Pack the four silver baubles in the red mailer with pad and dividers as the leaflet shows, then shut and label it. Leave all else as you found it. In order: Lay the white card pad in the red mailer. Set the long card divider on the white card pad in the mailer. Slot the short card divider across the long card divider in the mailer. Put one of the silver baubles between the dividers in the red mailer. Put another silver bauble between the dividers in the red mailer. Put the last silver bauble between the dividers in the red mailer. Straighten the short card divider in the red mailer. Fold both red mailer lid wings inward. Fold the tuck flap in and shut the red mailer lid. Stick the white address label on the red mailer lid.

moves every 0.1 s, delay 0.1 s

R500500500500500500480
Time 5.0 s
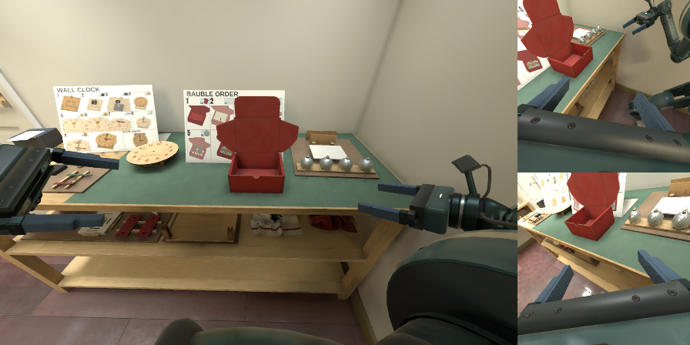C536 R563571325438539568576508565110e589604236 L435548306583542537531521407110e383582238

R500503504501500499500
R500508509502499497500
R501515519503498493500
R501522529505497488500
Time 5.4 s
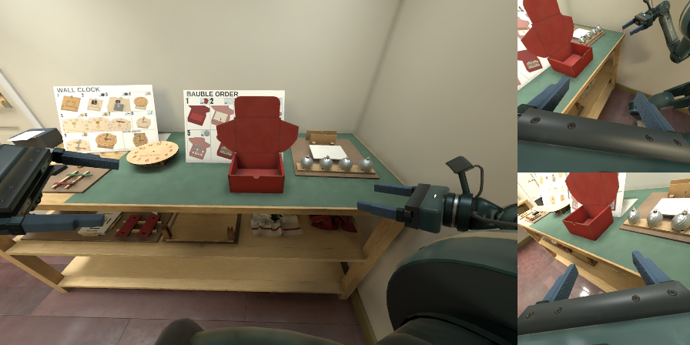C536 R563573327438539568575505566090e588604237 L435548306583542537531521407110e383582238

R500526536506496485500
R500524539506496484500
R500520540506496484500
R500515540506496483500
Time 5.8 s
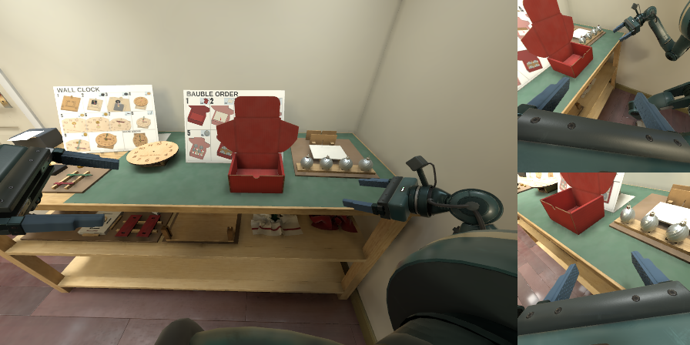C536 R563583343443546568570484569090e592604244 L435548306583542537531521407110e383582238

R501511539505496482500
R501506538504496482500
R501502537504496483500
R502498536503497483500
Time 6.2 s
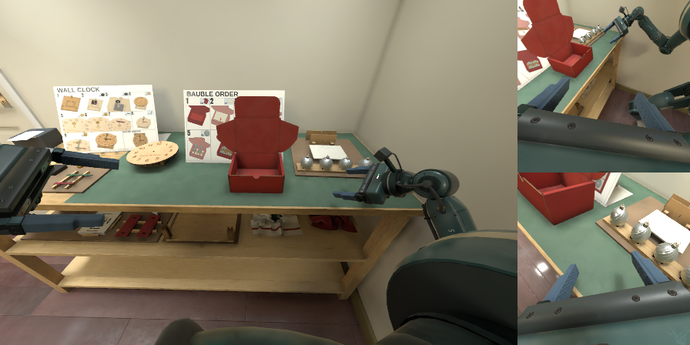C536 R564587359452555568558463572090e598599257 L435548306583542537531521407110e383582238

R502495535503497482500
R503492533503497482500e512475536
R504490531502497482500e510474534
R505488530502498482500
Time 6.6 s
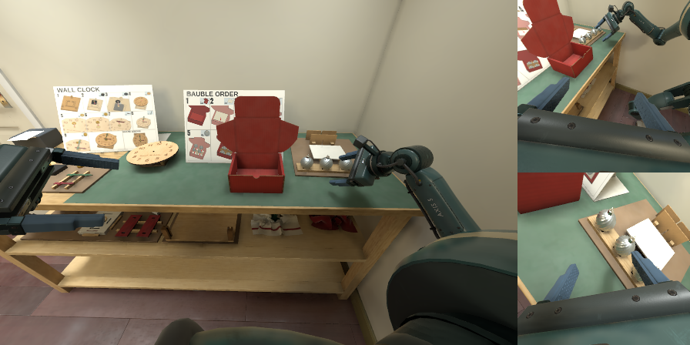C536 R565585374464564568543446573090e605589272 L435548306583542537531521407110e383582238

R506487528501499482500
R507486526501499482500
R509486525502500482500
R510486523502500482500
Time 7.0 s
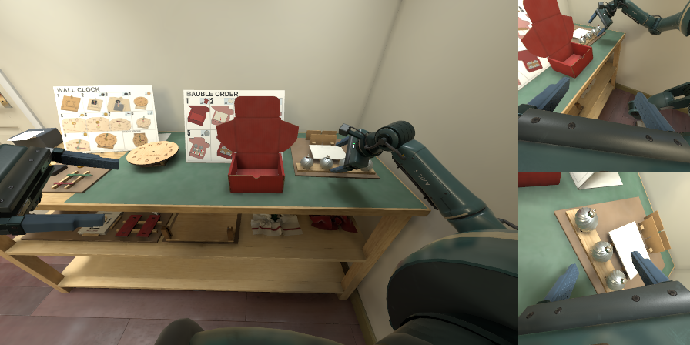C536 R568580385481570569525436573090e609575286 L435548306583542537531521407110e383582238

R511487520501501483500
R512487518501501483500
R510490514501501486500
R507493509501501490500
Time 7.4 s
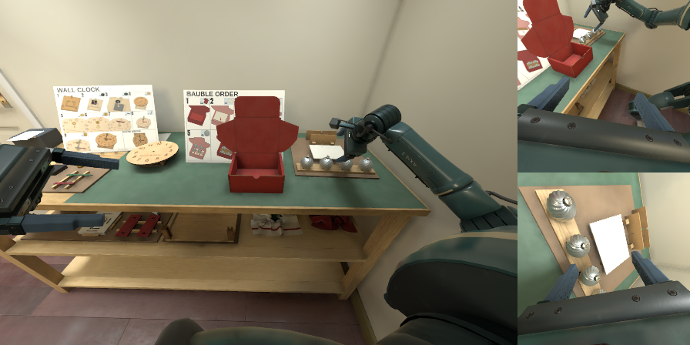C536 R572574394499571570509430571090e607567295 L435548306583542537531521407110e383582238

R504496505501501495500
hold
hold
R500501501500500500500
R500507507
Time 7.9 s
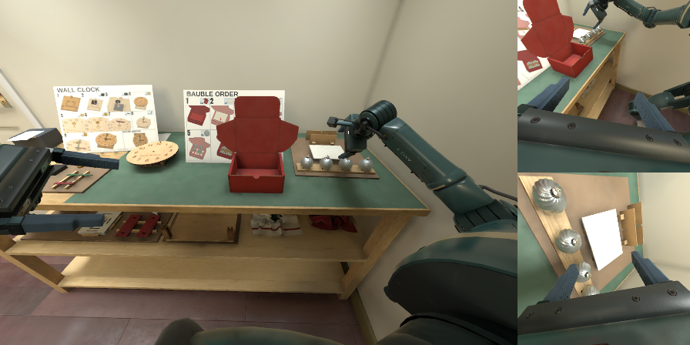C536 R574573396505571571505429570090e606565298 L435548306583542537531521407110e383582238

R501514514
R502520521
R502522524
R502522523
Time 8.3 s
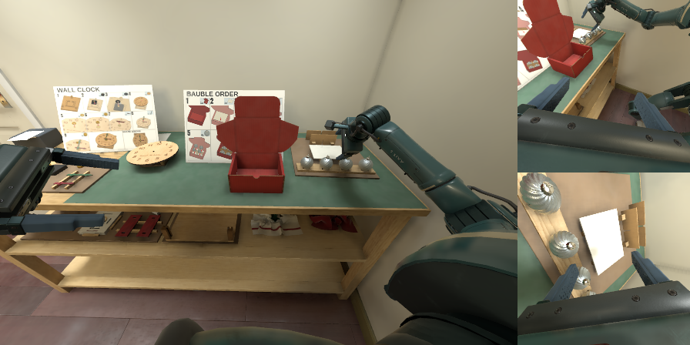C536 R575578401505571570505429571090e603568300 L435548306583542537531521407110e383582238

R501520520
R501517517
R501513515
R501510511
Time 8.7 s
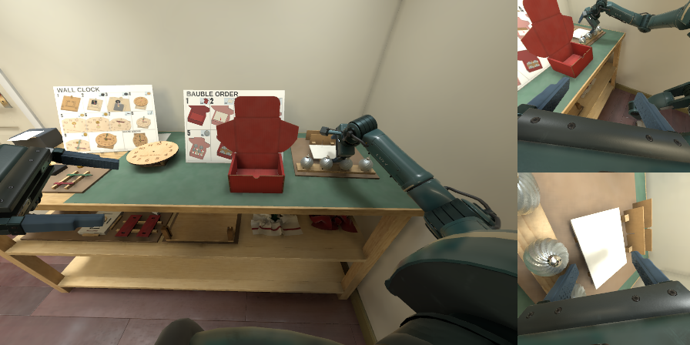C536 R575586410505571570505429571090e597571304 L435548306583542537531521407110e383582238

R501507508
R500504505
R500501505
R500500506
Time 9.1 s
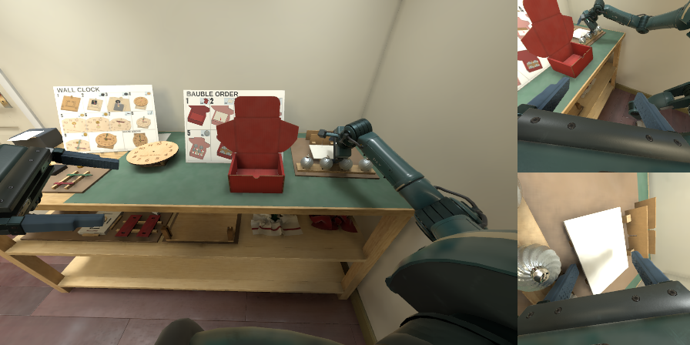C536 R575590414505571570505429571090e594572306 L435548306583542537531521407110e383582238

R500500506
R500500505
R501499504e495502503
R500496504501500500500
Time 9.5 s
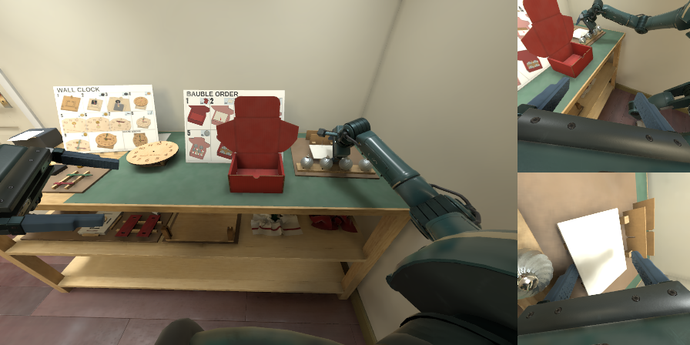C536 R576590416505571571505429571090e593571307 L435548306583542537531521407110e383582238

R501493505502500500500
R501489507504500499500
R501487509506500499500
R500487510506500500500
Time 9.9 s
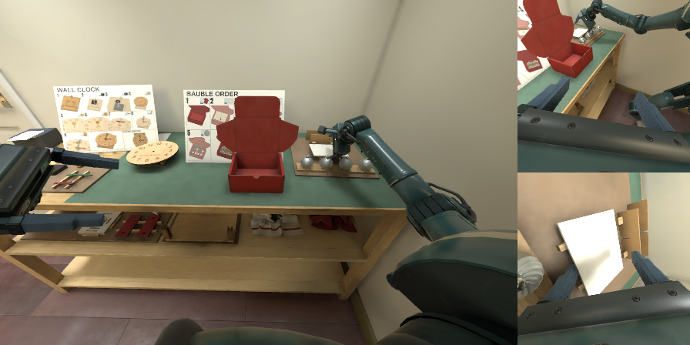C536 R576587418505569573505427568090e591571309 L435548306583542537531521407110e383582238

R500489509505500500500
R500494505
hold
R500500500501500500500
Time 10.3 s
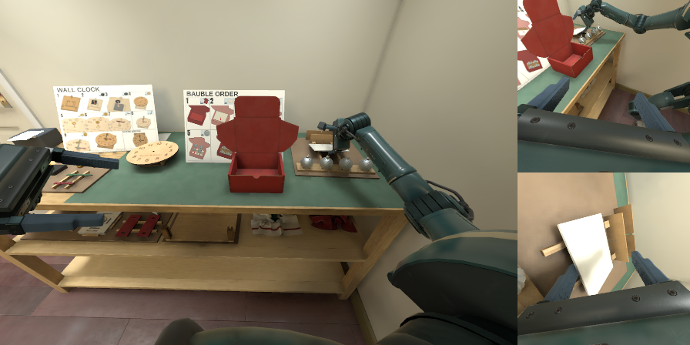C536 R576583422506563577504423563090e591570310 L435548306583542537531521407110e383582238

R500500500501500500492
hold
hold
R500500500500500500492
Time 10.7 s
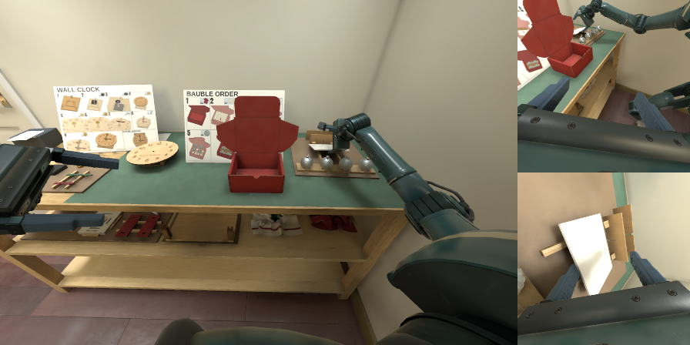C536 R576583422506563578504422563082e591571309 L435548306583542537531521407110e383582238

hold
R500500500500500500492
hold
R500500500500500500492
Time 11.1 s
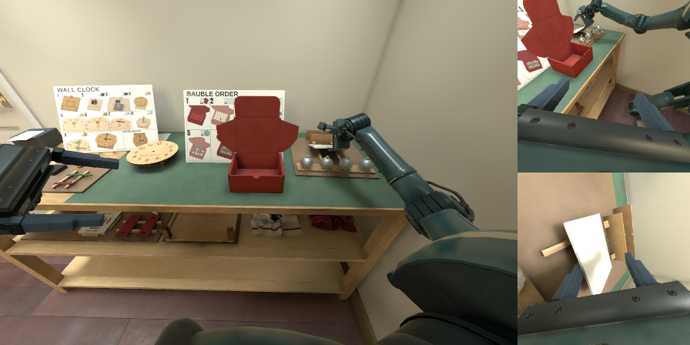C536 R576583422506563578504422563066e591571309 L435548306583542537531521407110e383582238

hold
R500500500500500500492
hold
R500500500500500500492
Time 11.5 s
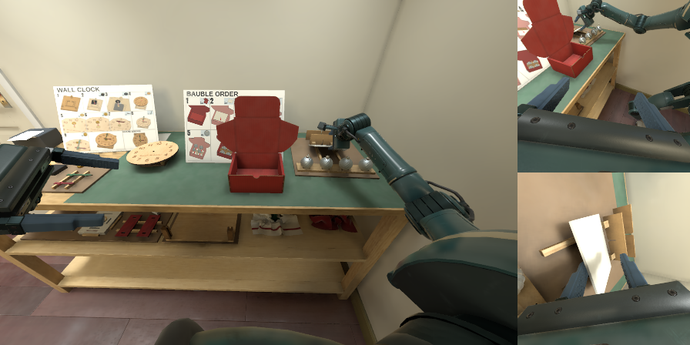C536 R576583422506563578504422563050e591571309 L435548306583542537531521407110e383582238

hold
R500500500500500500492
hold
R500500500500500500492
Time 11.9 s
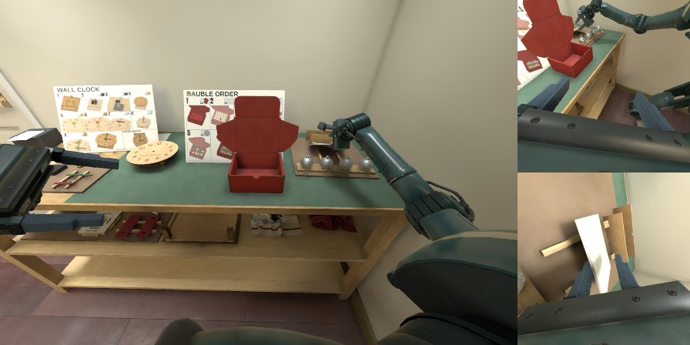C536 R576582422506563578504422563034e591571309 L435548306583542537531521407110e383582238

hold
R500500500500500500492
hold
R500500500500500500493
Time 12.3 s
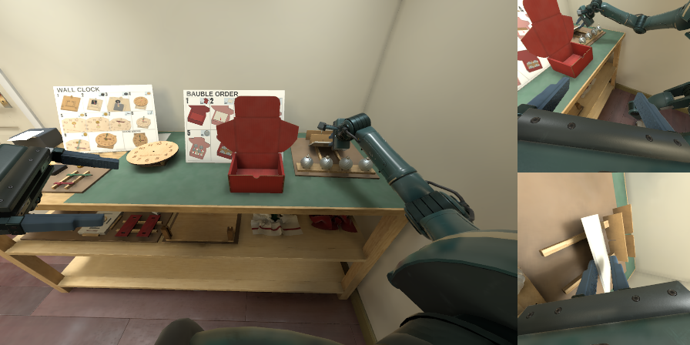C536 R576582422506563578504422563018e591571309 L435548306583542537531521407110e383582238

hold
R500500500500500500496
hold
R500500500500500500497
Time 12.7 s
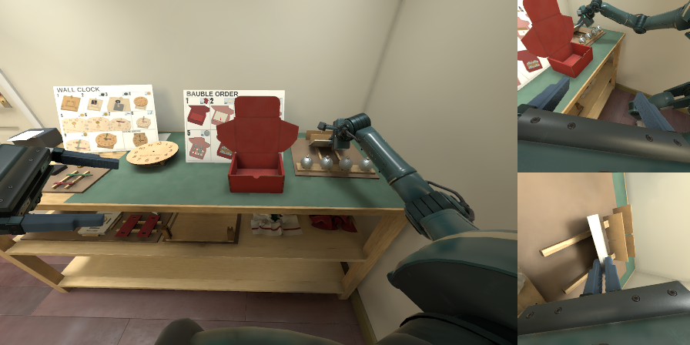C536 R576582422506563578504422563005e591571309 L435548306583542537531521407110e383582238

hold
hold
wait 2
R500496498
R500491495
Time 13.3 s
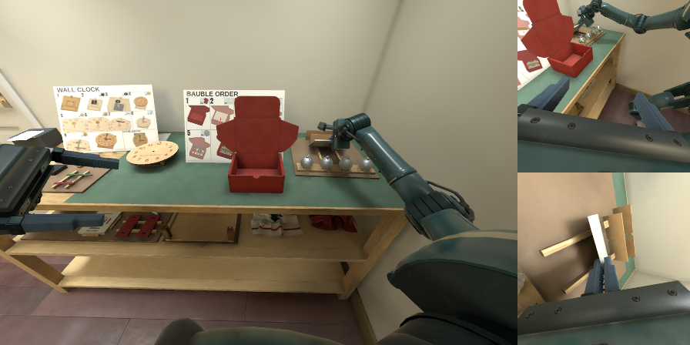C536 R576582422506563578504422563004e591571309 L435548306583542537531521407110e383582238

R499481491
R498475486
R494471481
R489472476499500500500
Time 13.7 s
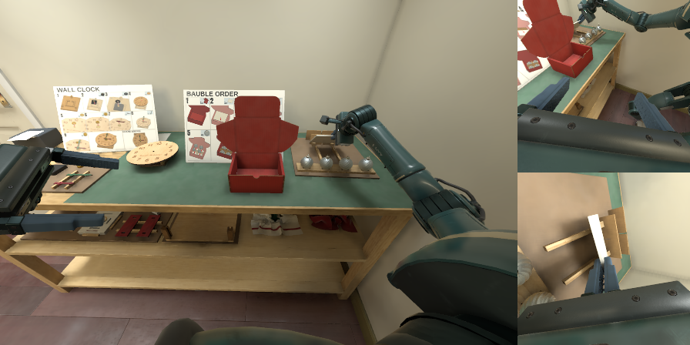C536 R575574417506563578504422562004e593569308 L435548306583542537531521407110e383582238

R482475469e508497495
R477478463499500500500e507500494
R476481459
R477483457499501500500
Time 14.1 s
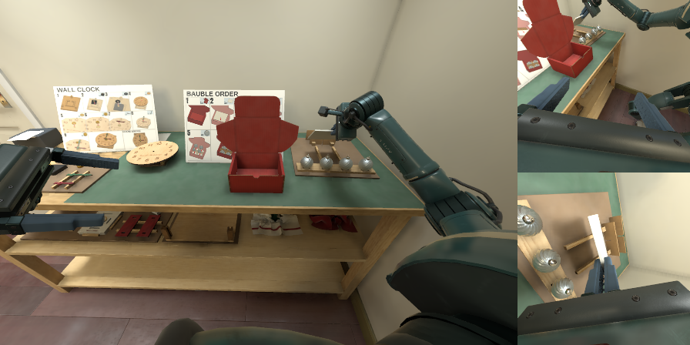C536 R567564403506563577504422563004e597567306 L435548306583542537531520407110e383582238

R479486454
R479490453499500499500
R477495453
R472498456499499500500
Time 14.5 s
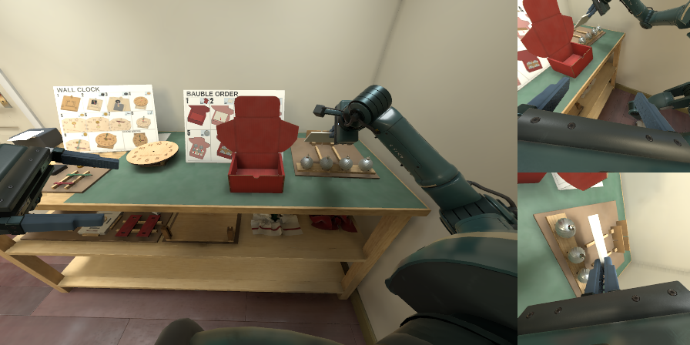C536 R558558384507564577504423564004e602566302 L435548306583542537531521407110e383582239

R465501463e499492505
R458504470500499501500e493487513
R453505479500499501500e484488521
R449505486500498500500e472492528
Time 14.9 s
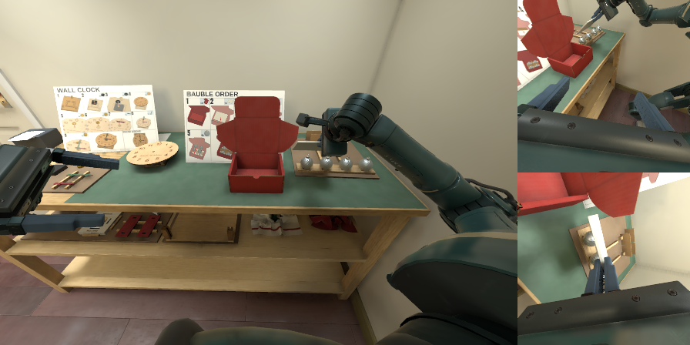C536 R543559369506564577504423564004e601563304 L435548306583542537531521407110e383582238

R447503492500498500500e467491530
R447503496e465488529
R446503499500499501500e462483528
R446502500e462481525
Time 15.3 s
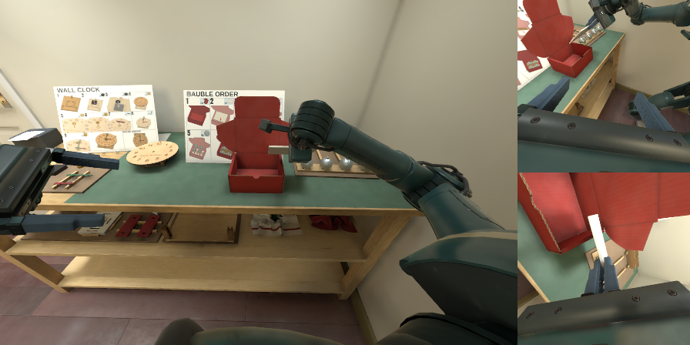C536 R520561366504564577503423564004e588559316 L435548306583543537531521407110e383583238

R448501501500498500500e463478521
R452500502e466476517
R464501502501499501500e475479511
R477500501e485484506
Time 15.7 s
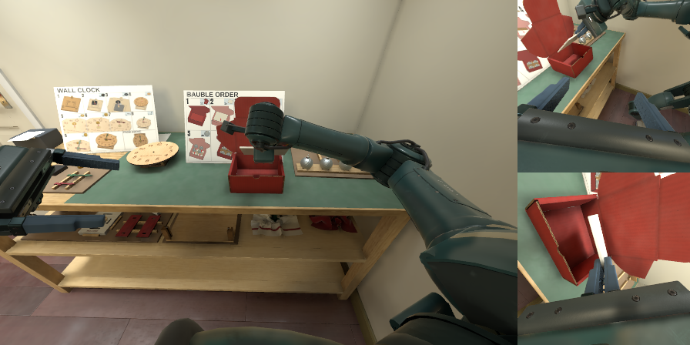C536 R500562367503563577502423563004e571550326 L435548306583542537531521407110e383583238

R489500500e492491503
hold
hold
hold
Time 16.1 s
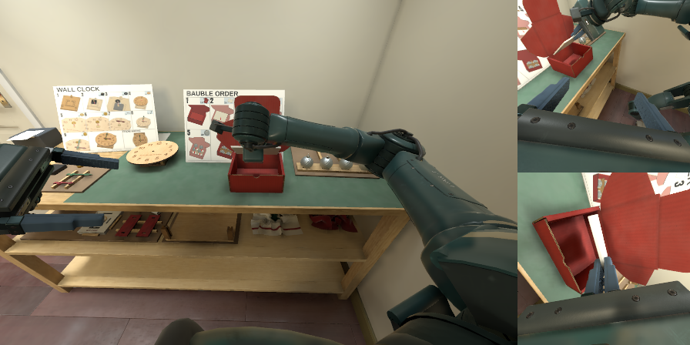C536 R495561367502563578502422563004e567545327 L435547306583542537531520407110e383582238

hold
hold
R500507503499500500500e504497499
R501514506e505495499 Le500500499
R501523509498500500500e505500499
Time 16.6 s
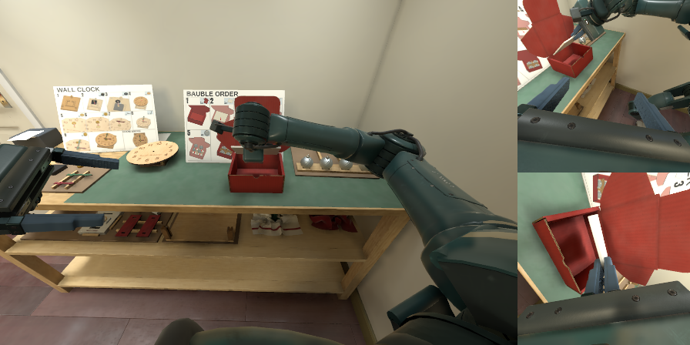C536 R495563367502563577502422563004e567545327 L435548306583542537531520407110e383583238

R501529510
R501528511498499501500
R501526510498499501500
R500524509499500500500
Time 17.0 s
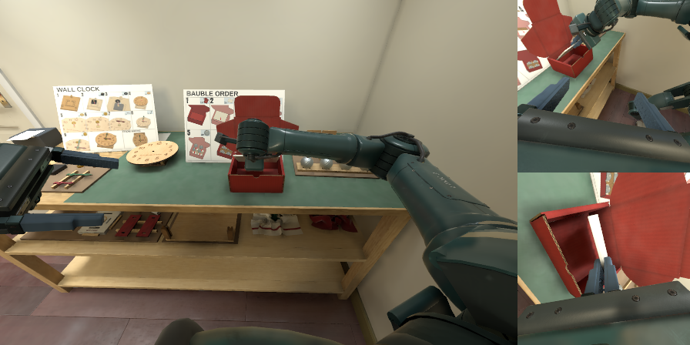C536 R496573371502565576502424565004e569546327 L435547306583542537531521407110e383582239

R500520507
R500515505
R501510504500500500511
R500506502
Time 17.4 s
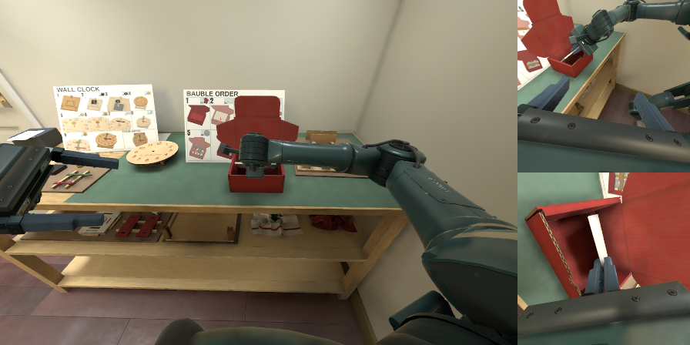C536 R496581375502566575502425566004e570550326 L435547306583542537531521407110e383582239

hold
hold
R500500500499500500511
R500501499496500500500
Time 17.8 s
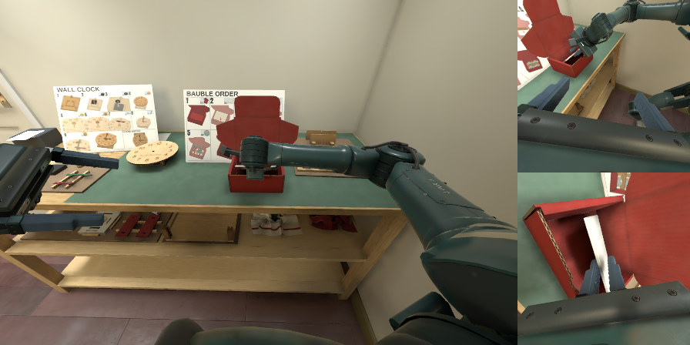C536 R496583375502566575502425566015e570551326 L435548306583542537531521407110e383582239

R500503499492500500500
R500506498486499500500
R499508497482499500509
R499508496481500500500
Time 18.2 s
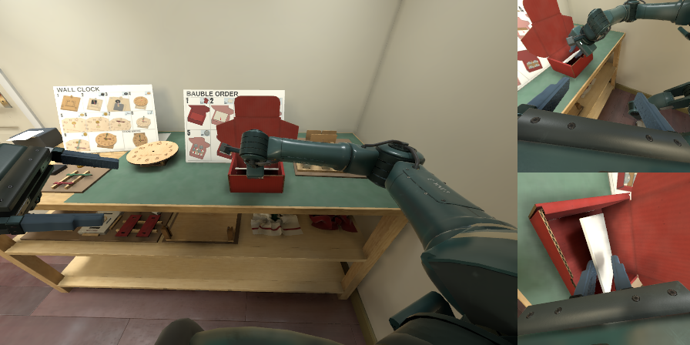C536 R496584375501574567502433574026e569550326 L435548306583542537531521407110e383582239

R500508496480500500500
R500508496480500501500
R500508496480500501500
R499508495480500500500
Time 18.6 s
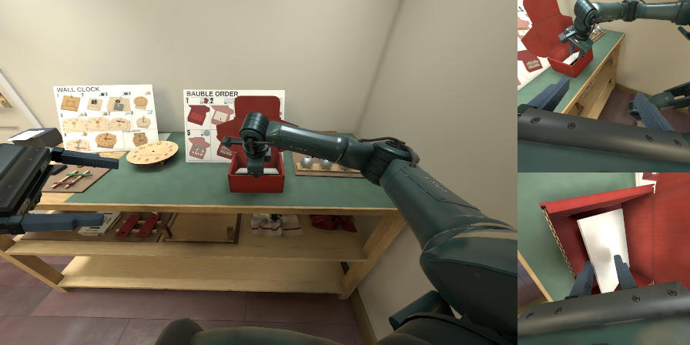C536 R496588373501590543502457590035e566549327 L435547306583542537531521407110e383582239

R500508495481500500500
R500506495484500501500
R500504497489500501500
R500500498494499500500
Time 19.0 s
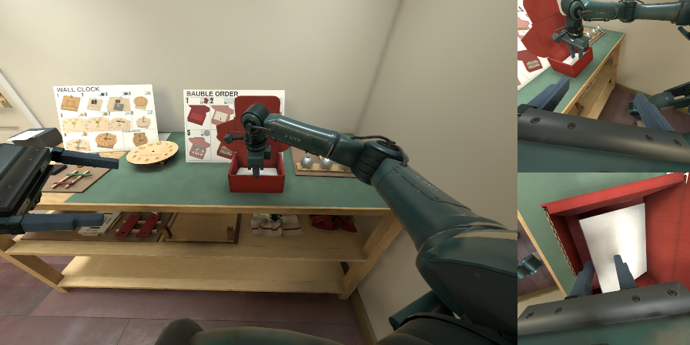C536 R496591371500598517503483598035e562550328 L435548306583542537531521407110e383582239

R500496499
R500491499
R500487498
R500484498
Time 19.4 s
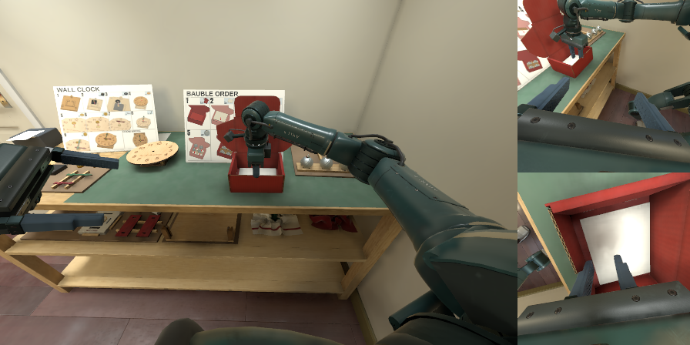C536 R496590370500599512502488599035e560549328 L435547306583542537531521407110e383582239

R500481498
R500477497
R500474497
R500478497
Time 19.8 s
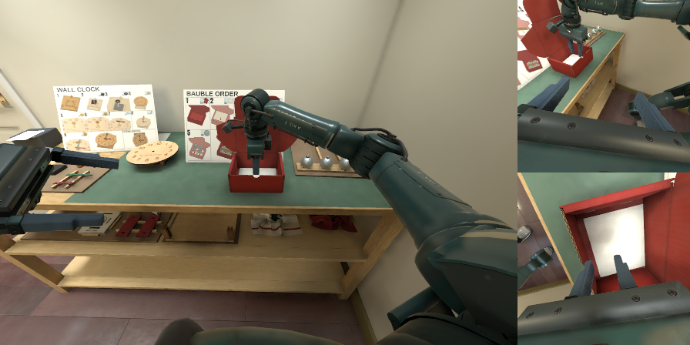C536 R496581369500599512502488599035e560545329 L435548306583542537531521407110e383582238

R500483498e501488500
R500491499
hold
hold
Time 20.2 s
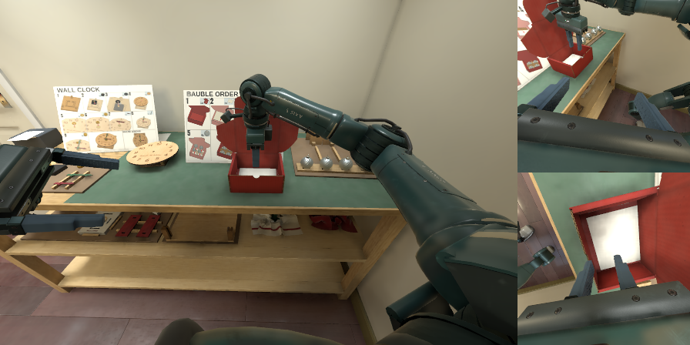C536 R496574369500599512502488599035e560541329 L435548306583542537531521407110e383583238

hold
R506496499500501500492e507494500
R513491499500502501500e515489497
R526482498500503502500e525488495
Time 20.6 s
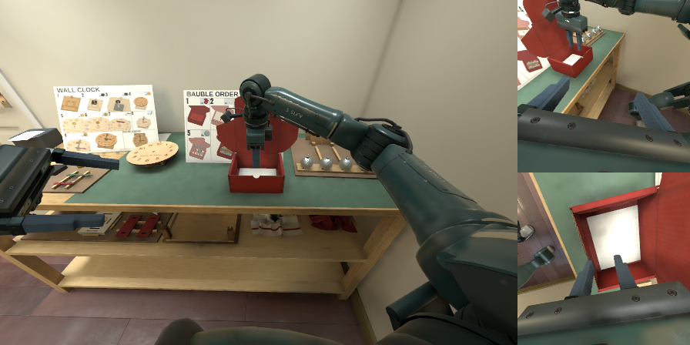C536 R496574368500599512502488599035e561540329 L435548306583542537531521407110e383583238

R535477497500503502500e532486492
R541472496500504503500e538481488
R542471496500504503500
R543471496499504503500e534487485
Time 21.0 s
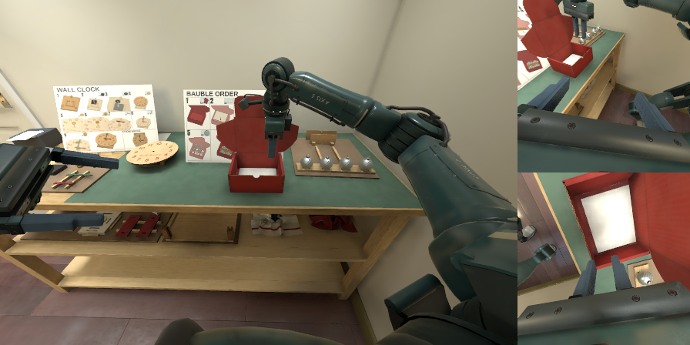C536 R510565367498599512507488599027e573534325 L435548306583542537531520407110e383582238

R543471496499504503497e531486484
R543470496500504503500e530487482
R544470496500504503500e528487481
R543471496500504502500e525487481
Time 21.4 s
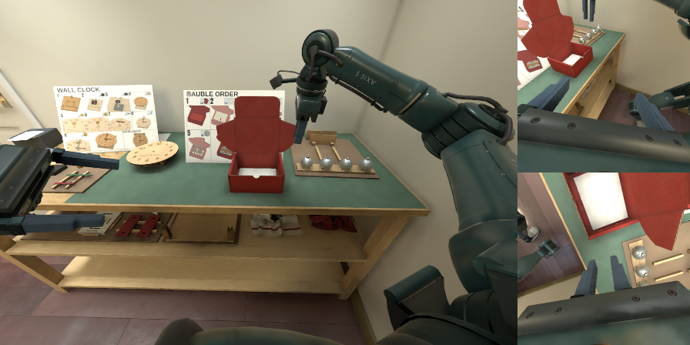C536 R528552365493599512514489598024e588528318 L435548306583542537531521407110e383582238

R544471496500504502500e522489482
R543471496499504503500e520490482
R543471497499504503500e517491483
R543471497500504503500e515490484
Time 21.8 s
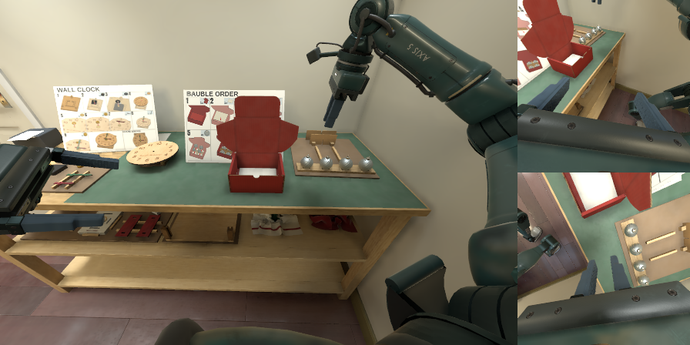C536 R547540363490599512520490597024e597523310 L435548306583542537531520407110e383582238

R543471496500504502500e514488482
R542471496500504502500e512482481
R538474496500504502500e510479480
R530480497500503502500e507482483
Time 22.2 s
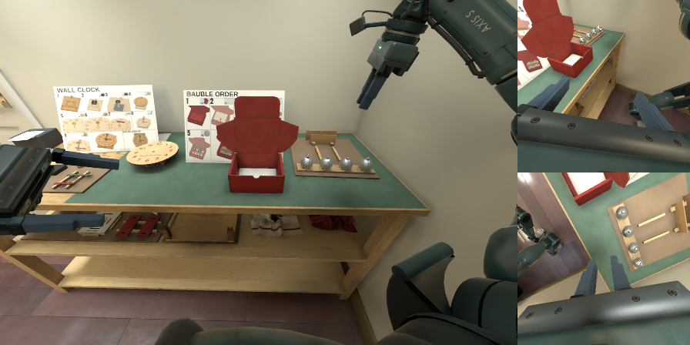C536 R565528362487598513526491596024e603518303 L435548306583542537531521407110e383583238

R520487498500502501500e503488490
R509494500e500493496
hold
hold
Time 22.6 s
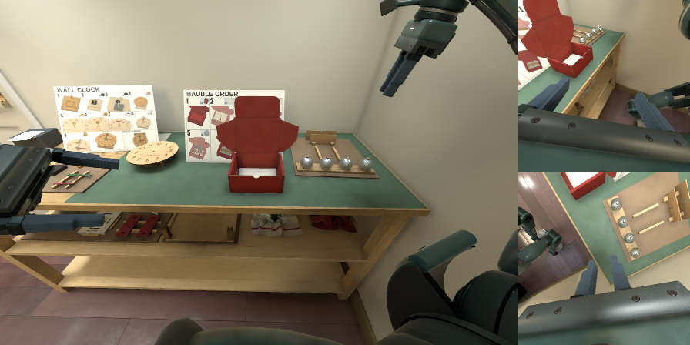C536 R574522361485598513529492595024e605512298 L435548306583542537531521407110e383582238

hold
hold
B502497505
B505492513
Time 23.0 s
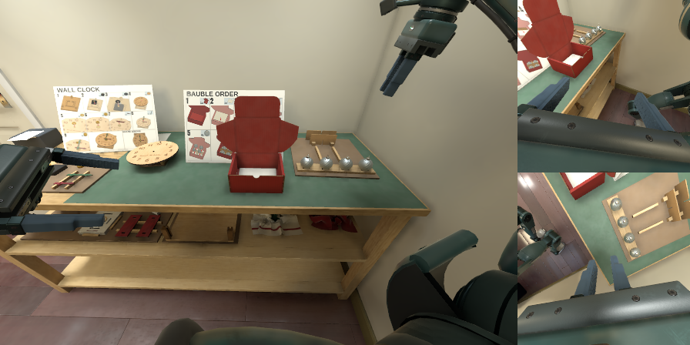C536 R574521361485598513529492595024e605512298 L435548306583542537531521407110e383582238

B509486523
B512480531
R500500500 B516475539
B519471546
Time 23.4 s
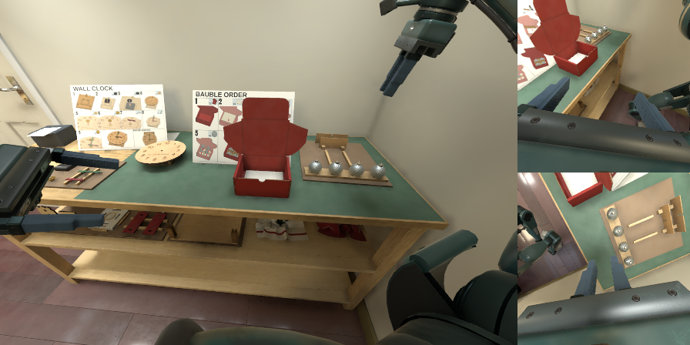C535 R574521361485598513529491595024e605512295 L435548306583542537531521407110e382582239

B521469551
B522467555
B524465558
B524464559
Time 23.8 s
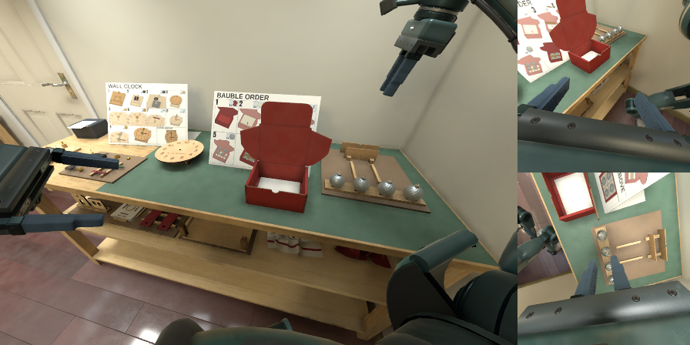C535 R574521361485598513529491595024e605512294 L435548306583542537531521407110e382582239

B523465557
B522467555
B521470550
B519473545
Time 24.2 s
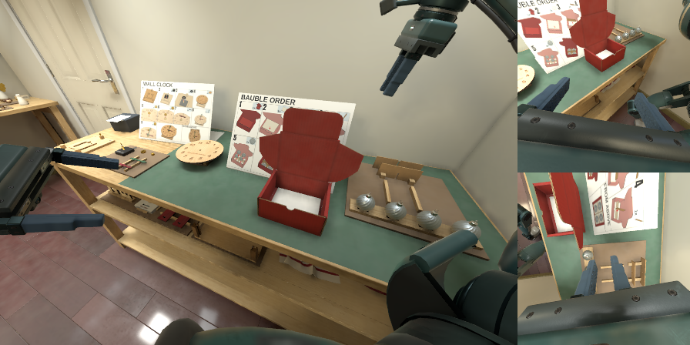C535 R574521361485598513529492595024e605512294 L435548306583542537531521407110e382582239

B515477537
B511481530
B508486522
B505493512
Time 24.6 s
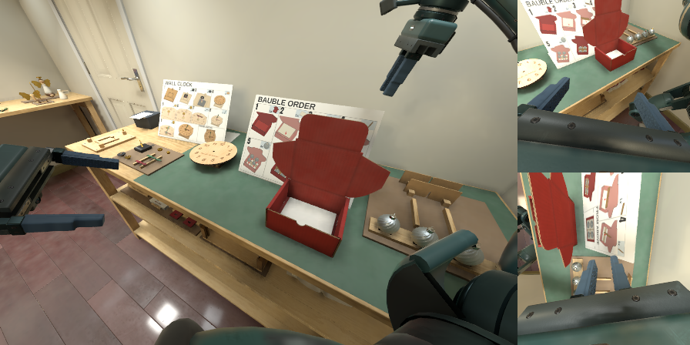C536 R574521361485598513529492595024e605512296 L435548306583542537531520407110e382582239

hold
hold
hold
hold
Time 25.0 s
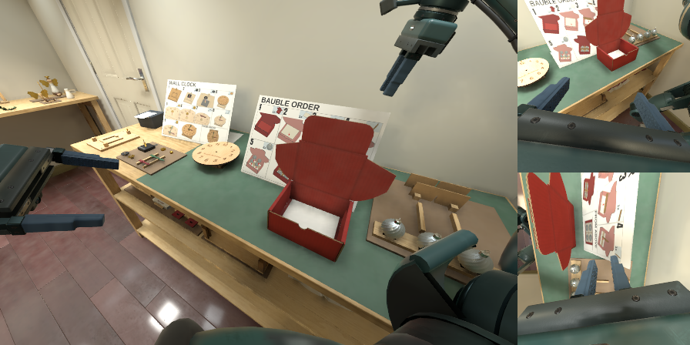C535 R574521361485598513529492595024e605512298 L435548306583542537531521407110e383582238

hold
hold
R506504500502501501500
R514510501504502502500
R526518501506504503500
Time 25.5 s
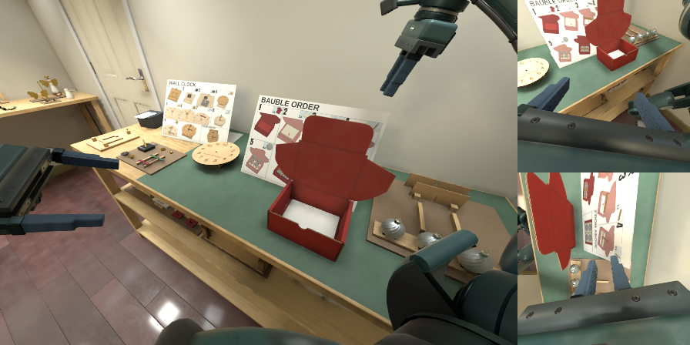C536 R574522361485598514530491595024e606513297 L435548306583542537531521407110e383582238

R535525501508505504500
R541530499508506505500
R544531498507506505500
R545531498506506504500
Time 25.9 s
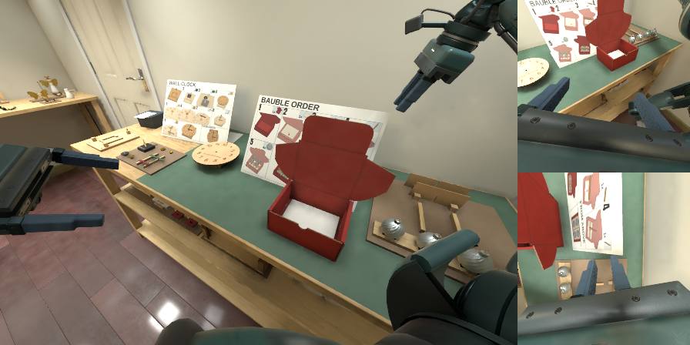C536 R588532361481595526537483591024e615526290 L435548306583542537531521407110e383582238

R544531497505505503500
R545532496503505503500
R545531495501505503500
R545531495500504503500
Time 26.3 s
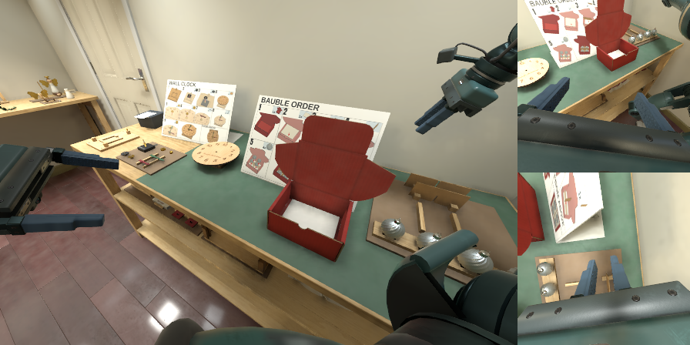C536 R607545360478591534545479587024e620540281 L435548306583542537531521407110e383582238

R544531494499504502500e502518491
R545532494498504502500
R544531494496503502500
R545532493494503502500
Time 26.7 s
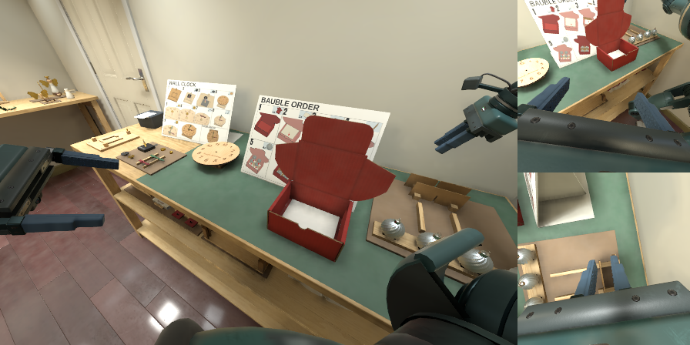C536 R625558357476591534551482584024e622547276 L435548306583542537531521407110e383582238

R544531493493502502500
R541530494493502503500
R537527495492501503500
R529520496493501501500
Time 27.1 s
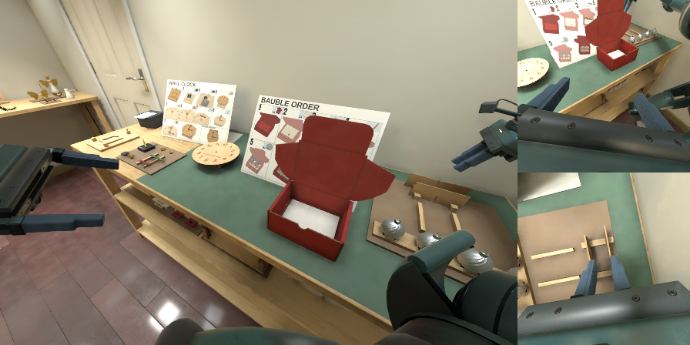C536 R644572354473593526554492584024e621544279 L435548306583542537531521407110e383582238

R520513498495501500500
R511507499
hold
hold
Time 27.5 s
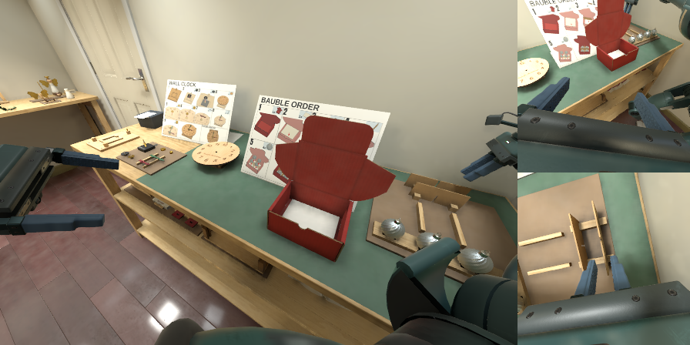C536 R653578352471594519555500583024e617535288 L435548306583542537531521407110e383582238

hold
R498505501
R497512502
R496519503499500500500
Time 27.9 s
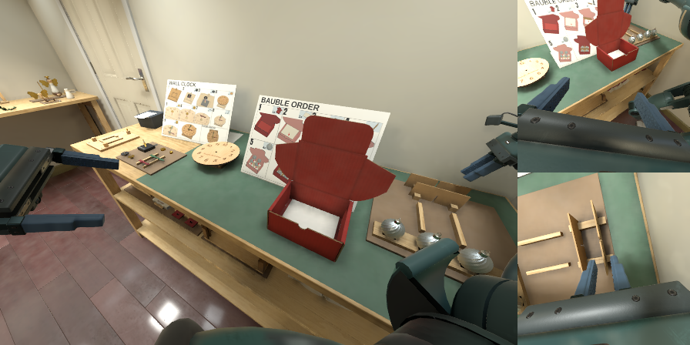C536 R653579353472594519555499583024e617535288 L435548306583542537531521407110e383582238

R495521504
R494522504
R494520503
R495516503
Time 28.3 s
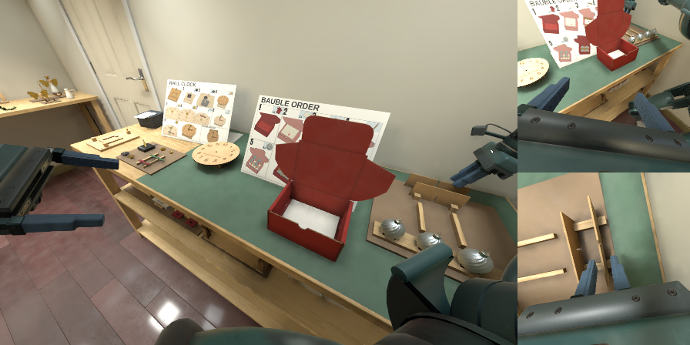C536 R651587354472594518555500584024e618538287 L435548306583542537531521407110e383582238

R496511503
hold
hold
R500500500
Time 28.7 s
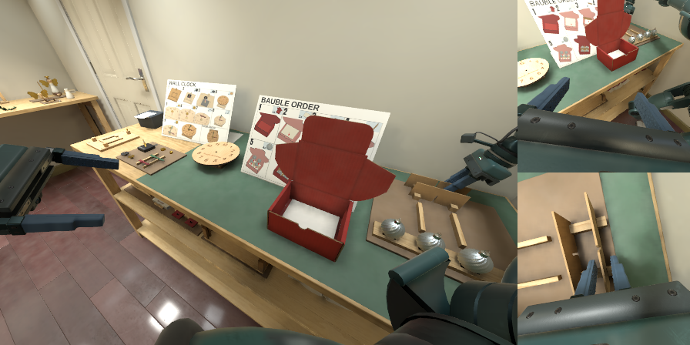C536 R650592355472594518555500584024e618539286 L435548306583542537531521407110e383582238

R500500500500500500492
hold
hold
R500500500500500500493
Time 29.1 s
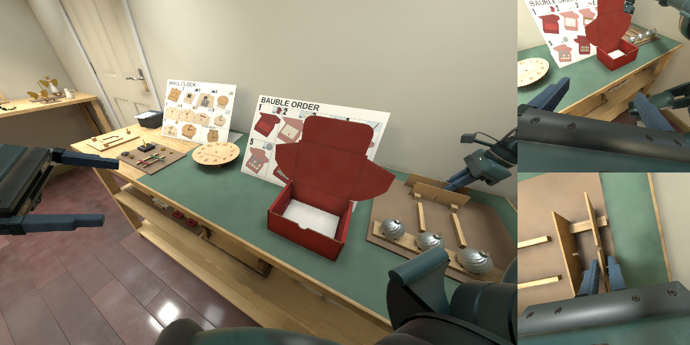C536 R650592355471594519555500583016e618539286 L435548306583542537531521407110e383582238

hold
R500500500500500500497
hold
R500500500501500500497
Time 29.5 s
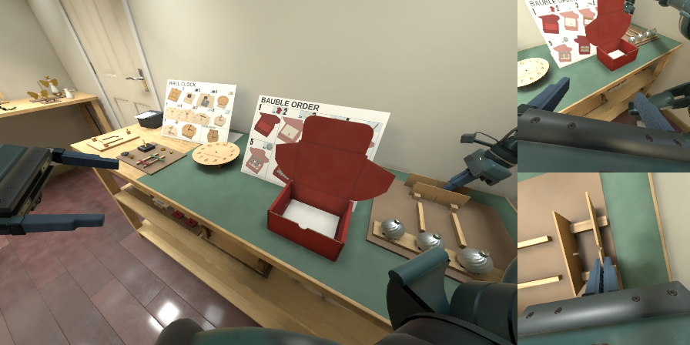C536 R650592355471594518555500584003e618539286 L435548306583542537531521407110e383582238

hold
R500500500500500500500
hold
hold
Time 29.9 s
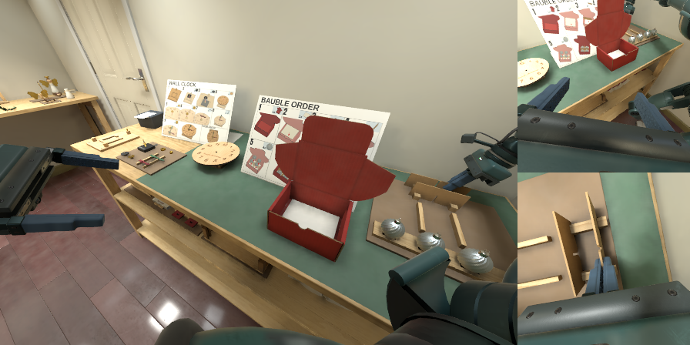C536 R649592355471594519555500584002e618539286 L435548306583542537531521407110e383582238

R501496500
R501491500
R500483501
R499476500
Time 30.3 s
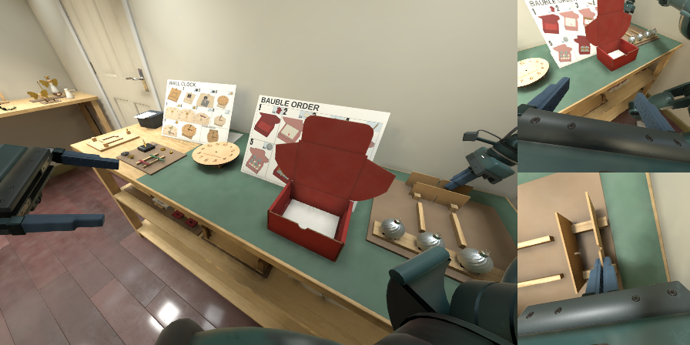C536 R650590355471594519555500583002e618539286 L435548306583542537531521407110e383582238

R497470499501500500500
R494468497502501501500
R484473493505501503500
R474479489508501505500
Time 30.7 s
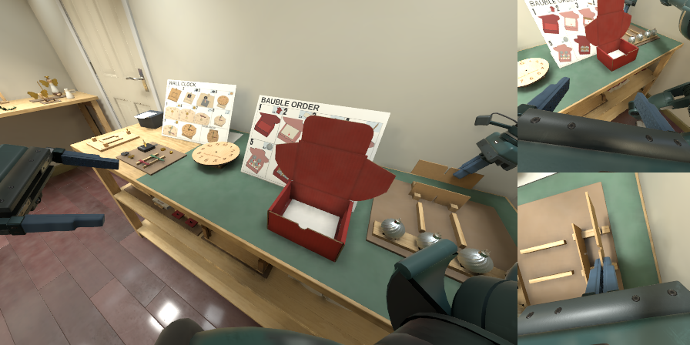C536 R648577354471593521556498583002e619538284 L435548306583542537531521407110e383582238

R466486482508500505500
R459492475506498504500
R457499468502496502500
R458503463498494499500e503516460
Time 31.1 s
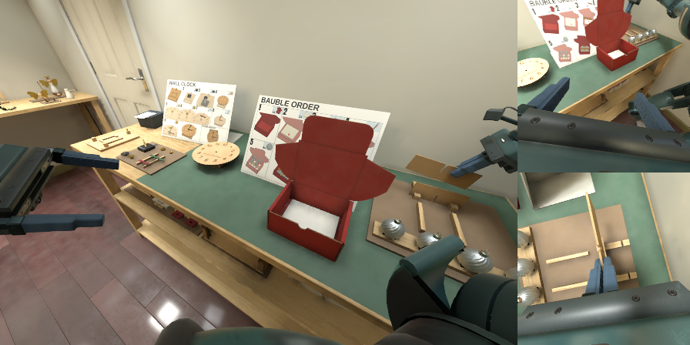C536 R633572346466589531555492583002e623552268 L435548306583542537531520407110e383582238

R460504462494493497500e504499462
R462503462491492496500e504488467
R469502468491493497500e504483476
R479501478494496498500e503484482
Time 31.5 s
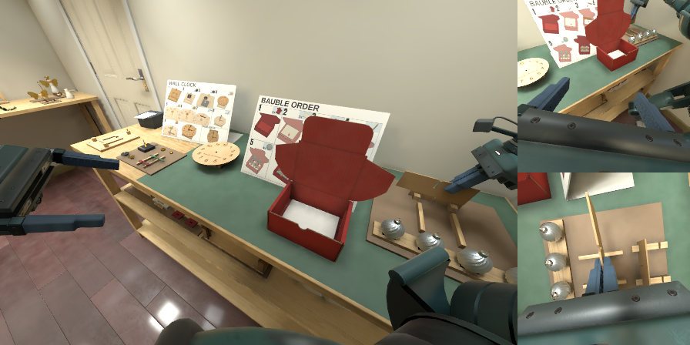C536 R617573330469593520547496588002e624555253 L435548306583542537531521407110e383583238

R489501488496498499500
hold
hold
hold
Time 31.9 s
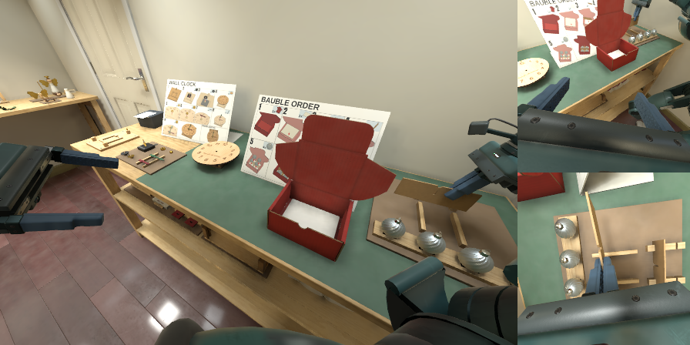C536 R613573326470594515545500589002e625550248 L435547306583542537531521407110e382582239

hold
B503504493
B509511478
B517519461
B522524449
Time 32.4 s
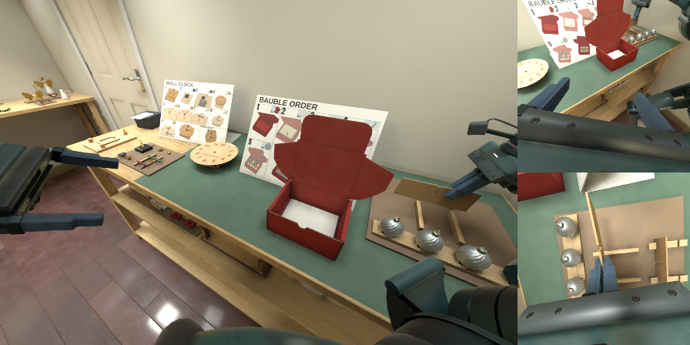C535 R613573326470594515545500589002e625550249 L435547306582543537531521407110e382582239

B524526446
B522523451
B515517465
B507508483
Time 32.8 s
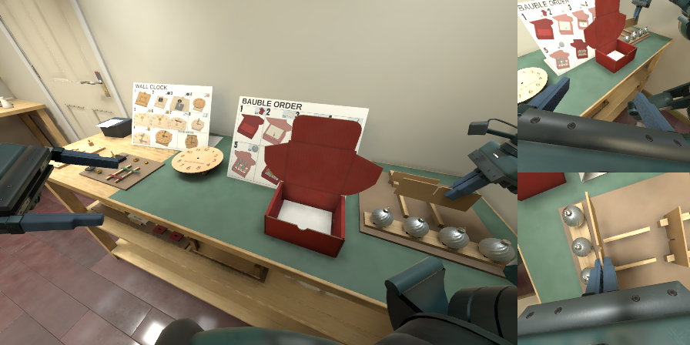C536 R613573326470594515545500589002e625550248 L435547306583542537531520407110e383582239

hold
hold
hold
hold
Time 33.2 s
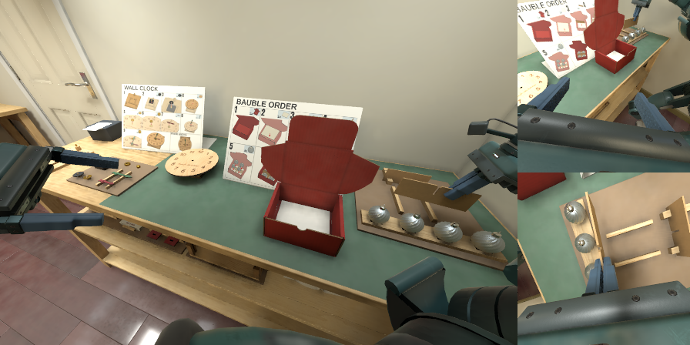C536 R613573326470594515545500589002e625550248 L435547306583542537531521407110e382582239

hold
R498495505499500500500e501493505
R494488511e502484512
R489478521497499501500e502476525
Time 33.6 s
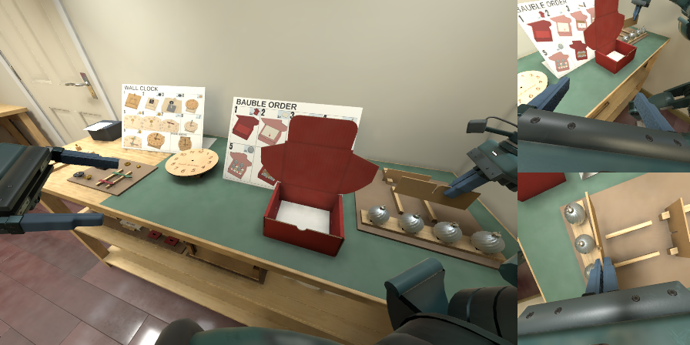C536 R612572327470594514545501589002e625549249 L435547306583542537531521407110e382582239

R485469528496499502500
R480463530495499502500
R478461526495499502500
R482470515
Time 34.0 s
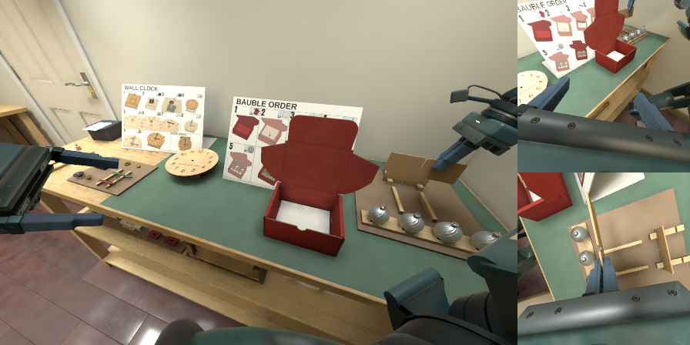C536 R605558338467594508543507590002e625541264 L435547306583542537531521407110e382582239

R488482505498499501500
R492488500
R492489501499499501500e498494507 Le500500500
R492489501e498491505
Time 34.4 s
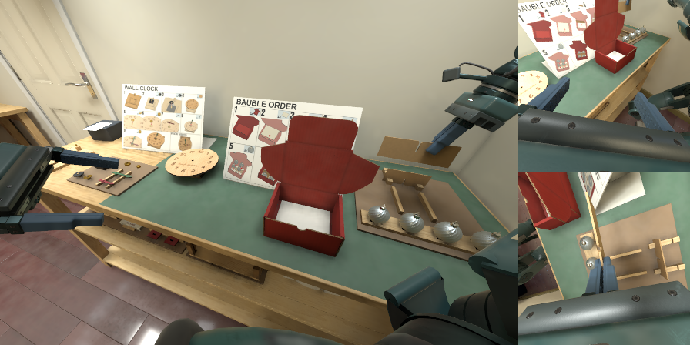C536 R600550341466594505542510590002e623539274 L435547306583542537531521407110e382582239

R492489500498499501500e498489504 Le500499499
R491488500e498487503 Le499500499
R484486494498499501500e498487500
R473479483497498501500e499485497
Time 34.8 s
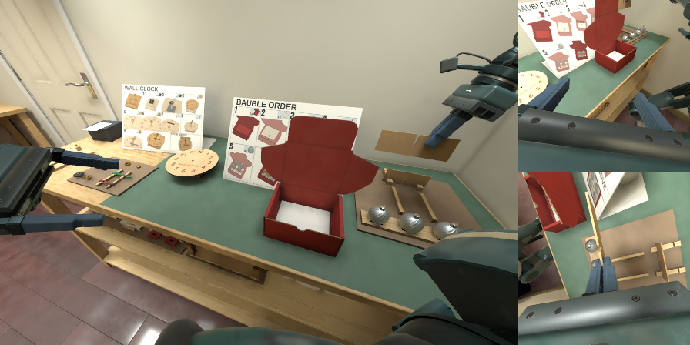C536 R597545341465594503541513590002e622534276 L435548306583542537531521407110e382582238

R465479472e502477484
R461487465499498500500e504468465
R460498463500498501500e502463456
R459508463501498501500e500471458
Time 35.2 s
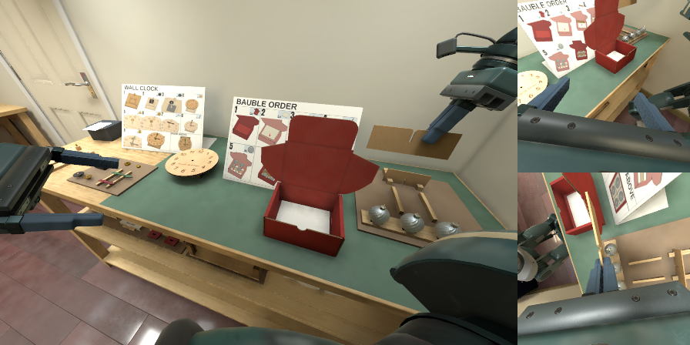C536 R582539329465594500539515591002e623525269 L435547306583542537531520407110e382582238

R458516468502498501500e499484470
R457522475503498500500
R456528483503498500500
R456531491504498500500e502511512
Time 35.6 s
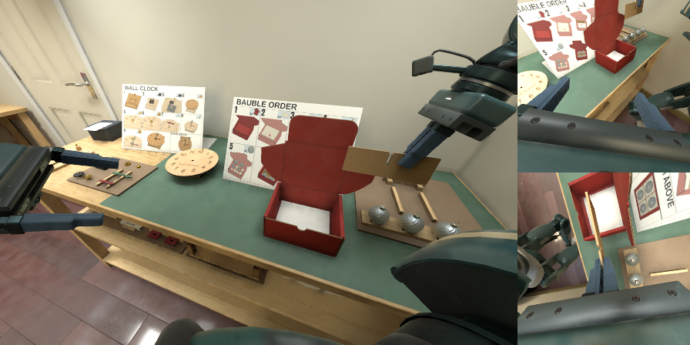C536 R564546317466594501536512593002e622517257 L435547306583542537531521407110e382582238

R456534499505498500500e501515525
R456534506505499499500
R459533512505499499500
R462532516505499500500
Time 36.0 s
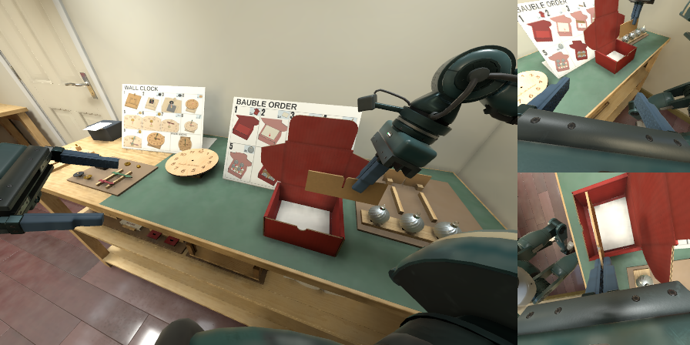C536 R546560317467594506534505594002e623522267 L435547306583542537531521407110e382582239

R468527516504500500500
R477519511503500500500e482551542
R486510507e487528523
R494504503
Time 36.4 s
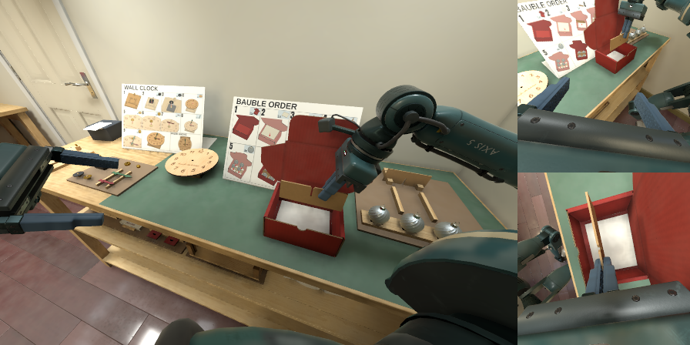C536 R534570323467594511533501594002e617543288 L435547306583543537531520407110e382582238

hold
hold
hold
R501505502500500499508
R503511505
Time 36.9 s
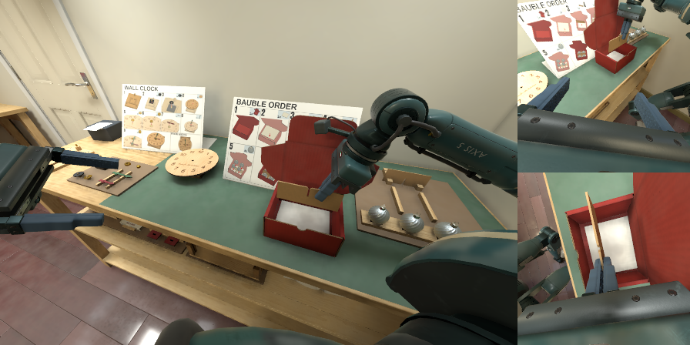C536 R533571323467594511533500594002e616545290 L435547306583542537531521407110e382582238

R503519508500499500500
R503524508
R502528505
R501529502
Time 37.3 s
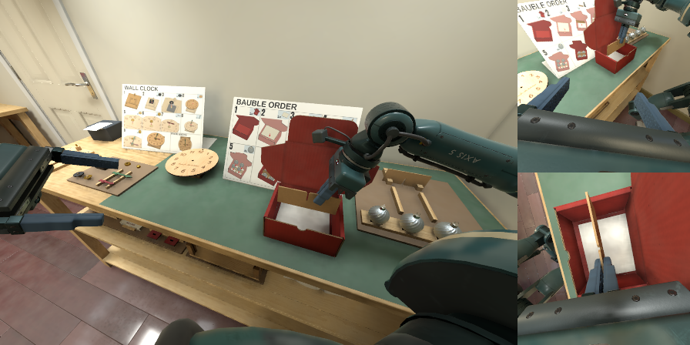C536 R534578326468594511532500595003e617543288 L435547306583542537531521407110e382582238

R500528500
R500523500
R500516500
R500510500
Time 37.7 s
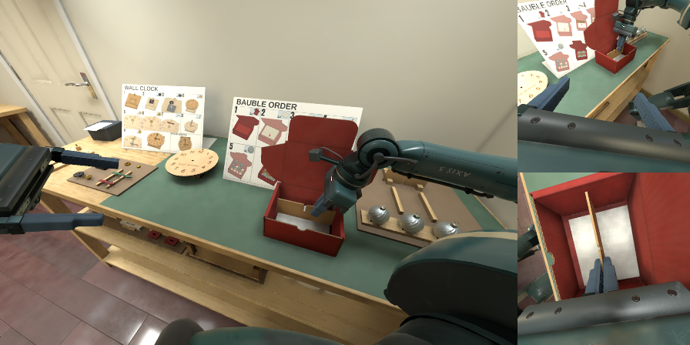C536 R534590326468594511532500595003e618541286 L435547306583542537531521407110e382582238

hold
hold
hold
R500500500500500500510
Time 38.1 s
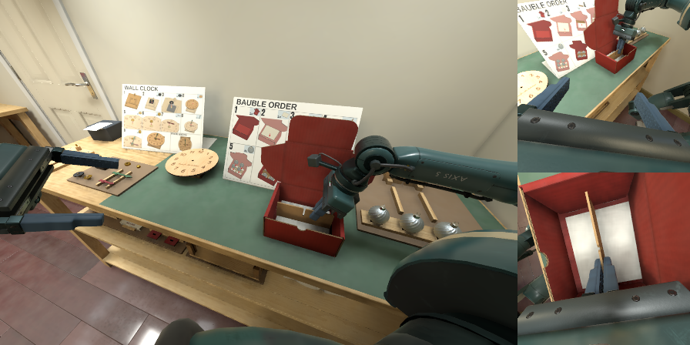C536 R534592326468594511532500595003e618541285 L435547306583542537531521407110e382582238

R500500500500500500506
hold
hold
hold
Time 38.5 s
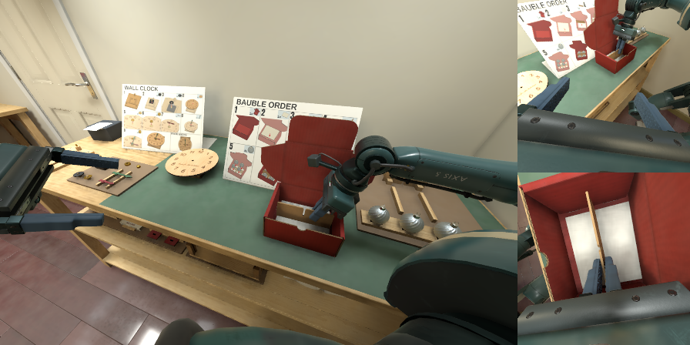C536 R534592326468594511532500595007e618541285 L435547306583542537531521407110e382582238

hold
hold
hold
R500500500500500500515
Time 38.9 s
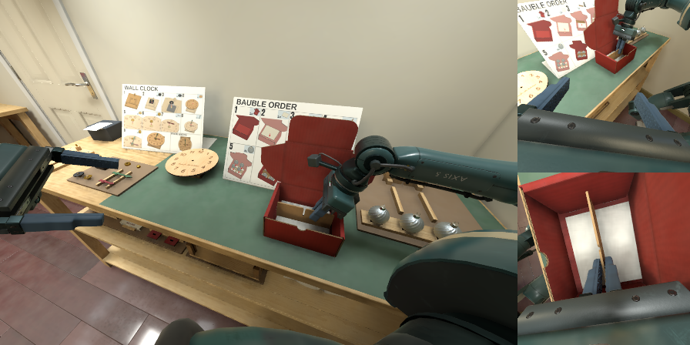C536 R534592326468594511532500595007e618541285 L435547306583542537531521407110e382582238

hold
hold
hold
hold
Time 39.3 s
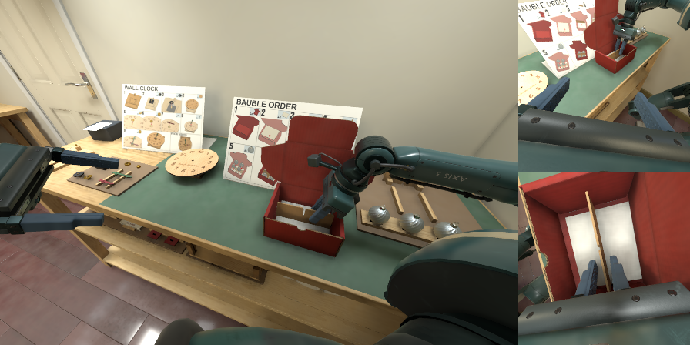C536 R534592326468594511532500595022e618541285 L435547306583542537531521407110e382582238

hold
hold
R500496500
R500490500
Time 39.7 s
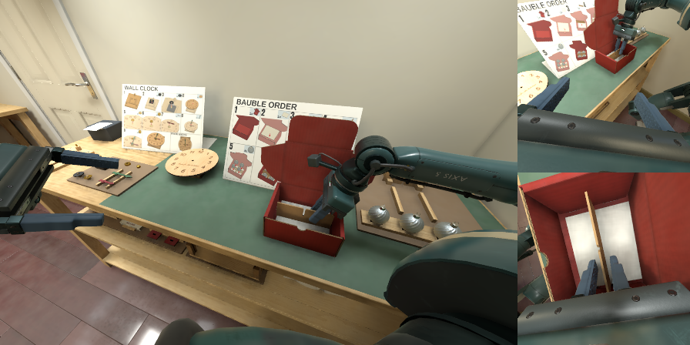C536 R534592326468594511532500595022e618541285 L435547306583542537531521407110e382582238

R500482499
R500475498
R501470494
R504468489
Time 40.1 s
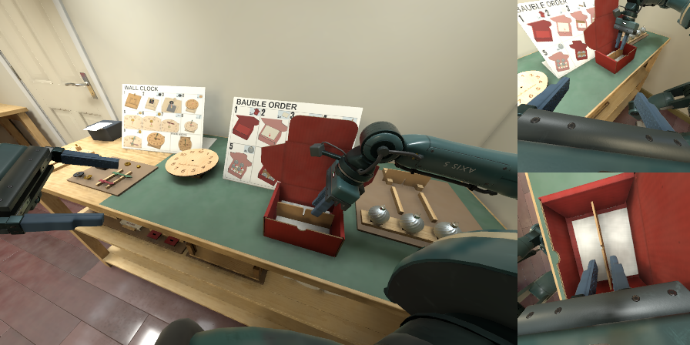C536 R534583326468594511532500595022e618541286 L435547306583542537531521407110e382582238

R516469485499500499500e509463475
R530472484499499499503e512443451
R542476487e508442436
R548481493499500500500
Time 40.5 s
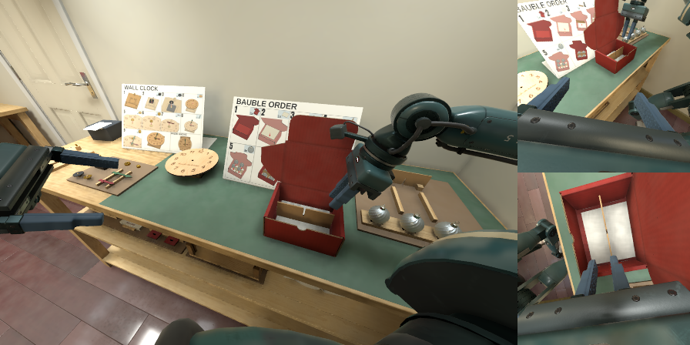C536 R543571320469594510532500595026e621527275 L435547306583542537531521407110e382582238

R552486501
R553491508
R554496514
R552500519499500499500
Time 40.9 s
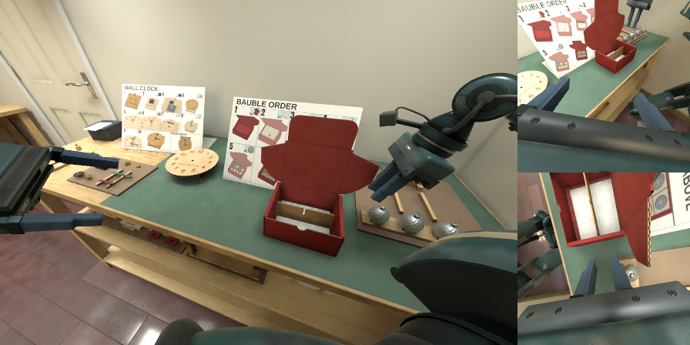C536 R565566321468594510532501595025e622515253 L435547306583542537531521407110e382582238

R550503524
R548506528
R547508530
R546510531
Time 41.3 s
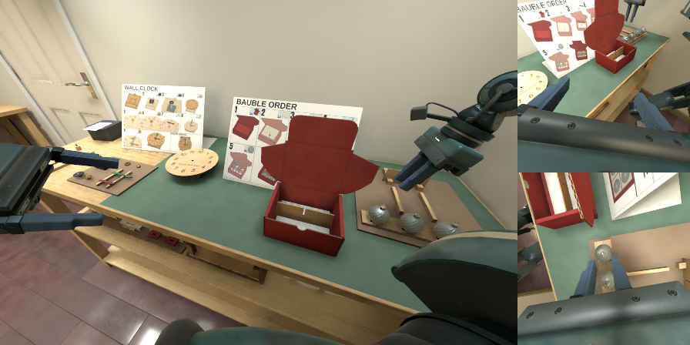C536 R586567331468594509532502595025e622516253 L435547306583542537531521407110e382582238

R544511533500501500500
R543512533
R543512534500501499500
R543512535501501499500
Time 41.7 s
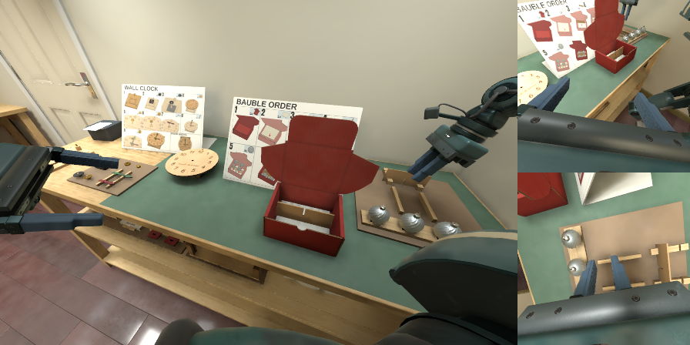C536 R605571344468594509533503594025e623521262 L435547306583542537531521407110e382582238

R543512535501502499500
R543510533501502499500
R540509529501502500500
R536508524501502500500
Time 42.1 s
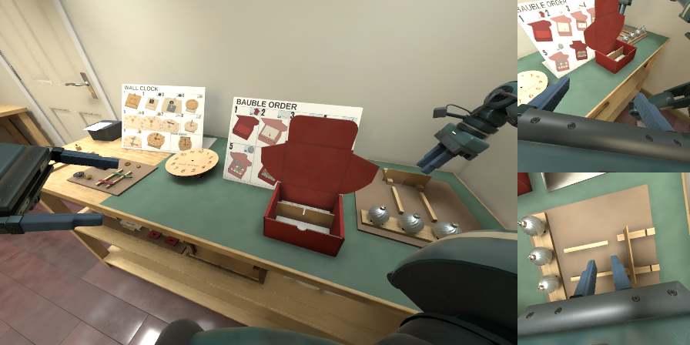C536 R623575358468594511535501594025e621532278 L435547306583542537531521407110e382582238

R530507519501502500500
R521506515
R512503510500501499500
R505501505
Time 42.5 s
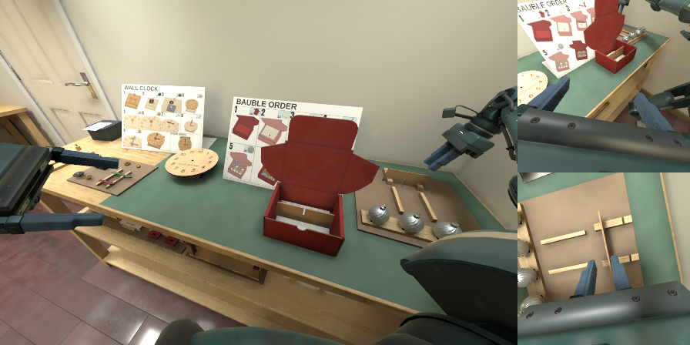C536 R635577365467594513537500593025e612543296 L435547306583542537531521407110e382582238

hold
hold
hold
hold
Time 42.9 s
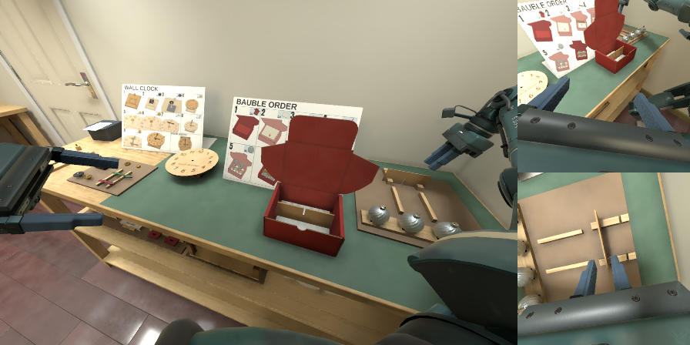C536 R636577365468594513537500593025e610542299 L435547306583542537531521407110e382582238

R498506501
R496512502
R494517503
R493520504
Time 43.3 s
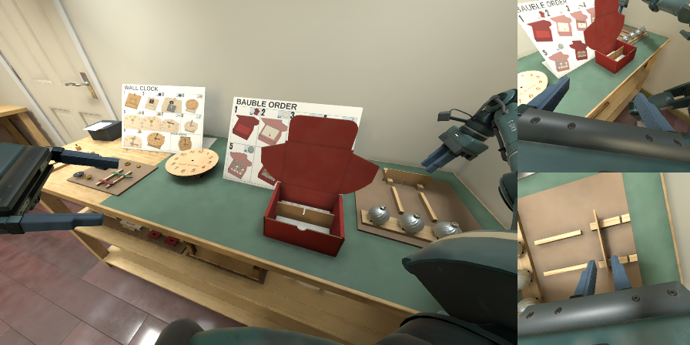C536 R634580366469594513537500593025e611544298 L435547306583542537531521407110e382582238

R493522504
R493520503
R494516502
R496511502
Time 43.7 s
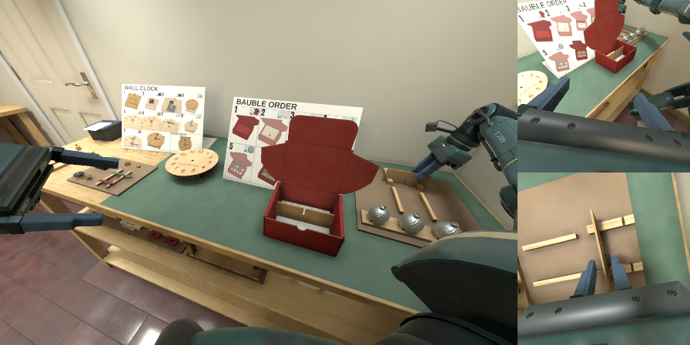C536 R631589367469594513537500593025e612547296 L435547306583542537531521407110e382582238

R499506501
hold
R500500500
hold
R500500500500500500492
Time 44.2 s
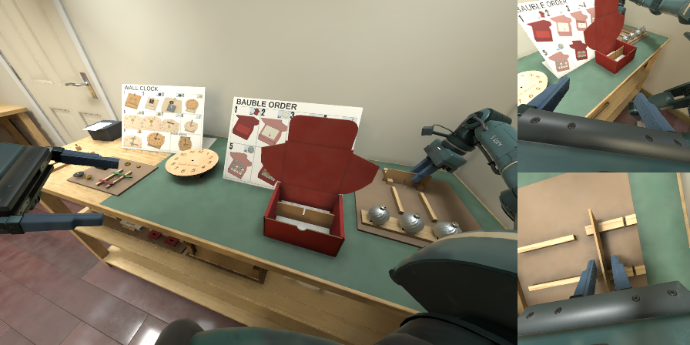C536 R631591368468594513537500593025e613548295 L435547306583542537531521407110e382582238

hold
hold
R500500500500500500493
hold
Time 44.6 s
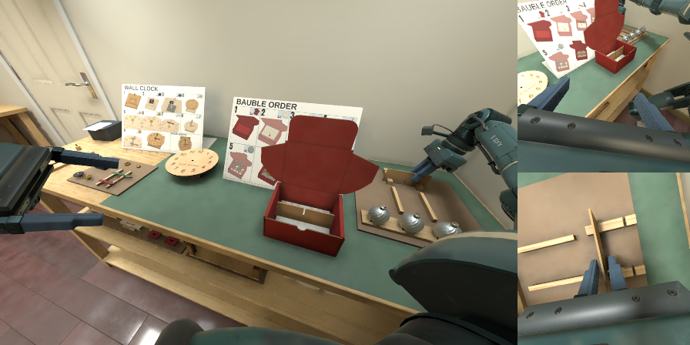C536 R631591368468594513537500593017e613548295 L435547306583542537531521407110e382582238

R500500500500500500496
hold
R500500500500500500497
hold
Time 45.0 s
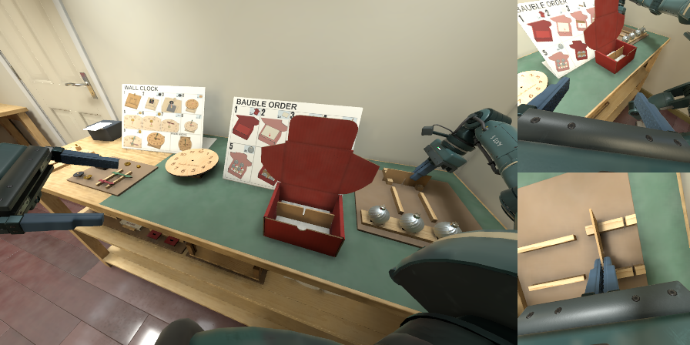C536 R631591368468594513537500593003e613548295 L435547306583542537531521407110e382582238

hold
R500496500
R500491500
R500482500
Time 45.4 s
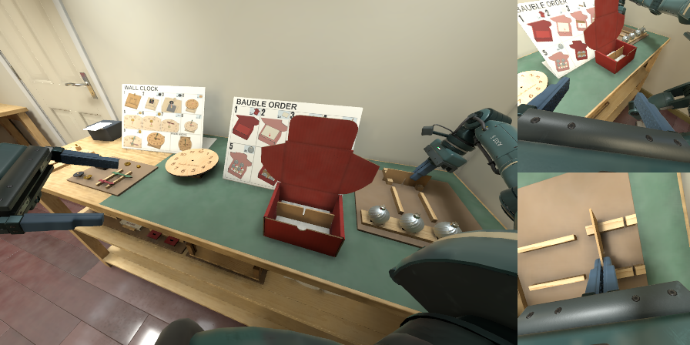C536 R631591368468594513537500593002e613548295 L435547306583542537531521407110e382582238

R500476501
R498468501
R494464501501501502500
R487459503504503504500
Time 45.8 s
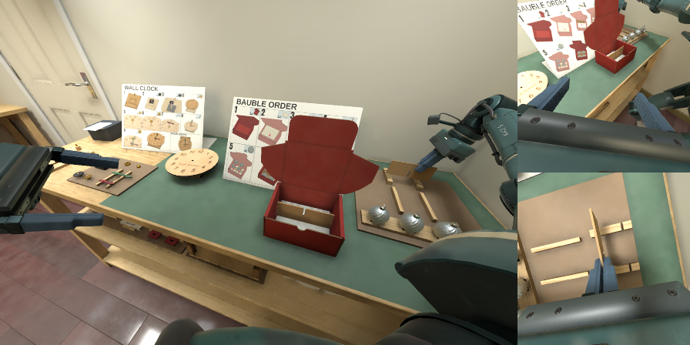C536 R630581368468594513537500593002e612545297 L435547306583542537531521407110e382582238

R479456505506505507500
R472455505508506508500
R467454506509508509500
R464455505509509510500
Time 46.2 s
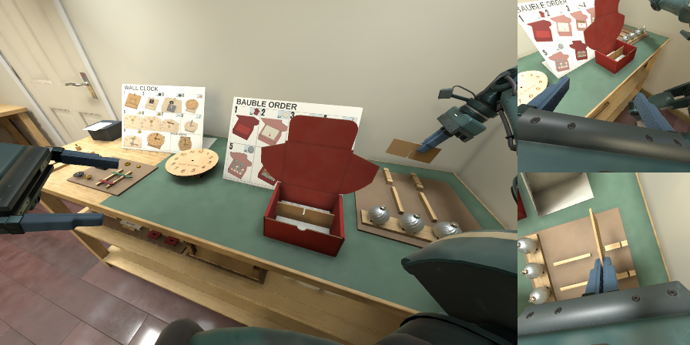C536 R622563370462590523543495590002e613542294 L435547306583542537531521407110e382582238

R463456504509509509500
R463458503509509508500
R461459502509510507500
R459462500508510506500
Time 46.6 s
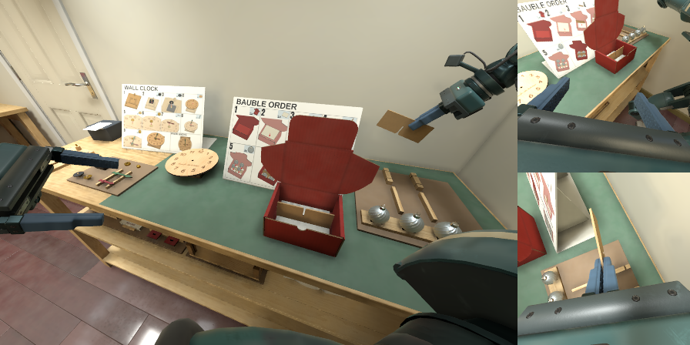C536 R607545371456581539556490582002e618539287 L435547306583542537531521407110e382582238

R457465498506510505500
R455468496505510504500
R454473495503510503500
R453477494501510501500e487516529
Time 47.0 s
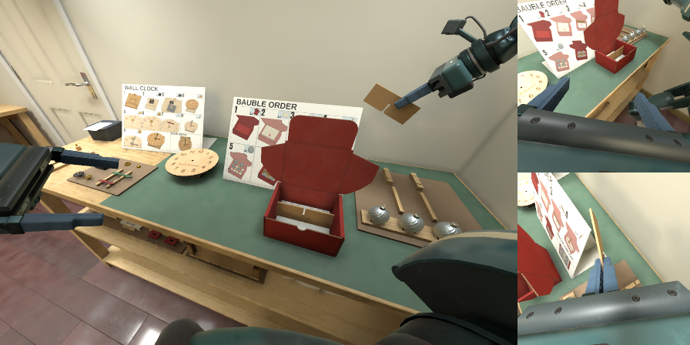C536 R589530371458574553568487572002e620536283 L435547306583542537531521407110e382582238

R451481493500511500500
R450484492498510500500
R450487491497509500500e471501540
R449489492495509499500e472488533 Le499500501
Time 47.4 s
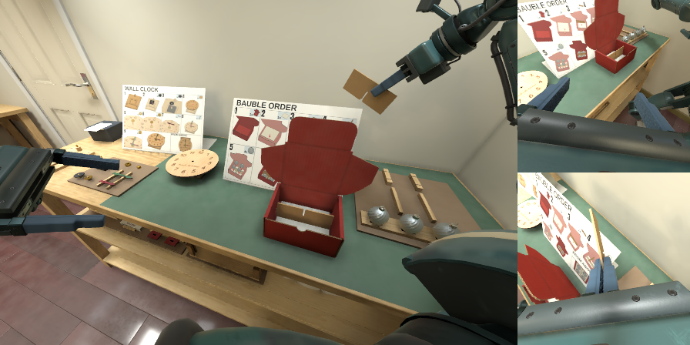C535 R568522368466573559578487561002e611542298 L435548306583542537531521407110e382582238

R448491491494509498500e473479527
R448493490494508499500e473475524
R448495490493508499500e472473521
R447497490492507499500e469468519
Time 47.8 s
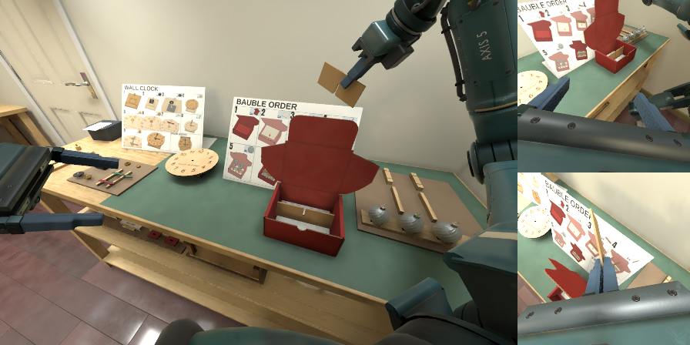C536 R547517364476578558585489551002e600534310 L435547306583542537531520407110e382582238

R446497491492507499500e468468516
R447498491491507499500e467466512
R446499491491506499500e465464509
R446500492491506500500e464465505
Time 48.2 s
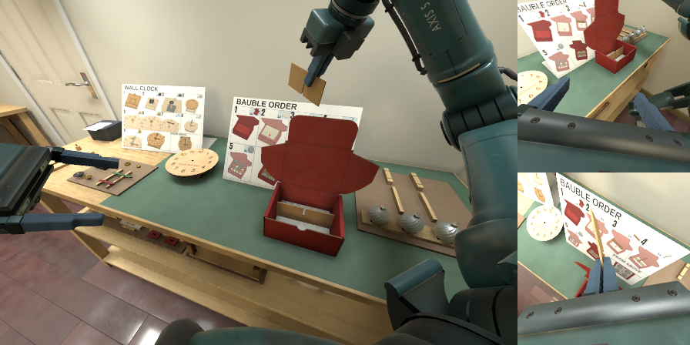C536 R524516360483585550590493542002e586520317 L435547306583542537531521407110e382582238

R447500492490506500500e462465502
R448500492490505500500e460466499
R451500493491504500500e461468495
R464500495494504500500e470477494
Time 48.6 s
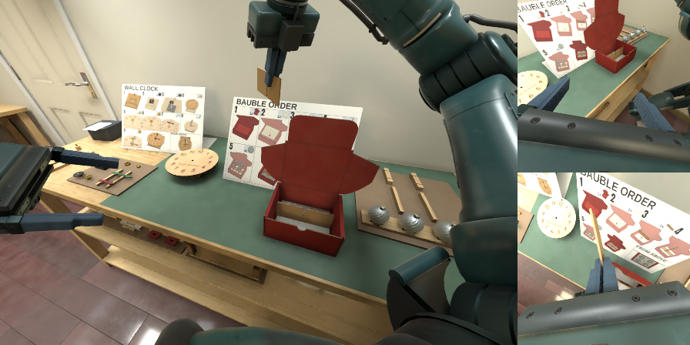C536 R502516357488592538594497535002e570505319 L435547306583542537531521407110e382582238

R478500497496503501500e480487497
R489500498
hold
hold
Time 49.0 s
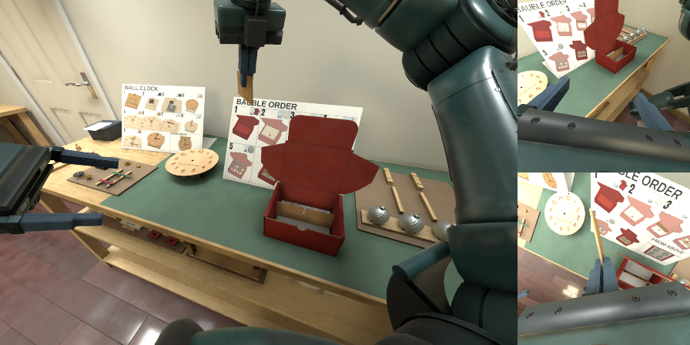C536 R490516355489594532595500531002e560499317 L435547306583542537531521407110e382582238

hold
hold
B497501494
B493504482
B487508468
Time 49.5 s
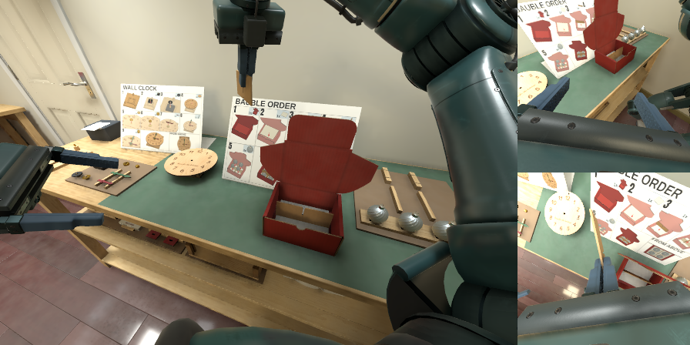C536 R490516355489594532595500531002e560499318 L435547306583542537531520407110e382582238

B482511455
B478514445
B475517436
R500500500 B473519430
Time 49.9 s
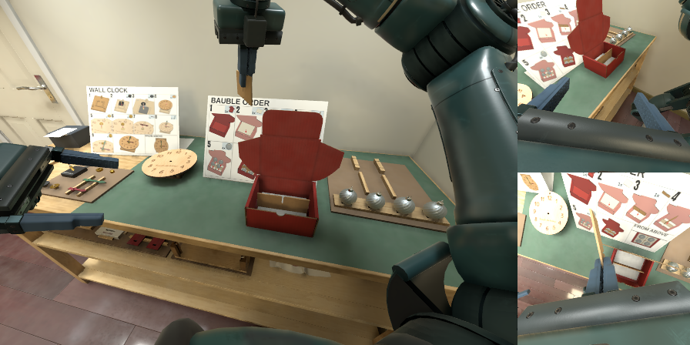C536 R490516355489594532595500531002e558499320 L435547306583543537531520407110e382582237

R500500500500500499500 B471520424
R500500500 B470520422
B470520422
B471520425
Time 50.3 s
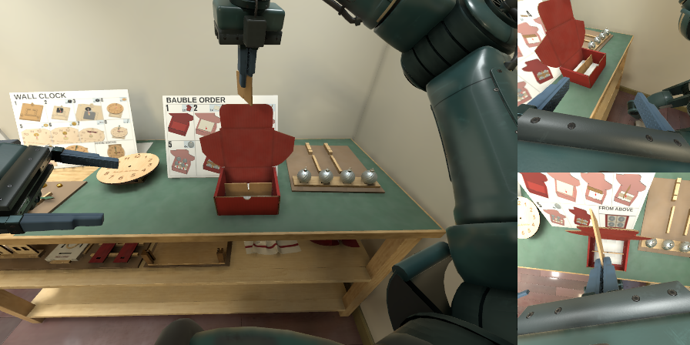C536 R490516355490594532595500531002e557499321 L435547306583543537531520407110e382582237

B474519430
B476517436
B479514446
B483511457
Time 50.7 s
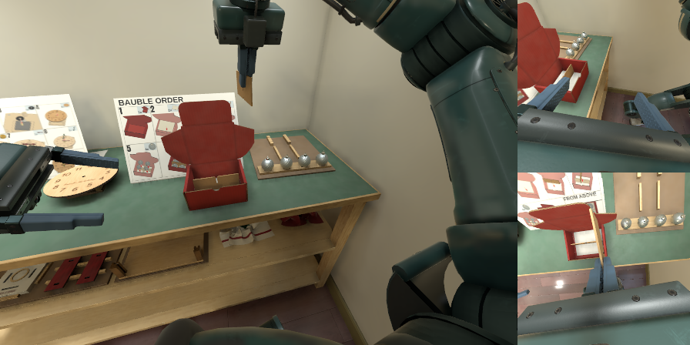C535 R490516355489594533595500531002e558499320 L435547306583542537531521407110e382582237

B488507469
B493504482
hold
hold
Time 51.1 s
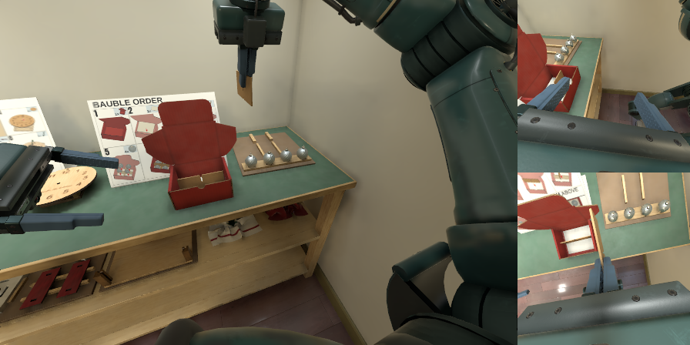C536 R490516355490594533595500531002e560499318 L435547306583543537531521407110e382582238

hold
hold
hold
hold
R496505501
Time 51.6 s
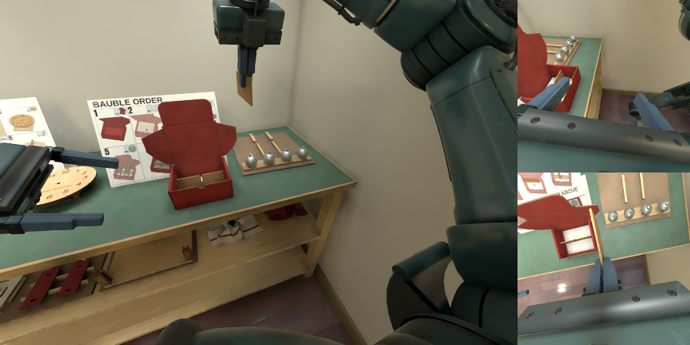C536 R490516355490594532595500531002e560499317 L435547306583542537531521407110e382582238

R491512501
R483524502
R477532503
R473538504
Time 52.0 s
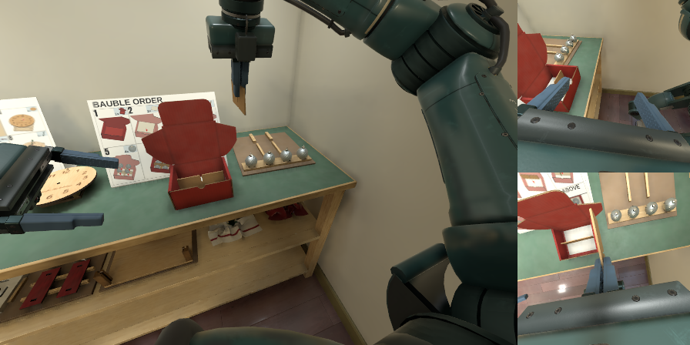C536 R485523356490594532595499531002e558500319 L435547306583542537531521407110e382582238

R471540503
R471540503
R471539504
R471539504
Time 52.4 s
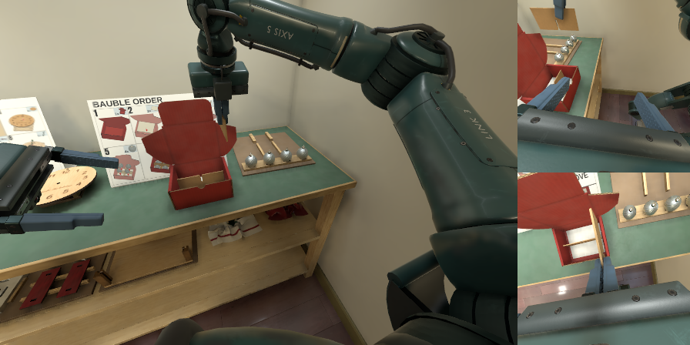C536 R473540358490594532595499531002e551506322 L435547306583542537531521407110e382582238

R471540504
R472540503
R472540504
R472538503
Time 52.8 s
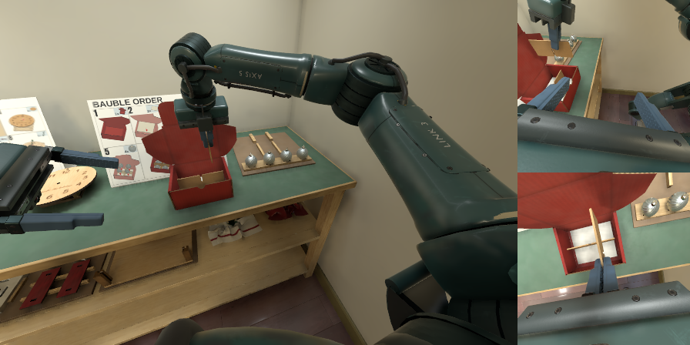C536 R461557359490594532595499531002e541514325 L435547306583543537531521407110e382582238

R474535503
R481526502
R488517502
R495508501
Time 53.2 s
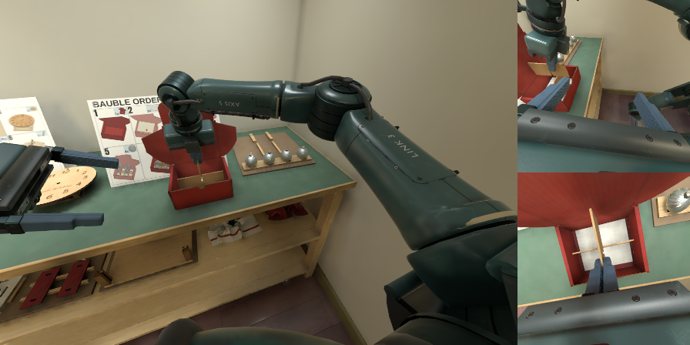C536 R452570360490594532595500531002e531521325 L435547306583542537531521407110e382582238

R498503500
hold
hold
R499505502
R497510503
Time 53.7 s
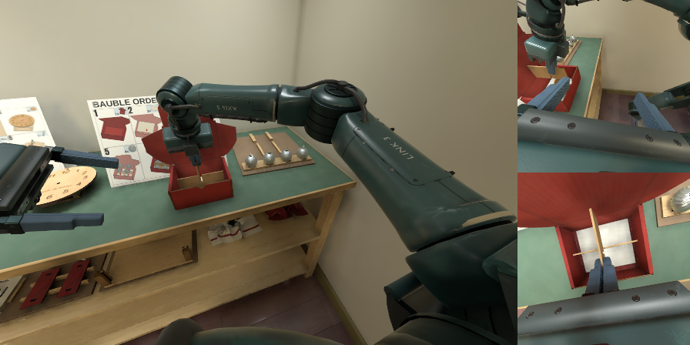C536 R451571361489594533595500531002e530522325 L435547306583542537531521407110e382582238

R496514504
R496512504500499501500
R498508503
hold
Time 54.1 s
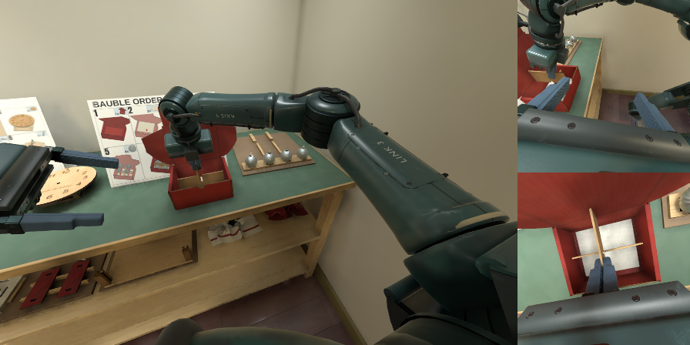C536 R449576362489594532595500532002e528525326 L435547306583542537531521407110e382582238

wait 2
R500501499
R500502499
R500504500
R500505500
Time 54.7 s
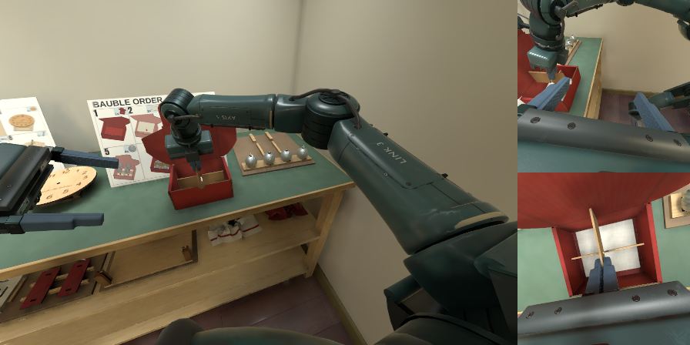C536 R449577362488594532595501532002e528525326 L435547306583542537531521407110e382582238

R500506500
R500506500
R501507500
R502508501
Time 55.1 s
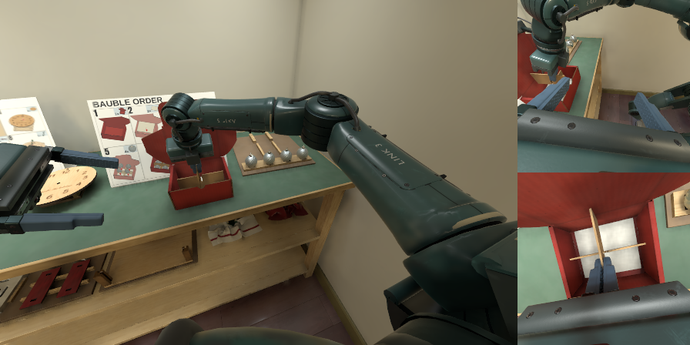C536 R449579362488594532595501532002e528526326 L435547306583542537531521407110e382582238

R503508501
R504507502
R503505501
R501503500
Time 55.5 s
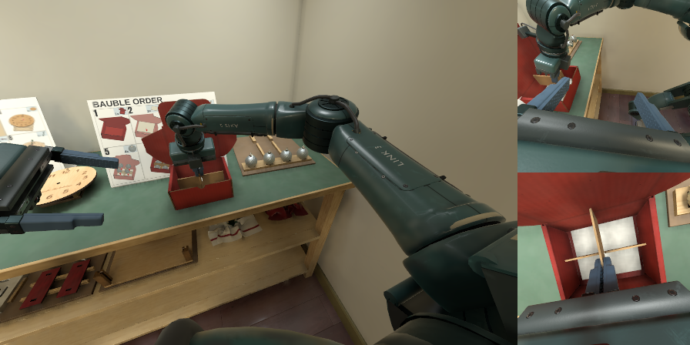C536 R450583363488594532595501532002e530528327 L435547306583542537531521407110e382582238

R499504500
R499508500
R500513500
R500515500
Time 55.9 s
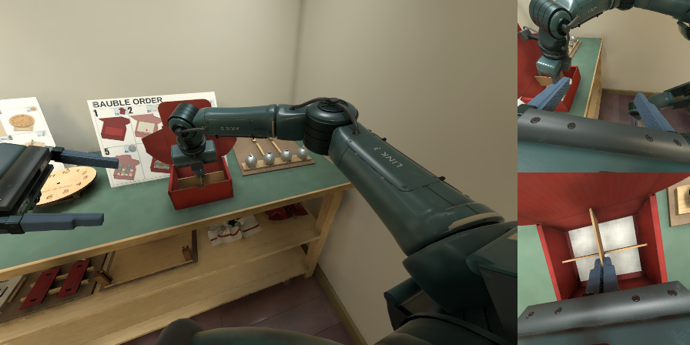C536 R451585363488594532595500532002e530529327 L435547306583542537531521407110e382582238

R500515500
R500514500500501499520
R500509500
R500503500500500500500
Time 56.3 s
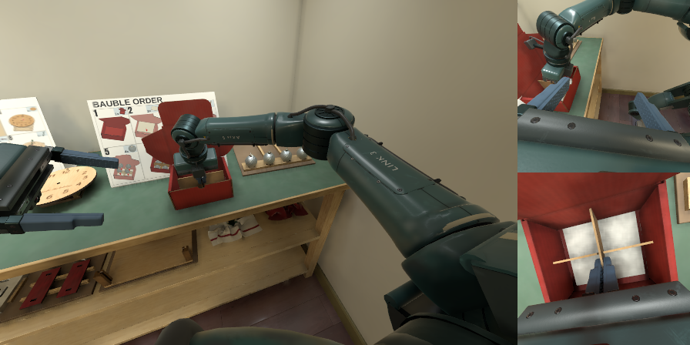C536 R451591363489594532595500532003e529532327 L435547306583542537531521407110e382582238

hold
hold
hold
R500496500
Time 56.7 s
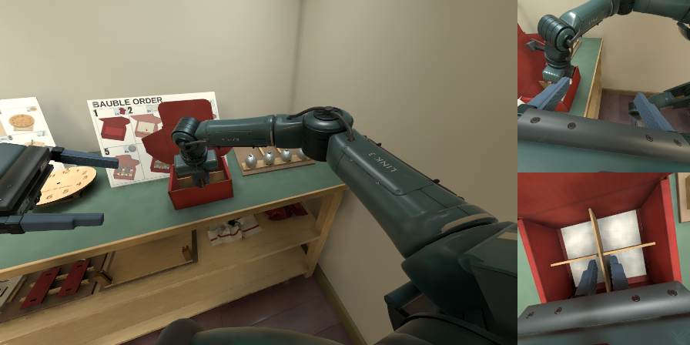C536 R451592363489594532595500532022e529532327 L435547306583542537531521407110e382582238

R500491500
R500482499
R501476498e502483498
R504471496501501500500e506480498
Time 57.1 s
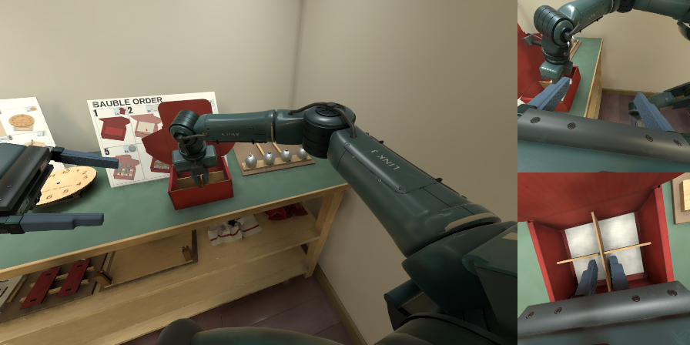C536 R451587363489594532595500532022e529530327 L435547306583542537531521407110e382582238

R510470494501502500500
R522474498502505500500
R534480505503507500500
R544489513503509500500
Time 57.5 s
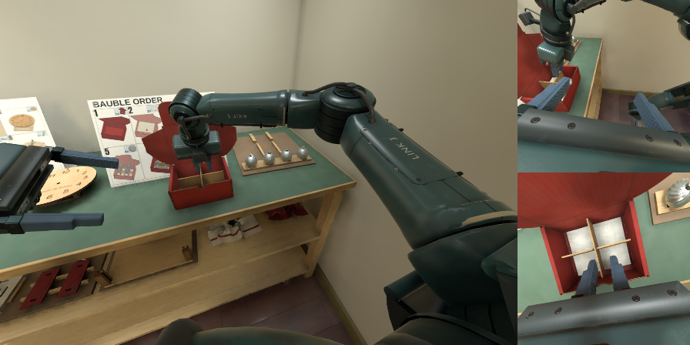C536 R457575361490593535596500527022e534523327 L435547306583542537531521407110e382582238

R549495519503509500538
R550500522503508500500
R549502524502507500500
R549503525502506500500
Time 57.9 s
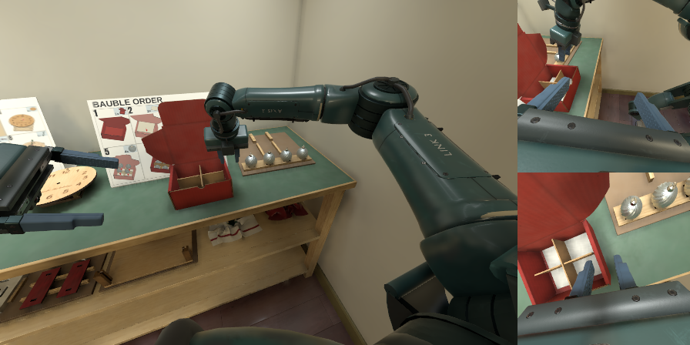C536 R477573369495591540599499515039e551521328 L435547306583542537531521407110e382582238

R549504526502506500500
R548505526502505500500
R547506526501505500500e531503493
R547505526501505500500
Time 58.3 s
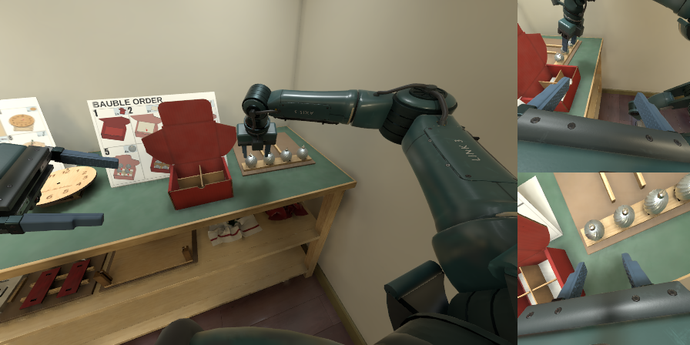C536 R498575380498590543600499507060e566523326 L435547306583542537531521407110e382582238

R547504527501504500500
R547505527501504500500
R547505528501504500500
R547504528500504500500
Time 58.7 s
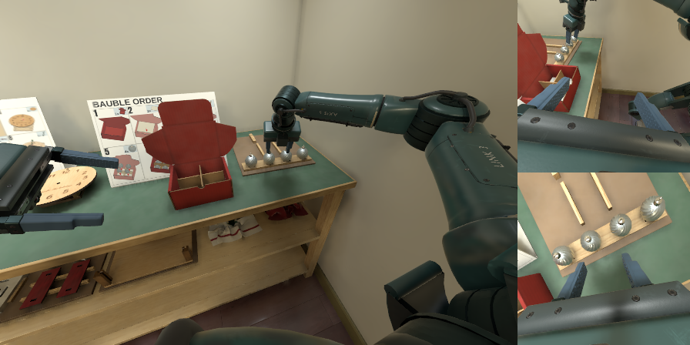C536 R518577391500590544600499501060e577526323 L435547306583542537531521407110e382582238

R546504527500504500500
R545503526501503500500
R542503525501503500500
R532502519
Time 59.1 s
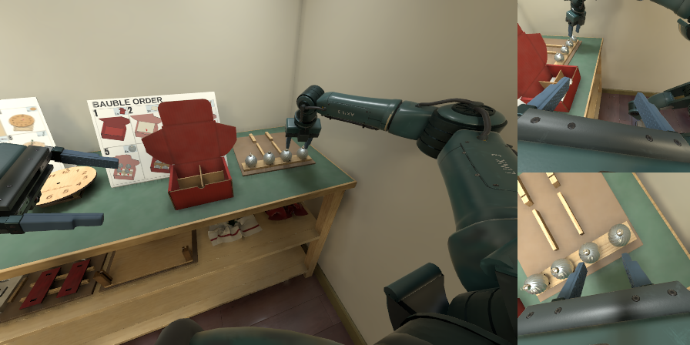C536 R537579402502590544600500496060e584529320 L435547306583542537531521407110e382582238

R520502512500502500500
R508500506
hold
hold
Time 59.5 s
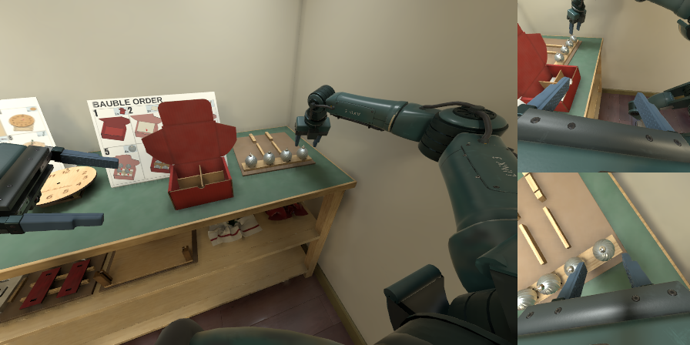C536 R545579407503590544600500494060e585530320 L435547306583542537531521407110e382582238

R500500500
R500501500
R500506502
R500512504e497500501
R501519507
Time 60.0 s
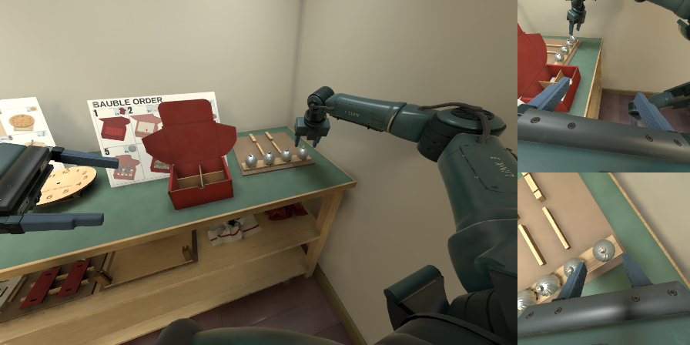C536 R545581407503590544600500494060e585531320 L435547306583542537531521407110e382582238

R501523510
R501524511
R500521510
R500516508
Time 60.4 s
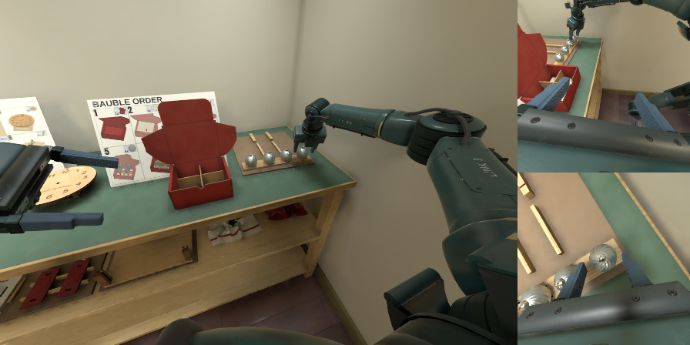C536 R545590411503590544600500494060e582533322 L435547306583542537531521407110e382582238

R500512506
R500506503
hold
hold
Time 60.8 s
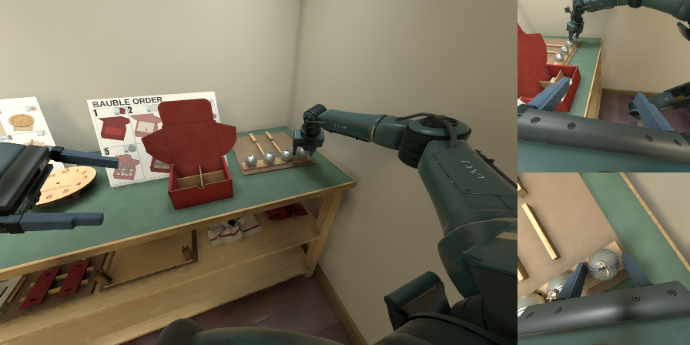C536 R545594413503590544600500494060e579536323 L435547306583542537531521407110e382582238

R500500500500500500496
hold
R500500500500500500496
R500500500500500500496
R500500500500500500496
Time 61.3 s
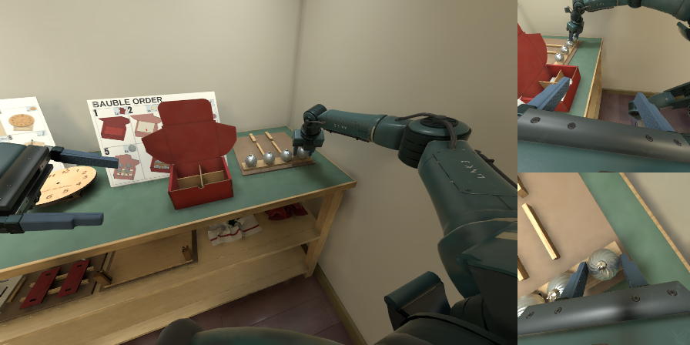C536 R545594413503590544600500494054e579536323 L435547306583542537531521407110e382582238

R500500500500500500496
R500500500500500500496
hold
R500500500500500500496
hold
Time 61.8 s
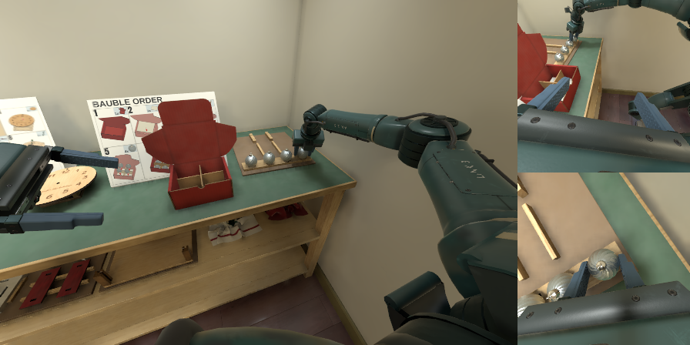C536 R545594413503590544600500494048e579536323 L435547306583542537531521407110e382582238

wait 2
R500496500
R500491499
R500481498
R500474495
R496467491500499500500
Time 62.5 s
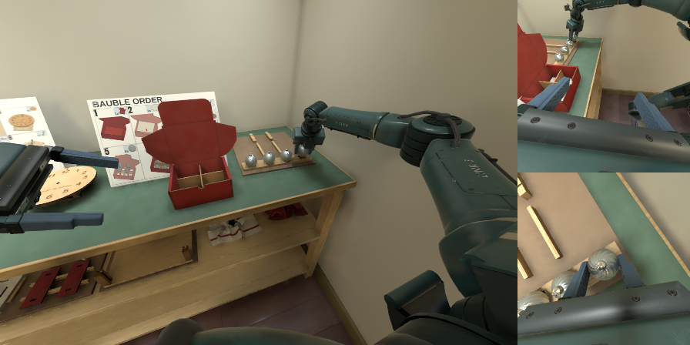C536 R545590413503590544600500494048e580534323 L435547306583542537531521407110e382582238

R490466486500497500500
R479470482501495500500
R468477478501494499500
R459485476501493499500
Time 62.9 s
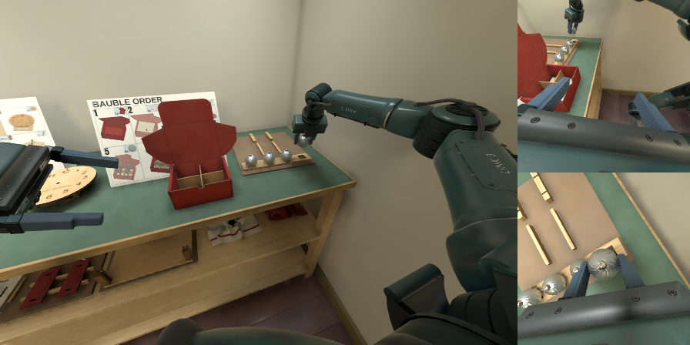C536 R541577408501589545600500498048e583529321 L435547306583542537531521407110e382582238

R454490476501493500500
R453494476501494500500e488492504
R452496476501495500500e484490505
R451497476501495500500
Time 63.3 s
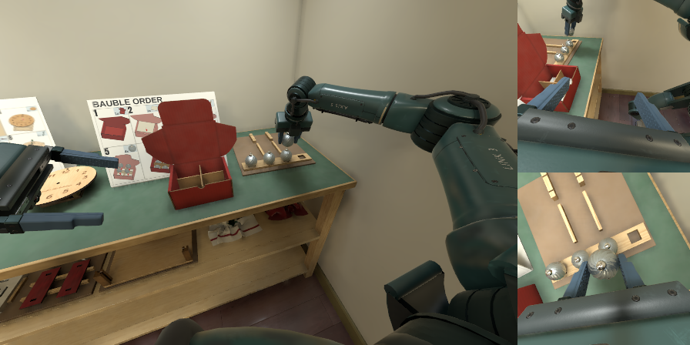C536 R523572398498588547600499507048e580526322 L435547306583542537531520407110e382582238

R452499477500495500500
R451500478500495500500
R451501480500495500500
R450501480501495501500
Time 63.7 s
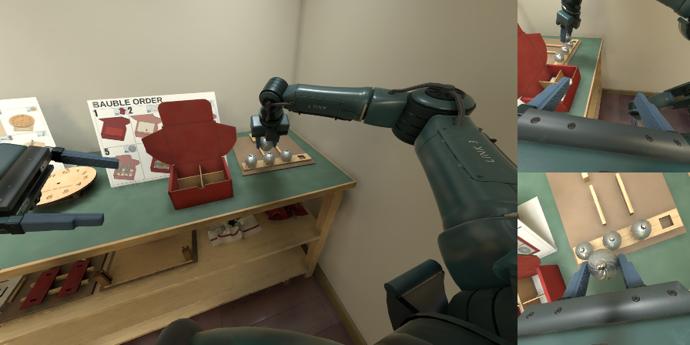C536 R502571388495588547599498514048e570523325 L435547306583542537531521407110e382582238

R451501481501495501500
R450502481501496501500e464496504
R450503482500496501500e461497503
R449503483500496501500e459498501
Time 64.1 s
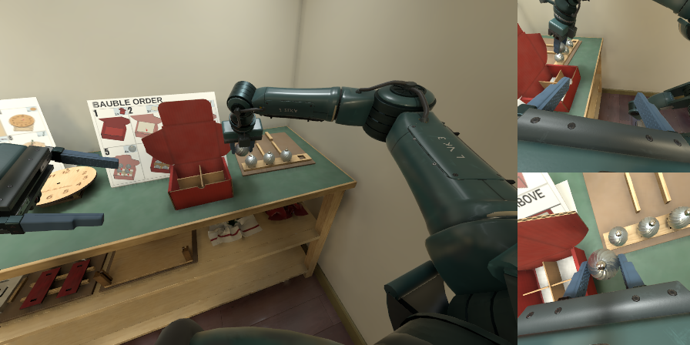C536 R481572380491587548598499521048e556522327 L435547306583543537531521407110e382582238

R449502485500496501500
R449503486501496500500
R449503486501496501500
R450504487501496501500
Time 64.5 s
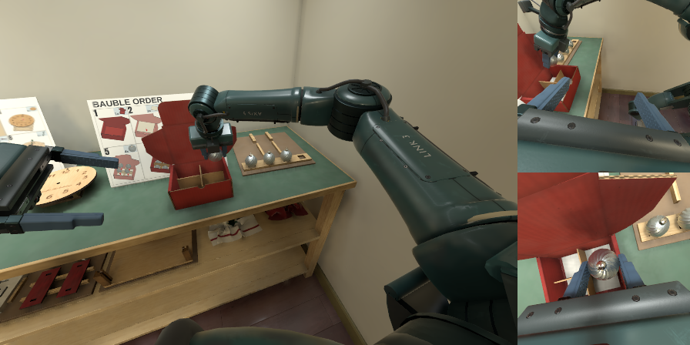C536 R459573374488587548596499526048e538522327 L435547306583543537531521407110e382582238

R454503489501496501500
R464502491
R477501495
R490500498500499500500
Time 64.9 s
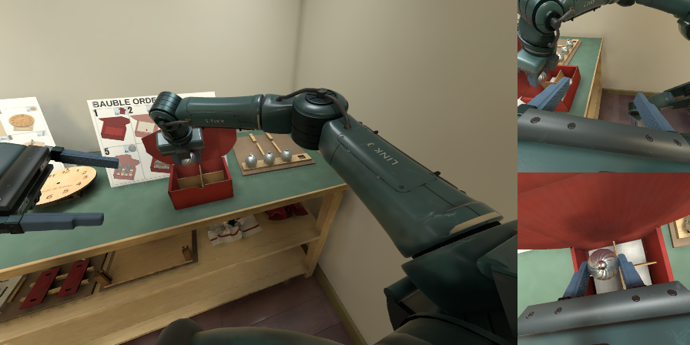C536 R440574369485587548595500531048e522524323 L435547306583542537531521407110e382582238

hold
hold
R500506503
R498513505
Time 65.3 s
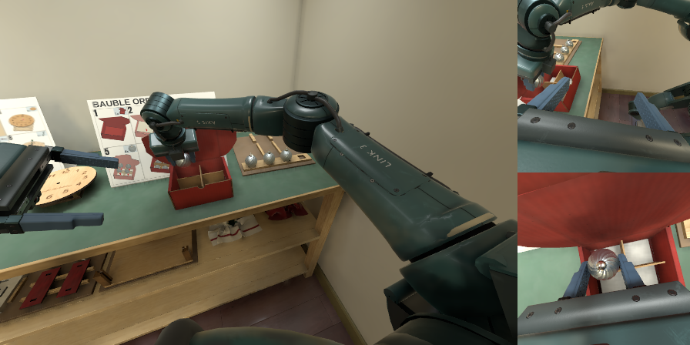C536 R438574368484587548595500532048e519525323 L435547306583542537531521407110e382582238

R497521507
R497526507500501501500
R499528505
R500527503
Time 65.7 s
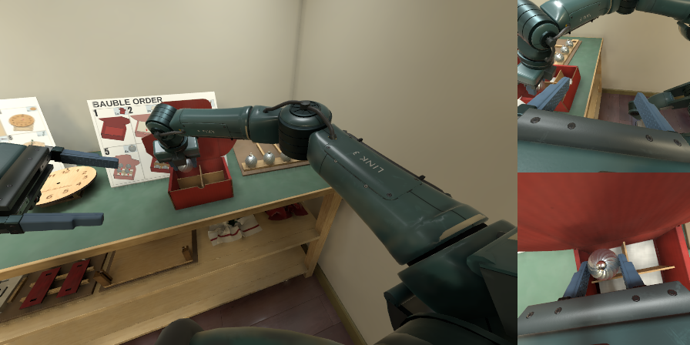C536 R437582371484587547595500531048e517529323 L435547306583542537531521407110e382582238

R500524501
R500521500
R500516500
R500509500
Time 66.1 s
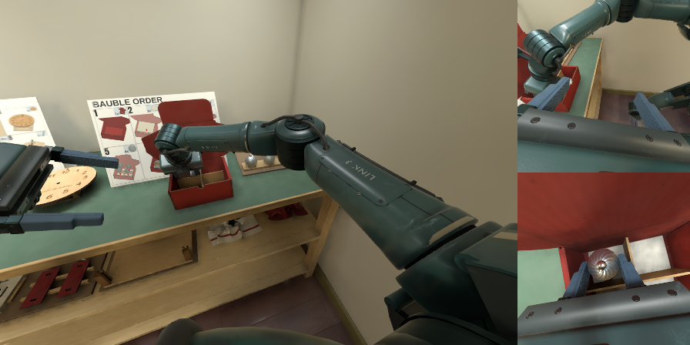C536 R437593372484586548595501531048e516535323 L435547306583542537531521407110e382582238

R500505500
hold
hold
R500500500500500499510
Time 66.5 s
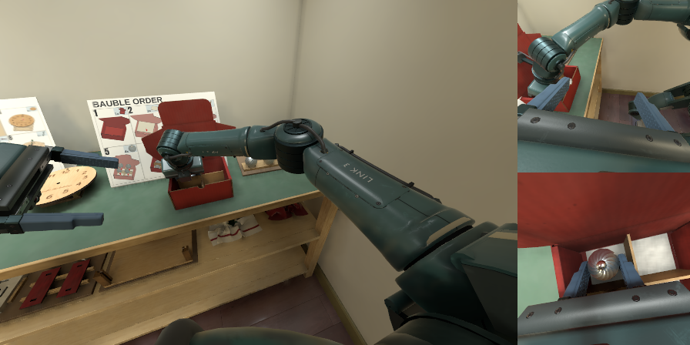C536 R437595372484586548595501531048e516536323 L435547306583542537531521407110e382582238

R500500500500500499504
R500499499500500500500
R501495499
R501490498
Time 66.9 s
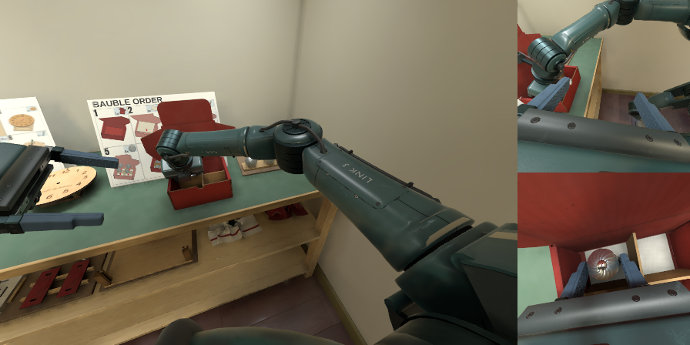C536 R437595371484587548595500531052e516536323 L435547306583542537531521407110e382582238

R501482496
R502474494
R506466492
R512464493
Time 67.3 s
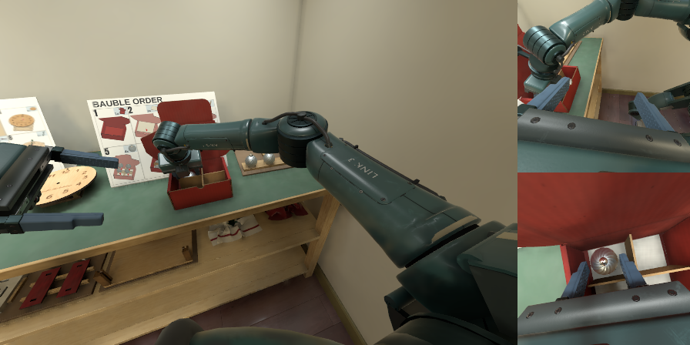C536 R437588370484586548595500531052e518532323 L435547306583542537531521407110e382582238

R524470498499501499500
R536479505498503499500
R545488512498503500500
R551495517498503500508e545492508
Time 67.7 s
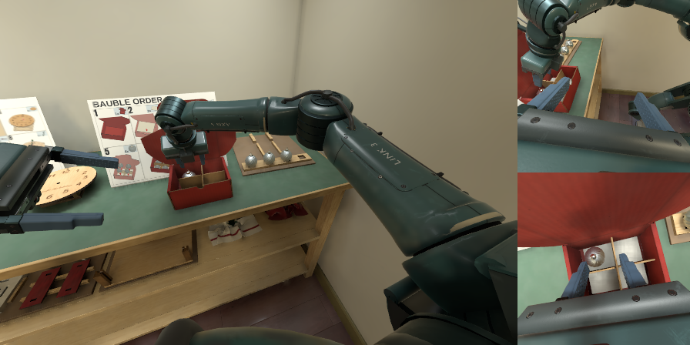C536 R447576369486587547596500529052e528525326 L435547306583542537531521407110e382582238

R553501520498503499500
R551503520498503499500
R552504521499503499500
R552505522499503500500
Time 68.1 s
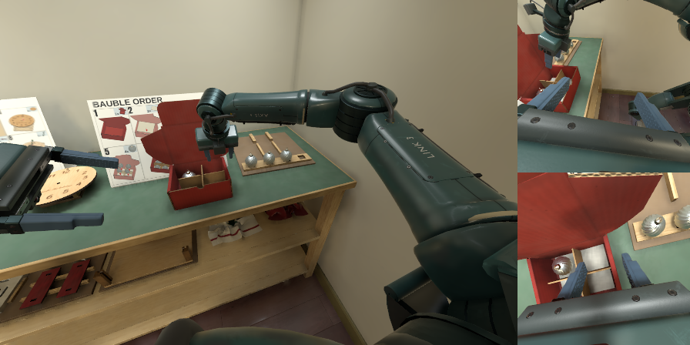C536 R468575376488588545597500525060e546523328 L435547306583542537531521407110e382582238

R552506522499502500500
R552505522499502499500
R551505522499502499500
R551505523499503499500
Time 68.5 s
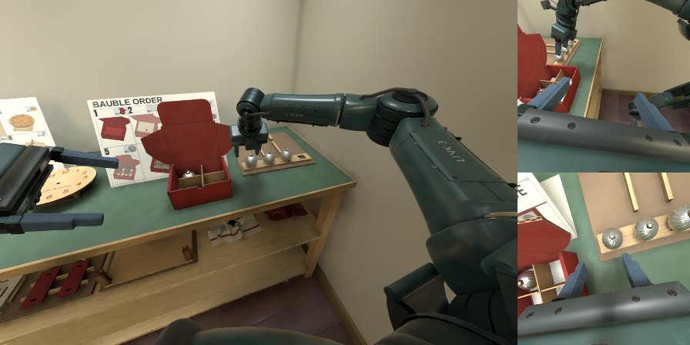C536 R490577385490589545598500522060e563526327 L435547306583542537531521407110e382582238

R552505523499503500500
R551504522499502500500e526502492
R550503521499502500500
R547502520
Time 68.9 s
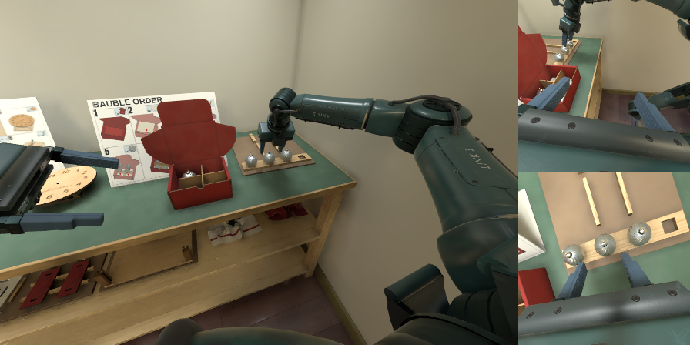C536 R512579395491590543598500519060e575528324 L435547306583542537531521407110e382582238

R535502515499502500500
R522501509
R510500504
hold
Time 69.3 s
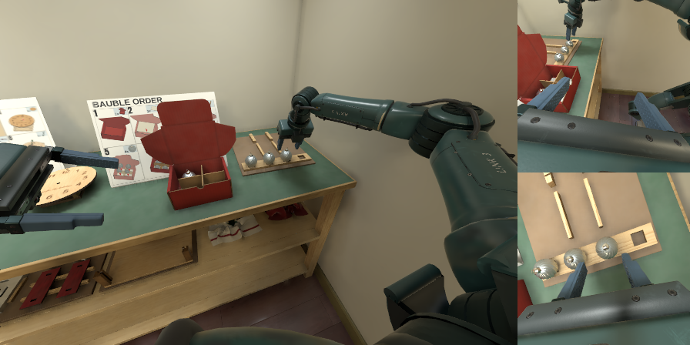C536 R527580401492590542599501516060e581529322 L435547306583542537531521407110e382582238

hold
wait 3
R499499500
hold
hold
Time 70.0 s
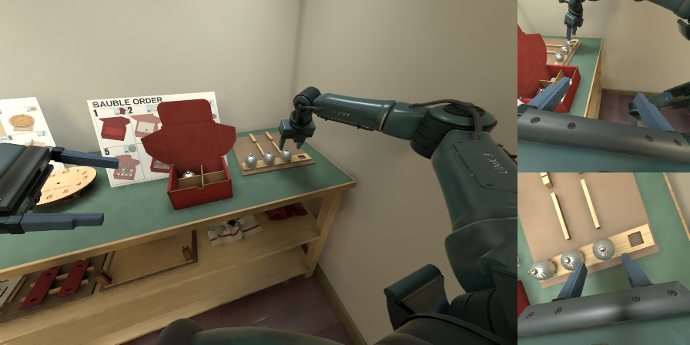C536 R528580401493590543599500516060e582529322 L435547306583542537531521407110e382582238

hold
R500506503
R499512506
R499519509
R499522511
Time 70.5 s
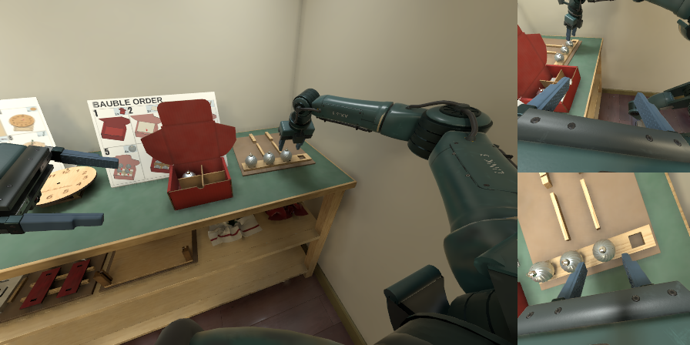C536 R528582402493590542599501516060e581530322 L435547306583542537531521407110e382582238

R498523511
R498521510
R499517507
R499511505
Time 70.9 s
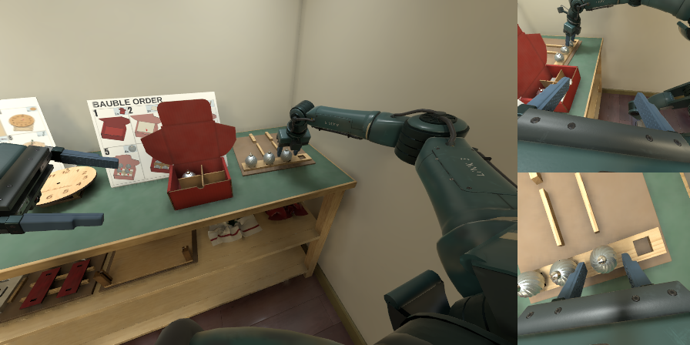C536 R527591407493590542599501516060e577535324 L435547306583542537531521407110e382582238

R500506503
hold
hold
R499500500500500500496
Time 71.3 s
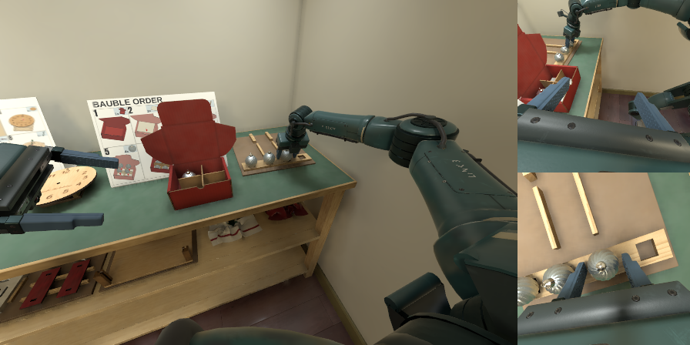C536 R527594408493590542599501516060e575536325 L435547306583542537531521407110e382582238

hold
R500500500500500500496
hold
R500500500500500500496
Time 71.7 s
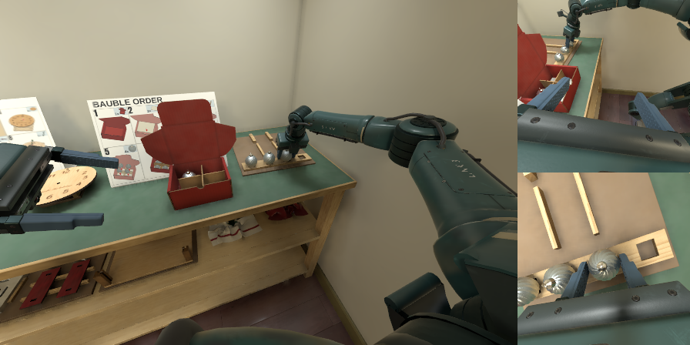C536 R527594408493590543599501516052e575536325 L435547306583542537531521407110e382582238

hold
R500500500500500500496
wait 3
R500496500
R500490499
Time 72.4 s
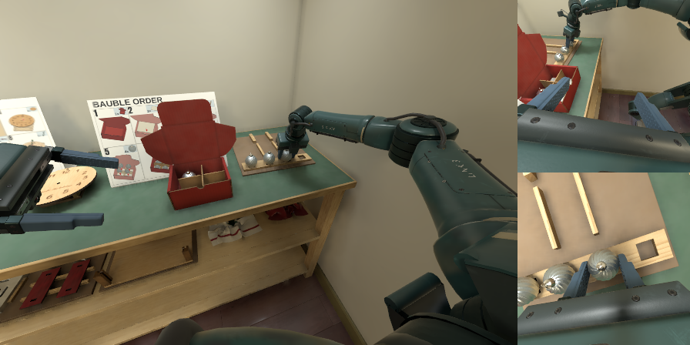C536 R527594408493590543599500516048e575536325 L435547306583542537531521407110e382582238

R500480497
R500472495
R497467489
R491466483500499500500
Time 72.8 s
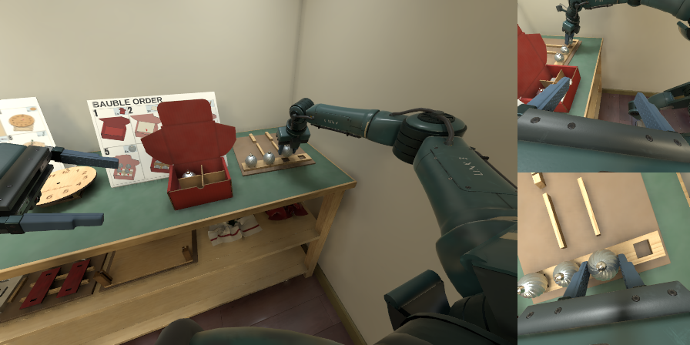C536 R527587407492590543599501516048e577533324 L435547306583542537531521407110e382582238

R478472478500498500500
R465480475500497500500e492485501
R456488473500497499500
R453492472499497499500
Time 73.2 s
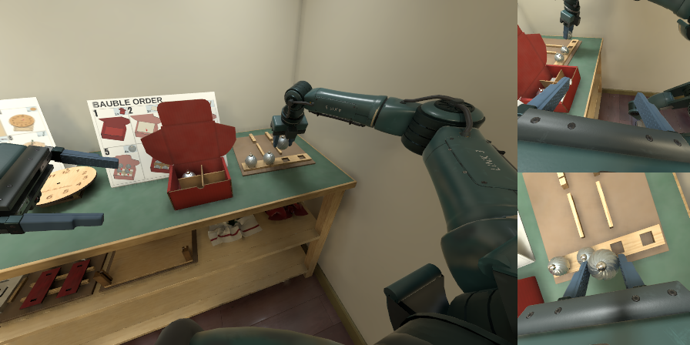C536 R518575399491590543598501519048e577527323 L435547306583542537531521407110e382582238

R451496472499497500500
R451498472
R452499472499498500500
R451499472499497500500
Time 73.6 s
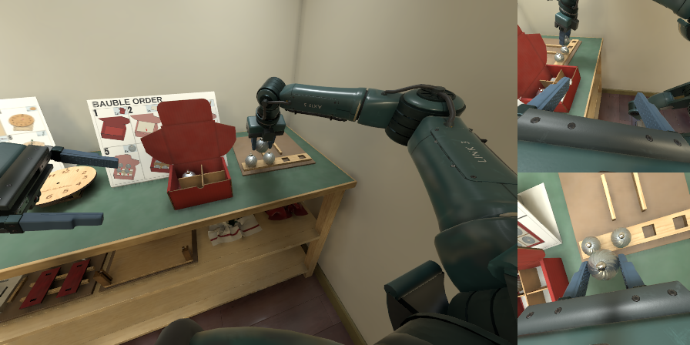C536 R498572387490590542598500522048e568524326 L435547306583542537531521407110e382582238

R452500473499497500500
R451501473499498500500e463494503
R451501473499498500500e461494501
R451501473499498500500e460496499
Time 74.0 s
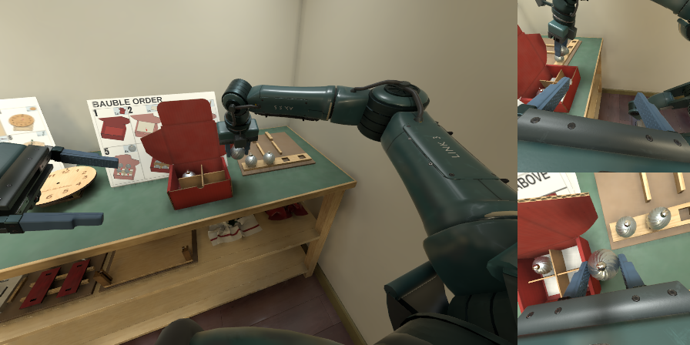C536 R477573376489591540597500526048e554522328 L435547306583543537531520407110e382582238

R451502473499497500500
R452503473499497500500
R453503473499498500500
R457503476499498500500
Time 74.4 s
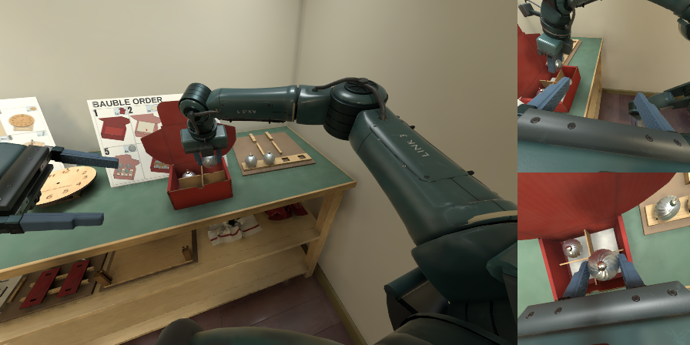C536 R457573364488591539596500529048e536521327 L435547306583542537531521407110e382582238

R467502482499498500500
R480501489
R490501494
hold
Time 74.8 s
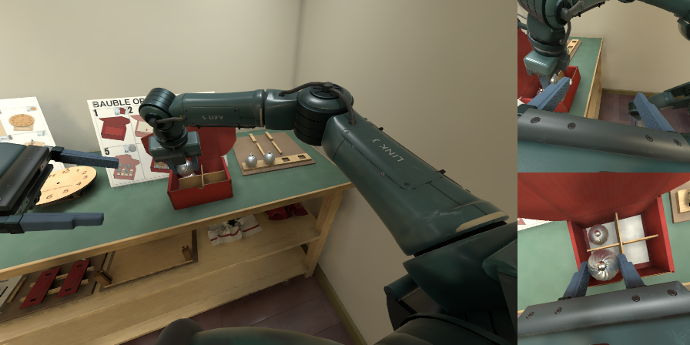C536 R442574357488592537595500531048e523522324 L435547306583542537531521407110e382582238

hold
hold
hold
hold
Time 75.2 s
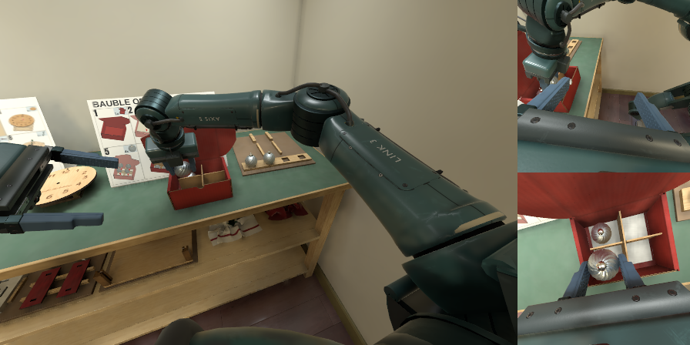C536 R442574356488592537595500531048e523522323 L435547306583542537531521407110e382582238

R501499501
hold
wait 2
R500507500
R500514500
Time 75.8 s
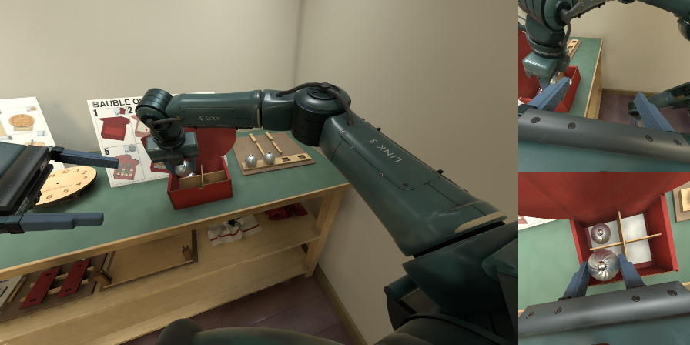C536 R442574356488592537595500531048e523522323 L435547306583542537531521407110e382582238

R500522500
R500527500
R500529500
R500527500
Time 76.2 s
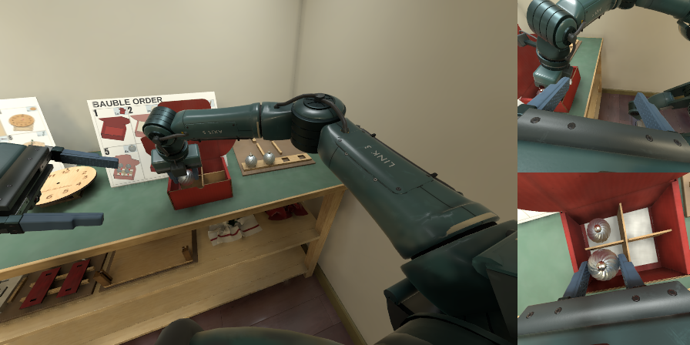C536 R442584356488592537595500531048e523526324 L435547306583542537531521407110e382582238

R500524500
R500521500
R500515500
R500510500
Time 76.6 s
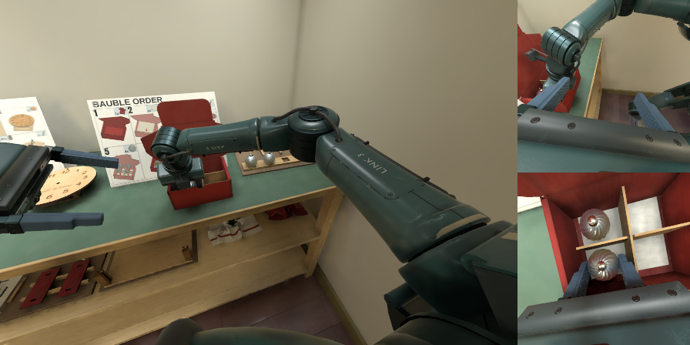C536 R442594356488592537595500531048e522531325 L435547306583542537531521407110e382582238

R500504500
hold
hold
R500501500500500499510
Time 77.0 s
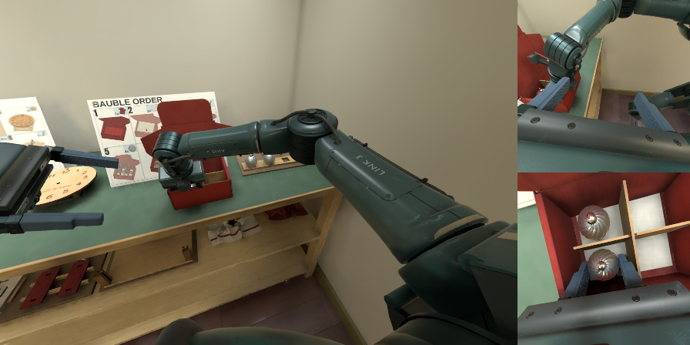C536 R442595356487592537595500531048e522533325 L435547306583542537531521407110e382582238

R500501500500500499504
R500498499
R501494499
R501486497
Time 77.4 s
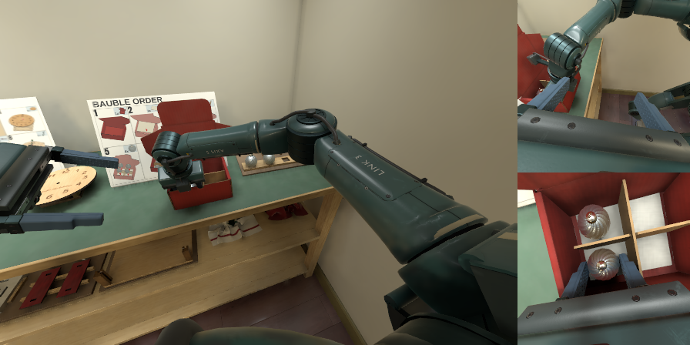C536 R442595356488592537595499531052e522532325 L435547306583542537531521407110e382582238

R502478495
R503470493
R506465493
R513466498500501501500
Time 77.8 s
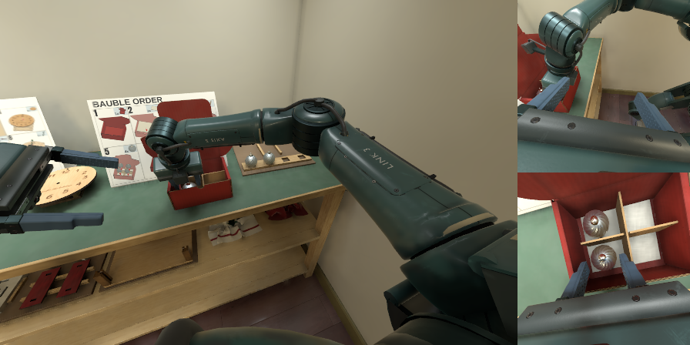C536 R443585354488592538595500531052e523528325 L435547306583542537531521407110e382582238

R524474507501502501500
R534483517501503501500e532486505
R540492525501504501500e535493506
R544497530501503501508
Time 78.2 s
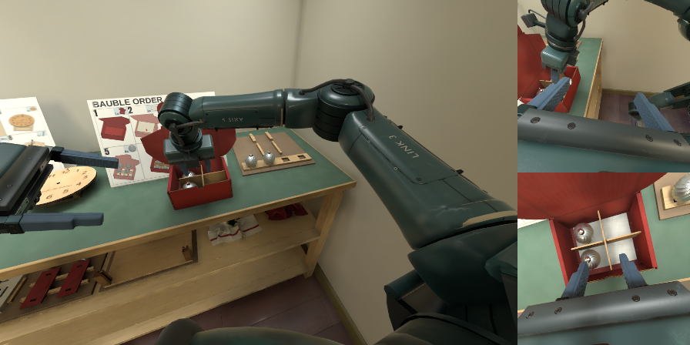C536 R454575358488591539596501528052e533521326 L435547306583542537531521407110e382582238

R545501531501502500500
R545503532501502500500
R544504531501502500500
R544505532
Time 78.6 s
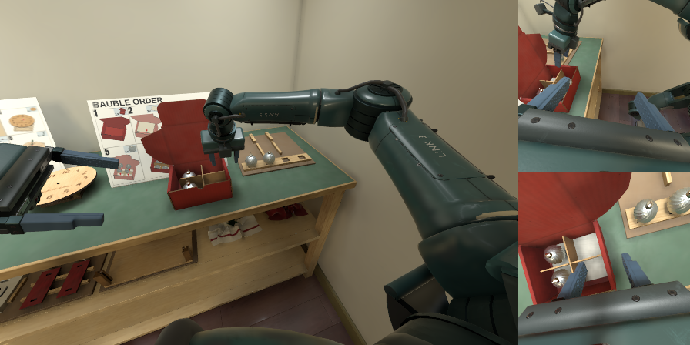C536 R473576371489591541597501525060e550522328 L435547306583542537531521407110e382582238

R544505531500502499500
R544505531
R544505531e525503496
R544505531501501500500
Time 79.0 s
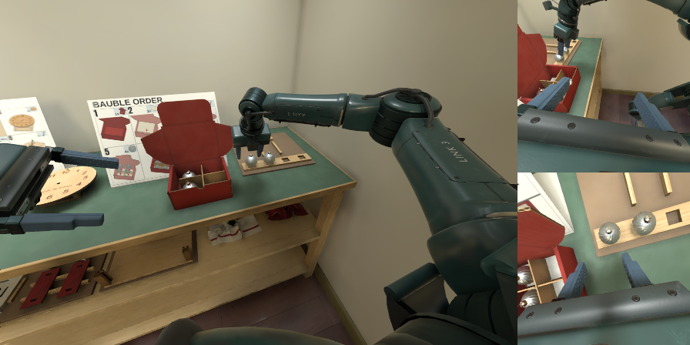C536 R492578384490591541597500523060e563525327 L435547306583542537531521407110e382582238

R542504529
R535504524500501500500
R524502517500501499500
R513501509
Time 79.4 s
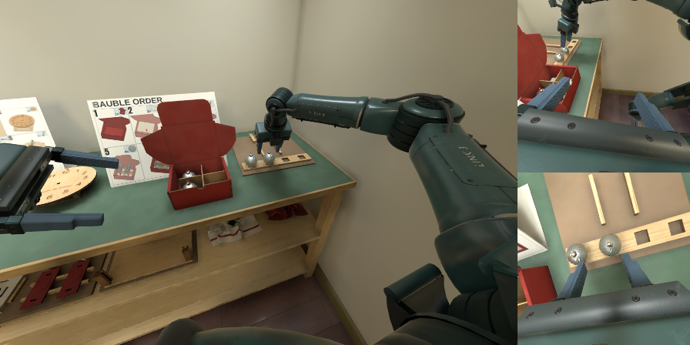C536 R508580395490591541598500522060e571527325 L435547306583542537531521407110e382582238

R506500504
hold
hold
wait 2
R499505502
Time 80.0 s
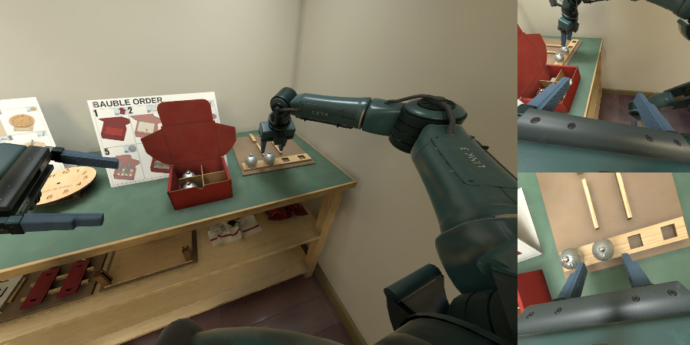C536 R510580396491590542598500521060e573528325 L435547306583542537531521407110e382582238

R498512505
R498519509
R498523510
R497523510
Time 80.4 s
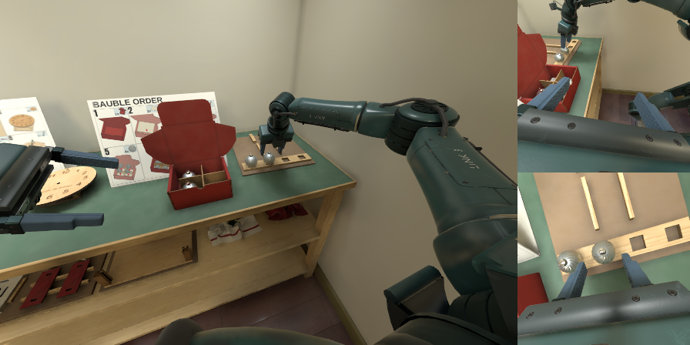C536 R510584399491590542598500521060e571530326 L435547306583542537531521407110e382582238

R498521509
R498516508
R499512506
R499506503
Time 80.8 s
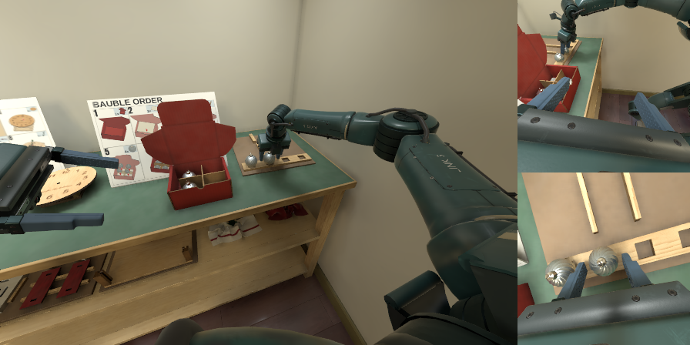C536 R509593402491591542598499521060e567534327 L435547306583542537531521407110e382582238

hold
hold
R500500500500500500496
hold
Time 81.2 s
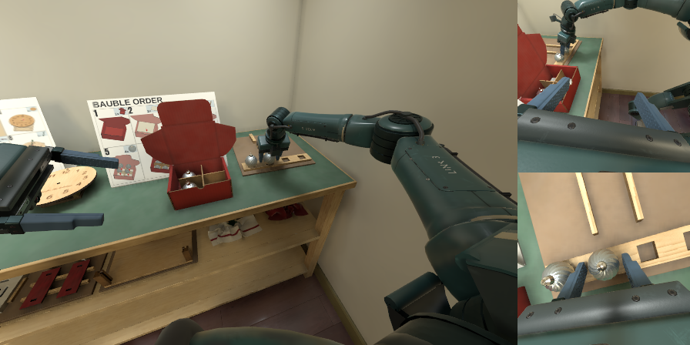C536 R509594403491590542598500521060e566535328 L435547306583542537531521407110e382582238

R500500500500500500496
hold
R500500500500500500496
hold
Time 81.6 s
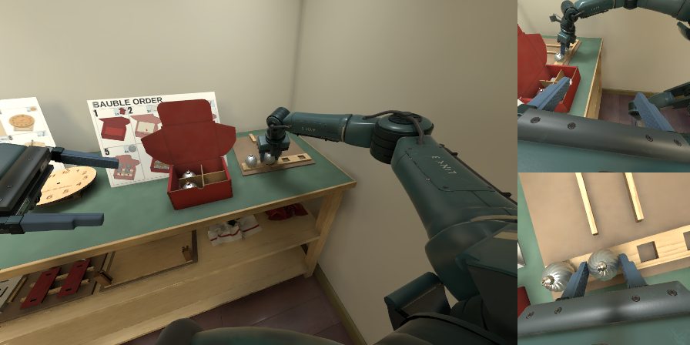C536 R509594403491590542598500521052e566535328 L435547306583542537531521407110e382582238

R500500500500500500496
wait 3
R500496500
R500490499
R501481498
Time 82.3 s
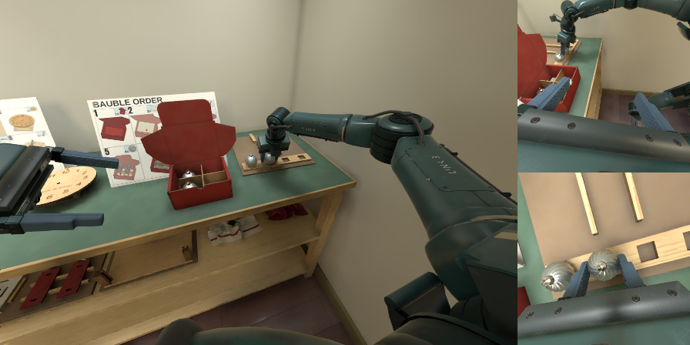C536 R509594403491590542598499521048e566535328 L435547306583542537531521407110e382582238

R500474495
R498467490
R493465485501499500500
R482470479502497501500e502482497
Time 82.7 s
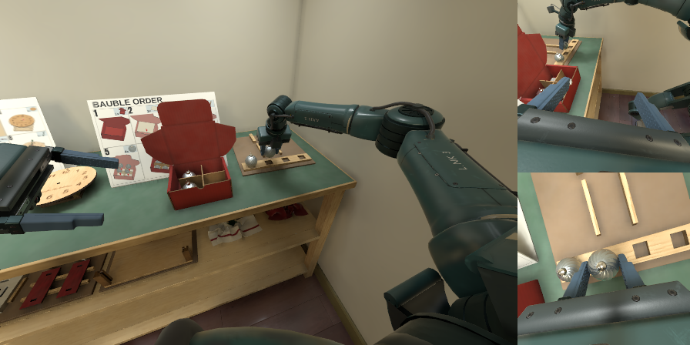C536 R508584401491590542598500521048e568531327 L435547306583542537531521407110e382582238

R470477475502496501500
R462483472502496501500
R457486471502496501500
R455492473502497501500
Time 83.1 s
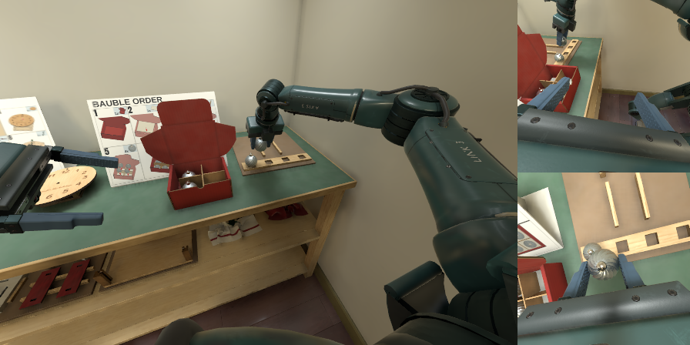C536 R497573391488589544597500526048e567524326 L435547306583542537531521407110e382582238

R453495475502497501500
R451500477
R451504481501498501500
R451507485
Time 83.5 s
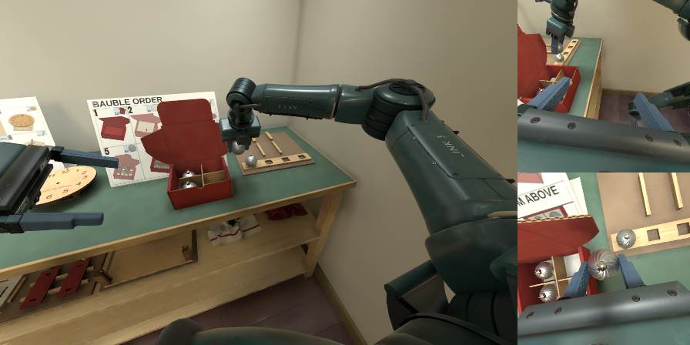C536 R478570380485588546595500530048e556522327 L435547306583542537531521407110e382582238

R455508489501499500500
R465508492
R478505496
R490502499
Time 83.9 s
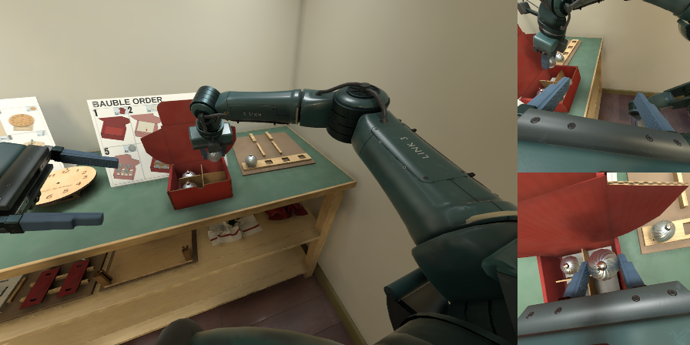C536 R459574375485587547595500531048e540523328 L435547306583542537531521407110e382582238

hold
hold
hold
R501507502
R500515505e498505501
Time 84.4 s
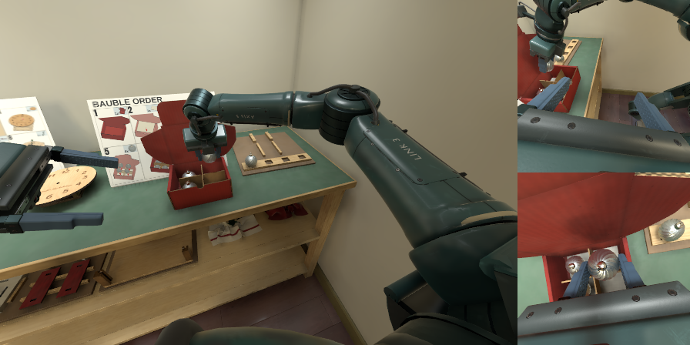C536 R457574375485587547595500531048e537524327 L435547306583542537531521407110e382582238

R501523508501500500500e499507501
R500526508
R501523506
R500515502
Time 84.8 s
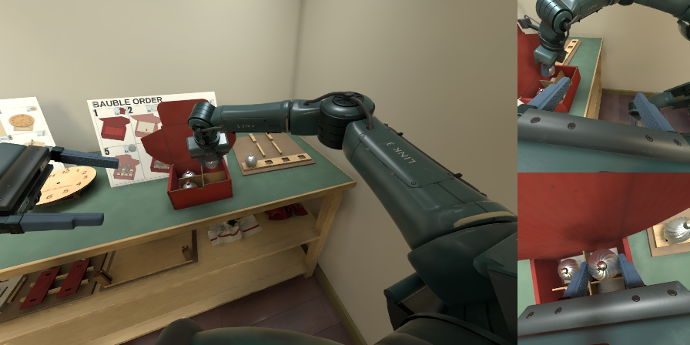C536 R457583378484587548595500531048e536527328 L435547306583542537531521407110e382582238

R499507500
R498504498
R498503498
R497504497
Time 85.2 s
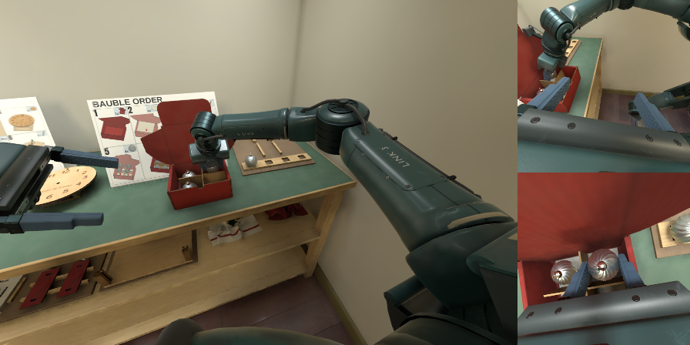C536 R456587378484586548595500531048e536529328 L435547306583542537531521407110e382582238

R496504497
R496505498
R497504498
R499503499
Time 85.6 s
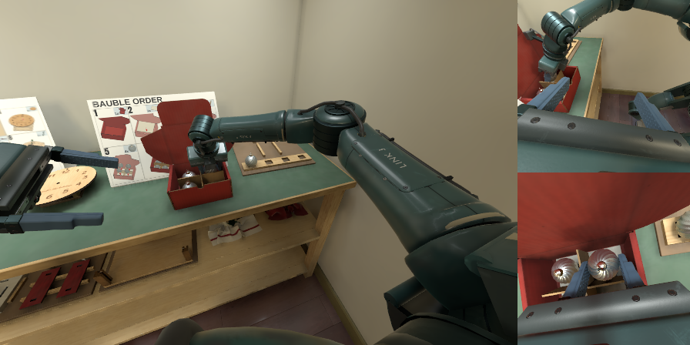C536 R455589377484586548595500531048e534530328 L435547306583542537531521407110e382582238

R501502500
R502501501
R503501502
R503501502
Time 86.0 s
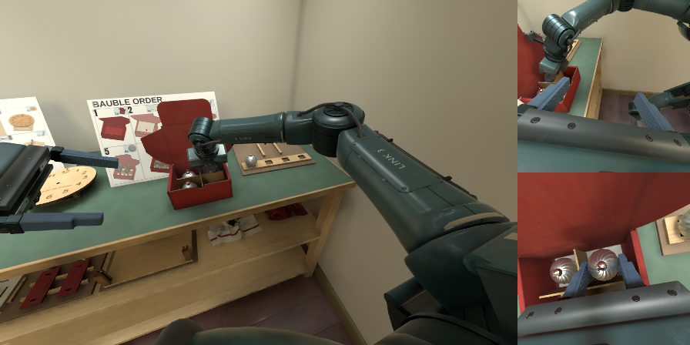C536 R455590377484586548595500531048e534530328 L435547306583542537531521407110e382582238

R502503502
R501506501
R500510501
R499512501
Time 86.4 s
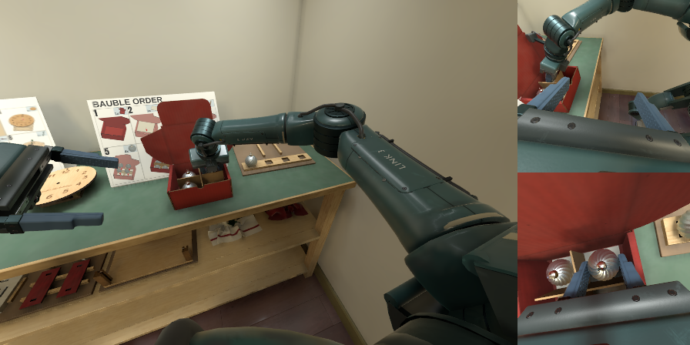C536 R456591378484587548595500531048e535531328 L435547306583542537531521407110e382582238

R499510501
R500507500
R500504500
hold
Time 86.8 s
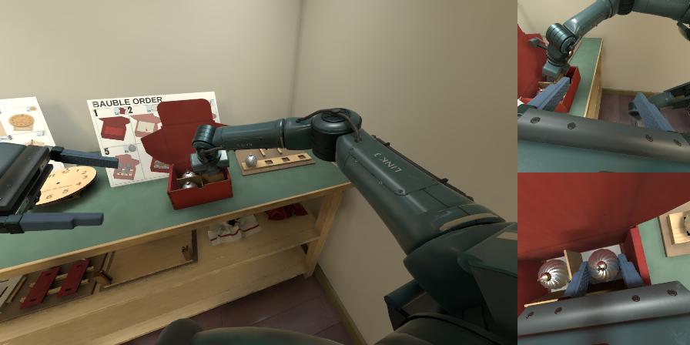C536 R456595378484586548595500531048e534533328 L435547306583542537531521407110e382582238

hold
R500501500499500500510
R500501500499500500504
hold
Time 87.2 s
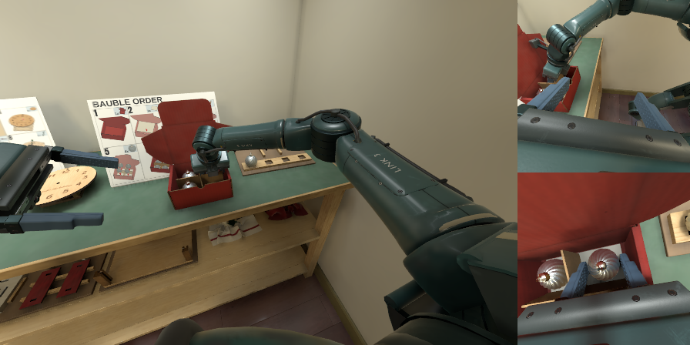C536 R456595378484587547595500531055e534534328 L435547306583542537531521407110e382582238

R500496499
R501491498
R501483497
R502477495
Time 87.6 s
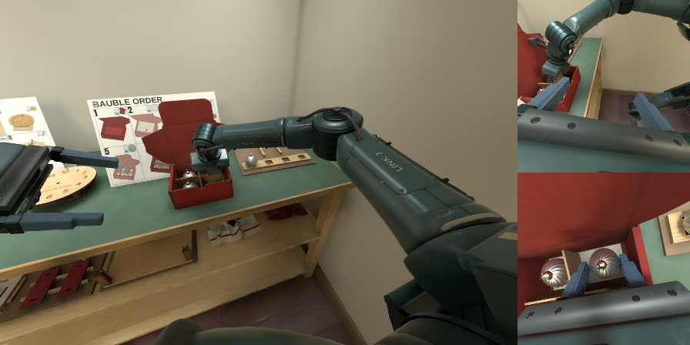C536 R456593377484587547595500531052e535533328 L435547306583542537531521407110e382582238

R503469492
R507466492
R515469497500498500500
R525476503499496500500
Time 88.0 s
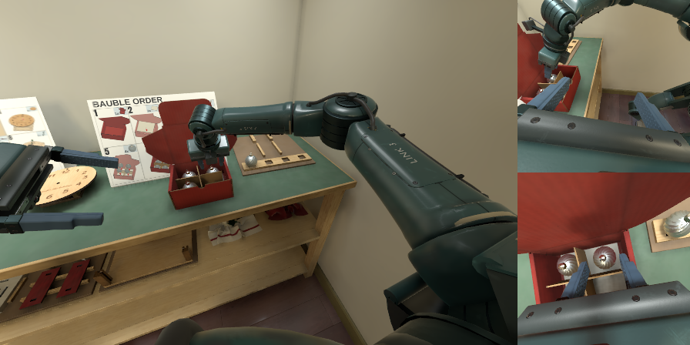C536 R458580375484587547595500532052e538527328 L435547306583542537531521407110e382582238

R535487511498495499500
R541496518498495499508
R544504523498496499500
R544507524497496499500e530504499
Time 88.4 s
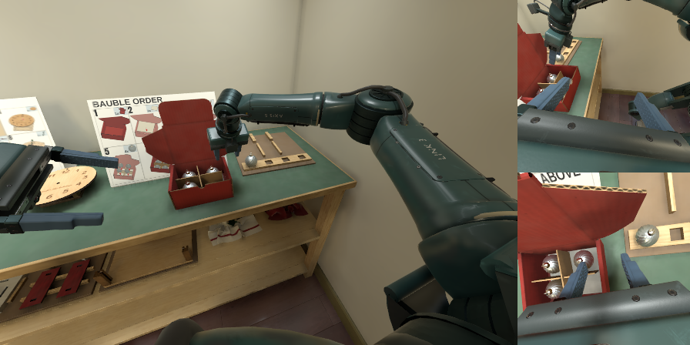C536 R473576380482588544592500538060e551524328 L435547306583542537531521407110e382582238

R541508525497497499500
R538507524498497499500
R529506518498498499500
R519503512498499499500
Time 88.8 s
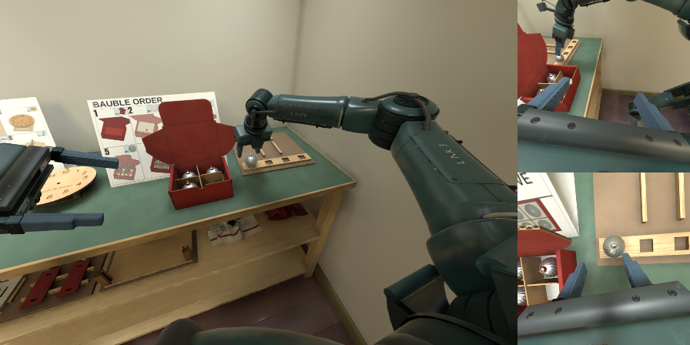C536 R490579390481590540591500543060e563527327 L435547306583542537531521407110e382582238

R508502505
R502501501
hold
hold
R499505503
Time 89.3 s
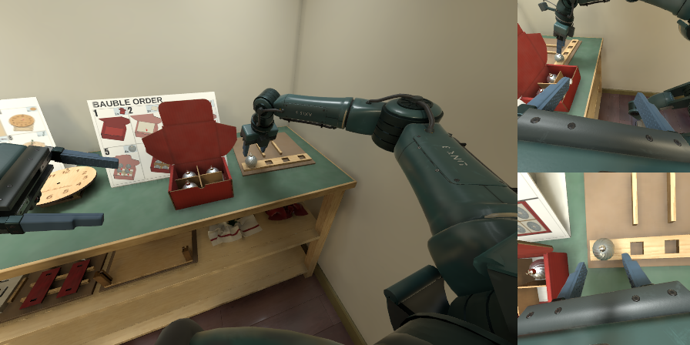C536 R493580392481590538590500543060e565528327 L435547306583542537531521407110e382582238

R497512505
R496519508
R495522509
R495523510
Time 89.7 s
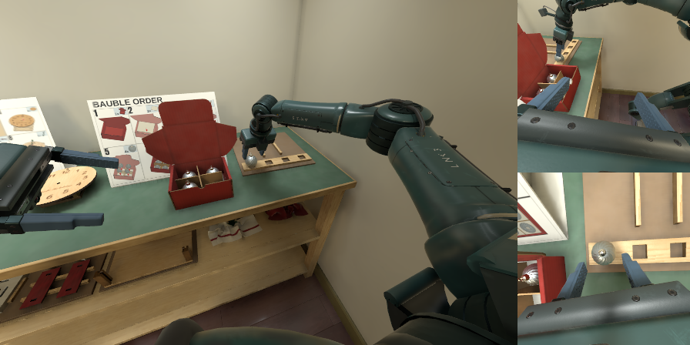C536 R492585394482590538590500543060e563530328 L435547306583542537531521407110e382582238

R496521509
R497517507
R498512505
R498506503
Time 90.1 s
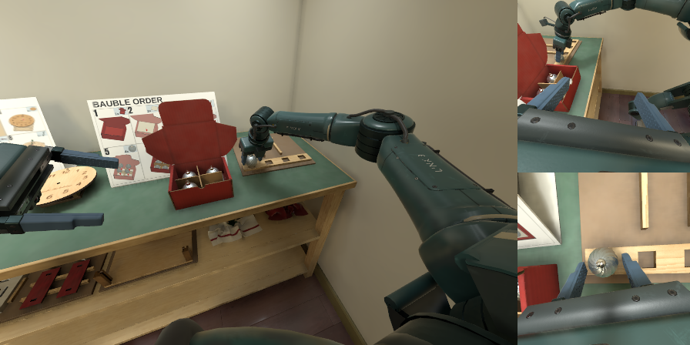C536 R491593397482591538590500543060e559535329 L435547306583542537531521407110e382582238

hold
hold
R500500500500500500496
hold
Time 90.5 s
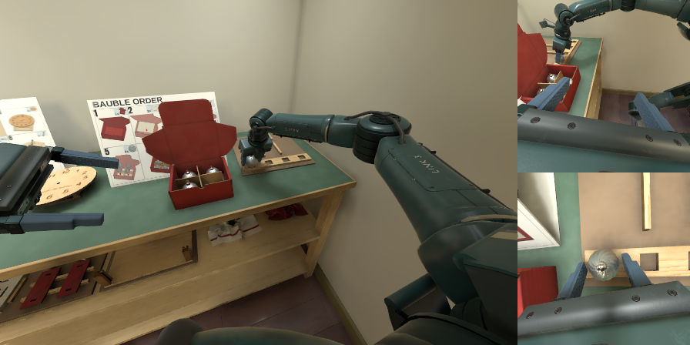C536 R490594398481590538590500543060e558536329 L435547306583542537531521407110e382582238

R500500500500500500496
R500500499500500500496
R500500499500500500496
R501500500500500500496
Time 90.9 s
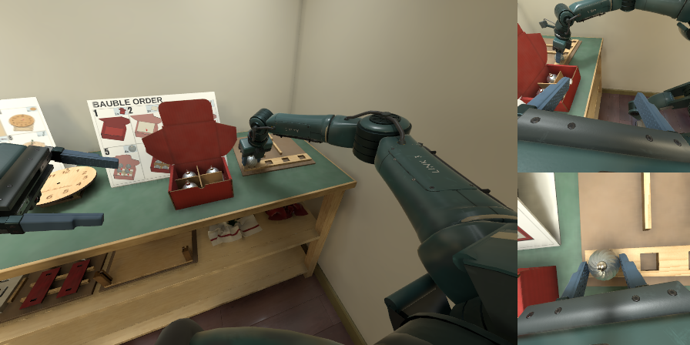C536 R490594398481590539590500543050e558536329 L435547306583542537531521407110e382582238

R500500500500500500496
R500500500
R500500500500500500496
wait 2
R500496500
R500491500
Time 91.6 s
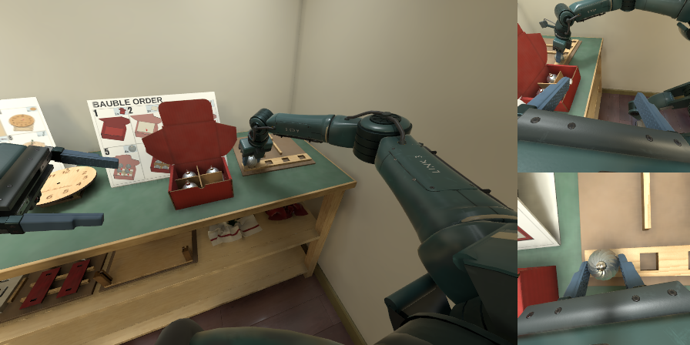C536 R490594398481590539590500543048e558536329 L435547306583542537531521407110e382582238

R501482499
R501474496
R501467490
R499465483500501500500
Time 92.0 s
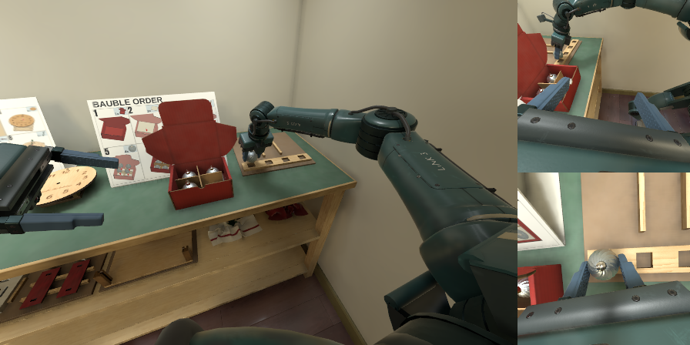C536 R491587397482590539590500543048e559533329 L435547306583542537531521407110e382582238

R492468475500503501500
R483474468500504501500
R474481465500504501500e492482498
R467486464500504501500
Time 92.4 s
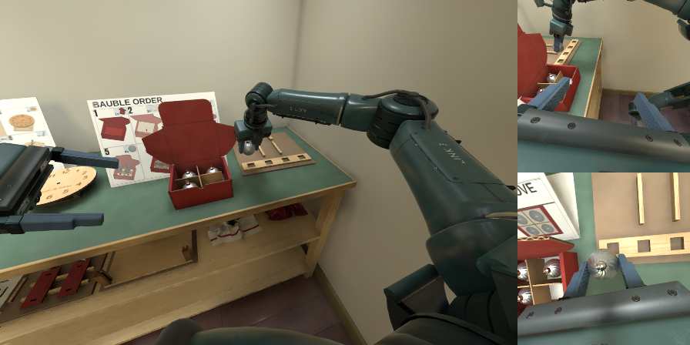C536 R487574387482590540592501540048e562526327 L435547306583542537531521407110e382582238

R463494465499504500500
R462501466498504499500
R462507467497503498500
R465510469497502498500
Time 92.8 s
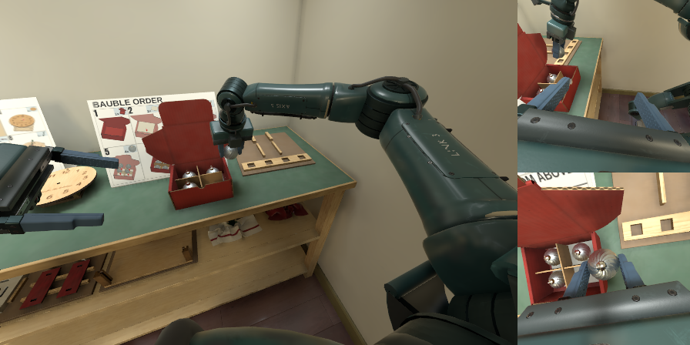C536 R473571373484590540594501534048e553521327 L435547306583542537531521407110e382582238

R475510478498502498500
R485507486499501499500
R493503493499500500500
R498501497
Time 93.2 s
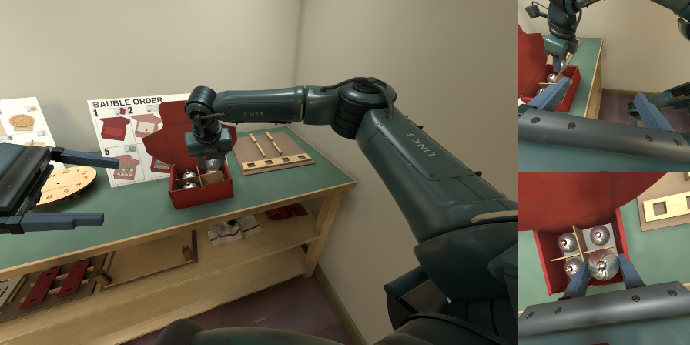C536 R462575363488592538595500531048e542521327 L435547306583542537531521407110e382582238

hold
hold
R501506501
R501514500500501500500
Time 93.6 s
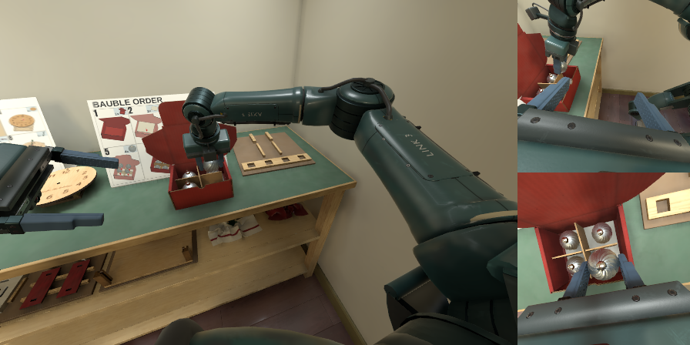C536 R461575362487592537595500532048e541521327 L435547306583542537531521407110e382582238

R501522500
R501527500500501500500
R501528500
R501527500
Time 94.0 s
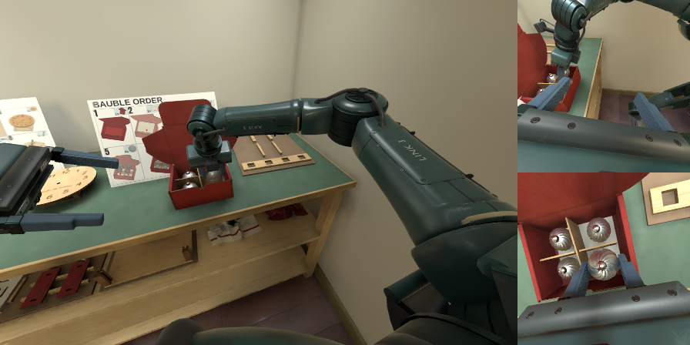C536 R461585362488592537595500530048e541525328 L435547306583542537531521407110e382582238

R500524500
R500521500
R500515500
R500509500
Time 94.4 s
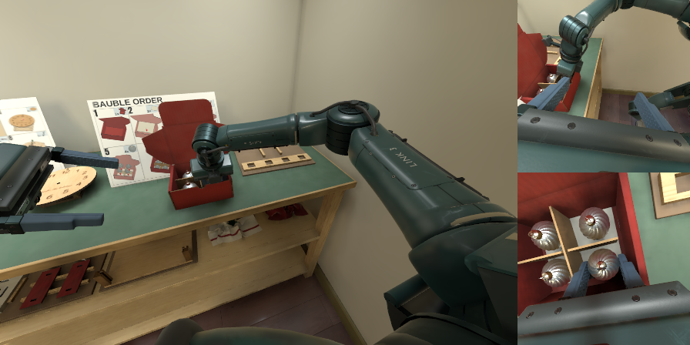C536 R462594362488592537595500530048e541530329 L435547306583542537531521407110e382582238

R500504500
R500502500
hold
hold
R500500500
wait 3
R500500500500500500510
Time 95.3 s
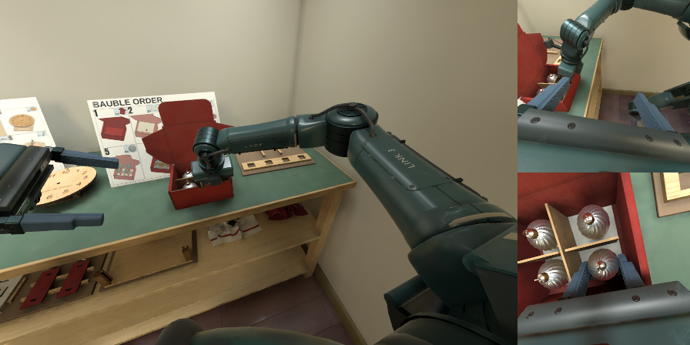C536 R461595362488592537595500530048e541531329 L435547306583542537531521407110e382582238

R500500500500500500504
hold
hold
hold
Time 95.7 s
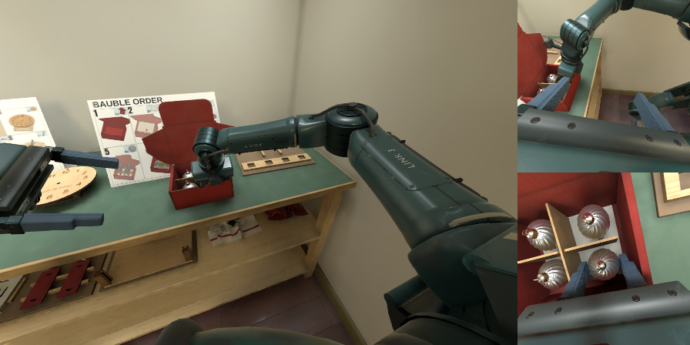C536 R461595362488592537595500530052e541531329 L435547306583542537531521407110e382582238

hold
R500494499
R501487498
R500479499
R497476500
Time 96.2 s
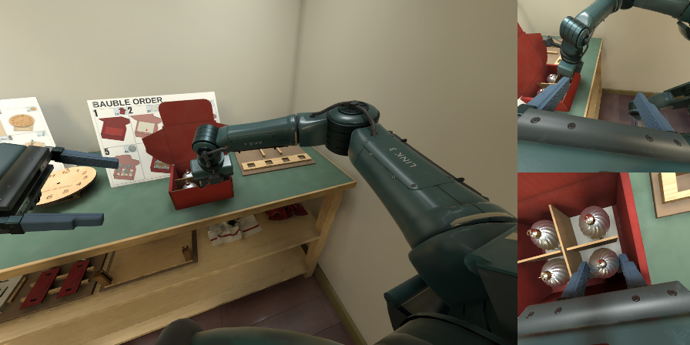C536 R462593362488592537595500530052e541530329 L435547306583542537531521407110e382582238

R492477504
R488481507501500500492
R486488509503499501500
R484496509504498501492
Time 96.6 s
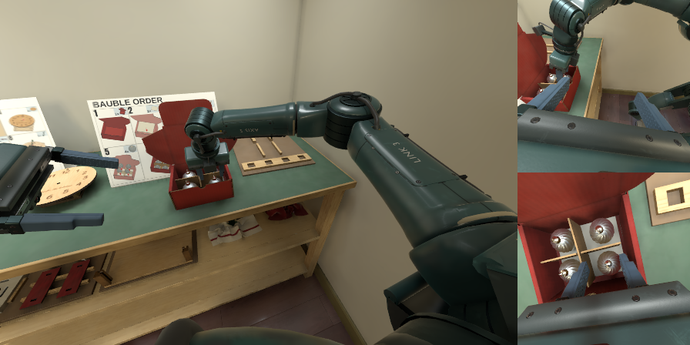C536 R459584363488592538595500530048e539526328 L435547306583542537531521407110e382582238

R484500508504499501492
R484501508504499501492
R484500508504499502492
R485500508504499502492
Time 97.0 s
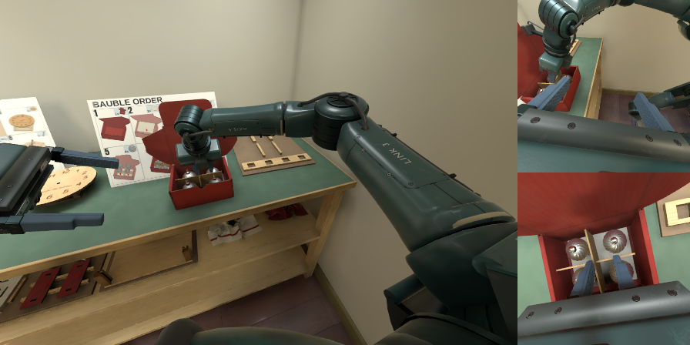C536 R452583367486589543595500532032e533527327 L435547306583542537531521407110e382582238

R487502506504499501492
R490505505503499501492
R494509503501499501495
R498512501
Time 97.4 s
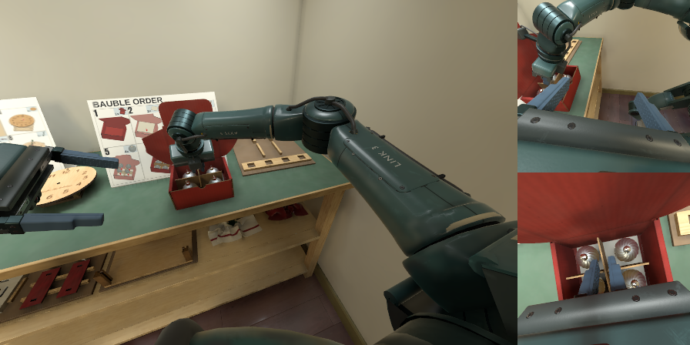C536 R447584370484587547594500534016e528528326 L435547306583542537531521407110e382582238

R500512500
R500509500501500500494
R501505500
R502502500500501500497
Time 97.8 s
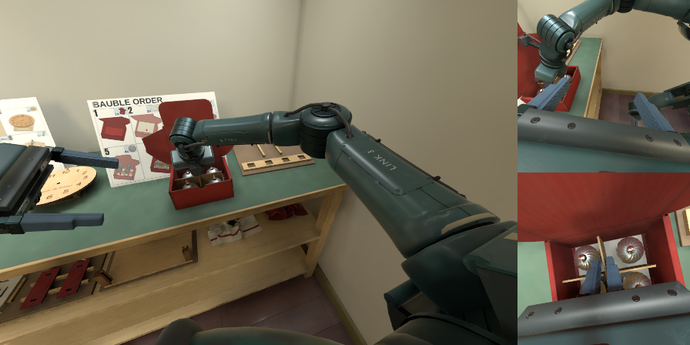C536 R446588370483587547594500534008e528530327 L435547306583542537531521407110e382582238

R503500501
R503500501500501500497
R502500501
R502500501500501500500
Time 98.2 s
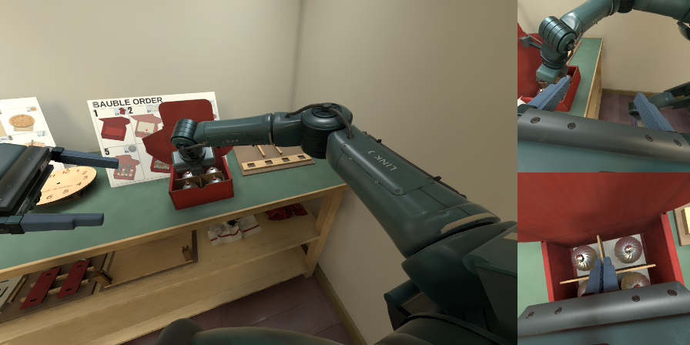C536 R447589370483586547594500533002e528530327 L435547306583542537531521407110e382582238

R503500501
hold
R501500501
hold
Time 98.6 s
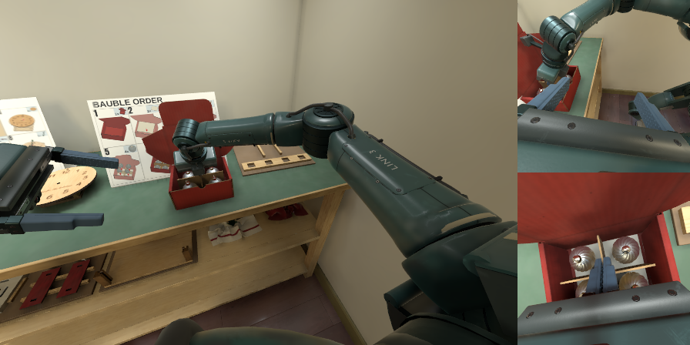C536 R448589371484586548595500532002e529530327 L435547306583542537531521407110e382582238

hold
R500500499500500500513
hold
R500500500
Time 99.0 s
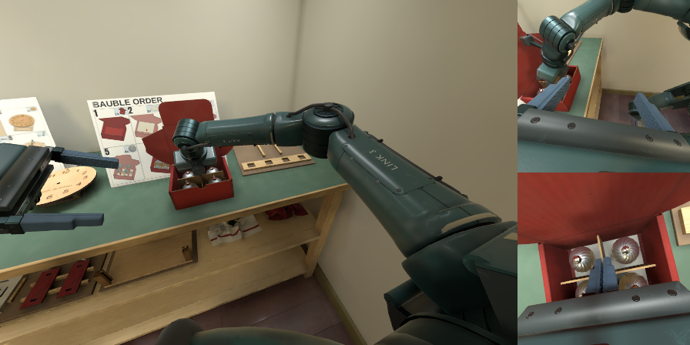C536 R448589371484586548595500532002e529530327 L435547306583542537531521407110e382582238

hold
hold
hold
R500497500
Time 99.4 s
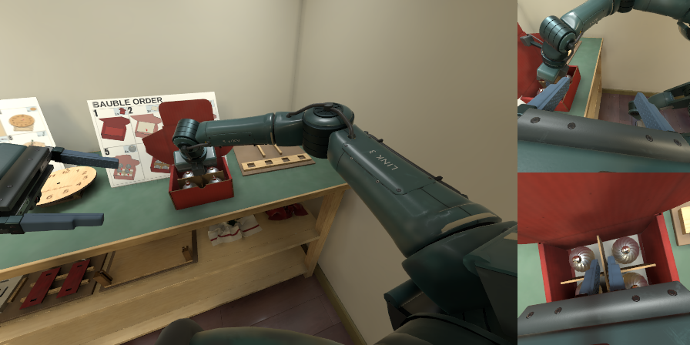C536 R448589371484586548595500532015e529530327 L435547306583542537531521407110e382582238

R500491499
R502482496
R504475492
R507474488500497500500
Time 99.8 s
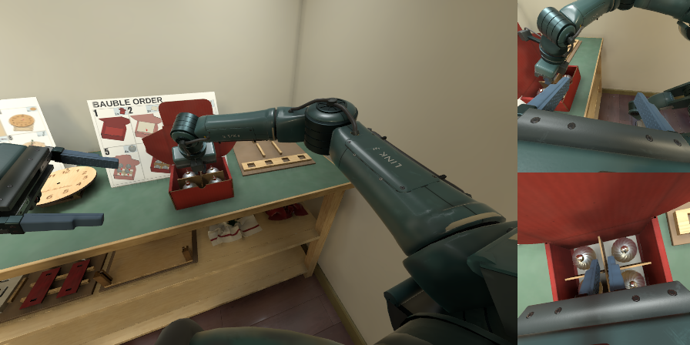C536 R448583370484586548595500532015e530529327 L435547306583542537531521407110e382582238

R510478485500492500500
R515487487500487500500
R518494489500483500500
R519498490499481500500e535496502
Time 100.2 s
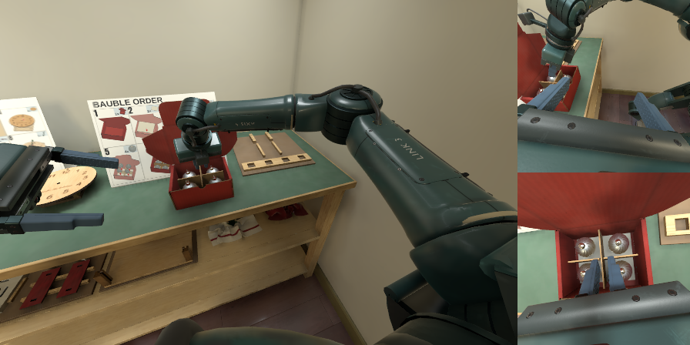C536 R453576364477586545589500545015e538524328 L435547306583542537531521407110e382582238

R519498490499481500500e533498501
R519498490500481500500
R519499490500481500500
R519499490500481500500
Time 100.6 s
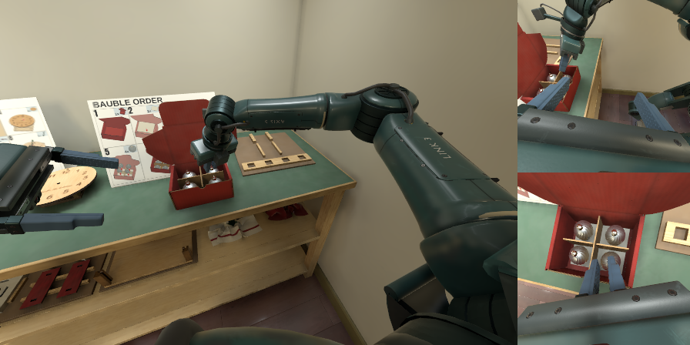C536 R461575360466586537573500568015e553523328 L435547306583542537531521407110e382582238

R519498490500481499515
R519498490500481500500
R517499491500483500500
R513500493500487500500
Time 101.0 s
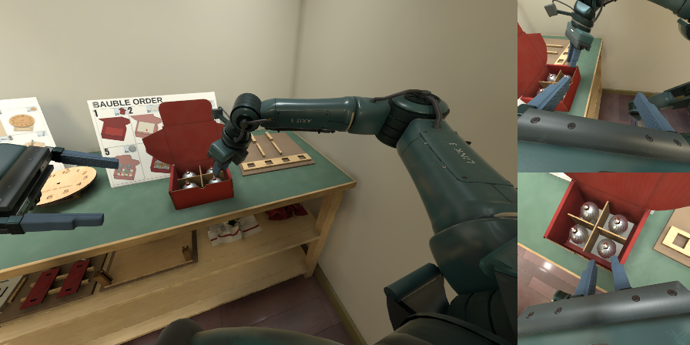C536 R469574355457586526552500585029e565526327 L435547306583542537531521407110e382582238

R508499496500491500500
R504500498
hold
hold
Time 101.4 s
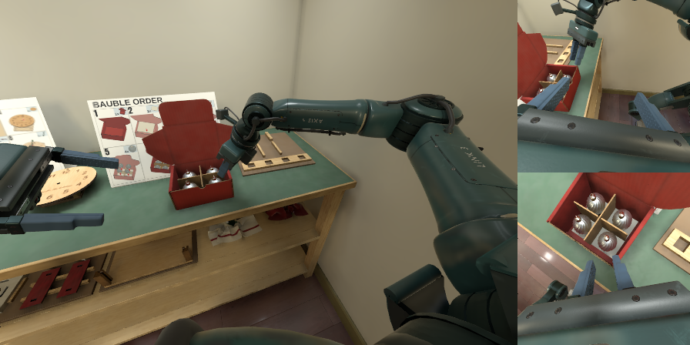C536 R472574354454586522543500590030e571527326 L435547306583542537531521407110e382582238

hold
R500498500 L500498500
R500491500e499490500 L500492500e500492500
R500482500e499481500 L500483500e500483500
R500476500e499476500 L500476500e500477501
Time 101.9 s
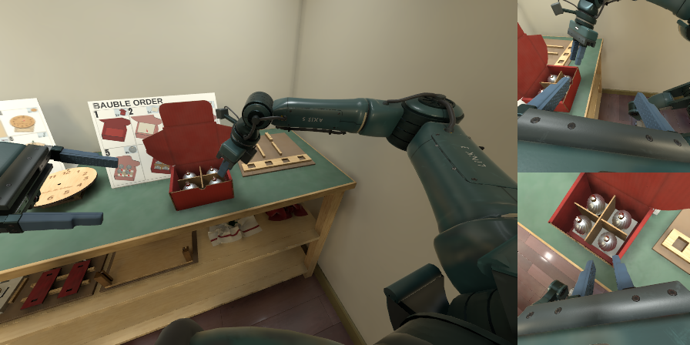C536 R473574354455586522543500590030e571528325 L435547306583542537531520407110e382583238

R500474500e499476500 L500473500e499475502
R500475500e499477500 L500475500e499476501
R500477499e499478500 L500477500e500478500
R500480500e500479500 L500480500e500479499
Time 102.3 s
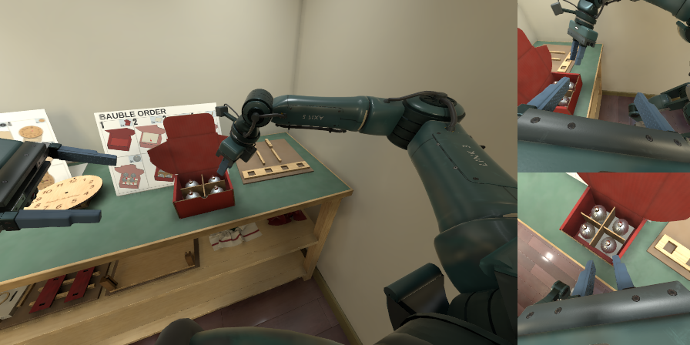C536 R472572354455587522543500590030e571527325 L435546306583542537531521407110e382582239

R500484500e500481500 L500484500e501482497
Re500488501 L500492500e501490497
L500498500
hold
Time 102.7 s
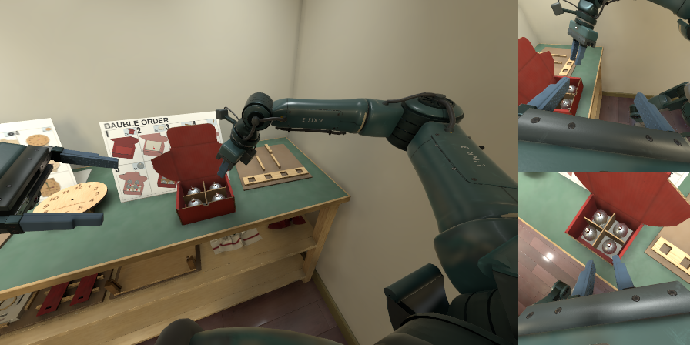C535 R472574354455587522543500590030e571527326 L435547306583542537531521407110e382582238

hold
R500498500
hold
B509501497
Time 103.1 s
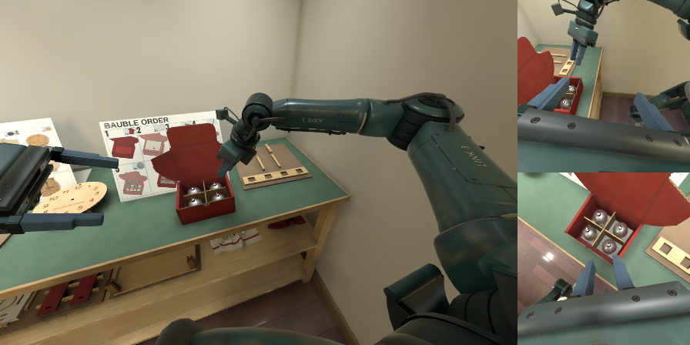C536 R472574354455586522543500590030e571527325 L435547306583542537531521407110e382582238

B523501491
B538502485
B543502483
B536502486
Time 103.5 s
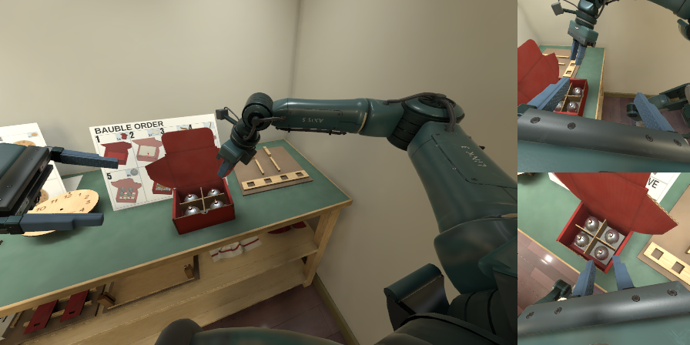C536 R472574354455586522543500590030e571527324 L435547306582542537531521407110e383582235

R500499499 B521501492
hold
hold
hold
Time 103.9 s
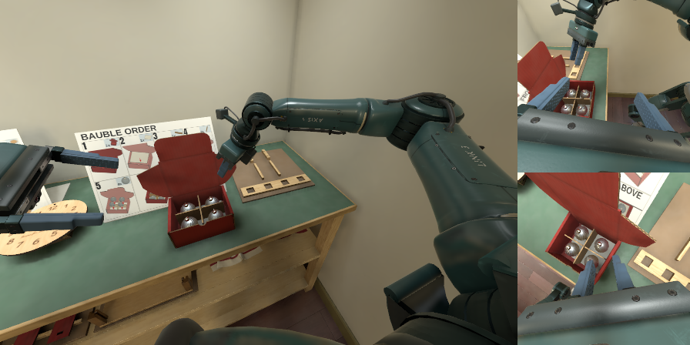C536 R472574354455587521543500590030e571527325 L435547306583542537531520407110e382582238

hold
hold
hold
R501498503500498500500 L497502505499500502460
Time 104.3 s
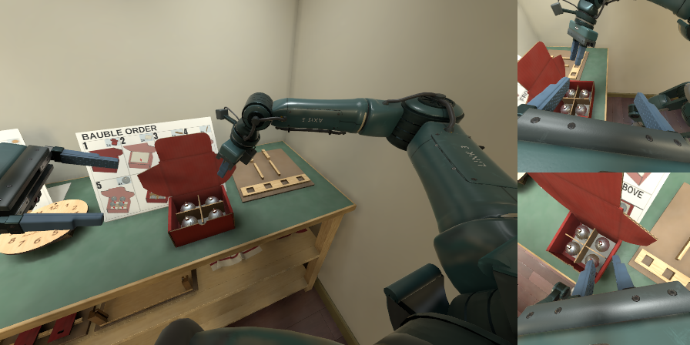C536 R472574354455586522543500590030e571527325 L435547306583542537531521407110e382582238

R502496507500495500500 L493505512497499505460
R505493513500490500500 L488509523493498509460
R506491517500486500500 L484512531491497512460
R507490519500484500500 L481514536490497514460
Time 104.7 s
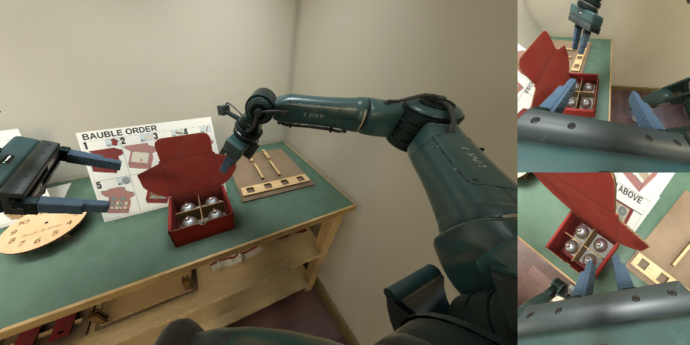C536 R474572357453587517533500594030e571527325 L431550312578552535531517406085e381578242

R507491518500483500500 L479515538490497515460
R506492517501483501500 L479515538489497516460e501465527
R506494516501483501500 L478515538489497516467e503462527
R507497515500483500500 L478514538490497516500e505460525
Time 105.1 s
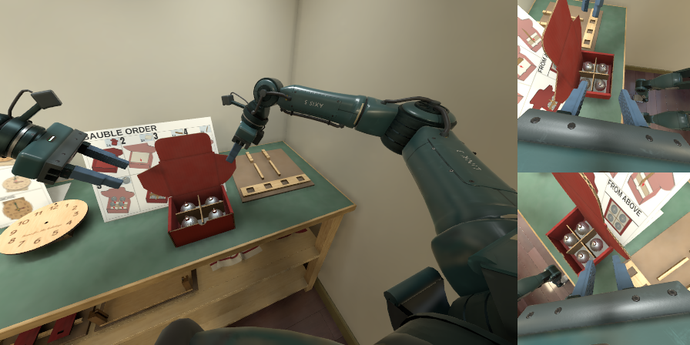C536 R477568365450586505510500600030e570530326 L423556328563573528532509406049e381565253

R507499515500483500500 L478515538490497516500e512462528
R507502515500483500500 L478514537490496515500
R507504516501483499500 L480513535491497514500
R507508516501483499500 L485509526493498511500
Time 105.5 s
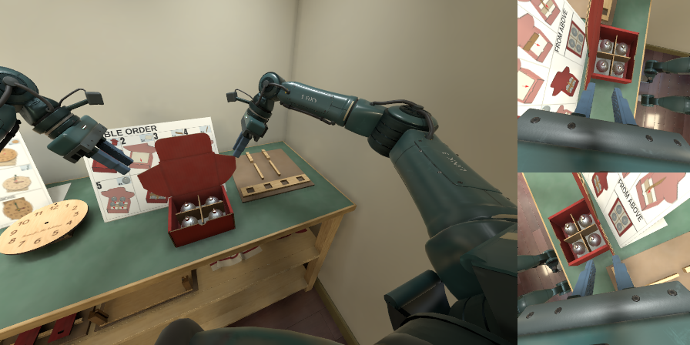C536 R480568371450586492485500599030e565532328 L413563344544588518534502406030e387550265

R507509516500484500500 L490506516496498508500
R506508512500489500500 L495503508498499504500
R504505508500493500500
R502503504
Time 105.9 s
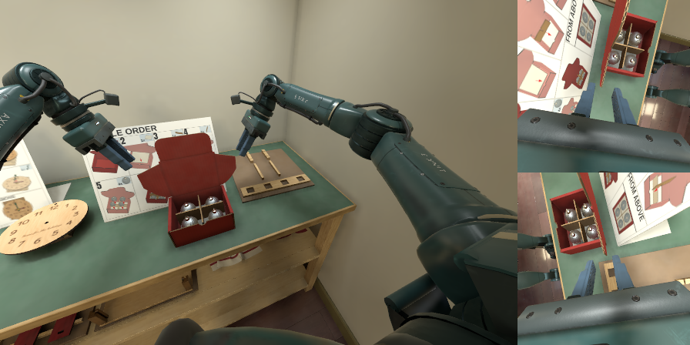C536 R482571377453586483466500594030e557534329 L410565350535593513536499407030e394542273

hold
R500500500501500500500
R500500500
hold
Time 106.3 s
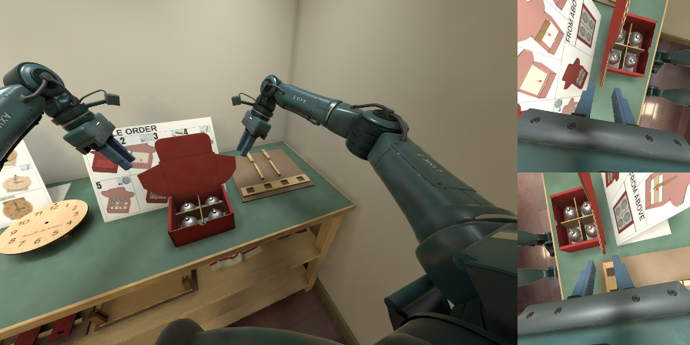C536 R483572378453586482464500593030e555534329 L410565350535593513536500407030e394542273

R500501500 L500501500
R498505500 L501506501
R495510499 L502511502
R492515498 L503517503
R490519497 L504521503
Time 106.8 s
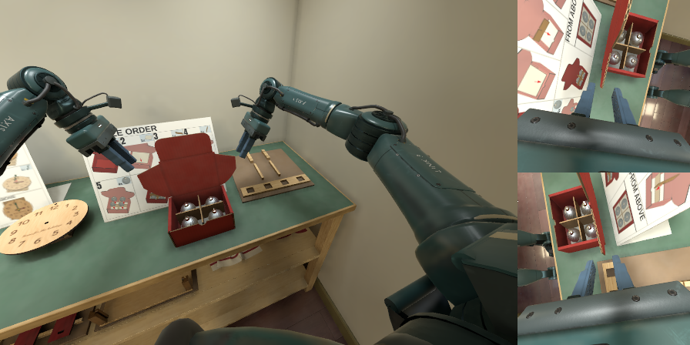C536 R482574378453586482464500593030e555535329 L410567350535593513536500407030e394543273

R490519496 L506521503
R491518496 L506519503
R493513497 L505515503
R495510498 L504511501
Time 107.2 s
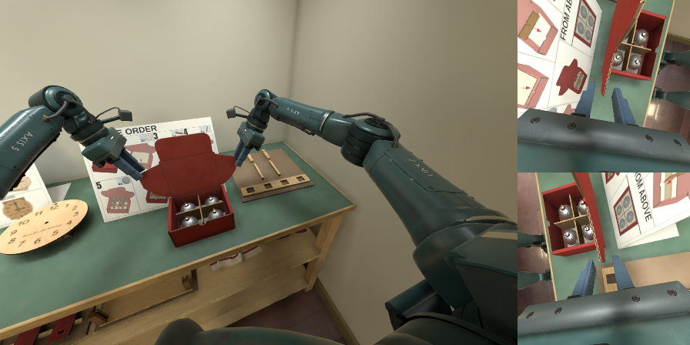C536 R478582376453587482464500593030e553539330 L412575351535593513536500407030e395547273

R497505499
L501501500
hold
R500499500500500500494 L500500501501500500494
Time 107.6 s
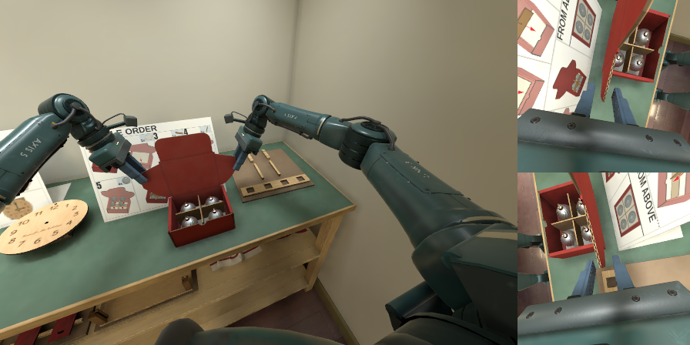C536 R476584376453586482464500593030e553540330 L413578352535593513536500407030e395549273

hold
hold
R500500500500500500494
hold
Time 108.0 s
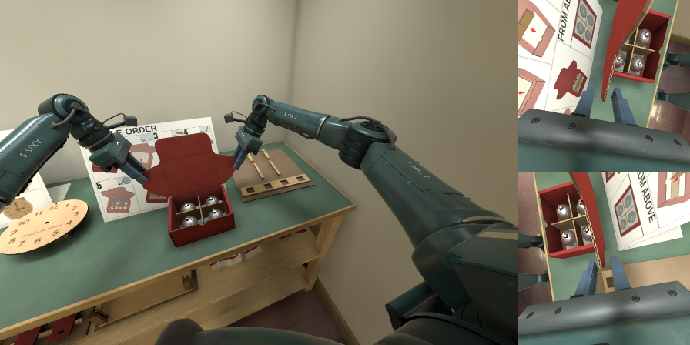C536 R476584376453587482464500593024e553540330 L413578352535593514536501407030e395549273

R500500500500500500494
L500500499499500500494
R500500500500500500496
L500500500500500500494
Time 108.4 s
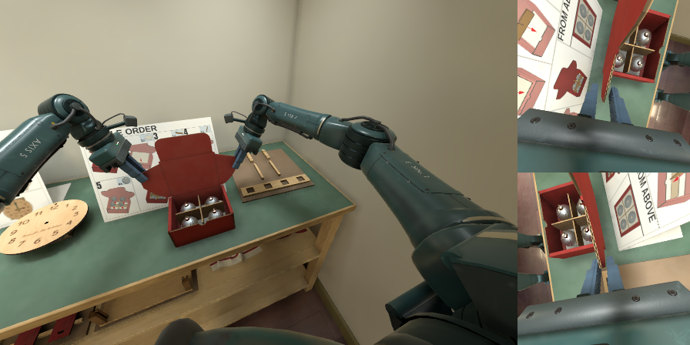C536 R476584376453587482464500593012e553540330 L413578352535593513536500407017e395549273

R500500500500500500497
L500500500500500500497
hold
L500500500500500500497
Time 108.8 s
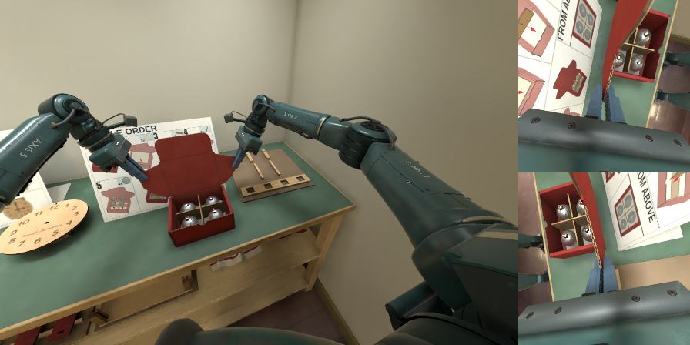C536 R476584375453587482464500593002e553540330 L413578352535593513536500407007e395549273

hold
R500500500500500500504
hold
L500500500500500500497
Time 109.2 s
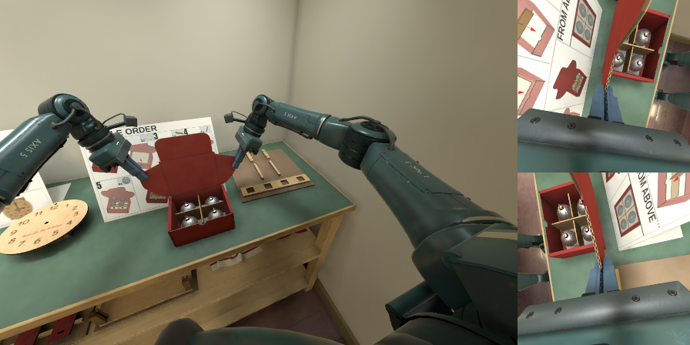C536 R476584375453587482464500593002e553540330 L413578352535593513536500407002e395549273

hold
hold
L500500500500500500504
hold
hold
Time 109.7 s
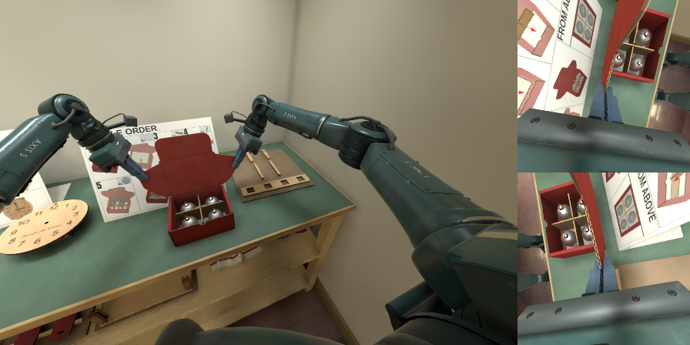C536 R476584375453587482464500593002e553540330 L413578352535593514536500407002e395549272

hold
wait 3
R500500498500502500500 L501500499500497500500
R501500496500506500500 L502500498500494500500
R501500494501511500500 L503500496500489500500
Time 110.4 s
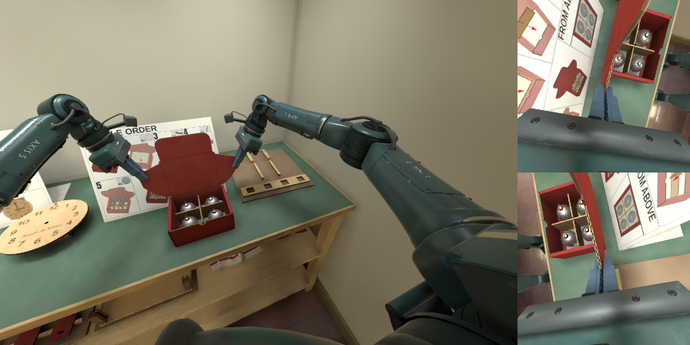C536 R476584375453587483466500594002e553540330 L413578351534593515538501408002e394550272

R501501493501515500500 L504500494501485500500
R501501491501517501500 L505500493501483500500
R501501490501518501500 L506500492501482500500
R501501490501518501500e520492496 L506501493501481500500
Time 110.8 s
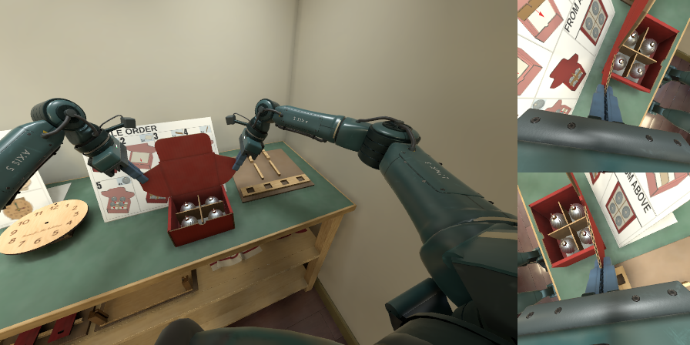C536 R477584372450586496488498599002e563539329 L415578349530593523557502418002e390554267

R500501490501518501500 L506501494501481499500
R499501489501519501500 L507501494501481499500
R498501490501519501500 L508501494501481500500e497510493
R498501490501518501500 L508501494501481500500
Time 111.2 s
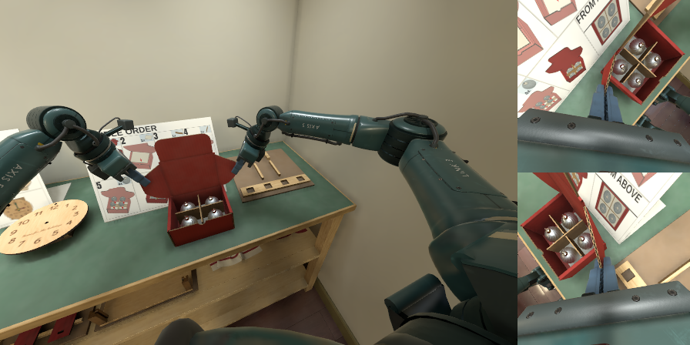C536 R477584367449585511515496599002e571536326 L417578346522592533577504437002e386557262

R498502490501518501500 L508502495502482499500
R497502490501519502500 L508502495502482499500
R496502490501519502500 L508502495502481499500
R496502491501518502500 L508502496502481499500
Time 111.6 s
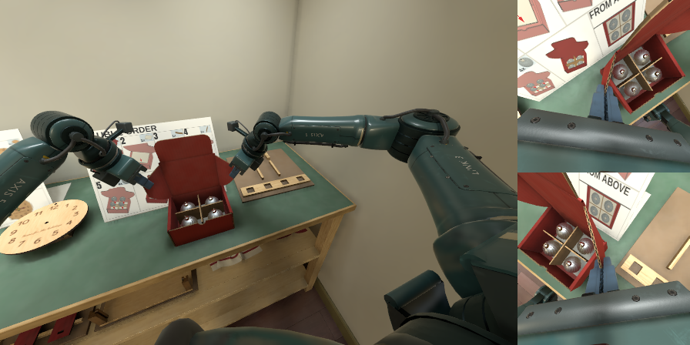C536 R476585363452584526541495591002e574534325 L420579344513590541592505460002e385561260

R495503491502518502500 L508502497503482499500
R495503491502519503500 L508503497503482499500
R494503491502519503500 L509503497503481499500
R495503492501518503500e485499504 L509503497503482499500
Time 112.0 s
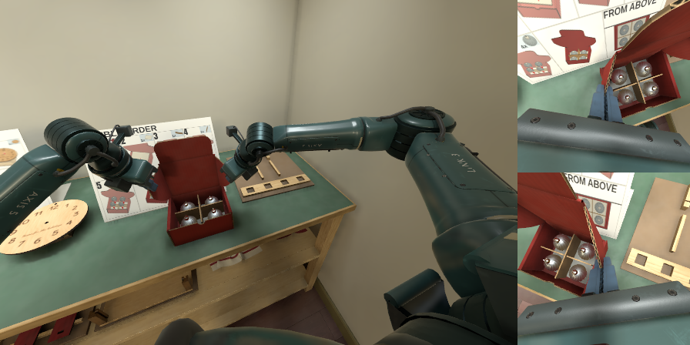C536 R474586359458581542564494576002e572532326 L424579342501588547599506487002e385563260

R494504492501518503500e485498504 L508503497504482499500
R494504493502518504500 L508503497505482498500
R494504493503518504500 L509504498505482498500
R494505493503518505500 L509504498505482498500e507503505
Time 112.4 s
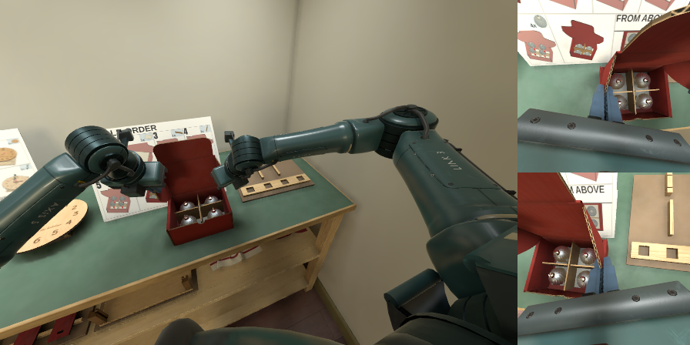C536 R472586356466577554582496557003e566532328 L427580341489585552599504513002e388565261

R494505493504517505500 L508505497507483499500e503498503
R495507493506515506500 L507507496509486500500e498496500
R497509493509512507500 L507509494511488501500e495497497
R500511493512508507500 L505511492513492503500e493499493
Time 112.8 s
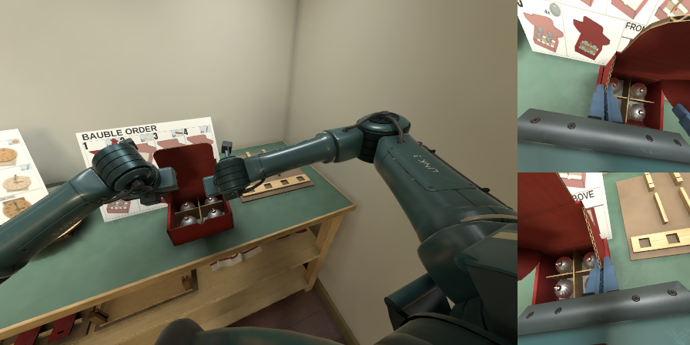C536 R469589353473569568593500537003e557535329 L431582339478578559594501535002e389566263

R501513494514504507500 L504513491515496504500e491501489
R502514494515501506500e492513500 L503514491516499506500e490504487
R502513494515500505500e480487501 L503513492515501506500e491498490
R501510495511499504500e469465499 L503509494511501505500e491481499
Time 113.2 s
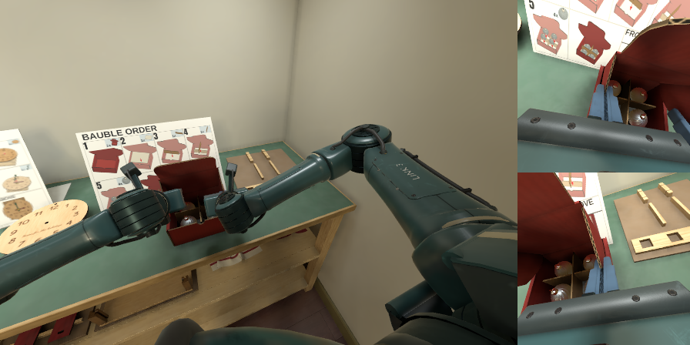C536 R470594350470549582594502533003e553542330 L433588336470561573592498539002e386566259

R501506498507499502500e468461496 L501506496507501503500e492468505
R501503500503500501500e480477496 L499503498e495475504
R501501501e492492498
hold
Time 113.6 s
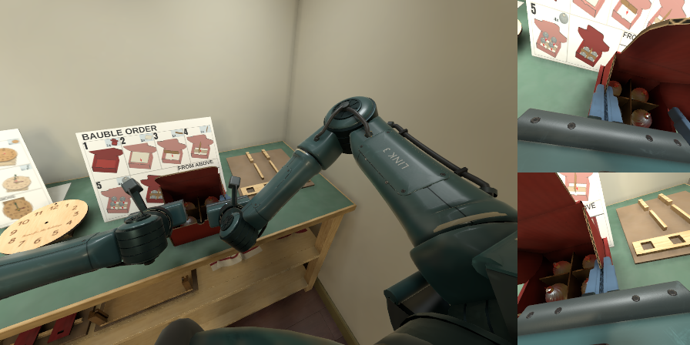C536 R470596349468541586594501534002e542529329 L433590334469553579593498537002e383557259

L500500500500499500500
hold
hold
L500500500500500500514
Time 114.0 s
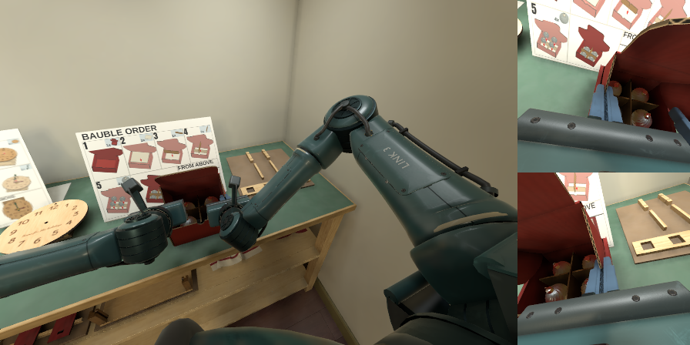C536 R470596349468541586594501534003e542528329 L433590334469553579593499538002e383557259

hold
L500500500
hold
hold
L501498497
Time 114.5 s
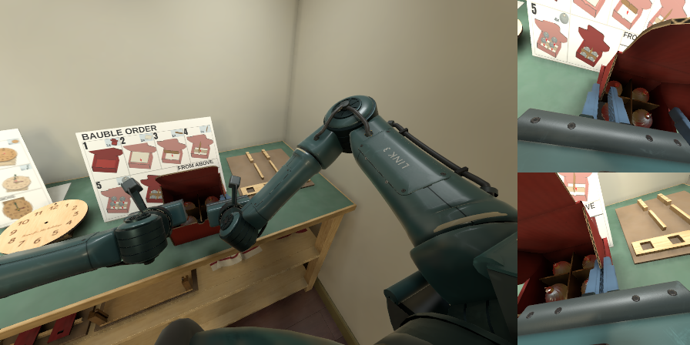C536 R470596349469541586594501534002e542528329 L433590334469553579593499538016e383557259

L503495493
L506489487499501500500
L509484483498503501500
L510478482495507503500
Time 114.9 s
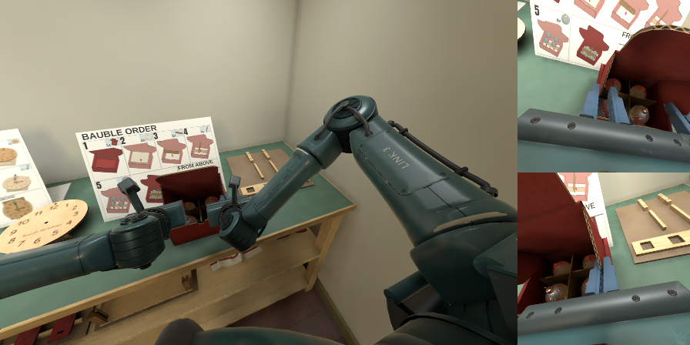C536 R470596349469541586594501534002e542528329 L435587330470554579593499537016e382556259

L511474483492510504540
L511471485490513505540
L512471487489515505540
L511473491489515505540e495472498
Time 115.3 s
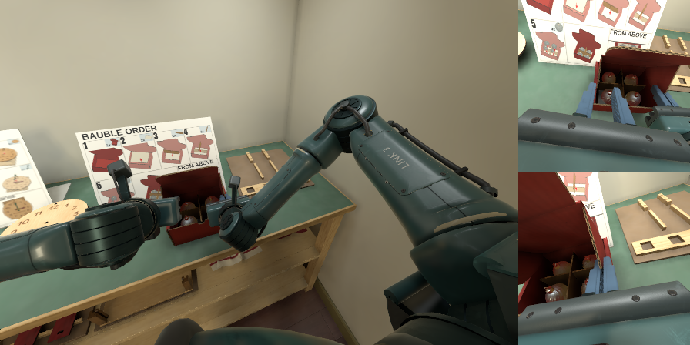C536 R470596349469541586594501534002e542529329 L440575323478561576597508521032e380549259

L509474494489515506500
L507476497489515506500
L507477499489516505500
L507479501489515505500
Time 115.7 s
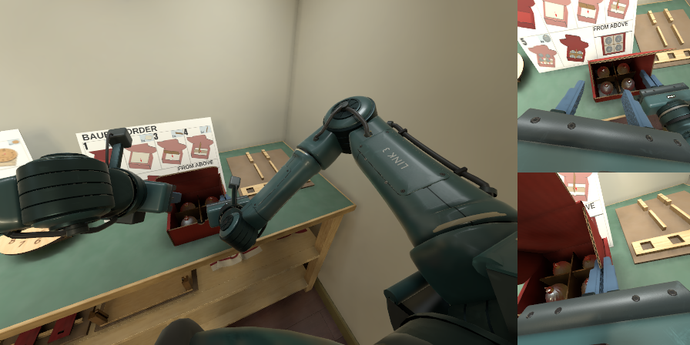C536 R470596349469541586594501534002e542529329 L443565321489571569598518497067e379538258

L506480504489515506500
L505482507489515506500
L504484509489516506500
L503486511489516506500
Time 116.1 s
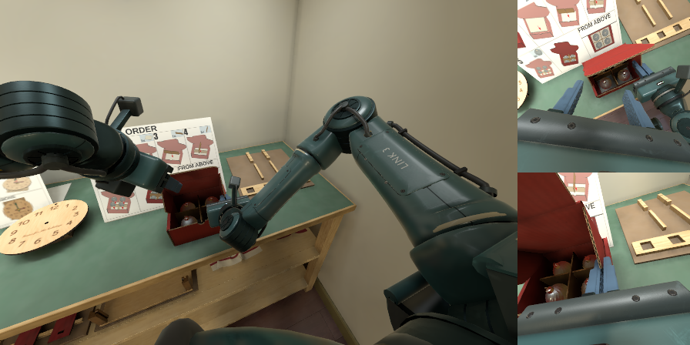C536 R470596349469541586594501534002e542529329 L446557323497581559593524472067e381531259

L502487513489515507500
L502490515489515507500
L501492517490516507500
L500495520490516506500
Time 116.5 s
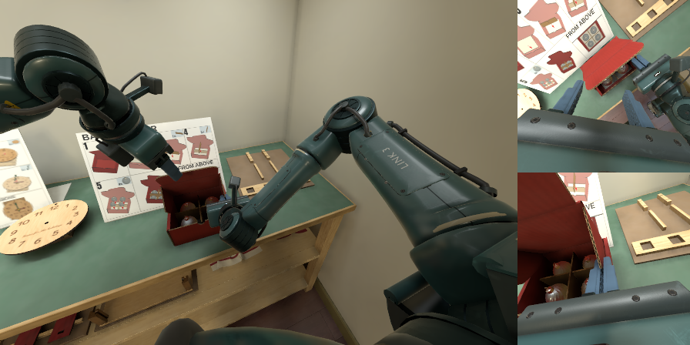C536 R470596349469541586594501534002e542529329 L447552329500589545581526448067e386526264

L500496521490515506500
L500499522490515506500
L500502523490516507500
L500505524491516507500
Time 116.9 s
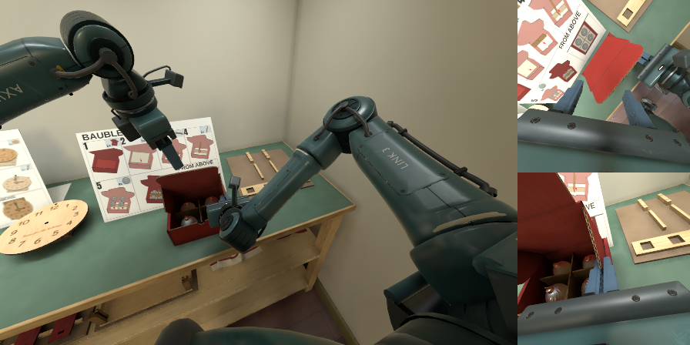C536 R470596349469541586594501534002e542529329 L447551337501595531565523428067e394523271

L501507525491516506500
L502510525491515506500
L502512523492515506500
L501511516494511504500
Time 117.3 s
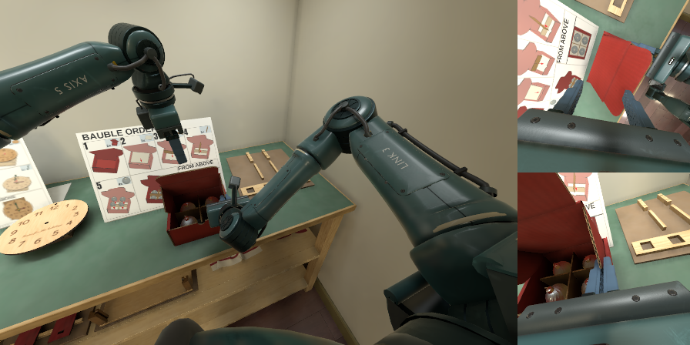C536 R470596349469541586594501534002e542529329 L447554348497598517545517412067e406522278

R500500500 L501507510496507502500
L500504505
L500501502500501501500
hold
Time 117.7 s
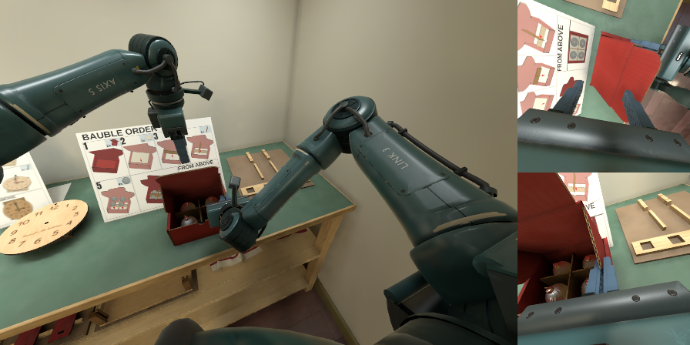C536 R470596349469541586594501534002e542529329 L447557351495599512536513408067e414522282

hold
L501504496
L503508491501501500500
L505513486
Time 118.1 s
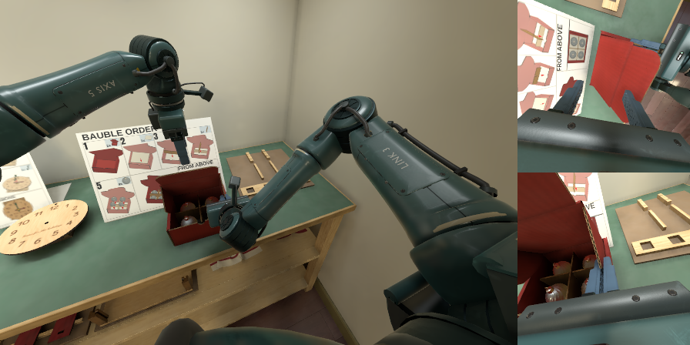C536 R470596349469541586594501534002e542529329 L448558350495599513536514408067e413523282

L505517483500501500500
L505520484
L505522486
L504526490
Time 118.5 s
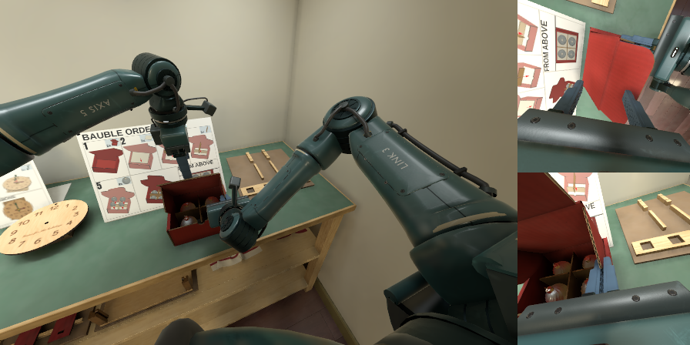C536 R470596349468540586594501534002e542529329 L450565344495599514535514407067e407526280

L502528494500500500494
L501529498
L499527501500500500494
L498522505
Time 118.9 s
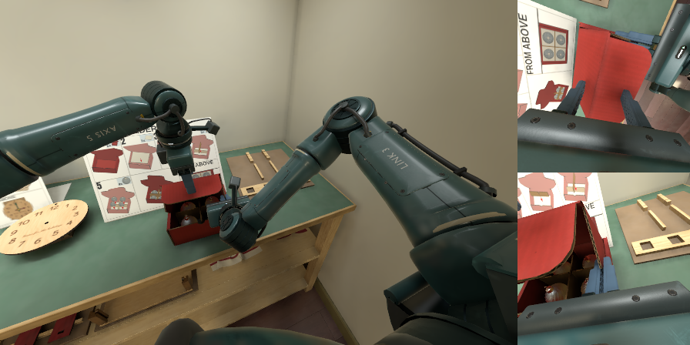C536 R471596350469541586594501534002e541529329 L451576341495599513534514407057e404532279

L497517508502500501494
L496514510506500503500
L495511512510500504494
L496508510511500504500
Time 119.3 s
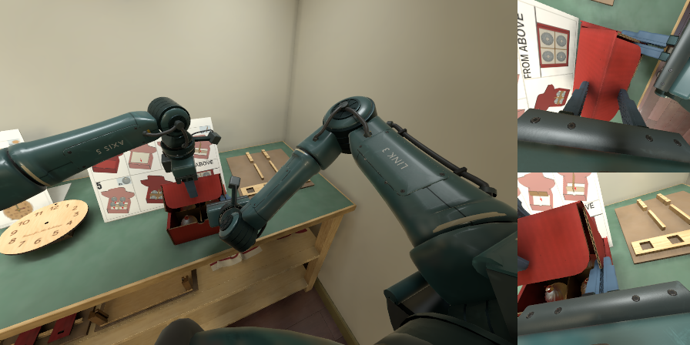C536 R470596350469541586594501533003e541529329 L450582344493598518534520408047e404535279

L496505508509499503494
L498503505506499502500
L499501502503500501497
hold
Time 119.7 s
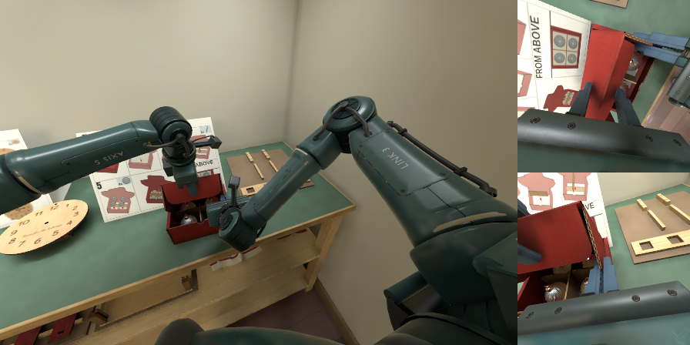C536 R470596350469541586594500533003e541529329 L449583347490595529533531411037e402536278

L500500501500500500496
hold
L500501501500500500497
hold
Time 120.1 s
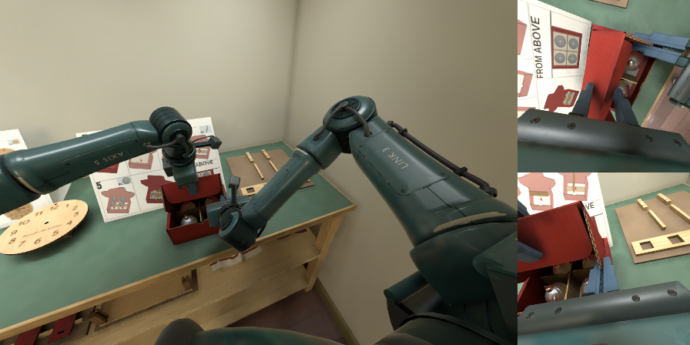C536 R470596350469541586594501534003e542529329 L449583347489595529533531411032e402536278

L500501500
hold
hold
R500500500500500501511
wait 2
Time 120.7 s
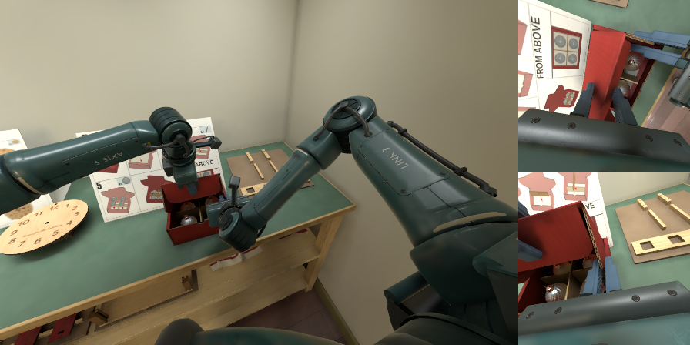C536 R470596349469541586594501534012e542529329 L449583347489595529533531411032e402536278

hold
R501499497
R503496492
R507493486
R513491481500501498500
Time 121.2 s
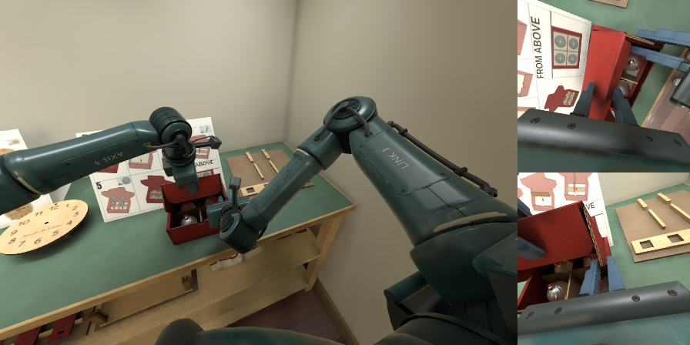C536 R471596348469541586594502534013e542529329 L449583347490595529533531411032e402536278

R524493483500503495500
R538498492499505491500e515488499
R549503502497506489500e524487497 L500502499
R554503510495507489500e538486496 L501504498501500501500
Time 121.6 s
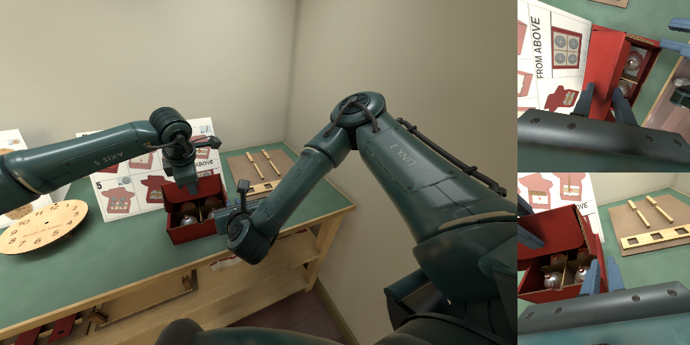C536 R481593342474543586595495530013e546526329 L449583347490595529533531411032e402536278

R549498518493507493500e550485493 L502508495503501502507
R540490527490506498500e561488487 L503512493505502502500
R526481534489504502500e566499483 L504514492504502501500
R514473539489503505500e556501481 L504514491
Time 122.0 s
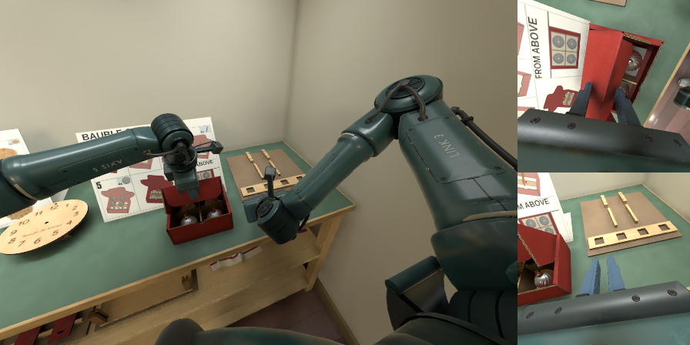C536 R501592348487554583597488523013e566520325 L450585345488593534531536412040e400537277

R505472536491503506500e535497485 L504513491500500500508
R499475528494502506500 L503510492
R498484517496501504500 L501506495
R499493507
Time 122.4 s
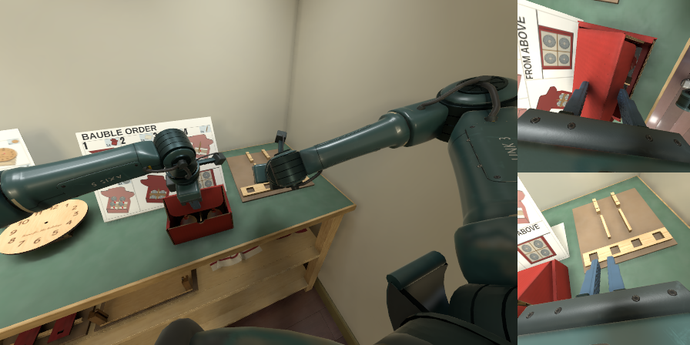C536 R504581362486563576598499519013e582519319 L451589342488593536530538412050e398539276

hold
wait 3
L500501500
R500501500
hold
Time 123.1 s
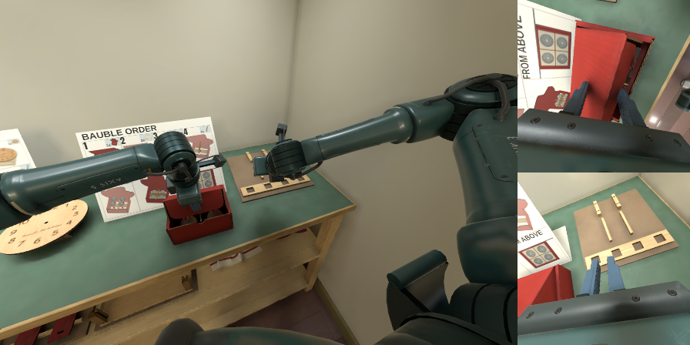C536 R504579364485564575598500519013e583518318 L451590341488593536530538412050e398539276

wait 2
L501504499501500500500
L501506497502500501500
L501507497502500501500
L501506497
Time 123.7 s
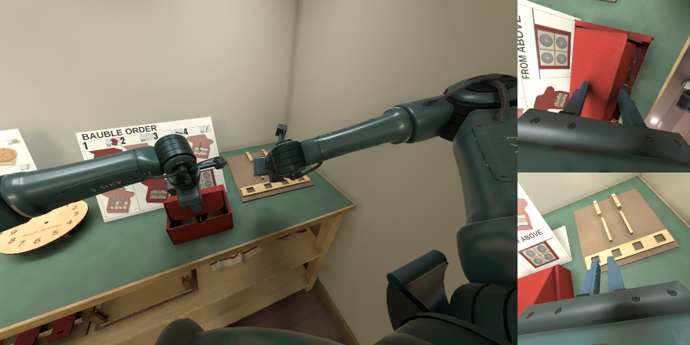C536 R504579364485564575598500519013e583518318 L452591341487592537530539413050e398540276

L501506498501500500500
L501505498
L501505496
L502505494499500500512
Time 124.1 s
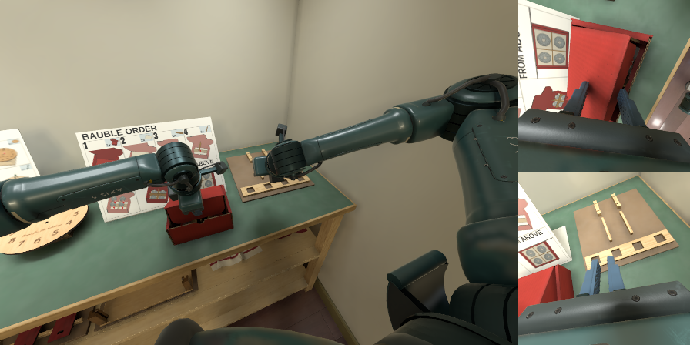C536 R504579364485564575598500519013e583518318 L452593340487591539530542414050e397541275

L502503495
hold
hold
L500500500500500500504
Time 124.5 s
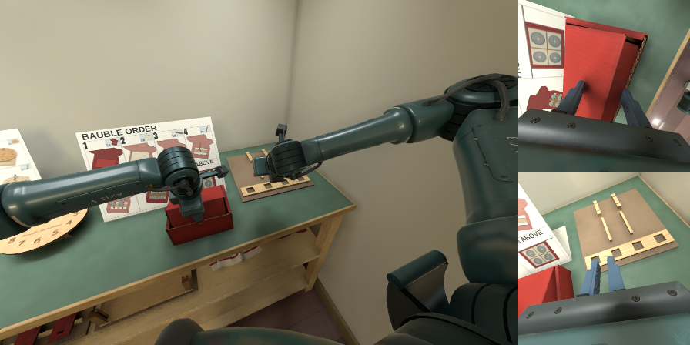C536 R504579364485564575598500519013e583518318 L452595338487591539529541414062e397541275

hold
L500500500500500500504
L500503498
L501506496500500500505
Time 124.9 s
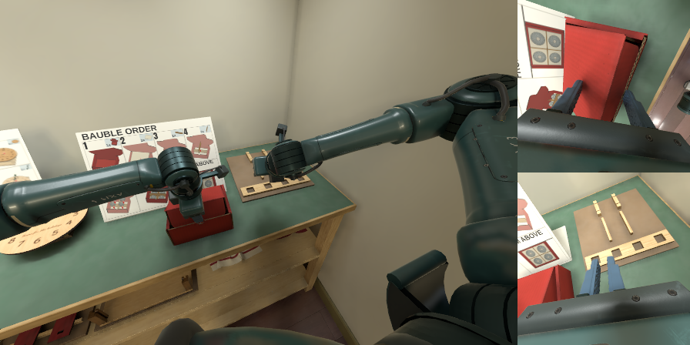C536 R504579364485564575598500519013e583518318 L453595338487591539529541414070e397542275

L502508495
L502509495
L502513494
L501514496
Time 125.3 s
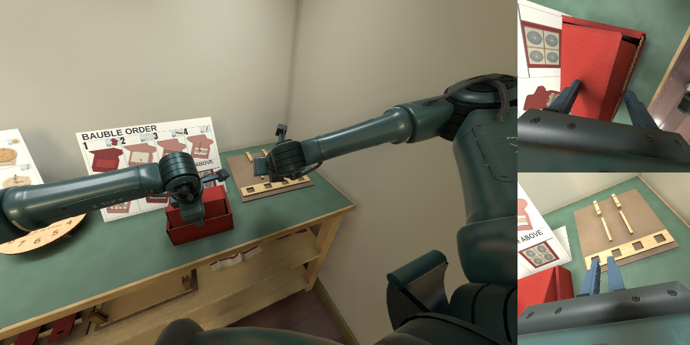C536 R504579364485564575598500519013e583518318 L453597336486591539529542414075e397543275

L501513497
L501512498
L500512498
L500511499
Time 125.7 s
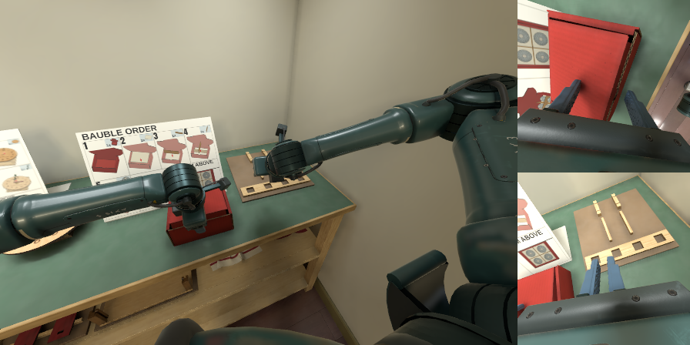C536 R504579364485564575598500519013e583518318 L454602335487591539529541414075e397545275

L500510499
L500508500
L500506500
L500505500
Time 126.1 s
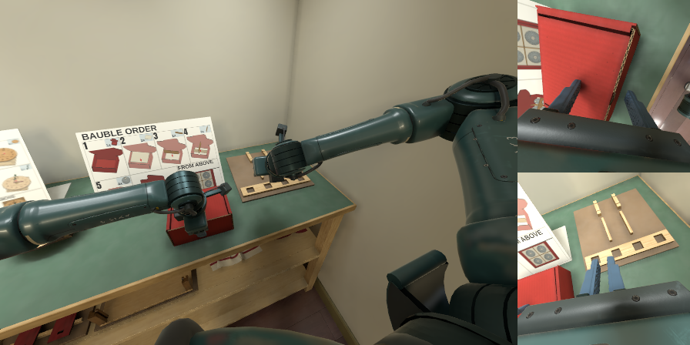C536 R504579364485564575598500519013e583518318 L454606334486591539529541414075e397547275

L500505500
hold
hold
L500501500
L500496500
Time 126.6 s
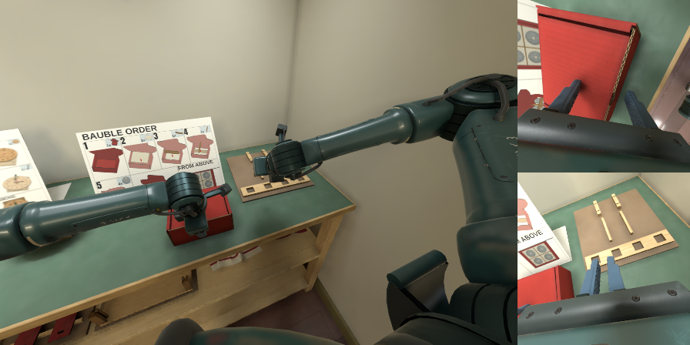C535 R504579364485564575598500519013e583519319 L454606335486591540529542414075e397548275

L501485499500500500500
L500473498
L496465496502500501500
L488464497504500502494
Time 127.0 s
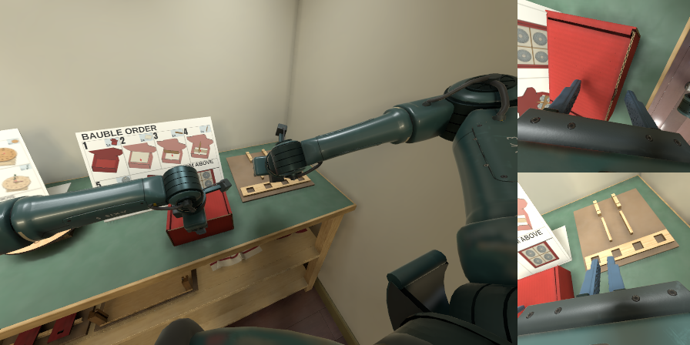C536 R504579364485564575598500519013e583518318 L454600334486591540529542414075e396545274

L473471498508500503500
L459481500510500504494
L449490502511500505500
L445497504511500505494
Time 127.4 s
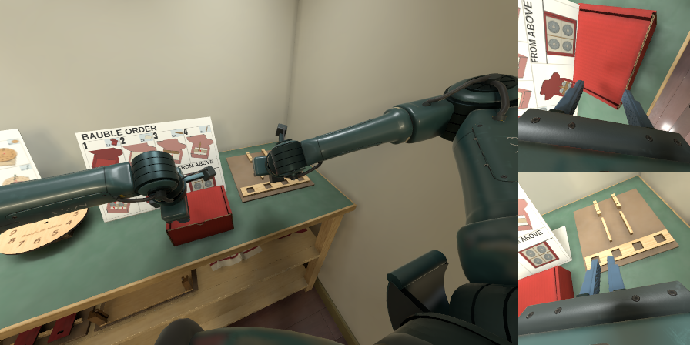C536 R504579364485564575598500519013e583518318 L443588333483585549527552419065e388539268

L444501504511500504500e470501462
L444502504510499503494
L445502505509499503500
L445503505509500503494
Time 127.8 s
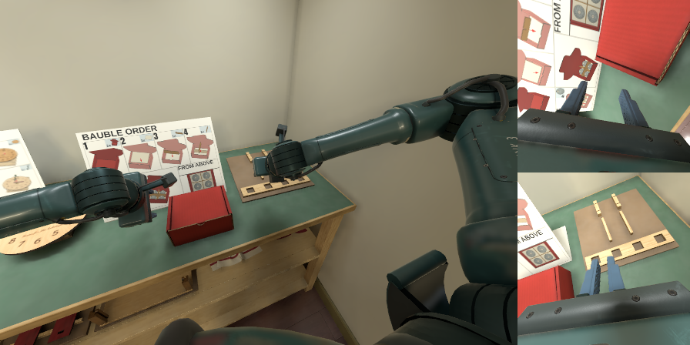C536 R504579364485564575598500519013e583519318 L420588335478575562524566429053e375539252

L444502505509500503500
L444502504508500503494
L444502504508500503500
L444501504508500503500
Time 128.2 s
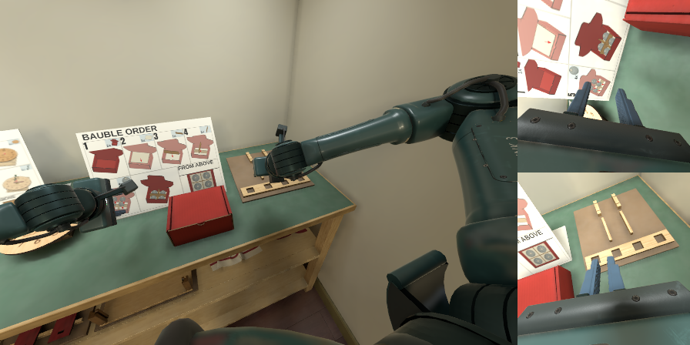C536 R504580364485564575598500519013e583519319 L397589337475566571521575437040e368542237

L445500504508499502500e494501476
L445500505508499502500e496500481
L447499505507500502500e497501484
L450499503507500502500e498503487
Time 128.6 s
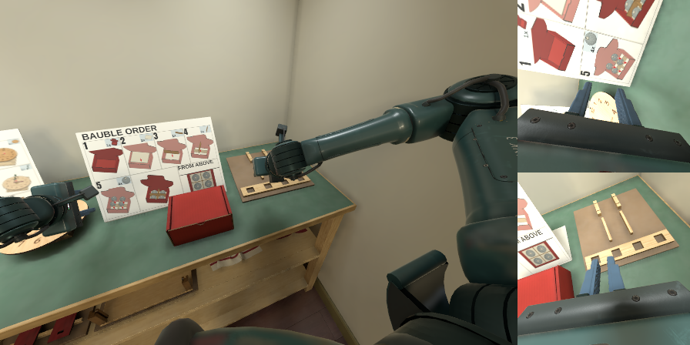C536 R504579364485564575598500519013e583519318 L373589339472557577519582446040e365543226

L462499502505500501500e499503493
L476499502503500501500e499499495
L489499501
hold
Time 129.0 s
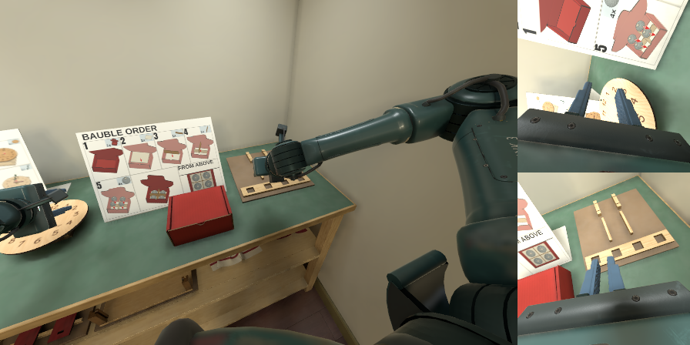C536 R504579364485564575598500519013e583518318 L357588340472551582517586452040e365543223

hold
hold
hold
hold
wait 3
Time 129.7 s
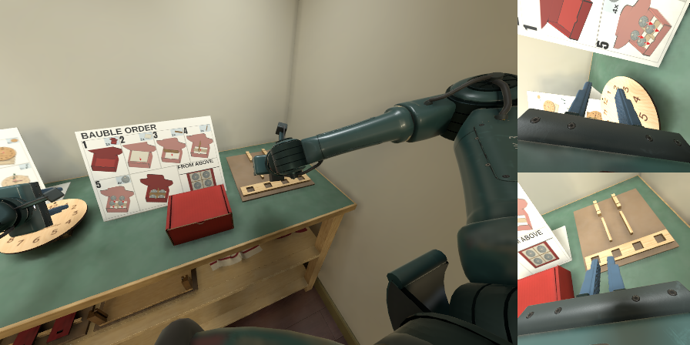C536 R504578364485564575598500519013e583518318 L356587340471550582517586453040e365543223

hold
B500502501
B501505501
R499500500 B502508502
L500501500 B503510502
B504513503
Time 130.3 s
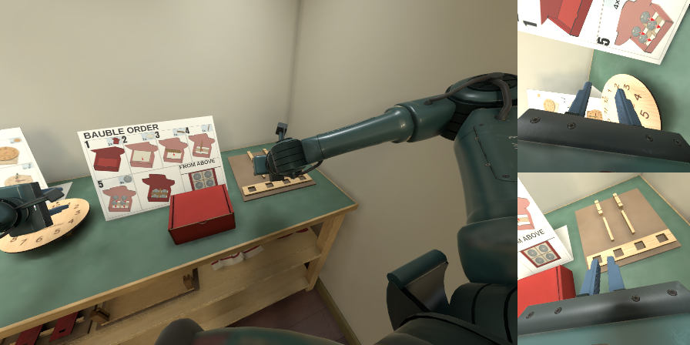C536 R504578364485564575598500519013e583518318 L356587340471550582517586453040e365543223

B505515503
B505518504
B505520504
B506522505
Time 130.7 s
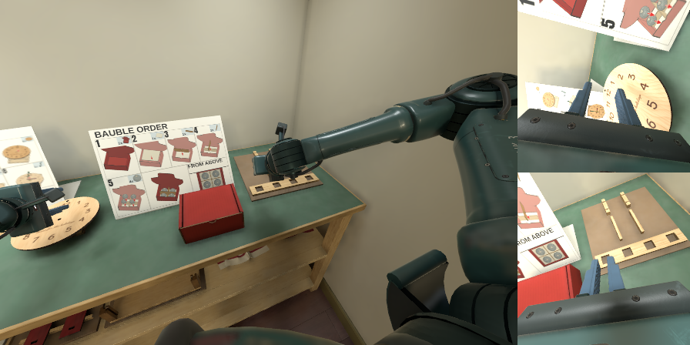C536 R504578364485564575598500519013e583518318 L356588340471550582517586453040e365543223

B507524505
B508526506
B508528506
B509530507
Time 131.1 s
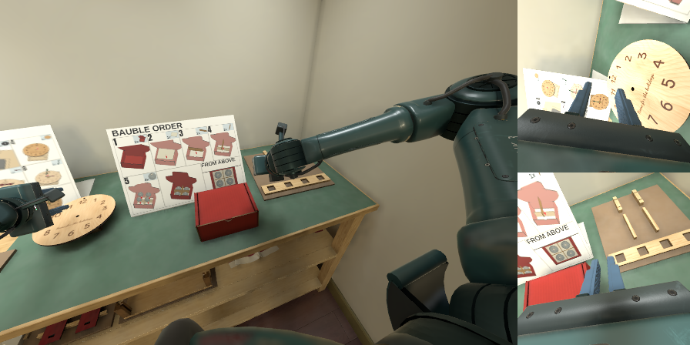C536 R504578364485564575598500519013e583518318 L356588340471550582517586453040e364543223

B509532507
B510534508
B510535508
B510536508
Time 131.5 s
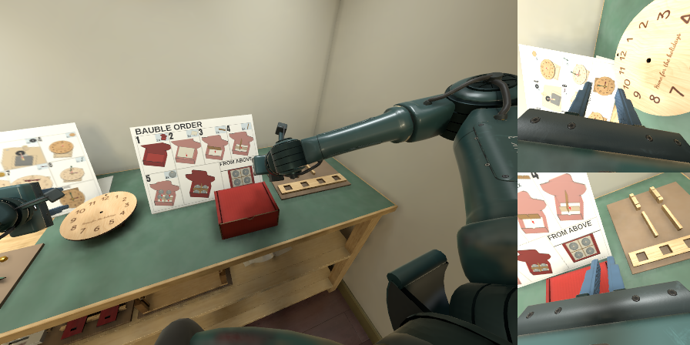C536 R504578364485564575598500519013e583518318 L356588340471550582517586453040e365543223

B510537508
B511538509
B512540509
B512541509
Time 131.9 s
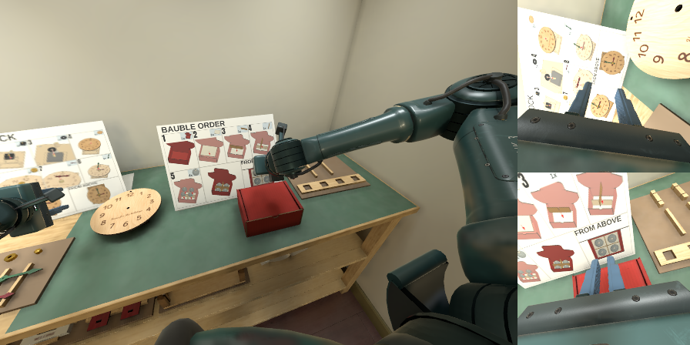C536 R504578364485564575598500519013e583518318 L356587340471550582517587453040e364543223

B511541509
B511540509
B512541509
B512541509
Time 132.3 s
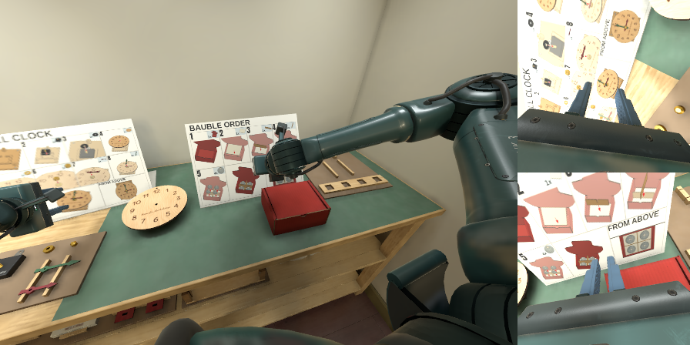C536 R504578364485564575598500519013e583518318 L356587340471550582517586453040e364543223

B512542509
B511541509
B511541509
B511540510
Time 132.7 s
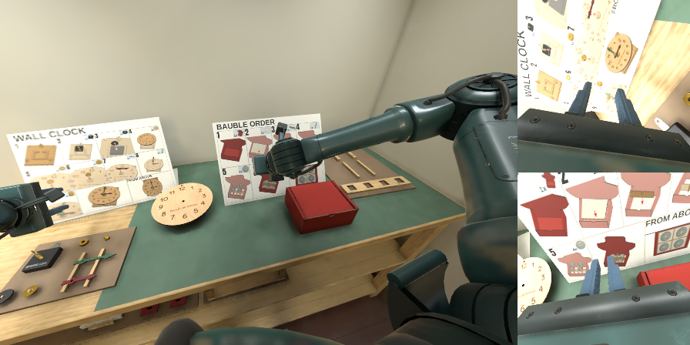C536 R504578364485564575598500519013e583518318 L356588340471550582517586453040e365543223

B512539509
B511538509
B511538508
B510537508
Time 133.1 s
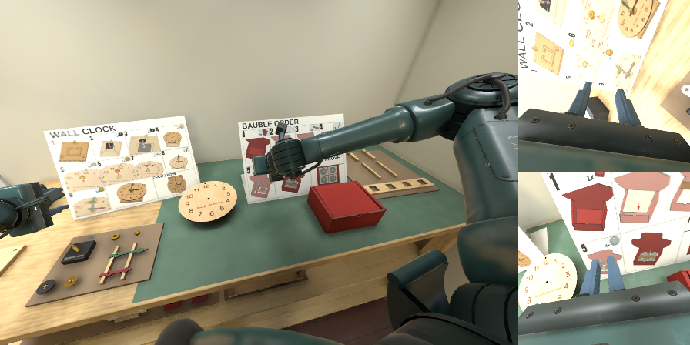C536 R504578364485564575598500519013e583518318 L356588340471550582517586453040e365543223

B510535508
L500500500 B509533508
B509532507
B509530506
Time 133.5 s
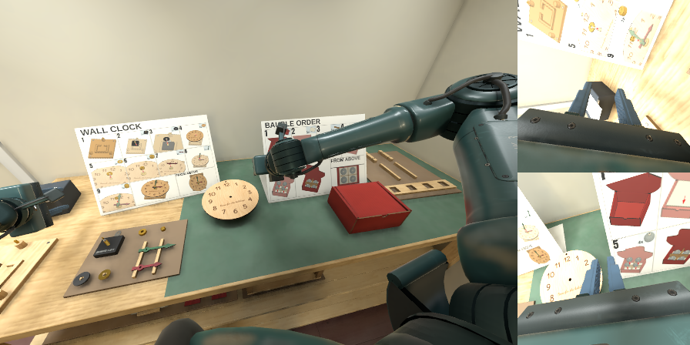C536 R504578364485564575598500519013e583518318 L356588340471550582517586453040e365543223

B508528506
B508526506
B507524506
B506522505
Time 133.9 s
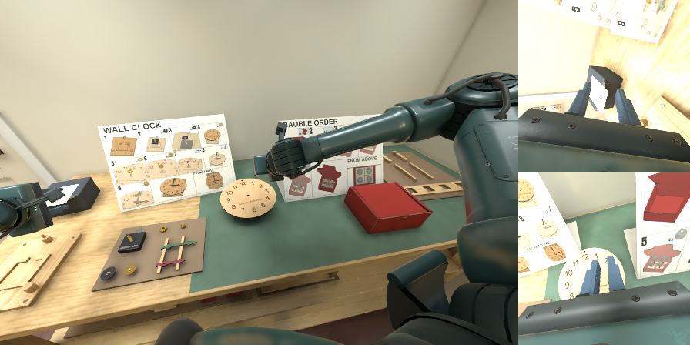C536 R504578364485564575598500519013e583518318 L356588340471550582517586453040e365543223

B505520504
B505518504
B505515503
B504512503
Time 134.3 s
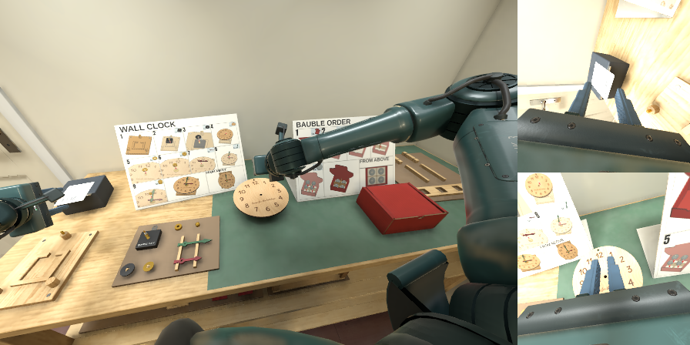C535 R504578364485564575598500519013e583518318 L356588340471550582517586453040e365543223

B503510502
B502507502
B501505501
hold
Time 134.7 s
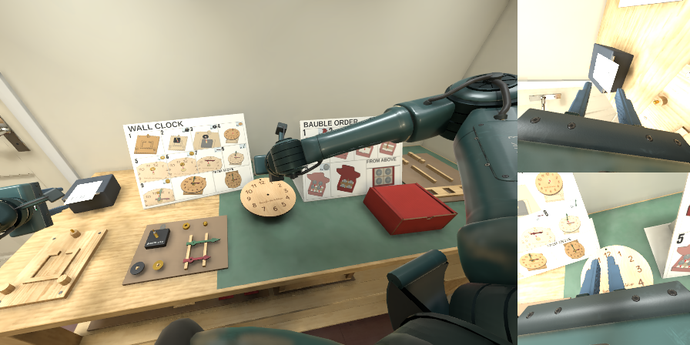C536 R504578364485564575598500519013e583518318 L356588340471550582517586453040e365543223

hold
hold
hold
hold
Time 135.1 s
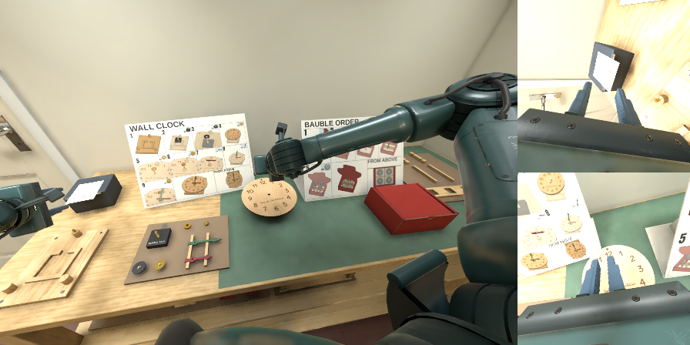C536 R504578364485564575598500519013e583518318 L356588340471550582517586453040e365543223

L499504503
L497510507
L495516512500501500500
L494519515
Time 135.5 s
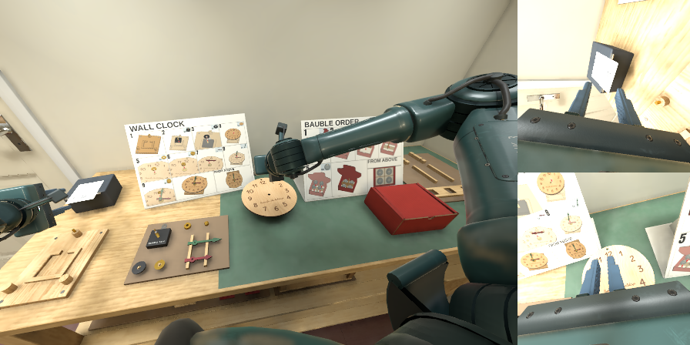C536 R504578364485564575598500519013e583518318 L355590342471550582517586453040e365543224

L493518516500501500500
L494514516
L494509515
L495504515
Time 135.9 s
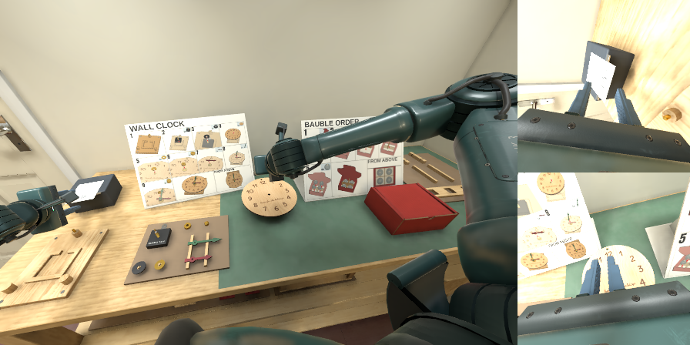C536 R504578364485564575598500519013e583518318 L353597349473550582516586452040e367547231

L496501512
L497500509
hold
hold
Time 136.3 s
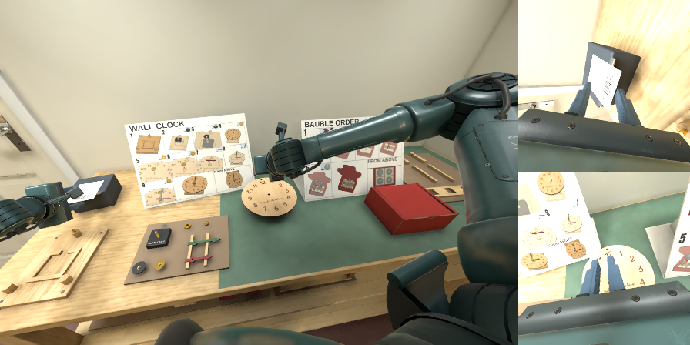C536 R504578364485564575598500519013e583518318 L351598354472550582516586452040e368547237

L500500500
L500500500500500500460
hold
hold
hold
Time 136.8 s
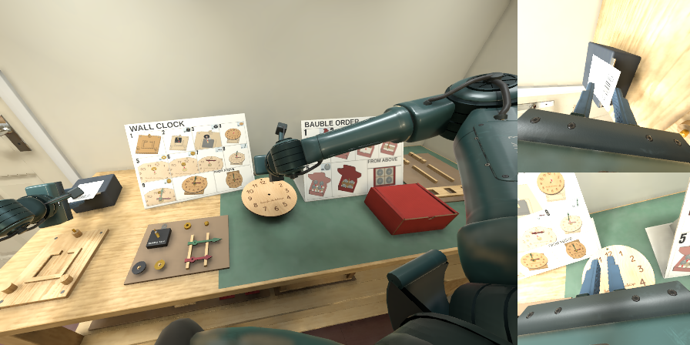C536 R504578364485564575598500519013e583518318 L351598354472550582516586452027e369547237

hold
hold
hold
hold
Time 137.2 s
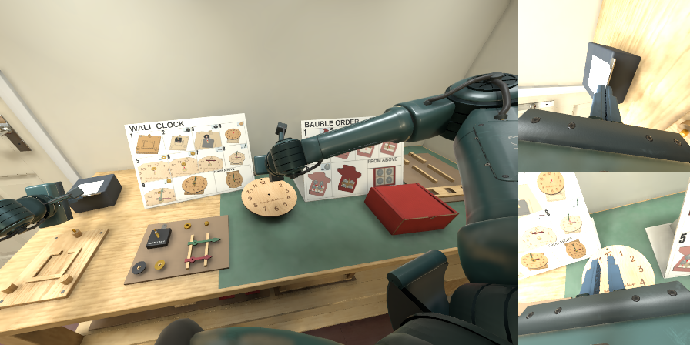C536 R504578364485564575598500519013e583518318 L351598354472550582516586452000e369547237

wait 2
L500498501
L499495501
L499491502
L499488504
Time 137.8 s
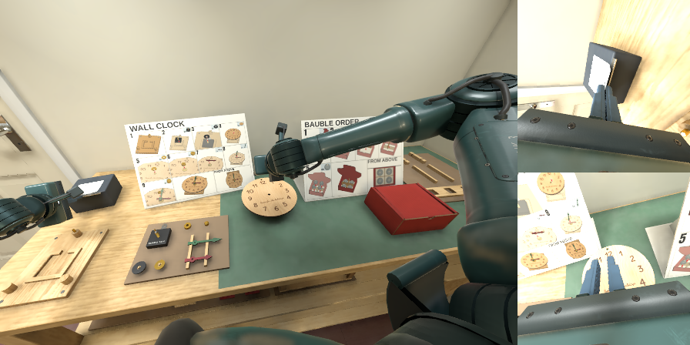C536 R504578364485564575598500519013e583518318 L351597354472550582516586452000e368547237

L498484505e501488504
Re500500500 L498480506501501500500e501485504
L498479507
L499479507500500500500
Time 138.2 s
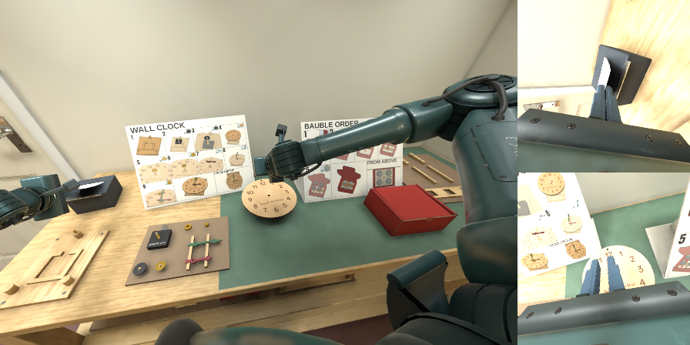C535 R504579364485564575598500519013e583519319 L350591356473550582516587453000e369543238

L501475508499499500500
L505477505498498499500
L518480501496496498500
L533483496493493497500
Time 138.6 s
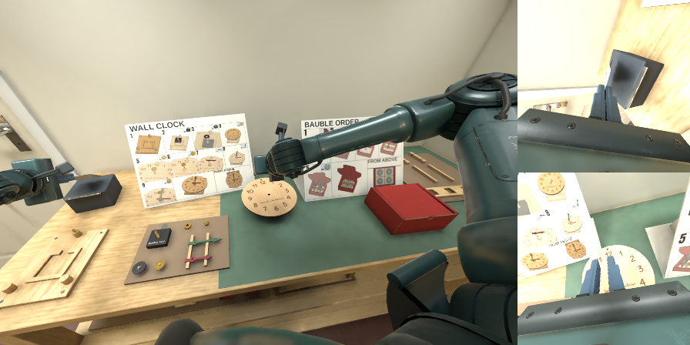C536 R504578364485564575598500519013e583518318 L350581358472551581517586452000e369537240

L544485493491491497500
L549488491490490496500
L553492490490490495500e511482519
L554494489489490495500
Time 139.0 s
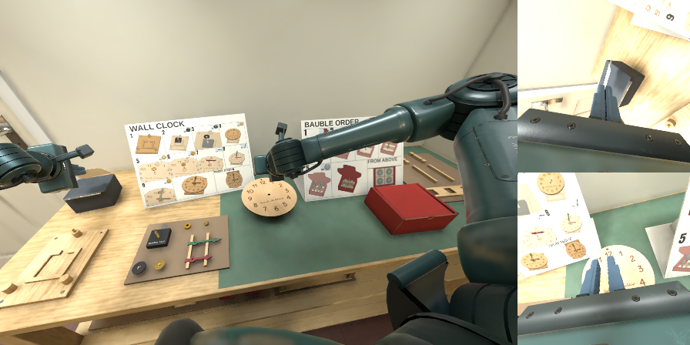C536 R504578364485564575598500519013e583518318 L367574356466561571527579445000e371532244

L554496489489491495500
L555498490490492495500
L555500491490492494500
L556501492490493494500
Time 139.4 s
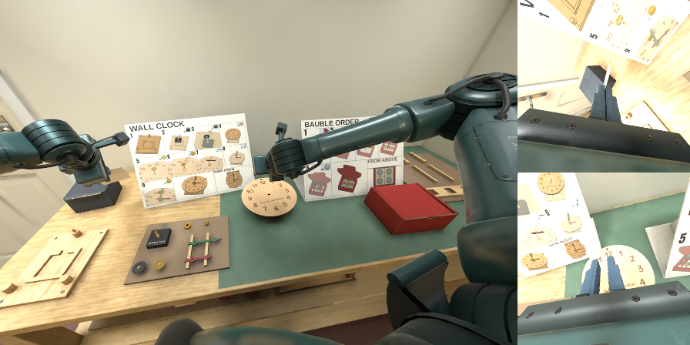C536 R504578364485564575598500519013e583518318 L390572351462573556540568439000e378525253

L557501493491494494500
L556502494492495494500
L556502495493495494500
L556502496493496494500
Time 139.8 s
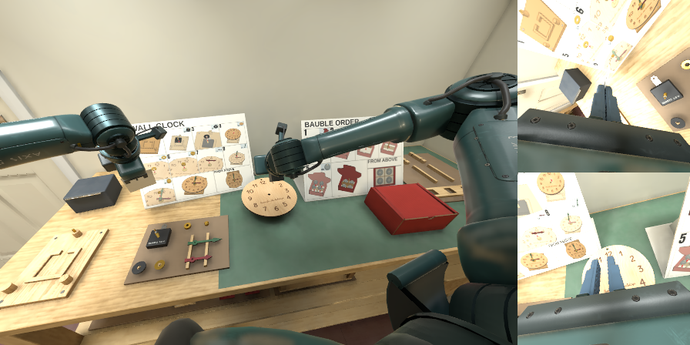C536 R504578364485564575598500519013e583518318 L414573348464583543551556435000e388522265

L554501498494497494500e531495523
L550500499495497494500
L538500500497498495500
L525501500498499497500
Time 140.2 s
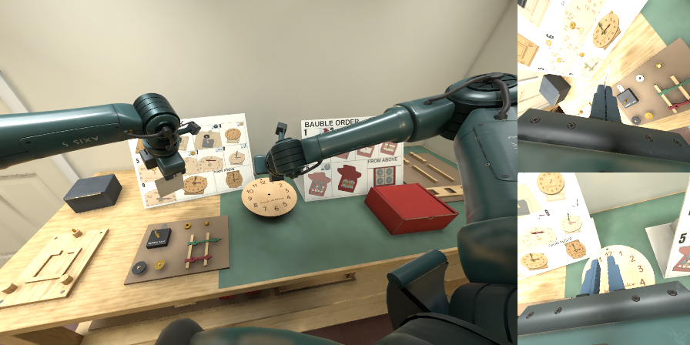C536 R504578364485564575598500519013e583518318 L437573347469589533559545433000e401521275

L511500500
L504500500500500499500
hold
hold
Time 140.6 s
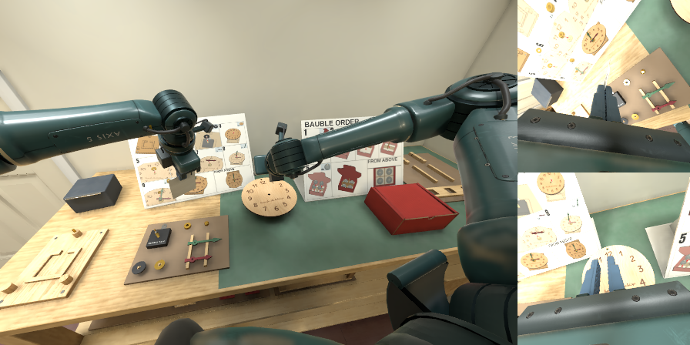C536 R504578364485564575598500519013e583518318 L443573347471591531561542433000e405521277

hold
hold
L499499500
hold
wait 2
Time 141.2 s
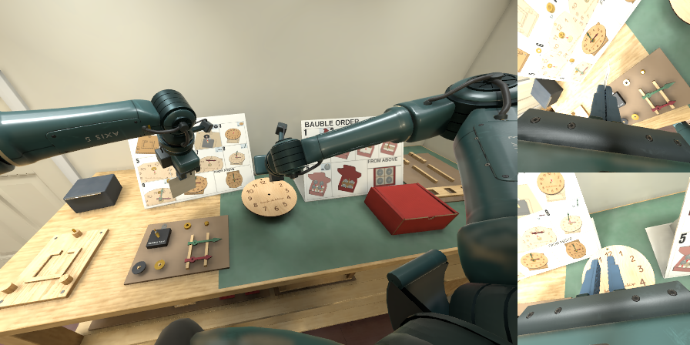C536 R504578364485564575598500519013e583518318 L443573347472591531561542433000e405521277

B499498499
B496494494
B491489488
L501500500 B485483481
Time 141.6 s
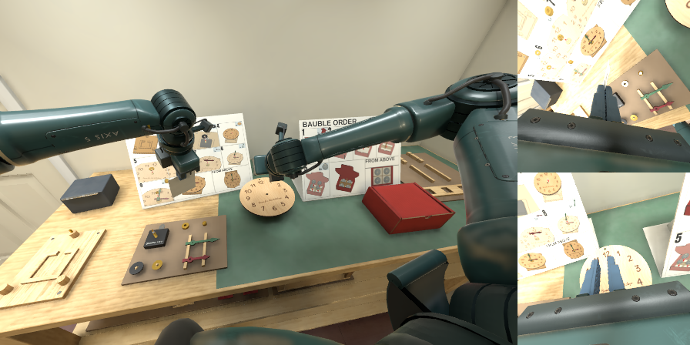C536 R504578364485564575598500519013e582518319 L443573347472591531561542433000e404521277

B480477476
B477473471
B474469467
B472467464
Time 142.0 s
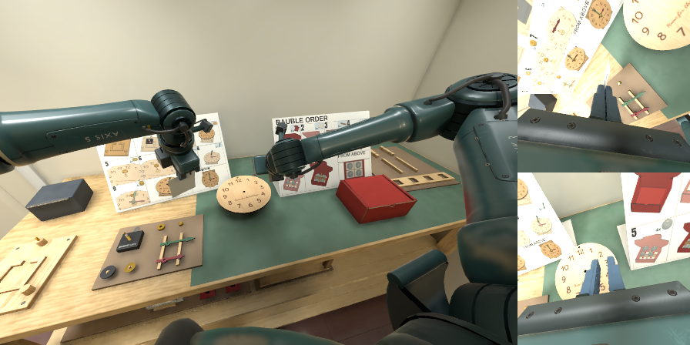C536 R504578364485564575598500519013e580518320 L443573347472591531561542433000e402521277

B470465462
B470465462
B470465462
B472467464
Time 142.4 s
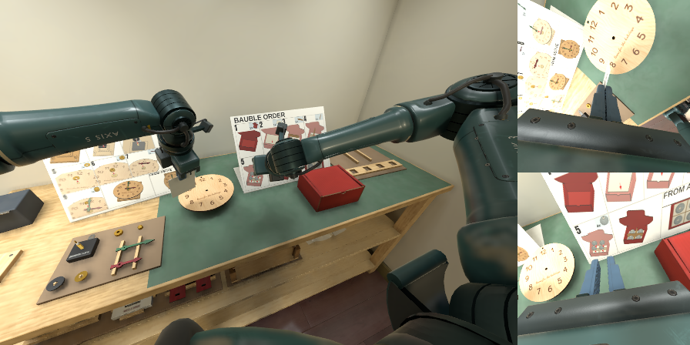C536 R504578364485564575598500519013e579518320 L443573347472591531561542433000e402521277

B473469467
B477473471
B481477475
B486483481
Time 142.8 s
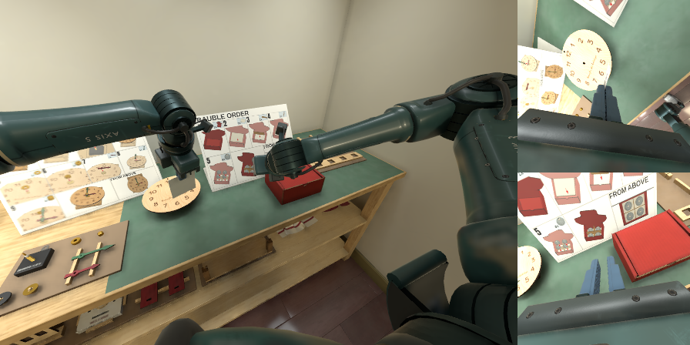C535 R504578364485564575598500519013e580518320 L443573347472591531561542433000e403521277

B490488488
B495494494
B500497496
B505494492
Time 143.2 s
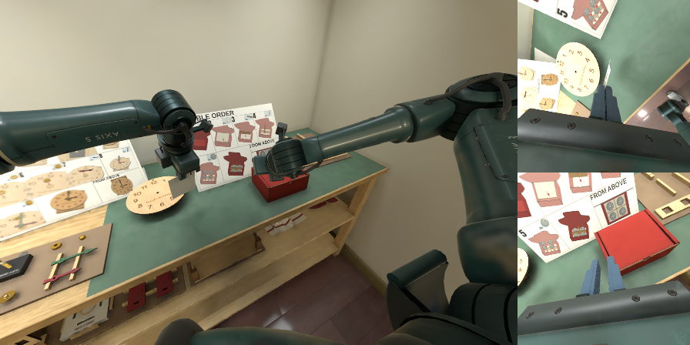C535 R504578364485564575598501519013e583518318 L443573347472591531561542433000e404521277

B510487484
L502500501 B514479476
B517473470
B520469466
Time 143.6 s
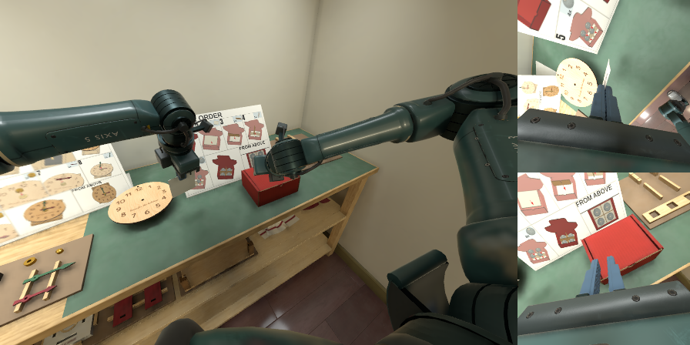C535 R504578364485564575598500519013e581518318 L443573347472591532561542433000e403521275

B522466462
B523464459
B523463458
B523464458
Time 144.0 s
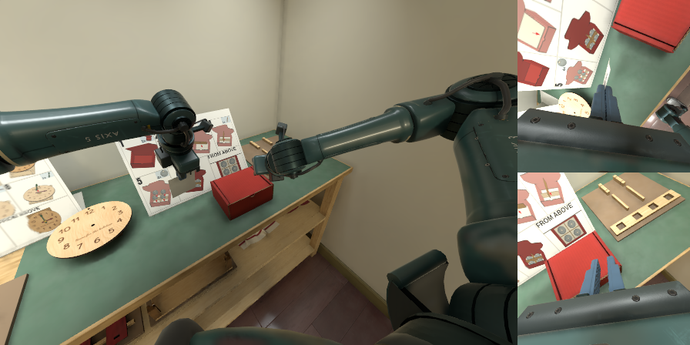C536 R504578364485564575598500519013e580518318 L443573347472591531561542433000e403521274

B521466461
B519469465
B517473469
B514479475
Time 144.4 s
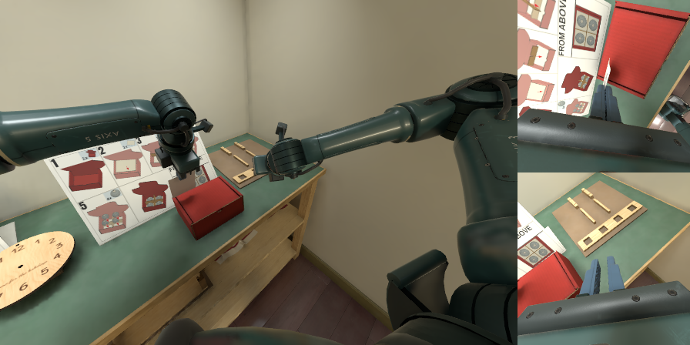C536 R504578364485564575598500519013e581518318 L443573347472591531561542433000e403521275

B511485482
B506491489
hold
hold
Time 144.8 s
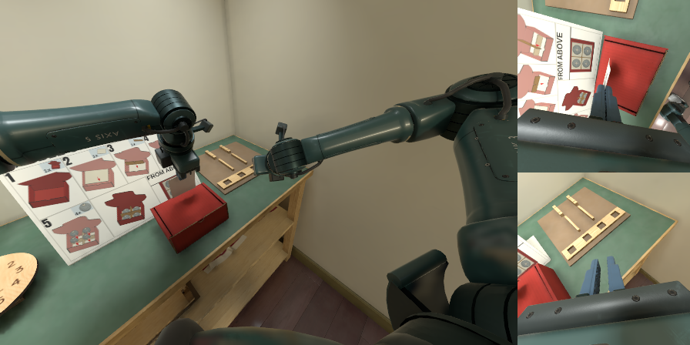C536 R504578364485565575598501519013e583518318 L443573347472591531561542433000e404521277

hold
hold
hold
hold
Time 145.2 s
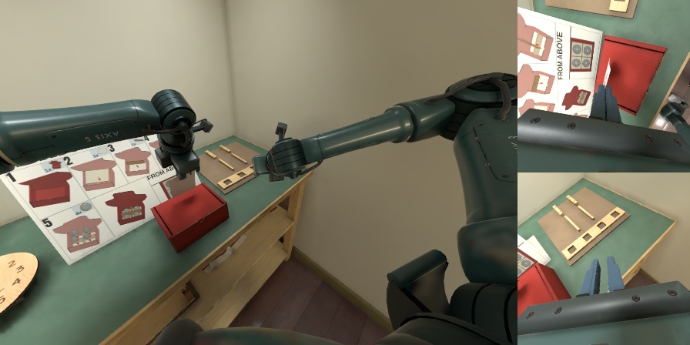C536 R504578364485564575598500519013e583518318 L443573347472591531561542433000e405521277

hold
L498504501
L496508501
L493514502500499500500
L492517502500498500500
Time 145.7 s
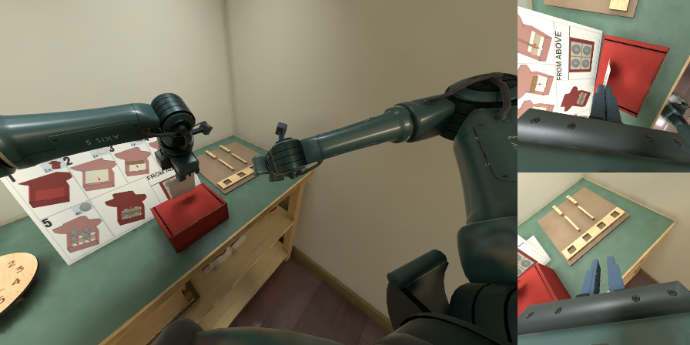C536 R504578364485564575598500519013e583518318 L442575347472591531561542433000e404522277

L495517500
L500514496
L505512493
L508511491
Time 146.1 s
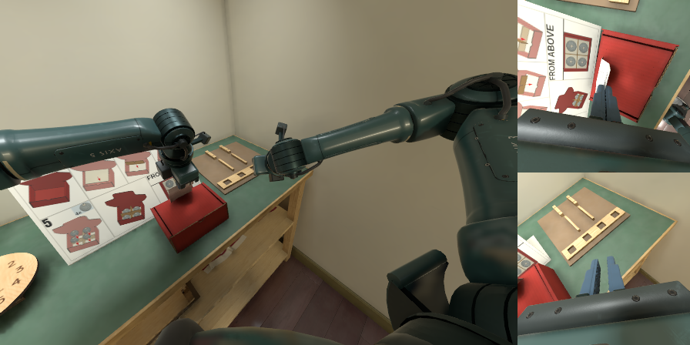C536 R504578364485564575598500519013e583518318 L441582346471591531562542434000e403525277

L509512491
L508513492
L507513493
L506514494
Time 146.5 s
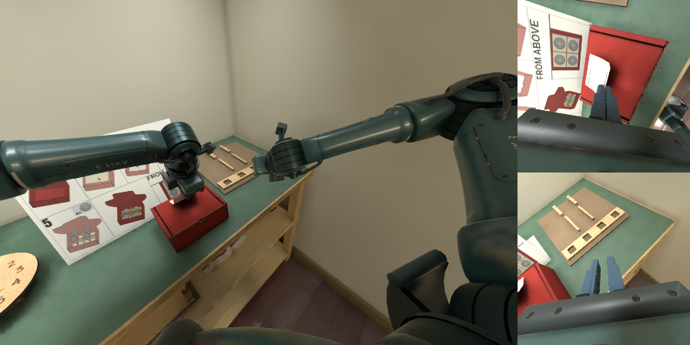C536 R504578364485564575598500519013e583518318 L444587343471591531562542434000e403527278

L505515496
L503516497
L501513498
L500510499
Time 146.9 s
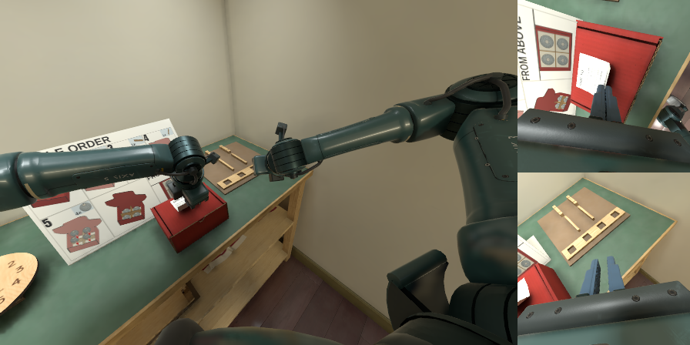C536 R504578364485564575598500519013e583518318 L446593341471591531562542434000e403530278

hold
L500502500
hold
hold
L500500500500500500500
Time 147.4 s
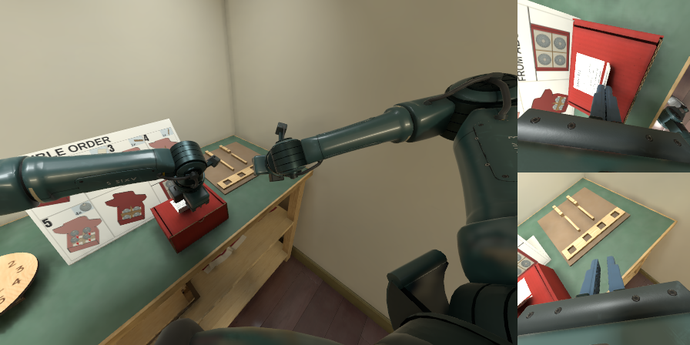C536 R504578364485564575598500519013e583518318 L446595341471591531562543434000e403531279

hold
hold
hold
L500500500500500500510
L500500500500500500508
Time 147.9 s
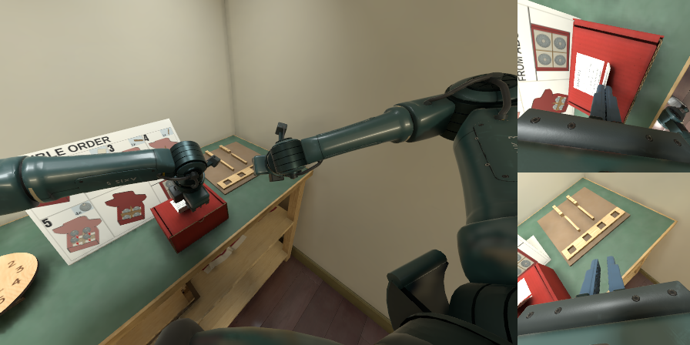C536 R504578364485564575598500519013e583518318 L446595341471590531562543434000e404531279

hold
hold
L500500500498500498507
L500501500493500494500
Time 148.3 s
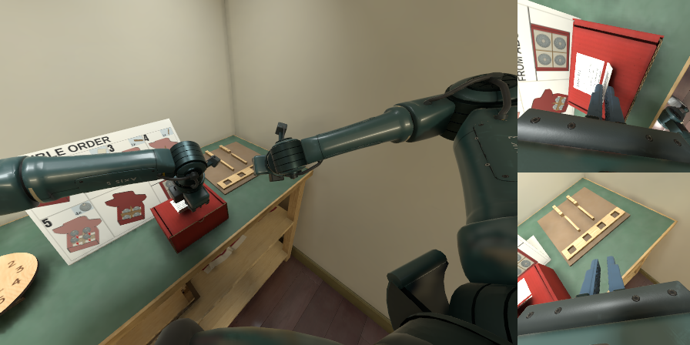C536 R504578364485564575598500519013e583518318 L446595341471591531562542434006e403531279

L499501501489500490517
L500502501487500487500
L501503500487500487519
L500504500487500488500
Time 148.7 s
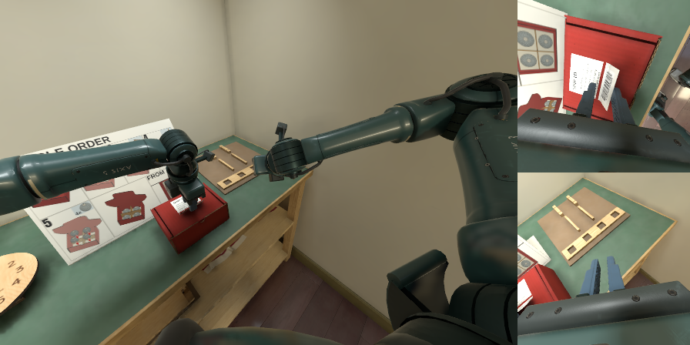C536 R504578364485564575598500519013e583518318 L446596341486598516567521429031e403533278

L500505500488500489518
L499507501489500489500
L499507501491500491500
hold
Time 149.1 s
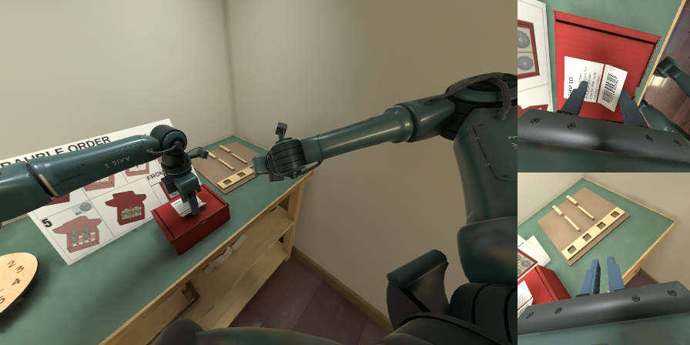C536 R504578364485564575598500519013e583518318 L446598341502600498569498428054e404538279

L501502500
L501503499
L501505499501500501500
L500505499
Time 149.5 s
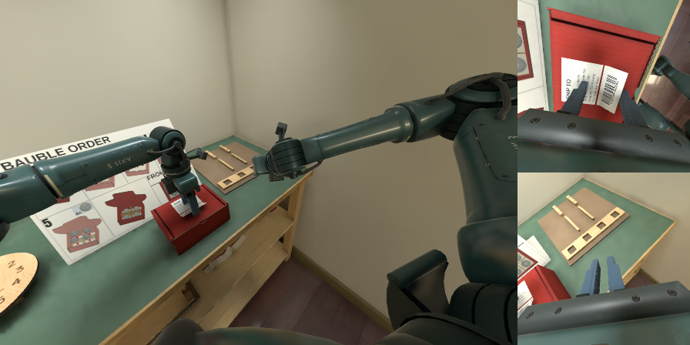C536 R504578364485564575598500519013e583518318 L446599341504600496569495428054e404540280

L500504499501500501500
L500503499
L500501500500500500504
L498496502500500501500
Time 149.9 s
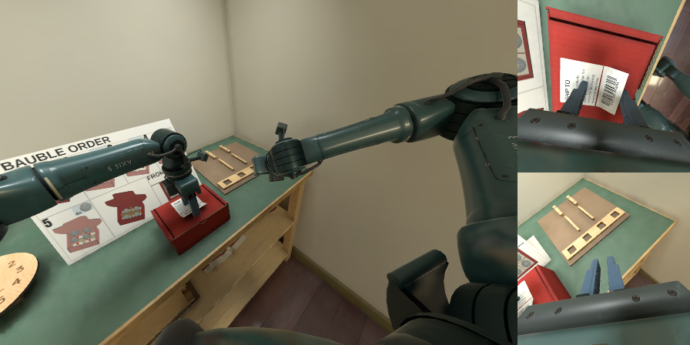C536 R504578364485564575598500519013e583518318 L446600341502600498569497428054e404540279

L494493505501500501500
L491495509502500501500
L490501510501500501500
L493507507
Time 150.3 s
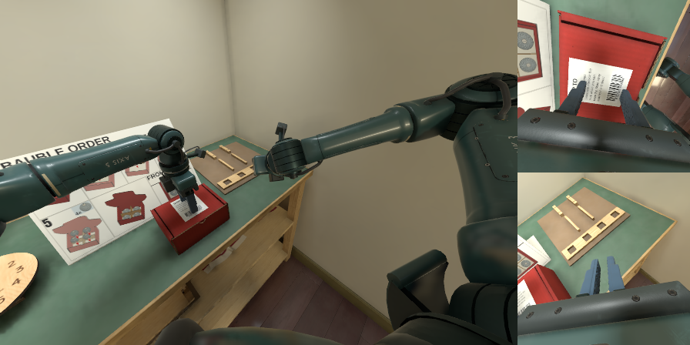C536 R504578364485564575598500519013e583518318 L443598344501600500569499428058e404539279

L498509503500500501500
hold
L500503500
hold
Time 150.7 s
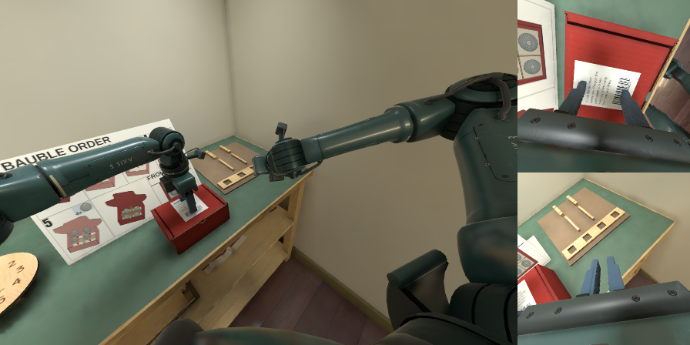C535 R504578364485564575598500519013e583518318 L442600345499600500569500428057e405540280

hold
L500497500501500500500
L501490499502500501500
L502480498504500503500
L504472496505500505500
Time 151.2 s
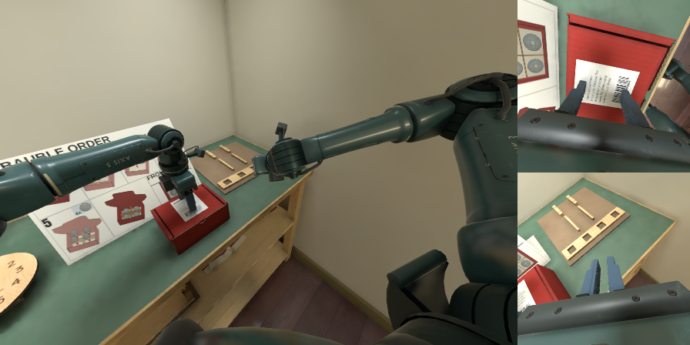C536 R504578364485564575598500519013e583518318 L442598345498600502569503428058e405539279

L507466492508500508500
L512462488510500510500
L515461484511500511500
L515462484511500511500
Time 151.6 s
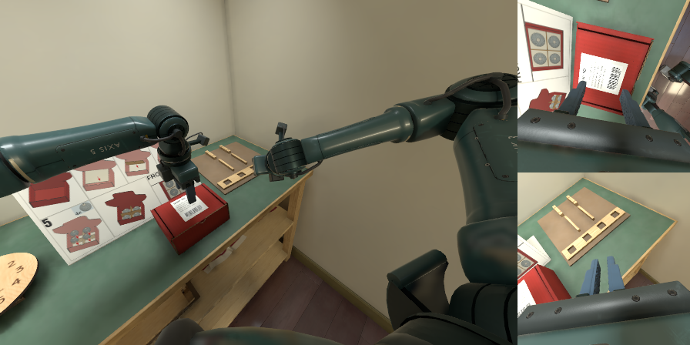C536 R504578364485564575598500519013e583518318 L446583341486598515568520429058e403530278

L512468486509500510500
L509476490507500507500
L505488495
L502496499501500501500
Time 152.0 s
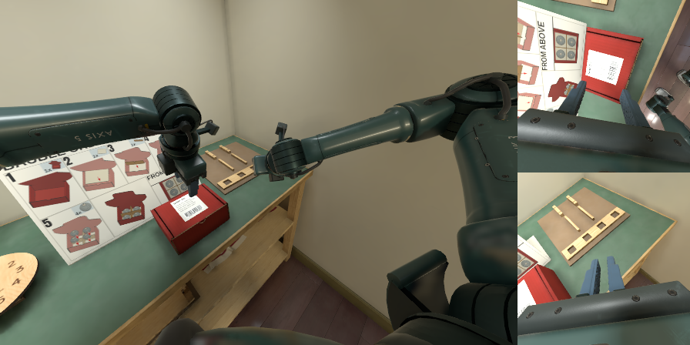C536 R504578364485564575598500519013e583518318 L451571336475593527564537433058e404520276

hold
hold
hold
hold
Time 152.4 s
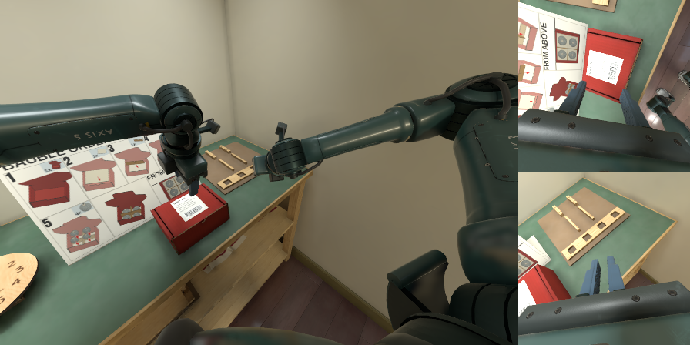C536 R504578364485564575598500519013e583518318 L451570336474593527564538433058e404519276

hold
hold
hold
hold
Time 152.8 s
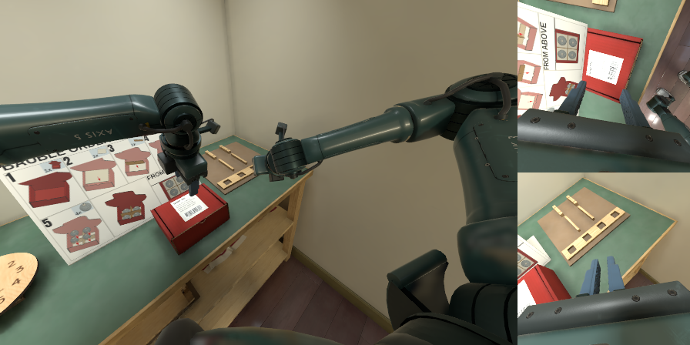C536 R504578364485564575598500519013e583518318 L451570336474593527564537433058e404519276

hold
hold
hold
hold
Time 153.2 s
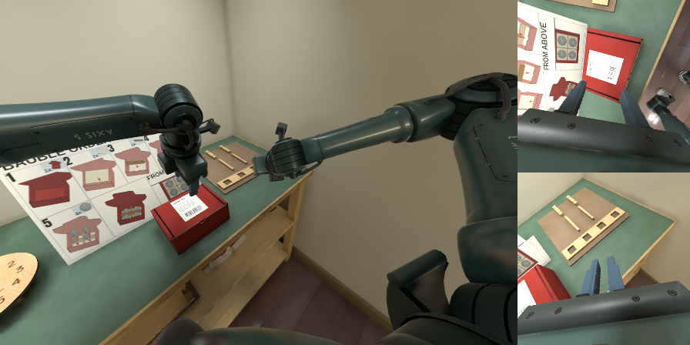C536 R504578364485564575598500519013e583518318 L451570336474593527564537433058e404519276

done
